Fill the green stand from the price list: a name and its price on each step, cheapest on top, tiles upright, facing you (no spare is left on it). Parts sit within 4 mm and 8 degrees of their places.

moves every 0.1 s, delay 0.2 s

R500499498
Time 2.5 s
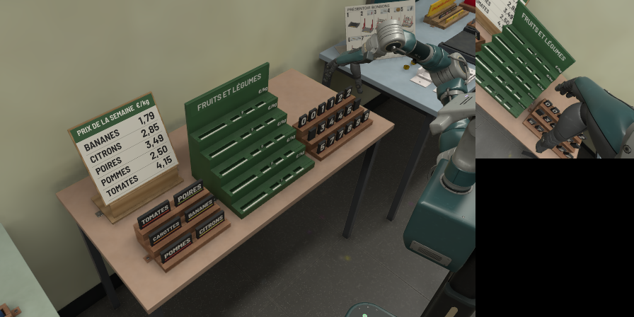C544 R583700542500600500419500559096t515488623i521606624m504606625r487607622l472604602e671694550

hold
Ri501500500r500489501l500498501
Ri502500500m501500500r500458494l502476507
Rm502500500r502437467l506446496
Rm502500500r503451448l507440468
Ri501500500l505464455
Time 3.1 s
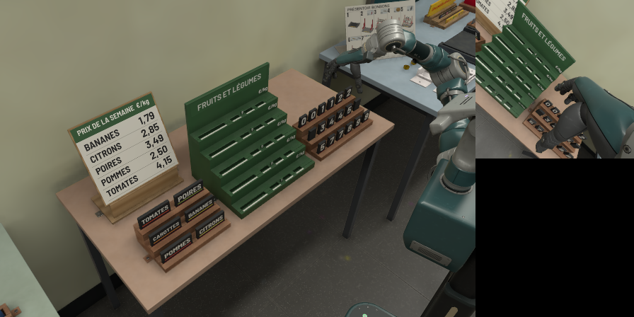C544 R583700542500600500419500559096t515488623i523605624m505606625r487575619l473587608e671694550

Rl501490466
Rl500501485
Rr500500498l501500496
Rr500501496l500501497 B500498500
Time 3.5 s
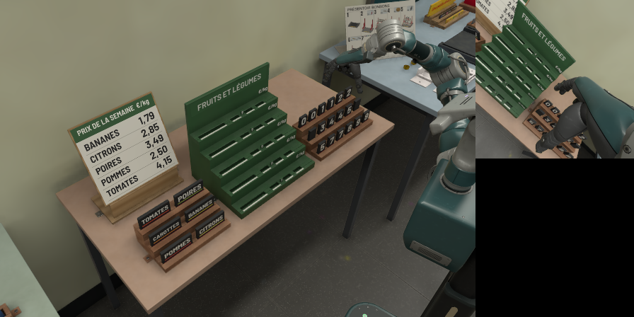C544 R583700542500600500419500559096t515488623i524605624m506606625r490539571l479538564e671694550

Rr500501496l500500499 B502492500
R501500499l500501499 B504483500
B506473500
B507466500
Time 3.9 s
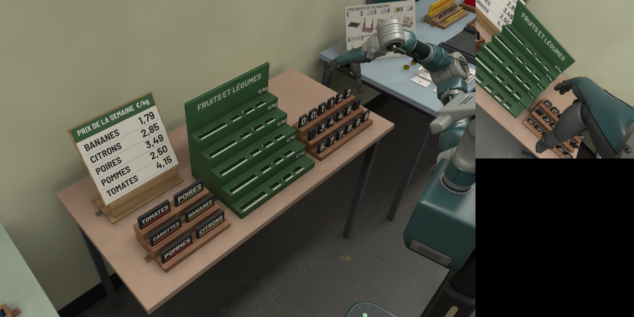C544 R584699543500600501419500559096t515488623i524605624m506606625r490540567l479539560e671694551

B508460500
B509456500
B510453501
B510452501
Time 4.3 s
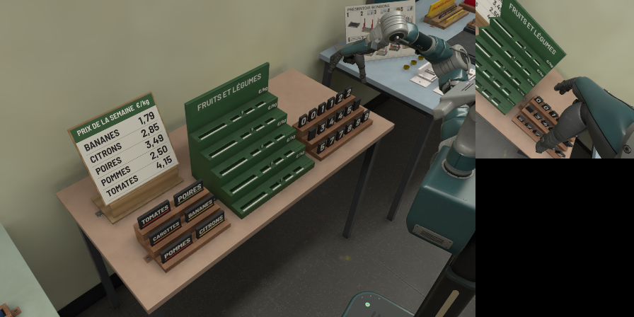C544 R590700558500600500419500559096t515488623i524605624m506606625r490540566l479539560e677694564

B510452501
B509454500
B509458500
B508463500
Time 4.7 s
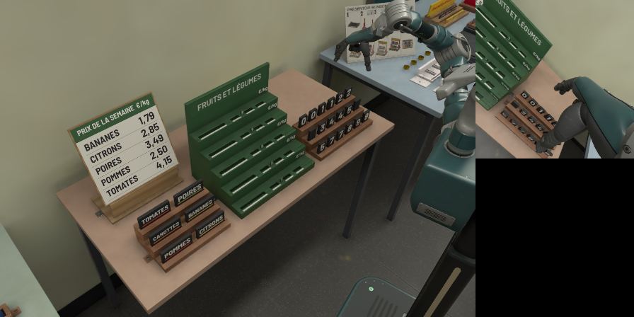C544 R599700577500600500419500558096t515488623i524605624m506606625r490540566l479539560e685694583

B507469500
B505476500
B503484500
hold
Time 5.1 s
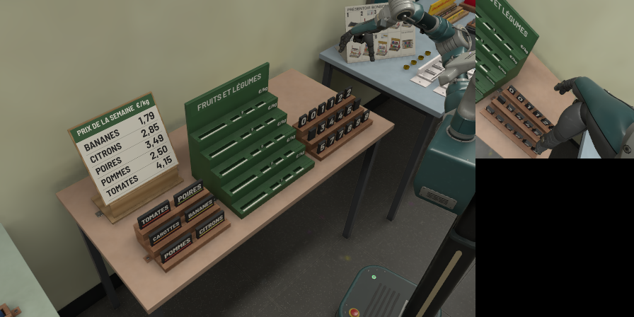C544 R605700592500600500419500558096t515488623i524605624m506606625r490540566l479539560e691694598

hold
hold
hold
hold
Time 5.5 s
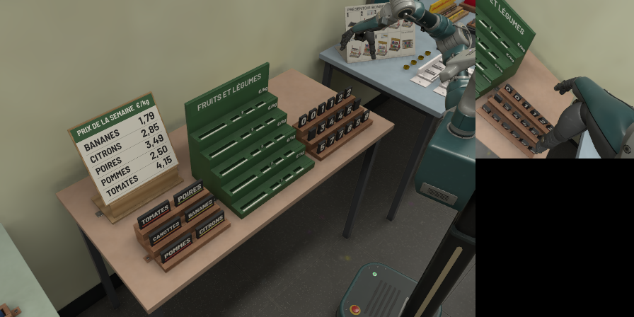C544 R606700593500600500419500558096t515488623i524605624m506606625r490540566l479539560e693694602

hold
hold
hold
hold
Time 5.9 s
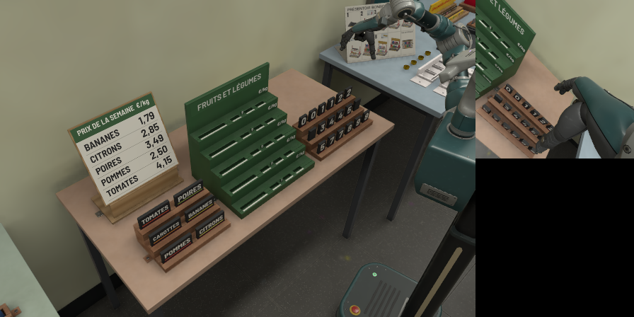C544 R606700594500600500419500558096t515488623i524605624m506606625r490540566l479539560e693694602

R500501498
R501506499e502508500
R501515499e501517500
R500522498e501524500
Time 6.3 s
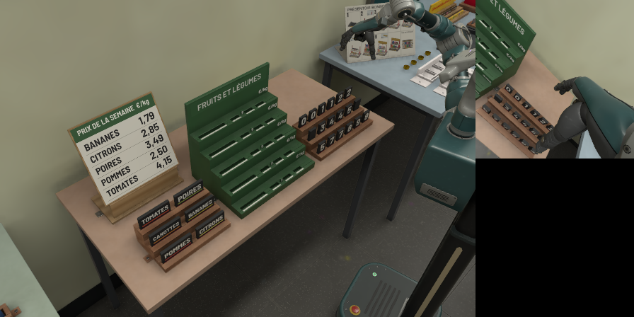C544 R606700594500600500419500558096t515488623i524605624m506606625r490540566l479539560e693694602

R500525498e502526501
R500525498e503525501
R501522498e502523501
R501519498e502521500
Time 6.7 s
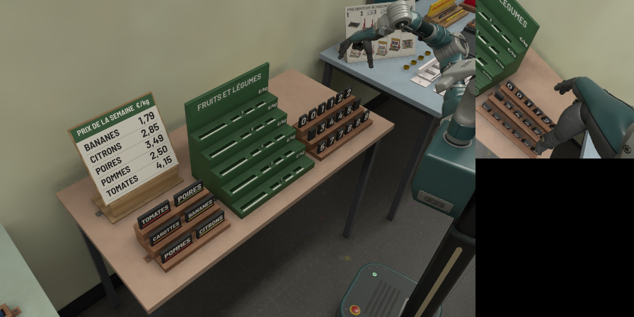C544 R606710594500600500419500558096t515488623i524605624m506606625r490540566l479539560e694703602

R500515498e500519499
Re499512499
R500501498
hold
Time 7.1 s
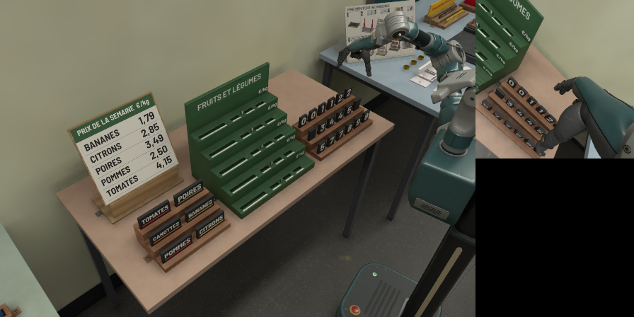C544 R606718594500600500419500558096t515488623i524605624m506606625r490540566l479539560e694711602

hold
hold
R497504498499503497500t500502500i500496501m500498500
R493508496497506495500t500507501i500490501m500493500
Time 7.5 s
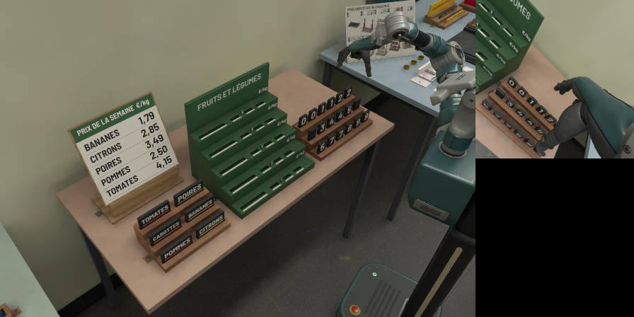C544 R606718594500600500419500558096t515488623i524605624m506606625r490540566l479539560e693712602

R489512494496511494500t500512501i500486501m500488500
R489514494496517494500t500514501i500488500m500488500
R488516494495525494500t500512500i500489500m500488500
R488516493495531495500t500511500i500489500m500488500e479482493
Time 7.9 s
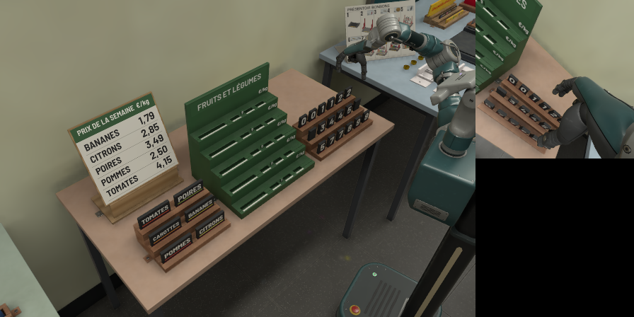C544 R603722593507600495427508568082t515498624i524592626m506597625r490540566l479539560e689710602

R488517493495534495500t500513500i500489500m500488500e483472487
R489515494495535496500t500512500i500489500m500488500e485469484
R490516494495535498500t500510500i500488500m500488500e484471483
R490516494495536499500t500509500i500494500m500488500e483474482
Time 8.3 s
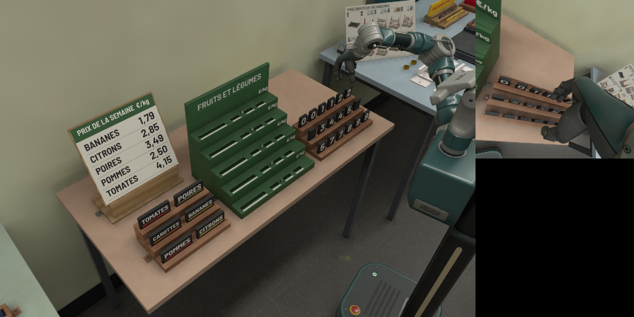C544 R598729590509598483465519592051t515513625i524578626m506581625r490540566l479539560e680702599

R490517494496536499500t500509500i500494500m500495500e480483486
R490516494496536500500t500503500i500496500m500495500e478492491
R490517493497536500500t500504500
R490517493498535501500t500505499i500496499m500496499l500500499
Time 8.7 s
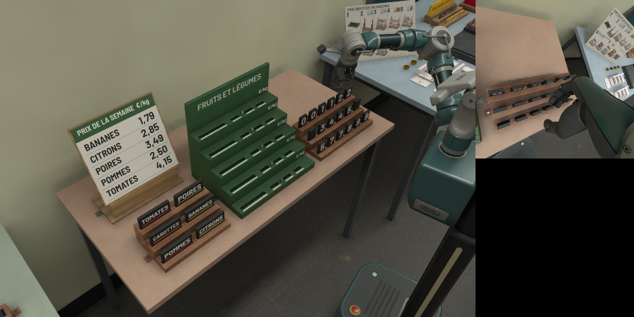C544 R593736588499597474516526595029t515525625i524568626m506569625r490540566l479539560e672692591

R490517492498535501500t500502500i500499500m500499500l500499500
R490516492499536501500l500499500
R490516492500536500500i500501500e479501494
R490516491500536499500l500501500e479501493
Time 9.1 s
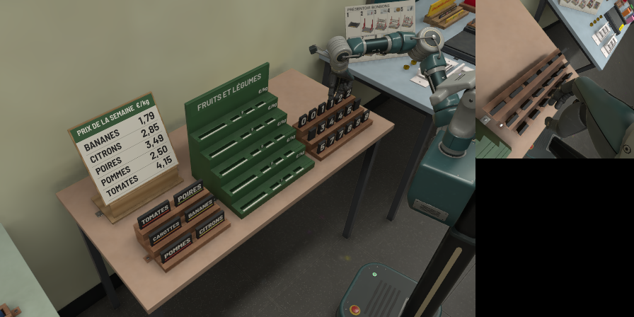C544 R588744585484595475561530573022t515528624i524565625m506566625r490540566l479539560e663692589

R490516491501535499500e479503494
R489517492501535498500e479505494
R489517492501536498500
R489517491501536497500
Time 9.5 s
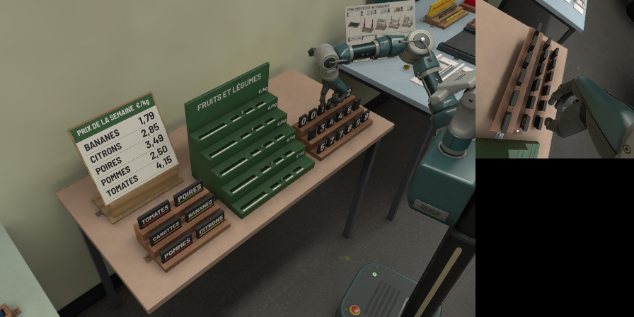C544 R583751583474596487590529533024t515527625i524566625m506566625r490540566l479539560e654692587

R489516491501535496500
R489517492501535496500
R489517492500536495500
R489517493499535495500
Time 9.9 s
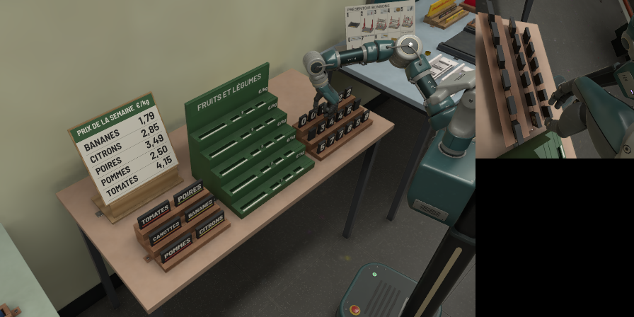C544 R578758580476597501596524483024t515527625i524566625m506566625r490540566l479539560e645695584

R491515494498531495500
R493513495497527495500
R496510497497521494500
R498507498497514495500
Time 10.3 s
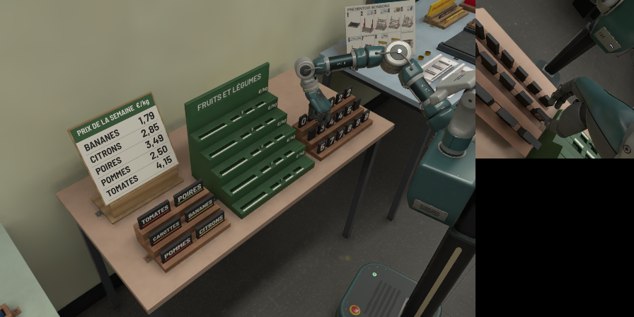C544 R574766578486599509578516440024t515527625i524566625m506566625r490540566l478539560e638701583

R499503498498507497500
hold
hold
hold
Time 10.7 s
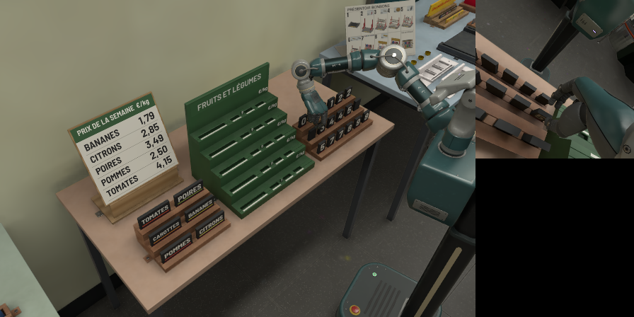C544 R573768578494600507566509426024t515527625i524566625m506566625r490540566l479539560e635705584

R500500499
R500500498
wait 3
R501516499
R501532499t500504500i500498500m500497500
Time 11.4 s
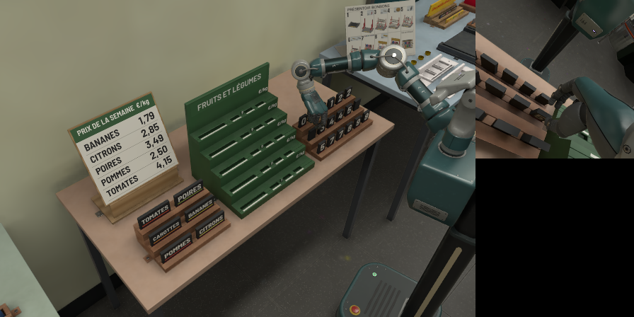C544 R573768578494600507567509426024t515527625i524566625m506566625r490540566l479539560e635705584

R501530500500499500500t500506500i500495500m500495500
R500516499m500495500
Rt500505500i500495500m500495500
R501501498t500505500i500495500m500495500
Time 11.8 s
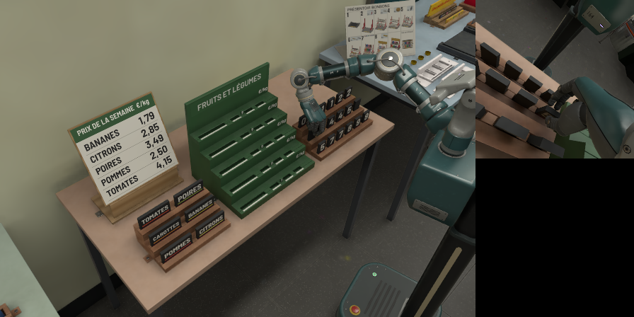C544 R573779578494600507567509426016t515532625i524562625m506563626r490540566l479539560e634709585

Rt500505500i500495500m500494500
Rt500501500i500495500m500494500
Rt500507497i499498499m500498498
Rt501515495i499496498m500496497r500500497l500500498
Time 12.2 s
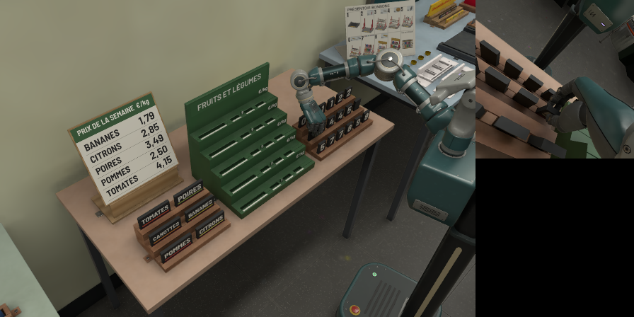C544 R573779578493600507567509427008t515534625i524557626m506557626r490540566l479539560e634710586

R500498499t502521493i498494497m500494496l501500497
R500489499t502518494i498492497r500500497
R501480498i498491497m499491496r500500497l501501498
R502479496502498503500r500500497l501500498
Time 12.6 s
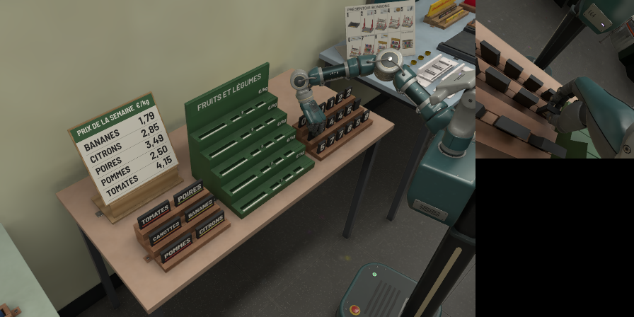C544 R573779578494600507567509427006t515537624i523558626m507558626r490540563l479539557e634710586

R503483494504494505500r500500497l500500498
R505486490504488506500
R504487486504482505500r500501497l500500498
R503489484503475505500e502487493
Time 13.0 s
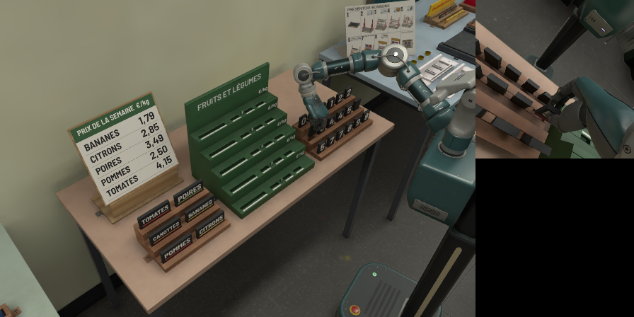C544 R574771577488599510571515431005t515537624i523558626m506557625r490540560l479540555e637705585

R502491483502469505500l500501498e500489493
R501494482501466505500r499501498l500501498e499492494
R499496482500465504500
R497498482500464503500
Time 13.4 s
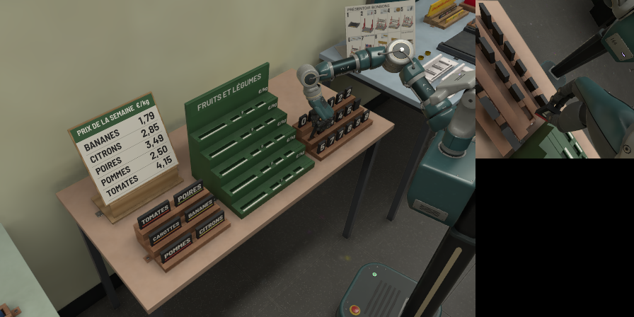C544 R574767570477597506590524464005t515537624i523558626m506557625r491541558l479540552e639699583

R496500482500464502500r500502499l500501499
R494502482499464502500
R493502483499464501500e493500494
R492503484500464500500e492499493
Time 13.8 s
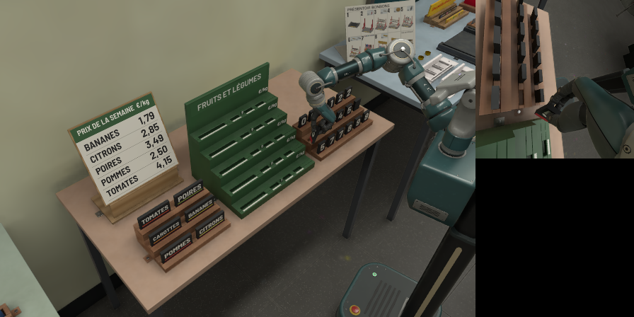C544 R573766563473596493595527515005t515537624i523558626m506557625r490542556l478542551e638698581

R491503484501464500500e491500493
R490505483501464500500e490502493
R489505484501465499500
R489505484503464498500
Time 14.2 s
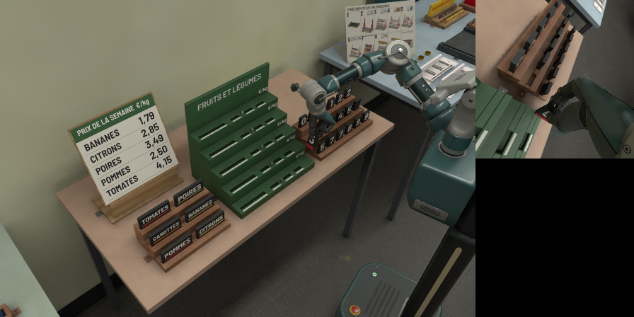C544 R569768556481596480574527561005t515537624i523558626m506557625r490543556l478542551e634698578

R489505484504464499500
R489506484505464499500
R489507485505464500500e493500492
R489508485506464500500e494499493
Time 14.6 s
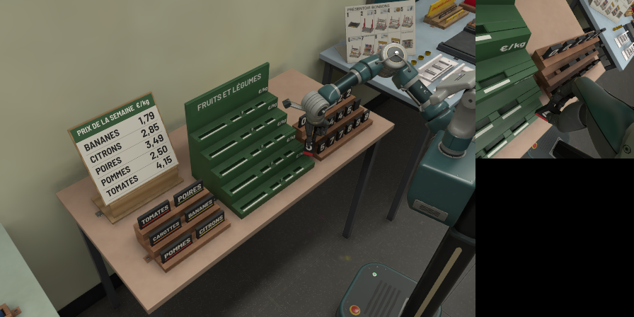C544 R565770549495597478533523592005t515537624i523558626m506557625r490543556l478542551e630699575

R489508485507464501500e496500496
R489509485507464503500e497501498
R490509486507465504500
R492509489507469504500t501516494
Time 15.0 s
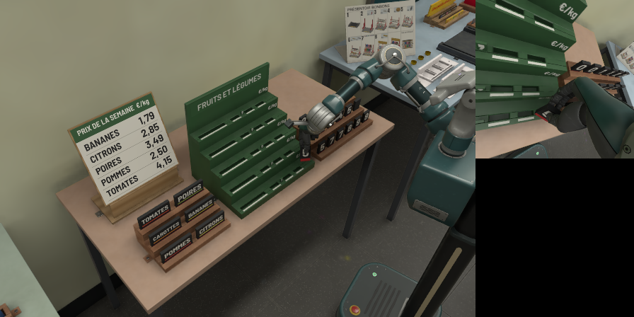C544 R560774544505599487481513597005t515537624i523558626m506557625r490543556l478542551e627698572

R494509491507473505500
R497508494506480506500
R499506496505486506500
R500502498503493504500
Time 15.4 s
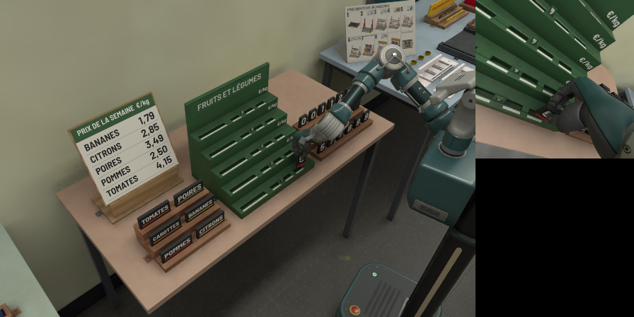C544 R556778540501600500440501580005t515537624i523558626m506557625r490543556l478542551e628699573

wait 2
R500500499500500500500
hold
R500502498500499501500
R499504498
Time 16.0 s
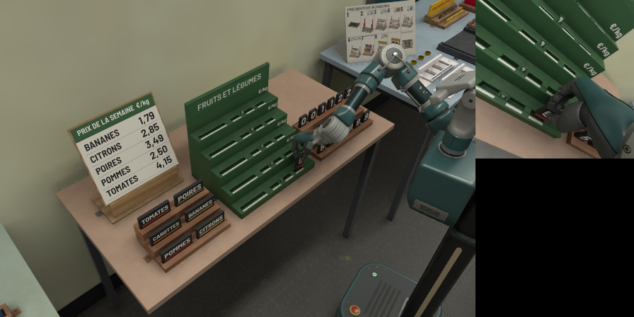C544 R556779540497600503433495574005t515537624i523558626m506557625r490543556l478542551e629699574

R499505498500499500500
R499505497500498500500
R499505497
R499505498
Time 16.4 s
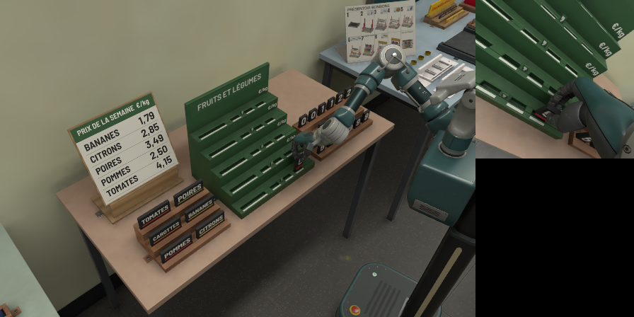C544 R556780540496600503432495573005t515537624i523558626m506557625r490543556l478542551e628700574

R500505499501500502500
R501506498505500505500
R502506498508500507500e492508497
R501505497509500508500e491512498
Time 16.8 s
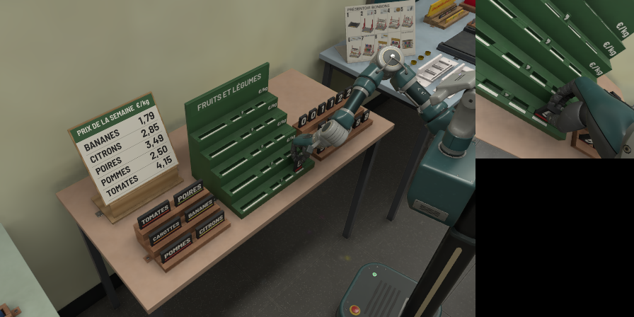C544 R555783539495600503431494572005t515537624i523558626m506557625r490543556l478542551e627701574

R501505498507500507500t500509497i500495498m500495498
R501505498504500504500t500501500i500499500m500499500
R500504499t500499500i500501500m500501500
Rt500498500i499501500m500501499
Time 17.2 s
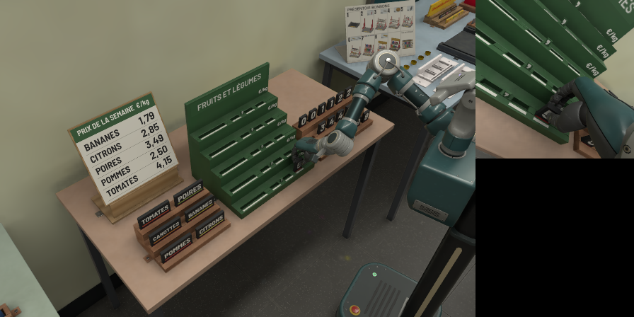C544 R555785539485598514433479571006t515537624i523558626m506558626r490543556l478542551e624704573

Rt500498500i499502500m500502499
Rt500497500i500502500m500502500
Rt500495500i500504500m500504500r500499502l500499501
Rt500496500i501503499r500498506l501498505
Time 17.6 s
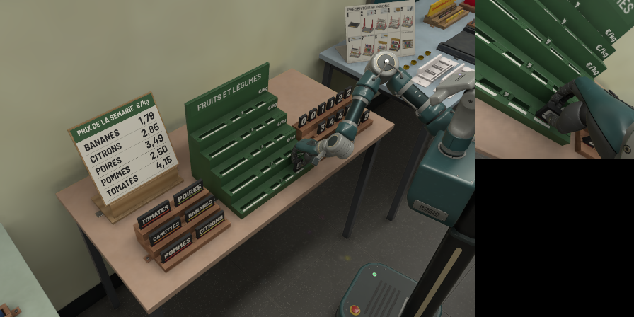C544 R555786539483597515433477571010t515535624i523560626m506560626r490543556l478542551e624704572

Rr500499505l500499504
R501499498r500499503l501498504
Rr500500502l501498503
Rr500500502l501499503
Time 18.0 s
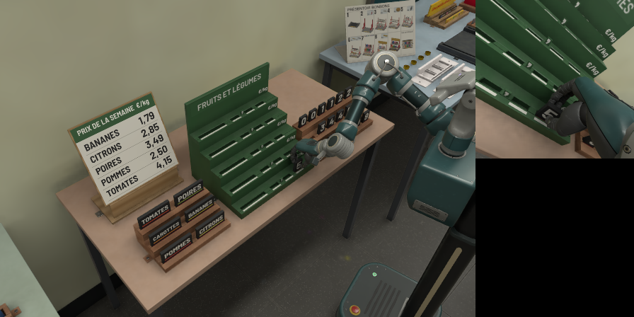C544 R555786539484597515433478571018t515530624i524564625m506563625r490541560l478540555e624704572

Ri500499500r500500502
Rr500500502
R500498499r500500502l500500501
R500490499r500500502l500500501
R501480499
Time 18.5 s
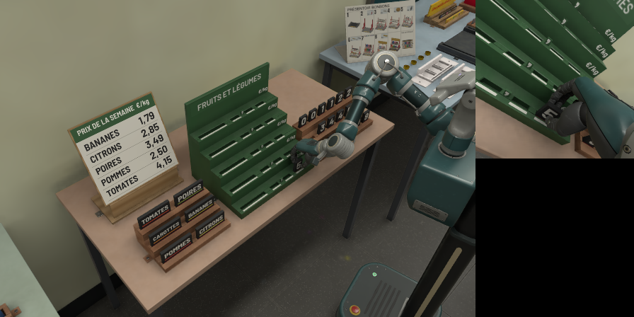C544 R555786539484597515433478571018t515530624i524563625m506564626r490541564l479539558e624704572

R503474497r500499501
R505474494
R511478487
R516484480
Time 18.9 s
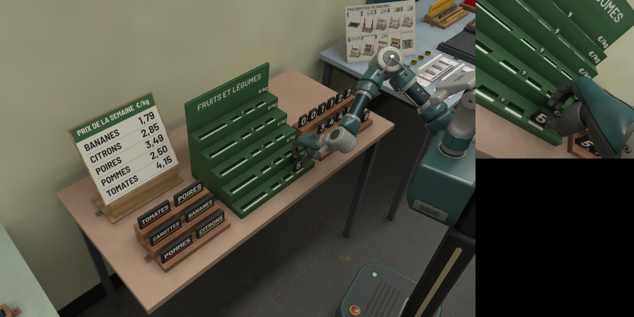C544 R556778539483597515433477571018t515530624i524563625m506564626r490540566l479539559e626700572

R518492479
R515498482
R508500490
R503500495
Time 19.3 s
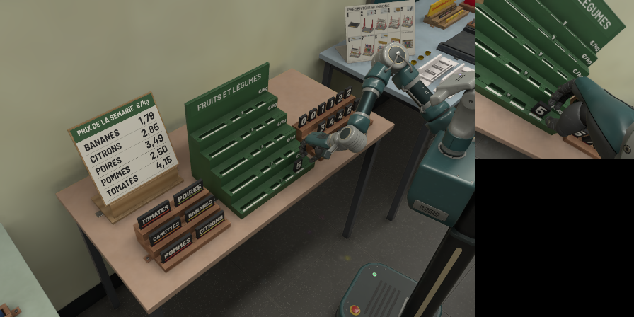C544 R563772532483597515433477571018t515530624i524563625m506564626r490540566l479539559e628696570

hold
hold
B500501500
B499507500
B497520500
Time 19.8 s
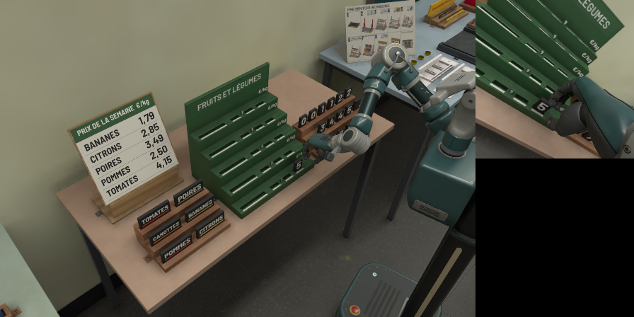C544 R564772530483597515433478571018t515530624i524563625m506564626r490540566l479539559e627695569

B494535500
B492548500
B491555500
B490556500
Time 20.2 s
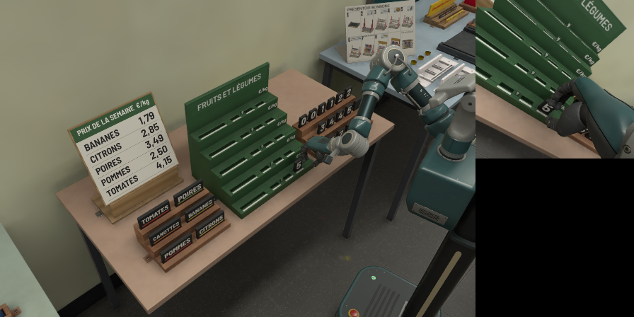C544 R561772524483597515433478571018t515530624i524563625m506564626r490540566l479539559e624695562

B491551500
B493542500
B495529500
B497514500
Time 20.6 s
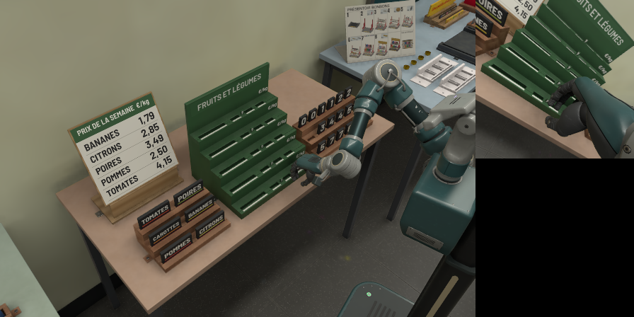C544 R550772501484597516433477571018t515530624i524563625m506564626r490540566l479539559e614695541

hold
hold
hold
hold
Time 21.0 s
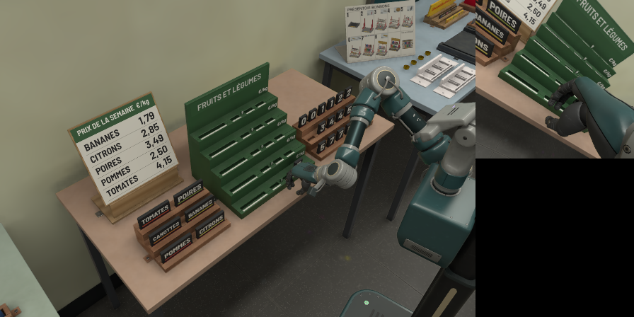C544 R546772494484597516433477571018t515530624i524563625m506564626r490540566l479539559e610695533

hold
hold
hold
hold
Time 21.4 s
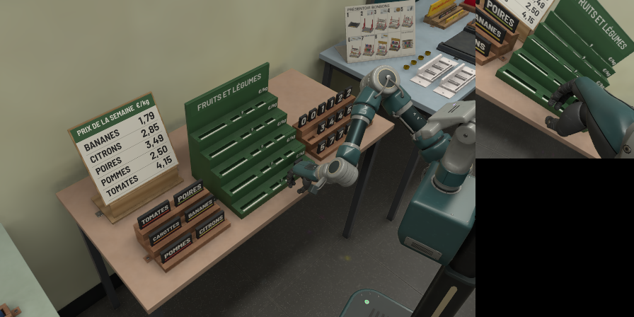C544 R547772495483597515433478571018t515530624i524563625m506564626r490540566l479539559e610695534

R506499511
R512497524501500501500
R518496536
R521496542502500501500
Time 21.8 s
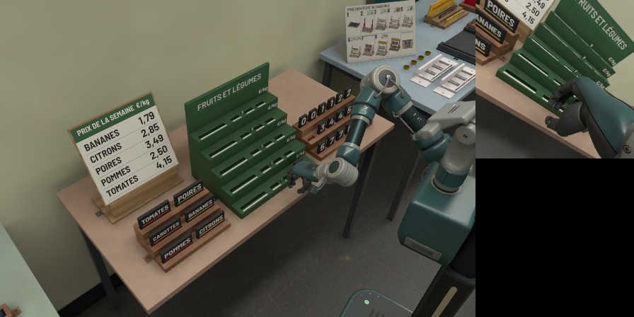C544 R547772496484597515433478571018t515530624i524563625m506564626r490540566l479539559e612695535

R523496546502501501500
R524496548
R524495548501500501500e553505530
R524496548502500501500e555507526
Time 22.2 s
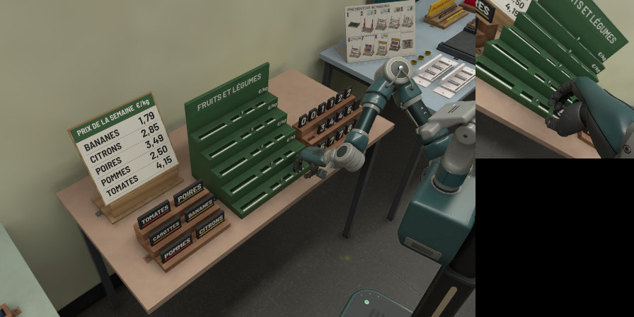C544 R556771514482597518434475570018t515530624i524563625m506564626r490540566l479539559e627695548

R523495547e556512523
R523496548501501501500
R523496548501501501500e560530522
R523496548502500501500e559536518
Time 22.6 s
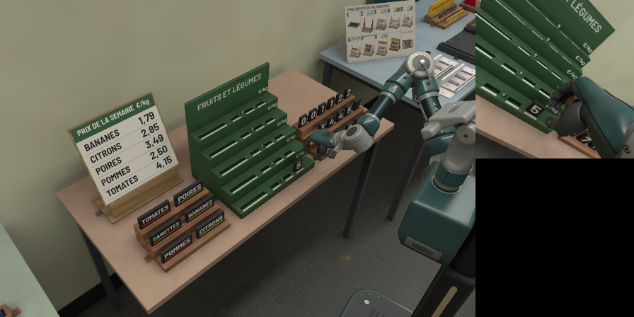C544 R566769536481596519434473570018t515530624i524563625m506564626r490540566l479539559e650698559

R523496548502500501500e558541513
R524496548502500501500
R524497548502501501500
R523496548502501502500e545535496
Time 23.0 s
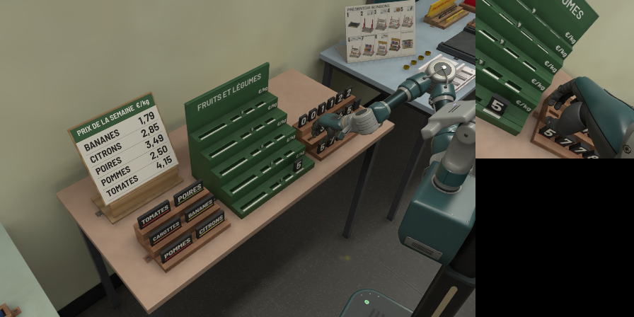C544 R576767557480596521435471570018t515530624i524563625m506564626r490540566l479539559e675712567

R523498549
R523499549501500501500
R521499542502500501500
R517501534502501501500
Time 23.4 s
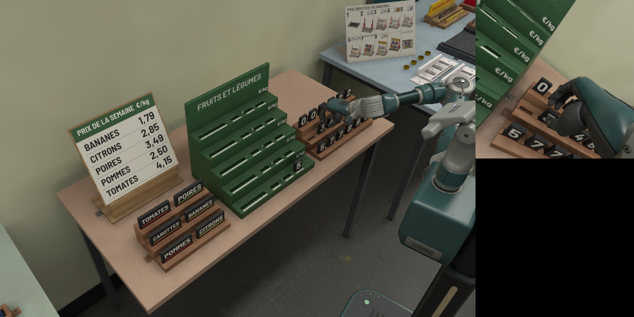C544 R586766579478595523436469570018t515530624i524563625m506564626r490540566l479539559e695727566

R512503524502501501500
R507505515
R504503506501500501500
hold
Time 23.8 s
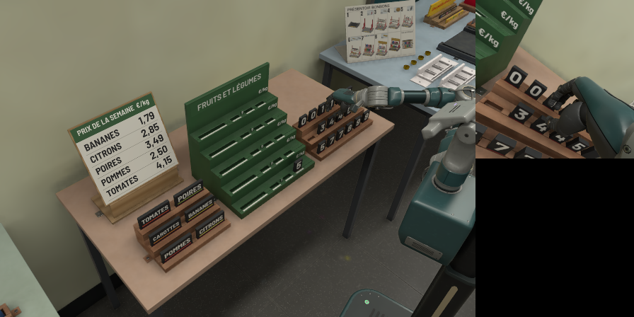C544 R594767594477594525436467570018t515530624i524563625m506564626r490540566l479539559e704734563

hold
hold
R500516500
R501532502501501499500t500503500i500498500m500497500
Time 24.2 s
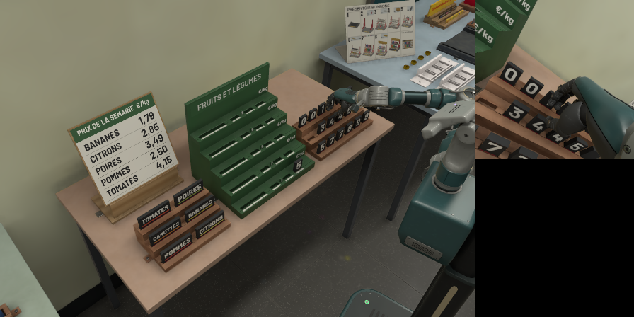C544 R595768596476594525437466569018t515530624i524563625m506564626r490540566l479539559e705735562

R502529502t500505500i500496500m500494500
R501516499t500505500i500496500
R500506498t500505500i500496500m500494500
Rt500499500i500495500m500499499
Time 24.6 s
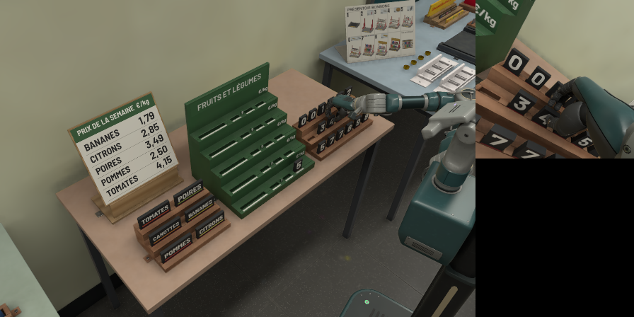C544 R595778597478594526437466570013t515533624i524561625m506561626r490540566l479539559e705736562

Rt501503499i499499500m500497499
Rt501510496i499497498m500495497r500500498l500501499
R500498499t502517494i498495497m500493496r500500497l501500497
R500489499t502517494i499493497m499492496r500500497l501501497
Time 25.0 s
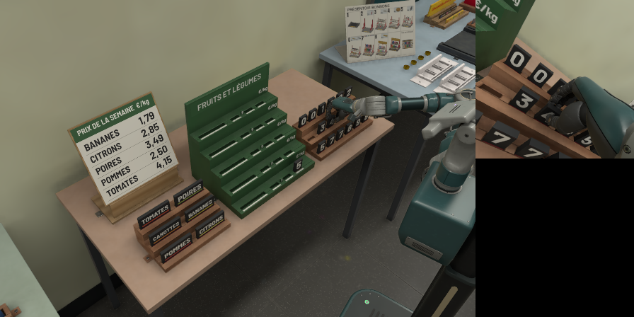C544 R595779597477594526437465570009t515534624i524558626m506558626r490540566l479539559e705737562

R500477498t502515495r500500497
R499467496r500500497l501500498
R496460494r500500497l500500498
R489456486r500500497l500500498
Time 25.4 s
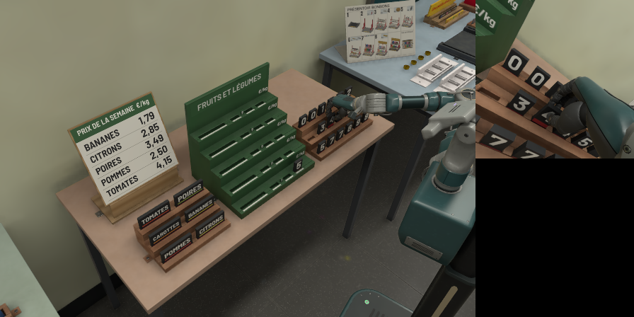C544 R595775597478594526437466570006t515537624i524558625m506558625r490540562l479540556e705736562

R483456477500500499500
R476463468r500501497l500501498
R471472462499500499500
R468481458e464469506
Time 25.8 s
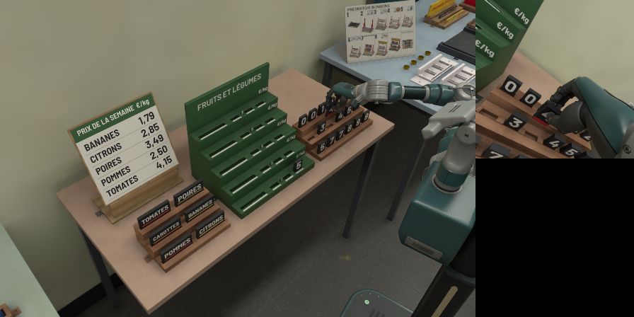C544 R591757592478594526437466570006t515536624i524558625m506557625r490540559l479540554e700731564

R466487455t501515495r499501499l500501499e462468504
R466493454e457470501
R466497454499499499500
R466501455r500502499
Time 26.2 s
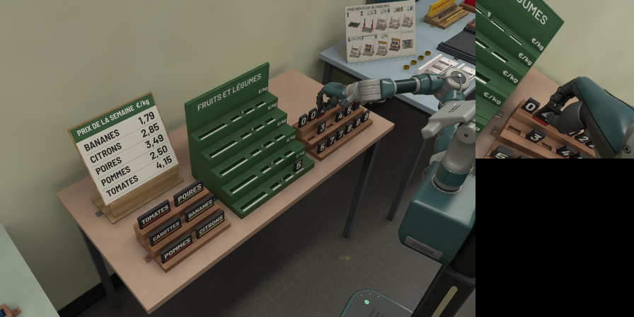C544 R578748575479594525437467570006t515536624i524558625m506557625r490541557l478541552e684717567

R466504455
R466507455
R466509456499500500500e447485487
R466512456
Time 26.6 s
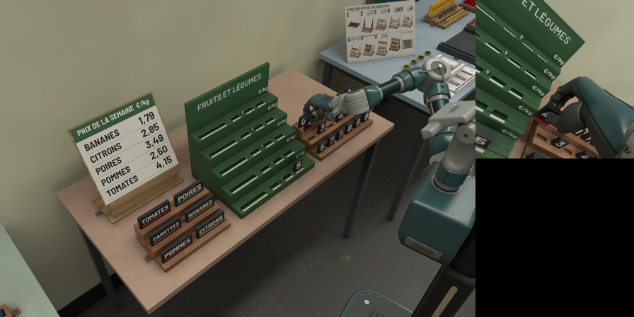C544 R563749556479595524436468570006t515536624i524558625m506557625r490543556l478541551e663707565

R467515456
R468519457
R469523459499500500500
R472528462
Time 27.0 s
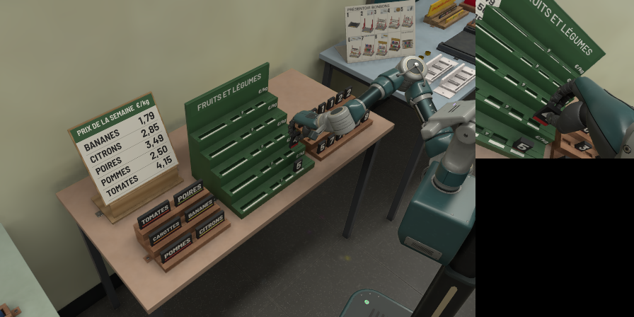C544 R548754538479595523436469570006t515536624i524558625m506557625r490543556l478541551e639702559

R475533466
R482536475500500499500
R489535484
R495527492
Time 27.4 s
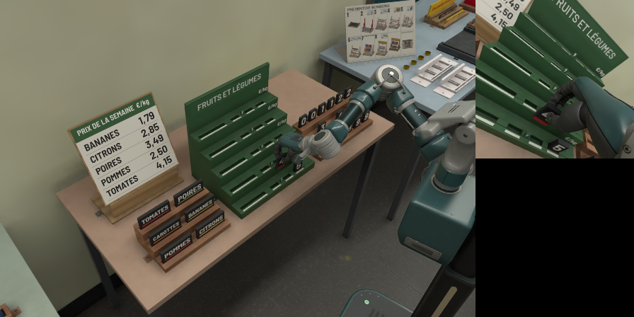C544 R535766522480595522436470571006t515536624i524558625m506557625r490543556l478541551e619706550

R499519496499500500500
R500509499
R500503499
hold
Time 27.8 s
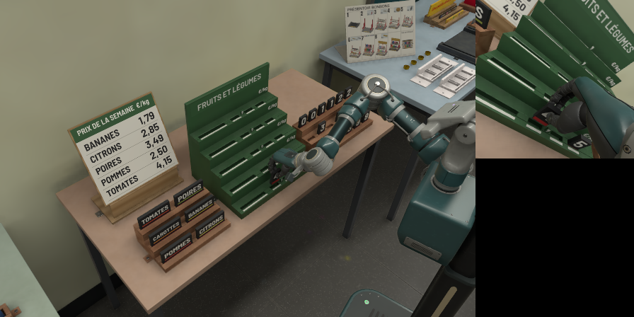C544 R532778518481596522436471571006t515536624i524558625m506557625r490543556l478541551e612713547

hold
hold
R500501499500498499500t500515495m500493498
R500504499499497499500
R501505499499497498500
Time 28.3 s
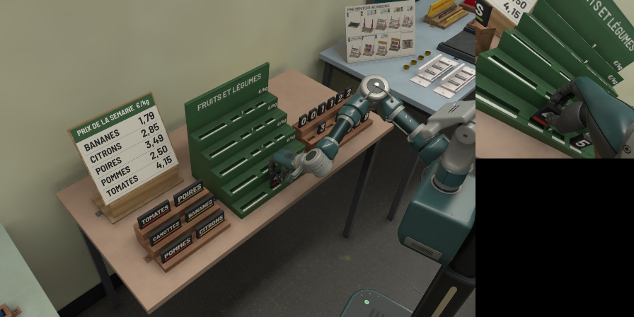C544 R532779518481596521436471571006t515536624i524558625m506557625r490543556l478541551e611713547

R501505500499497498500
R500505499
R500506499
R500505498
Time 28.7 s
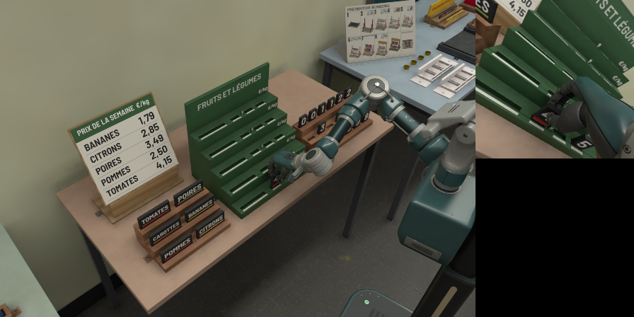C544 R532781518482597519432474569006t515536624i524558625m506557626r490543556l478541551e612714548

R500505499500500500500
R500505499
R500505499t500510497i499496499m500495498
R500505499t500502500i500499500m500499500
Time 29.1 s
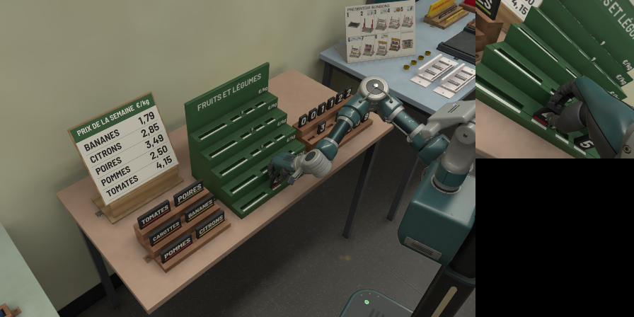C544 R532784518482597519432474568006t515536624i524558625m506557626r490543556l478541551e612715549

R500503499t500499500i500501500m500501500
R500501498t500499500i500502500m500502500
Rt500499500i500502500m500502500
Rt500498500i500503500m500503500
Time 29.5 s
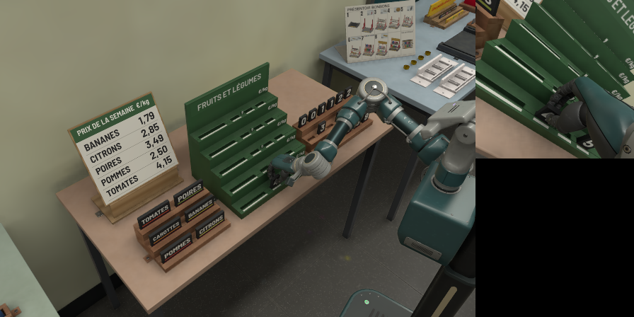C544 R532786518483597519432474568008t515535625i524559625m506558626r490543556l478541551e612717549

Rt500497500i500503500m500503500
Ri500502500m500504500r500499502l500499502
Rr500498506l500499503
R500496499t500499500r500499504l501497504
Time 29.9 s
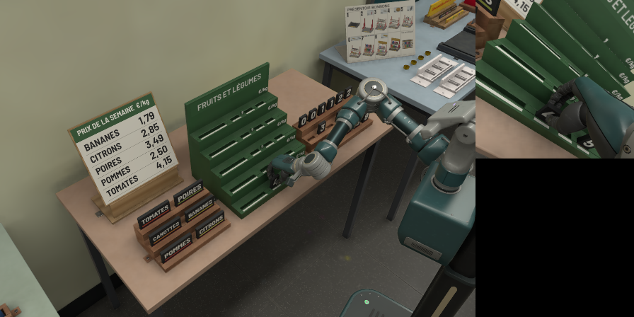C544 R532786518482597519432474568014t514533625i524562625m506561626r490543556l478541551e611717549

R500487499r500497504l501499505
R503479502r500498504
R510478512l500500503
R518481524e528487515
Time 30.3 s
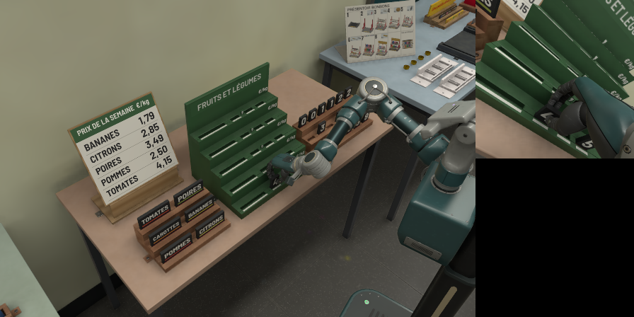C544 R532784518482597519432474568017t514531625i524563625m506564626r490541561l479539556e612715549

R524485533501501501500r500501502l500500501
R527486538
R528488540
R528489540501501501500
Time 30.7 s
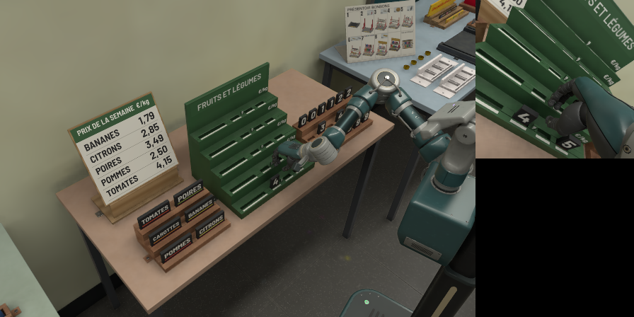C544 R538775527482596519432473568017t514531625i524563625m506564626r490540565l478539559e623710554

R528490540
R528489540
R528490540501501501500
R527490541e548507509
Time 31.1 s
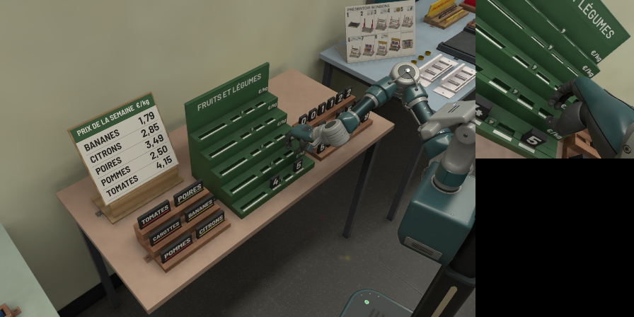C544 R550771545481596521433472569017t514531625i524563625m506564626r490540566l478539559e643710564

R527491541502500501500e548509506
R526490541e547512504
R527492541501501501500e545515502
R526491542e542516500
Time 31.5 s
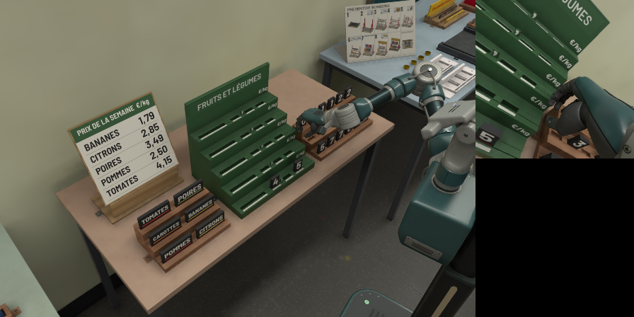C544 R562767564480595522434470569017t514531625i524563625m506564626r490540566l478539559e664714568

R526492542501501501500e538516498
R525492543502501501500e534514496
R524494543
R523495542
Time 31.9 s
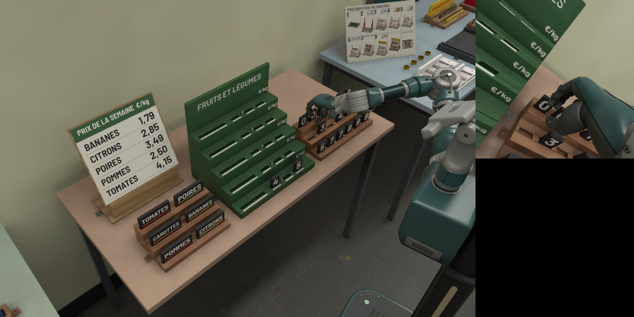C544 R574763582479595523435469569017t514531625i524563625m506564626r490540566l478539559e682720568

R519496538501501501500
R515498531502501501500
R509502521502501501500
R505503512
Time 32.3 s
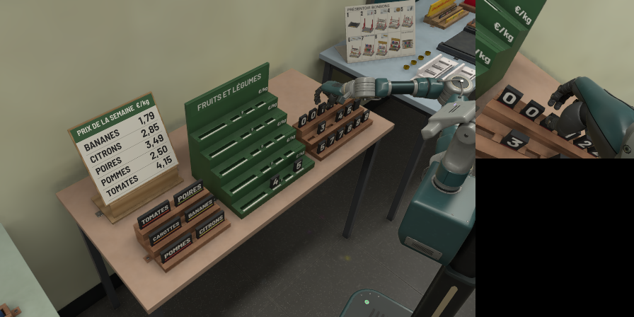C544 R583762601478594525436467570017t514531625i524563625m506564626r490540566l478539559e693726566

R502502505
hold
hold
R500511497500500501500
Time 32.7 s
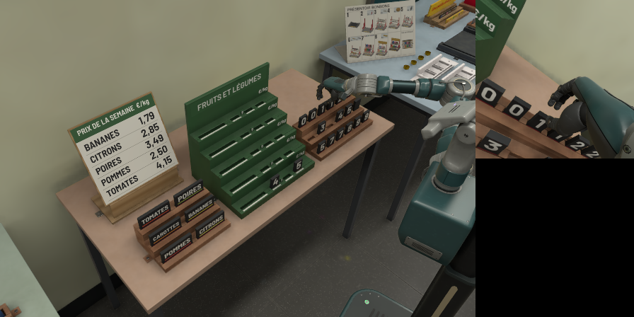C544 R586763608478594526437466570017t514531625i524563625m506564626r490540566l478539559e695728566

R500521497t501503500i500499501m500496500
R501521498t501506500i500496501m500494500
R501513499i500495500m500493499
Rt500505500i500493499m500493499
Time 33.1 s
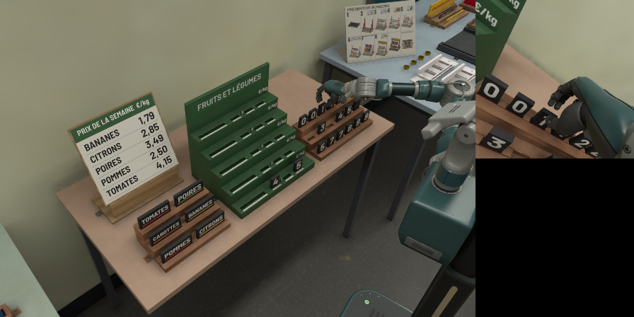C544 R586767607477594526437465570016t515531625i524563625m506563626r490540566l478539559e695729566

R500502498t500501499i500498499m500498499
Rt501508497i499496498m499496498r500500499
Rt501515495i498494498m499494497r500500497l501500497
R500499499t502518494i498491497m499491496
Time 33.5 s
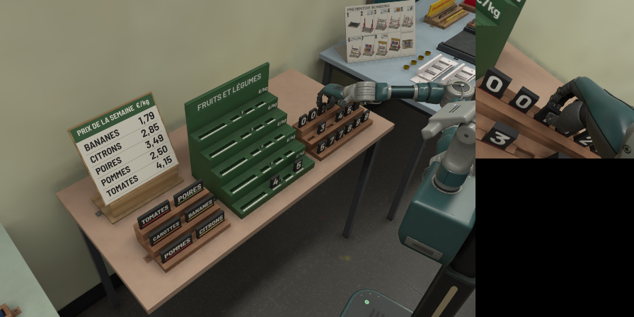C544 R586770607477594526437465569008t515535625i524558626m507558626r490540566l478539559e695730566

R501490499r500500497
R501479497t502516494r500500497l501500498
R503470490l501501498
R505468479r500500497l500500498e506495497
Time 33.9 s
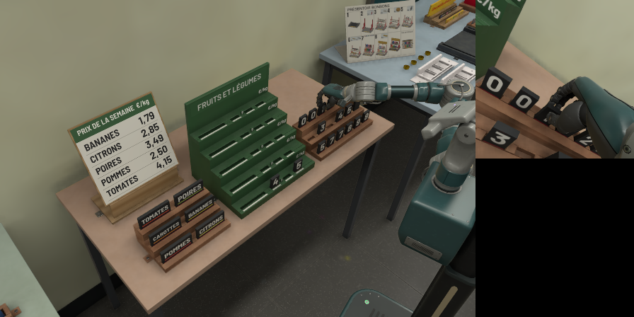C544 R586769607477594526437465570006t515537624i524558625m506558626r490540563l479539556e695730566

R503471466m500492496l500500498e505492497
R499475456500499499500r500501497l500500498
R493482450499499499500
R488487449499500499500
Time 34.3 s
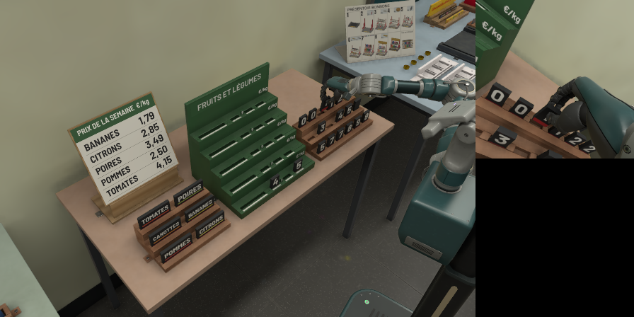C544 R587757600477594526437465570006t515537624i524558625m506557625r490540559l479540554e697727565

R483493449r499501499l500501499
R479496450499500499500e471475503
R476499451e464472501
R474501452499500499500r500501499l500501499e459473500
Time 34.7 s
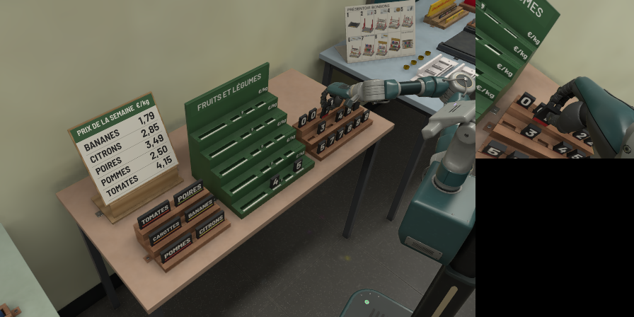C544 R583751579477594525437466570006t515536624i524558625m506557625r490541557l479540552e691721566

R472505454e454476498
R470507456e450478495
R469510458499500499500
R468513459
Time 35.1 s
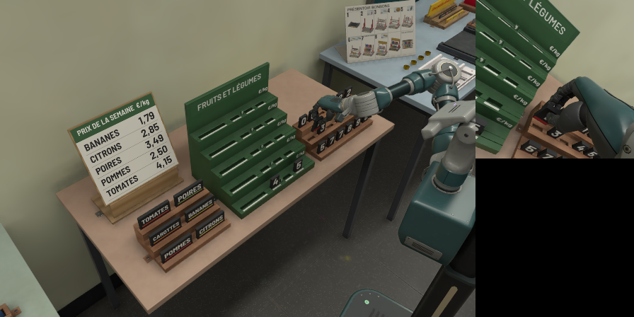C544 R571752559478595524436468570006t515537624i524558625m506557625r490542556l478542551e673709566

R467518461
R468522464
R470528468499499500500
R474533473e455509486
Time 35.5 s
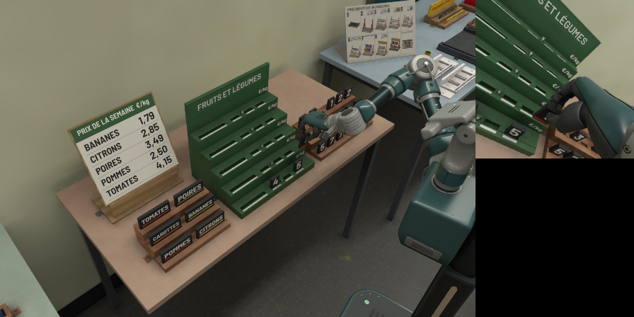C544 R558758542479595523436469570006t515537624i524558625m506557625r490542556l478542551e649703562

R481535481500500499500
R488533488
R495527494499500500500
R499519497
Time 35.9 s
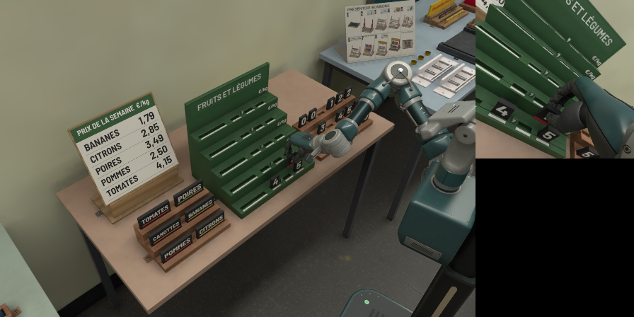C544 R546772530480595523436470570006t515537624i524558625m506557625r490542556l478542551e629706556

R501509498
R500502498
hold
hold
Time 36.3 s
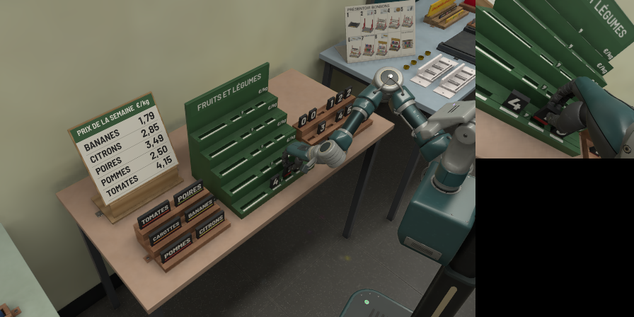C544 R545780529480596522436471571006t515537624i524558625m506557625r490542556l478542551e625711556

R500500499500500499500
R500501500496498496500
R499502500493497494500
R500503500494498496500t501517494m499493497r500501500
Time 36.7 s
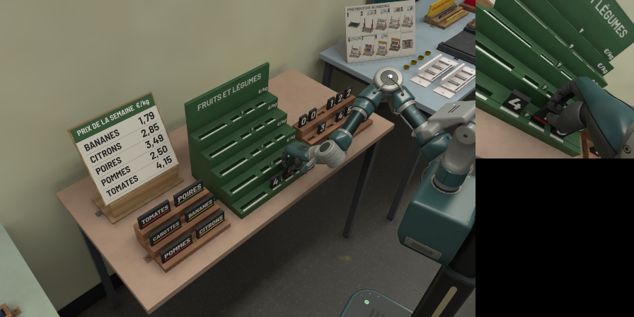C544 R545781529481596521435472571006t515537624i524558625m506557625r490542556l478542551e625711556

R500504499
R500505499
R500505499501499501500
R500505499
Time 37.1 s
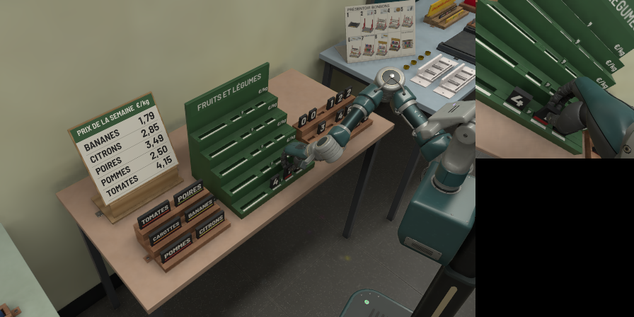C544 R545782529486598514432480571006t515537624i524558625m506557625r490543556l478542551e627712557

R500505498501500501500t501513496i499494498m500495498
R500504498t500504498i500498499m500498499
R500504499t500499500i500501500m500501500
Rt500499500i500501500m500501500
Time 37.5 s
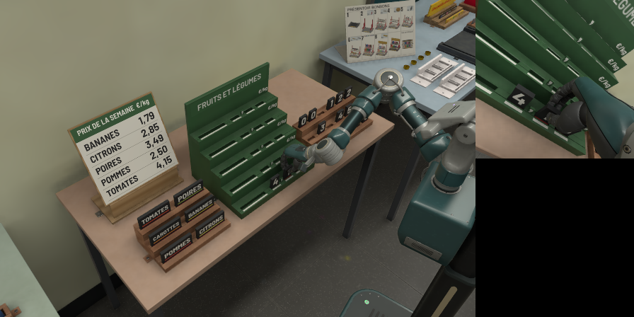C544 R544785529484598515432478570006t515537624i524558625m506557625r490543556l478542551e626713558

Rt500499500i500502500m500502500
Rt500498500i500502500m500502500
Rt500496500i500504500m500504500
Ri500503500r500499501l500499501
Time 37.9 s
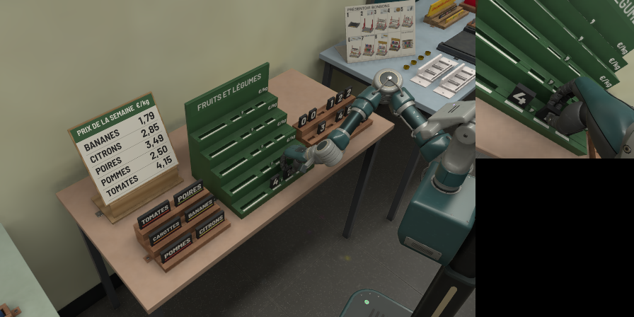C544 R544785530484598515432478570010t515534624i524560625m506560625r490543556l478542551e626714558

Rr500500503
Rr500499504l501498505
Rt500499500r500497504l501499504
R501495498r500497504l501498504
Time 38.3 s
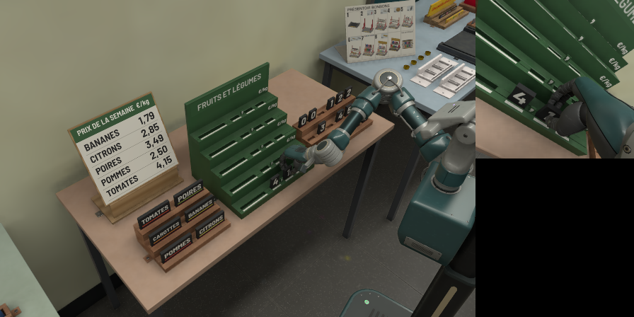C544 R544786530484598515432478570017t515531624i524563625m506563626r490542558l478541552e626714558

R501485498r500498504l501499503
R504478503r500500502
R510478514501501501500r500500502
R518482525502501501500l500500501
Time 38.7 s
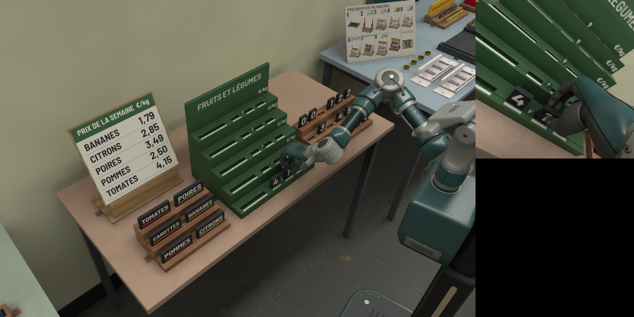C544 R545782529484598515432478570018t515530624i524563625m506563626r490539564l479538557e627712558

R524486534502501501500r500500502
R527489538502500501500r500501501l500500501e547500515
R528490539502500502500r500501501l500501501e549503513
R528491538502501502500
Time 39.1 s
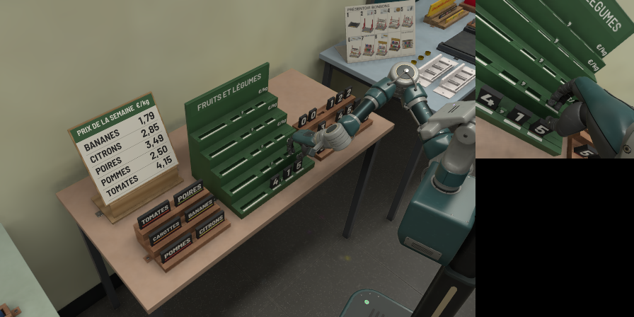C544 R553775542483597517433476570018t515530624i524563625m506563626r490539565l479538559e640710562

R528493539502501501500
R528494539503501501500
R528493539
R528494540502501502500e549516501
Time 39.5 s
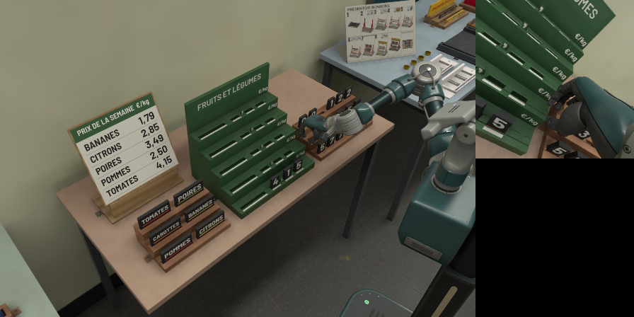C544 R565771559481596520434472570018t515530624i524563625m506563626r490540566l479539560e661713567

R528495540502501502500
R526497537502500502500
R523499532502500501500e536527497
R519501525503501501500e525521496
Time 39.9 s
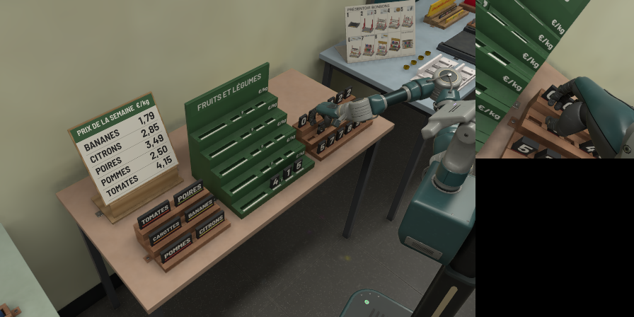C544 R577769577479595523436469570018t515530624i524563625m506563626r490540566l479539560e681719568

R513505517e517514497
R507505508502501502500
hold
hold
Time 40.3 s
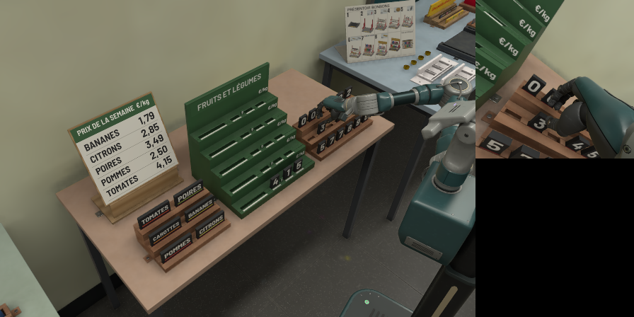C544 R584770587478594526436466569018t515530624i524563625m506563626r490540566l479539560e693728567

R500499499
R500499499
R500504499
R500516499
R500522499t500505500i500495500m501495500
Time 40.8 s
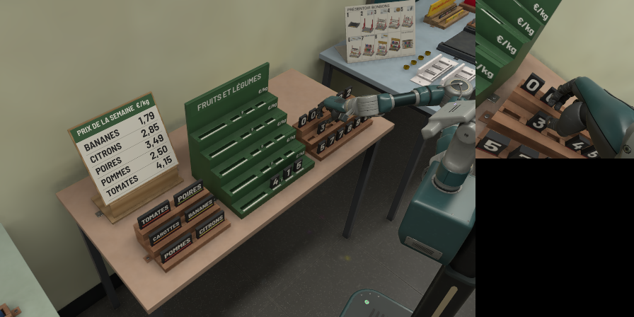C544 R584771587477594527437465569018t515530624i524563625m506563626r490540566l479539560e694729566

R500518499
R500510498t500505500i500495500m500494500
Rt500502500i500495500m500494500
R501501498i500499499m500498499
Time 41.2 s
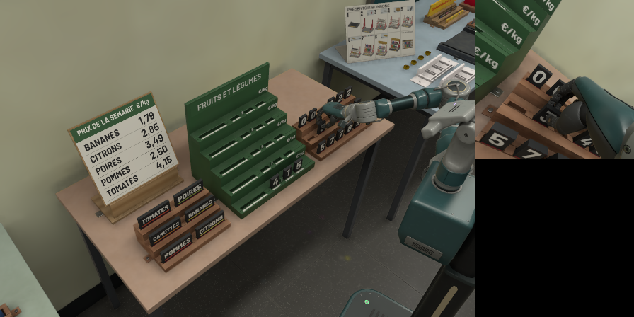C544 R584779588477594527437465569010t515534624i524559625m507559626r490540566l479539560e693731567

Rt501508497i499496498m499496497r500500498l500500499
Rt502515494i498494497m499494496r500500497l500500497
R500496499t502517494i498492497m499492496l501500497
R500485499t502515495r500500497
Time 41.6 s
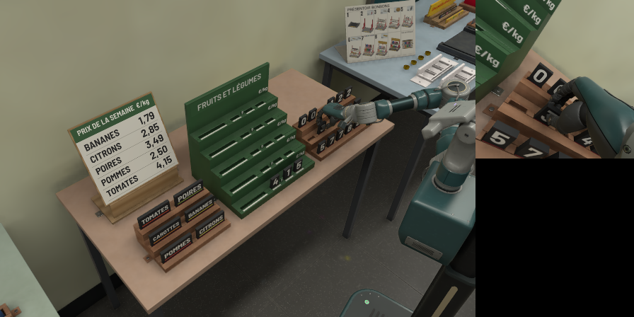C544 R584779587477594527437465569007t515535624i524558625m506558625r490540565l479539559e693731567

R496476495500500500500r500500497l501501498
R487474487500500499500l500500498
R478476477499500499500r500500497l500500498e474478504
R470478470i499493498l500500498e465474504
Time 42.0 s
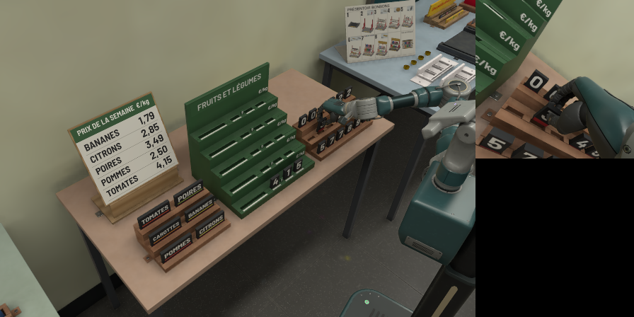C544 R583773586477594526437465569006t515536624i523557625m506557625r491540561l479540555e693730567

R467479465500500499500r500501497l500501498e459475503
R465481464499500499500e456475500
R465483464e455475497
R465484464r499501499l500501498
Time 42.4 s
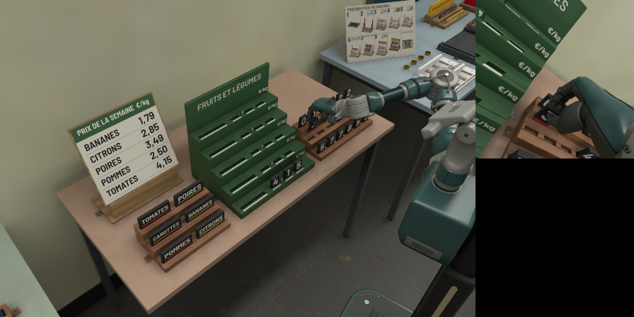C544 R570764574479594525437467570006t515536624i523557625m506557625r491541558l479540553e678720569

R464485463499499499500
R464487463
R464488463r500501499
R464490463500500500500e454485482
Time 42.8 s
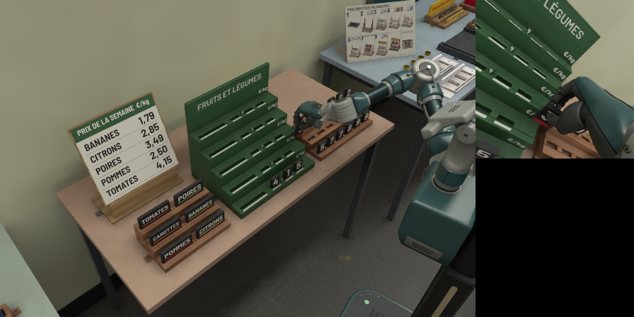C544 R555757559479595524436469570006t515536624i523557625m506557625r490542557l478541551e658709566

R463492462499500500500e454487479
R463495462e454492477
R464503463
R465512465499500499500
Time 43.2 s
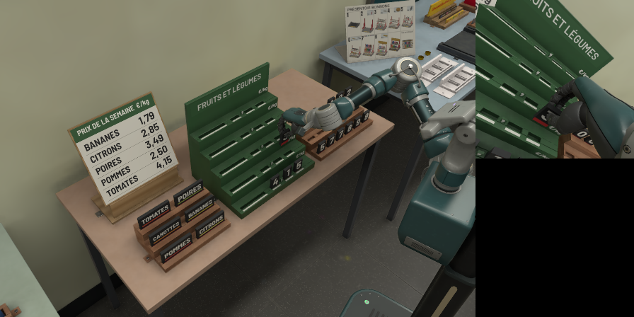C544 R539754543480595523436470570006t515536624i523557625m506557625r490542556l478541551e638703558

R471520470
R480527479
R490527488500500500500
R496522495499500500500
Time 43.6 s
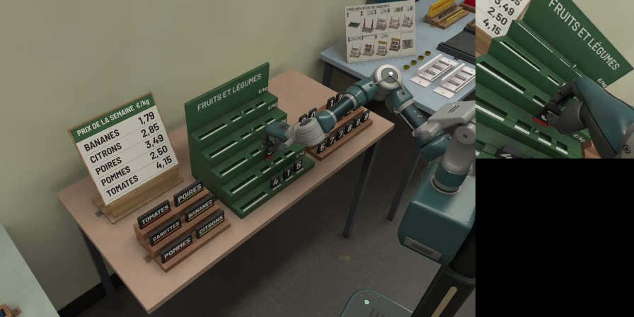C544 R525760530481596522435471571006t515536624i523557625m506557625r490542556l478541551e620704549

R500514497
R501506498
Rt501515494m500494497
R500500499
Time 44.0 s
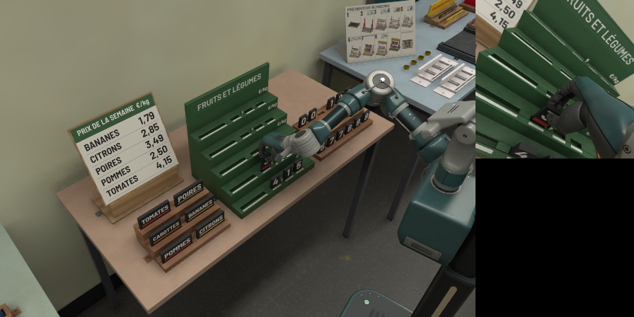C544 R523768528481596521435472571006t515536624i523557625m506557625r490542556l478541551e615709547

hold
hold
hold
hold
hold
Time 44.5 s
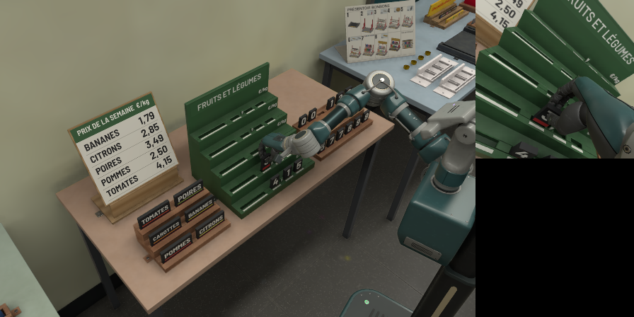C544 R523769528481596521435472571006t514536623i523557625m506557625r490542556l478541551e614709547

R500500499
R500501500499499502500
R500503500499499503500
R501505500
R500505499
R500505498499500500500
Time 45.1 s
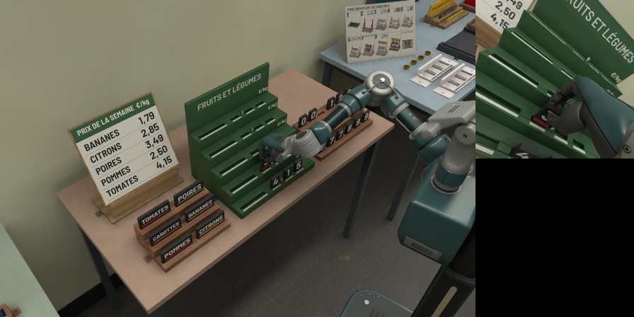C544 R523770529479596520436471571006t514536623i523557625m506557625r490542556l478541551e615710549

R500505499499500499500
R500505499
R500505499t500508498i499496499m500497499
R500504499t500501500i500499500m500499500
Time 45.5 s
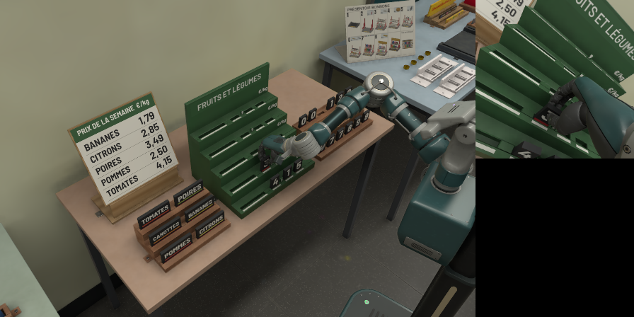C544 R523772529479596519435472571006t514536623i523557625m506557625r490542556l478541551e615711549

R500503499t500499500i500501500m500501500
Rt500499500i500502500m500502500
Rt500499500i500503500m500502500
Rt500498500i500503500m500503500
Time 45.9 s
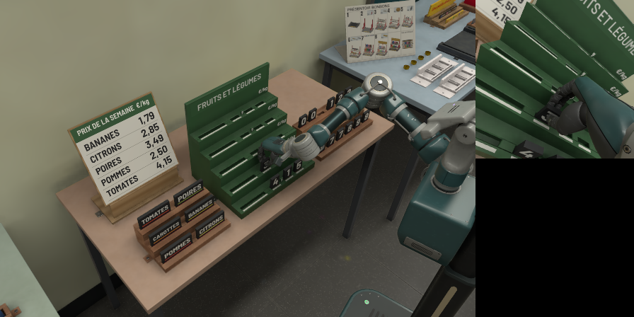C544 R523774529479596519435472571009t514534624i524558625m506558625r490542556l478541551e614712549

hold
Ri500502500m500503500r500500503l500500502
Rt501499500i500502500r500499504l500499503
R501495499t501499500r500497504l501498506
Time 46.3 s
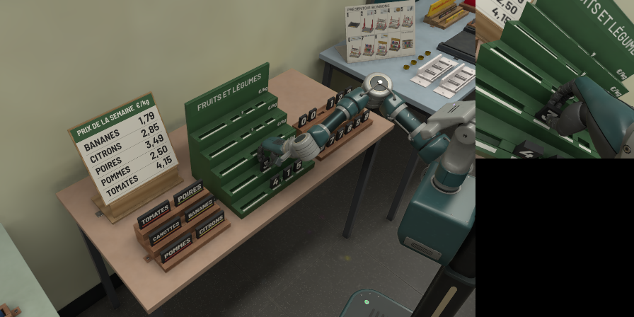C544 R523774529479596519435472571014t514532624i524561625m506561625r490542556l478541551e614712549

R501485499r500499505l500499504
R506479503t500499500r500499504l500500503
R516481513r500501503l500500502
R527488524r500500502
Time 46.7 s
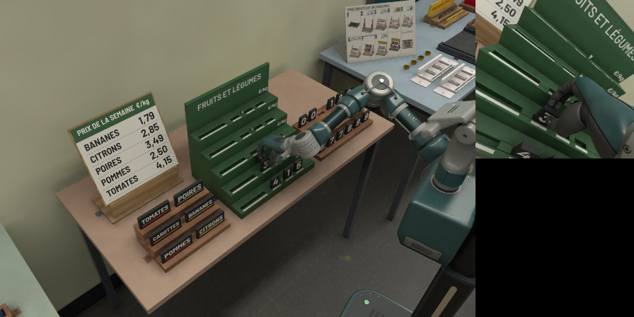C544 R523770529479596519435472571017t515531624i524563625m506563625r490540562l478540556e615711549

R536494533501500500500r500500502l500500501
R539496536l500500501
R540498536501500500500e549501522
R540499536501500500500e551503519
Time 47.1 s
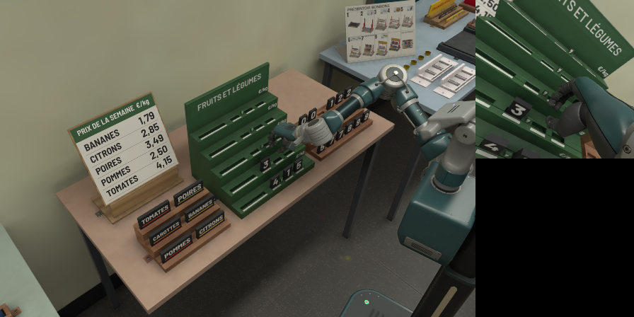C544 R535766541479596519435472571017t515531624i524563625m506563625r490540565l478540558e628708556

R540499536e553507517
R540499536501501500500l501499501
R541500536502501500500
R540500537
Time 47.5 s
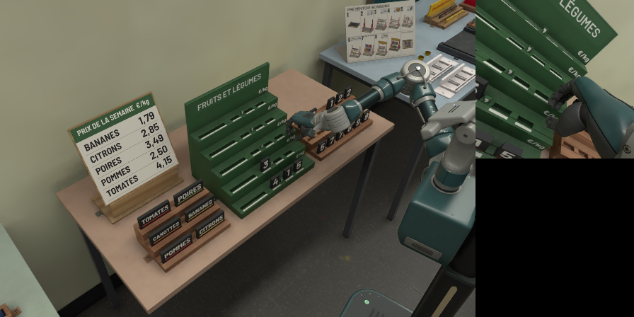C544 R552765557479596520436471571017t515531624i524563625m506563625r490540566l478540559e650710565

R540501537501500500500
R540501537501500501500
R540501536501500501500e554522496
R540502536
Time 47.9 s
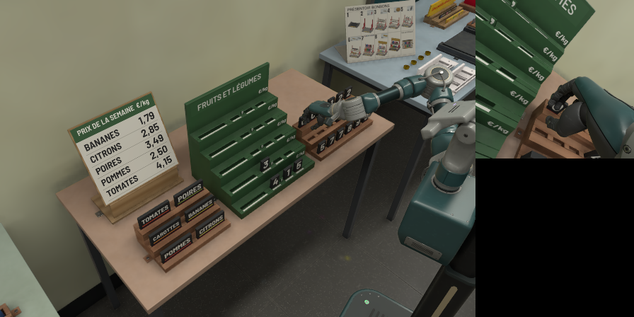C544 R570766573478595522436469570017t515531624i524563625m506563625r490540566l479539560e673717569

R540502536502500500500
R540503537
R540503537
R537503534501501501500
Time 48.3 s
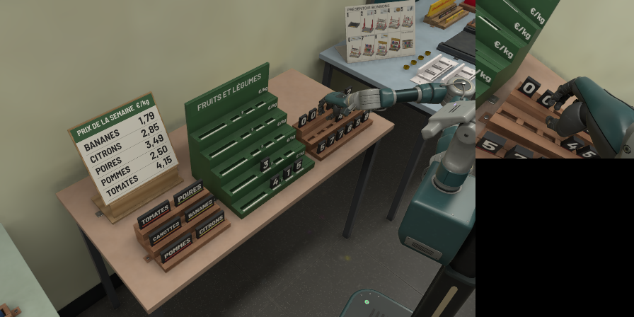C544 R587767589478595524436467570017t515531624i524563625m506563625r490540566l479539560e695728566

R533504529502501501500
R526506523
R517507515501500500500
R509506508501500500500
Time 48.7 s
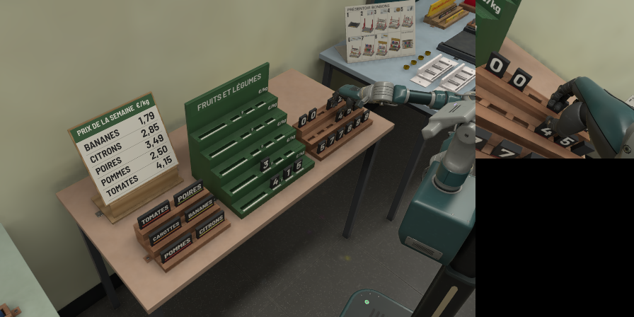C544 R603769604477594525437466570017t515531624i524563625m506563625r490540566l479539560e710739560

R504502502
hold
hold
hold
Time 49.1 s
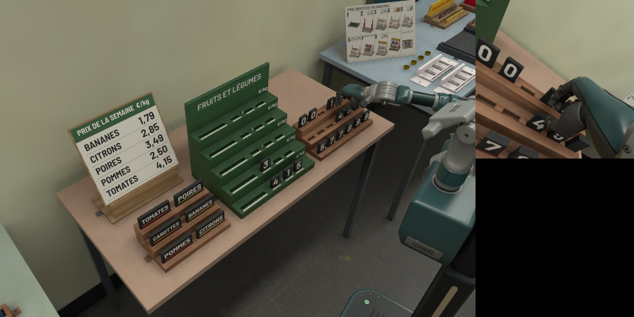C544 R606771607477594526437465569017t515531624i524563625m506563625r490540566l479539560e713742558

R501512499
R501523499t500501500i500498500m500497500
R501522498t500504500i500495500m500495500
R501513498m500495500
Ri500495500m500495500
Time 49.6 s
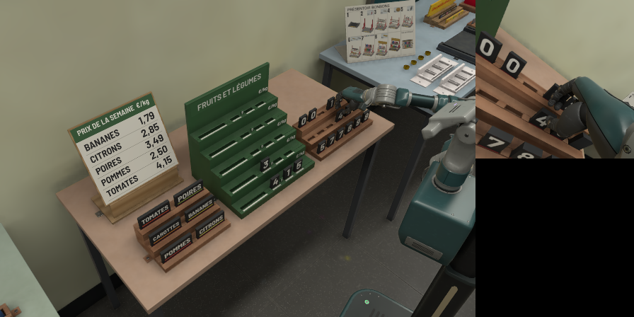C544 R606776607477594526437466570017t515531624i524563625m506562625r490540566l479539560e713742557

R500501499t500498500i500495500m500495500
R500500499t501500500i500499500m500499500
Rt501508498i499498499m500498498r500500499l500500499
R500499498t502515496i499496498m499496497r500500497l500500497
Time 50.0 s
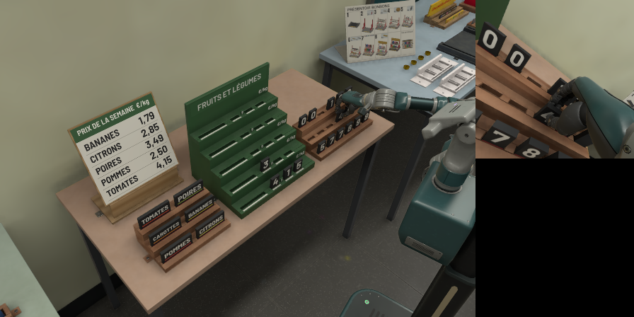C544 R606779607477594526437465569009t515533624i524557626m506557626r490540566l479539560e714743557

R500489498t502517494i499493497m499493496l501500497
R498479497t501515495r500500497
R489478489t501515495i498492497m500492496r500500497l501501497
R479482478m500492497
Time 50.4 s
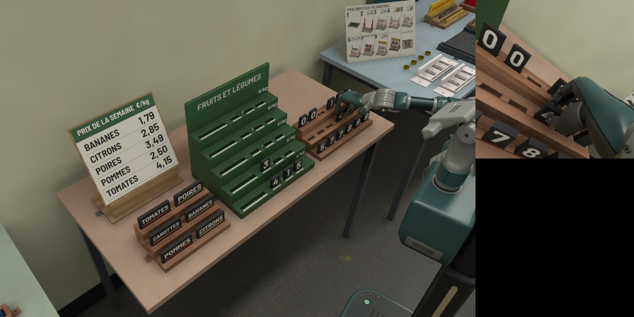C544 R607778607477594526437466570006t515535624i524557625m506557625r490540563l479539557e714742557

R469487469500500499500r500500497l500500498
R464491464r500500497l500500498
R462493462499500499500e466477516
R463494462e463475514
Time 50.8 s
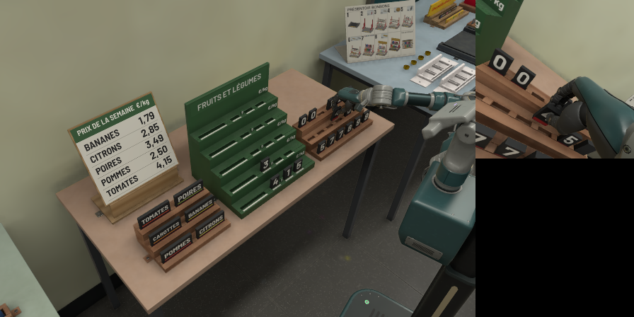C544 R599771600478594526437466570006t515535624i523556625m506556625r490540560l479540554e708738561

R463494462r500501498l500501499e460475512
R462495462e454475509
R462496462499500499500
R462496462r499501499l500501499
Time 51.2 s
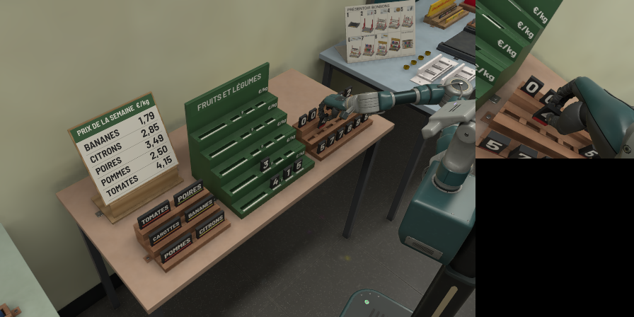C544 R582768584478594525437467570006t515535624i523556625m506556625r491540558l479540553e691727567

R462497462
R462498462499499499500
R462497462r500502499e448483493
R463497462
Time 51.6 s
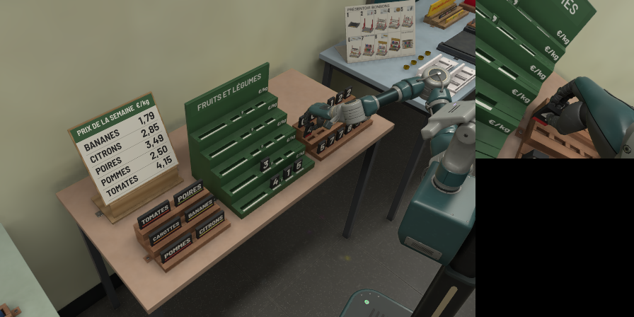C544 R566767569479595524437468570006t515535624i523556625m506556625r490541556l478541551e669718569

R463498462500500500500
R463500463
R467501467499500500500
R473503472
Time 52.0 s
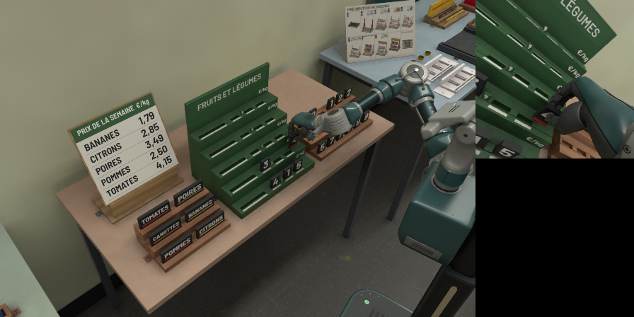C544 R549766553480595523436469570006t515535624i523556625m506556625r490543556l478541551e646712565

R481504480
R488505487500500499500
R495504493
hold
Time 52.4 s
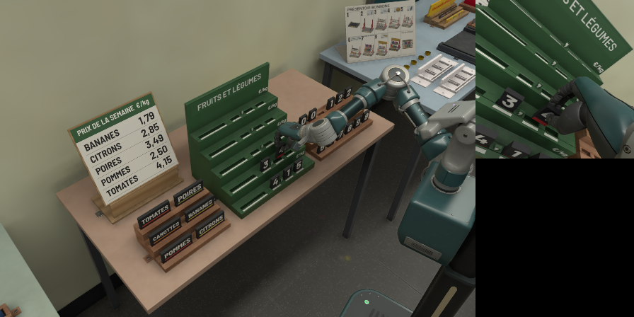C544 R537767541480595522436470571006t515535624i523556625m506556625r490543556l478541551e630711559

hold
hold
R500500499499499500500
R499502500497499498500
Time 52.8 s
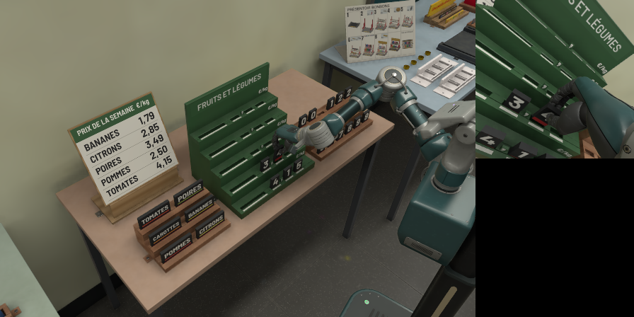C544 R536769540481596522435471571006t515535624i523556625m506556625r490543556l478541551e628711558

R499504501497499498500
R499505500499499499500
R500505499
R500505498501500501500
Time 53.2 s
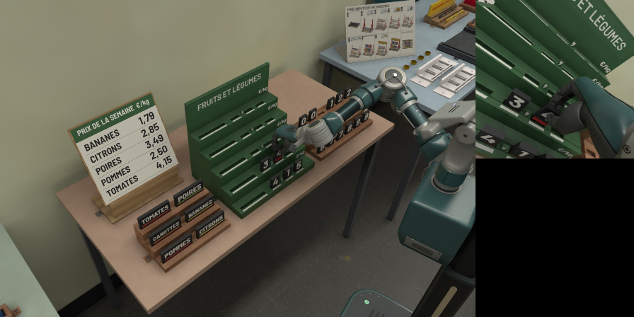C544 R535770540483597519434474571006t515535624i523556625m506556625r490543556l478541551e629712558

R500505498
R501506498501500501500
R501505499t500508498i500497499m500497499e499500499
R500504499501500500500t500499500i500499500m500499500
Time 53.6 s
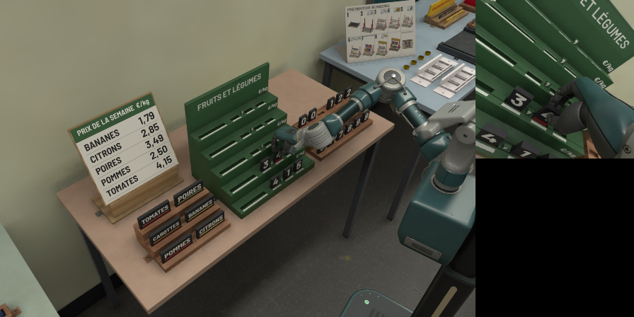C544 R535772540482596519434473570006t515535624i523556625m506556625r490543556l478541551e628713559

Ri500501500m500501500
R500501499t500499500i500502500m500502500
Rt500499500i500503500m500503500
Rt500498500i500503500m500503500
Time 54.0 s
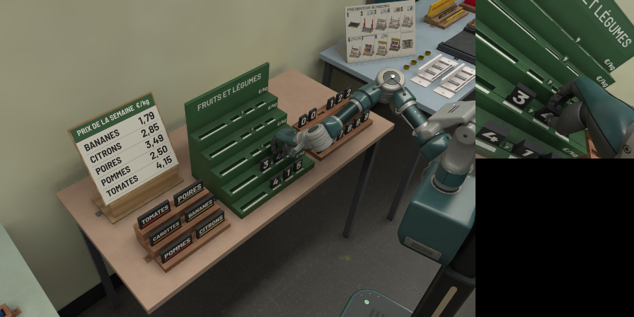C544 R535774540482596520434473570009t515533624i523557625m507557625r490543556l478541551e628713558

Rt500497500
Rt500499500i500503500m500504500r500498504l500500503
Rl500499503
R501494498i500502500r500498507l501498506
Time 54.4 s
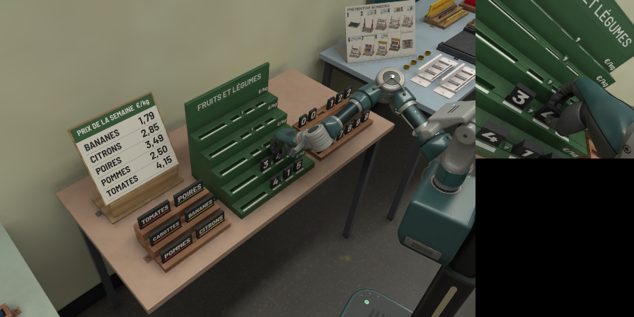C544 R535774540482596520434473570014t515531624i523560625m507560625r490543556l478541551e628713558

R501484498
R507479503501500501500t500499500r500500504l500500503
R519483513r500500502l500500502
R532490522r500500502
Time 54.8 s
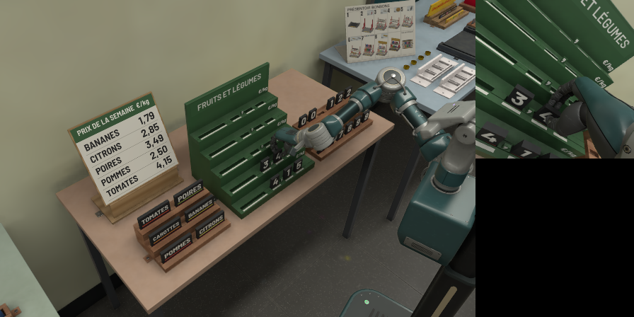C544 R535771540482596520434473570017t515531624i523563625m507563625r490540563l479539557e628712558

R540495529
R544498531501500501500r500500501l500500501
R545499531
R545501530e558512510
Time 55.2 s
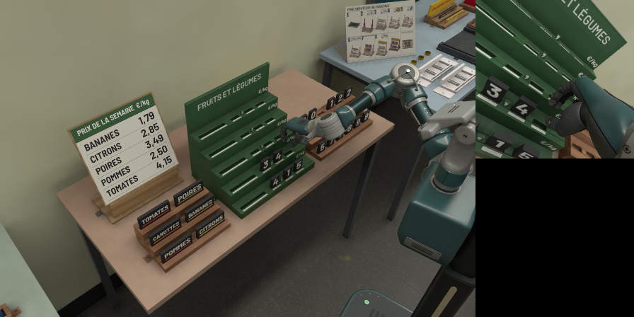C544 R547766549481596521434471570018t515530624i523563625m507563625r490540565l479539559e643711564

R544502531501501500500e558513506
R544502531
R545502531501500500500
R545503531501500501500
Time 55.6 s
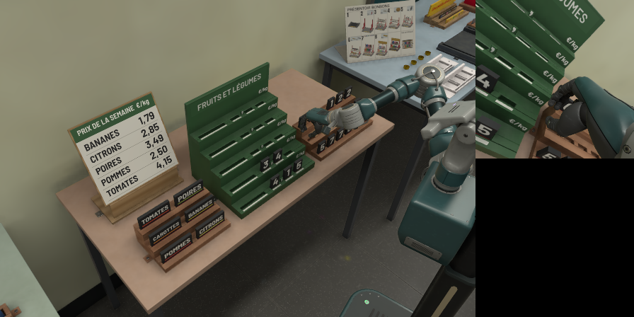C544 R567767563480595522435470570018t515530624i523563625m507563625r490540566l478539560e668716569

R544503531
R544504531
R544504532501500500500
R544505532
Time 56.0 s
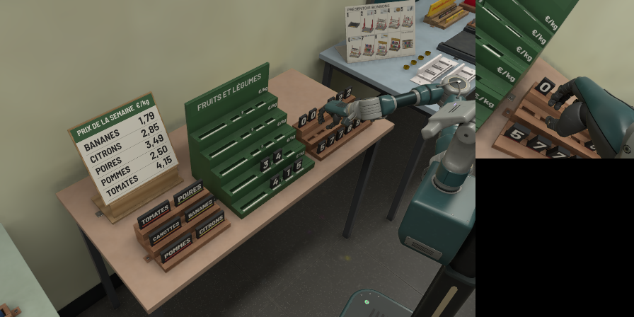C544 R586768577479595523436469570018t515530624i523563625m507563625r490540566l478539560e694728566

R544506531501501501500
R544507531e538533472
R544509531
R540510529502500501500
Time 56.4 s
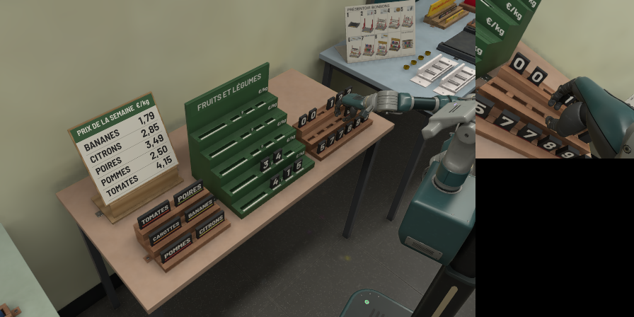C544 R605771591478595524436468570018t515530624i523563625m507563625r490540566l478539560e714742557

R535512524
R526512517
R515512510e509511489
R507510504501501500500e504508494
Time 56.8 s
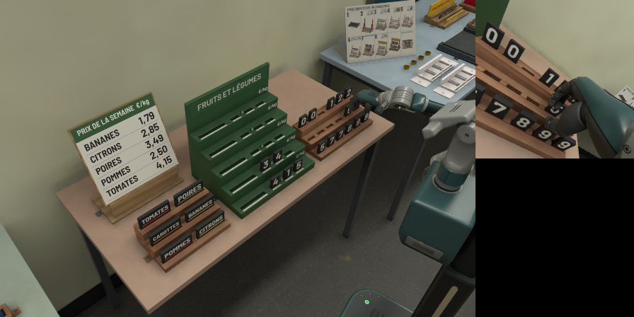C544 R622775604477594526436466569018t515530624i523563625m507563625r490540566l478539560e725753546

R502505501
hold
hold
hold
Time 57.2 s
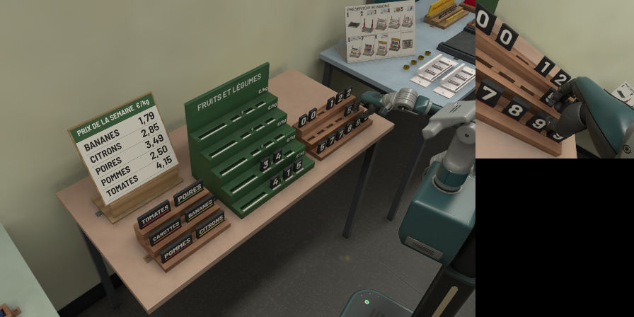C544 R627780607478594526437465569018t515530624i523563625m507563625r490540566l478539560e727755543

hold
R500511498
R500522498t500502500i500498500m500497500
R501522499499500501500t500504500i500496500m500495500
R501513499t500504500i500496500m500495500
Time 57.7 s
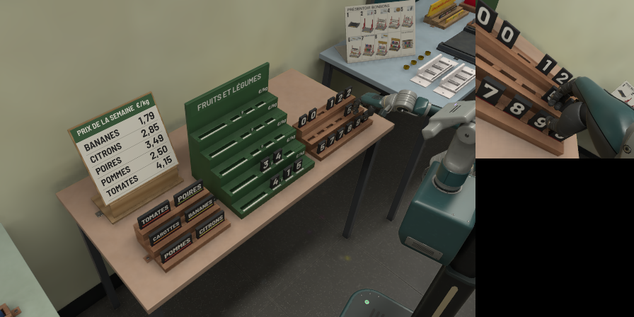C544 R626783607478594526437466569018t515530624i523563625m507563625r490540566l478539560e728755543

R500506498500500500500t500504500i500496500m500495500
Rt500504500i500496500m500494500
Rt500499500i500495500m500499500
Rt501504498i500499499m499498498
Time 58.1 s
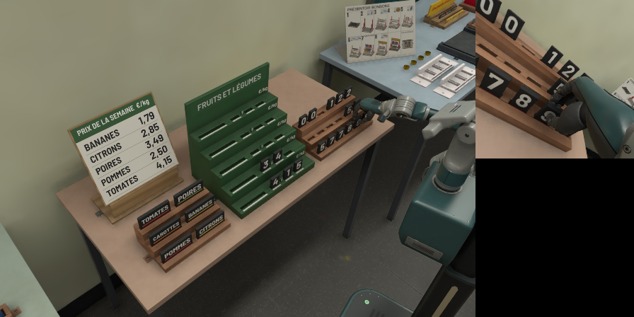C544 R627788607477594526437465570009t515534624i523558625m507558626r490540566l478539560e728755542

R500499499t501512496i499497498m499495497r500500498l501500498
R500490499t502518494i499495497m499492496r500500497
R499478499i499493497r500500497l501500497e499501501
R498467498r500500497e496500504
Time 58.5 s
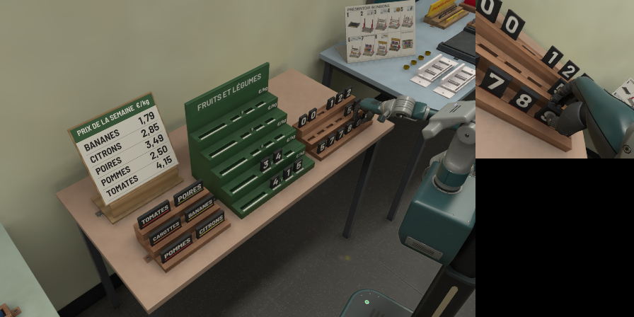C544 R627788607477594526437466570007t515535624i523557625m506557625r490540565l479539559e728755542

R495461496r500500497l501500498e493495508
R487458489499500499500r500500497l500500498e489489514
R478457483r500500497l500500498e484485519
R469463477
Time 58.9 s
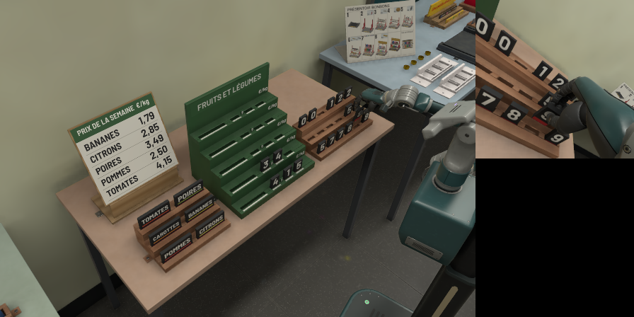C544 R625774606477594526437466570006t515535624i524557624m506556625r490540561l479540556e727755544

R463473472500500499500r500501497l500501498
R458482469499500499500
R456488468499500499500
R456494467r499501499l500501498
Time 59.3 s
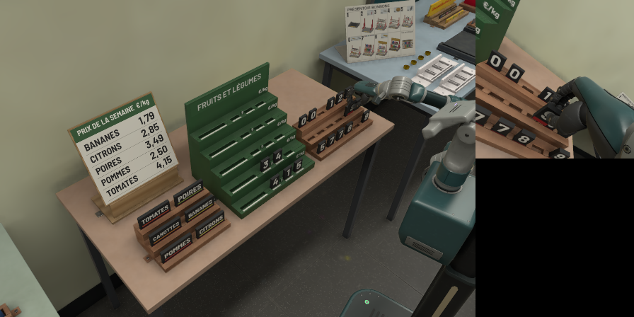C544 R612760596478594525437467570006t515535624i524557624m506556625r490541558l479540553e718746553

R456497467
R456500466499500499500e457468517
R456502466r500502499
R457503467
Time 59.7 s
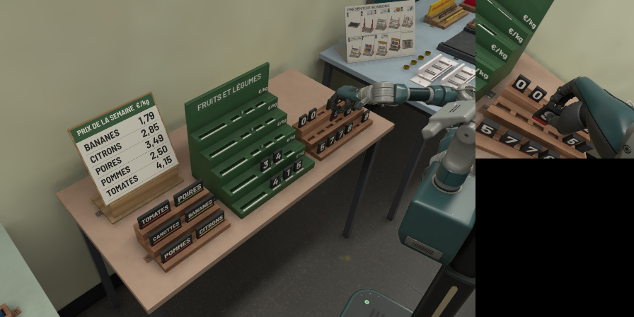C544 R592757583479595524436468570006t515535624i524557624m506556625r490542556l478541551e702733563

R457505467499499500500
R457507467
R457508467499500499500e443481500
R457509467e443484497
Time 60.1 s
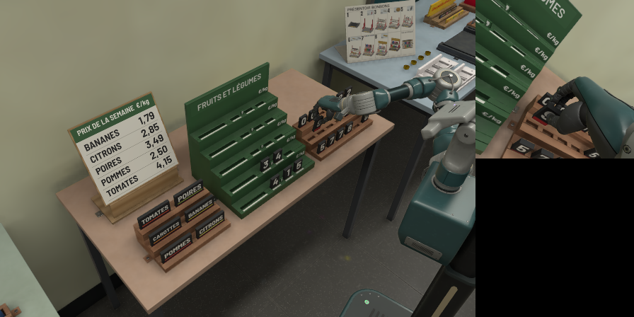C544 R573759569480595522436470570006t515535624i524557624m506556625r490543556l478541551e681720568

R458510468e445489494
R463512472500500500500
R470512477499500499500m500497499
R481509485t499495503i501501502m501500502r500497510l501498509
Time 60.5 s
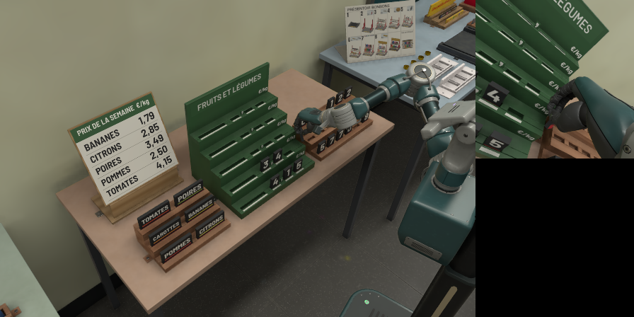C544 R555764556481596522435471571000t516545621i523553623m506551623r490543556l478541551e656713567

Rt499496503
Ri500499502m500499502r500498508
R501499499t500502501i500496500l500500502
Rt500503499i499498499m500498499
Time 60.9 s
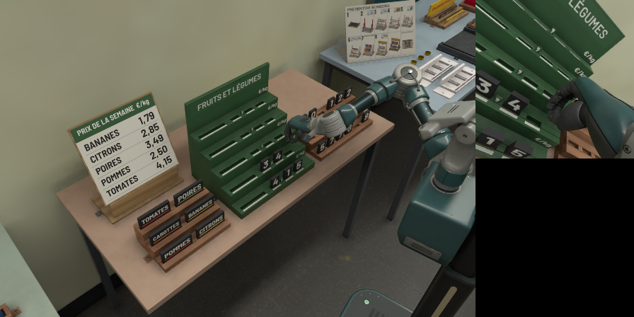C544 R548767551482596521435473571000t515541624i524555625m506552625r490540565l479539559e644713565

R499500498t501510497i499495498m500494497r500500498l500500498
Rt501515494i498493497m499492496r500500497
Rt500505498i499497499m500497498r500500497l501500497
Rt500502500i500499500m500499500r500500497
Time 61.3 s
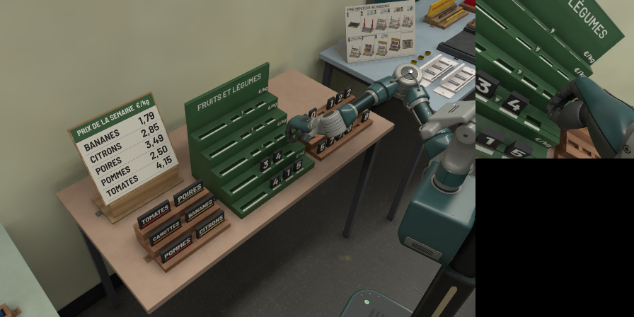C544 R548767551482596521435472571000t516543624i524552625m506550625r490540565l479539558e644713565

R504498501i500499500
R514493508t500499500i500502500m500502500r500501500
R526488517t500492500i500508500m500509500r500500502l500500502
R535484524t499488500i500510500m500513500l500500503
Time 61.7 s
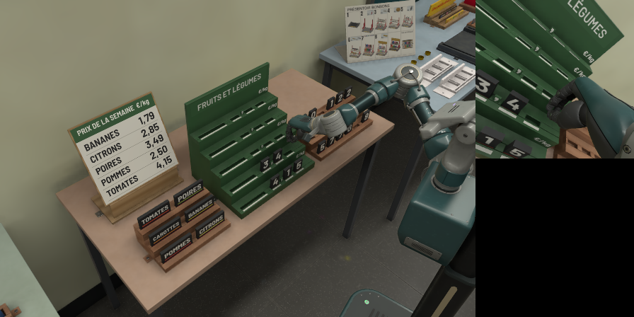C544 R549767552482596521435472571000t516542624i524552625m506551626r490540562l479539556e645713565

R540482527i500509500m500510500r500500502l500500502
R541482528r500500502l500500502
R540483528t500498500r500500502
R539485527
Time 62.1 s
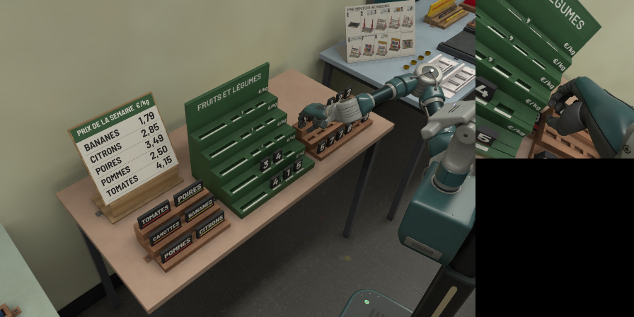C544 R564760563482596521435472571016t515531624i524562625m506563625r490540564l479539559e663715568

R537489525501500500500e546515495
R529496519
R520501513
R510502506
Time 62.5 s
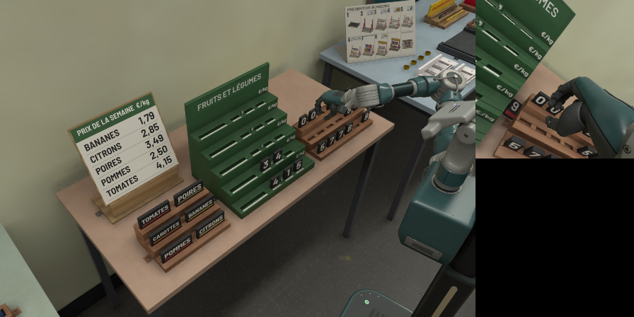C544 R581755574481596521435472571018t515530624i524564625m506563625r490540566l479539560e684721568

hold
hold
hold
hold
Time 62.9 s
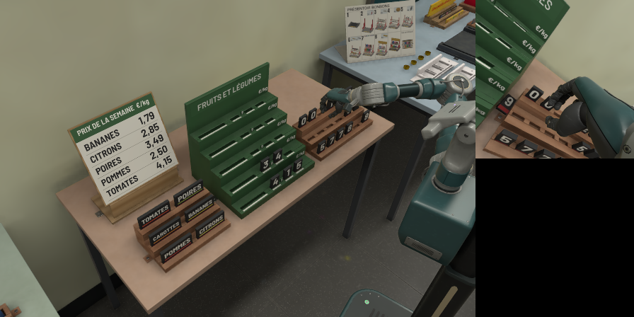C544 R584756577482596521435472571018t515530624i524564625m506563625r490540566l479539560e691724567

R499500500
R490501503501500501500
R480502506501500502500
R471505511502500502500
R466507515502500502500
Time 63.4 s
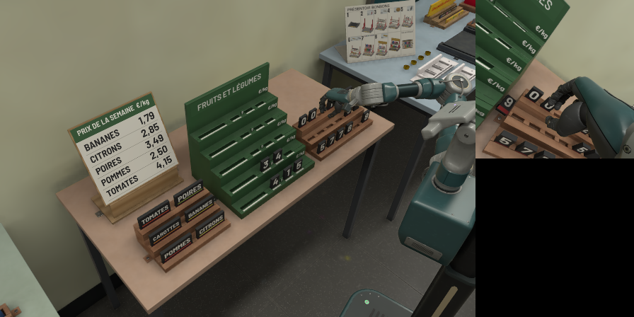C544 R583756578481596522436471571018t515530624i524564625m506563625r490540566l479539560e689724567

R468509516502500502500e474495504
R474509514502500502500e480497503
R483509510502500502500e487500502
R491509506502500502500
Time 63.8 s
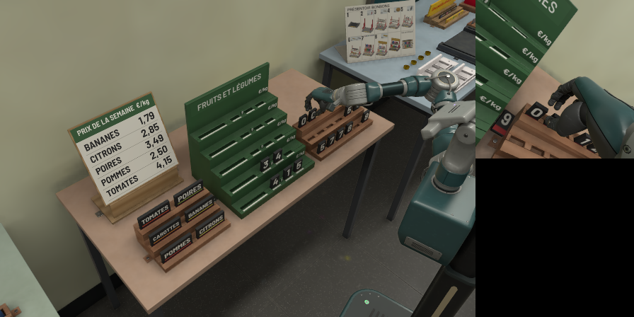C544 R569759584479595524436468570018t515530624i524564625m506563625r490540566l479539560e678721569

R496505502
hold
hold
hold
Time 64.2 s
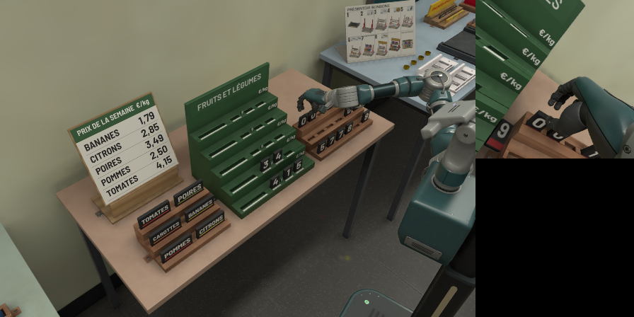C544 R564763588477594526437465569018t515530624i524564625m506563625r490540566l479539560e674721570

hold
R501511499500501500500
R501522499t500503500i500498500m500497500
R500522499t500505500i500496500m500495500
R500513498t500505500i500496500m500495500
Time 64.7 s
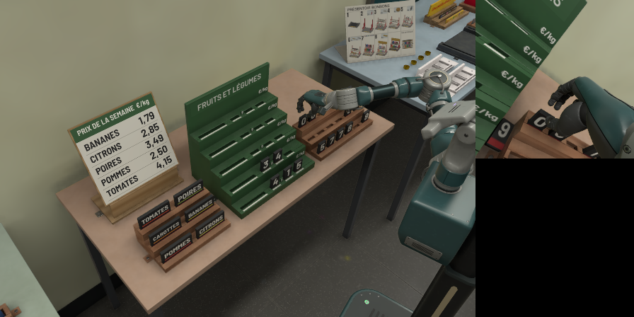C544 R564766588477594526437465570018t515530624i524564625m506563625r490540566l479539560e674722570

R500505497t500504500i500495500m500495500
Rt500499500i500495500m500499500
Rt500501500i500499500m500499500
R500501499t501508498i499498499m500496498r500500499l500500499
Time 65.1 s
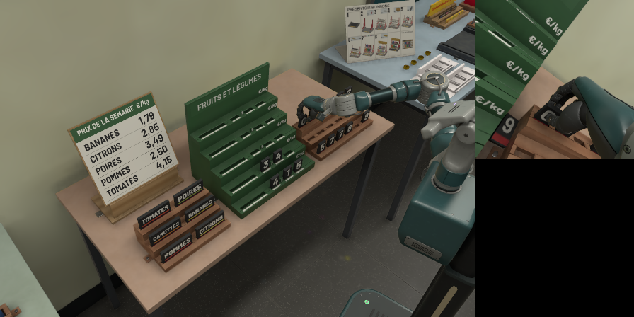C544 R564771588477594526438465570009t515535625i524559626m507559626r490540566l479539560e673724570

R500499499t502515495i499496498m499493497r500500497l500500497
R500490499t502517494i498493497m499491496l501500497
R499478498i499492497r500500497
R496469493500500500500r500500497l501501497
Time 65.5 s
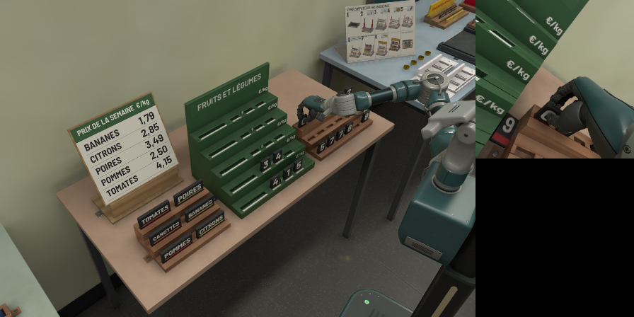C544 R564771588477594526437466570007t515537624i524559625m506558626r490540564l479539558e673724570

R491465488500500499500r500500497
R482465480499500499500r500500497l500500498e479477495
R474466473499500499500r500500497l500500498e471475494
R468468470499500499500e464477492
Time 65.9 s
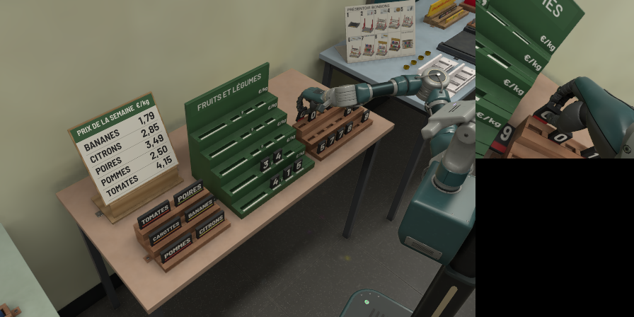C544 R561758585478594526437466570006t515537624i524558625m506557625r490540560l479540555e671720570

R465472471499500499500r500501498l500501498
R460477475499500499500
R457481479499500499500
R459491487499500499500r499501499l500501499
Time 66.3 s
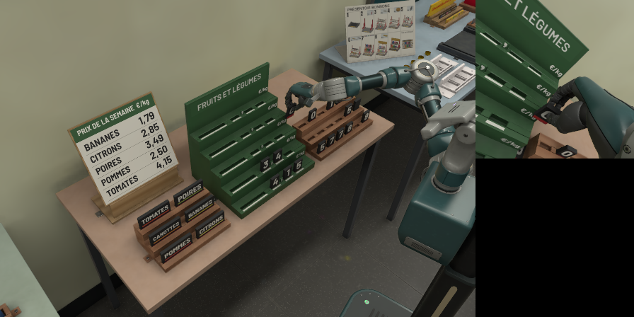C544 R547745573479595524437468571006t515537624i524558625m506557625r491540557l479541552e656710566

R465499495499500499500
R476506501499500499500
R487509503499500499500r500502499
R496506502
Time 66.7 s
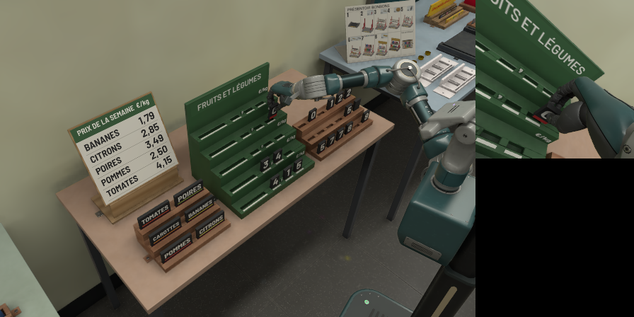C544 R531742569481596522436471571006t515537624i524558625m506557625r490541556l478542551e639706560

hold
hold
R500500498
hold
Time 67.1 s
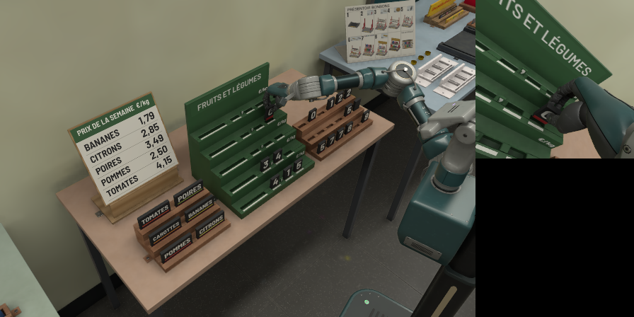C544 R529745570482596521436472572006t515537624i524558625m506557625r490543556l478542551e636708560

hold
R500499498
hold
R500500498
R500500498
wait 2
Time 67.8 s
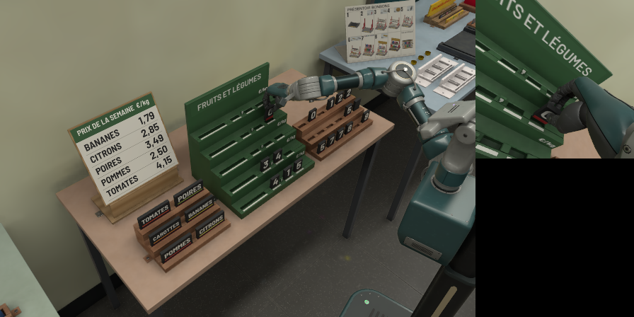C544 R528745570482596521436472572006t515537624i524558625m506557625r490543556l478542551e635708560

R500499499498499499500
R500500499495498496500
R500502500494497495500
R500504499
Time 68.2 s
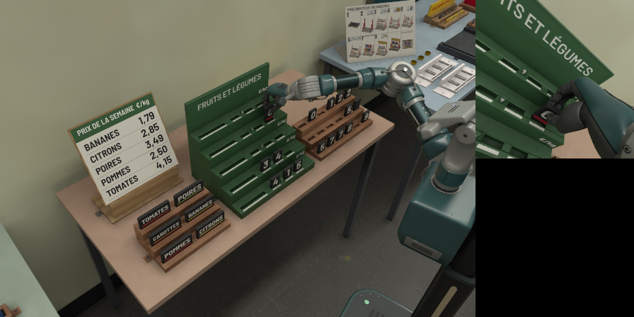C544 R528745570483597519435475572006t515537624i524558625m506557625r490543556l478542551e635708560

R501505499
R501505498501500500500
R500505498502500501500
R500505498t501515495
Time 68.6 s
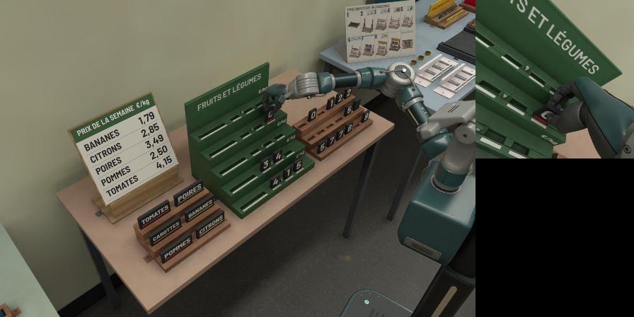C544 R529747570486598514432480571006t515537624i524558625m506557625r490543556l478542551e635709560

R500505499501500501500t500507498i499497499m500496498
R500504499t500499500i500501500m500501500
hold
Rt500499500i500502500m500502500
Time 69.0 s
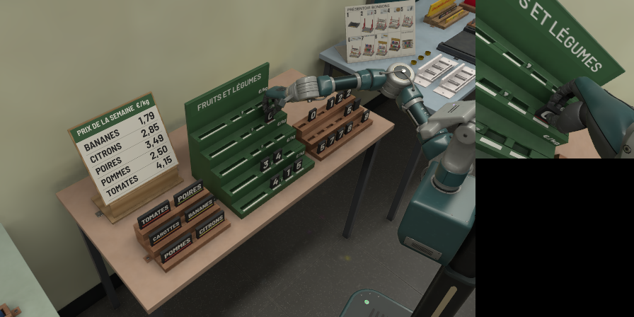C544 R528750570485598516433478571007t515536624i524558625m506558625r490543556l478542551e635710560

R501500499t500498500i500502500m500502500
Rt500497500i500503500m500503500
Rt500497500m500504500r500499501l500500501
R500499498r500498504l501498503
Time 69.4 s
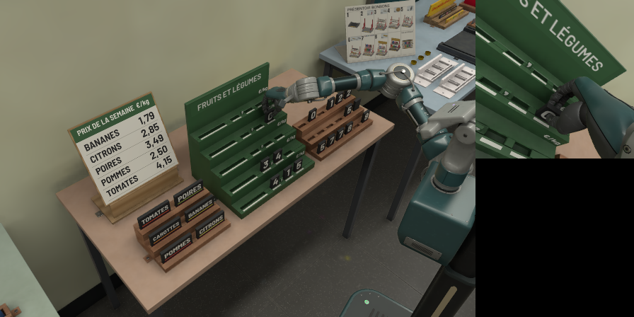C544 R528750570485598516433478571012t515534624i524561625m506560626r490543556l478542551e635710560

Rt500498500i500501500l501498505
R500498498r500499506l500499504
Rr500499505
Rr500499504l500500502
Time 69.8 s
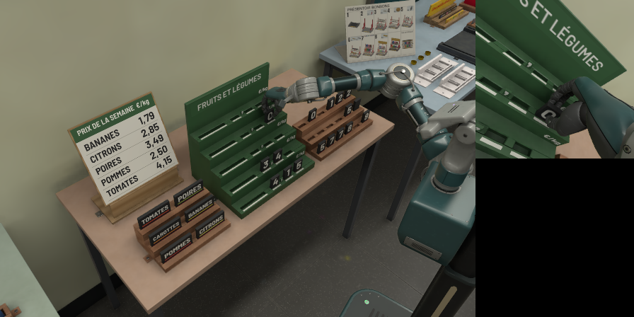C544 R528750570485598516433478571017t515531624i524563625m506564626r490541560l479540555e635710560

Rr500500502
Rr500500502l500500502
R501497498
R501488498
R502479499
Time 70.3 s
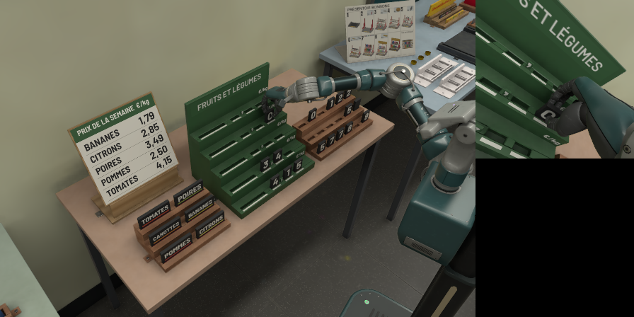C544 R528750570485598516433478571018t515530624i524563625m506564626r490540565l478540558e635710560

R510476500501501501500l501499501e510489499
R521481501502501502500
R533495505502501503500
R540509508502501503500
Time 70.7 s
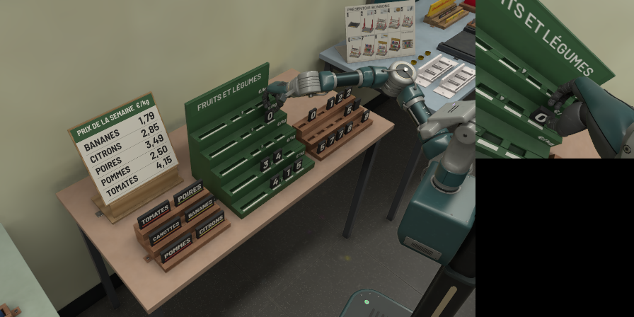C544 R530743570485597517433477571018t515530624i524563625m506564626r490540566l478540559e637707560

R541518510502501502500
R537523510502501502500
R532529511502501502500
R527533511501501502500
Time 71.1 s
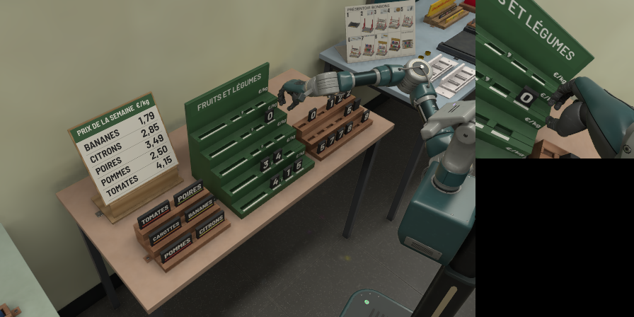C544 R545745574481596520435472571018t515530624i524563625m506564626r490540566l479539559e652709565

R518533510501501502500
R510529507502501502500
R503522503502501502500
R501515501502501502500
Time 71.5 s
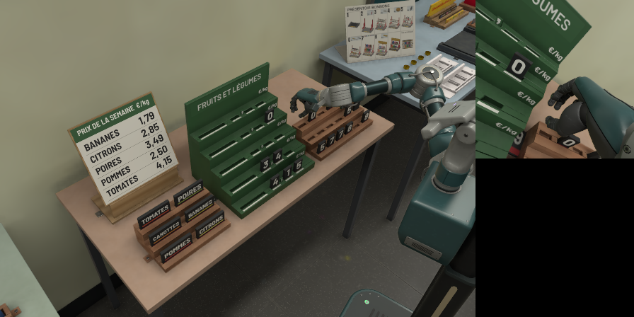C544 R557758580478595522438469571018t515530624i524563625m506564626r490540566l479539559e665718569

R500507500
hold
hold
Ri500501500
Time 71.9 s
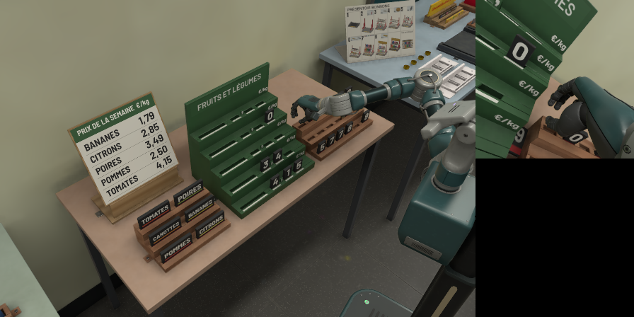C544 R557765581476594525439465571018t515530624i524563625m506564626r490540566l479539559e666721570

Rt500494501i500508502m500503500r500500502
Rt500481502i499519503m500514502r500497513l501498506
Rt500468501i498532501m499526502r498514542l500502529
Rt501466498i497530498m498530501r496548552l496527546
Rt501476496i498521496m498527498r497563537l491561535
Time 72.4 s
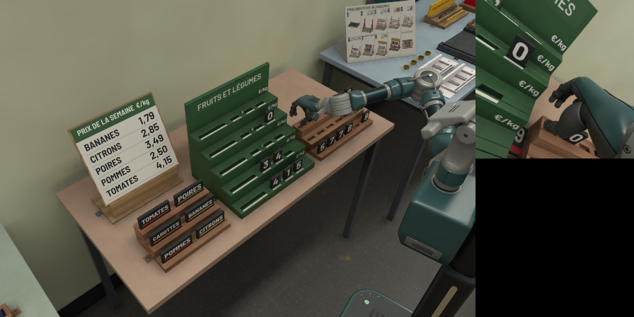C544 R557765581476594525439465571043t514518626i524578628m506573627r490537576l480537564e666721570

Ri499510497m499517497r500548512l493559512
Rr501523499l497535495
R501500498r500510498l500513495
Rr500505499l500505497
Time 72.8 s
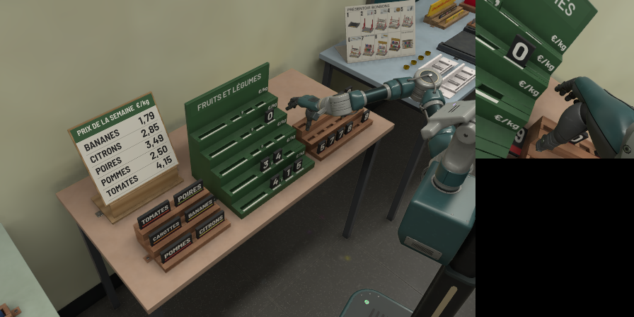C544 R557765581476594525439465571096t515488623i521605624m504605626r488600623l472597606e666721570

hold
hold
hold
hold
hold
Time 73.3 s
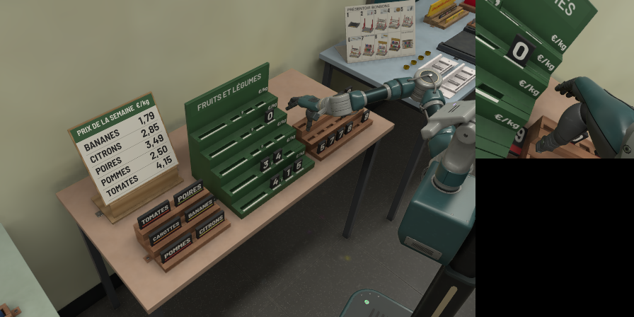C544 R558766581476594525439465571096t515488623i521606624m504606625r488607622l472602603e666721570

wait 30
R497508498500499500500e497500500
R494518497500498500500
R493527497
R495531498
R498532498
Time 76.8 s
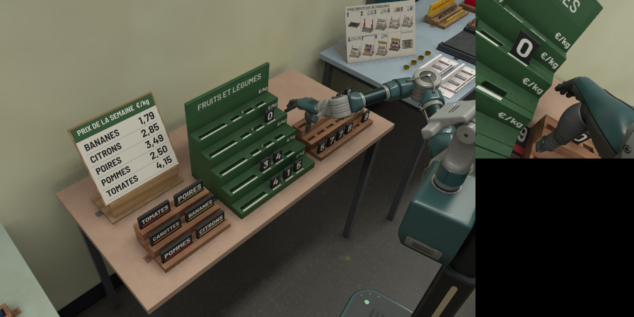C544 R556769581475594525438465570096t515488623i521606624m504606625r488607622l472603603e664722570

R500531498
R501526498
R500520499
R500511499
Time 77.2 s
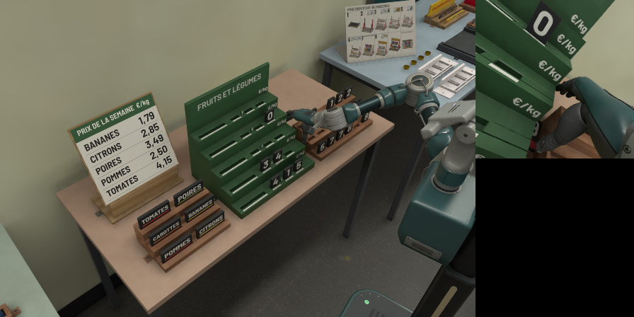C544 R555783580475594525438465570096t515488623i521606624m504606625r488607622l472603603e661727571

hold
hold
hold
hold
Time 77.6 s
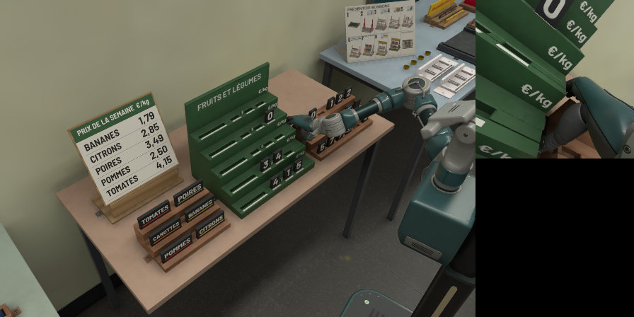C544 R555789580475594525438465570096t515488623i521606624m504606625r488607622l472603603e660730571

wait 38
Rt500502501i500499500m500498500r500498500l500500501
R500501499t500501500m500499500l500501500
R500504499t500501500r500499500
R500505499
R500505499
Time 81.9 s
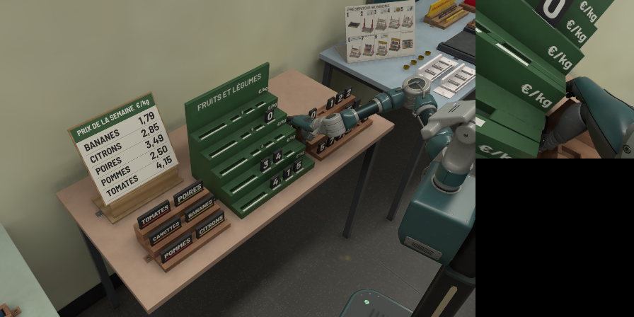C544 R555789581475594525438465570096t515489623i521601626m504605625r488605622l472604602e660730571

R501505499t500500501i500504499m500499501l500501500
R501505499
R500505499m500499500
R498504500
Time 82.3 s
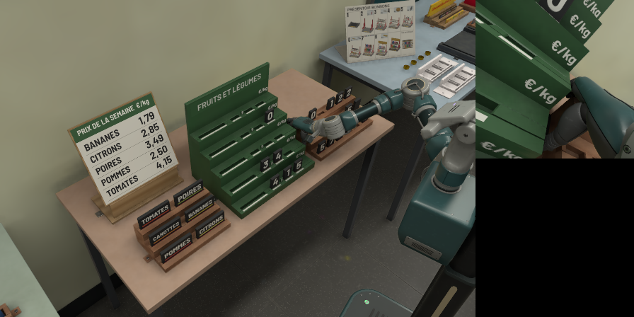C544 R555792581475594524438465570096t515489623i521602625m504605625r488605622l472603603e660731571

R497502502500501500500l500499501
R497501504500502500500l500498501e494497499
R497500504500502500500l500499501
R497500503500502500500
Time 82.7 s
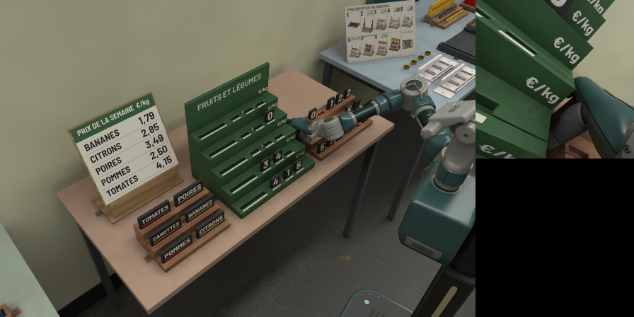C544 R554793582476594525438465571096t516489623i521604625m504604625r488605622l472604603e659732571

R497500503499502500500
R497499503499502500500
R497499503l500501500
R496499504499501500500
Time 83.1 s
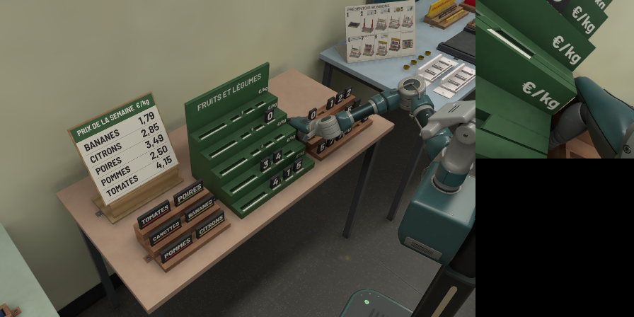C544 R553793584477594525440466573096t515489623i521604625m504604625r488605622l472603603e657731571

R496500504499501499500
R496500503499502499500t499503501i500498501m500498500r500497500l500499500
R496500503498501499500
R496501503498500498500
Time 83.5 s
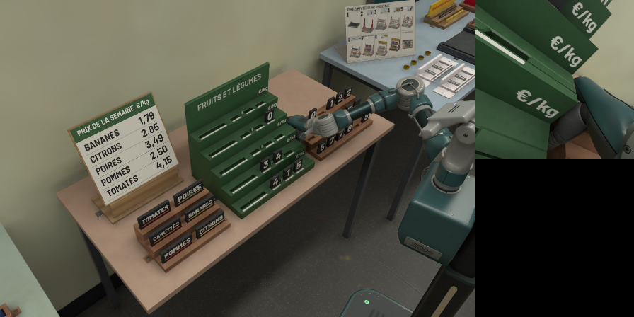C544 R551793586478595524441468574096t515489623i521604625m504604625r488605622l473602604e655731571

R497501504498500498500t500502501
R497502503498500498500
R496502504498500498500
R495502504498500497500t500503501
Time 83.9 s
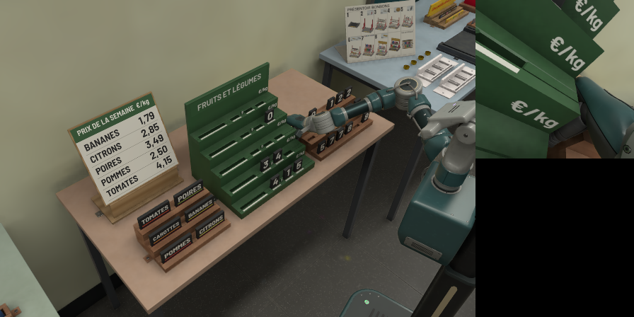C544 R550794587481596520441472576096t515490624i521602625m504602625r488602622l473598605e653730571

R496502504497500497500t501502501i500496500m500496500r500497500l499500500
R496502502497500497500t500499500i500495500m500495500r500496500
R496501502497500497500t500502500i500499500m499500500r500496500
R496502502496500496500t500499500m500499500r499500500
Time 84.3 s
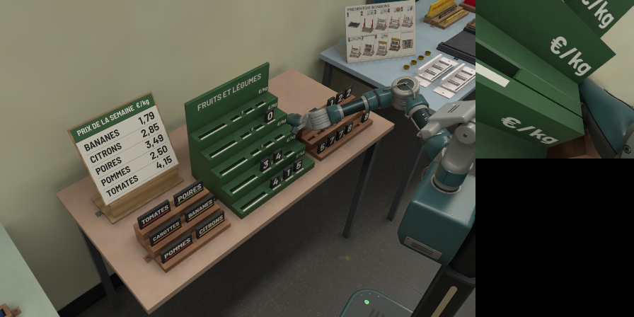C544 R548795589485598516440478577092t515493625i521599626m504600625r488601622l473597606e650730570

R497502503496500496500t500504500i500499500m500498500r500499500
R497502503496500496500t500509500i500496500m500495500r500496500l499498501
R497502503495500496500m500495500
R496503502495500496500t500503500i500496500m500495500r500495500
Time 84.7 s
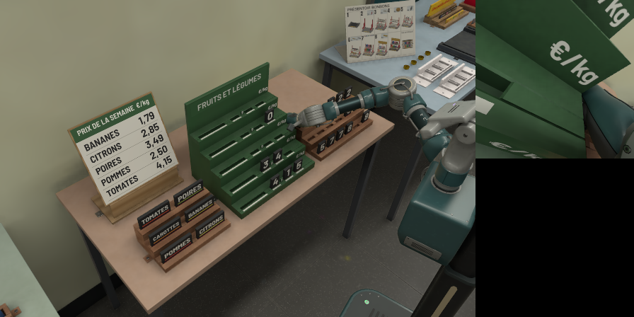C544 R546797591491599510439486578087t515495625i521598626m504598625r487598622l473596607e647729569

R496503502495500496500t500501500i500499500m500499500r500497500
R497503501496500496500t500507500i500497500m500498500r500495500l500497501
Ri500497500
Rt500507500i500497500m500498500r500496500l500497501
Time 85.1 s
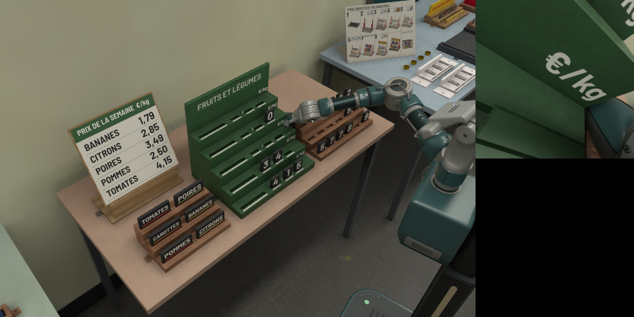C544 R545798592497600503438496579077t515501625i521594626m504593625r488593622l472594608e644729569

R501499499t500496500i500500499m499500500r500503500l500504499
Ri500501500m500501500
R499499499500499501500
R497499499498497502500
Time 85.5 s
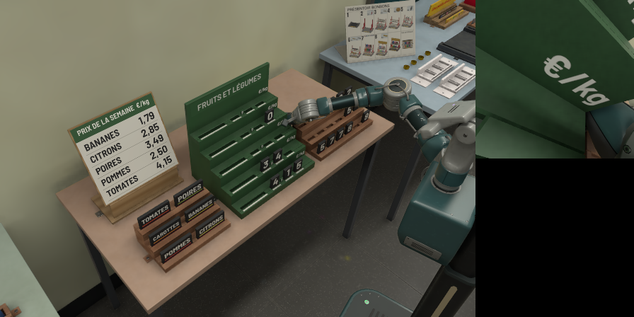C544 R545798592498600502438497579071t515505625i521591625m504592625r488591622l473591609e643730568

R496500500497496504500
R497501500497496504500
R499503500
R500504499
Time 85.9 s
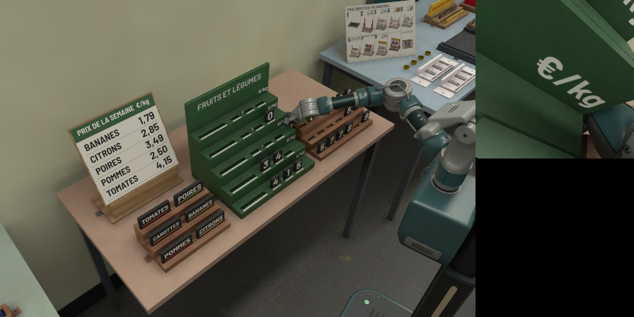C544 R543799593494600499435497576075t515502625i521592626m504592625r488593622l473594608e643730569

hold
R500499498
hold
hold
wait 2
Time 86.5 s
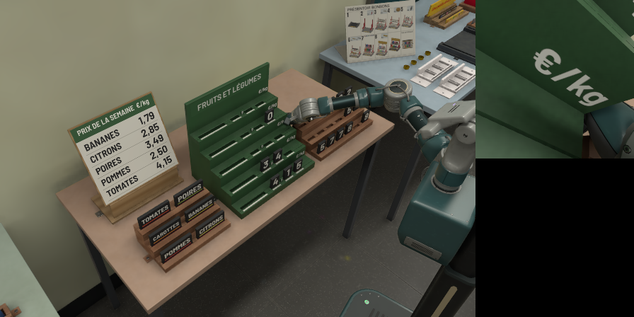C544 R543800593493600498434497575075t515502625i521592626m504593625r488593622l473594608e644731569

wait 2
Rt500502500i500498500m500497500r500498500l500493502
Rt500508500i500493500m500491500r500492500l500491502
Rt500503500i500501500m500497500r500495500l500495501
Rt500505500i500498500m500499500r500495500
Rt500510500i500495500m500498500r500496500l500499500
Rt501513500i500492500m500496500
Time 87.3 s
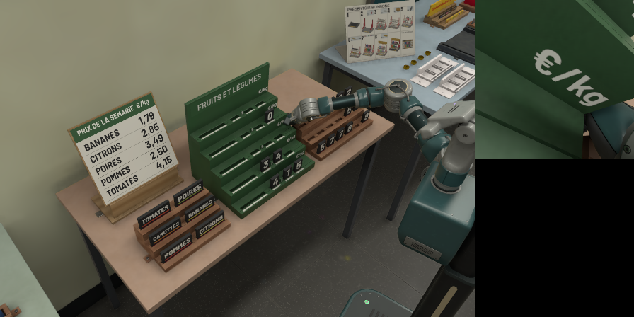C544 R543800593493600498434497575066t515506625i521588626m504587625r488587622l473586609e644731569

Rt501512499i500493500m500496500r500497500l500498500
Rt501511499i500493500m500495500r500497500l500497500
Rt500511499i500492500m500494500r500497500
Rt500511499r500497500l500498500
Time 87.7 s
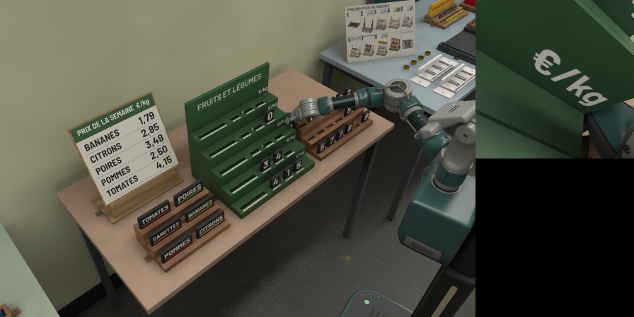C544 R543799593493600498434498575059t515512625i521586626m504587625r488583622l473584609e644731569

Rm500494499
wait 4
R501500498
hold
hold
hold
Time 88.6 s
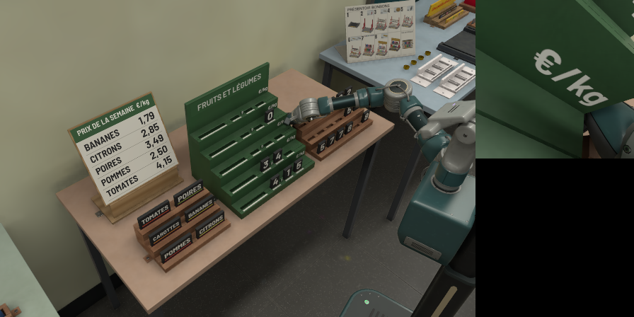C544 R543800593493600498434497575059t515511625i521585626m504586625r488579622l473581609e644731569

R501496499
R501491499
R501483500
R502477500
R503470501
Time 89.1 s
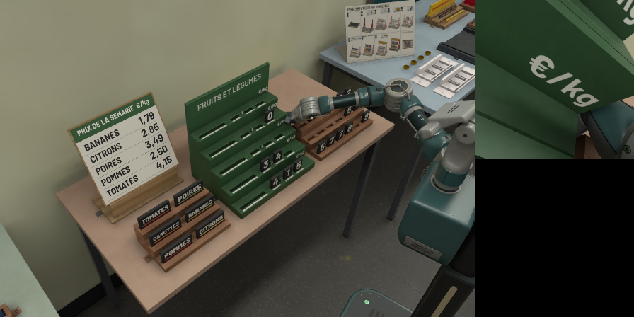C544 R544797593493600497434498575059t515511625i521585626m504586625r488579622l473581609e644731569

R504466502
R503466502
R502468500
R500463498500500499500
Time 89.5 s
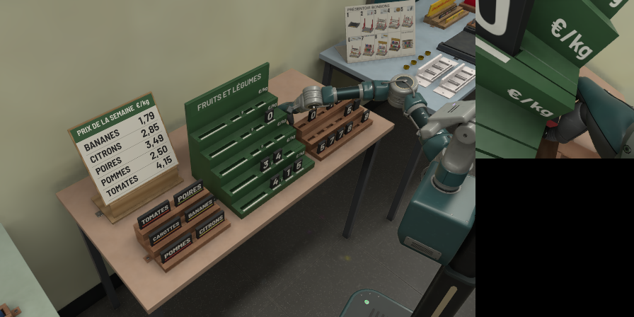C544 R545785594493600498434497575059t515511625i521585626m504586625r488579622l473581609e647727569

R500456498500501499500
R500454497500507500500
R502456496501514500500e494477492
R506454491501517500500
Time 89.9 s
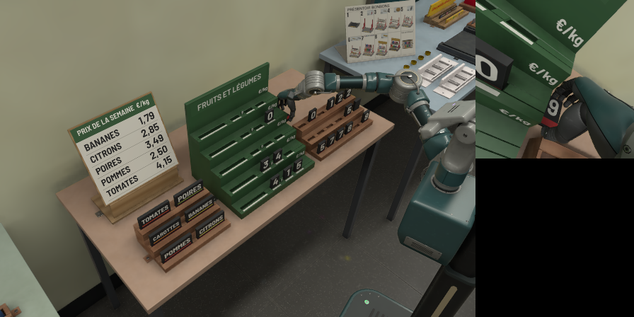C544 R545768594494600497436498576059t515511625i521585626m504586625r488579622l473581609e648721568

R511450486500517500500
R518453477500517500500
R524460470500518500500
R530471463500518499500
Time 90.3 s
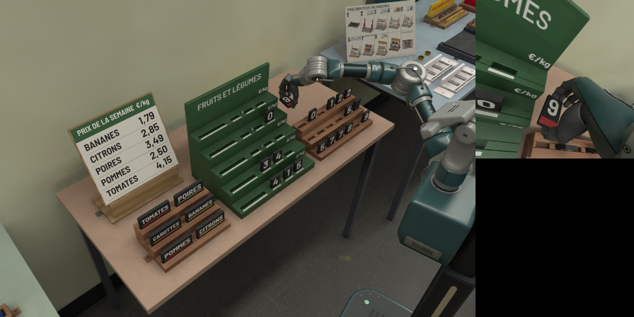C544 R548749590493600499456497590059t515511625i521585626m504586625r488579622l473581609e646710564

R533482459500517499500
R535494457500517499500e514486495
R536502456500517499500e512488495
R536511456499517499500e509491496
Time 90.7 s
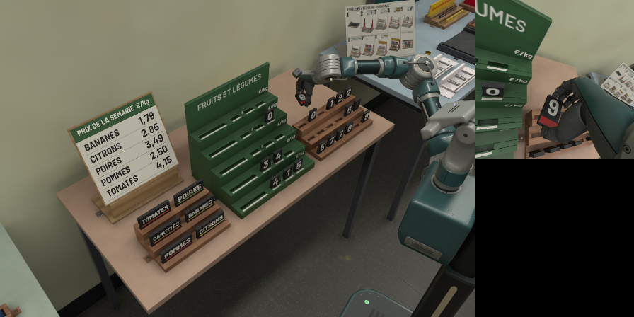C544 R561738575492600502481497598059t515511625i521585626m504586625r488579622l473581609e651702562

R535518457499518499500e506488494
R532526460499518499500e503483490
R529533463500517499500e497484489
R525541468500517499500e490495495
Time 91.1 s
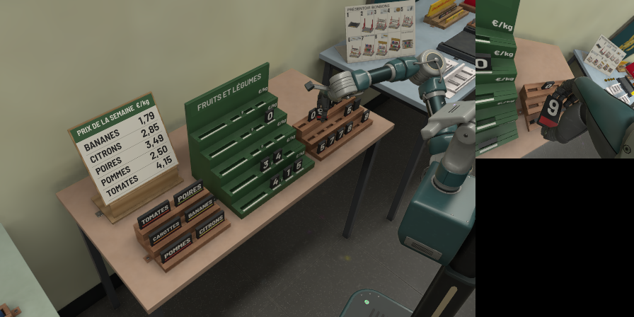C544 R576743557492600503507497600059t515511625i521585626m504586625r488579622l473581609e655696559

R520547474499518499500e482505500
R513553482499518499500e475512503
R508555488499517500500e471517504
R503555494499517500500e470522505
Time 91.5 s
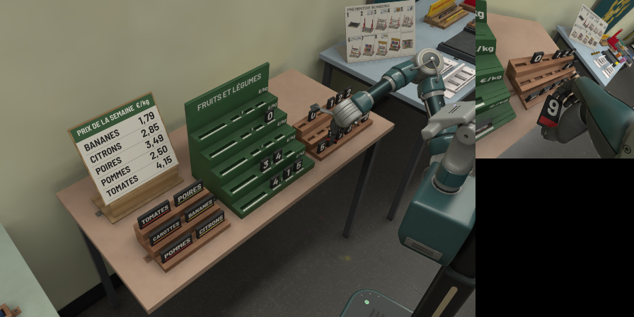C544 R585761545494600505532497595059t515511625i521585626m504586625r488579622l473581609e651693556

R499554499500518500500e470525504
R497548502500518500500e472525502
R497540502500517500500
R498529501500517500500
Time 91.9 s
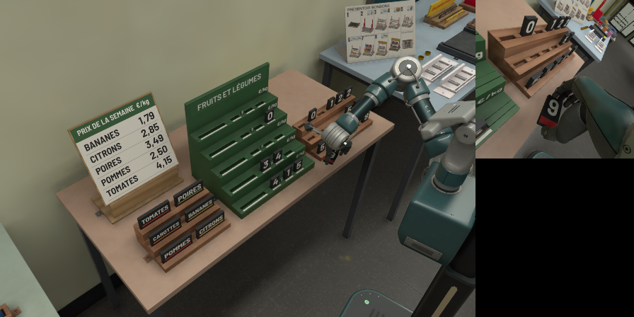C544 R586785544495600506555498583059t515511625i521585626m504586625r488579622l473581609e638702558

R498519501500516500500
R499509500500510500500
hold
hold
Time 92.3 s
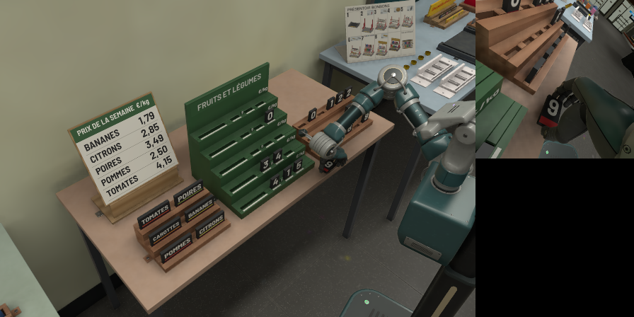C544 R585796545497600507573498568059t515511625i521585626m504586625r488579622l473581609e630710558

hold
R499502500500500501500
R498505500
R499506500
R499505499
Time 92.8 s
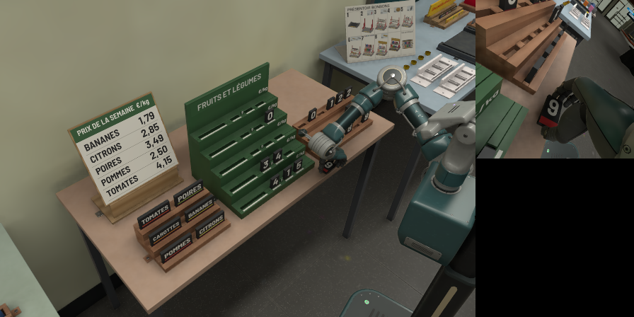C544 R585797545496600507574498567059t515511625i521585626m504586625r488579622l473581609e630711558

R500505499
R500504499
hold
hold
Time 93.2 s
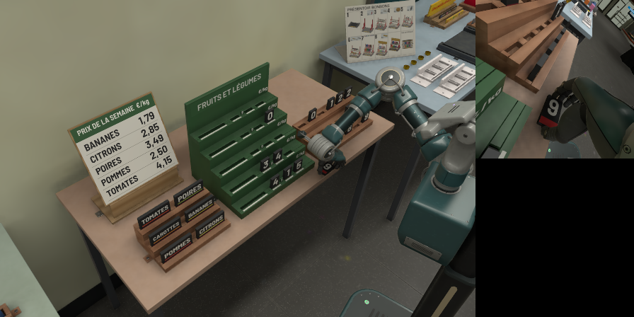C544 R584799546496600507574498567059t515511625i521585626m504586625r488579622l473581609e629712558

R500501498
R501502498
hold
hold
R500499499
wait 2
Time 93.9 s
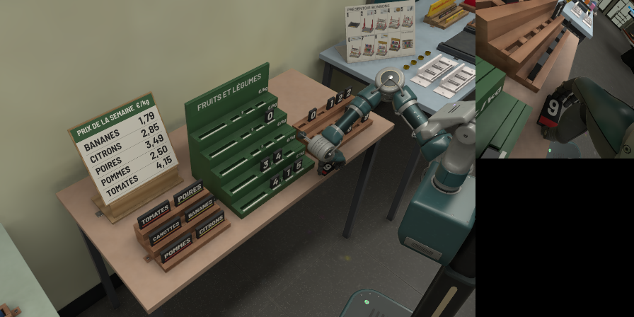C544 R584800546496600507574498567059t515511624i521585626m504585625r488579622l473581609e629713558

hold
Rt499511499i500494499
Rt500505500i500497500m500498500
Rt501500500i500501500m500501500
Rt500499500m500501500r500501500l500501500
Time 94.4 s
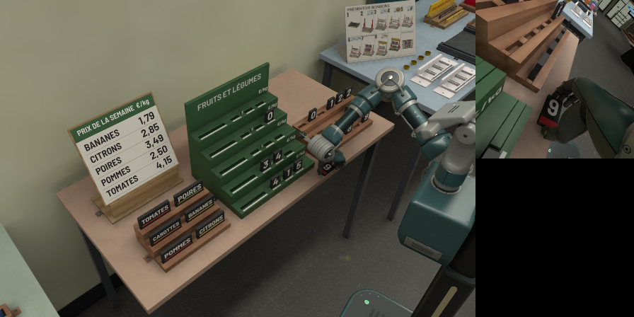C544 R584800546496600507574498567059t515511624i521585626m504585625r488579622l473581609e629713558

Rt500498500i500502500m500502500r500502500l500502500
Rt500498500i500502500m500502500r500503500l500503500
Rt500496500i500504500m500504500r500505500l500504500
Rt500494500i500504500r500511500l500507499
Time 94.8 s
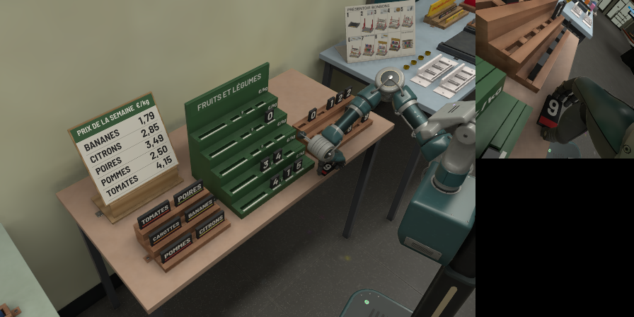C544 R584800546496600507574498567063t515509625i521587626m504588625r488580622l473583609e629712558

Ri500502500
Ri500501500
Rl500501500
Rl500501500
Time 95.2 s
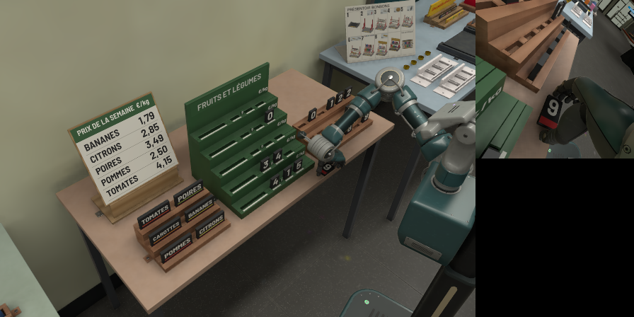C544 R584800546496600507574498567072t515503625i521591626m504591625r488591622l473590609e629712558

Rl499502499
hold
hold
R501493498
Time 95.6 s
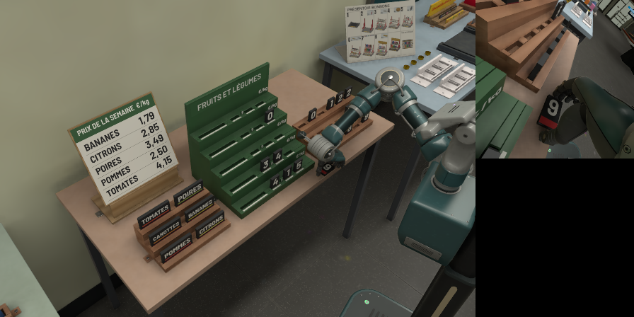C544 R584800546496600507574498567073t515503625i521591626m504591625r488592622l473591609e629712558

R501484497
R501475497
R501472497
R501477497
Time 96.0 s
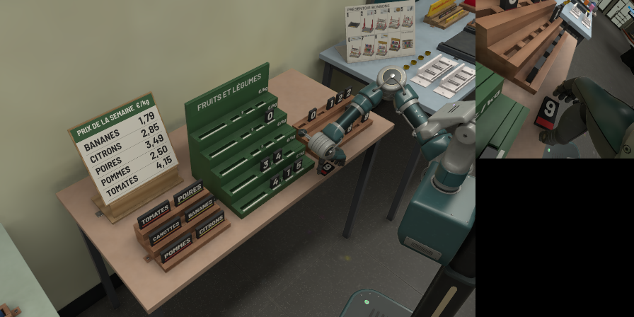C544 R584795545496600507574499567073t515503625i521591626m504591625r488592622l473590609e630711558

R501485498
R500493498
R500497499
hold
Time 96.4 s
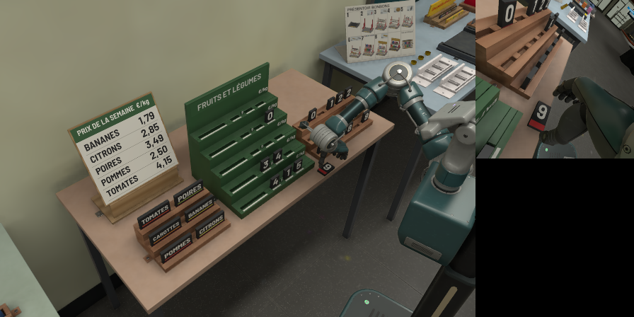C544 R585787545496600507574499567073t515503625i521591626m504591625r488592622l473590609e633706558

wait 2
Rt500498500i499503500m500495499r500499500
Rt500494500i497507500m500478491r500484497l500498501
Rt500489499i496511499m501458470r501461482l504469498
Rt500488499i495511498m502462456r502454459l507450477
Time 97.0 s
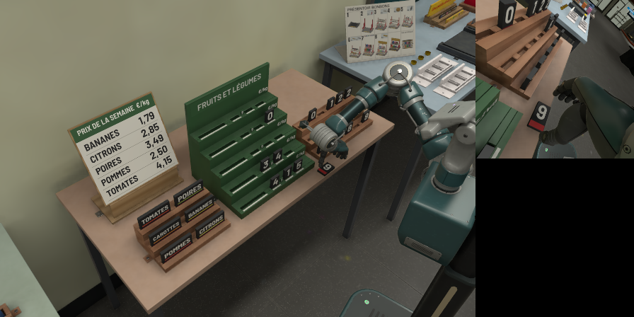C544 R585787545496600507574498567074t515501625i520593626m504587624r488590622l473589609e633706558

Rr502470454l505458454
Rr501489470l502484458
Rm500498493r501498489l499500476
Rm500500495r500500497l500501494
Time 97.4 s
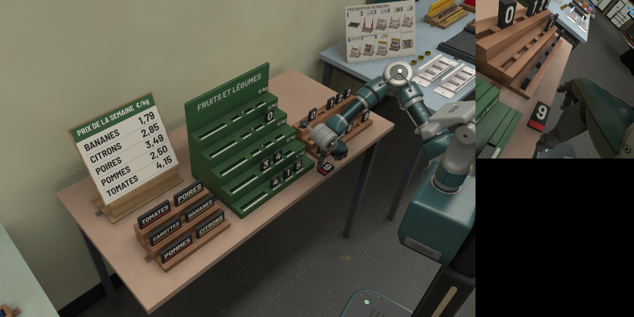C544 R585787545496600507574498567071t515489623i515606624m506544580r490541576l480537574e633706558

R501500498500499501500t500507501i500497501r500500495l500501496
R502500499500493503500t500512501i500492502
R503500501501488506500t500515501i500489502
R505501502501485508500t500512500i500487500
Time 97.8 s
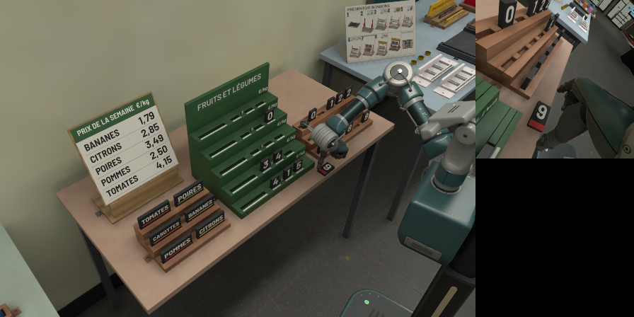C544 R585787545495600507573499568066t515493624i515604624m506544574r490540568l479539560e633706558

R505501502501484509500t500512500i500489500
R505501502500485509500t500507500i500490500e526500508
R505502502500485508500t500507500i500495500
R505501503501484508500i500496500
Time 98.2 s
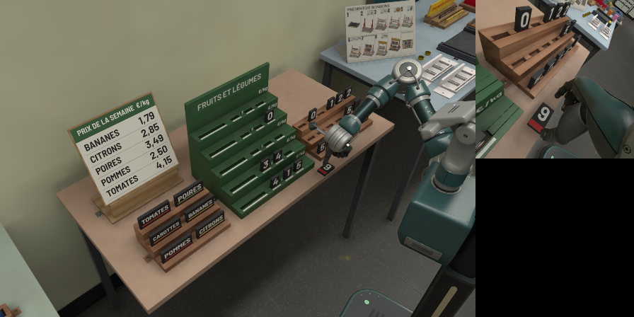C544 R586787546482598505556506583042t515509624i515588625m506544574r490540566l478539559e642706561

R505502503501484508500i500496500e533514512
R504502502500485508500t500499500i500499500e535521513
R504502502500485508500t500504500i500495500m500500499r500500499e536522511
R504502503501485508500t500501500i500498500m500499500r500501500e539523510
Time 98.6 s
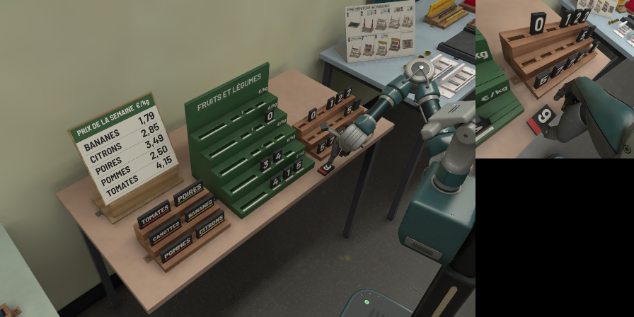C544 R588788547470595500534511593034t515514624i515582626m506544574r490540566l478539559e654708565

R504502502501485509500t500503500i500496500e541527508
R504502502500485509500t500499500i500500499r500500501e543527504
R504502503500484508500i500501500r500499500e544527500
R504503502501484508500i500501500m500501500e546529498
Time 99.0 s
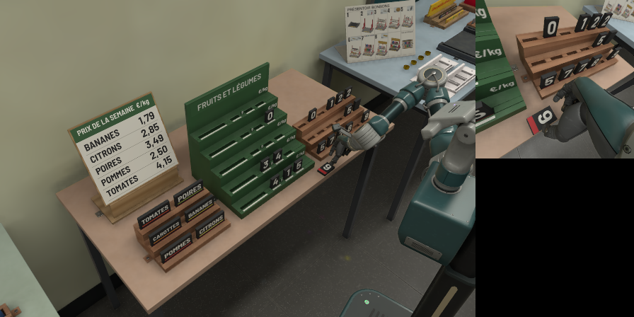C544 R589789549460591493511513599030t515516624i515578626m506543574r490541566l478539559e669718569

R504503503501485509500e546528494
R503503502500485509500e545527491
R502503502500485508500
R502504502501485508500
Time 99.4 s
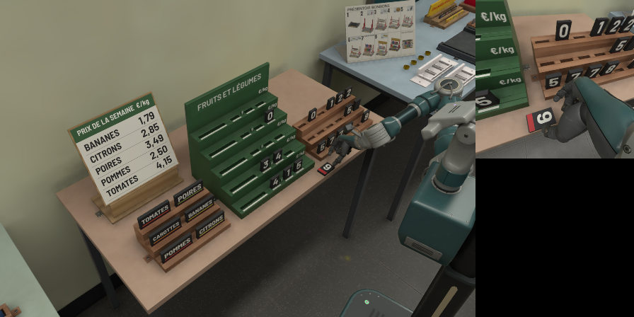C544 R590790550452586483487512598032t515515624i515579625m506544574r490540566l478539559e688729568

R502504502501484509500
R501504501500484509500
R500504499500485508500
R498504499500485508500
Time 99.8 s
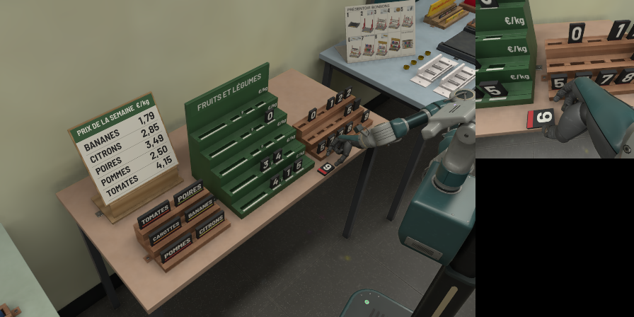C544 R591792551447580472463508592032t515515624i515579625m506544574r490540566l478539559e703738563

R498503498500485509500
R499502499500485509500
R499501499501486508500
R499500499501491505500
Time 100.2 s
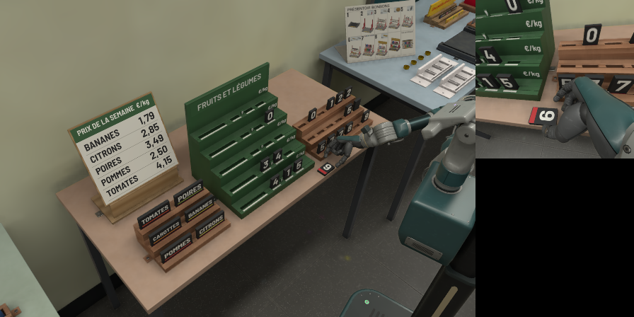C544 R590793550446574460442502582032t515515624i515579625m506544574r490540566l478539559e711742559

hold
hold
hold
hold
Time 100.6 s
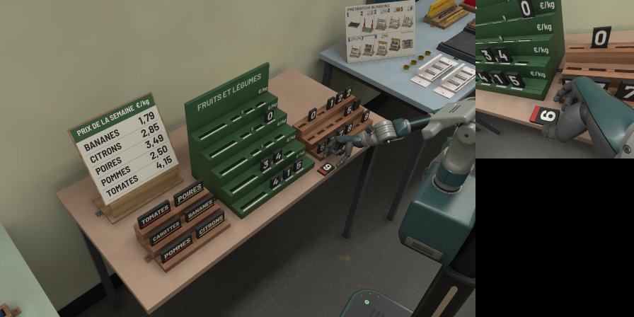C544 R590794550446571454434498575032t515515624i515579625m506544574r490540566l478539559e713743558

R500500499
R499502498
R498504497500499500500
R497505496
R497505497501499500500
R497505497
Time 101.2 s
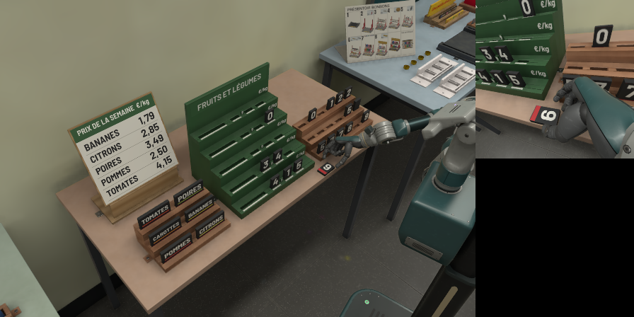C544 R589795550447571454433498574032t515515624i515579625m506544574r490540566l478539559e712742558

R497504496
R497504496
R498505497501499500500
R498505497
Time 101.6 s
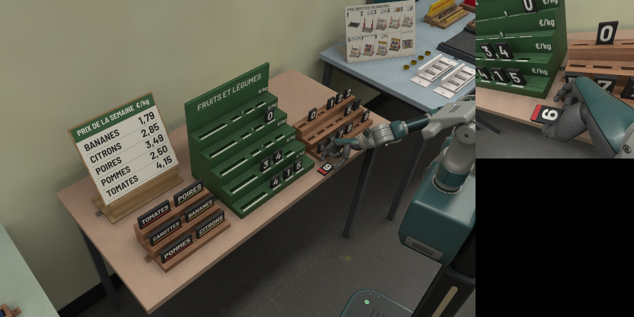C544 R588797549447571454433498574032t515515624i515579625m506544574r490540566l478539559e710742560

R497504496
R497504495
R497504496
R497504496
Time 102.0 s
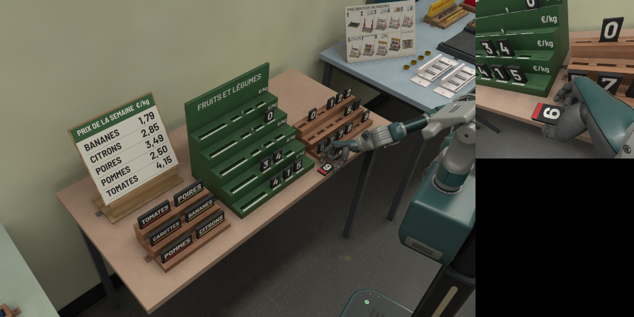C544 R587799548447572454432497573032t515515624i515579625m506544574r490540566l478539559e708741561

R497504496
R498504497
R499505498
R500499498i500501500
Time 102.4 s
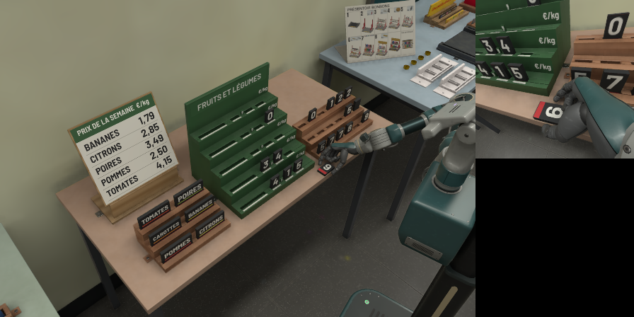C544 R586801547447572454432497573032t515515624i515579625m506544574r490540566l478539559e705741562

R500499498
Ri499501500
hold
hold
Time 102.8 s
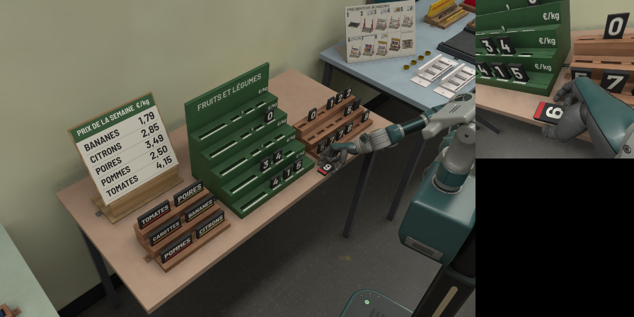C544 R586801547447572454432497573032t515515624i515579625m506544574r490540566l478539559e705741562

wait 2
R501499498t500503500i500497500
R501499498500501500500t500505500i500495500
Rt500505500i500495500
Rt500504500i500495500
Rt500504500i500495500
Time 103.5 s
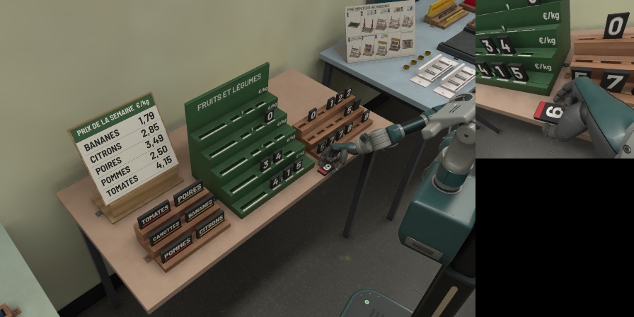C544 R586800547447572454432497574028t515517624i515577625m506544574r490540566l478539559e705741562

Rt500504500i500495500
Rt500504500i500495500
Rt500502499i500497499
Rt500507498i501493498m500500498r500501498l501500499
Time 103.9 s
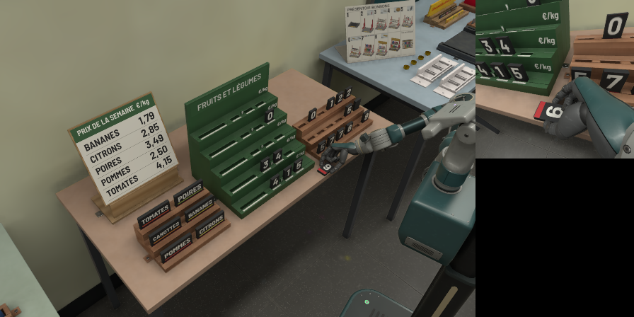C544 R586800547447572455433497574021t515522625i515572626m506544574r490540566l478539559e705741562

Rt500511498i501489498m500500497r500500497l501500497
Rt501511498m500500497r500500497
Rt501511498m500500497r500500497l501500497
Rt501511498i501489498m500500497r500500497
Rm500500497r500500497l500500498
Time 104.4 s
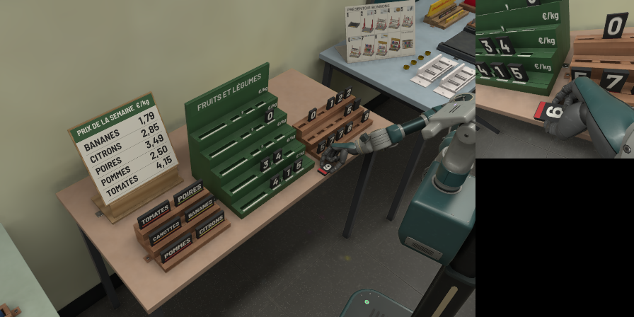C544 R586800547447572455433497574020t515523624i515571625m506544571r490540563l479539557e705741562

Rm500500497r500500497l500500498
R500499499
R500495499m500500497r500501497l500501498
R500490499501499500500
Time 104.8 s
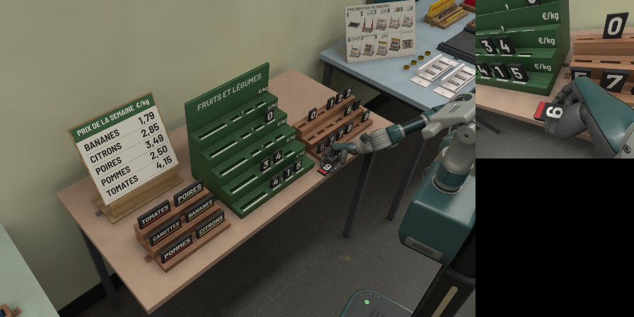C544 R586800547447572455433497574020t515522624i515571625m506544568r490540560l479539554e705741562

R499489496506496499500m500500497
R498490493511493498500
R496491490514491497500m500501498r500501499l500501499
R493491488515491497500
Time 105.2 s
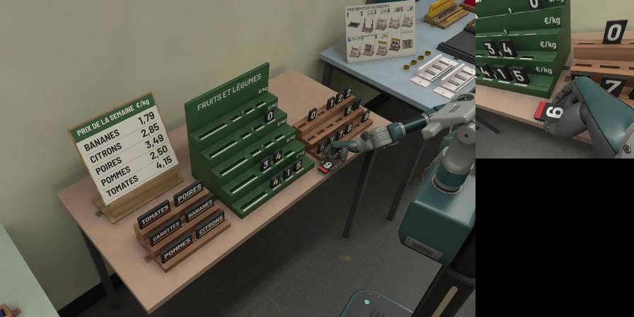C544 R586797547448573456431495572020t515522624i515571625m506544564r490540557l479540552e706741562

R491492486515491498500
R489492485515491498500r499502499e483498508
R488493485515491497500
R488495485514491497500
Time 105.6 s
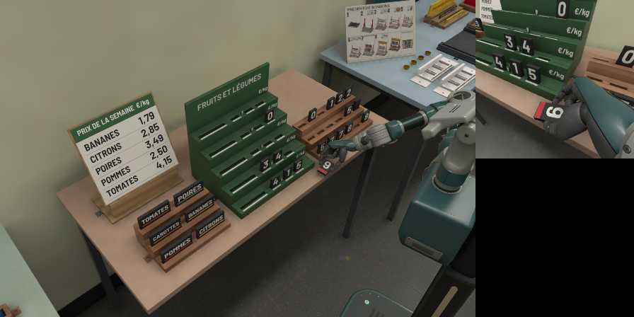C544 R584794543457584466422484560020t515522624i515571625m506545562r490541556l478541551e702739564

R487494486514491498500
R487495486515491498500
R487495486515491498500
R487495487515491497500
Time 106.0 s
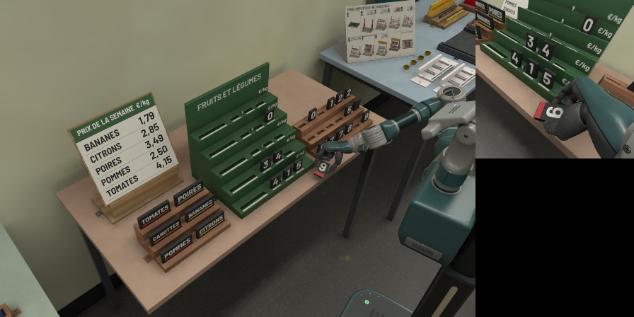C544 R578792538464591480414476545020t515522624i515571625m506545562r490543556l478541551e692737568

R487496487515491497500
R486496487514491498500
R486496487514491498500
R487497487515492497500
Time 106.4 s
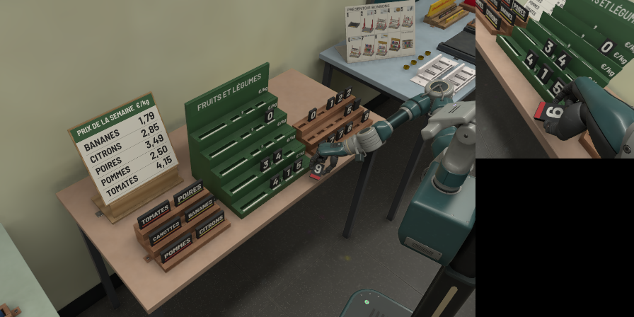C544 R573790534469595496408471527020t515522624i515571625m506545562r490543556l478541551e680733571

R487498487515491497500
R486497488515491498500
R486497488514491498500
R486498488514491497500
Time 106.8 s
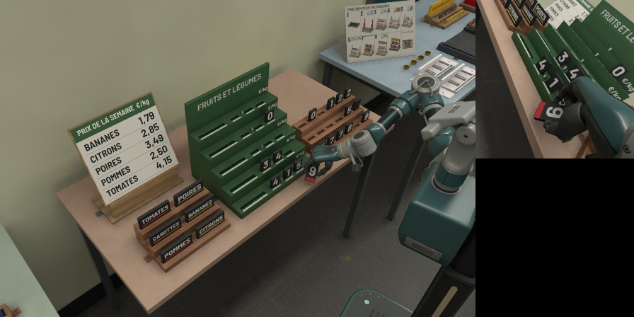C544 R567789529473595513405471508020t515522624i515571625m506545562r490543556l478541551e666728571

R486499488515491497500
R486499488515491498500
R486498488515491498500
R486499488514491498500e472484490
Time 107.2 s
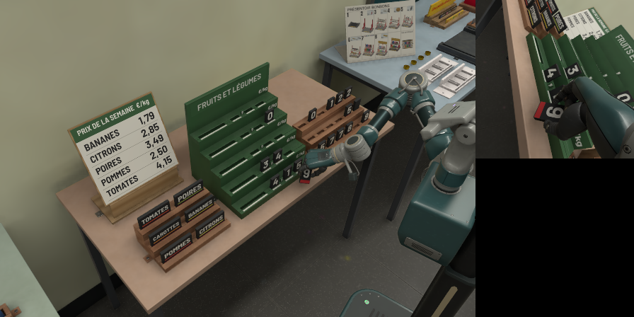C544 R561788525474592529404475490020t515522624i515571625m506545562r490543556l478541551e653723569

R486501488514491497500e471486488
R486502489515491497500
R488503491515491498500
R491504492514491498500
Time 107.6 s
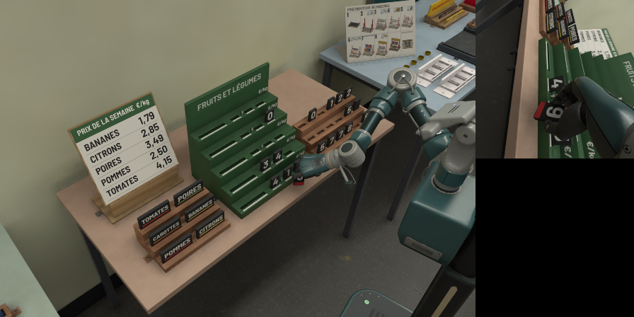C544 R554788521472585545405483472020t515522624i515571625m506545562r490543556l478541551e640717565

R495505494514492498500
R498505495514492498500
R500503497509495499500
R501500498503498499500
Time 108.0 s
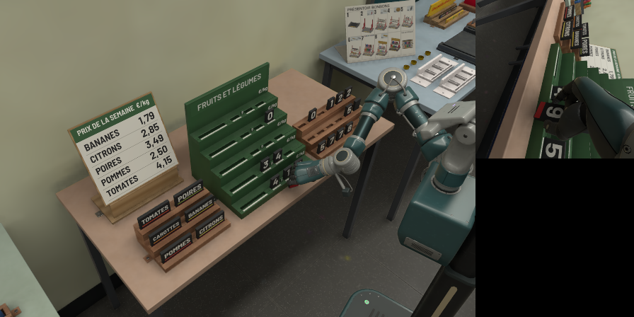C544 R550789519468575558409494458020t515522624i515571625m506545562r490543556l478541551e631714560

hold
R500500499
hold
R500504497
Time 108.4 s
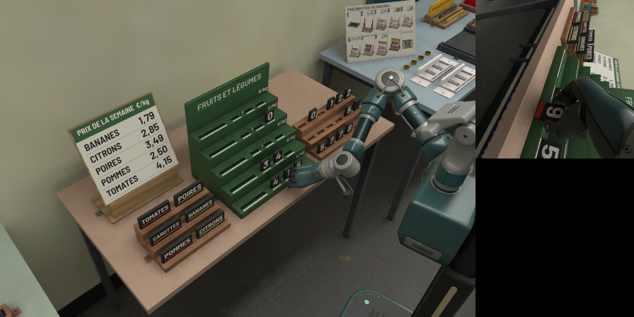C544 R550790519466570563412499453020t515522624i515571625m506545562r490543556l478541551e629713559

R501507496
R501507497500500501500
R501506498
R501505499
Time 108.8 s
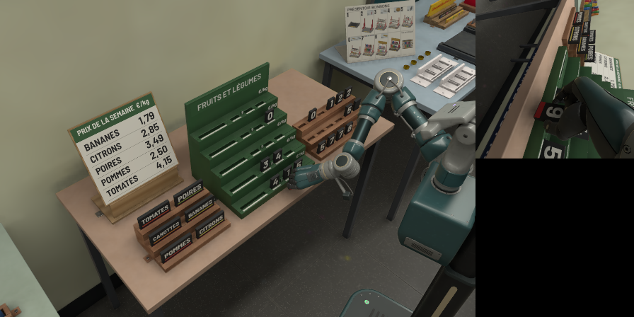C544 R550792518466571562411499453020t515522624i515571625m506545562r490543556l478541551e628715559

R500504498
hold
hold
R500501499
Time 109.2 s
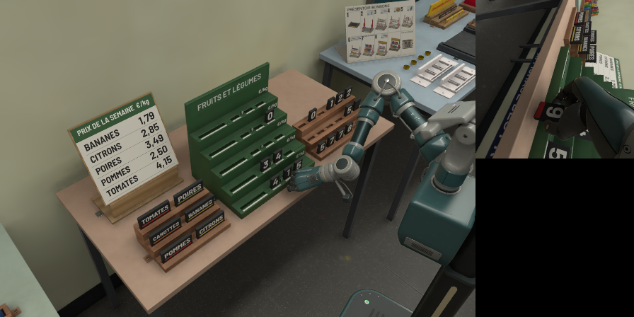C544 R550794518466570562412498453020t515522624i515571625m506545562r490543556l478541551e627717559

hold
Rt501509498i501492498
Rt501503500i501497500
Rt500499500i500501500
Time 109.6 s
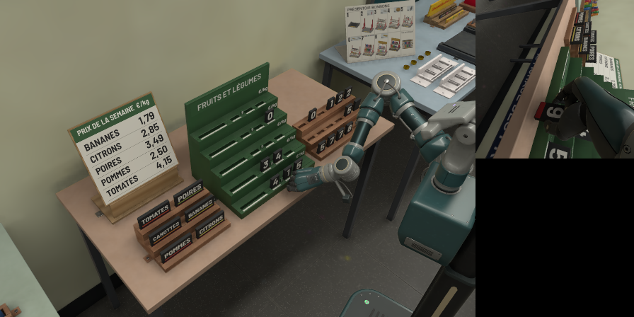C544 R550794518466570562412498453021t514522624i515571625m506545562r490543556l478541551e627717559

Rt500499500i500501500
Rt500498500i500502500
Rt500498500i500502500
Rt500495500i500506500m500499502r500499501l500499501
Rm500499506r500499502l501498503
Rt501496500r500498506l501498505
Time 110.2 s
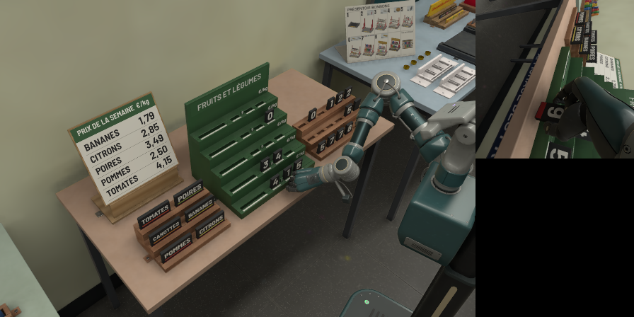C544 R550794518466570562412498453025t514519624i514574625m506545562r490543556l478541551e627717559

Rt501498500m500500506r500499504
Rm500500506r500498504
Rr500498503l500500502
Rm500500503r500499503
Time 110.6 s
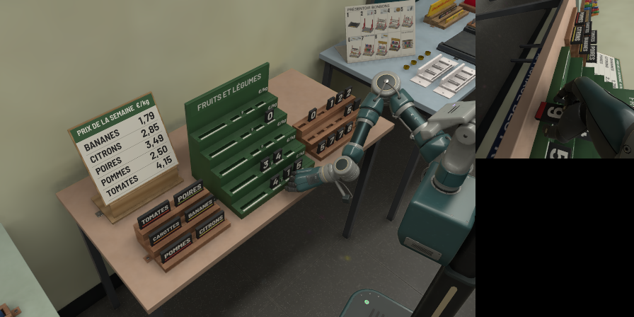C544 R550794518466570562412498453031t515515624i514579625m506544570r490541561l479539556e627717559

Rl500500502
Rr500501501
R501499498r500501501l501500502
R504494494r500501501
R506487488r500500501
R509481483
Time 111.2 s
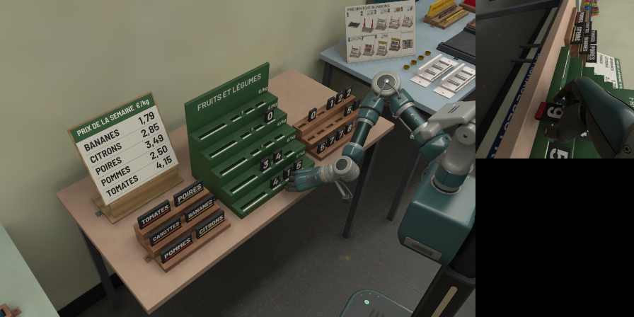C544 R550794518466570562412498453031t515515624i514579625m506544574r490540565l478539559e627717559

R510479481
R508484484
R505489489
hold
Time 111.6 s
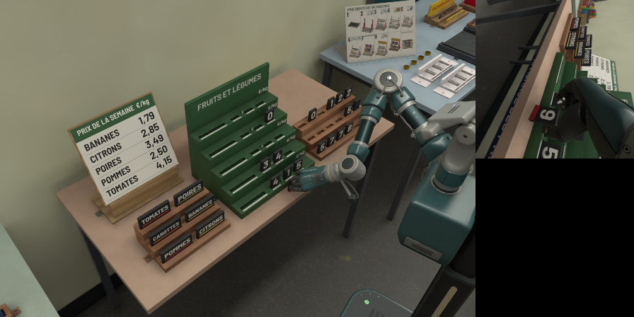C544 R554787512466570562412498453031t515515624i514579625m506544574r490540566l479539560e626712557

R501498498
hold
hold
Rt500499500i501501500m500500501
Rt500494501i502508501m499501512
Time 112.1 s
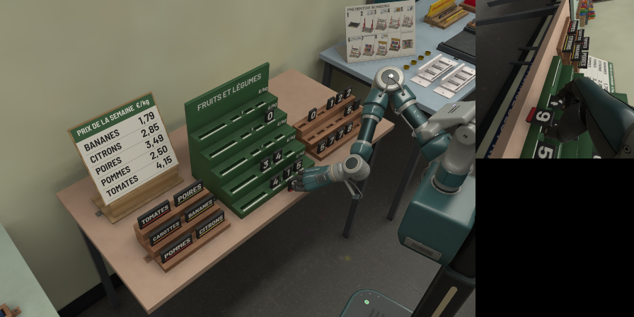C544 R555784510466570562411498453031t515515624i514579625m506544574r490540566l479539560e626710556

Rt500484501i505518501m499513534
Rt500478499i506520499m499543546
Rt500480497i504514498m501557535
Rt500488498i504510498m501541514
Rm501523501
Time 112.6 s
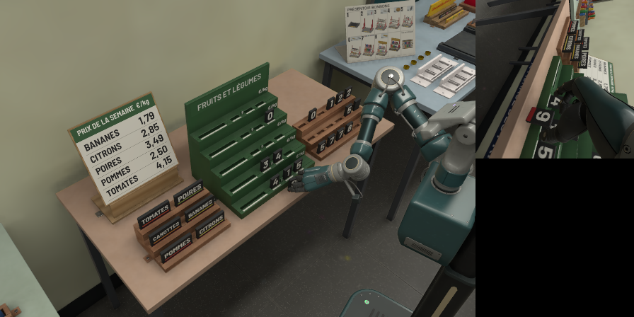C544 R555784510466570562412498453063t515499625i519596626m505559611r490540566l479539560e626710556

Rm501510500
hold
R500499499498502501500t500505501i500494501m500491500
R500498501494507504500t500511501i500489501m500488499
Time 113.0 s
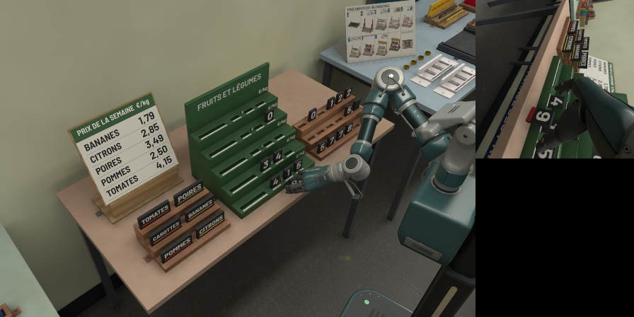C544 R555784510466570562412498453096t515488623i523606624m506605625r490540566l479539560e626710556

R499497503492511506500t500515501i500488500m500489499
R499496503491513507500t500513500i501488500m500490500
R499496503491513507500t500513500i501488500m500487500
R500496503491513507500t500513500i500487500m500488500
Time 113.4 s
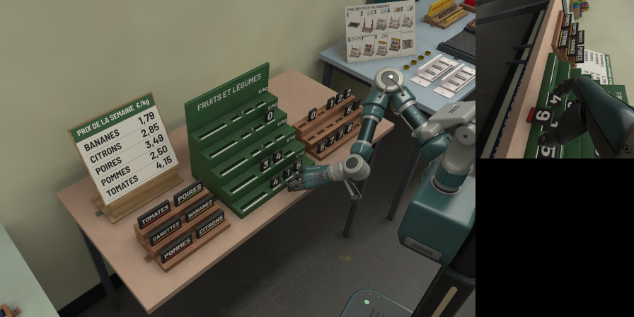C544 R555784511468573560408490462081t515499624i523595625m506594625r490540566l479539560e626712557

R500496504492513507500t500513500i500488500m500488500
R500496504492512507500t500511500i500488500m500488500
R500496504492512507500t500509500i500488500m500488500
R499496504491513507500t500509500i500493500m500493500
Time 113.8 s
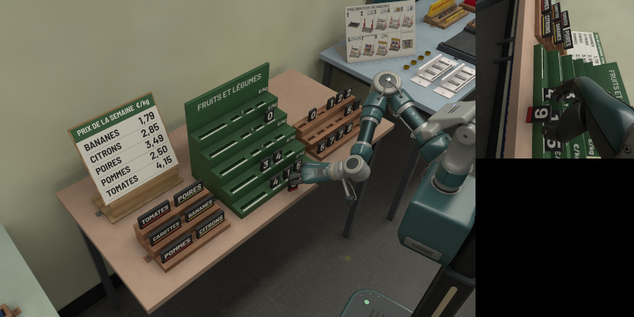C544 R555782512471578555404477482049t515515624i524579625m506579625r490540566l479539560e626717558

R499496504491513507500t500502500i500495500m500495500
R500496504491512507500t500503500i500497500m500497500
R500496504492512507500t500501500i500499500m500499500
R500497504492513507500t501506499i499498499m500498499r500500499l500500499
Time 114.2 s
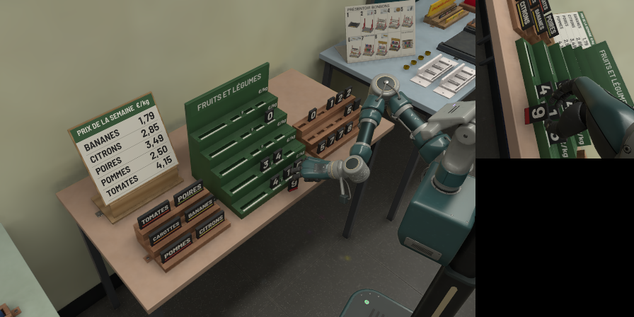C544 R554781514472582550406466504028t515525624i524568625m506568625r490540566l479539560e626721559

R499496503491513507500t501500500i499500500m500501500r500501500l500501500
R499497504491512507500t500503499i500498500m500498500l500500499
R500496505492512507500t500500501i501500501m500500501r500500501l500500501
R500497505492513507500t500503500i500499500m500499500r500499500l500499500e498501500
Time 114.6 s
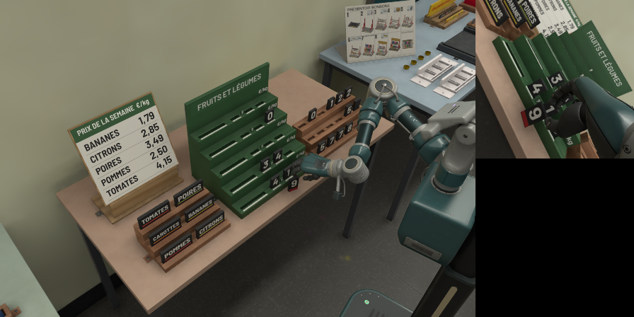C544 R554780516472586544413458526022t515528624i523565625m506566625r490540565l479539559e625724560

R499497504491513507500t500499500i500501500e496494496
R499497503491512507500e497491496
R500498504491512506500m500501500e498490496
R500498505492513506500r500501500e497489496
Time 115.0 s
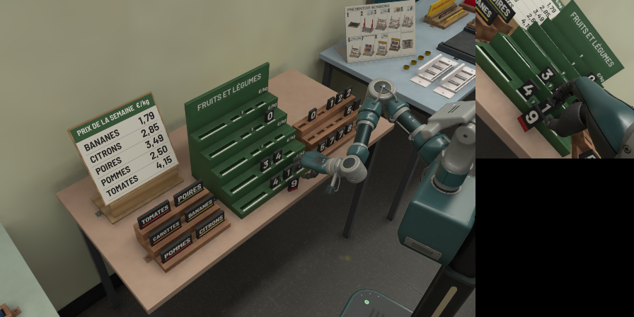C544 R554779519470588537424454547021t515529624i523565625m506565625r490540566l478539559e624725560

R499499504492513507500e496491496
R499501503491512507500e497492496
R499503502491512507500e496493496
R499504501491513507500e494494495
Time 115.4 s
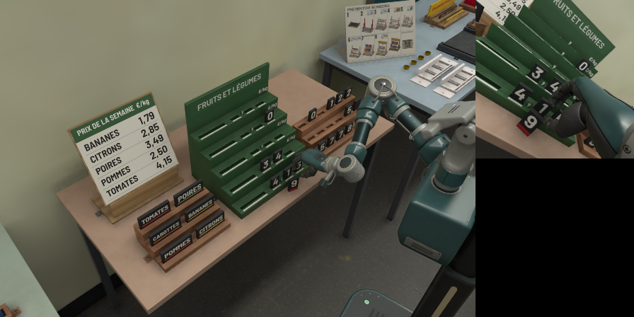C544 R553778521468589531439455565023t515528624i524566625m506566625r490540566l478538559e622721558

R500503500491513506500e493494493
R500502499491512506500e494493493
R500500499494509505500e496494495
R501500499497505503500
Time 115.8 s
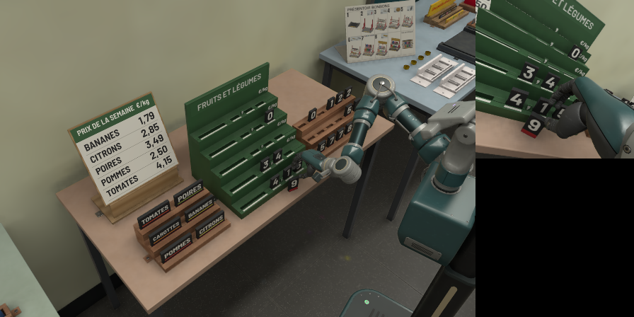C544 R553780522464590525457460581023t515528624i524566625m506566625r490540566l478538559e620718555

hold
hold
hold
R499506496e494495493
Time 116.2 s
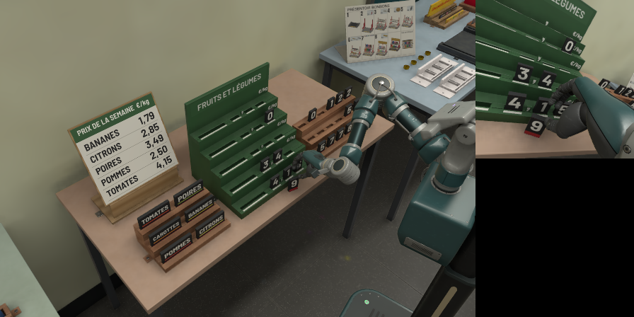C544 R553780522461589523467463587023t515528624i524566625m506566625r490540566l478538559e619717554

R497512494501501500500e488493489
R496517494e486500490
R496520495
R496518497
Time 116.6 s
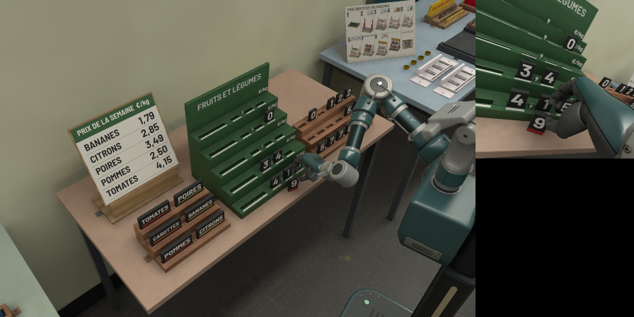C544 R552783521461589524467462587023t515528624i524566625m506566625r490540566l478538559e616715552

R497513497
R499506498
hold
hold
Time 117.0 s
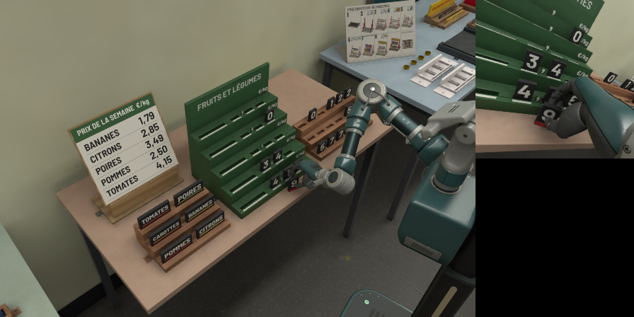C544 R550790520461589524468463587023t515528624i524566625m506566625r490540566l478538559e612719550

Rt500504500i500495500m500496500
hold
Ri500495500m500495500
Rt500503500i500495500m500495500
Rt500503500i500495500m500495500
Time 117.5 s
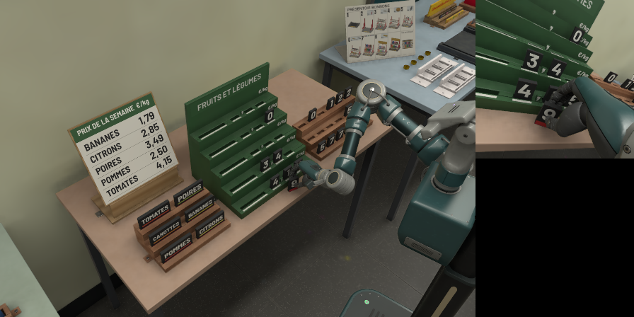C544 R550790520461589524467463587016t515531624i524561625m506562625r490540566l478538559e612719550

Rt500503500i500494500m500495500
Rt500499500i500494500m500495500
Rt500502499i500498499m500499499
Rt501510497i499497498m500498498r500500499l501501499
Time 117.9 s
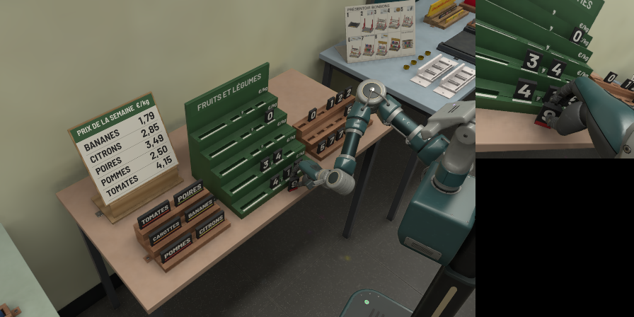C544 R550790520461589524468463587009t515532624i524556626m506557626r490540566l478538559e612719550

Rt501517495i498495497m499496497r500500497l501501497
Rt502517494i498493497m499494497
Rt502516495i498492497m499493497r500500497l501500497
Rr500500497
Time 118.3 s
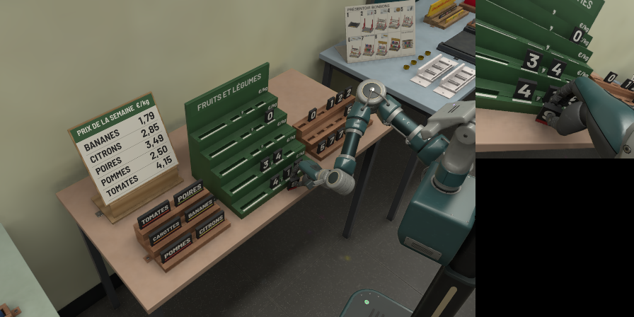C544 R550790520461589524467463587006t515535624i524555625m506556624r490541564l479539557e612719550

Rl500500498
Rr500500497l500500498
R500496499
R500491499t501515495r500501497l500501498
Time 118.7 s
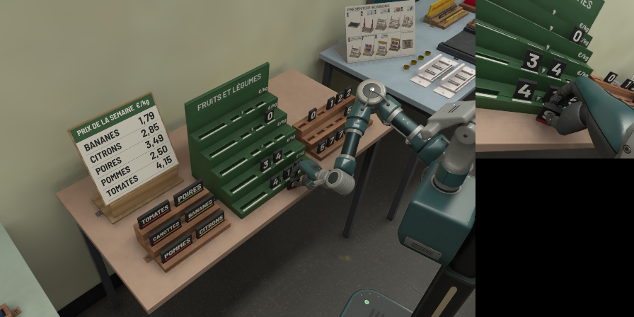C544 R550790520461589524467463587006t515535624i523555625m506556624r490540561l479539554e612719550

R502482499499498499500
R505473501499495499500
R509466507498494499500r499501498l500501499
R514463514498493498500
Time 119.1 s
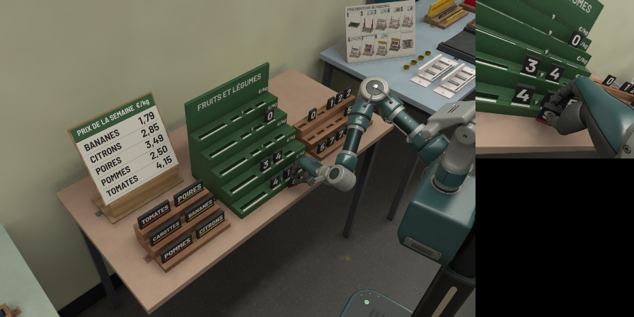C544 R551785520462590522465464586006t515535624i523555625m506556624r490541558l479540552e614716550

R513465522498493498500
R508470531498493499500
R498478537498493499500
R490488541498493499500
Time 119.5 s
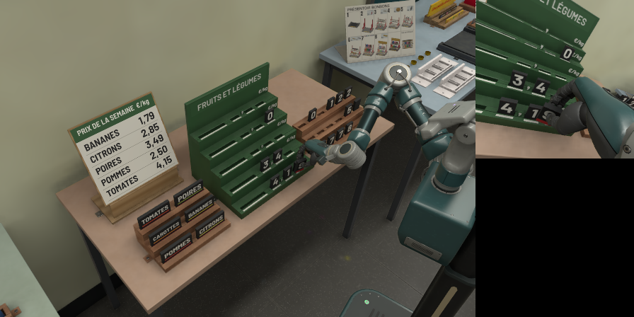C544 R556770527462591516456467584006t515535624i523555625m506556624r490542556l478541551e631707558

R484497539498493498500
R483503533498493498500
R486507524498493499500
R490509515498493499500
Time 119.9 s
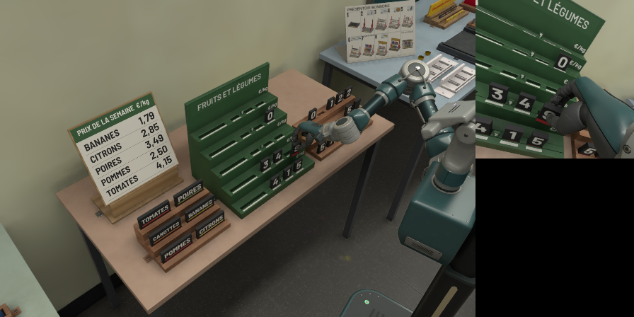C544 R551766544463593509447471579006t515535624i523555625m506556624r490542556l478541551e649709565

R494507507499494499500e505504502
hold
hold
R500499498500500501500
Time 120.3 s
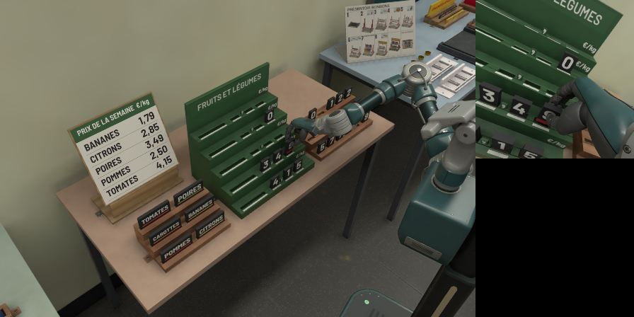C544 R548770550464593503439474575006t515535624i523555625m506556624r490542556l478541551e653713566

hold
hold
R500500499499501499500
R499502500498501498500
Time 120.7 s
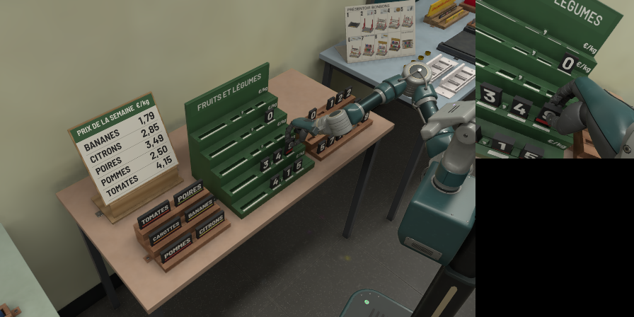C544 R547770550464593503439474575006t515535624i523555625m506556624r490542556l478541551e653713566

R499503500498501498500
R500504499m500494498r500501500
R501505498501500500500
R501506498503500502500
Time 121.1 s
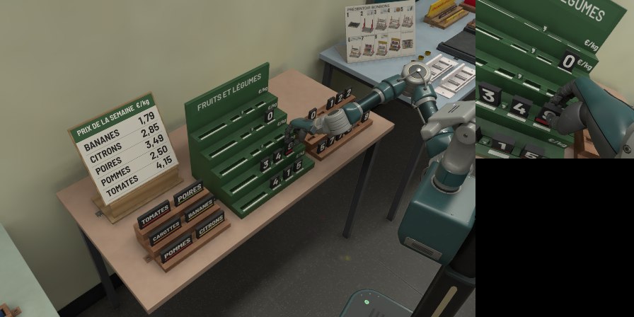C544 R547771551466594501439477576006t515535624i523555625m506556624r490542556l478541551e652713566

R500506498504500503500
R500506498504500504500
R501505498503500503500t500508498i499496499m500497499
R501504499502500502500t499500500i500499500m500500501
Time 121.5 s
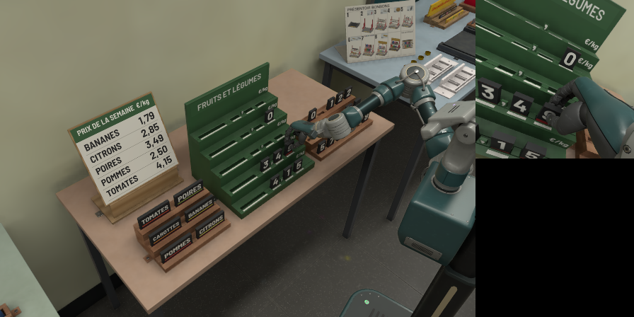C544 R547773551463593505440472575006t515535624i523555625m506556625r490543556l478541551e651714567

R500502499t500499500i500501500m500501500
Rt500499500i500502500m500502500
Rt500499499m500502499
Rt500498500i500503500m500503500
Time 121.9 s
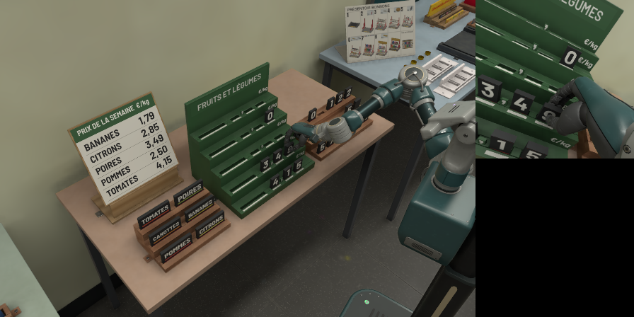C544 R547775551461592507441469574009t515533624i523557626m506557626r490543556l478541551e651716567

Rt500497500m500503500
Rt500498500i500505500m500504500r500499502l500499502
Rr500498506l500498505
hold
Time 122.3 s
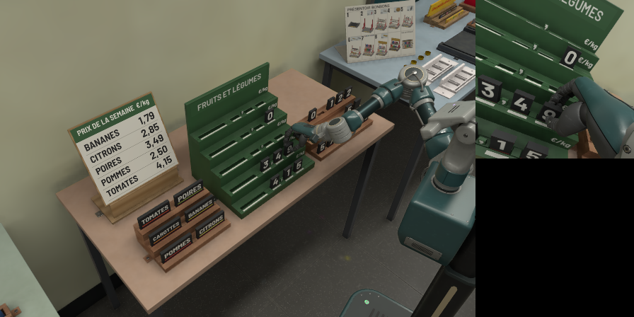C544 R547775551461592507441469574015t515530624i523560626m506561625r490543556l478541551e651716567

hold
Rt500500501r500500502l501500502
Rr500500502
Rr500500502l501500502
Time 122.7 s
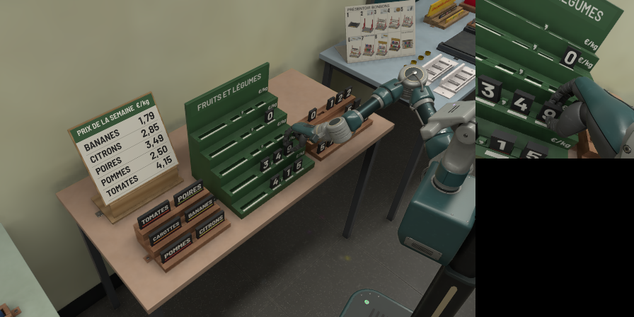C544 R547775551461592507441469574018t515530624i523563626m506563625r490541562l478539556e651716567

Rr500500502
Rr500500502l500500502
hold
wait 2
R500489499
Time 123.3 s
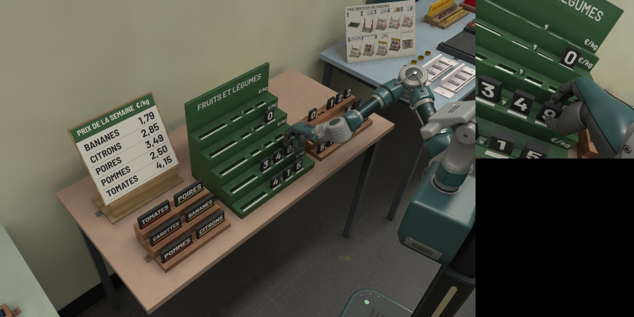C544 R547775551461592507441469574018t515530625i523563626m506563625r490541566l478539560e651716567

R502479500
R512478507501500499500
R523483517502500498500e532495502
R531487528503500498500e543500503
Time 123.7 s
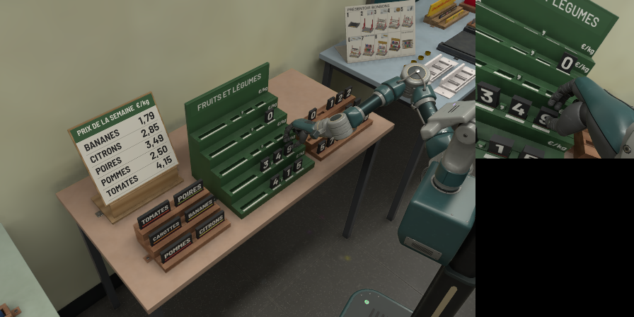C544 R548770551461592507441469574018t515530625i523563626m506563625r490541566l478539560e652714567

R534490534503500498500
R534493537503501497500
R533494538503501497500
R533494539503500498500
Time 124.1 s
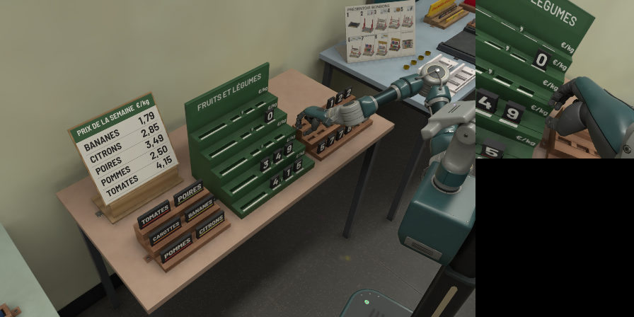C544 R561765564464593511440468573018t515530625i523563626m506563625r490541566l478539560e669714568

R533494540502500498500
R533495540502501498500
R532495540503501498500
R531496541503500497500
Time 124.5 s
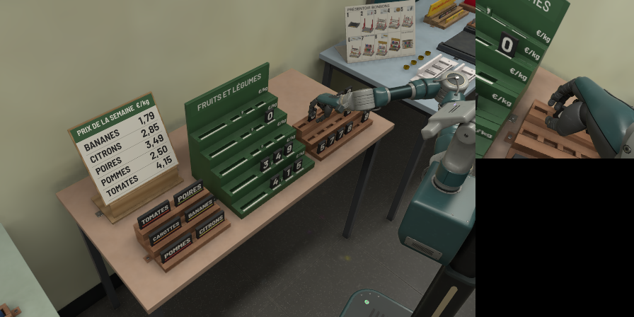C544 R576762582467593514439468573018t515530625i523563626m506563625r490541566l478539560e688722567

R531496541503500497500
R531496541503501498500
R531497541503501498500
R530498542503500498500
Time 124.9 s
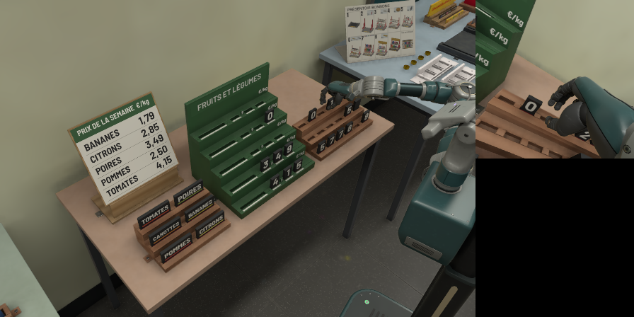C544 R589761600471594518438467572018t515530625i523563626m506563625r490541566l478539560e700730564

R529499541503500498500
R526500536503501497500
R523502530503501497500
R515504520504500498500
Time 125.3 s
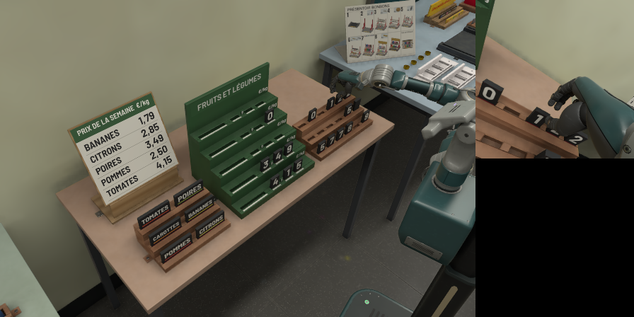C544 R602761619474594521438467571018t515530625i523563626m506563625r490541566l478539560e707736561

R510505512503500498500
R505503505
hold
R500499498501501500500
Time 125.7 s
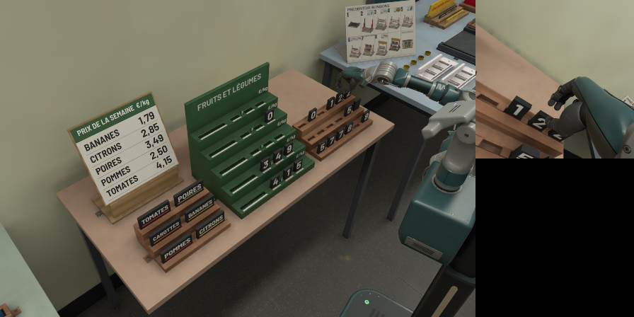C544 R609763627477594525437466570018t515530625i523563626m506563625r490541566l478539560e708737561

hold
hold
hold
hold
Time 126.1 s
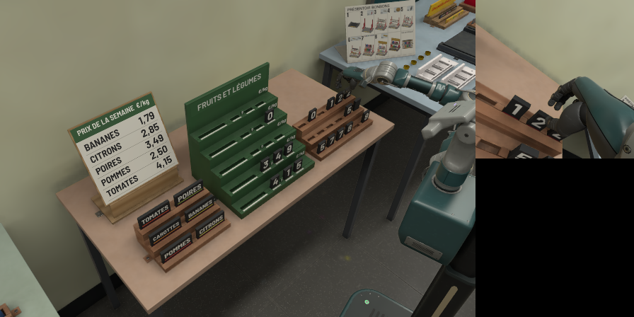C544 R609763627478594526437466570018t515530625i523563626m506563625r490541566l478539560e708738560

hold
R499499498
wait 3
R500511499500499500500
R500521499t500504500i500496500m500498500
R501521499t500506500i500494500m500495500
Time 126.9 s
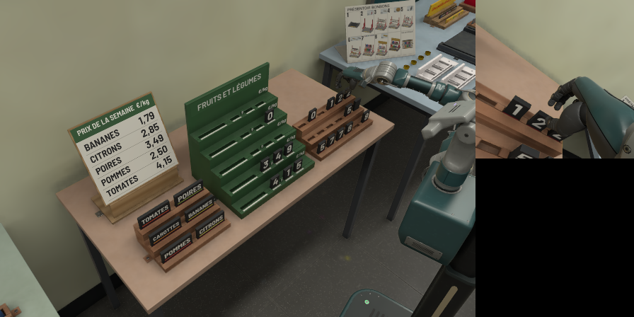C544 R608763627478594526437466570018t515530625i523563626m506563625r490541566l478539560e708737561

R501512498t500506500i500494500
R500505498t500506500i500494500m500495500
R500502498t500502499i500498499m500499500
Rt501508497i499495498m500497498r500500499l501500499
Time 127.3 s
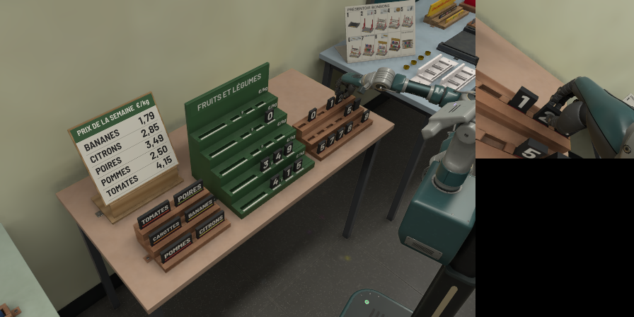C544 R608771627477594526437466569009t515535625i523559626m506559625r490541566l478539560e709739560

Rt502514495i499492497m500494497r500500497l501500497
R500499499t502517494i498490496m500492496
R500490499r500500497l501500497
R500479498m499492496r500500497
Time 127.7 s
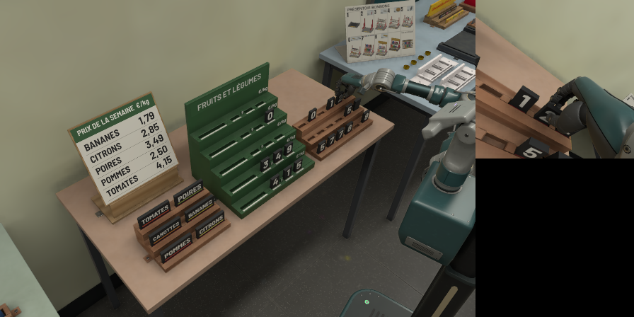C544 R608771627477594526437466569007t515536624i524558626m506559625r490541565l479539558e709739560

R500468495t502517494l500500498
R499461490r500500497l500500498
R494458482500500499500
R489458474m500493498r500501497l500501498
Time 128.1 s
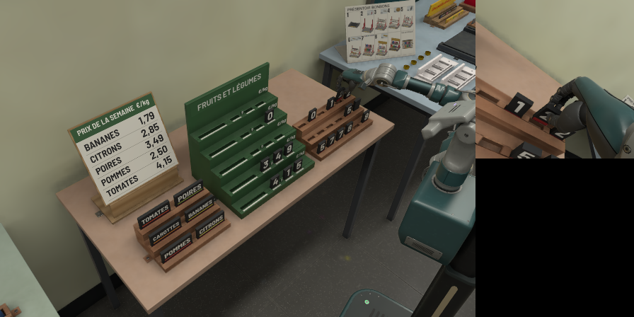C544 R608763627477594526437466570006t514536624i523557625m506558624r490540561l479539555e708738560

R482463467499500499500
R477468463e486481505
R473475461499500499500t503518494r500501498l500501499e484477505
R471479461
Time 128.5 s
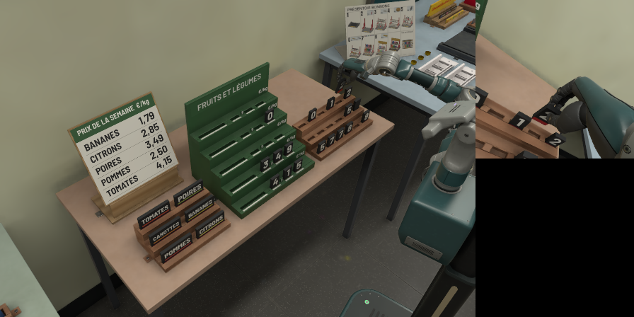C544 R604747617478594525437467570006t514536624i523557625m506557625r490541558l479540553e705734562

R468485460
R466487460499500499500i499492497r499501499l500501499
R464489461
R463491461e469473502
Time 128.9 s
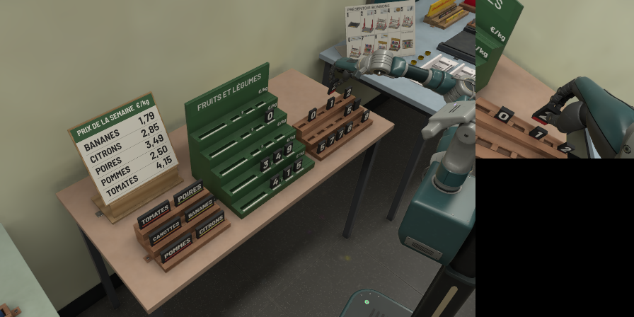C544 R591738601479595524437468570006t515536625i523557625m506557625r490542556l478541552e697724564

R463494462e467473500
R463495462499500500500e464475498
R462497463
R461497463499500499500
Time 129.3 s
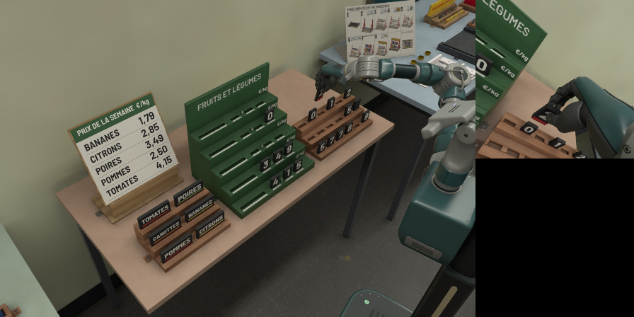C544 R575734585480595524436469570006t515536625i524557625m506557625r490543556l478542551e683712565

R460499464
R460501464
R460503465e456485488
R460504466499499500500e455486485
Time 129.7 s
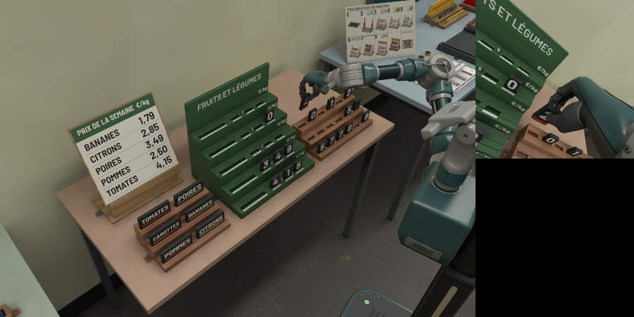C544 R559733570481596522436471571006t515536625i524557625m506557625r490543556l478542551e664703563

R459506467
R459509467499500500500
R459512469
R459515470500500499500
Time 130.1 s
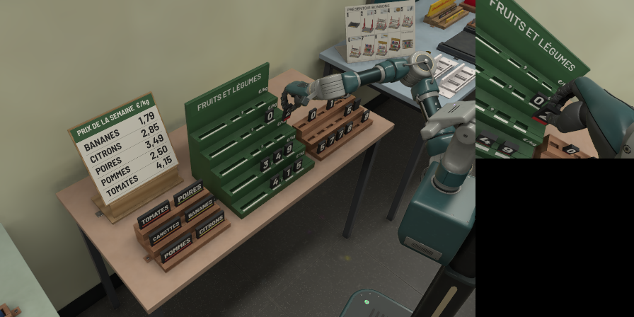C544 R541735556481596521435472571006t515536625i524557625m506557625r490543556l478542551e645697557

R461520473
R464526476500500500500
R473530483
R482529489499500500500
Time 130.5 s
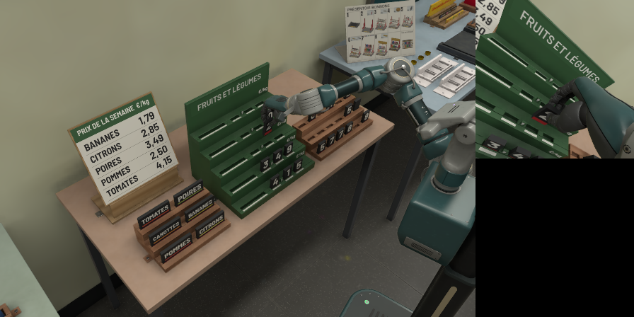C544 R523742543482596521435473571006t515536625i524557625m506557625r490543556l478542551e625698549

R491524494
R496517497
R499509499
hold
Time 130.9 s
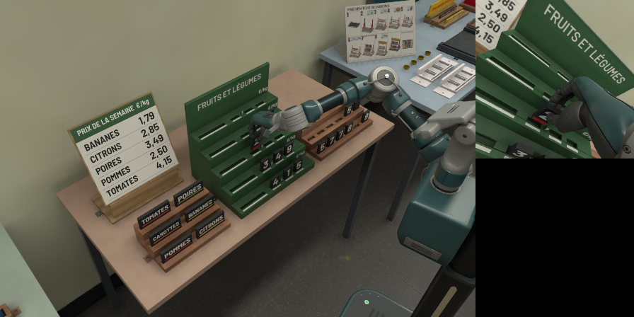C544 R514754539483597519435474572006t515536625i524557625m506557625r490543556l478542551e615704545

hold
hold
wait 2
R500500498500502498500
R500501498500504497500
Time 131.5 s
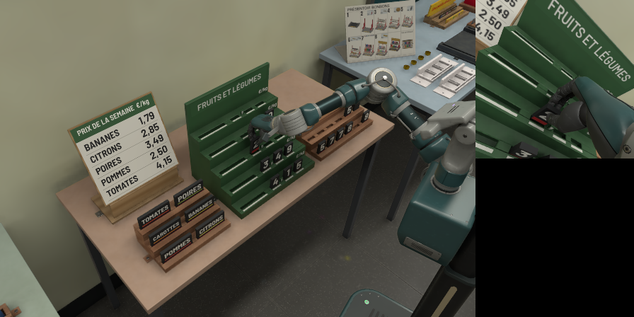C544 R514757539483597519435474572006t515536625i524557625m506557625r490543556l478542551e615705545

R500503498500503497500
R500505498
R500505499
R500505499t504518493i498493498m499493496
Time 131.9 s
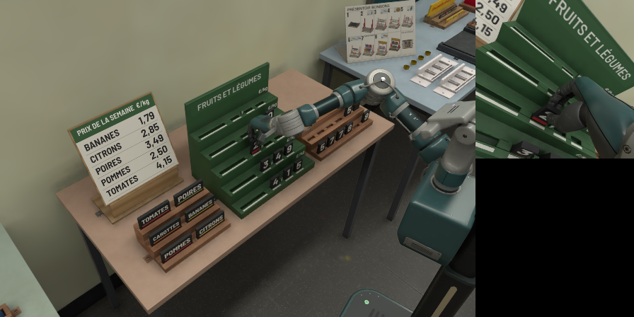C544 R514758539487597520437476574006t515536625i524557625m506557625r490543556l478542551e613705544

R500505499
R500506499t502513495i499495498m500495497
R501505499t500503499i500498499m500498500
R501503499t499499500i500500499m500500501
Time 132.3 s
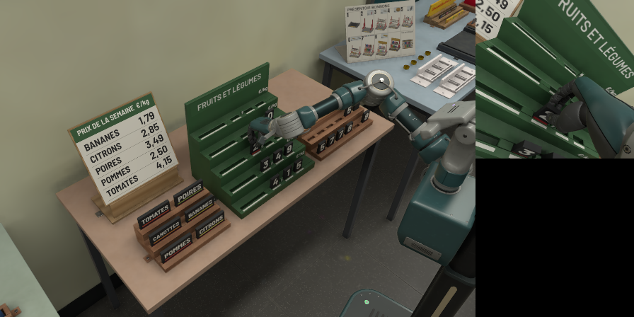C544 R514760539487597520437476574006t515537624i523557626m506558625r490543556l478542551e612706544

Rt500499500i500501500m500501500
R500500498t500499500i500502500m500502500
R500500498t500498500i500502500m500503500
Rt500495500i500504500m500505500r500499502l500499501
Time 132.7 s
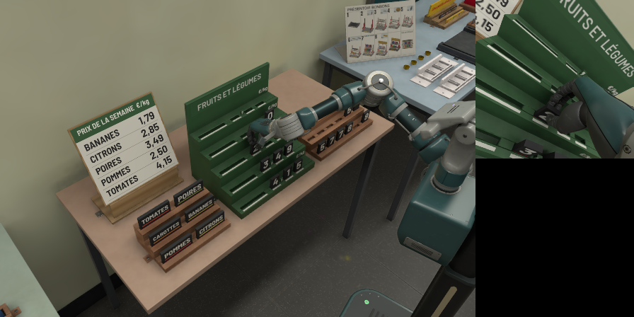C544 R514761539487597520437476574010t515534625i524558625m506559625r490543556l478542551e612707544

Rt500496500m500503500r500499504l501498503
Rt500498500r500498507l501498506
R501497499i500501500l500500504
R501488499l500500502
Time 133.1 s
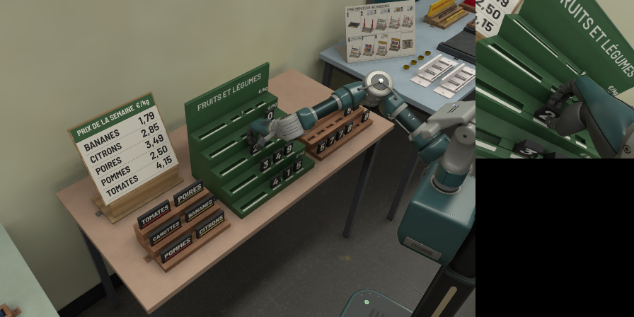C544 R514762539487597520437476574018t515530625i524562625m506563625r490541559l478540553e612707544

R503479500r500500502l500500502
R513479505500500501500r500500502
R525484513501500501500r500500502
R537493520501500501500r500500502l501500501
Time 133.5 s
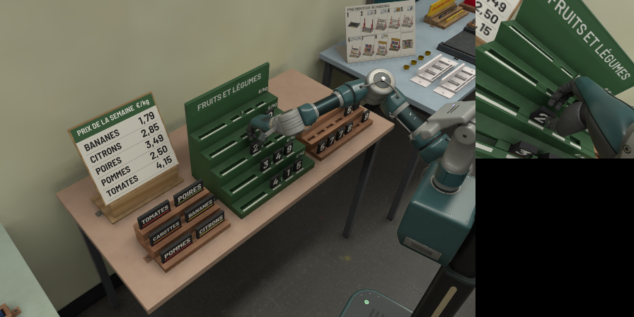C544 R515756539487597520437476574018t515530625i524563625m506563625r490540564l478540557e613705544

R544500524e542496525
R547506525501499501500e545499525
R546507524l500499501
R545508524
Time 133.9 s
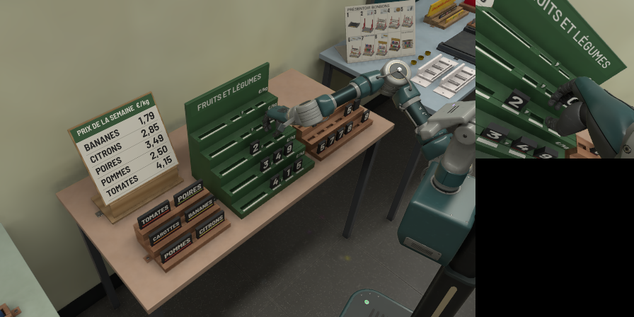C544 R531754549485597521437474574018t515530625i524563625m506563625r490540566l478540559e627702552

R545510524501500500500
R545510524501500501500l501500500
R545510524501499501500
R545511524
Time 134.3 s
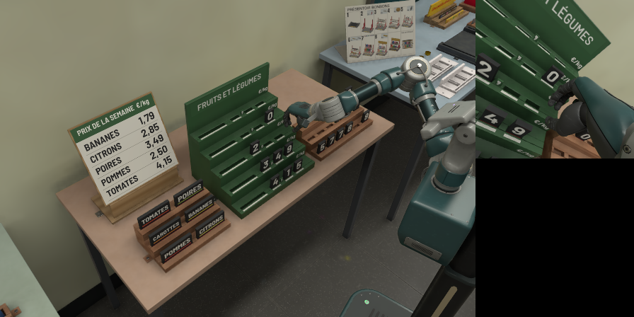C544 R550758560483596522437473573018t515530625i524563625m506563625r490540566l478539559e648704562

R545512524501500500500e554521508
R545511524501500501500e555524504
R545511524e556527500
R545512524501500501500
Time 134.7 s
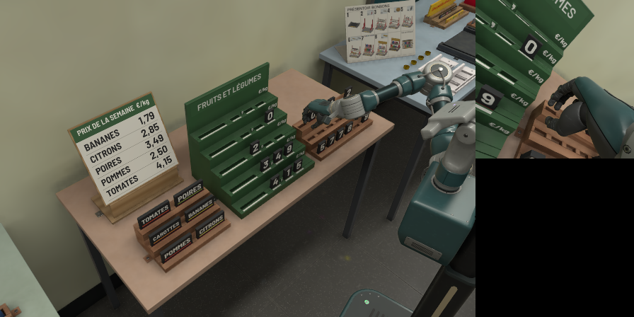C544 R570763571482596523437471572018t515530625i524563625m506563625r490540566l479539559e670713567

R544513524501499501500
R544513524501499501500
R544513524
R544514524501500501500
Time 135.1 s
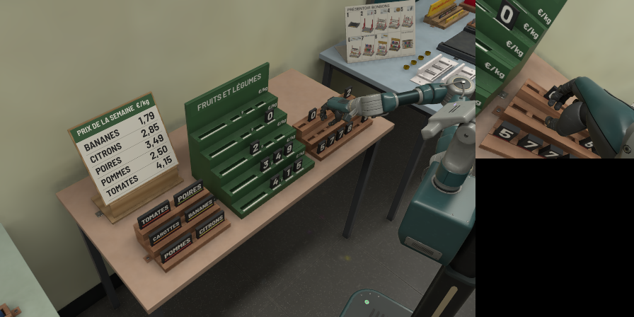C544 R589769582480595524437469571018t515530625i524563625m506563625r490540566l479539559e694726566

R543514523
R538514520502500501500
R530513516
R521512511501499501500
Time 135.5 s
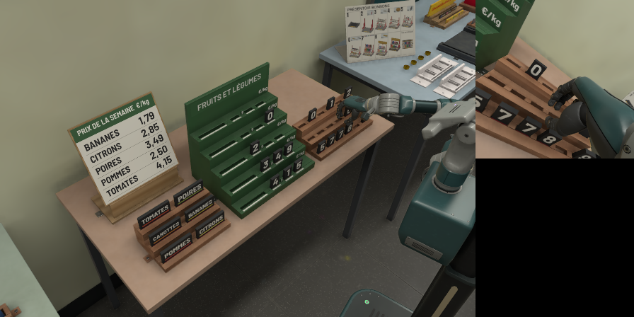C544 R607775592479595525437467570018t515530625i524563625m506563625r490540566l479539559e714743557

R513509506
R506505502
R501501500
hold
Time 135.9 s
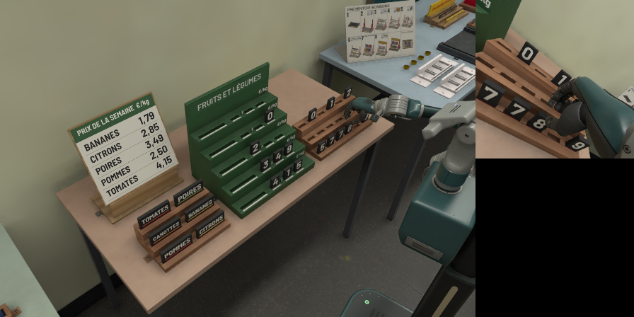C544 R616780597477594525437466569018t515530625i524563625m506563625r490540566l479539559e723751549

hold
R500511499
R500521499501501500500t500504500i500498500m500497500
R500521499t500506500i500496500m500495500
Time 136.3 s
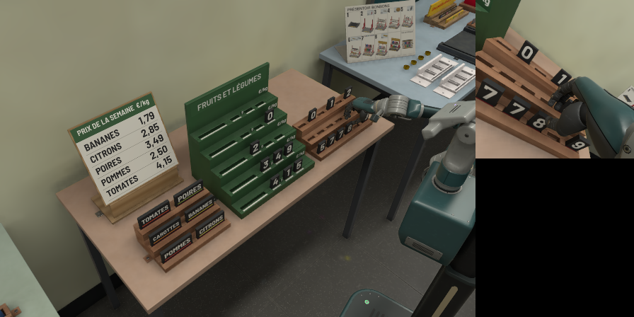C544 R615780597477594526437466569018t515530625i524563625m506563625r490540566l479539559e723751549

R499513498t500506500i500496500m500495500
R500506498t500506500i500495500m500495500
Rt500500499i500495500m500500499
R500501499t501505498i499498499m500497498
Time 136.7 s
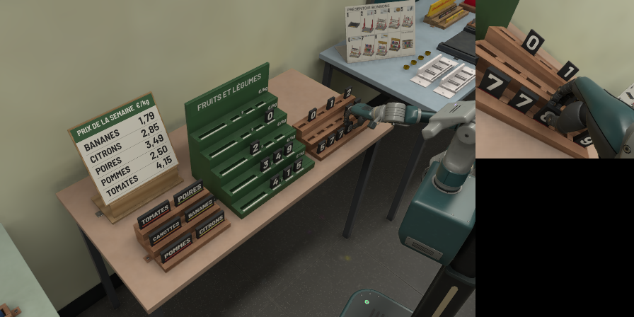C544 R615788597477594527437465570009t515535625i524560625m506559626r490540566l479539559e723751549

Rt502512496i499496498m500495497r500500498l500500498
R500499499t502518494i499494497m500492497r500500497
R500489499i499492497l501500497
R499478499m499491496r500500497
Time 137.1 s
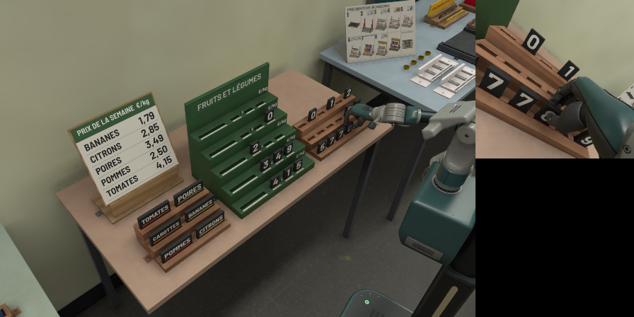C544 R616788597478594526437465570007t515536624i524559625m506559625r490540565l479539558e723751549

R497467497r500500497l501501498
R494460496r500500497l500500498
R486455492499500499500m500493497r500500497l500500498
R477455487
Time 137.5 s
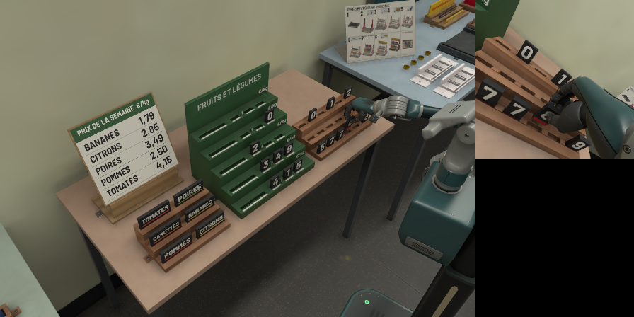C544 R615778597477594526437465570006t515536624i524558625m506557625r490540561l479540555e723750549

R467460481499500499500t502517494r500501497l500501498
R460468477499500499500
R456476475499500499500
R454482474m499493497r500501499l500501499e456462518
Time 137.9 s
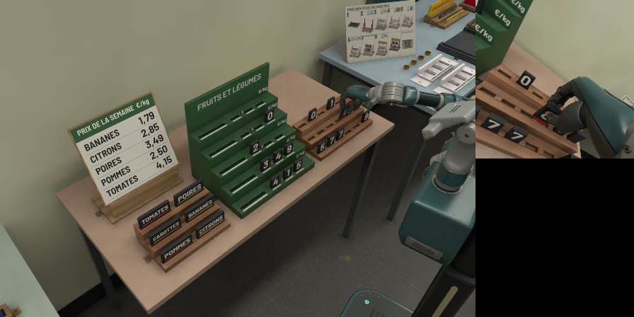C544 R604760591479594525437467570006t515536624i524558625m507557625r490540558l478540553e713741557

R452486473499500499500e453463515
R452488473e450466511
R451494472r500501499l500501499e448472508
R451495472499500500500e447473503
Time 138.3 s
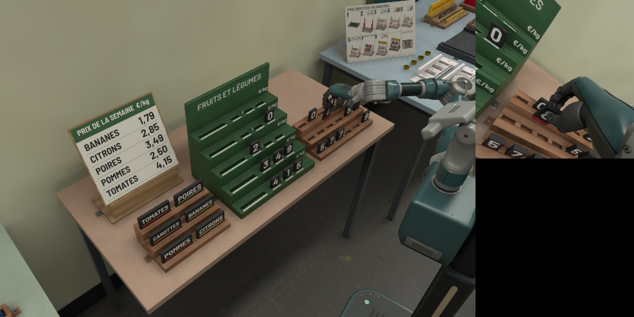C544 R584753580480595523436469571006t515537624i524558625m507558625r490541557l478541552e694725566

R451497472499500499500
R451498472
R451500472499499500500
R451501472499499500500
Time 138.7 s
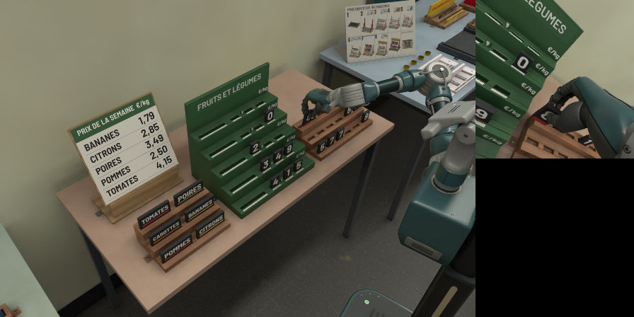C544 R562751569481596522436471571006t515537624i524558625m507558625r490542556l478542551e670713567

R452503472499500499500
R453504472e448492483
R458506476
R465506480499500500500
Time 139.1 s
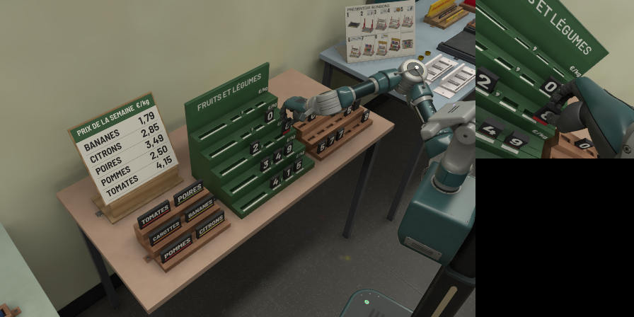C544 R541753558483596520435473571006t515537624i524558625m507558625r490542556l478542551e646708563

R476507486
R485507491
R493505495500500500500
hold
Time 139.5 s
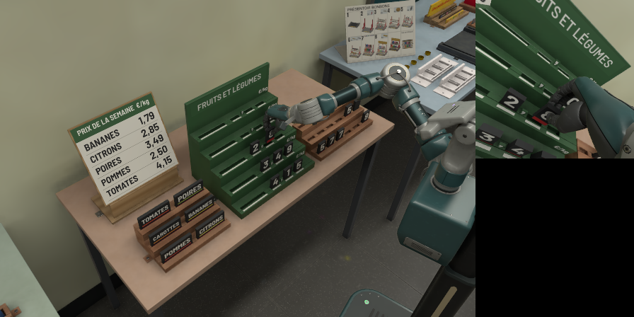C544 R528756550483597519435474572006t515537624i524558625m507558625r490542556l478542551e630707557

hold
hold
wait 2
R501501499500499500500
R501503499501498499500
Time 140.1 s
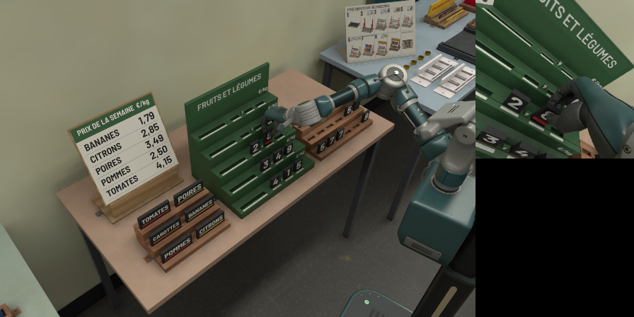C544 R526757550483597519435474572006t515537624i524558625m507558625r490542556l478542551e627708556

R501505499
R500505498
R500505499499500500500
R500505499499500499500
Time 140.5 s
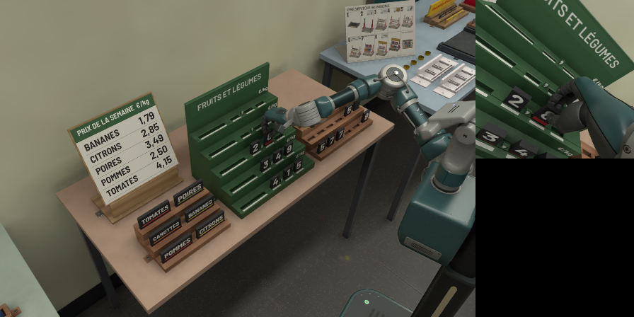C544 R527758550484597520434474571006t515537624i524558625m507558625r490542556l478542551e628708556

R500505499
R500505499t501512496i499495498m499496498r500501500
R500504499499500500500t500504499i500499500m500499500r500501500
R500503499t500499500i500501500m500501500r500499500
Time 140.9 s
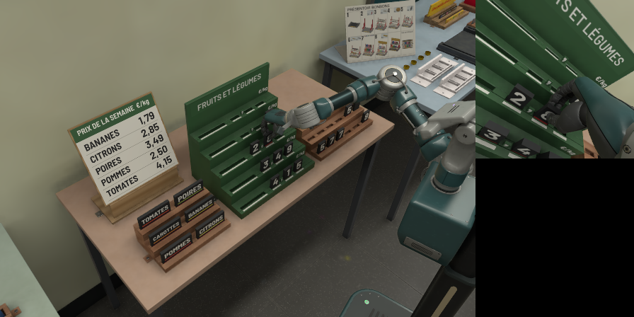C544 R526761550485597519434476571006t515537624i524558625m506558625r490542556l478542551e627710556

R500501498500500500500t500499500i500501500m500501500r500499500
Rt500498500i500502500m500502500
Rt500498500i500503500m500502500
Rt500497500i500503500m500503500
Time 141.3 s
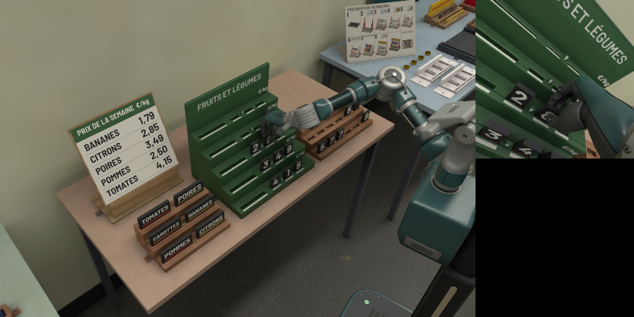C544 R526762550485597518434476571010t515534625i524559625m506559625r490542556l478542551e627710557

Rt500497500r500500503l501498503
Rm500502500r500499503l500499503
R500497499r500499507l501497504
R500488499i500501500l501499505
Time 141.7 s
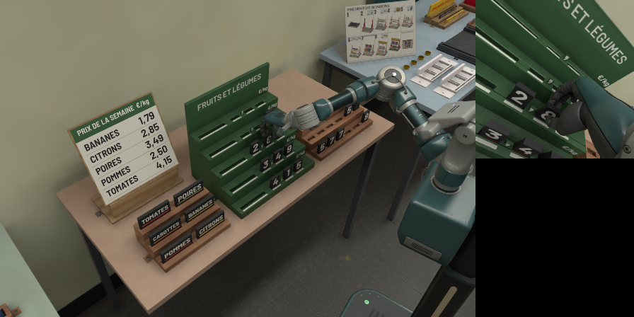C544 R526762550485597518434476571016t515531625i524562625m506562625r490542558l478541552e627710557

R504479498
R517479495501500501500r500500502l500500503
R531485494502500501500r500500502
R544497498502500501500l500500502
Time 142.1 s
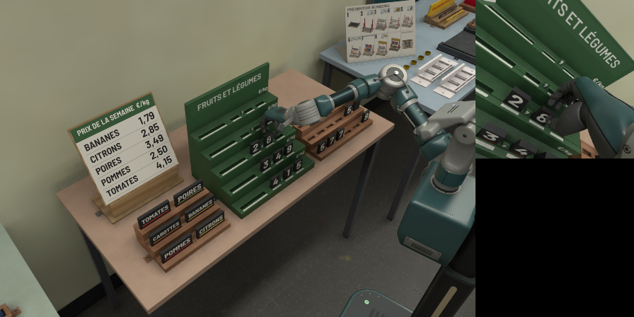C544 R528756550484597518434476571017t515531624i524563625m506563625r490541564l479539558e628708556

R550508504501501501500
R552516510501501502500
R550520513502500501500
R548522516502500501500e549516514
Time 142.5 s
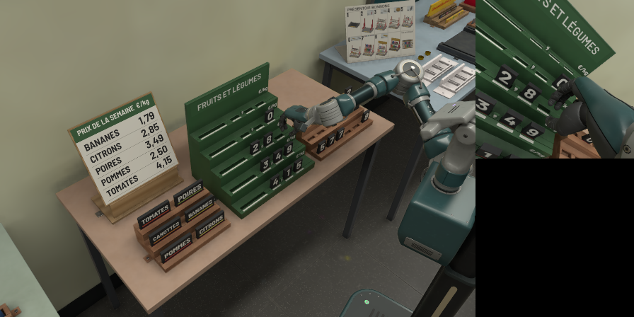C544 R546756551482596521435473571017t515531625i524563625m506563625r490541566l479539560e642707562

R546524518
R544525519501501501500
R542526520502501502500
R535525518502500502500
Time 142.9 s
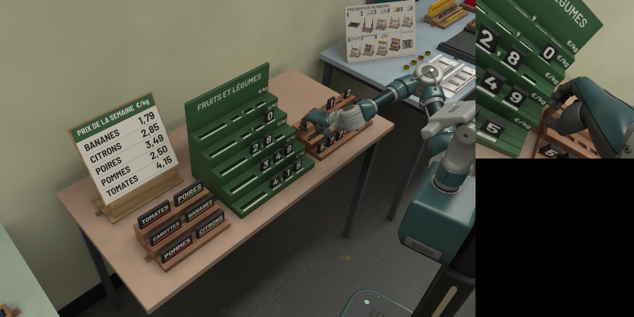C544 R567766558480595523436470570017t515531625i524563625m506563625r490541566l479539560e663714568

R528523515502500501500
R518519509502500501500
R510514505
R504507501501500501500
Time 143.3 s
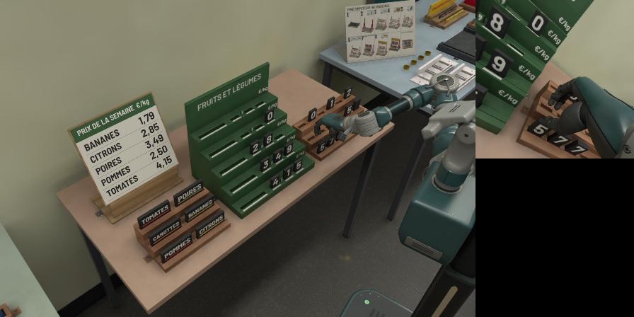C544 R581777566478594525437466570017t515531625i524563625m506563625r490541566l479539560e682726569

hold
hold
R500501499
R500511499
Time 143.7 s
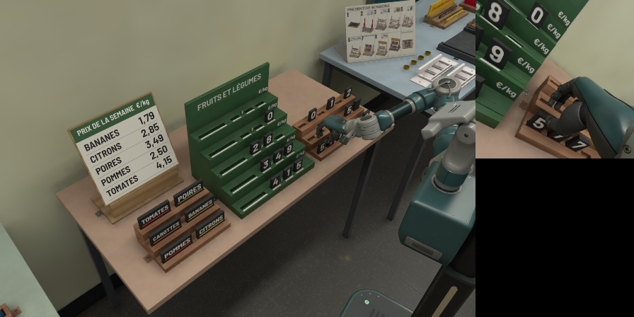C544 R582780567476594527437465569017t515531625i524563625m506563625r490541566l479539560e685729569

R501520499500501499500t500503500i500498500m500498500
R501520499t500506500i500496500m500496500e497503502
R500513499m500496500e498501501
Rt500505500i499496500m500495500
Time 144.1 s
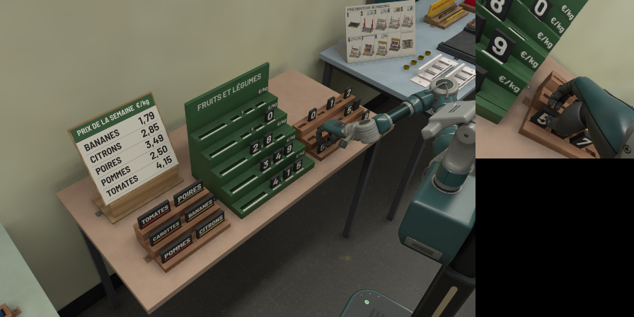C544 R582785567478594527437465570015t515532625i524562625m506562625r490541566l479539560e684730569

R500501498t501500500i499495500m499500500
Rt501505498i499499499m500498499l500500499
R500501499t502512496i499497498m500496498r500500498l500500498
R500499499t502518494i499494498m500493497r500500497l501500497
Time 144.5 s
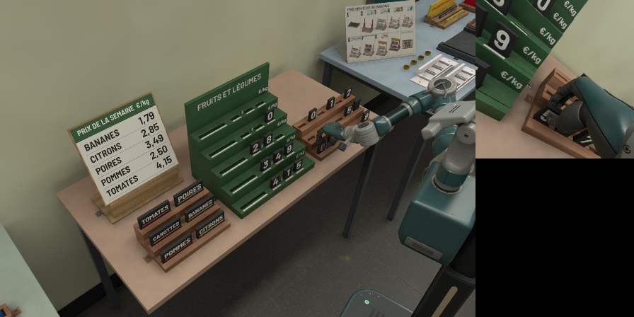C544 R582787567477594527437465570009t515535625i524559626m506560625r490541566l479539560e683730570

R500489499i499492497m499492496
R499478498m499491496r500500497l501501497
R495471497499500500500
R488468495i499493498m500492497r499500497l500500498
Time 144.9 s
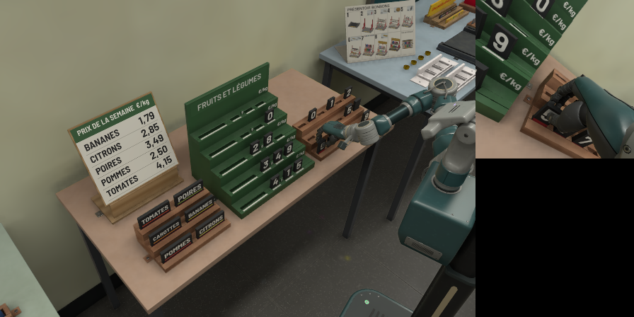C544 R582785567478594526437465570006t515538624i524559625m506559625r491541563l479539557e683730570

R478467493499500499500t502516494m500493497r499500497l500500498
R470467490499500498500e470474500
R465469489499500498500r500501497l500501498e464473498
R463471488499500499500e463476496
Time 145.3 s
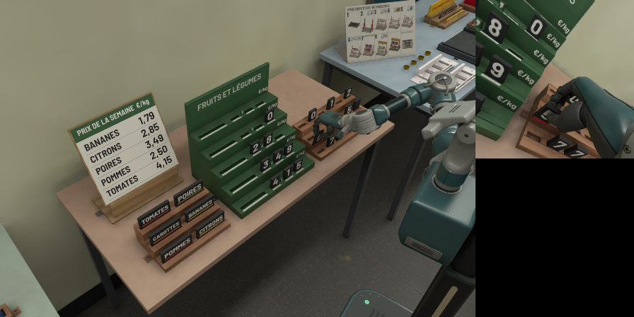C544 R576772566479594525437467570006t515537624i524558625m506558625r490541559l479540554e679724569

R462474489499500499500e463479494
R460475491499500499500r500501499l500501498
R458478492499499499500
R457482493498499499500
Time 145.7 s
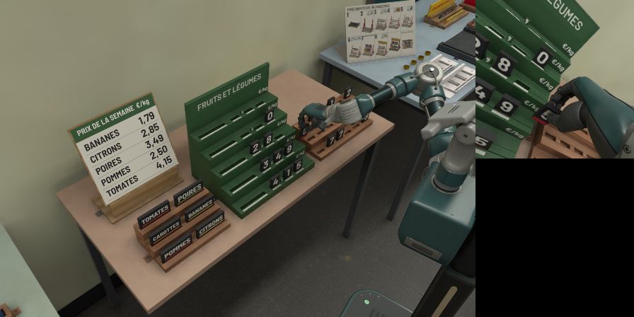C544 R560760561481595523436470571006t515537624i524558625m506558625r490541557l478541552e663713568

R461490495
R467497497499500500500
R479504499499500499500
R489508501
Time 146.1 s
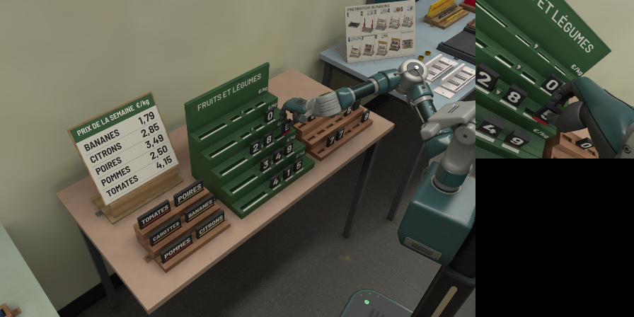C544 R542754559482596520435473571006t515537624i524558625m506558625r490542556l478542551e646708563

R497506501
R500502499
hold
hold
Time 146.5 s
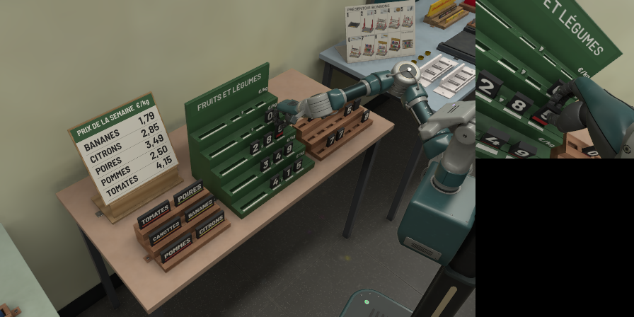C544 R538756560483597520435474572006t515537624i524558625m506558625r490542556l478542551e640709562

hold
R500501498499500501500
R500503498
R500504499
R501505499
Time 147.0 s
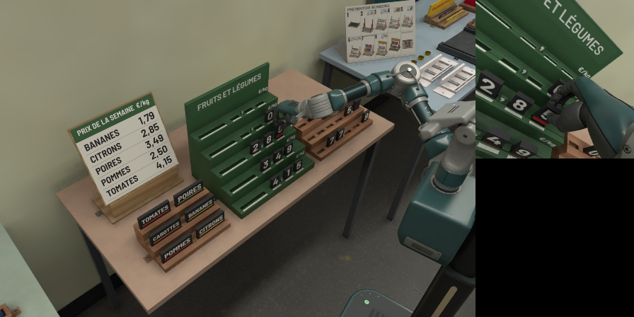C544 R538757560482597519435474572006t515537624i524558625m506558625r490542556l478542551e640709562

R501505499500499500500t501516494r500501499
R500505499
R500505499499500499500
R500505499t500512496i499495499m500495498
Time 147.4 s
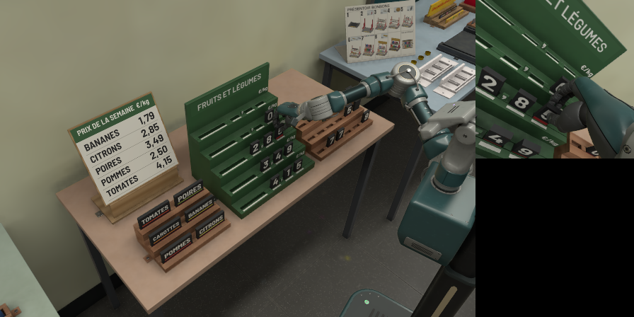C544 R538759560482597518435475571006t515537624i524558625m506558625r490543556l478542550e641710563

R500504499t500504499i500498500m500498500
R500503499t500499500i500501500m500501500
Rt500499500m500501500
Rt500499500i500502500m500502500
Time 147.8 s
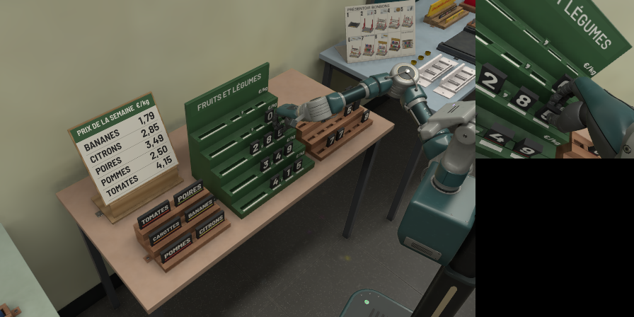C544 R538762560483597517435476572008t514536625i524559625m507559625r490543556l478542550e640711563

Rt500498500i500503500m500502500
Rt500497500i500504500m500503500
Rt500496500i500502500r500499502l500499501
Rr500499504l501497503
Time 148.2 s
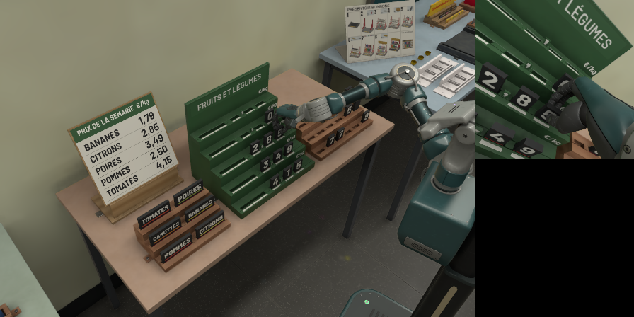C544 R538762560483597517435476572012t514534625i524562625m506561625r490543556l478542550e640712563

R500498498t501498500r500497504l500499504
R500489498r500499505l501498504
R502480500l501499505
R512480509r500500502e516492502
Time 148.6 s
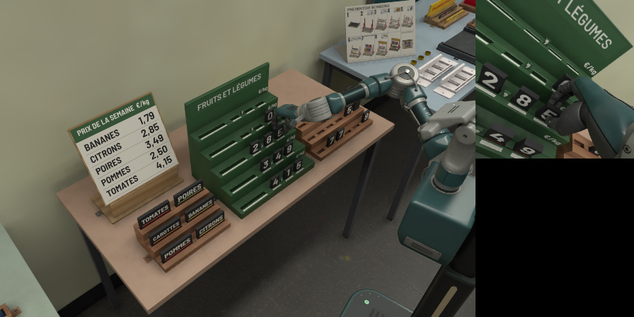C544 R537761560483597517435476572017t515531625i524563625m507563625r490540560l478540554e640712563

R523486520501500501500r500500502l500501503
R533492530r500500502l500500502
R538497534501500501500r500500502
R540499536r500500502
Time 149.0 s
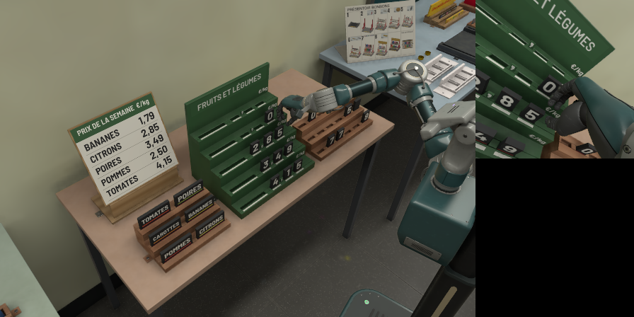C544 R544754566482597518435475571018t515530625i524563625m507563625r490540563l479539559e647709564

R539500535502500500500
R539501535
R539501535501500501500e545516501
R540502536501500501500e544515498
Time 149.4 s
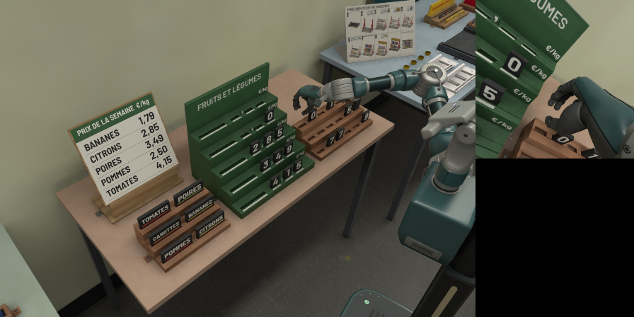C544 R561754582482596520435473571018t515530625i524563625m507563625r490540566l479539559e666715568

R540502536501500501500
R539502536501500501500
R539502536502500501500
R540502535
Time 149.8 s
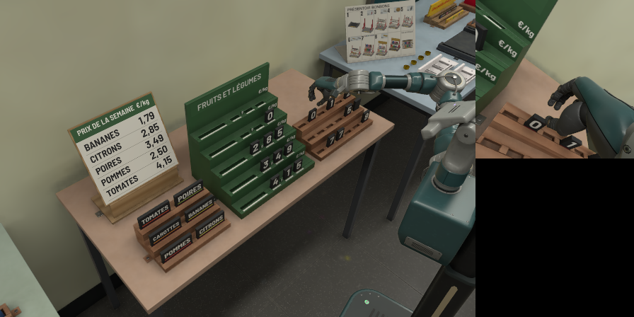C544 R578756598480596521435471571018t515530625i524563625m507563625r490540566l479539559e685722568

R540503535
R539504536501500501500
R539504536502501501500
R540504536502501501500
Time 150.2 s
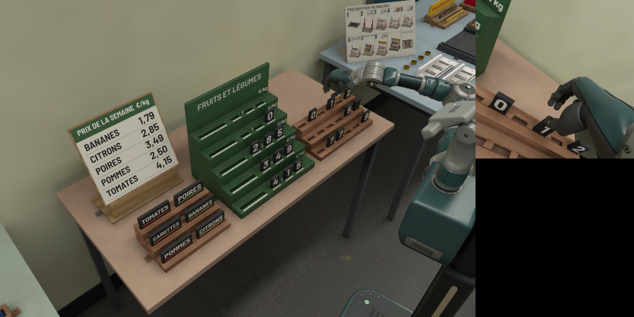C544 R595757614480595522435470570018t515530625i524563625m507563625r490540566l479539559e699731565

R539505534502500501500
R534506531
R528507525501500501500
R519507517502500501500
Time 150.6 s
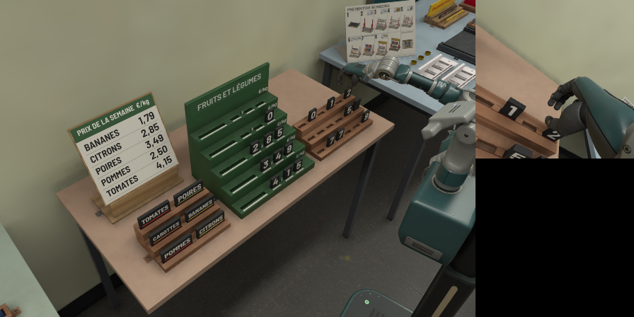C544 R612760630478595524436467570018t515530625i524563625m507563625r490540566l479539559e708737561

R513507510
R506504504
hold
hold
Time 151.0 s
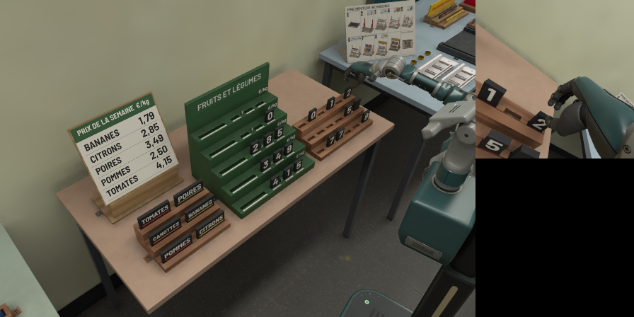C544 R619763637477594526436466569018t515530625i524563625m507563625r490540566l479539559e711740559

hold
R500510498500501500500
R500520498t500504500i500498500m500497500
R501521498t500506500i500495500m500495500
R501513498m500495500
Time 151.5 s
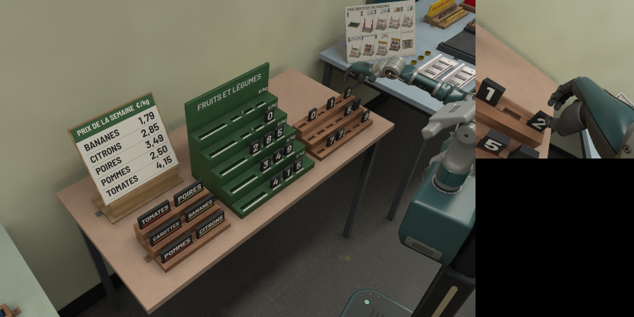C544 R619764637478594526437466569018t515530625i524563625m507563625r490540566l479539559e711740559

R500506498t500505500i500495500m500495500
Rt500503499i499499499m500499499
Rt501509497i499496499m499496498r500500499l500501499
R500501499t502515494i498493497m499493496r500500497l501500497
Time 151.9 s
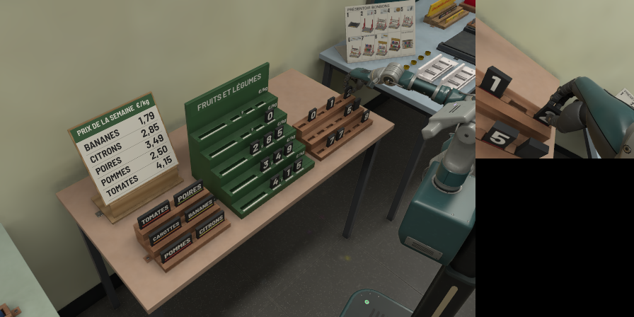C544 R619771637478594526437466570009t515535625i524559626m507559626r490540566l479539559e712741558

R500498499t502516494i498491497m499491496l501500497
R500489499r500500497l501500497
R499478497i499491497r500500497l501500497
R492470492
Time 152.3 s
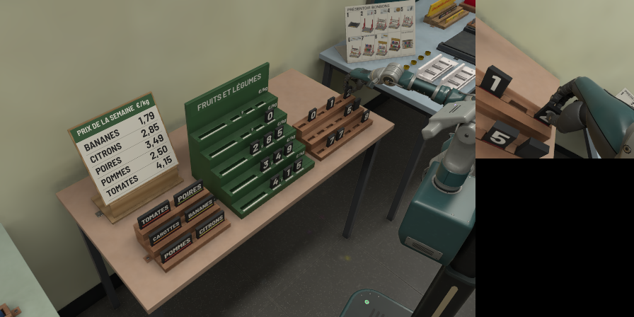C544 R619771637478594526437466570006t515537624i523559625m506559625r490540563l479539557e712741558

R484467486r499500497l500500498
R474467478
R466469472499500499500r500501497l500501498e483484508
R461473468e480480509
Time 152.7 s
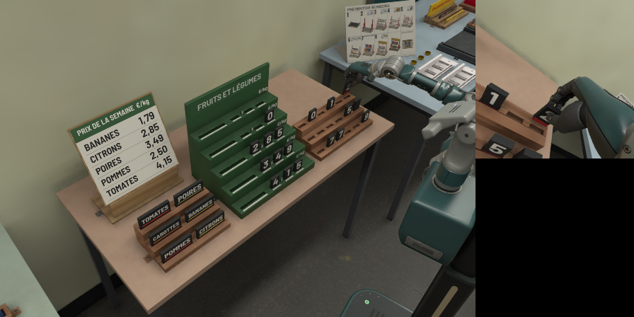C544 R616760635478594526437466570006t515537624i524558625m506558625r490540560l479539554e710739560

R460475467e478479509
R460478467r499501499l500501499e477479508
R459480467499500499500
R459481467
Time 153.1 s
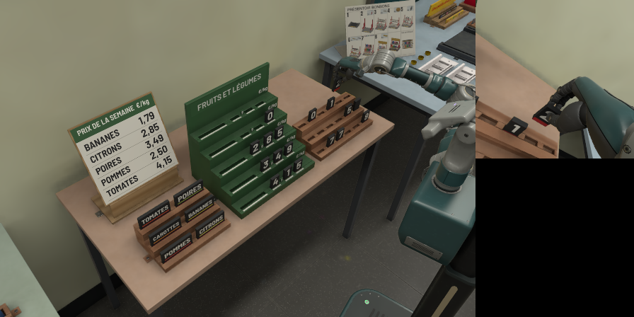C544 R600748622478594525437467570006t515537624i524558625m506558625r491541557l479540552e701731564

R458482466t501516494r500501499l500501499
R458483465499500500500
R458483465
R458484466499500499500e462475499
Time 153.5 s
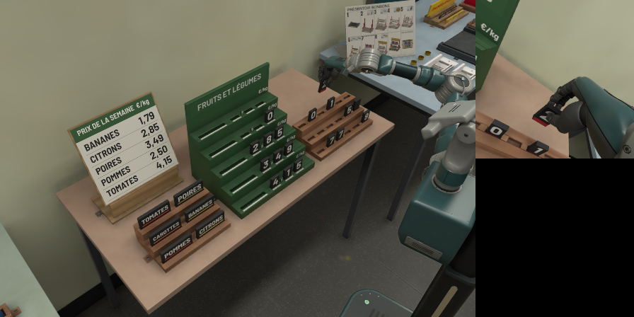C544 R583740609479595524437468570006t515537624i524558625m506558625r490542556l478541551e688721567

R458485466e461475496
R458485465e460477494
R458486465
R458488465499499500500
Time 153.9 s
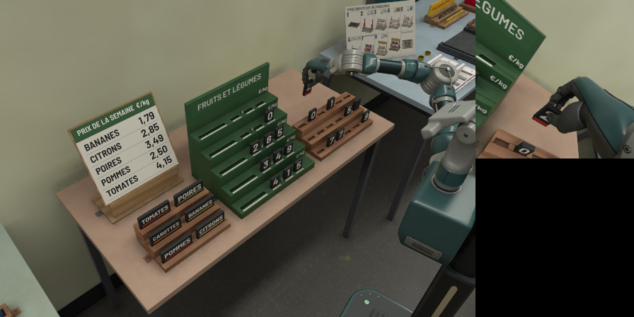C544 R564734595480595523436470571006t515537624i524558625m506558625r490542556l478542551e672711566

R457490465
R457491465500500499500
R457492464500500499500
R457494464
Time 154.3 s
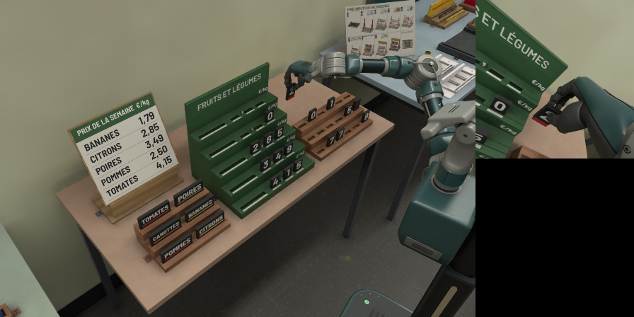C544 R546729580480596522436471571006t515537624i524558625m506558625r490542556l478542551e653703562

R457496465e455491477
R457500465499500500500
R457505465
R459515467
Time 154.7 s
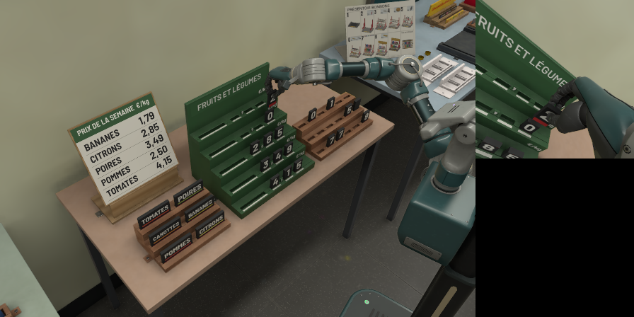C544 R527726566482596521435472571006t515537624i524558625m506558625r490542556l478542551e634698554

R463523470500500500500
R474530478
R485532486500500500500
R494527493499500500500
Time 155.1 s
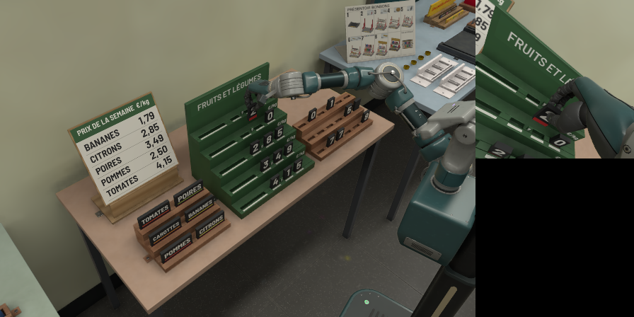C544 R509732552482596520435473571006t515537624i524558625m506558625r490542556l478542551e616700543

R498518496
R500509498
hold
R501500498500500499500
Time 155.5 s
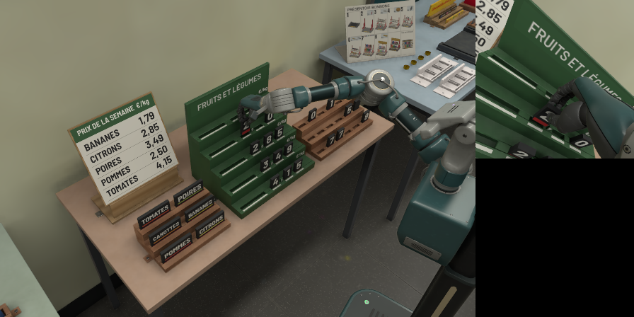C544 R505744549483597519435474572006t515537624i524558625m506558625r490542556l478542551e611705542

hold
hold
R500499499
R500500499501499502500
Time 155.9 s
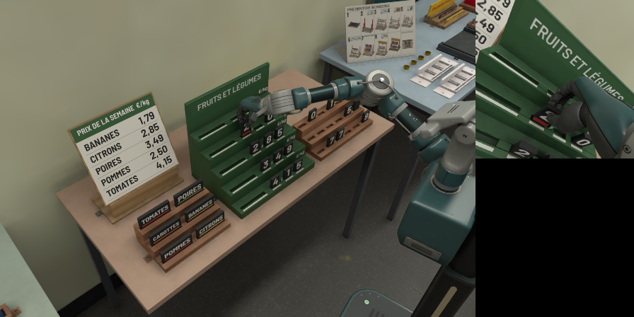C544 R505745549483597519435475572006t515537624i524558625m506558625r490542556l478542551e611705542

R501502498502499504500
R501504498501499503500
R500504498
R500505499
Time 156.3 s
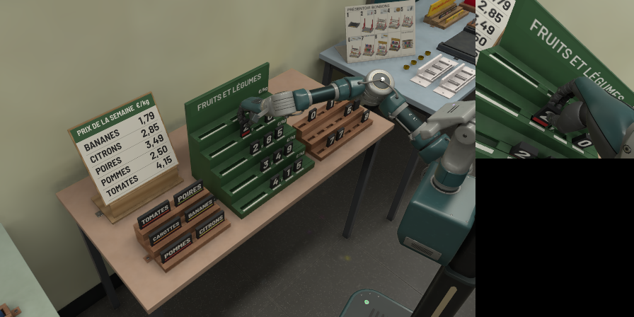C544 R505745549480596520435471571006t515537624i524558625m506558625r490542556l478542551e612705543

R500506499500500499500
R500506499499500499500
R500505499499500499500t501511496i499494498m500495498
R501504499t500503499i500498499m500499499
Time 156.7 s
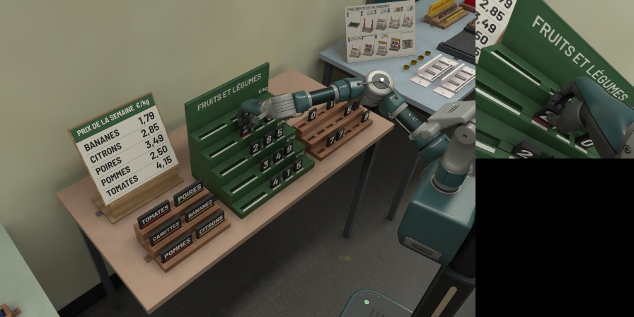C544 R505748549480596520435472570006t515537624i524558625m506558625r490542556l478542551e612706544

R501503499t500499500i500501500m500501500
Rt500499500i500502500m500501500
Rt500499500i500502500m500502500
R500499498t500498500i500503500m500503500
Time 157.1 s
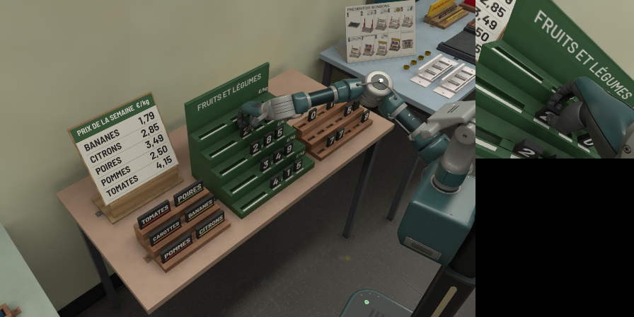C544 R505750549481596519434473571009t515535624i524559625m506559625r490542556l478542551e612707544

Rt500497500i500503500m500503500
Rt500497500r500499502l500499501
Rr500497503l501498505
Rm500501500r500499506l500499504
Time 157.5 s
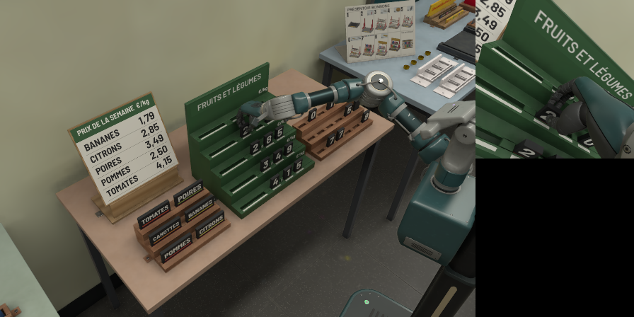C544 R505750549481596519434473571015t514532624i524562625m506562625r490542556l478542551e611707544

R501496498t501499500r500499504l501498504
R501486498r500500503l500499504
R506478500i500501500r500500502l501499504
R518480504r500500502l500500503
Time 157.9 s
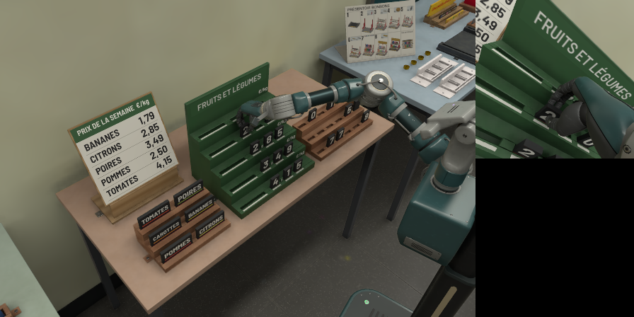C544 R505749549481596519434473571017t515531624i524563625m506563625r490540562l479539556e612707544

R532487511501500500500r500500502
R543495517r500500502
R548502521r500500502
R549506522501500501500e546500525
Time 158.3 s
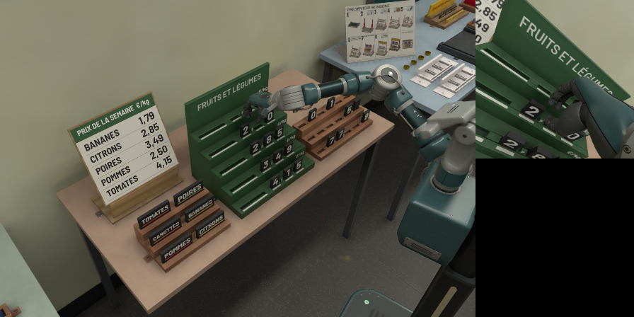C544 R514742552481596520434472570018t515530624i524564625m506563625r490540564l478539559e618703547

R548507522
R548509522
R547510524
R547510525501501500500
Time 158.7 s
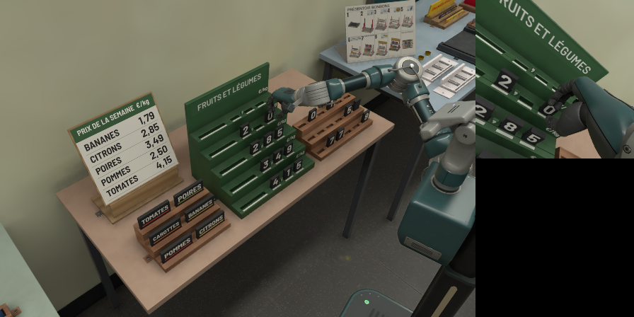C544 R535744562479596521435470570018t515531624i524564625m506563625r490540566l478539560e639703558

R547510525
R546511525
R546511526e550519507
R545511526501500500500e550520503
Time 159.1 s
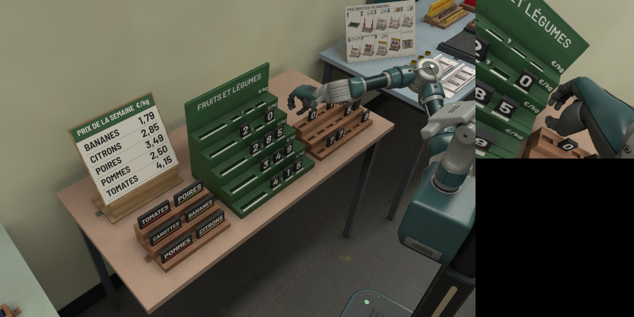C544 R555749574479595522436470570018t515531624i524564625m506563625r490540566l478539560e660709566

R545511526
R545512526501500500500
R545512527
R544513528501501500500
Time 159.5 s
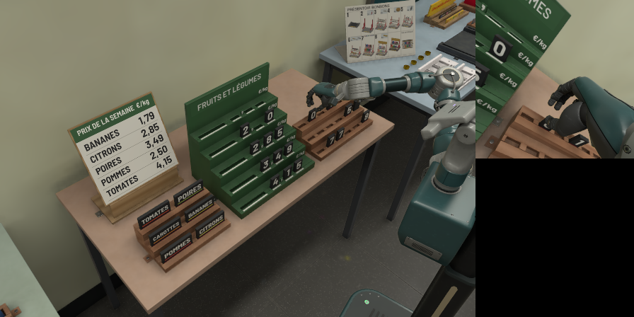C544 R575754585479595523436469570018t515531624i524564625m506563625r490540566l478539560e681718567

R543513528501501501500
R543513528
R543514529501500500500
R542515530501500500500
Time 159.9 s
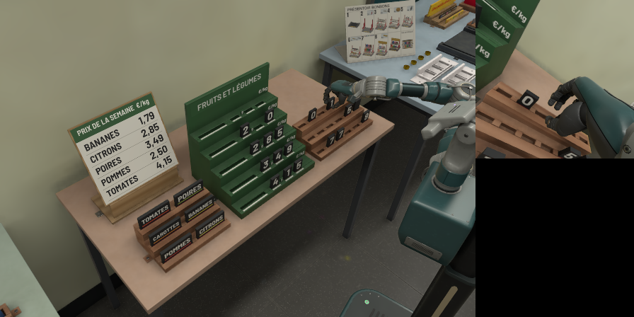C544 R593760598478595524436467570018t515531624i524564625m506563625r490540566l478539560e700731564

R539515529
R534514526501500501500
R526512521
R517511514501501500500
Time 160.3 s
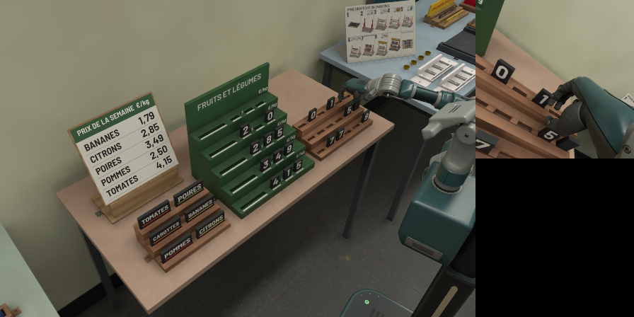C544 R611767611478594525436467570018t515531624i524564625m506563625r490540566l478539560e714742557

R509508508501501500500e503508496
R503504503
hold
R500500498
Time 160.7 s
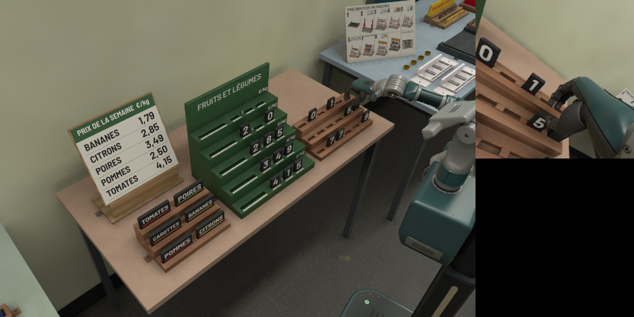C544 R617771617478594526437466570018t515531624i524564625m506563625r490540566l478539560e718747553

hold
R500503498
R500514498
R501522498t500504500i500497500m500496500
R501519498t500505500i500496500
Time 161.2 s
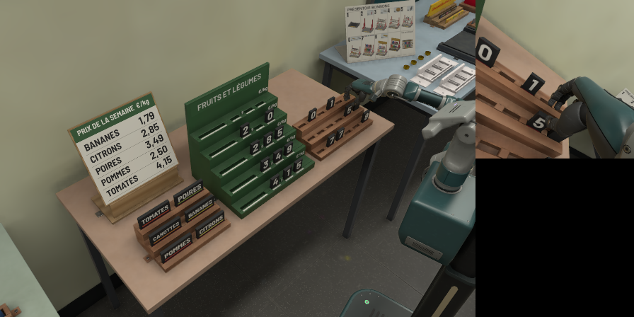C544 R617772617478594526437466570018t515531624i524564625m506563625r490540566l478539560e718747553

R500511499i500496500m500496500
Rt500504500i500496500m500496500
Rt500499500i500496500m500498500
Rt500502499i500499499m500499499
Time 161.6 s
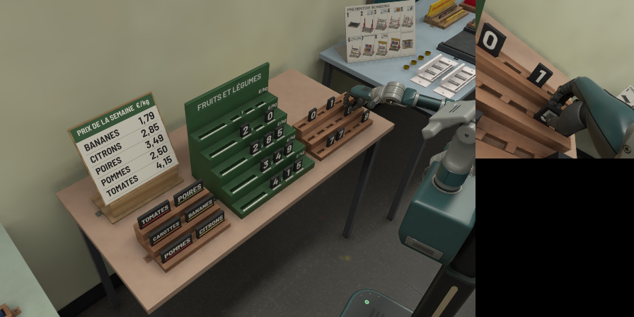C544 R617779617477594526437466570010t515535624i524560625m506560625r490540566l478539560e719748553

Rt501509497i499497499m500497498r500500498l501500499
R500496498t501516495i498495498m500494497r500500497l501500497
R500486498t501517494i498493498m500493497r500500497
R499476494r500500497l501500497
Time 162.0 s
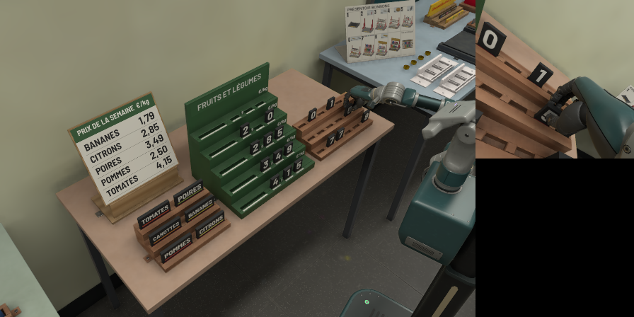C544 R617780617478594526437466570008t515535624i524559625m506559625r490540566l479539559e719747553

R495472483m499492497r500500497
R489472472i499492497r500500497l501501498
R480474463499499499500t502515495r500500497l500500498
R472476458
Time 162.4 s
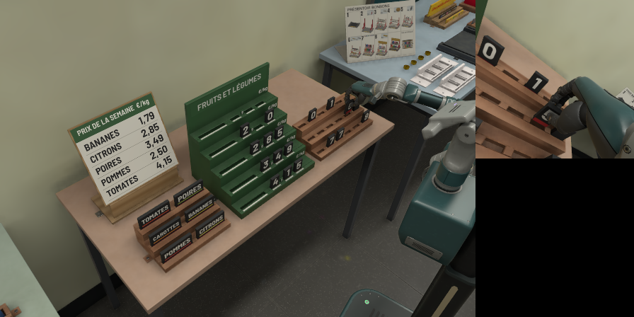C544 R617772614478594526437466570006t515537624i523559625m506558625r490540561l479539556e719747553

R467479458499500499500i499493498r500501497l500500498
R464481460
R461482462499500499500
R459483463m500494497r499501499l500501499e463464516
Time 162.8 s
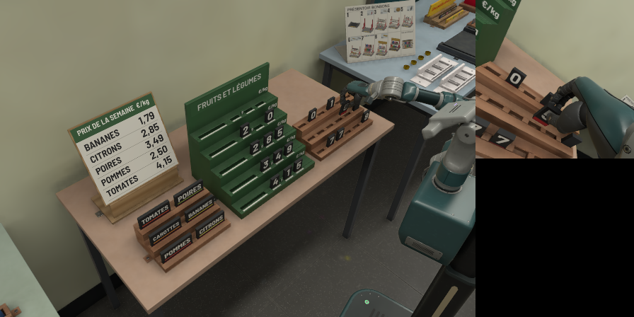C544 R606762598478594525436467570006t515537624i523558625m506557625r490540558l479539553e713741558

R458483465499500499500e459462514
R458483466e455462510
R455486467499500499500t501516494r500502499l500501499
R454485470499500499500
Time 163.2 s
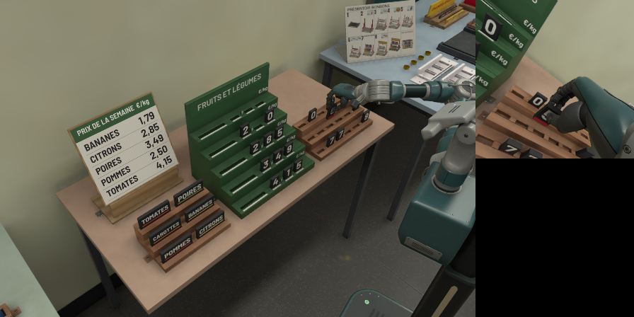C544 R588754583479595524436468570006t515537624i523558625m506557624r490541557l479540552e696726565

R453486472
R452487474
R451487476499500500500
R449488478e447480488
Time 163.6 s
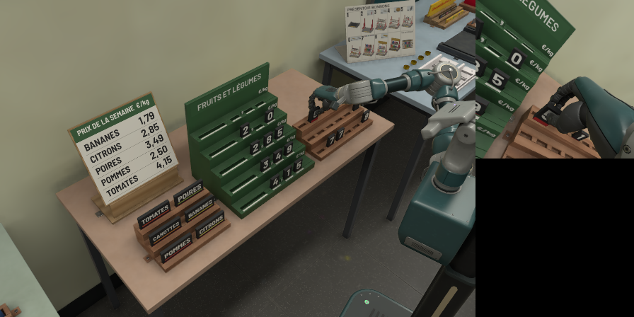C544 R569748570481596523436470571006t515537624i523558625m506558624r490543556l478541551e674712567

R448490480499499500500e448483485
R447492483
R446493488500500500500
R448496492499500500500
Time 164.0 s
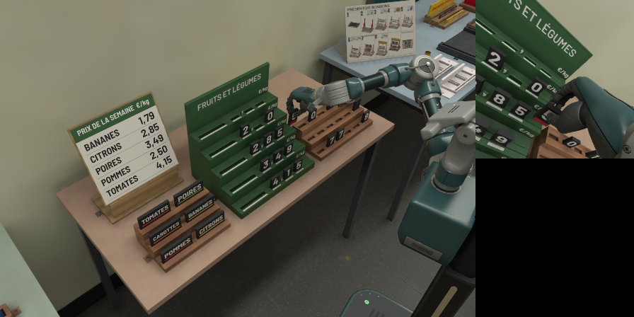C544 R547744561481596521435472571006t515537624i523558625m506558624r490543556l478541551e651703562

R454500497499500500500
R464504501
R476506504500500500500
R487506504
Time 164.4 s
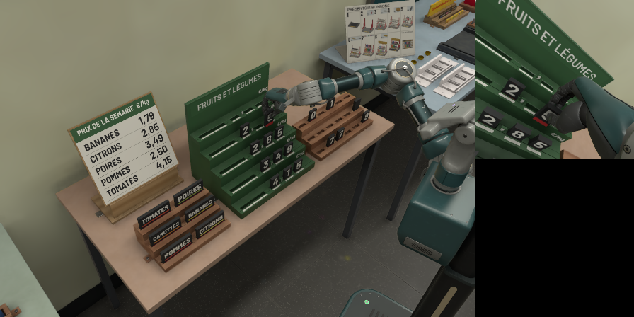C544 R524742558482597519435474572006t515537624i523558625m506558624r490543556l478541551e630702554

R496503502500500500500
R500500500
hold
hold
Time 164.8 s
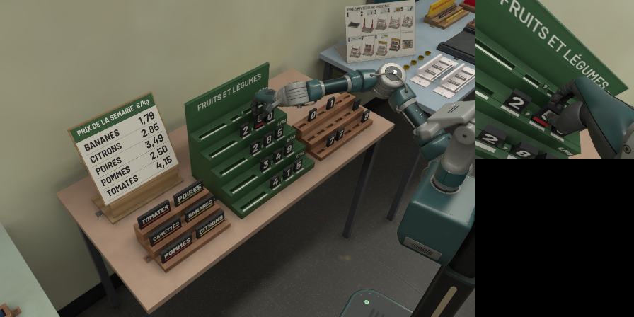C544 R517745560483597519435475572006t515537624i523558625m506558624r490543556l478541551e624704552

R500500499501499501500
R500502499501498502500
R501504499500497503500
R501505499
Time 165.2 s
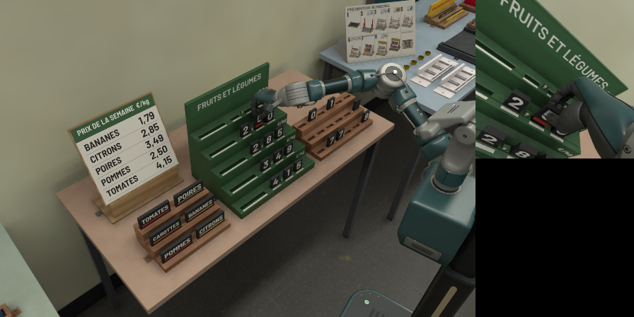C544 R517745560482596520435473571006t515537624i523558625m506558624r490543556l478541551e624705552

R501505499
R500505499
R500505499499500499500
R500505499
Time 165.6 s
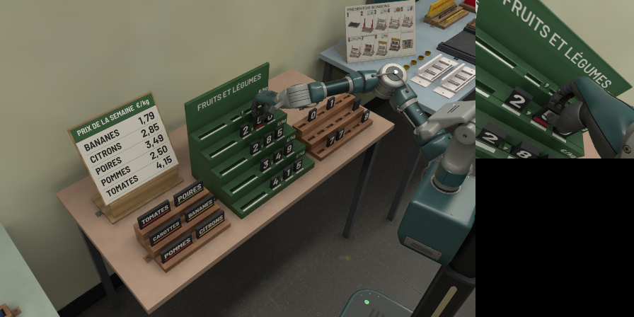C544 R517747560479596519434472569006t515537624i523558625m506558624r490543556l478541551e626706554

R500505498t500509497i499496499m500497499
R500504498t500501500i500499500m500499500
R500502498t500499500i500501500m500501500
Rt500499500i500502500m500501500
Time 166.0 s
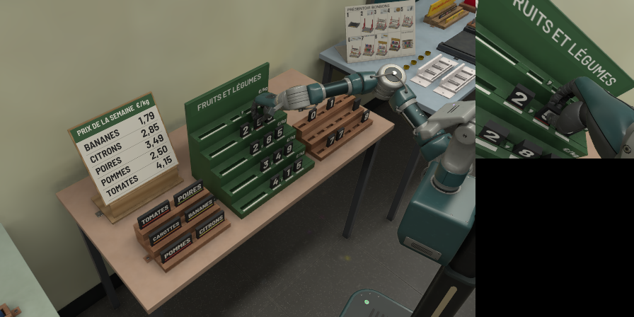C544 R517750560480596518433473570007t515536624i523558625m506558625r490543556l478541551e625707554

Rt500499500i500502500m500502500
R500500499t500498500i500503500m500503500
Rt500497500
Rr500499502l500499501
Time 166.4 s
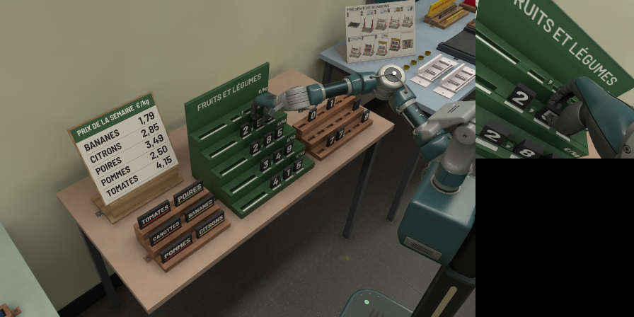C544 R517750560480596518433473570011t515534624i523560625m506560625r490543556l478541551e625707554

R501498498t500498500i500501500m500501500r500499504l500499503
R501490498m500501500r500497505l501498506
R502480499t500499500r500499506
R510477506
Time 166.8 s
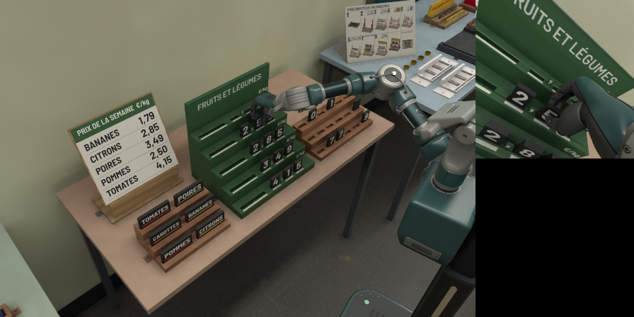C544 R517750560480596518433473570016t515531624i523563625m506562625r490542559l478540553e625707554

R522481514m500501500r500500504l500500502
R534490523501501500500r500500502l500500502
R541498528r500500502
R544505530501500501500r500500501l500500501e545506519
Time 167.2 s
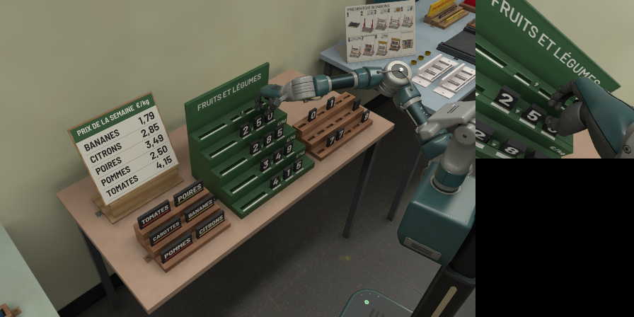C544 R523742565480596518434473570017t515531624i523563625m506563625r490540565l478539558e630705556

R545507530501500501500
R545508529502501500500
R544509529
R543510529501500500500
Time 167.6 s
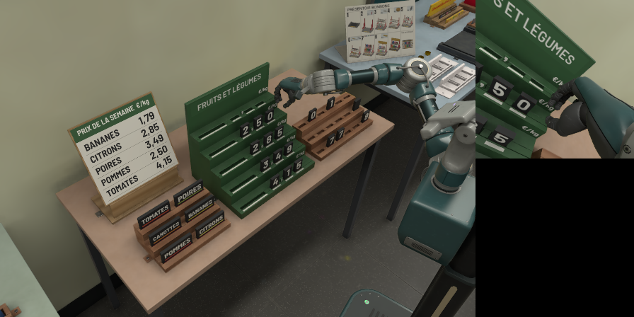C544 R542744578479596520435471570018t515531624i523563625m506564625r490540566l478539559e649707563

R544511530501500501500
R544511530
R544512529501501500500e543518501
R543512529
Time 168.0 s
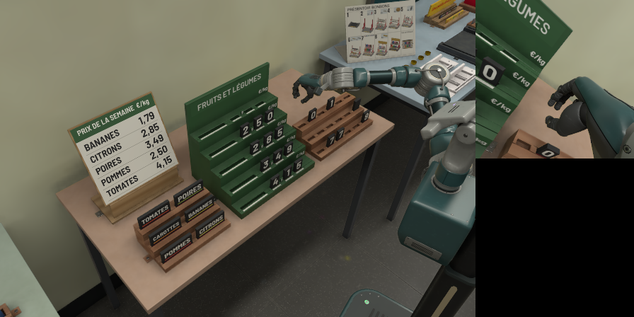C544 R561748592478595522435469570018t515531624i523563625m506564625r490540566l478539559e669714568

R543512529502501500500
R543514529
R542515529501500501500
R538514526501500501500
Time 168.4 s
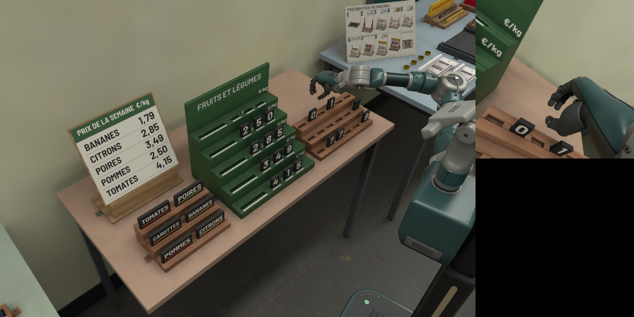C544 R580754605479595524436468570018t515531624i523563625m506564625r490540566l478539559e687723568

R532513521501501501500
R522512513
R513511508502500500500
R506506503
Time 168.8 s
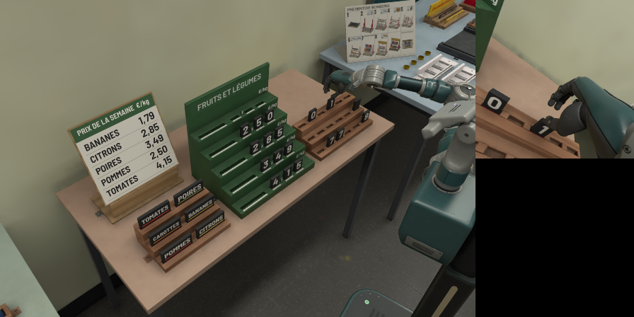C544 R595760616477594525437466570018t515531624i523563625m506564625r490540566l478539559e700732564

hold
hold
R500511498500501500500
R500521498t500503500i500497500m500498500
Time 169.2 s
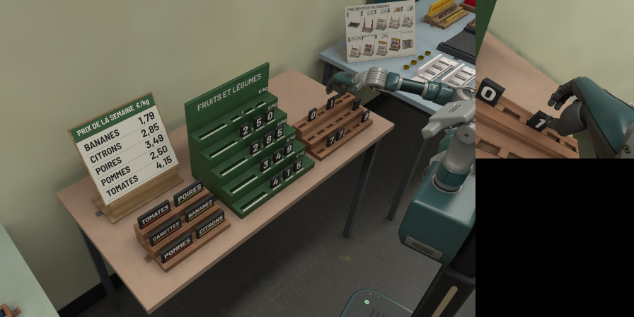C544 R597763617477594526437465569018t515531624i523563625m506564625r490540566l478539559e703734563

R500521499t500505500i500495500m500496500
R500512499t500505500i500495500m500496500
R501505499t500505500i500495500m500496500
R501502498t500499500i500499500m500496500
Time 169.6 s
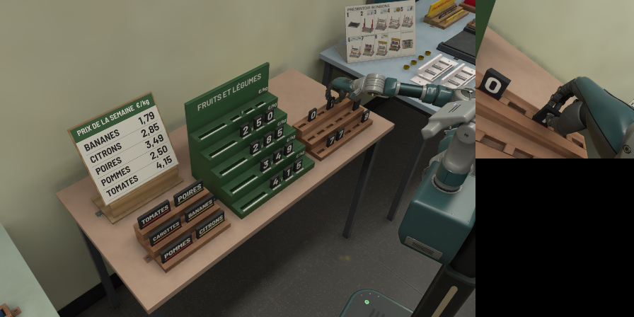C544 R597770618478594526437466570011t515534624i524559626m506561625r490540566l478539559e703735563

Rt501503499i500497499m500499500
Rt501510497i499494498m500497498r500500498l501501499
R500499499t502517494i498492497m500494497r500500497l501501497
R500490499t502517494i498491497m500493497r500500497
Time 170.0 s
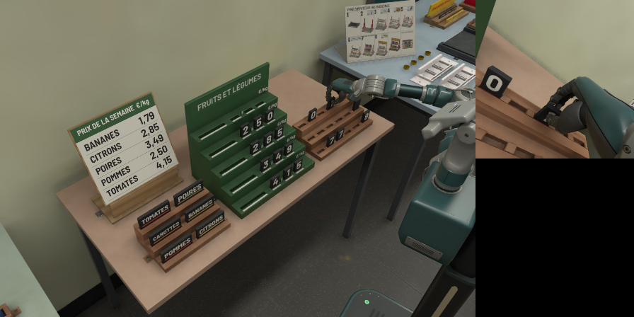C544 R597771617477594526437465570008t515535624i524558626m506559625r490540566l478539559e703736563

R499479498i498490496m499492496r500500497l501500498
R491470493r500500497l500500498
R482468488m499493497r500500497l500500498e486485505
R471469482500500500500i499492497r500500497l500500498e479479507
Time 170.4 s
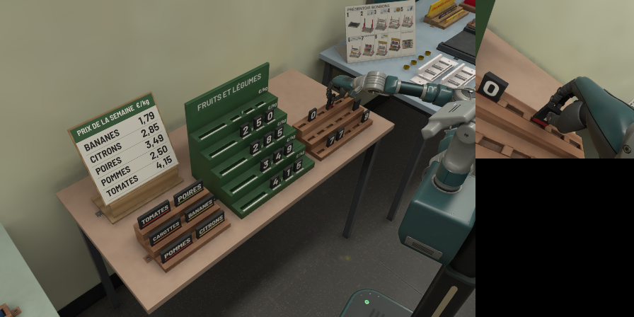C544 R597765617478594526437466570006t515537624i523557625m506558624r490540562l479540556e703735563

R465470477e471476508
R461472475t502517494r500501497l500501498
R460473474
R459475474
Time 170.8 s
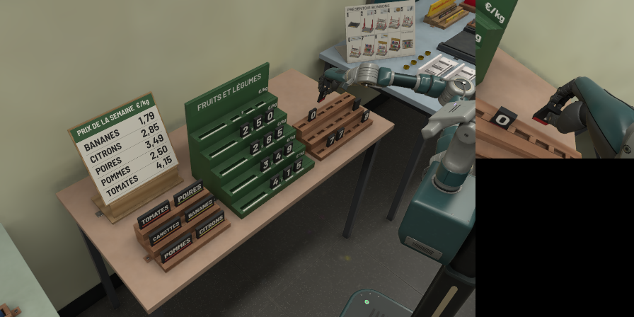C544 R584753610477594526437466570006t515536624i524557625m506558624r490540559l479540553e694727566

R459476474499500500500r499501499l500501499
R459477474e460475498
R459478473
R458478473r500501499
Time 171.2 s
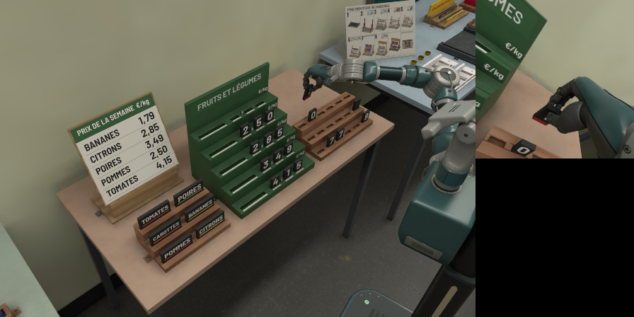C544 R566742599478594525437466570006t514536624i524557625m506558624r490542557l478541552e678717568

R458479473
R458480473
R458481473500499499500
R457481473
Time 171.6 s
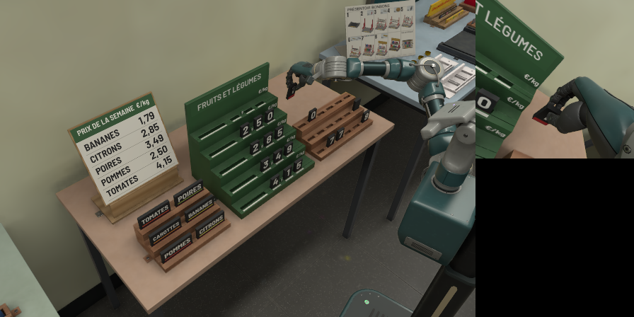C544 R548733589478594525437466570006t514536624i524557625m506558624r490543556l478542551e660707565

R456482473e455486480
R456484472e455488477
R456486472
R456489472
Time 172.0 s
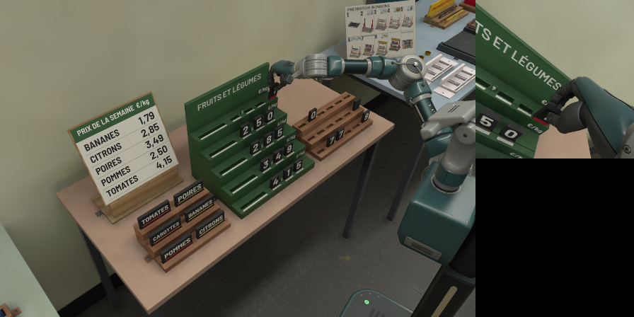C544 R529726578479595524436468570006t514536624i524557625m506558624r490543556l478542551e641701558

R456491472
R456498471
R458505472
R467516478500500500500
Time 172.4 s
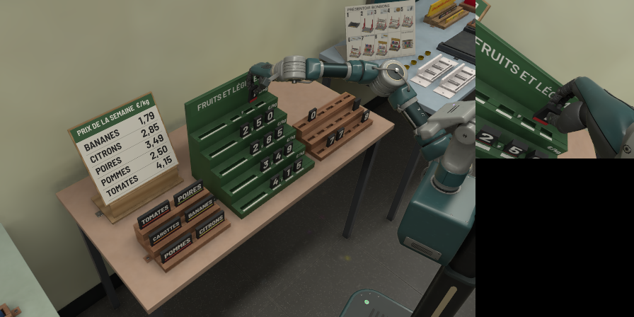C544 R510722566479595524436468570006t514536624i524557625m506558624r490543556l478542551e621698546

R478523485
R489523493
R497517497
R500509498
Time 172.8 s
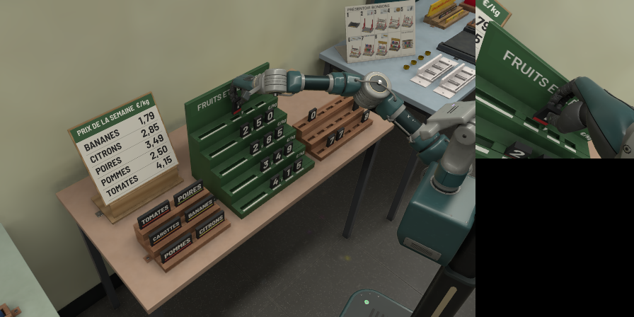C544 R497729558479595524436468570006t514536624i524557625m506558624r490543556l478542551e607703536

hold
hold
R501500498
R500501498499503500500
R500502499498505500500
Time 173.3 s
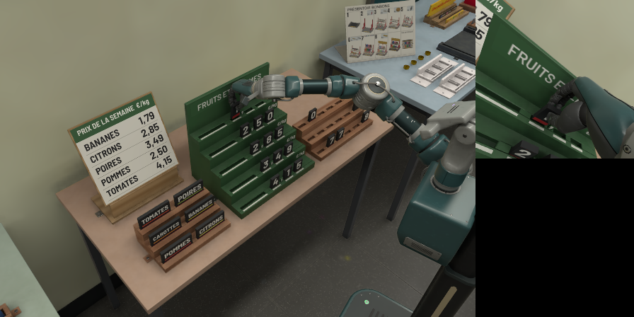C544 R497733558479595524436468570006t514536624i524557625m506558624r490543556l478542551e606705537

R499504498
R500505499500501500500
R501505499503500502500
R501505499505500504500
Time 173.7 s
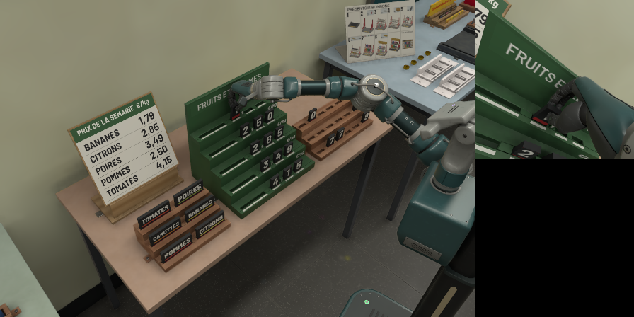C544 R496734558480595523439469573006t514536624i524557625m506558624r490543556l478542551e605705535

R500505499505500505500
R500506499505500505500t502515495i498493498m500495498
R500505499t501506498i499497499m500498499
R500504500502500501500t500499500i500500499m500500499
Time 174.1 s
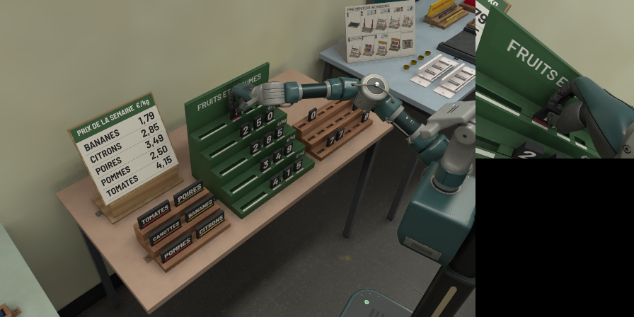C544 R496736558475593528441462572006t514536624i524557625m506558625r490543556l478542551e606705537

Rt500499500i500501500m500501500
Rt500498500i500501500m500501500
Rt500498500i500502500m500502500
R501500498t500496500i500503500m500503500
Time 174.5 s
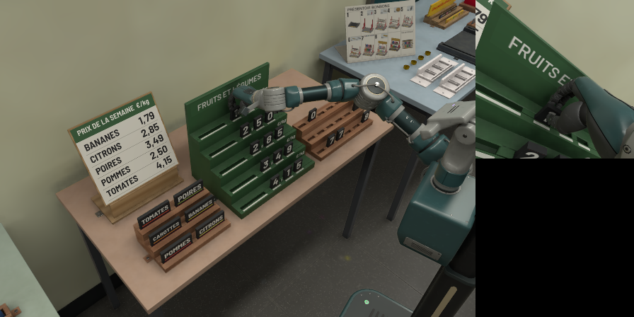C544 R496738559473591532442458570009t514535624i524559625m506560625r490543556l478542551e607706538

hold
Ri500502500m500501500r500500503l501498502
Rt501499500r500499504l501498503
Ri500501500r500497504l500498506
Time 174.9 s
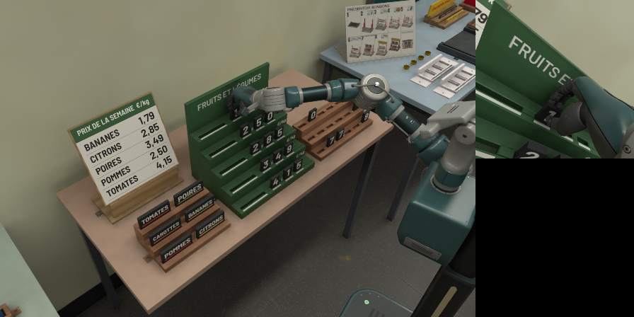C544 R496738559473591532442458570016t514531624i524562626m506563625r490543556l478542551e607706538

Rr500499505
hold
R500497498r500500504l501500502
R500488498m500501500r500500502l501500502
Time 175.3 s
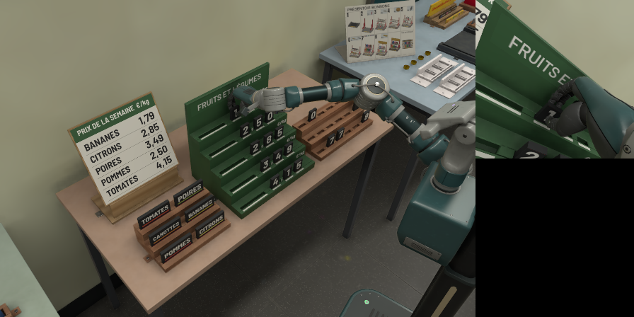C544 R496738559473591532442458570017t515531624i524563625m506563625r490540561l478539557e607706538

R503479499r500500502
R514477501500500500500
R527483504
R541497507499499499500
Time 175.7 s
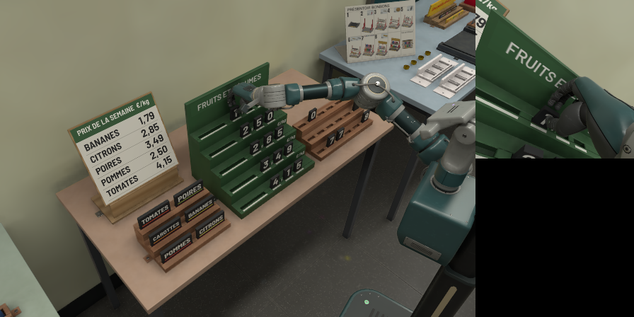C544 R496734559473591532442459570018t515531624i524563625m506564625r490541565l479539559e607704537

R549509508
R552517509
R551521508
R549523508499500498500e543502523
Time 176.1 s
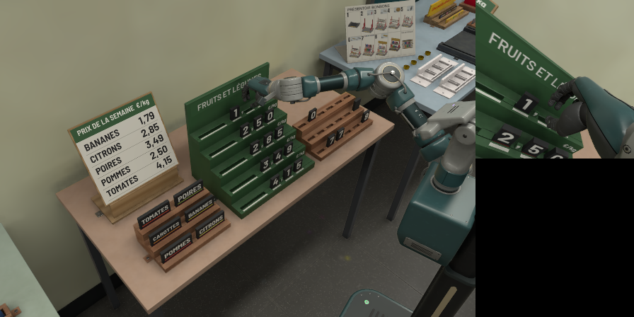C544 R512732562473591531441459570018t515531624i524563625m506564625r490541566l479539560e622700547

R548525507
R548525507
R549526508499499499500
R548525508
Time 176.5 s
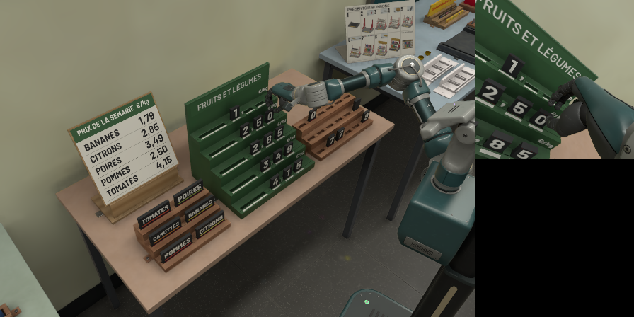C544 R533741566474592530441460570018t515531624i524563625m506564625r490541566l479539560e640700558

R548526508499499498500
R547526507
R547527508
R546527508
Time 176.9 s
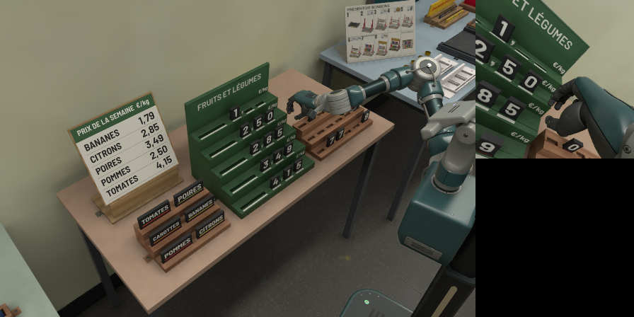C544 R553753570474592529439462570018t515531624i524563625m506564625r490541566l479539560e660707565

R546528508499500499500
R545528507
R544528506499499498500
R539526506
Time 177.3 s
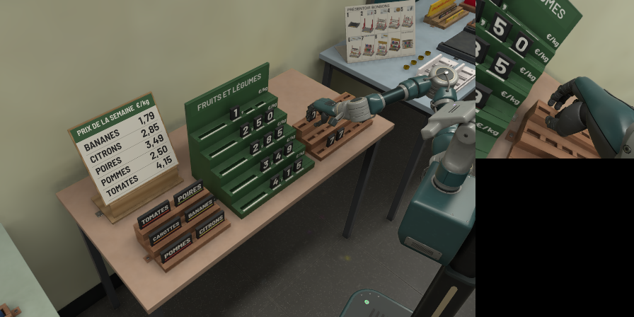C544 R573764574475593528439463570018t515531624i524563625m506564625r490541566l479539560e680719568

R531523505
R520519503
R512513501500500499500
R505506499
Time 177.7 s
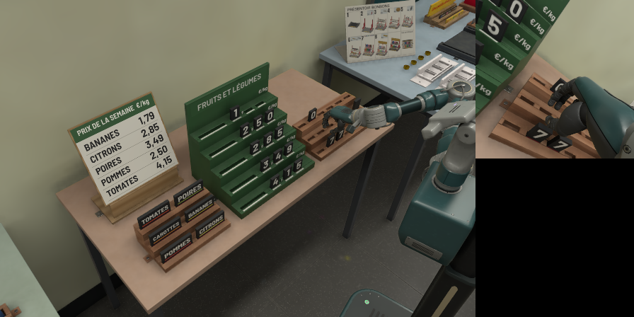C544 R590776577476593527438464570018t515531624i524563625m506564625r490541566l479539560e698731565

hold
R500500499
hold
R501502499
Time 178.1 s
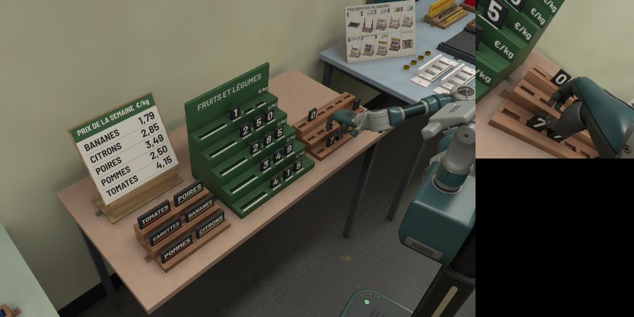C544 R593780577477594527437465570018t515531624i524563625m506564625r490541566l479539560e701734564

R501512499
R501521499t500503500i500496500m500497500
R500520499t500504500i500495500m500496500e500507501
R500512498t500504500i500494500m500496500e501508501
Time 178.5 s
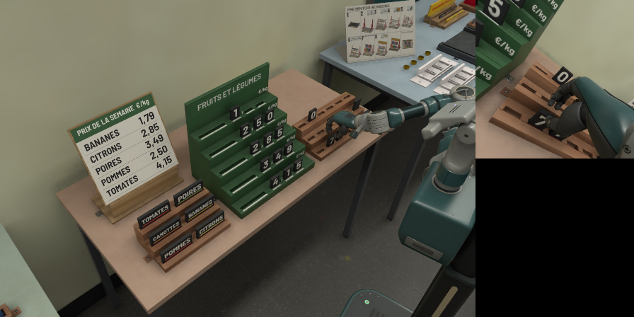C544 R594783577477594527437465570018t515531624i524563626m506564625r490541566l479539560e701735564

R500505498t500504500i500494500m500495500e502505500
Rt500499500i500499499m500495500e502500499
Rt500499500i499498499m501500500
Rt501507498i499495499m500499499l500500499
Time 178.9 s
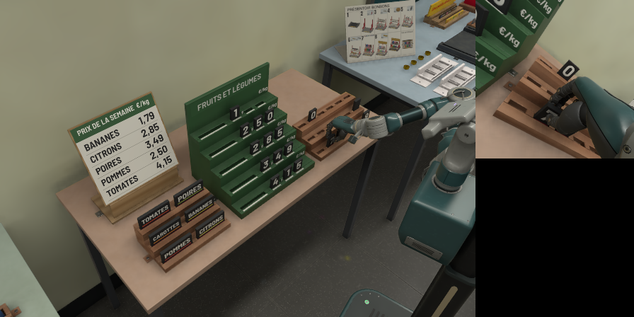C544 R594788577477594527437465570009t515534624i524557626m506559625r490541566l479539560e701737564

Rt501515495i499492498m500496497r500500497l500500497
Rt502518494i498491497m499493496l501500497
Ri498491496r500500497
R500492499m500493497r500500497l501501498
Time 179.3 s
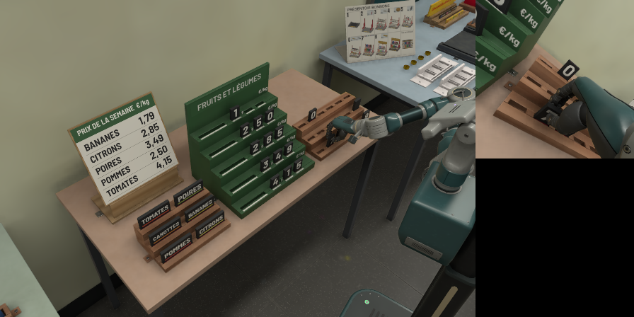C544 R594788577477594527437465570007t515535624i524556626m506558625r490541564l478539558e701737564

R500482499m500493497l501501498
R496473497r500500497l500500498
R490468493i498491497l500500498
R481465490r500501497l500500498
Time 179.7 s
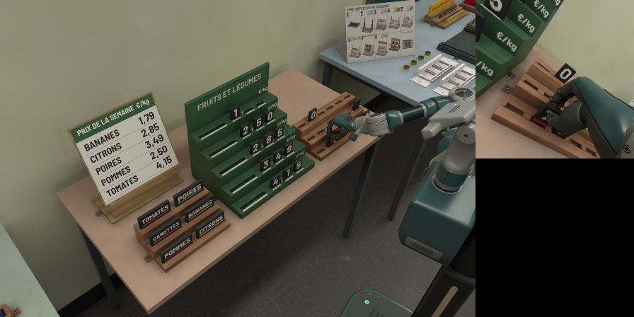C544 R593783577477594527437465570006t515536624i524556625m506557624r490541561l479540555e701736564

R472463487499500499500
R467463485r500501498l500501498
R465464484e461469505
R463466485
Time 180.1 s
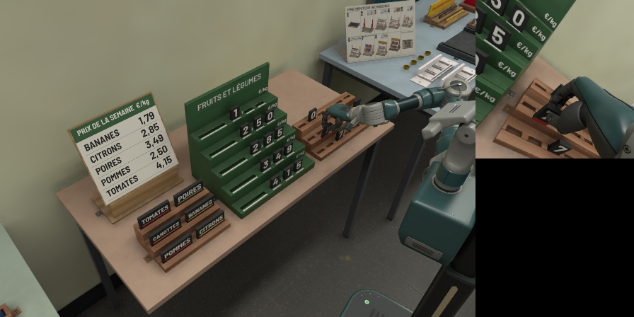C544 R584768573478594526437466570006t515535624i524556625m506557624r490541558l479540553e693730567

R462467486r499501499l500501499
R461468487
R460468488500499500500
R459470489
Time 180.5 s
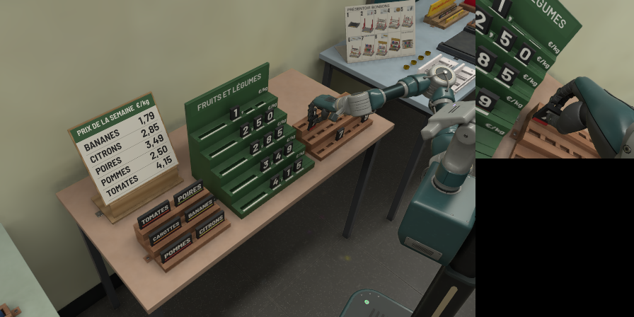C544 R568754568478594525437466570006t515535624i524556625m506557624r490542556l478541551e675717568

R458471491500500500500
R456473492e460480487
R455474494
R455476496
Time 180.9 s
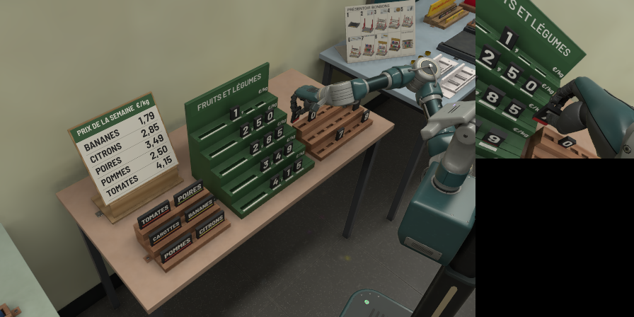C544 R550742564479595525437467570006t515535624i524556625m506557624r490542556l478542551e657707565

R454478499500500500500
R452482502
R451486505500500501500
R456493508500500501500
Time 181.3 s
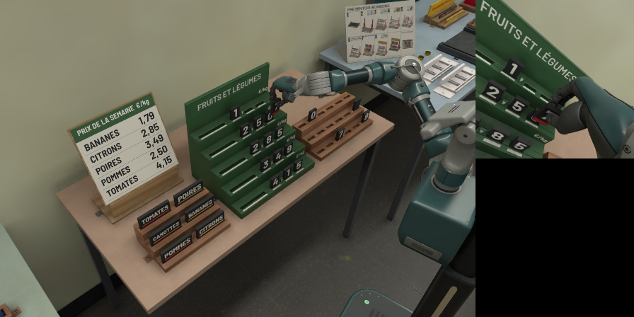C544 R530732563479595524436468570006t515535624i524556625m506557624r490542556l478542551e639701558

R463500510
R473506510
R484509507
R493507504500500500500m500495498r500501500
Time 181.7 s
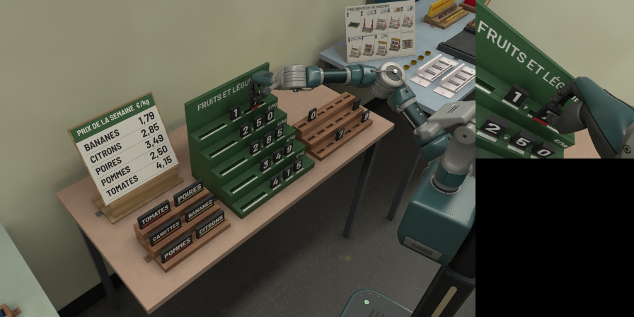C544 R512730567479595524436469570006t515535624i524556625m506557624r490542556l478542551e622702550

R499504501500500500500
hold
hold
hold
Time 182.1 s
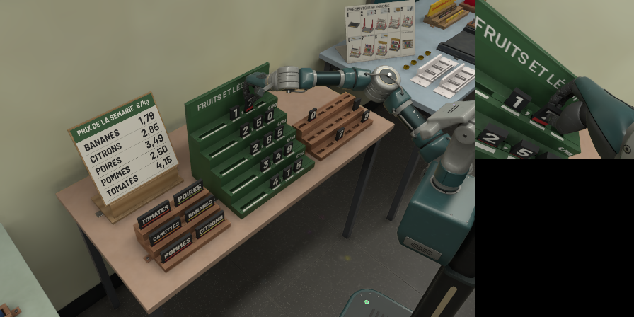C544 R509733569479595524436469570006t515536624i524556625m507557625r490543556l478542551e618705548

R500500500500502501500
R500502501500504502500
R500504501501505502500
R500505500
R500505498501501501500
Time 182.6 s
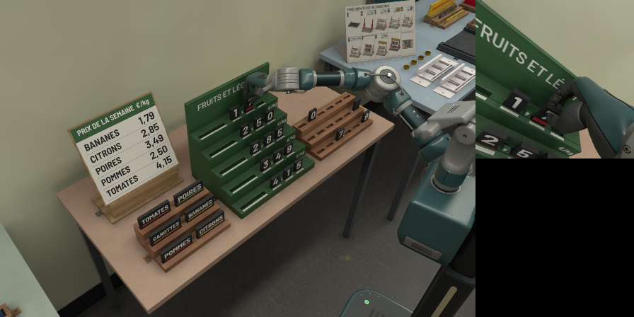C544 R509733570479595524439468572006t515536624i524556625m507557625r490543556l478542551e618705548

R500505499502500503500
R500505500504500504500
R500505500505500504500
R500505499505500504500t501513496i499494498m499496498
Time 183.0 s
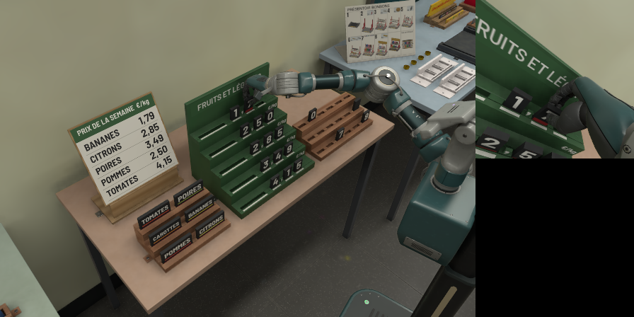C544 R509736570477593527442465573006t515536624i524556625m507557625r490543556l478542551e618706549

R500505499503500503500t500504499i500498499m500498499
R500504499t500499500i500500499m500500499
R500502499t500499500i500501500m500501500
Rt500498500i499501500m500501500
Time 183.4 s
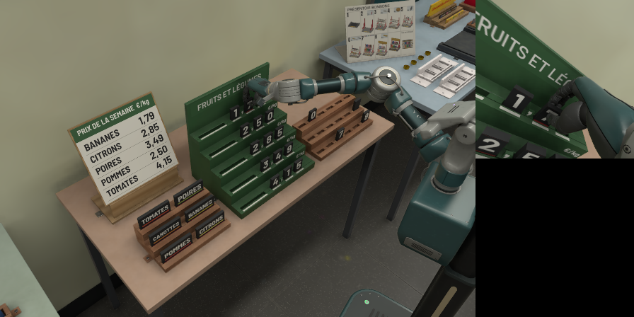C544 R509738571472590532444457571007t515535624i524557626m506558625r490543556l478542551e619707550

Rt500498500i499502500m500502500
Rt500496500i500503500m500503500
hold
Rt500499500i500504500r500498503l500499503
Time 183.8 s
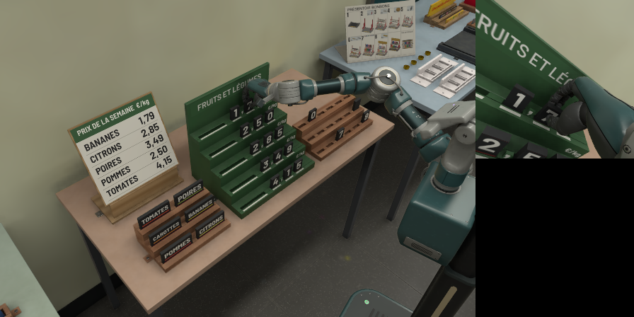C544 R508738571472590532444457571012t514533624i524559626m507560625r490543556l478542551e619707550

Rr500499503
Rr500498506l501498506
R500498498m500501500r500500504l501499504
R500489498r500500504l500500503
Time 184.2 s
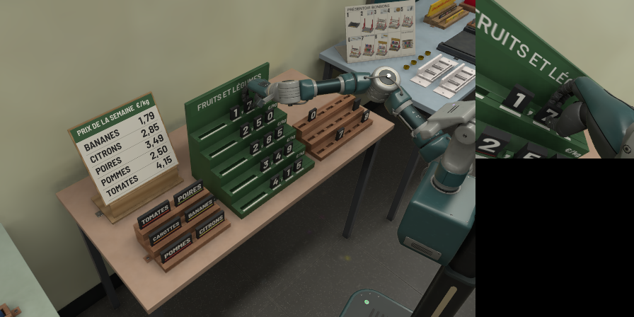C544 R508739571472590532444457571017t514530624i524563626m507563625r490542559l478541553e619707550

R502479499r500500502l500500502
R513477502r500500502
R525481507500500499500l501500501
R539492513r500499501l501500501
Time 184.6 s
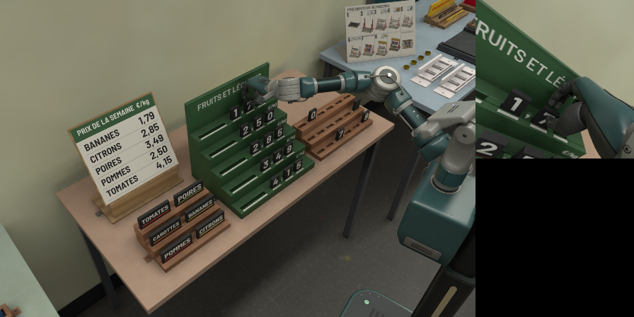C544 R509734571472590532444457571018t515531624i524564626m507564625r490541564l478540558e620705550

R547502516499499499500r500499501
R551510517e549503523
R550513517r500500501l500500501
R549515515
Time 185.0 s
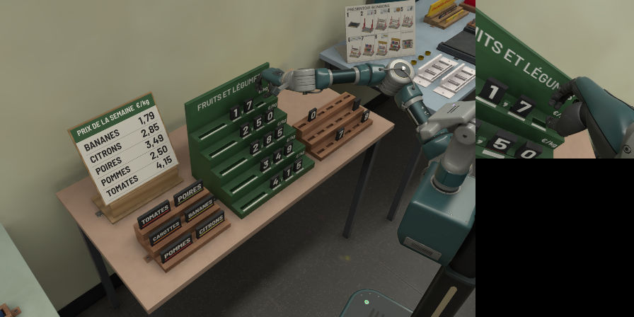C544 R523731576472591532443458571018t515531624i524564626m507564625r490541565l479539559e634703557

R548516515500499499500
R548517516499499498500
R549517516
R549517516
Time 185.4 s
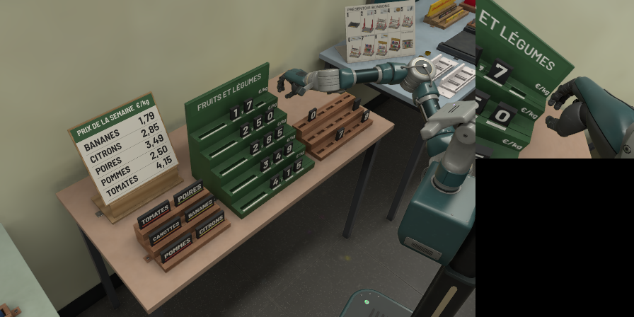C544 R545737584472591531442458570018t515531624i524564626m507564625r490541566l479539560e655707565

R548518516500500499500
R547518516499499499500
R547519515499499499500
R548519515
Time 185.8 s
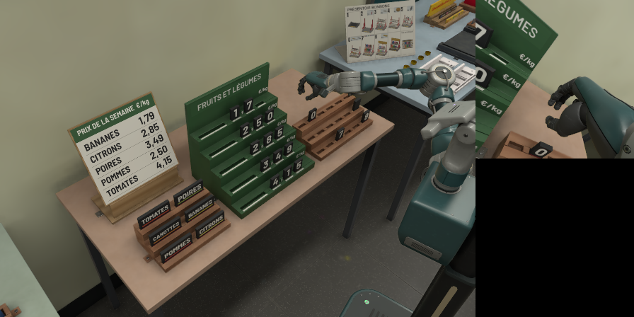C544 R566745591473591530441460570018t515531624i524564626m507564625r490541566l479539560e676717568

R548520516500500499500
R548520516500499498500
R547520516
R547520516499500499500
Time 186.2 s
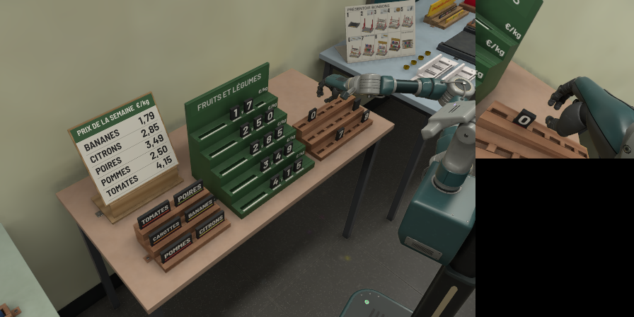C544 R586753598474592529440461570018t515531624i524564626m507564625r490541566l479539560e696729565

R547520515499500499500
R547520515e533531475
R546521516
R546522516500499499500
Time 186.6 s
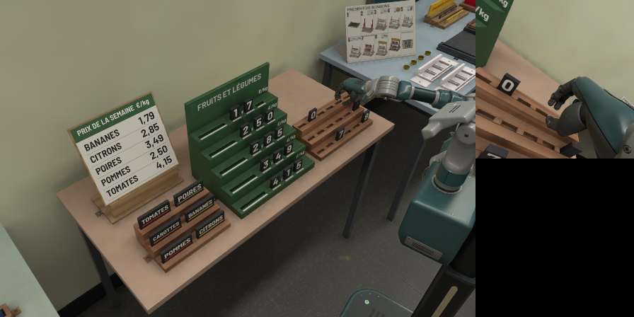C544 R606763606476593528439463570018t515531624i524564626m507564625r490541566l479539560e713742557

R545523515
R540520513e519520476
R533518511499500499500e514516481
R523515507
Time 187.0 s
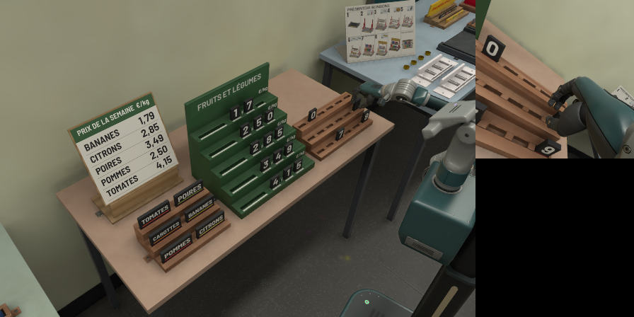C544 R626772613476593528438464569018t515531624i524564626m507564625r490541566l479539560e726753546

R514511504
R506505501
hold
R500500499
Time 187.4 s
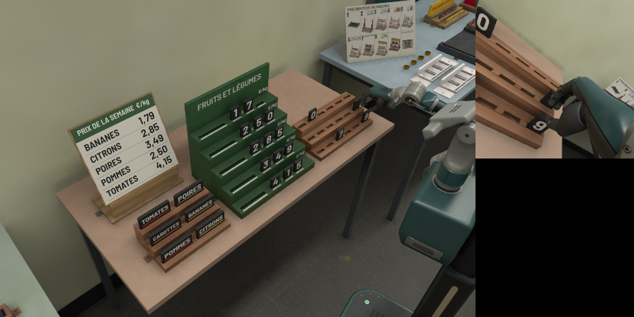C544 R637779617477594527437465570018t515531624i524564626m507564625r490541566l479539560e730758540

hold
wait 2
R499511499500499500500
R499522499t500502500i500496500m500497500
R500522499t500504500i500494500m500495500e502494499
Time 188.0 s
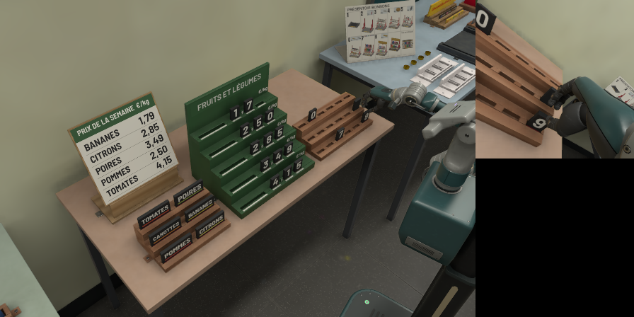C544 R638780617477594527437465570018t515531624i524564626m507564625r490541566l479539560e730758540

R500513499i500494500m500495500
R500506498t500504500i500494500m500495500
Rt500499500i500494499m500495500
R500501498499500499500t501502499i500497499m499498499
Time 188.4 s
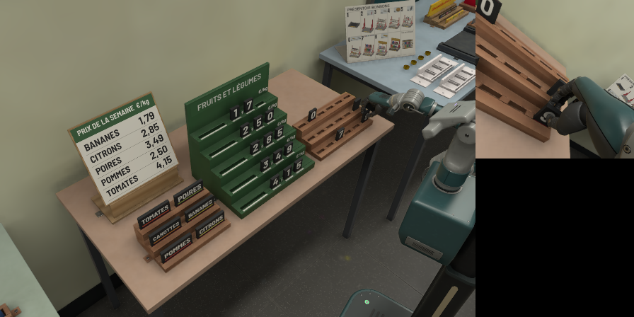C544 R638788617477594526437465569010t515534624i524559626m507559625r490541566l479539560e731756539

Rt502509497i499495498m499497498r500500498l500500498
Rt502517495i498494497m499495497r500500497
R499499499t502517495i498492497m500494497r500500497l501500497
R499489499i498491497m500493497r500500497
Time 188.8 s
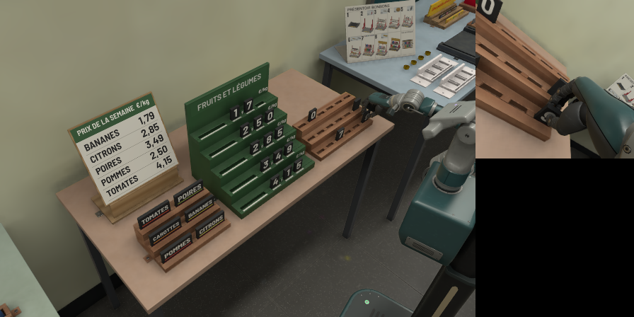C544 R638788617478594526437466569008t515534624i524556626m506557625r490541566l478539559e731756539

R498478498r500500497l501501498
R491471492r500500497l501501498
R483469486r500500497l500500498
R472469481l500500498
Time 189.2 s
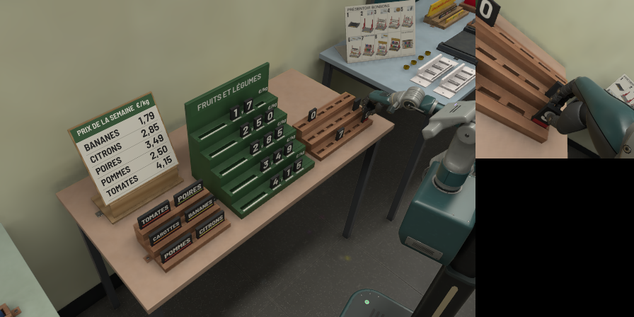C544 R638784617478594526437466569006t515536624i524556626m507557625r490540562l479540556e731755540

R463470478r500501497l500500498e484489520
R458471477e477487525
R456473477r500501498l500501498
R456475477
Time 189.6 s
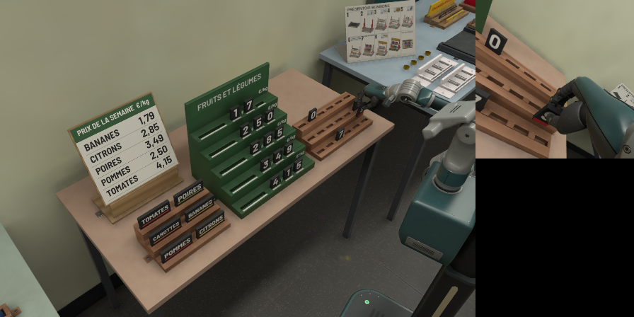C544 R627771610478594526437466569006t515535624i524556626m507557625r490541559l479540553e726751546

R455475478
R454476479499500500500t502516494r499501499l500501499
R454477480
R453478481
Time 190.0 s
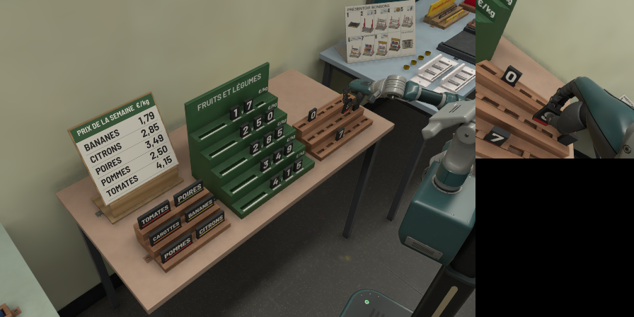C544 R608760601478594526437466569006t515535624i524556626m507557625r490541557l478541552e714742557

R453478481
R453478481e454469512
R453478482500500499500e453468508
R452479483
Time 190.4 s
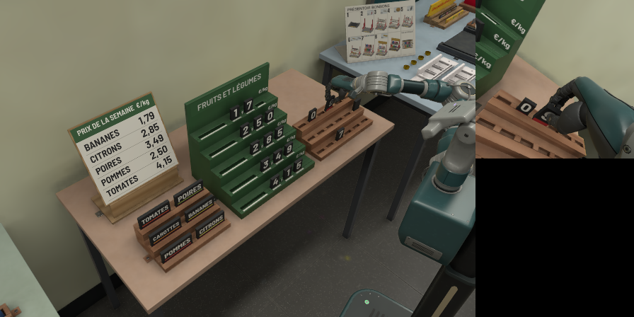C544 R587751593478594525437467570006t514536624i524556626m507557625r490542556l478542551e696729566

R451480483
R451480484
R451481485
R450482486
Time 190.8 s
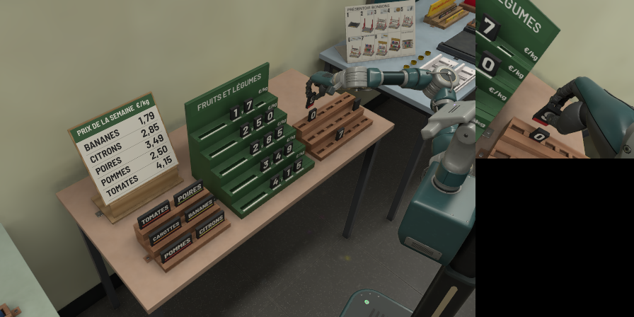C544 R566742586479595524436468570006t514536624i524556626m507557625r489542556l478542551e674716568

R449484487
R448485489e450485485
R449487491
R454491494500500501500
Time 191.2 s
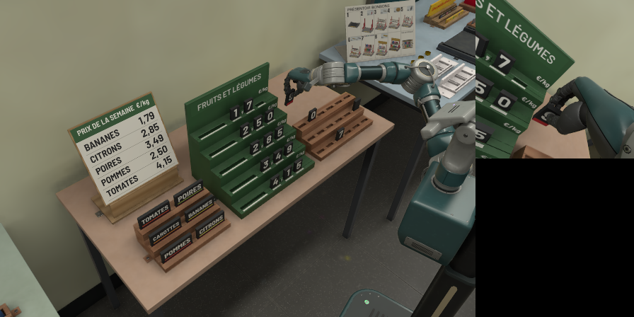C544 R545735581479595524436468570006t514536624i524556626m507557625r489542556l478542551e653709565

R461496497
R473501499500500500500
R484505500
R494504501
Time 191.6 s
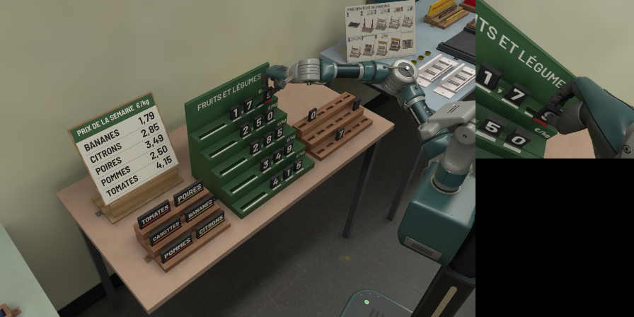C544 R525731579479595524436468570006t514536624i524556626m507557625r489542556l478542551e634705558

R499501500
hold
hold
R500500498500501501500
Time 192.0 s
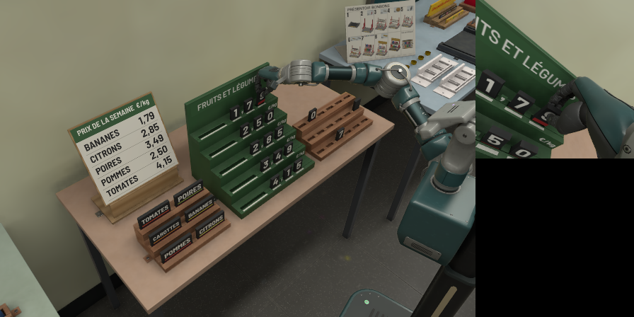C544 R520733579479595524436468570006t514536624i524556626m507557625r489542556l478542551e629706556

R500502499500502502500
R499504499500503503500
R499504499
R500504499501501501500
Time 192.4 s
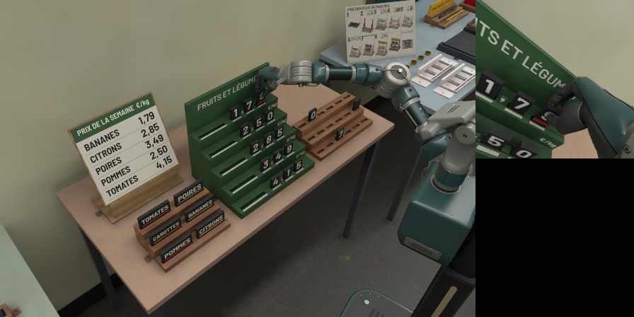C544 R520733579478595524438467571006t514536624i524556626m507557625r489542556l478542551e629707556

R501505499503501502500
R500506499504501504500
R500506499505500504500
R500505499505500504500t502513495i498493497m499494497r500501500
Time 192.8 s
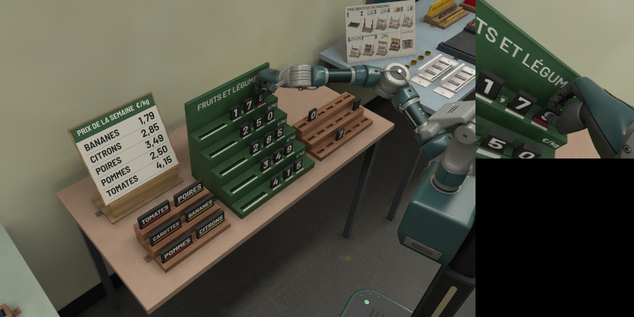C544 R520735580476593526440464572006t514536624i524556626m507557625r489542556l478542551e630708557

R500504499503500503500t501506499i499497499m500497499
R500504499t500499500i501500500m501500500r500499500
Rt500499500i500501500m500501500r500499500
R500501499t500499500i500502500m500502500
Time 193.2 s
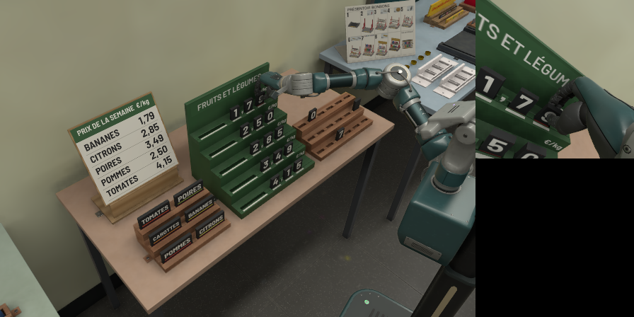C544 R519738580471590532443457570007t514535624i523556626m506557625r490543556l478542551e631709558

Rt500498500i499502500m500502500
Rt500496500i500504500m500504499
Rt500496500
Rt500498500i500504500r500500503l500499503
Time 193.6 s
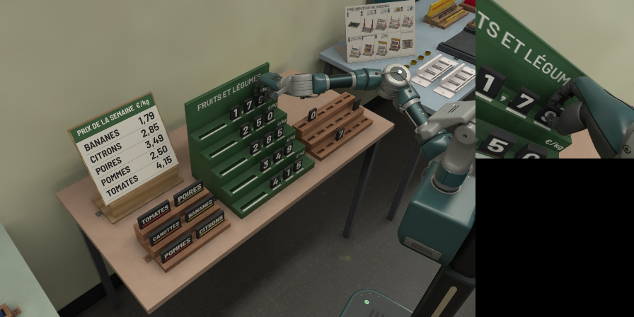C544 R519739580471590532443457570011t514533624i524559626m507560626r490542556l478542551e631709558

Rt501500500r500499503
R500496498r500499507l501498506
R500486498l501499503
R502476496r500500504l500500503
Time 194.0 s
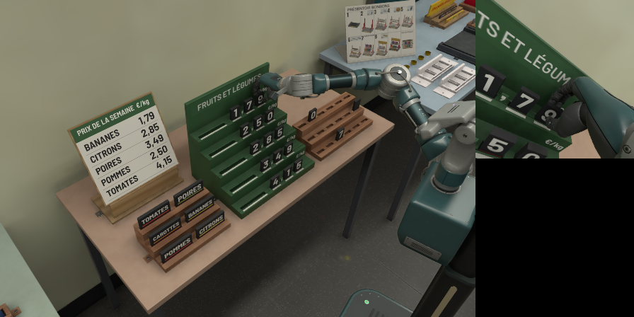C544 R519739580471590532443457570018t514530624i524563626m507563625r490541558l478541553e631709558

R507470491r500500502l500500502
R513471484r500500502
R523479474
R528488469r500500501l501500501
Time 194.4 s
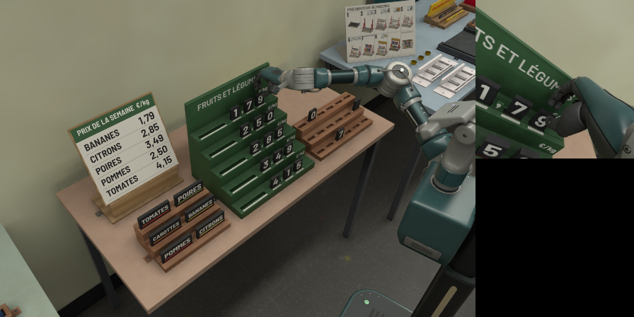C544 R520730579471590532443457570018t515530624i524564626m507563625r490541564l478540558e632706557

R525495471
R518500478l501499501
R509502488
hold
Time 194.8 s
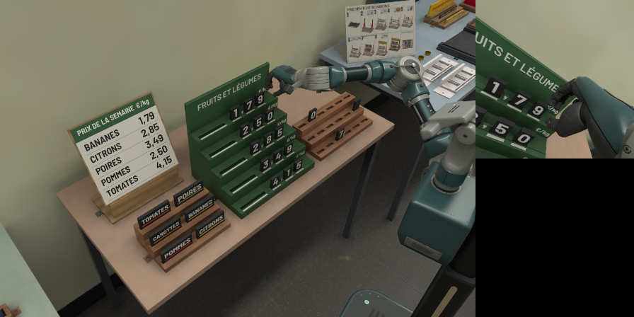C544 R530724568470590532443456570018t515530624i524564626m507563625r490541566l479540559e639702558

hold
R500499498
B500502501
B502509507
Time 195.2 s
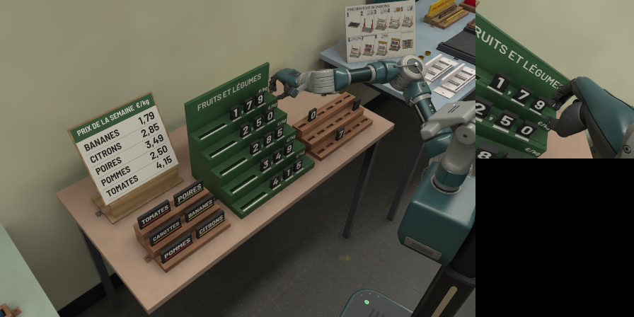C544 R533725566471590532443457570018t515530624i524564626m507563625r490541566l479539559e641701558

B504521516
B506535527
B508547536
R498499496501500500500 B509556543
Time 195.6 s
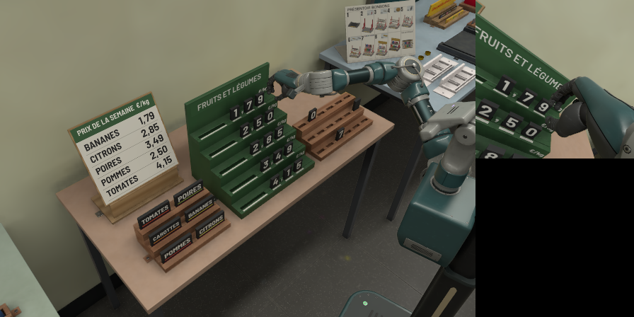C544 R528725561470590531442457569018t515530624i524564626m507563625r490541566l479539559e635701555

B510561546
R503499500 B510563547
B510561546
B509556543
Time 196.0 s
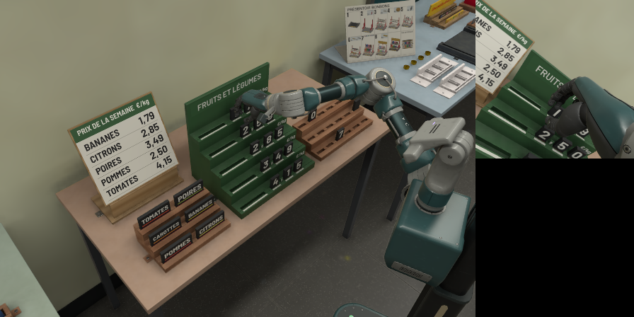C544 R498725527466590528434457561018t515530624i524564626m507563625r490541566l479539559e606701535

B507548537
B506538529
B504526520
B502512510
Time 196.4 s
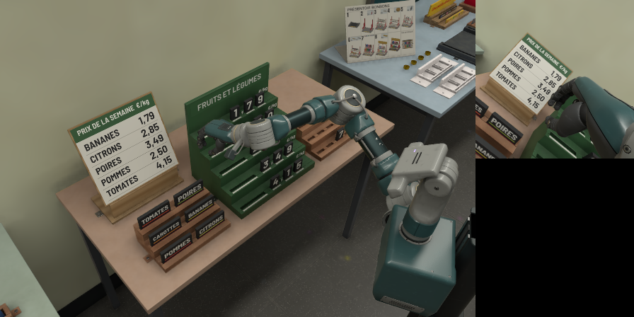C544 R472725489463590523426456552018t515530624i524564626m507563625r490541566l479539559e579701511

hold
hold
hold
hold
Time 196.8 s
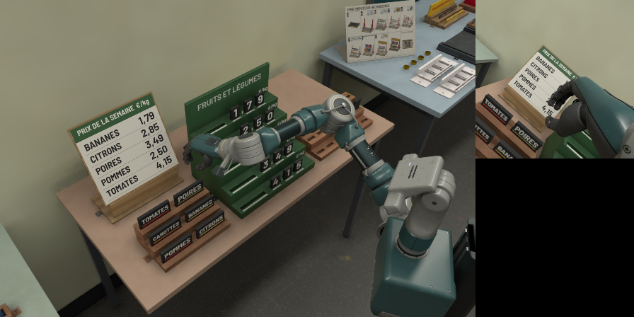C544 R466725476462590522425456549018t515530624i524564626m507563625r490541566l479539559e571701503

hold
hold
hold
hold
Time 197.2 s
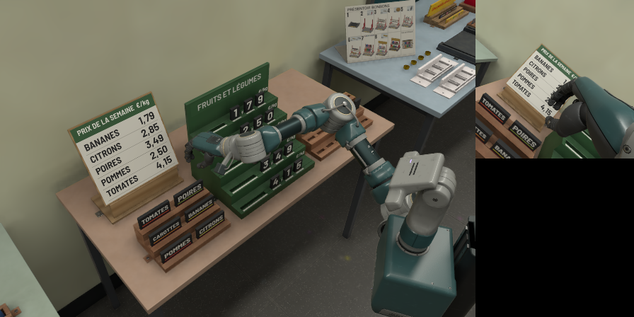C544 R466725478462590522425456549018t515530624i524564626m507563625r490541566l479539559e571701503

hold
hold
R491507496500503499500
R481516493499505498500
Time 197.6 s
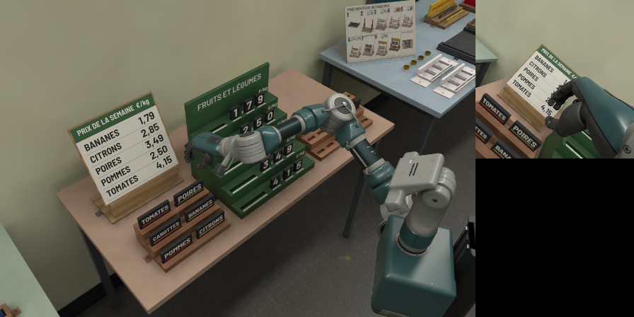C544 R466725478462590522425456549018t515530624i524564626m507563625r490541566l479539559e571701503

R471525489499506498500
R467529489500506498500
R464532488500506498500
R463534488499506499500
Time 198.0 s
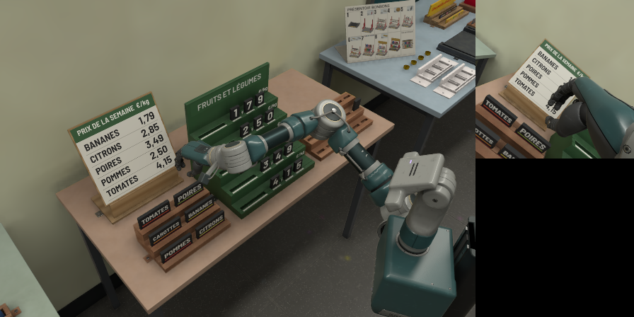C544 R457733475466591523427459555018t515530624i524564626m507563625r490541566l479539559e563703498

R464535488499506499500
R465534489499506499500
R470531490500506499500
R476527491500506499500
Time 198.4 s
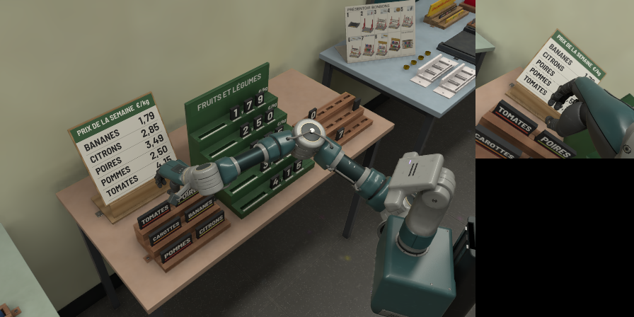C544 R441747471471593525431462562018t515530624i524564626m507563625r490541566l479539559e548710485

R484521494499506498500
R491515496499506498500
R497507498
R501502498
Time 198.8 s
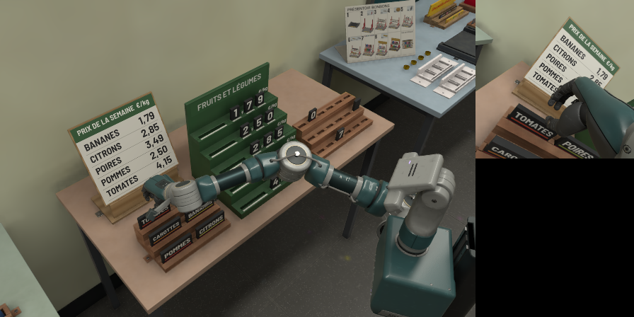C544 R432758468476594526436465568018t515530624i524564626m507563625r490541566l479539559e539719470

hold
hold
hold
hold
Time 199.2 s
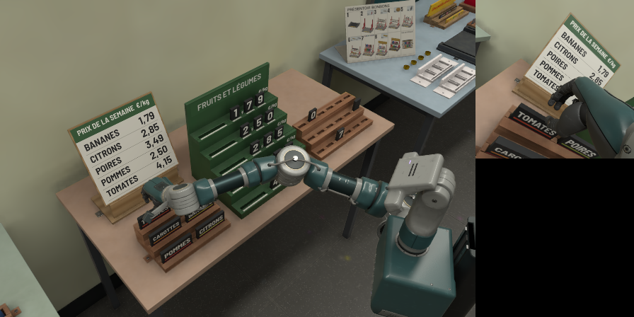C544 R431760468477594526437465570018t515530624i524564626m507563625r490541566l479539559e537721468

R500516499
R500531499t500502500i500495499m500498500
R500529499t500504500i500493499m500496500
R500515499
R501505499t500503500i500495500m500496500
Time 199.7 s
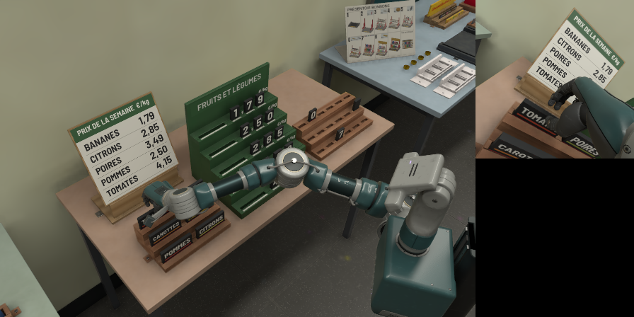C544 R431766468477594526437465570017t515531624i524563626m507563625r490541566l479539559e537724468

Rt500498500i500501500m500496500
Ri500501500m500496500
Rt500503500i500498500m499500500
Rt501511498i499494499m499498499r500500498l500500499
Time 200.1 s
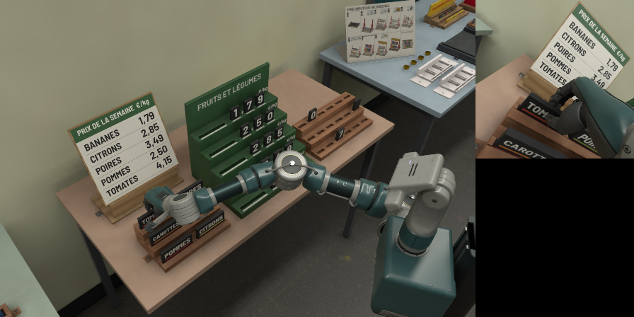C544 R431770468477594526437465569010t515533624i524558626m507558625r490541566l479539559e536726468

Rt502517495i498491497m499495497r500500497l500500497
Rt502516494i498491496m500493496l501500497
R502499499t502516494i498490496m500492496r500500497l501501497
Rr500500497
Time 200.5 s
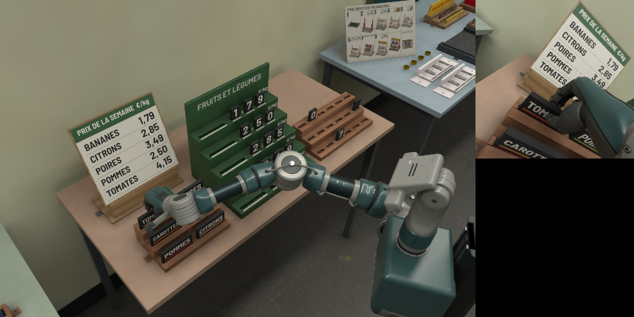C544 R431771468477594526437465569007t515535624i524557626m506558625r490540564l479539558e536726468

Rt501516495l500500498
Rr500500497l500500498
R501499499
R501494499i499491497m499493497r500501497l500501498
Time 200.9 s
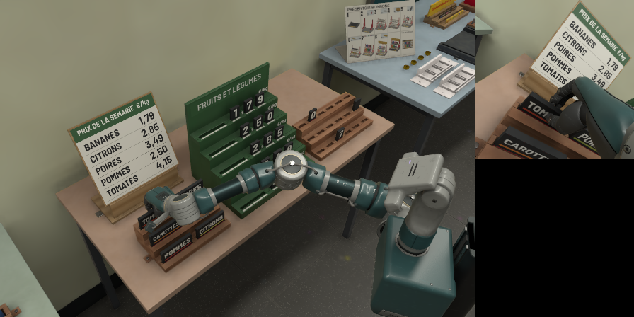C544 R431771468477594526437465569006t515535624i523556625m507557624r490540560l479540555e536726468

R501483499
R507475496500500501500
R519474491r500501499l500501499
R533479490499500500500
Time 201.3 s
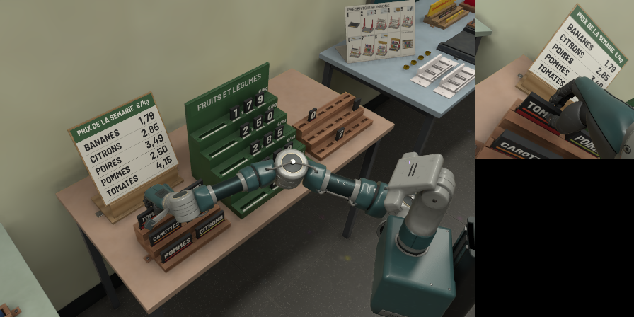C544 R431766468477594526437465570006t515535624i524556625m506557625r490541557l478541552e537725468

R544485493498500500500
R551492498t502517494r499501499
R554498503498500499500
R553502507498500499500
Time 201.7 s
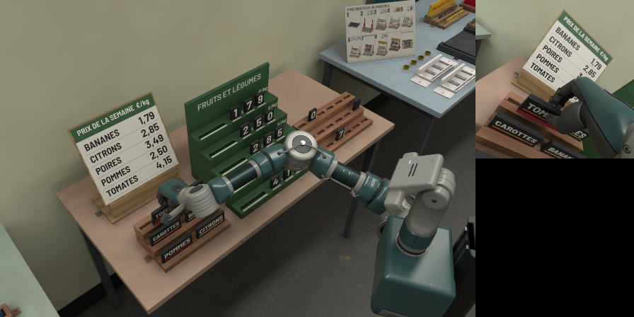C544 R446759465476594524437466570006t515535624i524555625m506557625r490542557l478541551e543716478

R552505511498500499500
R551508515498500499500
R550509518
R548510520498500499500
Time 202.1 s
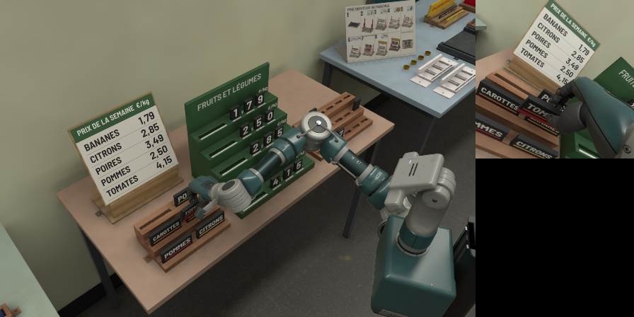C544 R468760469476595522437468571006t514535624i524555625m506557625r489542556l478541551e555711494

R547512522
R546513525498500499500
R544513527
R541514528499500500500
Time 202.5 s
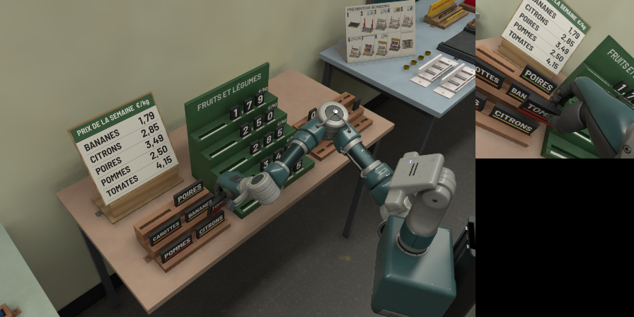C544 R488765478476595519437470571006t514535624i524555625m506557625r489542556l478541551e570713509

R539515530498500500500
R535516530
R529515527498500499500
R519514521
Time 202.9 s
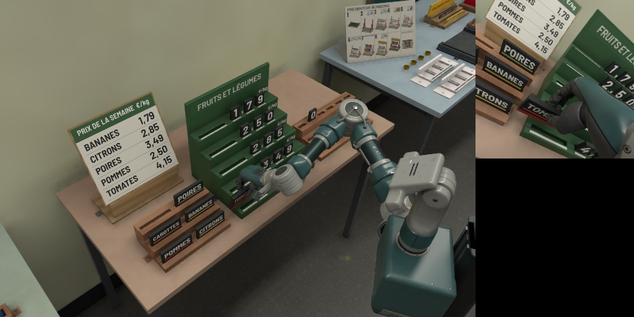C544 R505771491476596516437472572006t514535624i524555625m506557625r489542556l478541551e589719521

R511512515499500500500
R505508508499500500500
hold
hold
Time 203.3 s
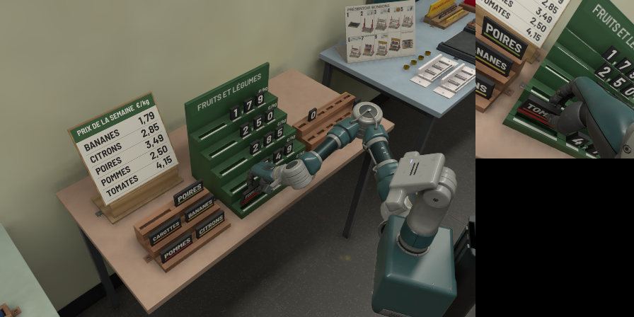C544 R512777500476596514437473573006t514535624i524555625m506557625r489542556l478541551e604726526

hold
R501499499
R501499499500501500500
R501501500498502499500t503517494
R500503500496503497500
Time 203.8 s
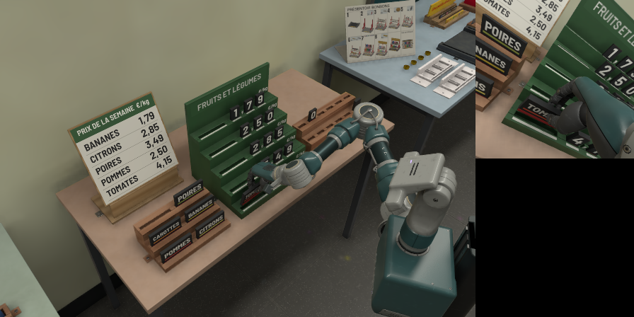C544 R512778500476596514437474573006t514535624i524555625m506557625r489542556l478541551e605727526

R500505501495504496500
R500505500495504496500
R500504500e498498499
R500504499e500498500
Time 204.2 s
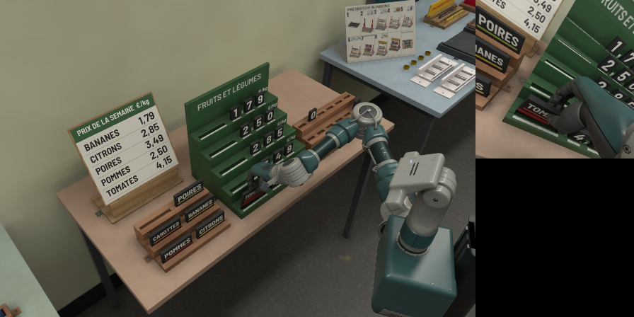C544 R512780501481598509439481577006t515535624i524555625m506557625r489542556l478541551e604726526

R502504499500500500500
R503504500
R503503501501500500500
R502504500503500501500
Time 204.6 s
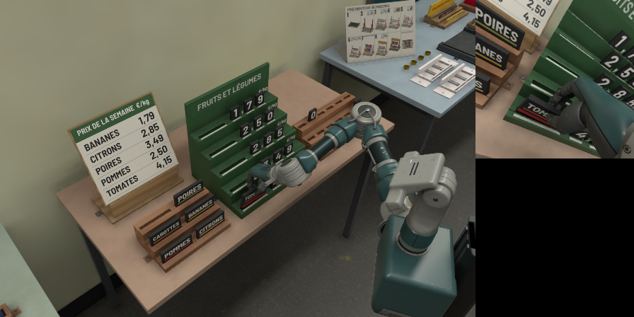C544 R513782501483598508440483578006t515535624i524555625m506557625r489542556l478541551e603726526

R501505498504500502500
R499505497506500502500
R498504496507501500500
R498503496506501499500
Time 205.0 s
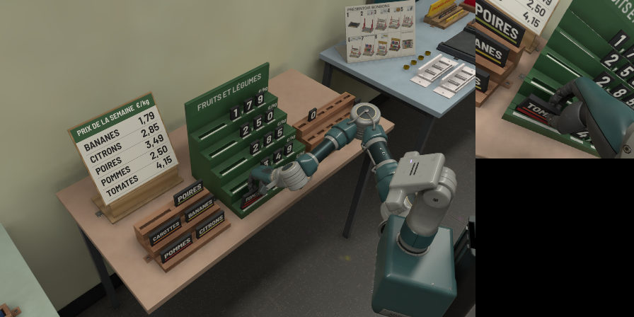C544 R513784501481597512440479577006t515535624i524555625m506557625r489542556l478541551e603727526

R498502497504501499500
R500501498t502511496i498494498m500495498
R500501498502500499500t501503499i500499499m500499499
R500501498t500499500i500501500m500501500
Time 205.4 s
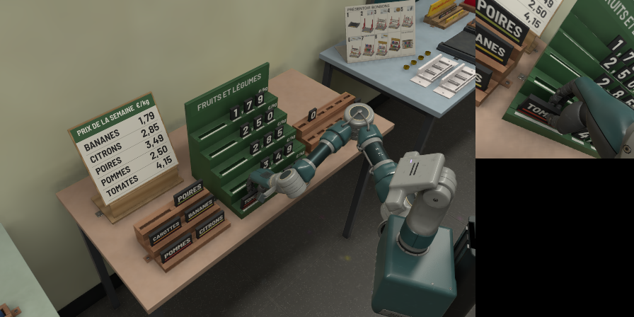C544 R512785500482597519441474576006t515535624i524555625m506557625r489542556l478541551e598726525

Rt500499500i500501500m500501500
Rt500498500i500502500m500502500
Rt500498500i500502500m500502500
Rt500496500i500504500m500504500
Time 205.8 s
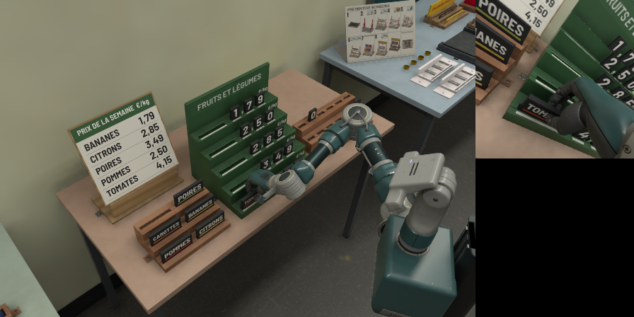C544 R512786500483596520441474576010t514533624i524557625m507559625r489542556l478541551e596726524

Rt500498500i500505500r500498502l500499502
Rr500499504l500499503
Rt501500500
R500494499m500501500r500499506l501498503
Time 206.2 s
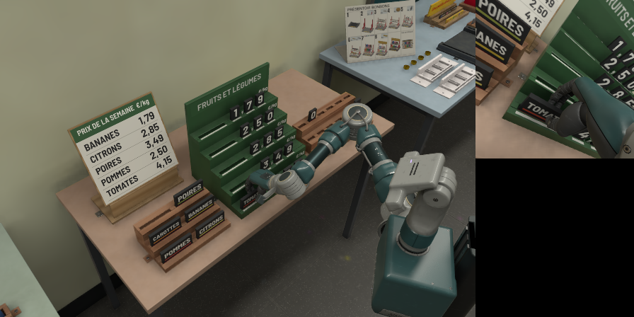C544 R512786500483596520441473576017t514530624i524562625m507562625r490541558l478541552e596726524

R501484499i499500500l501498503
R495476498r500499505l501499503
R484475496501499501500r500500502
R471477493502499501500r500500502l501500502
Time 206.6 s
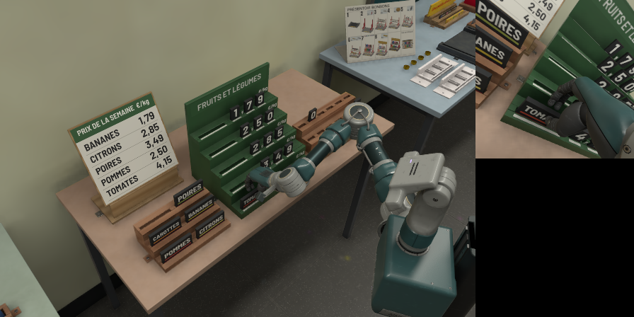C544 R512782500483596520441473576018t515530624i524563625m507563625r490540564l478539557e597725524

R462480491502499501500e470485487
R457481491502499501500
R456482491501498501500
R456483491501498501500
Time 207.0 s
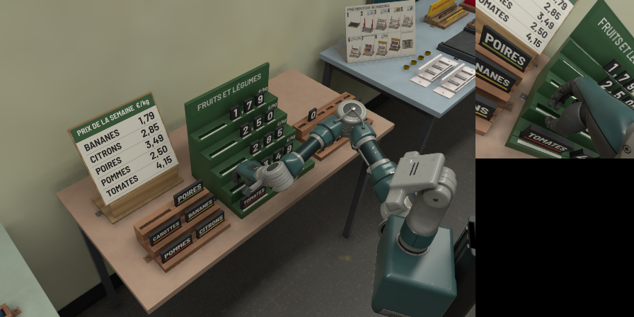C544 R498772498481596522440471575018t515530624i523563625m507564625r490540566l479538559e589720521

R455484491502499501500
R454485491502499502500
R454487490502499502500
R458488491502498502500
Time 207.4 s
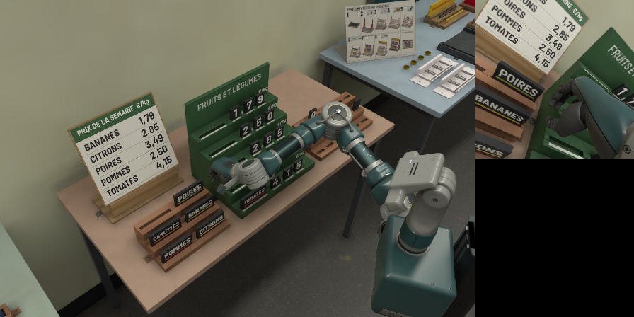C544 R479765495480595524439469573018t515530624i523563625m507564625r490540566l479538559e574716513

R463491492
R471496494502499502500
R481502496502499502500
R491504497
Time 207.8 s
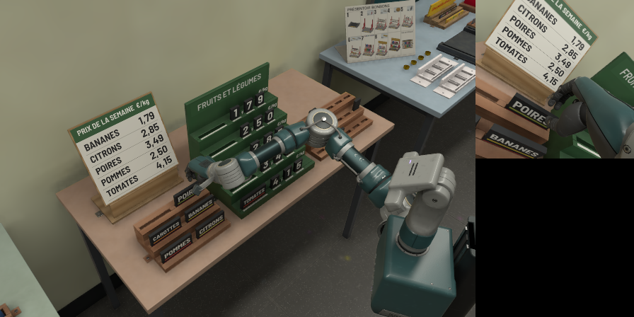C544 R461761492479594525438467571018t515530624i523563625m507564625r490540566l479538559e562715503

R497502499501499501500
hold
hold
hold
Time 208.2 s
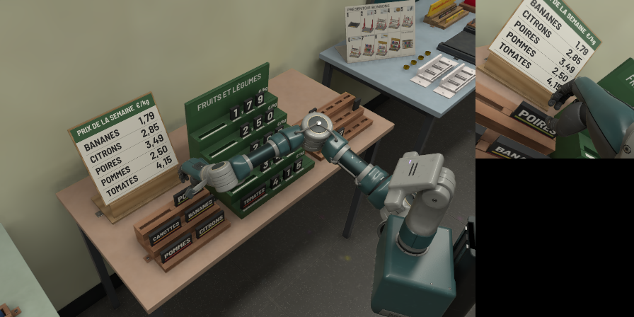C544 R457762491477594527437465569018t515530624i523563625m507564625r490540566l479538559e558716500

R501511498
R501522497499500500500t500502500i500497500m500497500
R501522498t500504500i500495500m500495500
R501513499t500504500i500495500m500495500
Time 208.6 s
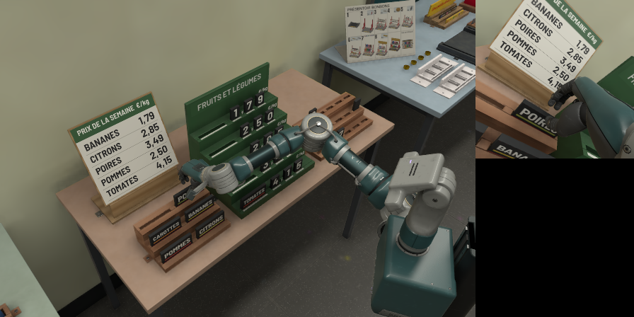C544 R457766491477594526437465569018t515530624i523563625m507563625r490540566l479538559e558717500

R501505498t500504500i500495500m500495500
Rt500504500i500495500m500495500
Rt500501500i500499500m500499500
Rt501507498i499497498m499497498r500500498l500501500
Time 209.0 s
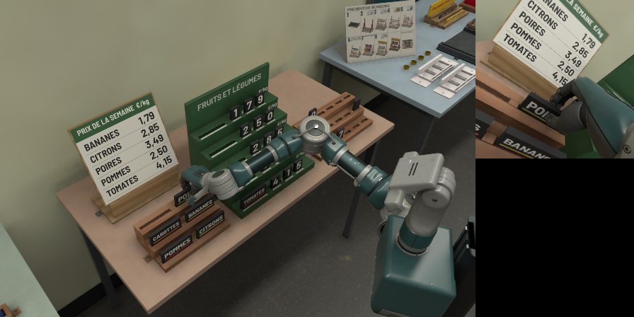C544 R457770491477594526437465570009t515534624i524558626m507558626r490540566l479538559e557720501

R500499499t501514495i499494497m499495496r500500497l500501498
R500490499t502517494i498492497m499492496l501500497
R502479498t502515494r500500497l501500497
R512475493t502516495i498491497r500500497
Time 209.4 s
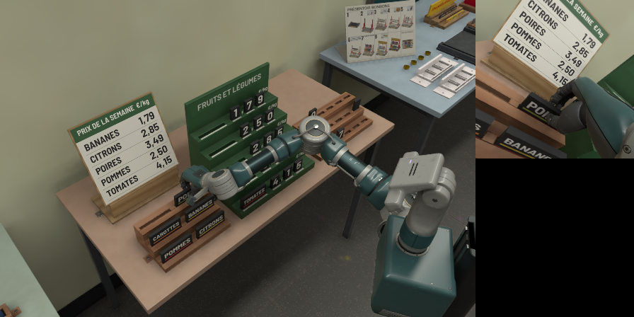C544 R457770491477594526437466570007t515535624i524557625m506557625r490540564l479539558e557720500

R524478488499500500500i499491497r500500497l500500498e515485508
R536484489497500500500r500500497l500500498e522486514
R544489494497500500500
R548494503498500500500t502516494r500501497l500501498
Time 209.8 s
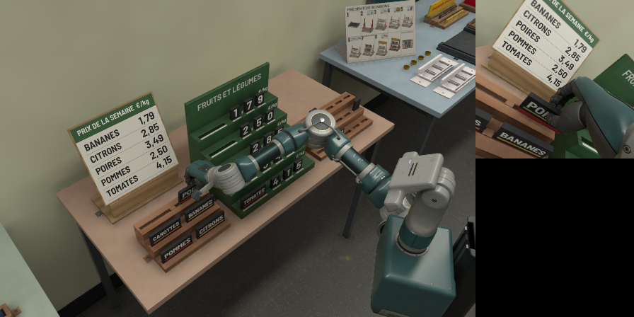C544 R463761488476594524437466570006t515535624i523556625m506556625r490540561l479539555e560715502

R548498511498500500500
R545501518497500499500
R542504524497500499500r500501499l500501499
R538506529498500499500
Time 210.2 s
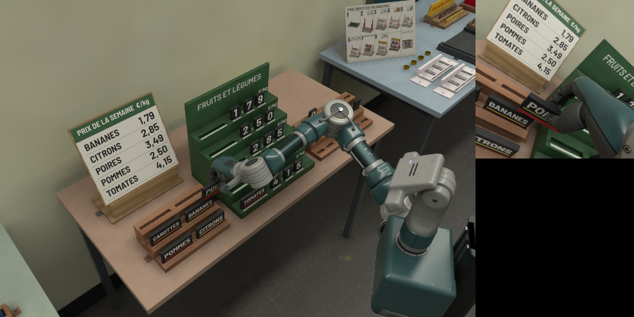C544 R483760490476595521437468571006t515535624i524556625m506556625r490540558l478540552e574713512

R534508532498500500500
R527509530498500500500r500501499l500501499
R521510526497500500500
R514510518
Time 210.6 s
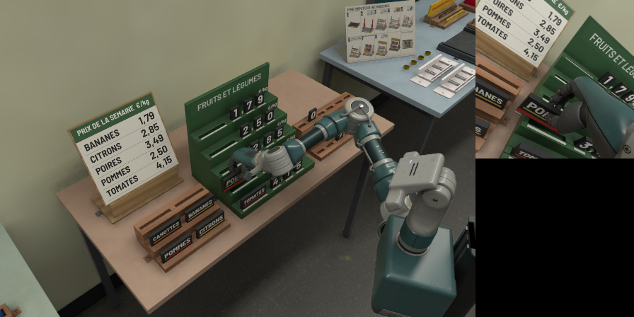C544 R498763503476595517437471572006t515535624i524556625m506556625r490541557l478541552e593718522

R508509510498500499500t501517494r499501499
R503506503
R501502500
hold
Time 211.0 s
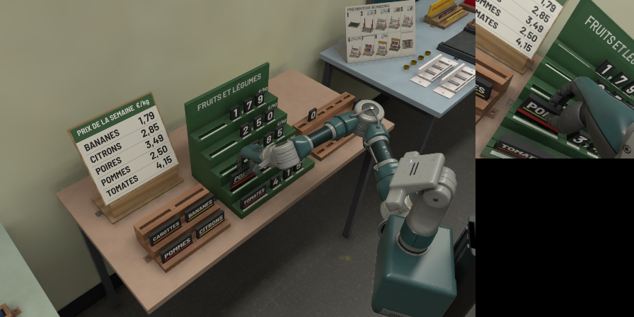C544 R504767510477596514437474573006t515535624i524556625m506556625r490542556l478542551e604724525

hold
R501499500499500501500
R501501501497500502500
R501504501
R500505500
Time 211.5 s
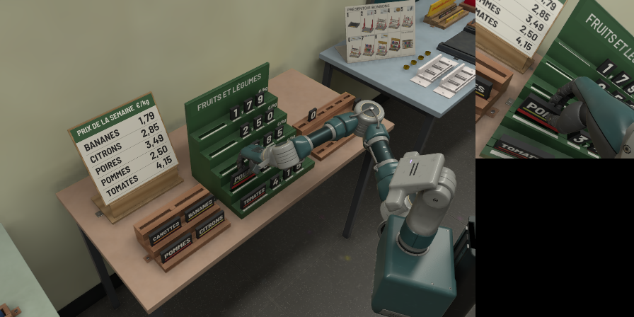C544 R504767510476596513437474573006t515535624i524556625m506556625r489543556l478542551e604724526

R500504499
R502503500
R504503501
R503504500
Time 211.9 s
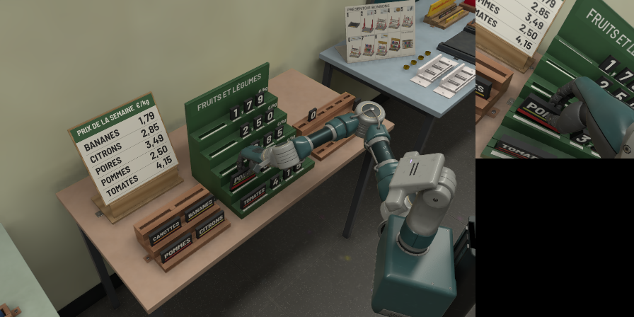C544 R503769511475596511437475574006t515535624i524556625m506556625r489543556l478542551e605725526

R500504498501500499500
R499505498502500499500
R498504497504500498500e492496498
R498503496504500497500e489495497
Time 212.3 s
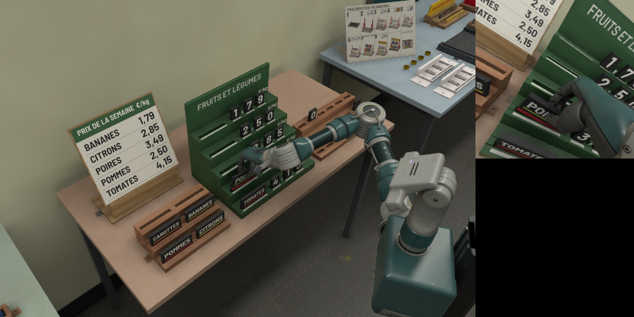C544 R504771511476596511437475574006t515535624i524556625m506556625r489543556l478542551e606726526

R498501496503500497500m500494498e492496498
R499501498502500498500t501514495i499493497m500495498e496497499
R500501498t500505498i499497499m500498499e497499499
R500501498501500500500t500499500i500501500m500500499
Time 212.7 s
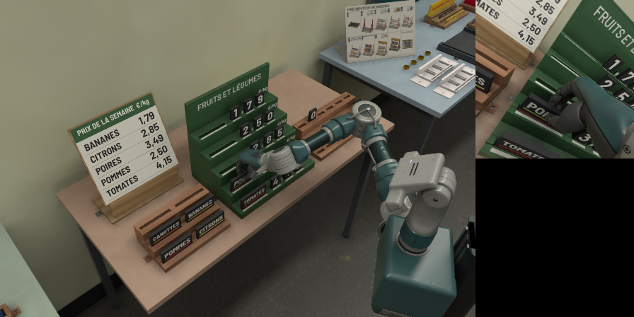C544 R503773511479597516436474572006t515535624i524556625m506557625r489543556l478542551e602724525

Rt500499500m500501500
Rt500499500i500502500m500502500
Rt500499500i500503500m500503500
Rt500496500i500504500m500504500
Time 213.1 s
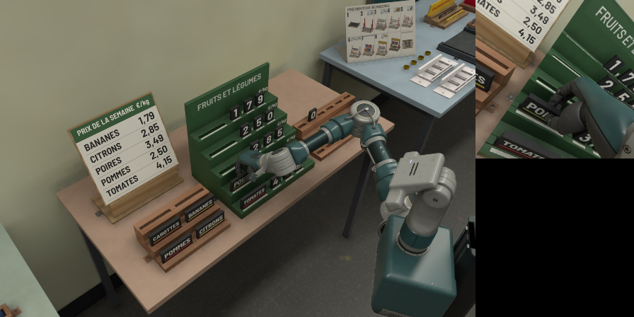C544 R503774511480596517436474572009t515533624i524557625m506557625r489543556l478542551e601724525

Rt500497500i500504500r500499502l500499501
Rt500499500i500503500m500503500r500499504l501498504
Rl501498506
R501490499r500499506l500500504
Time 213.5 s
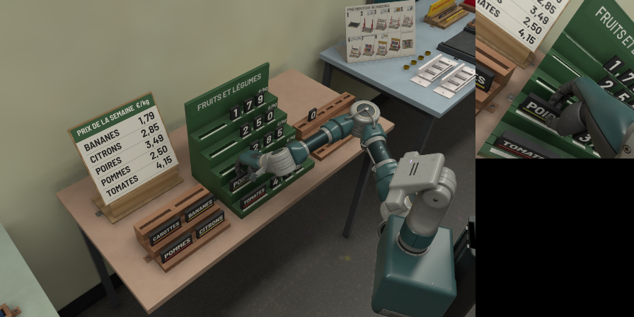C544 R503774511480596517436474572016t515530624i524561625m506561625r489542556l478542551e601724525

R500480497l500500503
R495476489501500500500r500499505
R488479479502500500500r500500502l501500502
R479490468502500500500r500500502
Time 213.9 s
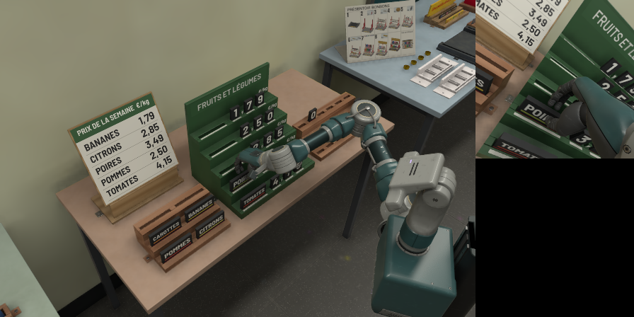C544 R503770511480596517436474572018t515530624i524563625m506563625r490541563l478540557e601723525

R473501460502501501500l501500501
R471510456502501501500l500499501
R472513456502500501500e452493475
R473515457502499501500e454497473
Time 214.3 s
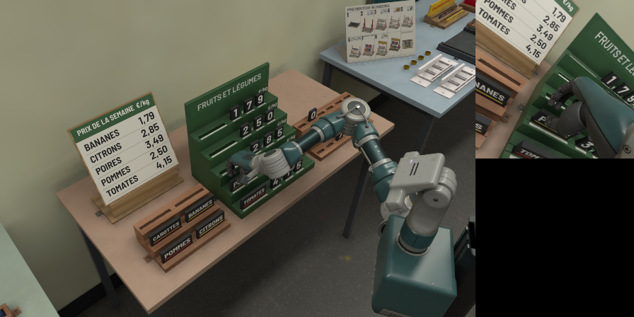C544 R494765499479596520436472572018t515530624i524563625m506563625r490540566l479540559e588718520

R473517458503500501500
R476518463502500501500l501500500
R481517469502500501500
R488515479502500502500
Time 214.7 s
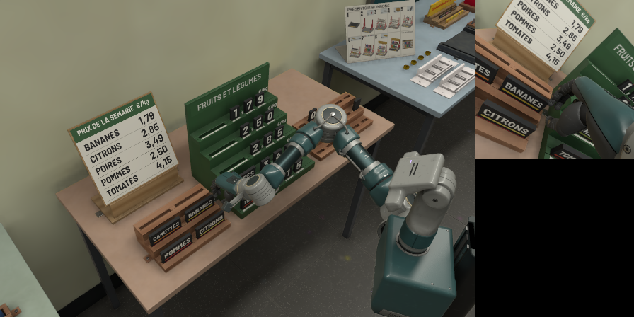C544 R482772481478595523437468571018t515530624i524563625m506563625r490540566l478539559e567716508

R493513487502500502500
R497508494
hold
hold
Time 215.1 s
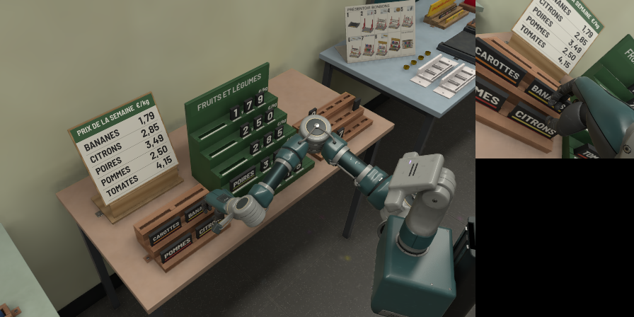C544 R476779471477594526438465570018t515530624i524563625m506563625r490540566l479539559e557720500

R501510498500499500500
R500521497t500503500i500497500m500498500
R500521497t500505500i500495500m500496500
R500513498t500505500i500495500m500496500
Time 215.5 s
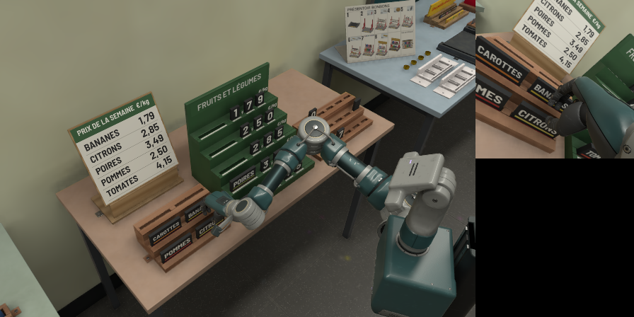C544 R475781471476594526437465570018t515530624i524563625m506563625r490540566l479539559e556721500

Rt500505500i500495500m500496500
R501501499t501500500i500499500m500496500
Rt501503499i499497499m500499500
Rt501510496i499495498m500497498r500500498l500500499
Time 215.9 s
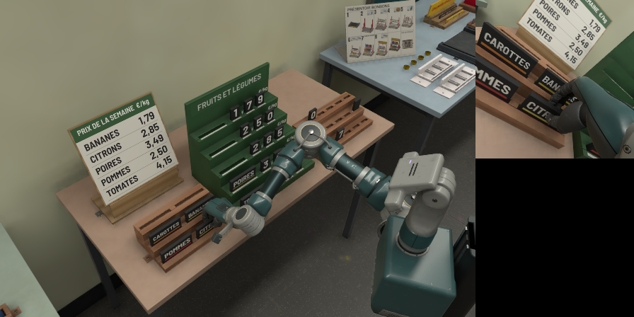C544 R475787470476594526437465569009t515535625i524559626m506560625r490540566l479539559e555724500

R501499499t502517494i499492497m500495497r500500497l500500497
R501489499t502517494i498491497m499493497l501500497
R502478500m499493497r500500497
R508471504500500500500r500500497l501501498
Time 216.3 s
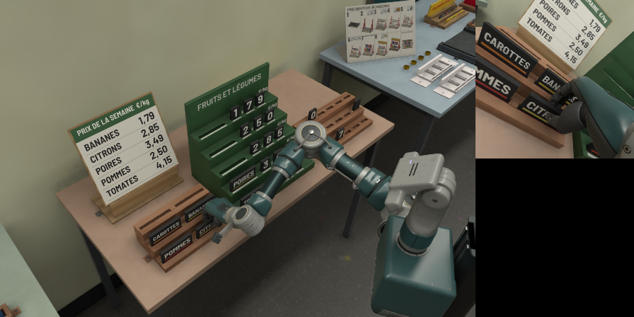C544 R475787470477594526437465569007t515536624i524558625m507559625r490540564l479539558e555724500

R515470510499500500500l500500498
R522468516498500500500i499492497r500500497l500500498
R527467522498500500500l500500498
R528467526498500500500t501516494r500501497l500501498
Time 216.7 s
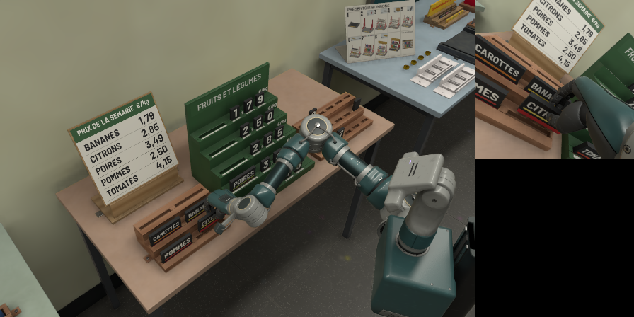C544 R478777473476594525437466570006t515536624i523557625m506558625r490540561l479540555e560719503

R526468528498500500500
R523470531498500500500
R521473534498500500500r500501498l500501499
R518475537498500500500
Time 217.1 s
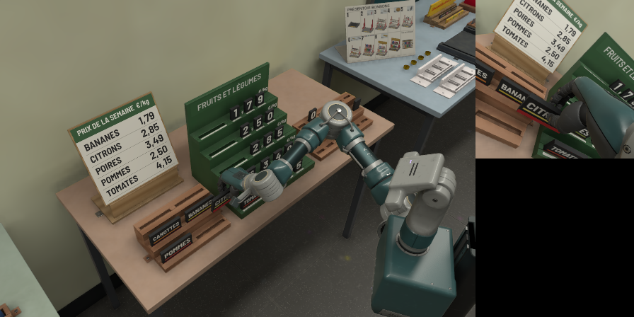C544 R489763484476595522437468571006t514536624i523557625m506558625r490541558l478541552e576714513

R514477541498500500500
R507483544498500500500r500502499e533506512
R502490545498500500500e527507509
R496499540
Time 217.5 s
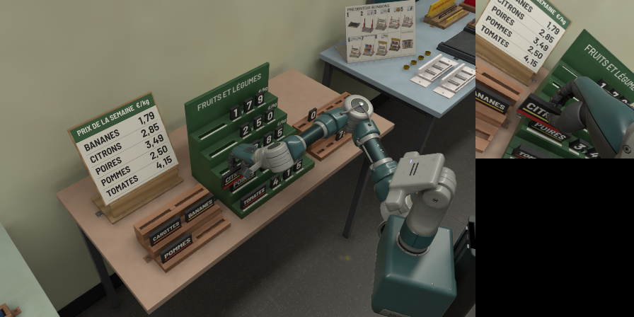C544 R497753500476595518437470572006t514536624i523557625m506558625r490541556l478541551e593715521

R493506532498500501500
R493510520
R495510511498500500500
R498506503
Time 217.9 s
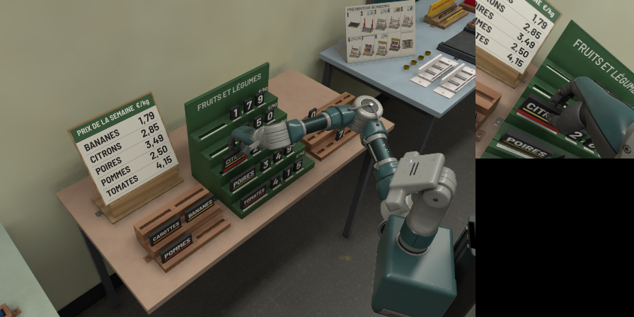C544 R496752518476596515437473572006t514536624i523557625m506558625r490543556l478542551e601718524

hold
hold
R501499498501501501500
R501501498501502502500
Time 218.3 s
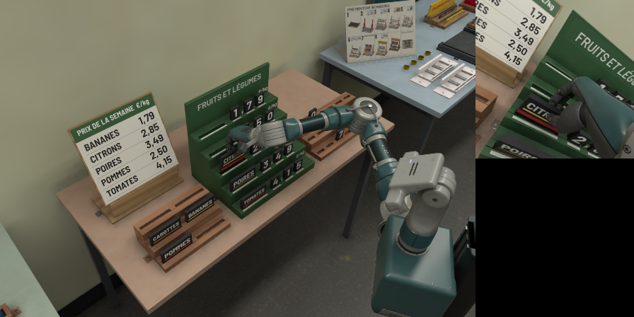C544 R494755521476596513437474573006t514536624i523557625m506558625r490543556l478542551e601720524

R502503498501503504500
R502504498
R501505498
R501504499
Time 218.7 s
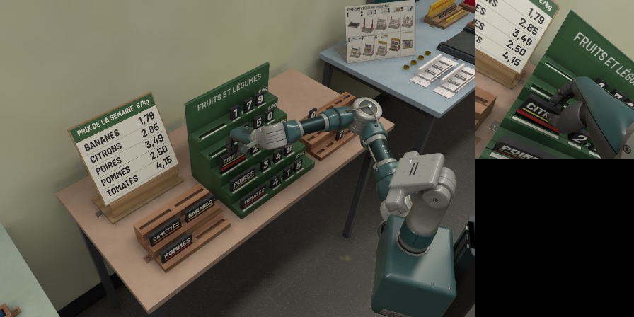C544 R494756521474595515439472574006t514536624i523557625m506558625r490543556l478542551e601721524

R503503501
R503502501
R501503500500500499500
R500504498501500498500
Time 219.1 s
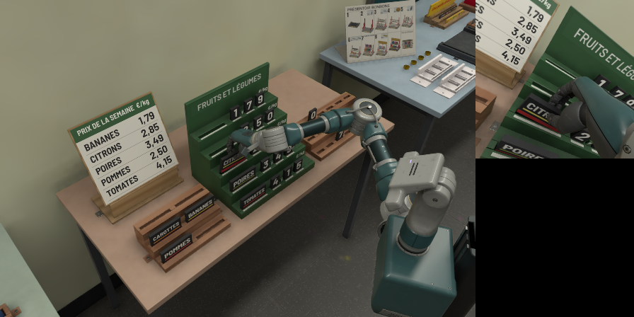C544 R495758521473595515440471575006t514536624i523557625m506558625r490543556l478542551e601722524

R499504497502500497500
R498504496503501496500
R497503496502501496500
R498501497502500497500
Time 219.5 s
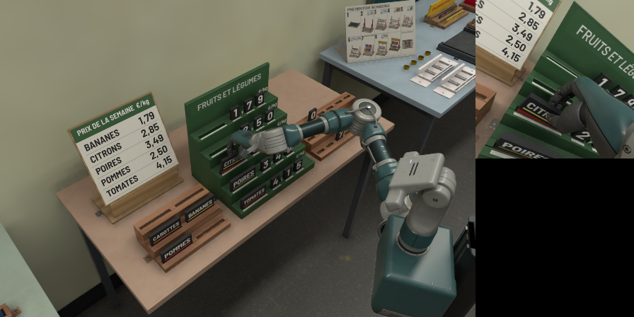C544 R495760521475596516439472574006t514536624i523557625m506558625r490543556l478542551e600722524

R500501498t501509497i499496498m500497498
R500501498501500499500t500501500i500499500m500499500
R500501498t500499500i500501500m500501500
Rt500499500i500502500m500502500
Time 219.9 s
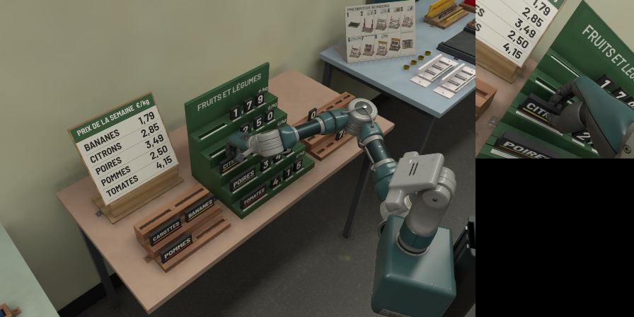C544 R494761520480596519438472574006t514536624i523557625m506558625r490543556l478542551e597721523

Rt500499500i500502500m500502500
Rt500498500i500503500m500503500
Rt500497500i500503500
Rt501497500i500503500m500502500r500498504l500499501
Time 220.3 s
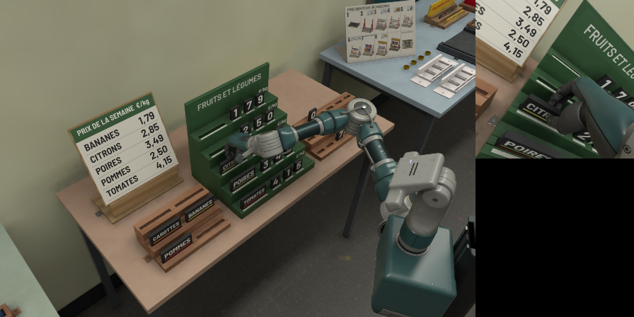C544 R494762520481596520438473574011t514534624i523559625m506560625r490543556l478542551e597721523

Rl501498505
Rr500498507l500499504
hold
R501491498r500500504l500500502
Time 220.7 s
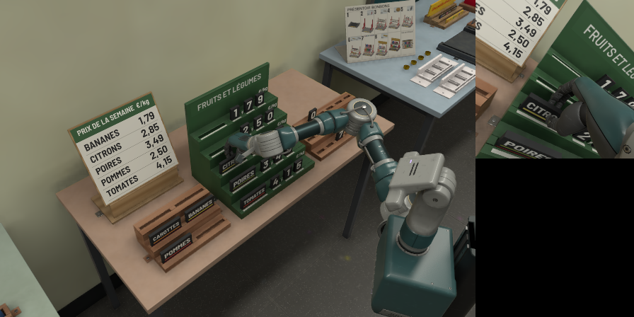C544 R494762520480596520438473574017t515531624i523563625m506563625r490541559l478540553e597721523

R501481498r500500502
R497477487501500500500
R492482474r500500501l501500502e485486492
R484492461501499500500e475485488
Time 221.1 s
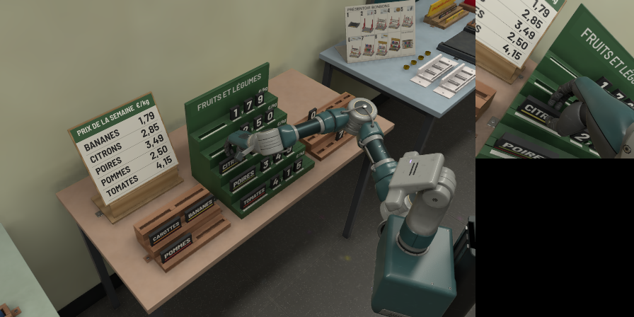C544 R494758520480596520438472574017t515531624i524563625m506563625r490541564l478540557e597720523

R479502454502499500500m500501500r500500501
R475508451l500499501
R474511452501500501500
R474513453
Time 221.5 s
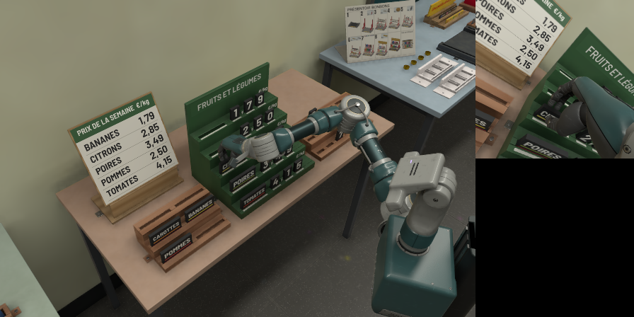C544 R488754506480596521438471573017t515531624i524563625m506563625r490541565l479540559e586714518

R473514453501499501500
R472515453
R472516454501499501500
R472517455
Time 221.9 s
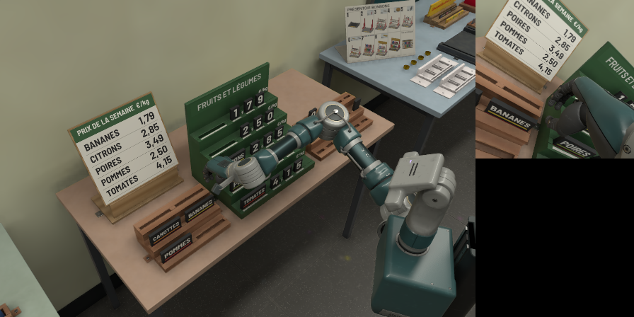C544 R476760486479595522438469572018t515531624i524563625m506564625r490540566l479539559e568713507

R472517456502500501500
R472518456
R472520457501499501500
R475519461
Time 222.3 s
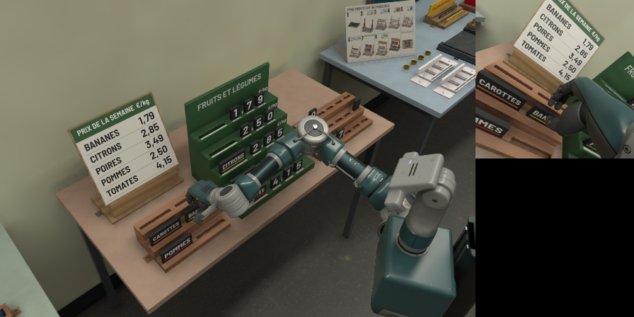C544 R463767467478595524438468571018t515531624i524563625m506564625r490540566l479539559e552716492

R479517468501499501500
R485514477
R491513485502499501500
R496507493
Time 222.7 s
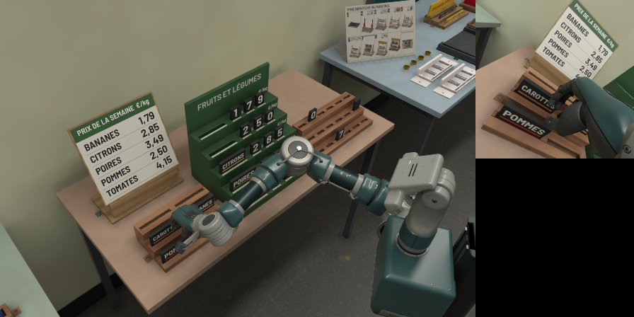C544 R452775451478594525437466570018t515531624i523563625m506564625r490540566l479539559e540722476

R499503497
hold
hold
R501511499
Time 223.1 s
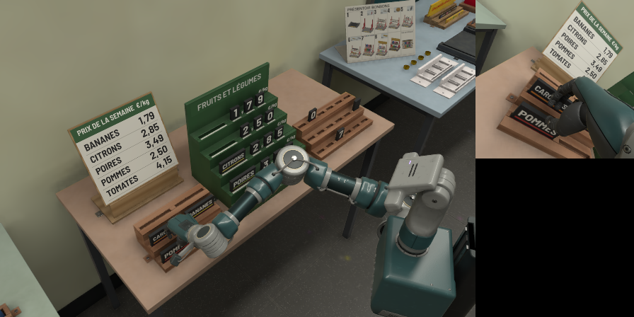C544 R449779447477594526437465569018t515531624i524563625m506564625r490540566l479539559e538724472

R501522498499501500500t500503500i500497500m500498500
R501522498t500505500i500495500m500496500
R501513498t500505500i500495500
R501505499t500504500i500495500m500496500
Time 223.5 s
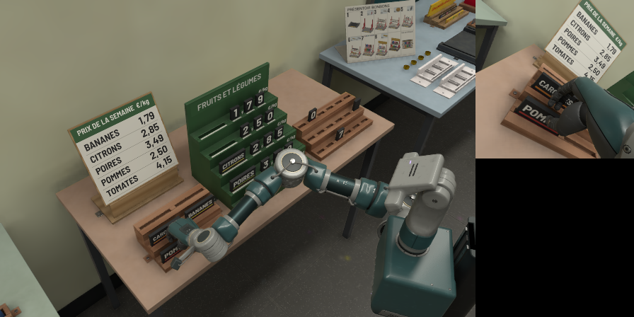C544 R449785447477594526437466570015t515532624i524561625m506563625r490540566l479539559e537727471

R501502499t500499500i500499500m500496500
Rt500501500i500498499m500501500
Rt501507498i499496498m500499499r500500499
R501499499t502514496i499493498m500496498r500500497l501500498
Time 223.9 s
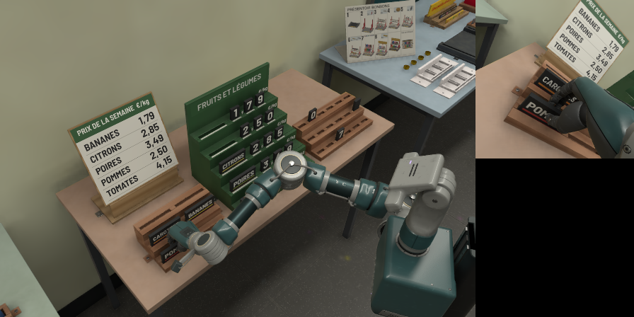C544 R449787447477594526437465570009t515534625i524558626m506559625r490540566l479539559e537729471

R501490499t502518494i498491497m500492497
R502479501t502516494i498490497r500500497l501501497
R508472507t502517494r500500497
R516470515499500500500l500500498
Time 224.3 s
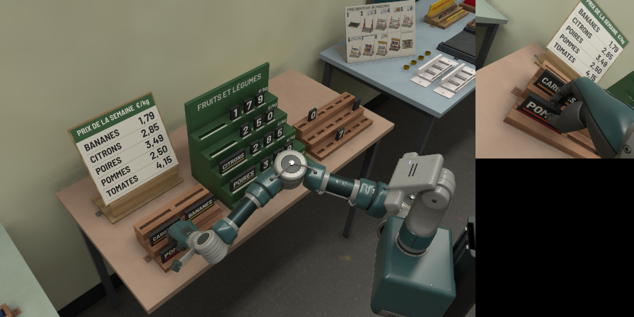C544 R449785447477594526437466570006t515537624i524558626m506558625r490540563l479539558e537728471

R523470524r500500497l500500498
R527470530499500500500l500500498
R528471533499500500500r500500497l500501498
R527472534498500500500
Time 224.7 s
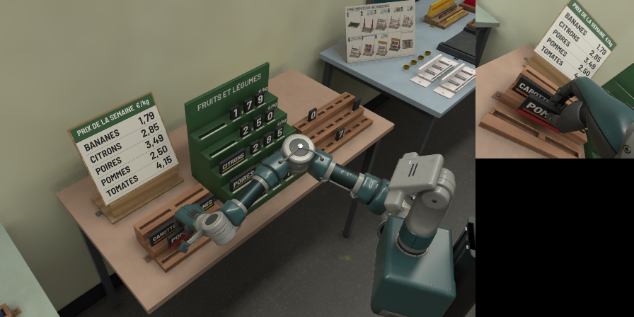C544 R456773455477594524437466570006t515536624i524557626m506558625r491540560l479539555e542720480

R527473534r499501498l500501498
R526473535499500500500
R525474537499500500500
R524475538498500500500r500501499l500501499
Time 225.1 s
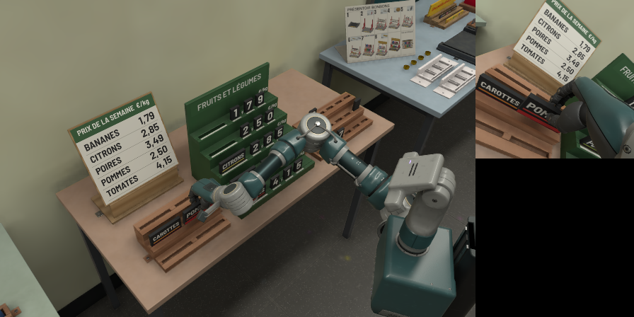C544 R468761470476595522437468571006t515536624i524557626m506558625r490541557l479541552e555713495

R523476539
R521476539499500500500
R520477541499500500500
R518479542499500500500
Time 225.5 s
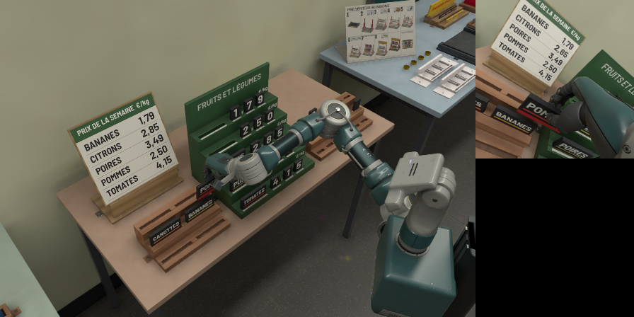C544 R478751487476595520437469572006t515536624i524557626m506558625r490542556l478542551e571710508

R516480544499500500500e534502517
R514482545499500500500
R510486547499500500500
R506491548499500500500
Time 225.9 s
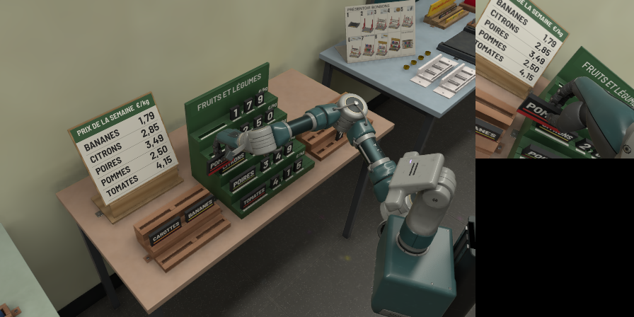C544 R485742506476595518437471572006t515536624i524557626m506558625r490542556l478542551e585711516

R501498543499500500500
R498504534499500501500r500501500
R496507522499500501500
R496508512499500500500
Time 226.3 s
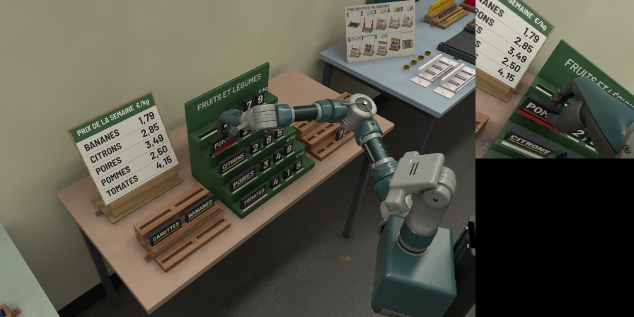C544 R487740526477596516437473573006t515536624i524557626m506558625r490542556l478542551e594714521

R498506504499500500500
hold
hold
hold
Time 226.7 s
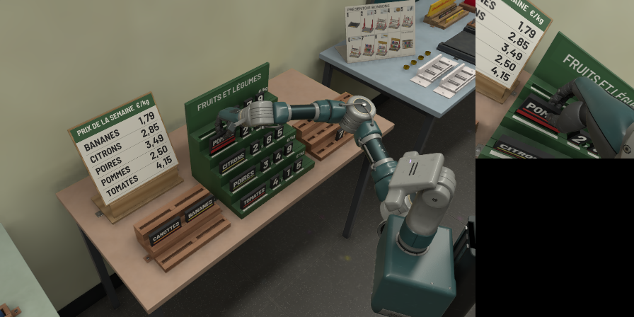C544 R485744531476596514437474573006t515536624i524557626m506558625r490543556l478542551e594717522

hold
R501500499500501502500
R502501498500503504500
R502503498
R501504499
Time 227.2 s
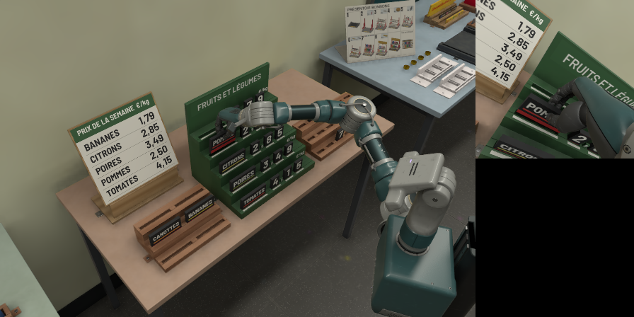C544 R485744531475596514438473573006t515536624i524557626m506558625r490543556l478542551e594717522

R501504500
R503503500
R503503500
R501503499
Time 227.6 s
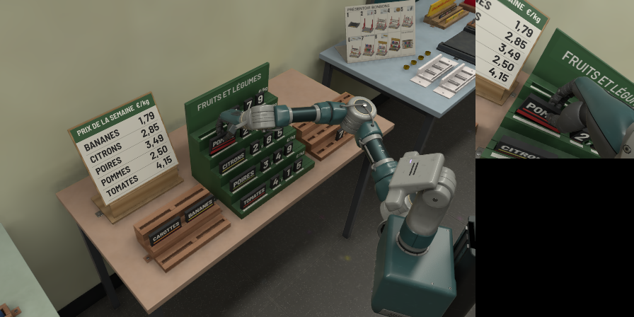C544 R486746531473595515440472575006t515536624i524557626m506558625r490543556l478542551e595718522

R500504498501500499500
R498504497502500497500
R498504497503500496500
R498503496503500496500
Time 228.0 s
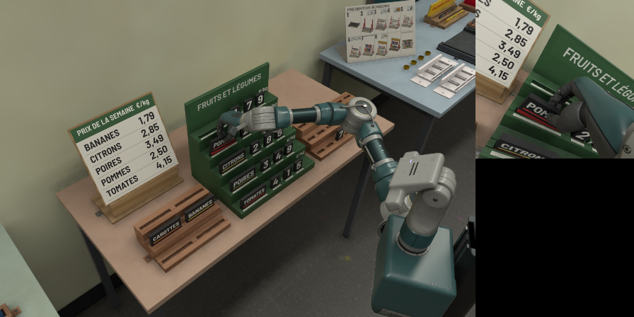C544 R486747531474595515440472575006t515536624i524557626m506558625r490543556l478542551e595719522

R499501497502501497500
R499500497t501511496i499495498m499496498
R500501498501500499500t500502500i500499500m500499500
Rt500499500i500501500m500501500
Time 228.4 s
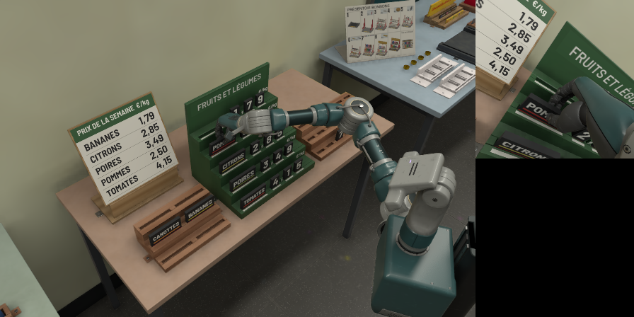C544 R485749531479596518439472574006t515536624i524557626m506558625r490543556l478542551e592718521

Rt500499500i500502500m500502500
R500499498t500499500i500502500m500502500
Rt500498500i500503500m500503500
Rt500496500i500504500m500504500
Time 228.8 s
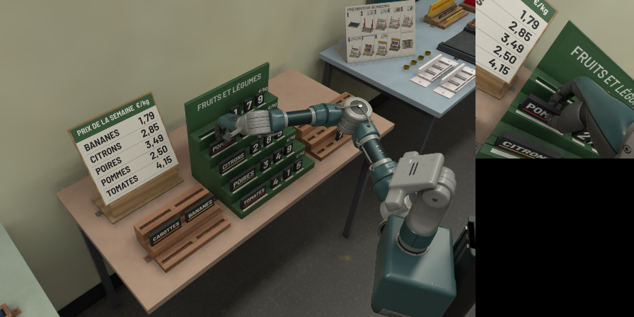C544 R485750531480596519438472574010t514534625i524559626m506560625r490543556l478542551e592718521

Rm500502500r500499504l500500502
Rl500499503
Rt501499500r500497504l501497504
R501493499r500499505l501498505e501496499
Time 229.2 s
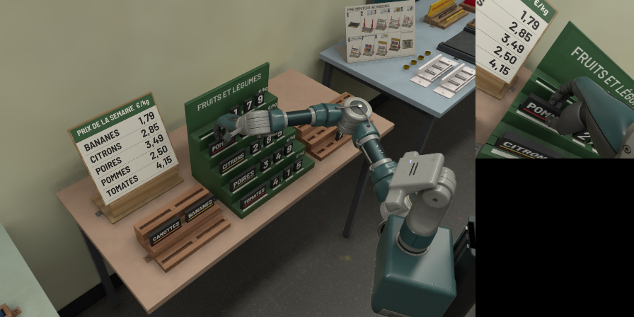C544 R485750530480596519438472574017t514531625i524563626m506563625r490542557l478542552e592718521

R501482498l500500503e500491497
R503478489501500500500r500501503l500500503
R505482476r500500502
R501493463502499500500
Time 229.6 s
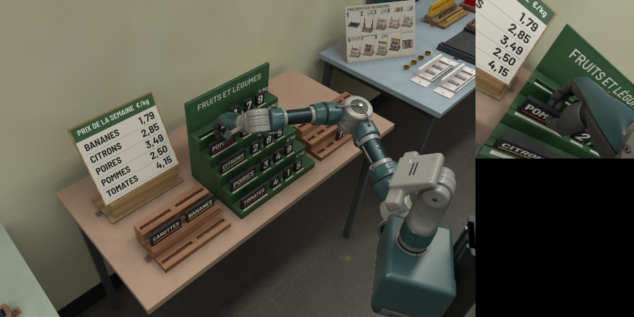C544 R485746531480596519438472574018t515530625i524563626m506563625r490540563l479539557e592716520

R496505454l500500501
R490516451502499501500r500500501
R486521452
R484524455
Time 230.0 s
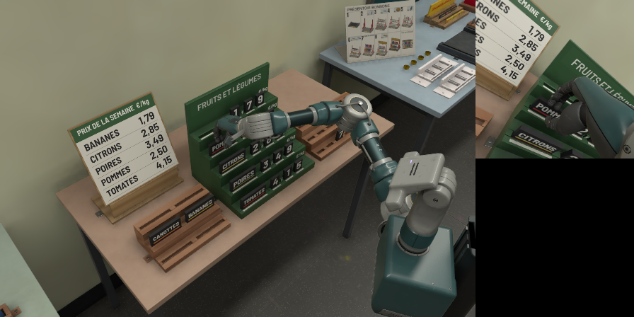C544 R485743517480596521438471573018t515530625i524563626m506563625r490540565l478539559e588713518

R482526457501500500500
R480528459502499501500e465502480
R478530461
R479528466501499501500
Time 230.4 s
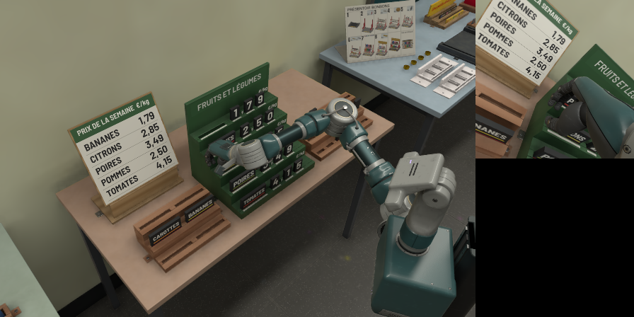C544 R478753498478595523438469572018t515530625i524563626m506563625r490540566l478539559e576713512

R482526472502500500500
R487522480502500501500
R492517487501499501500
R497510494501499501500
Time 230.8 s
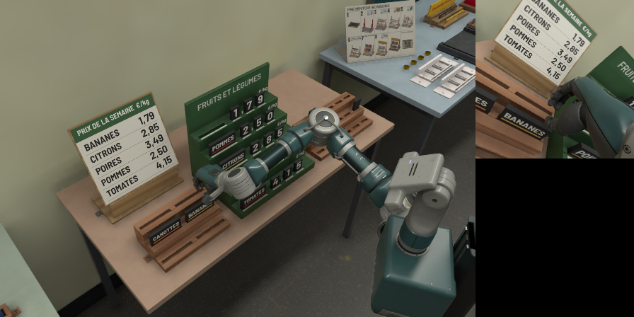C544 R468766484478594525437467570018t515530625i524563626m506563625r490540566l478539559e562716503

hold
hold
R501501499
R500511498
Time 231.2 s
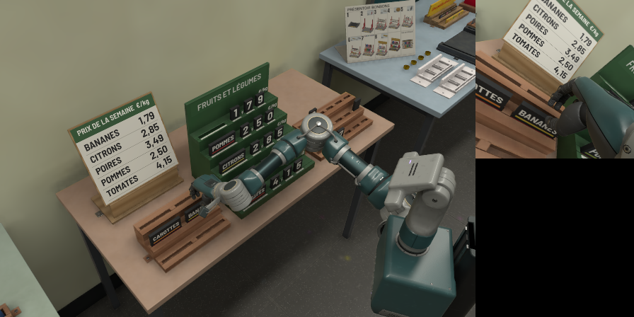C544 R466771481476594526437465569018t515530625i524563626m506563625r490540566l478539559e558718501

R500521498t500504500i500496500m500498501
R500521499t500506500i500494500m500496501
R501513499t500506500i500494500m500495500
R501505499t500506500i500493500m500494500
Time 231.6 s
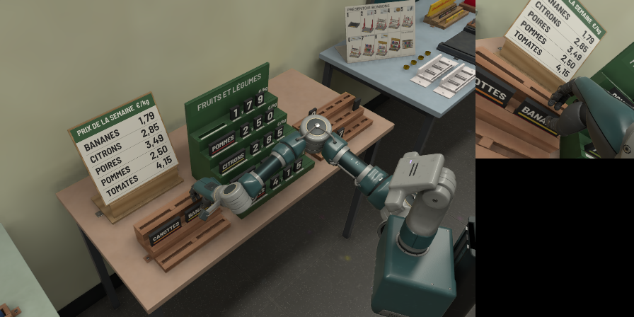C544 R466775481476594526437465569017t515531625i524562626m506563625r490540566l478539559e557720501

Rt500500499i500498499m500496499
R501501499500500499500t500507498i499495498m500496498r500500499
Rt501515495i498493497m500495497r500500497l501500497
Rt502520493i498491496m499493496
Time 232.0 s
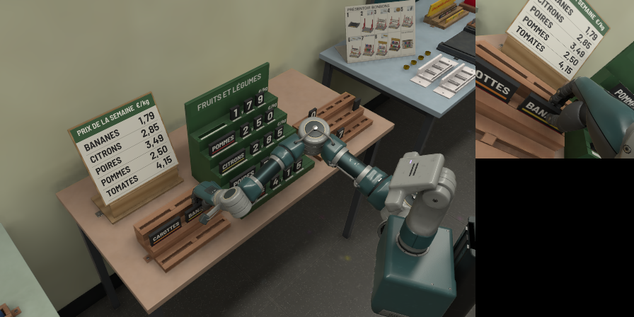C544 R466779481476594526437465569008t515535625i524558627m506558626r490540566l478539559e557722501

R501499499t502518493r500500497
R500490499r500500497l501501498
R501478499i498490497r500500497l501501498
R506467501500500501500r500500497l500500498
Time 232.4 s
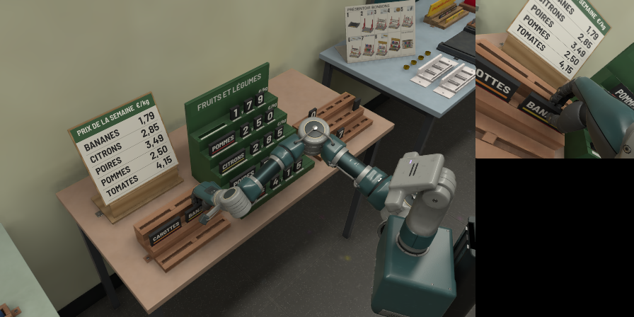C544 R466779481477594526437465569006t515537624i524558625m506558625r490540563l479539557e557722501

R513463504r500500497l500500498
R518460511499500501500
R521458518t502517494r500501498l500501498
R522459525499500501500
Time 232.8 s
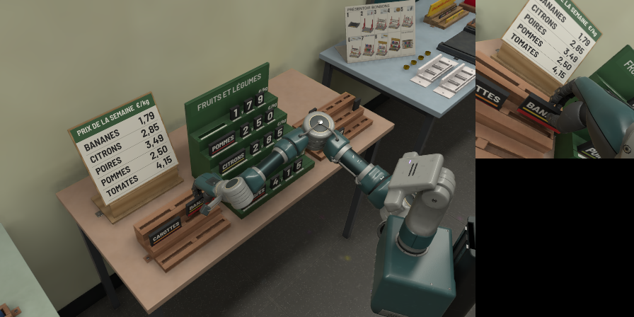C544 R468767482476594526437465569006t515536624i524557626m506558625r490540559l479540554e561716503

R520460528499499501500
R517462532r499501499l500501499
R515464534499500500500
R512466537
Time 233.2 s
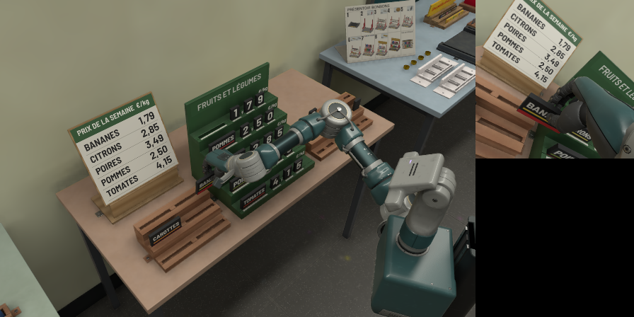C544 R477750492475594524437466570006t515536624i524557626m506557625r491541558l479541552e574711510

R509468540499500501500r500501499
R506472543499500501500
R503475545499500501500e517501507
R498480547499500501500e511501504
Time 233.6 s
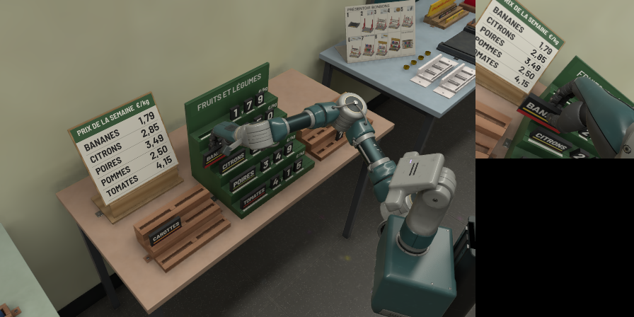C544 R482736508475594522437467570006t515536624i524557626m506557625r490542557l478542551e585709516

R494486547499500501500e505504503
R491495541e498507502
R489503533499500502500e495507501
R491508521
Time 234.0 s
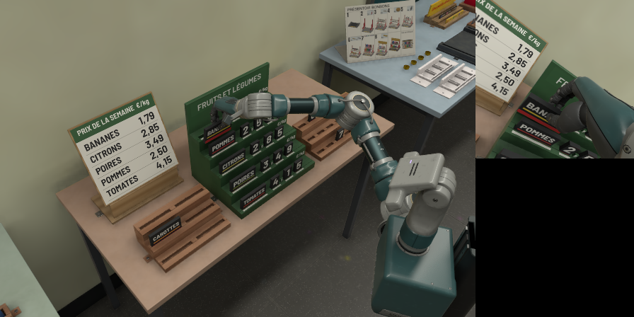C544 R482728529474594520437468571006t515536624i524557626m506557625r490543556l478542551e590710518

R494509511
R498505503500500501500
R500502500
hold
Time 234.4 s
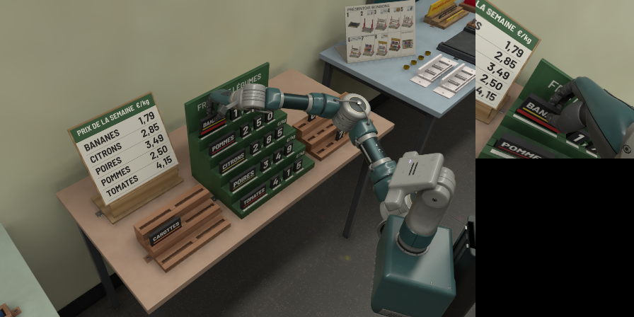C544 R477731540473594519438468571006t515536624i524557626m506557625r490543556l478542551e588712518

hold
hold
R501500500499500502500
R500501501499501503500
R501503500499501502500
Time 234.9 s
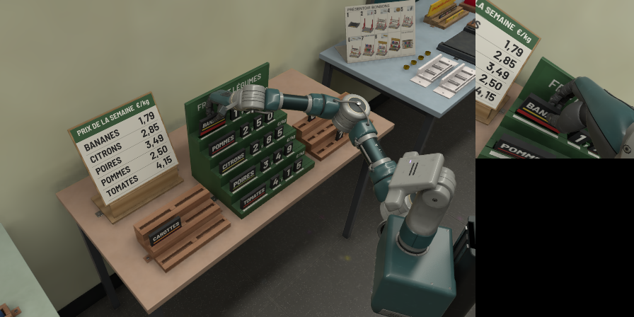C544 R477732540472594518438468571006t515536624i524557626m506557625r490543556l478542551e588713518

R501504498
R502504499m500494498
R503503500
R503503500501500500500
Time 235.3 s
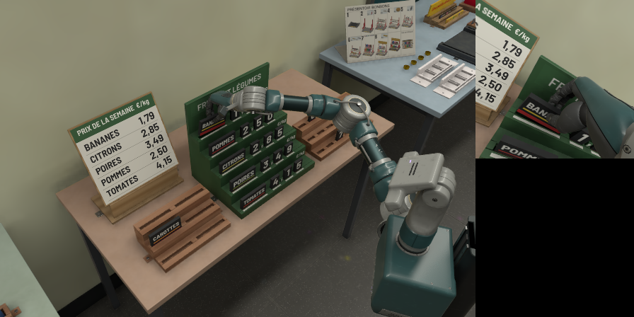C544 R477733541470594517439467572006t515536624i524557626m506557625r490543556l478542551e589714519

R501503499503500501500
R499504499504500502500
R499505498505500501500
R498505497506501500500
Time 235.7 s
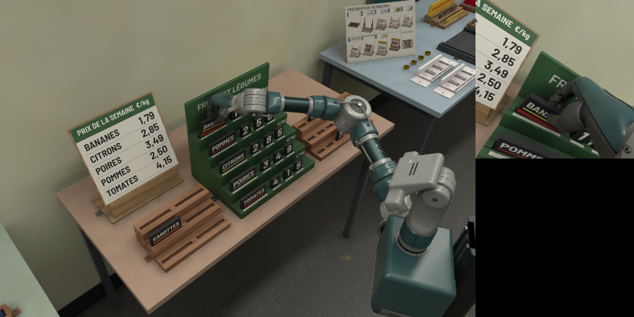C544 R478735541469593519439465572006t515536624i524557626m506558625r490543556l478542551e590715520

R498503496506501499500
R498501497504500499500
R499500497502500499500t501512496i499493497m500496498
R500501498t500503499i500498499m500499499
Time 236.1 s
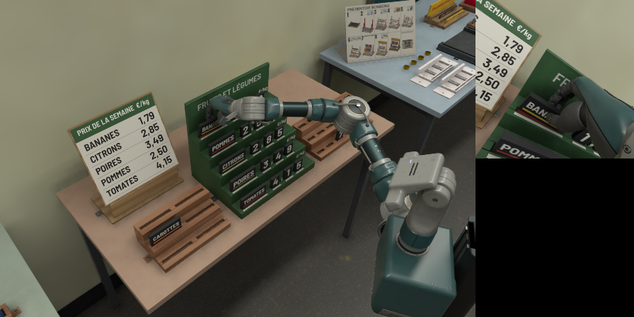C544 R476737541469591526440460569006t515536624i524557626m506558625r490543556l478542551e589716519

R500501498502500500500t500499500i500501500m500501500
Rt500499500i499501500m500501500
Rt500498500i499502500m500502500
Rt500498500i500502500m500503500
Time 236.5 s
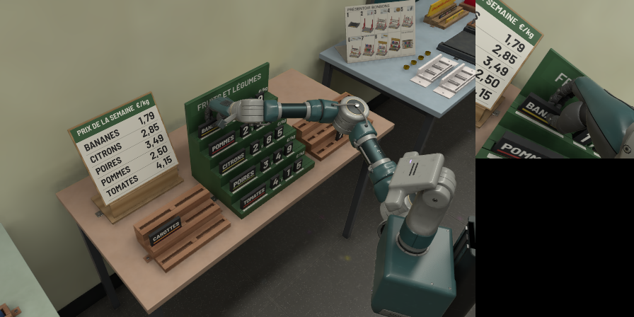C544 R476738541470591529440459568009t515535624i524558626m506559626r490543556l478542551e588716519

Rt500495500i500505500m500504500r500499502l500499501
Rt500497500r500497503l500498504
Ri500502500r500499506l500499503
Rr500499504l501499505
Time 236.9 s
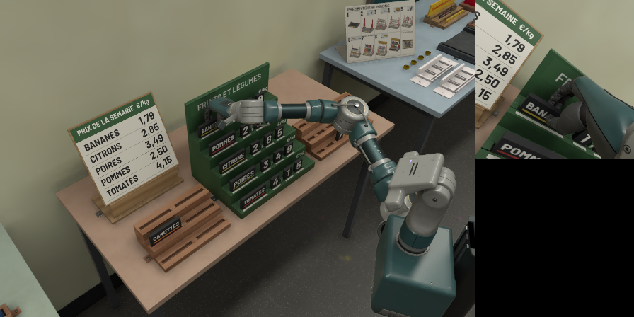C544 R476738541470591529440458568015t515532625i524561626m506562626r490542557l478541551e588716519

Rl501499504
R501494498r500500502l501499504
R501484498r500500502l500500502
R503474496r500500502
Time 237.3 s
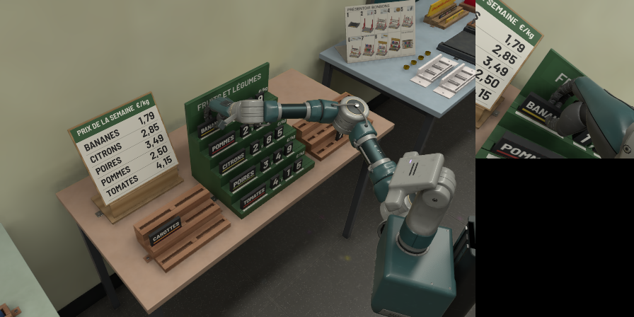C544 R476738541470591529440458568019t515530624i524564626m506564626r490540562l479539557e588716519

R506469492r500500502l500500501
R513469485t500495500i500505500m500505500r500500502
R522472475t500490500i500510500m500510500
R530478467t500486500i500514500m500514500
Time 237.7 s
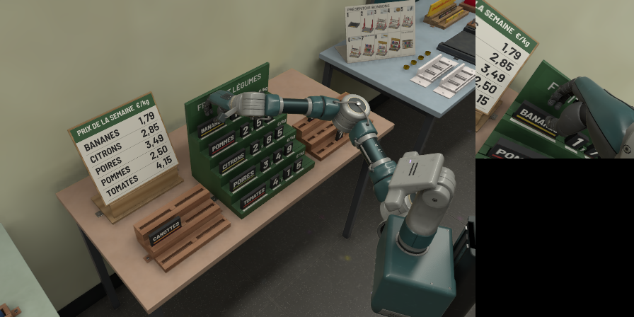C544 R477729539470591529440458568019t515530624i524563626m506564626r490540565l479539559e588712518

R533485464e519492503
R533491463e518493502
R532495464
R528497468
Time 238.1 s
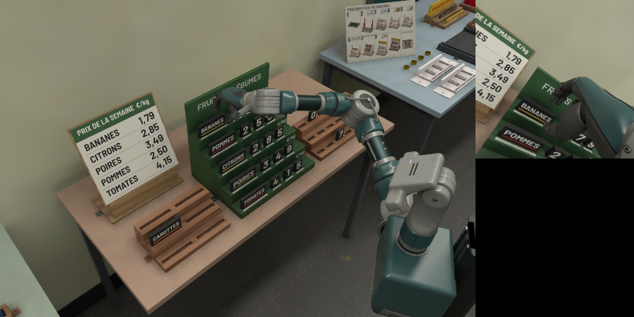C544 R488719527469591529440458568045t515517625i524577626m506577626r490540566l479539560e595709519

R522499475
R514500483
R507500492
R502499497500500499500
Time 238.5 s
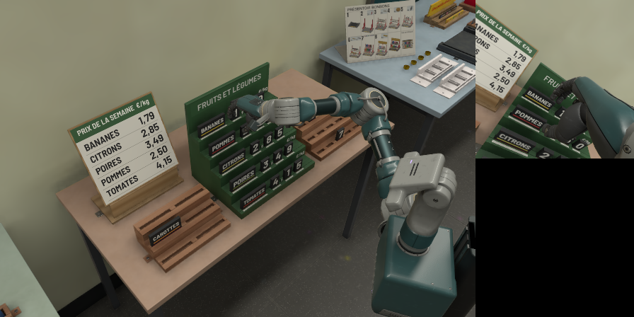C544 R500718515469591529440458568048t515515624i524579626m506579626r490540566l479539560e601708520

hold
hold
hold
hold
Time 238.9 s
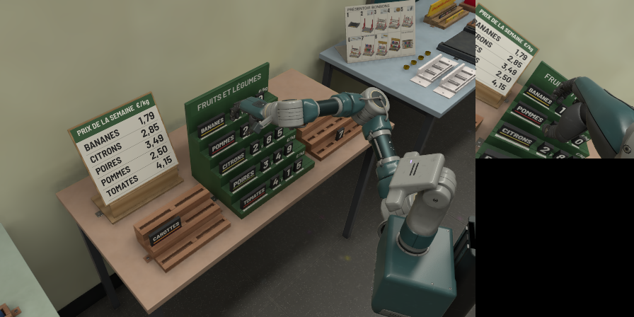C544 R501718513470591529440459568048t515515624i524579626m506579626r490540566l479539560e601707520

hold
hold
hold
hold
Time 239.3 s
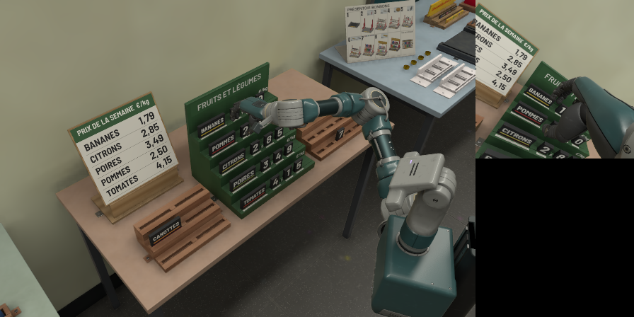C544 R501718513470591529440459568048t515515624i524579626m506579626r490540566l479539560e601707520

hold
hold
hold
hold
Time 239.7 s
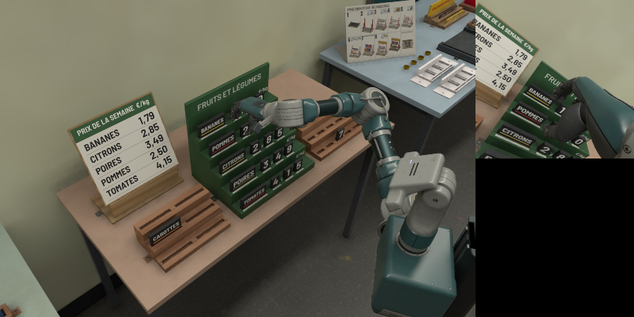C544 R501718513470591529440459568048t515515624i524579626m506579626r490540566l479539560e601707520

done
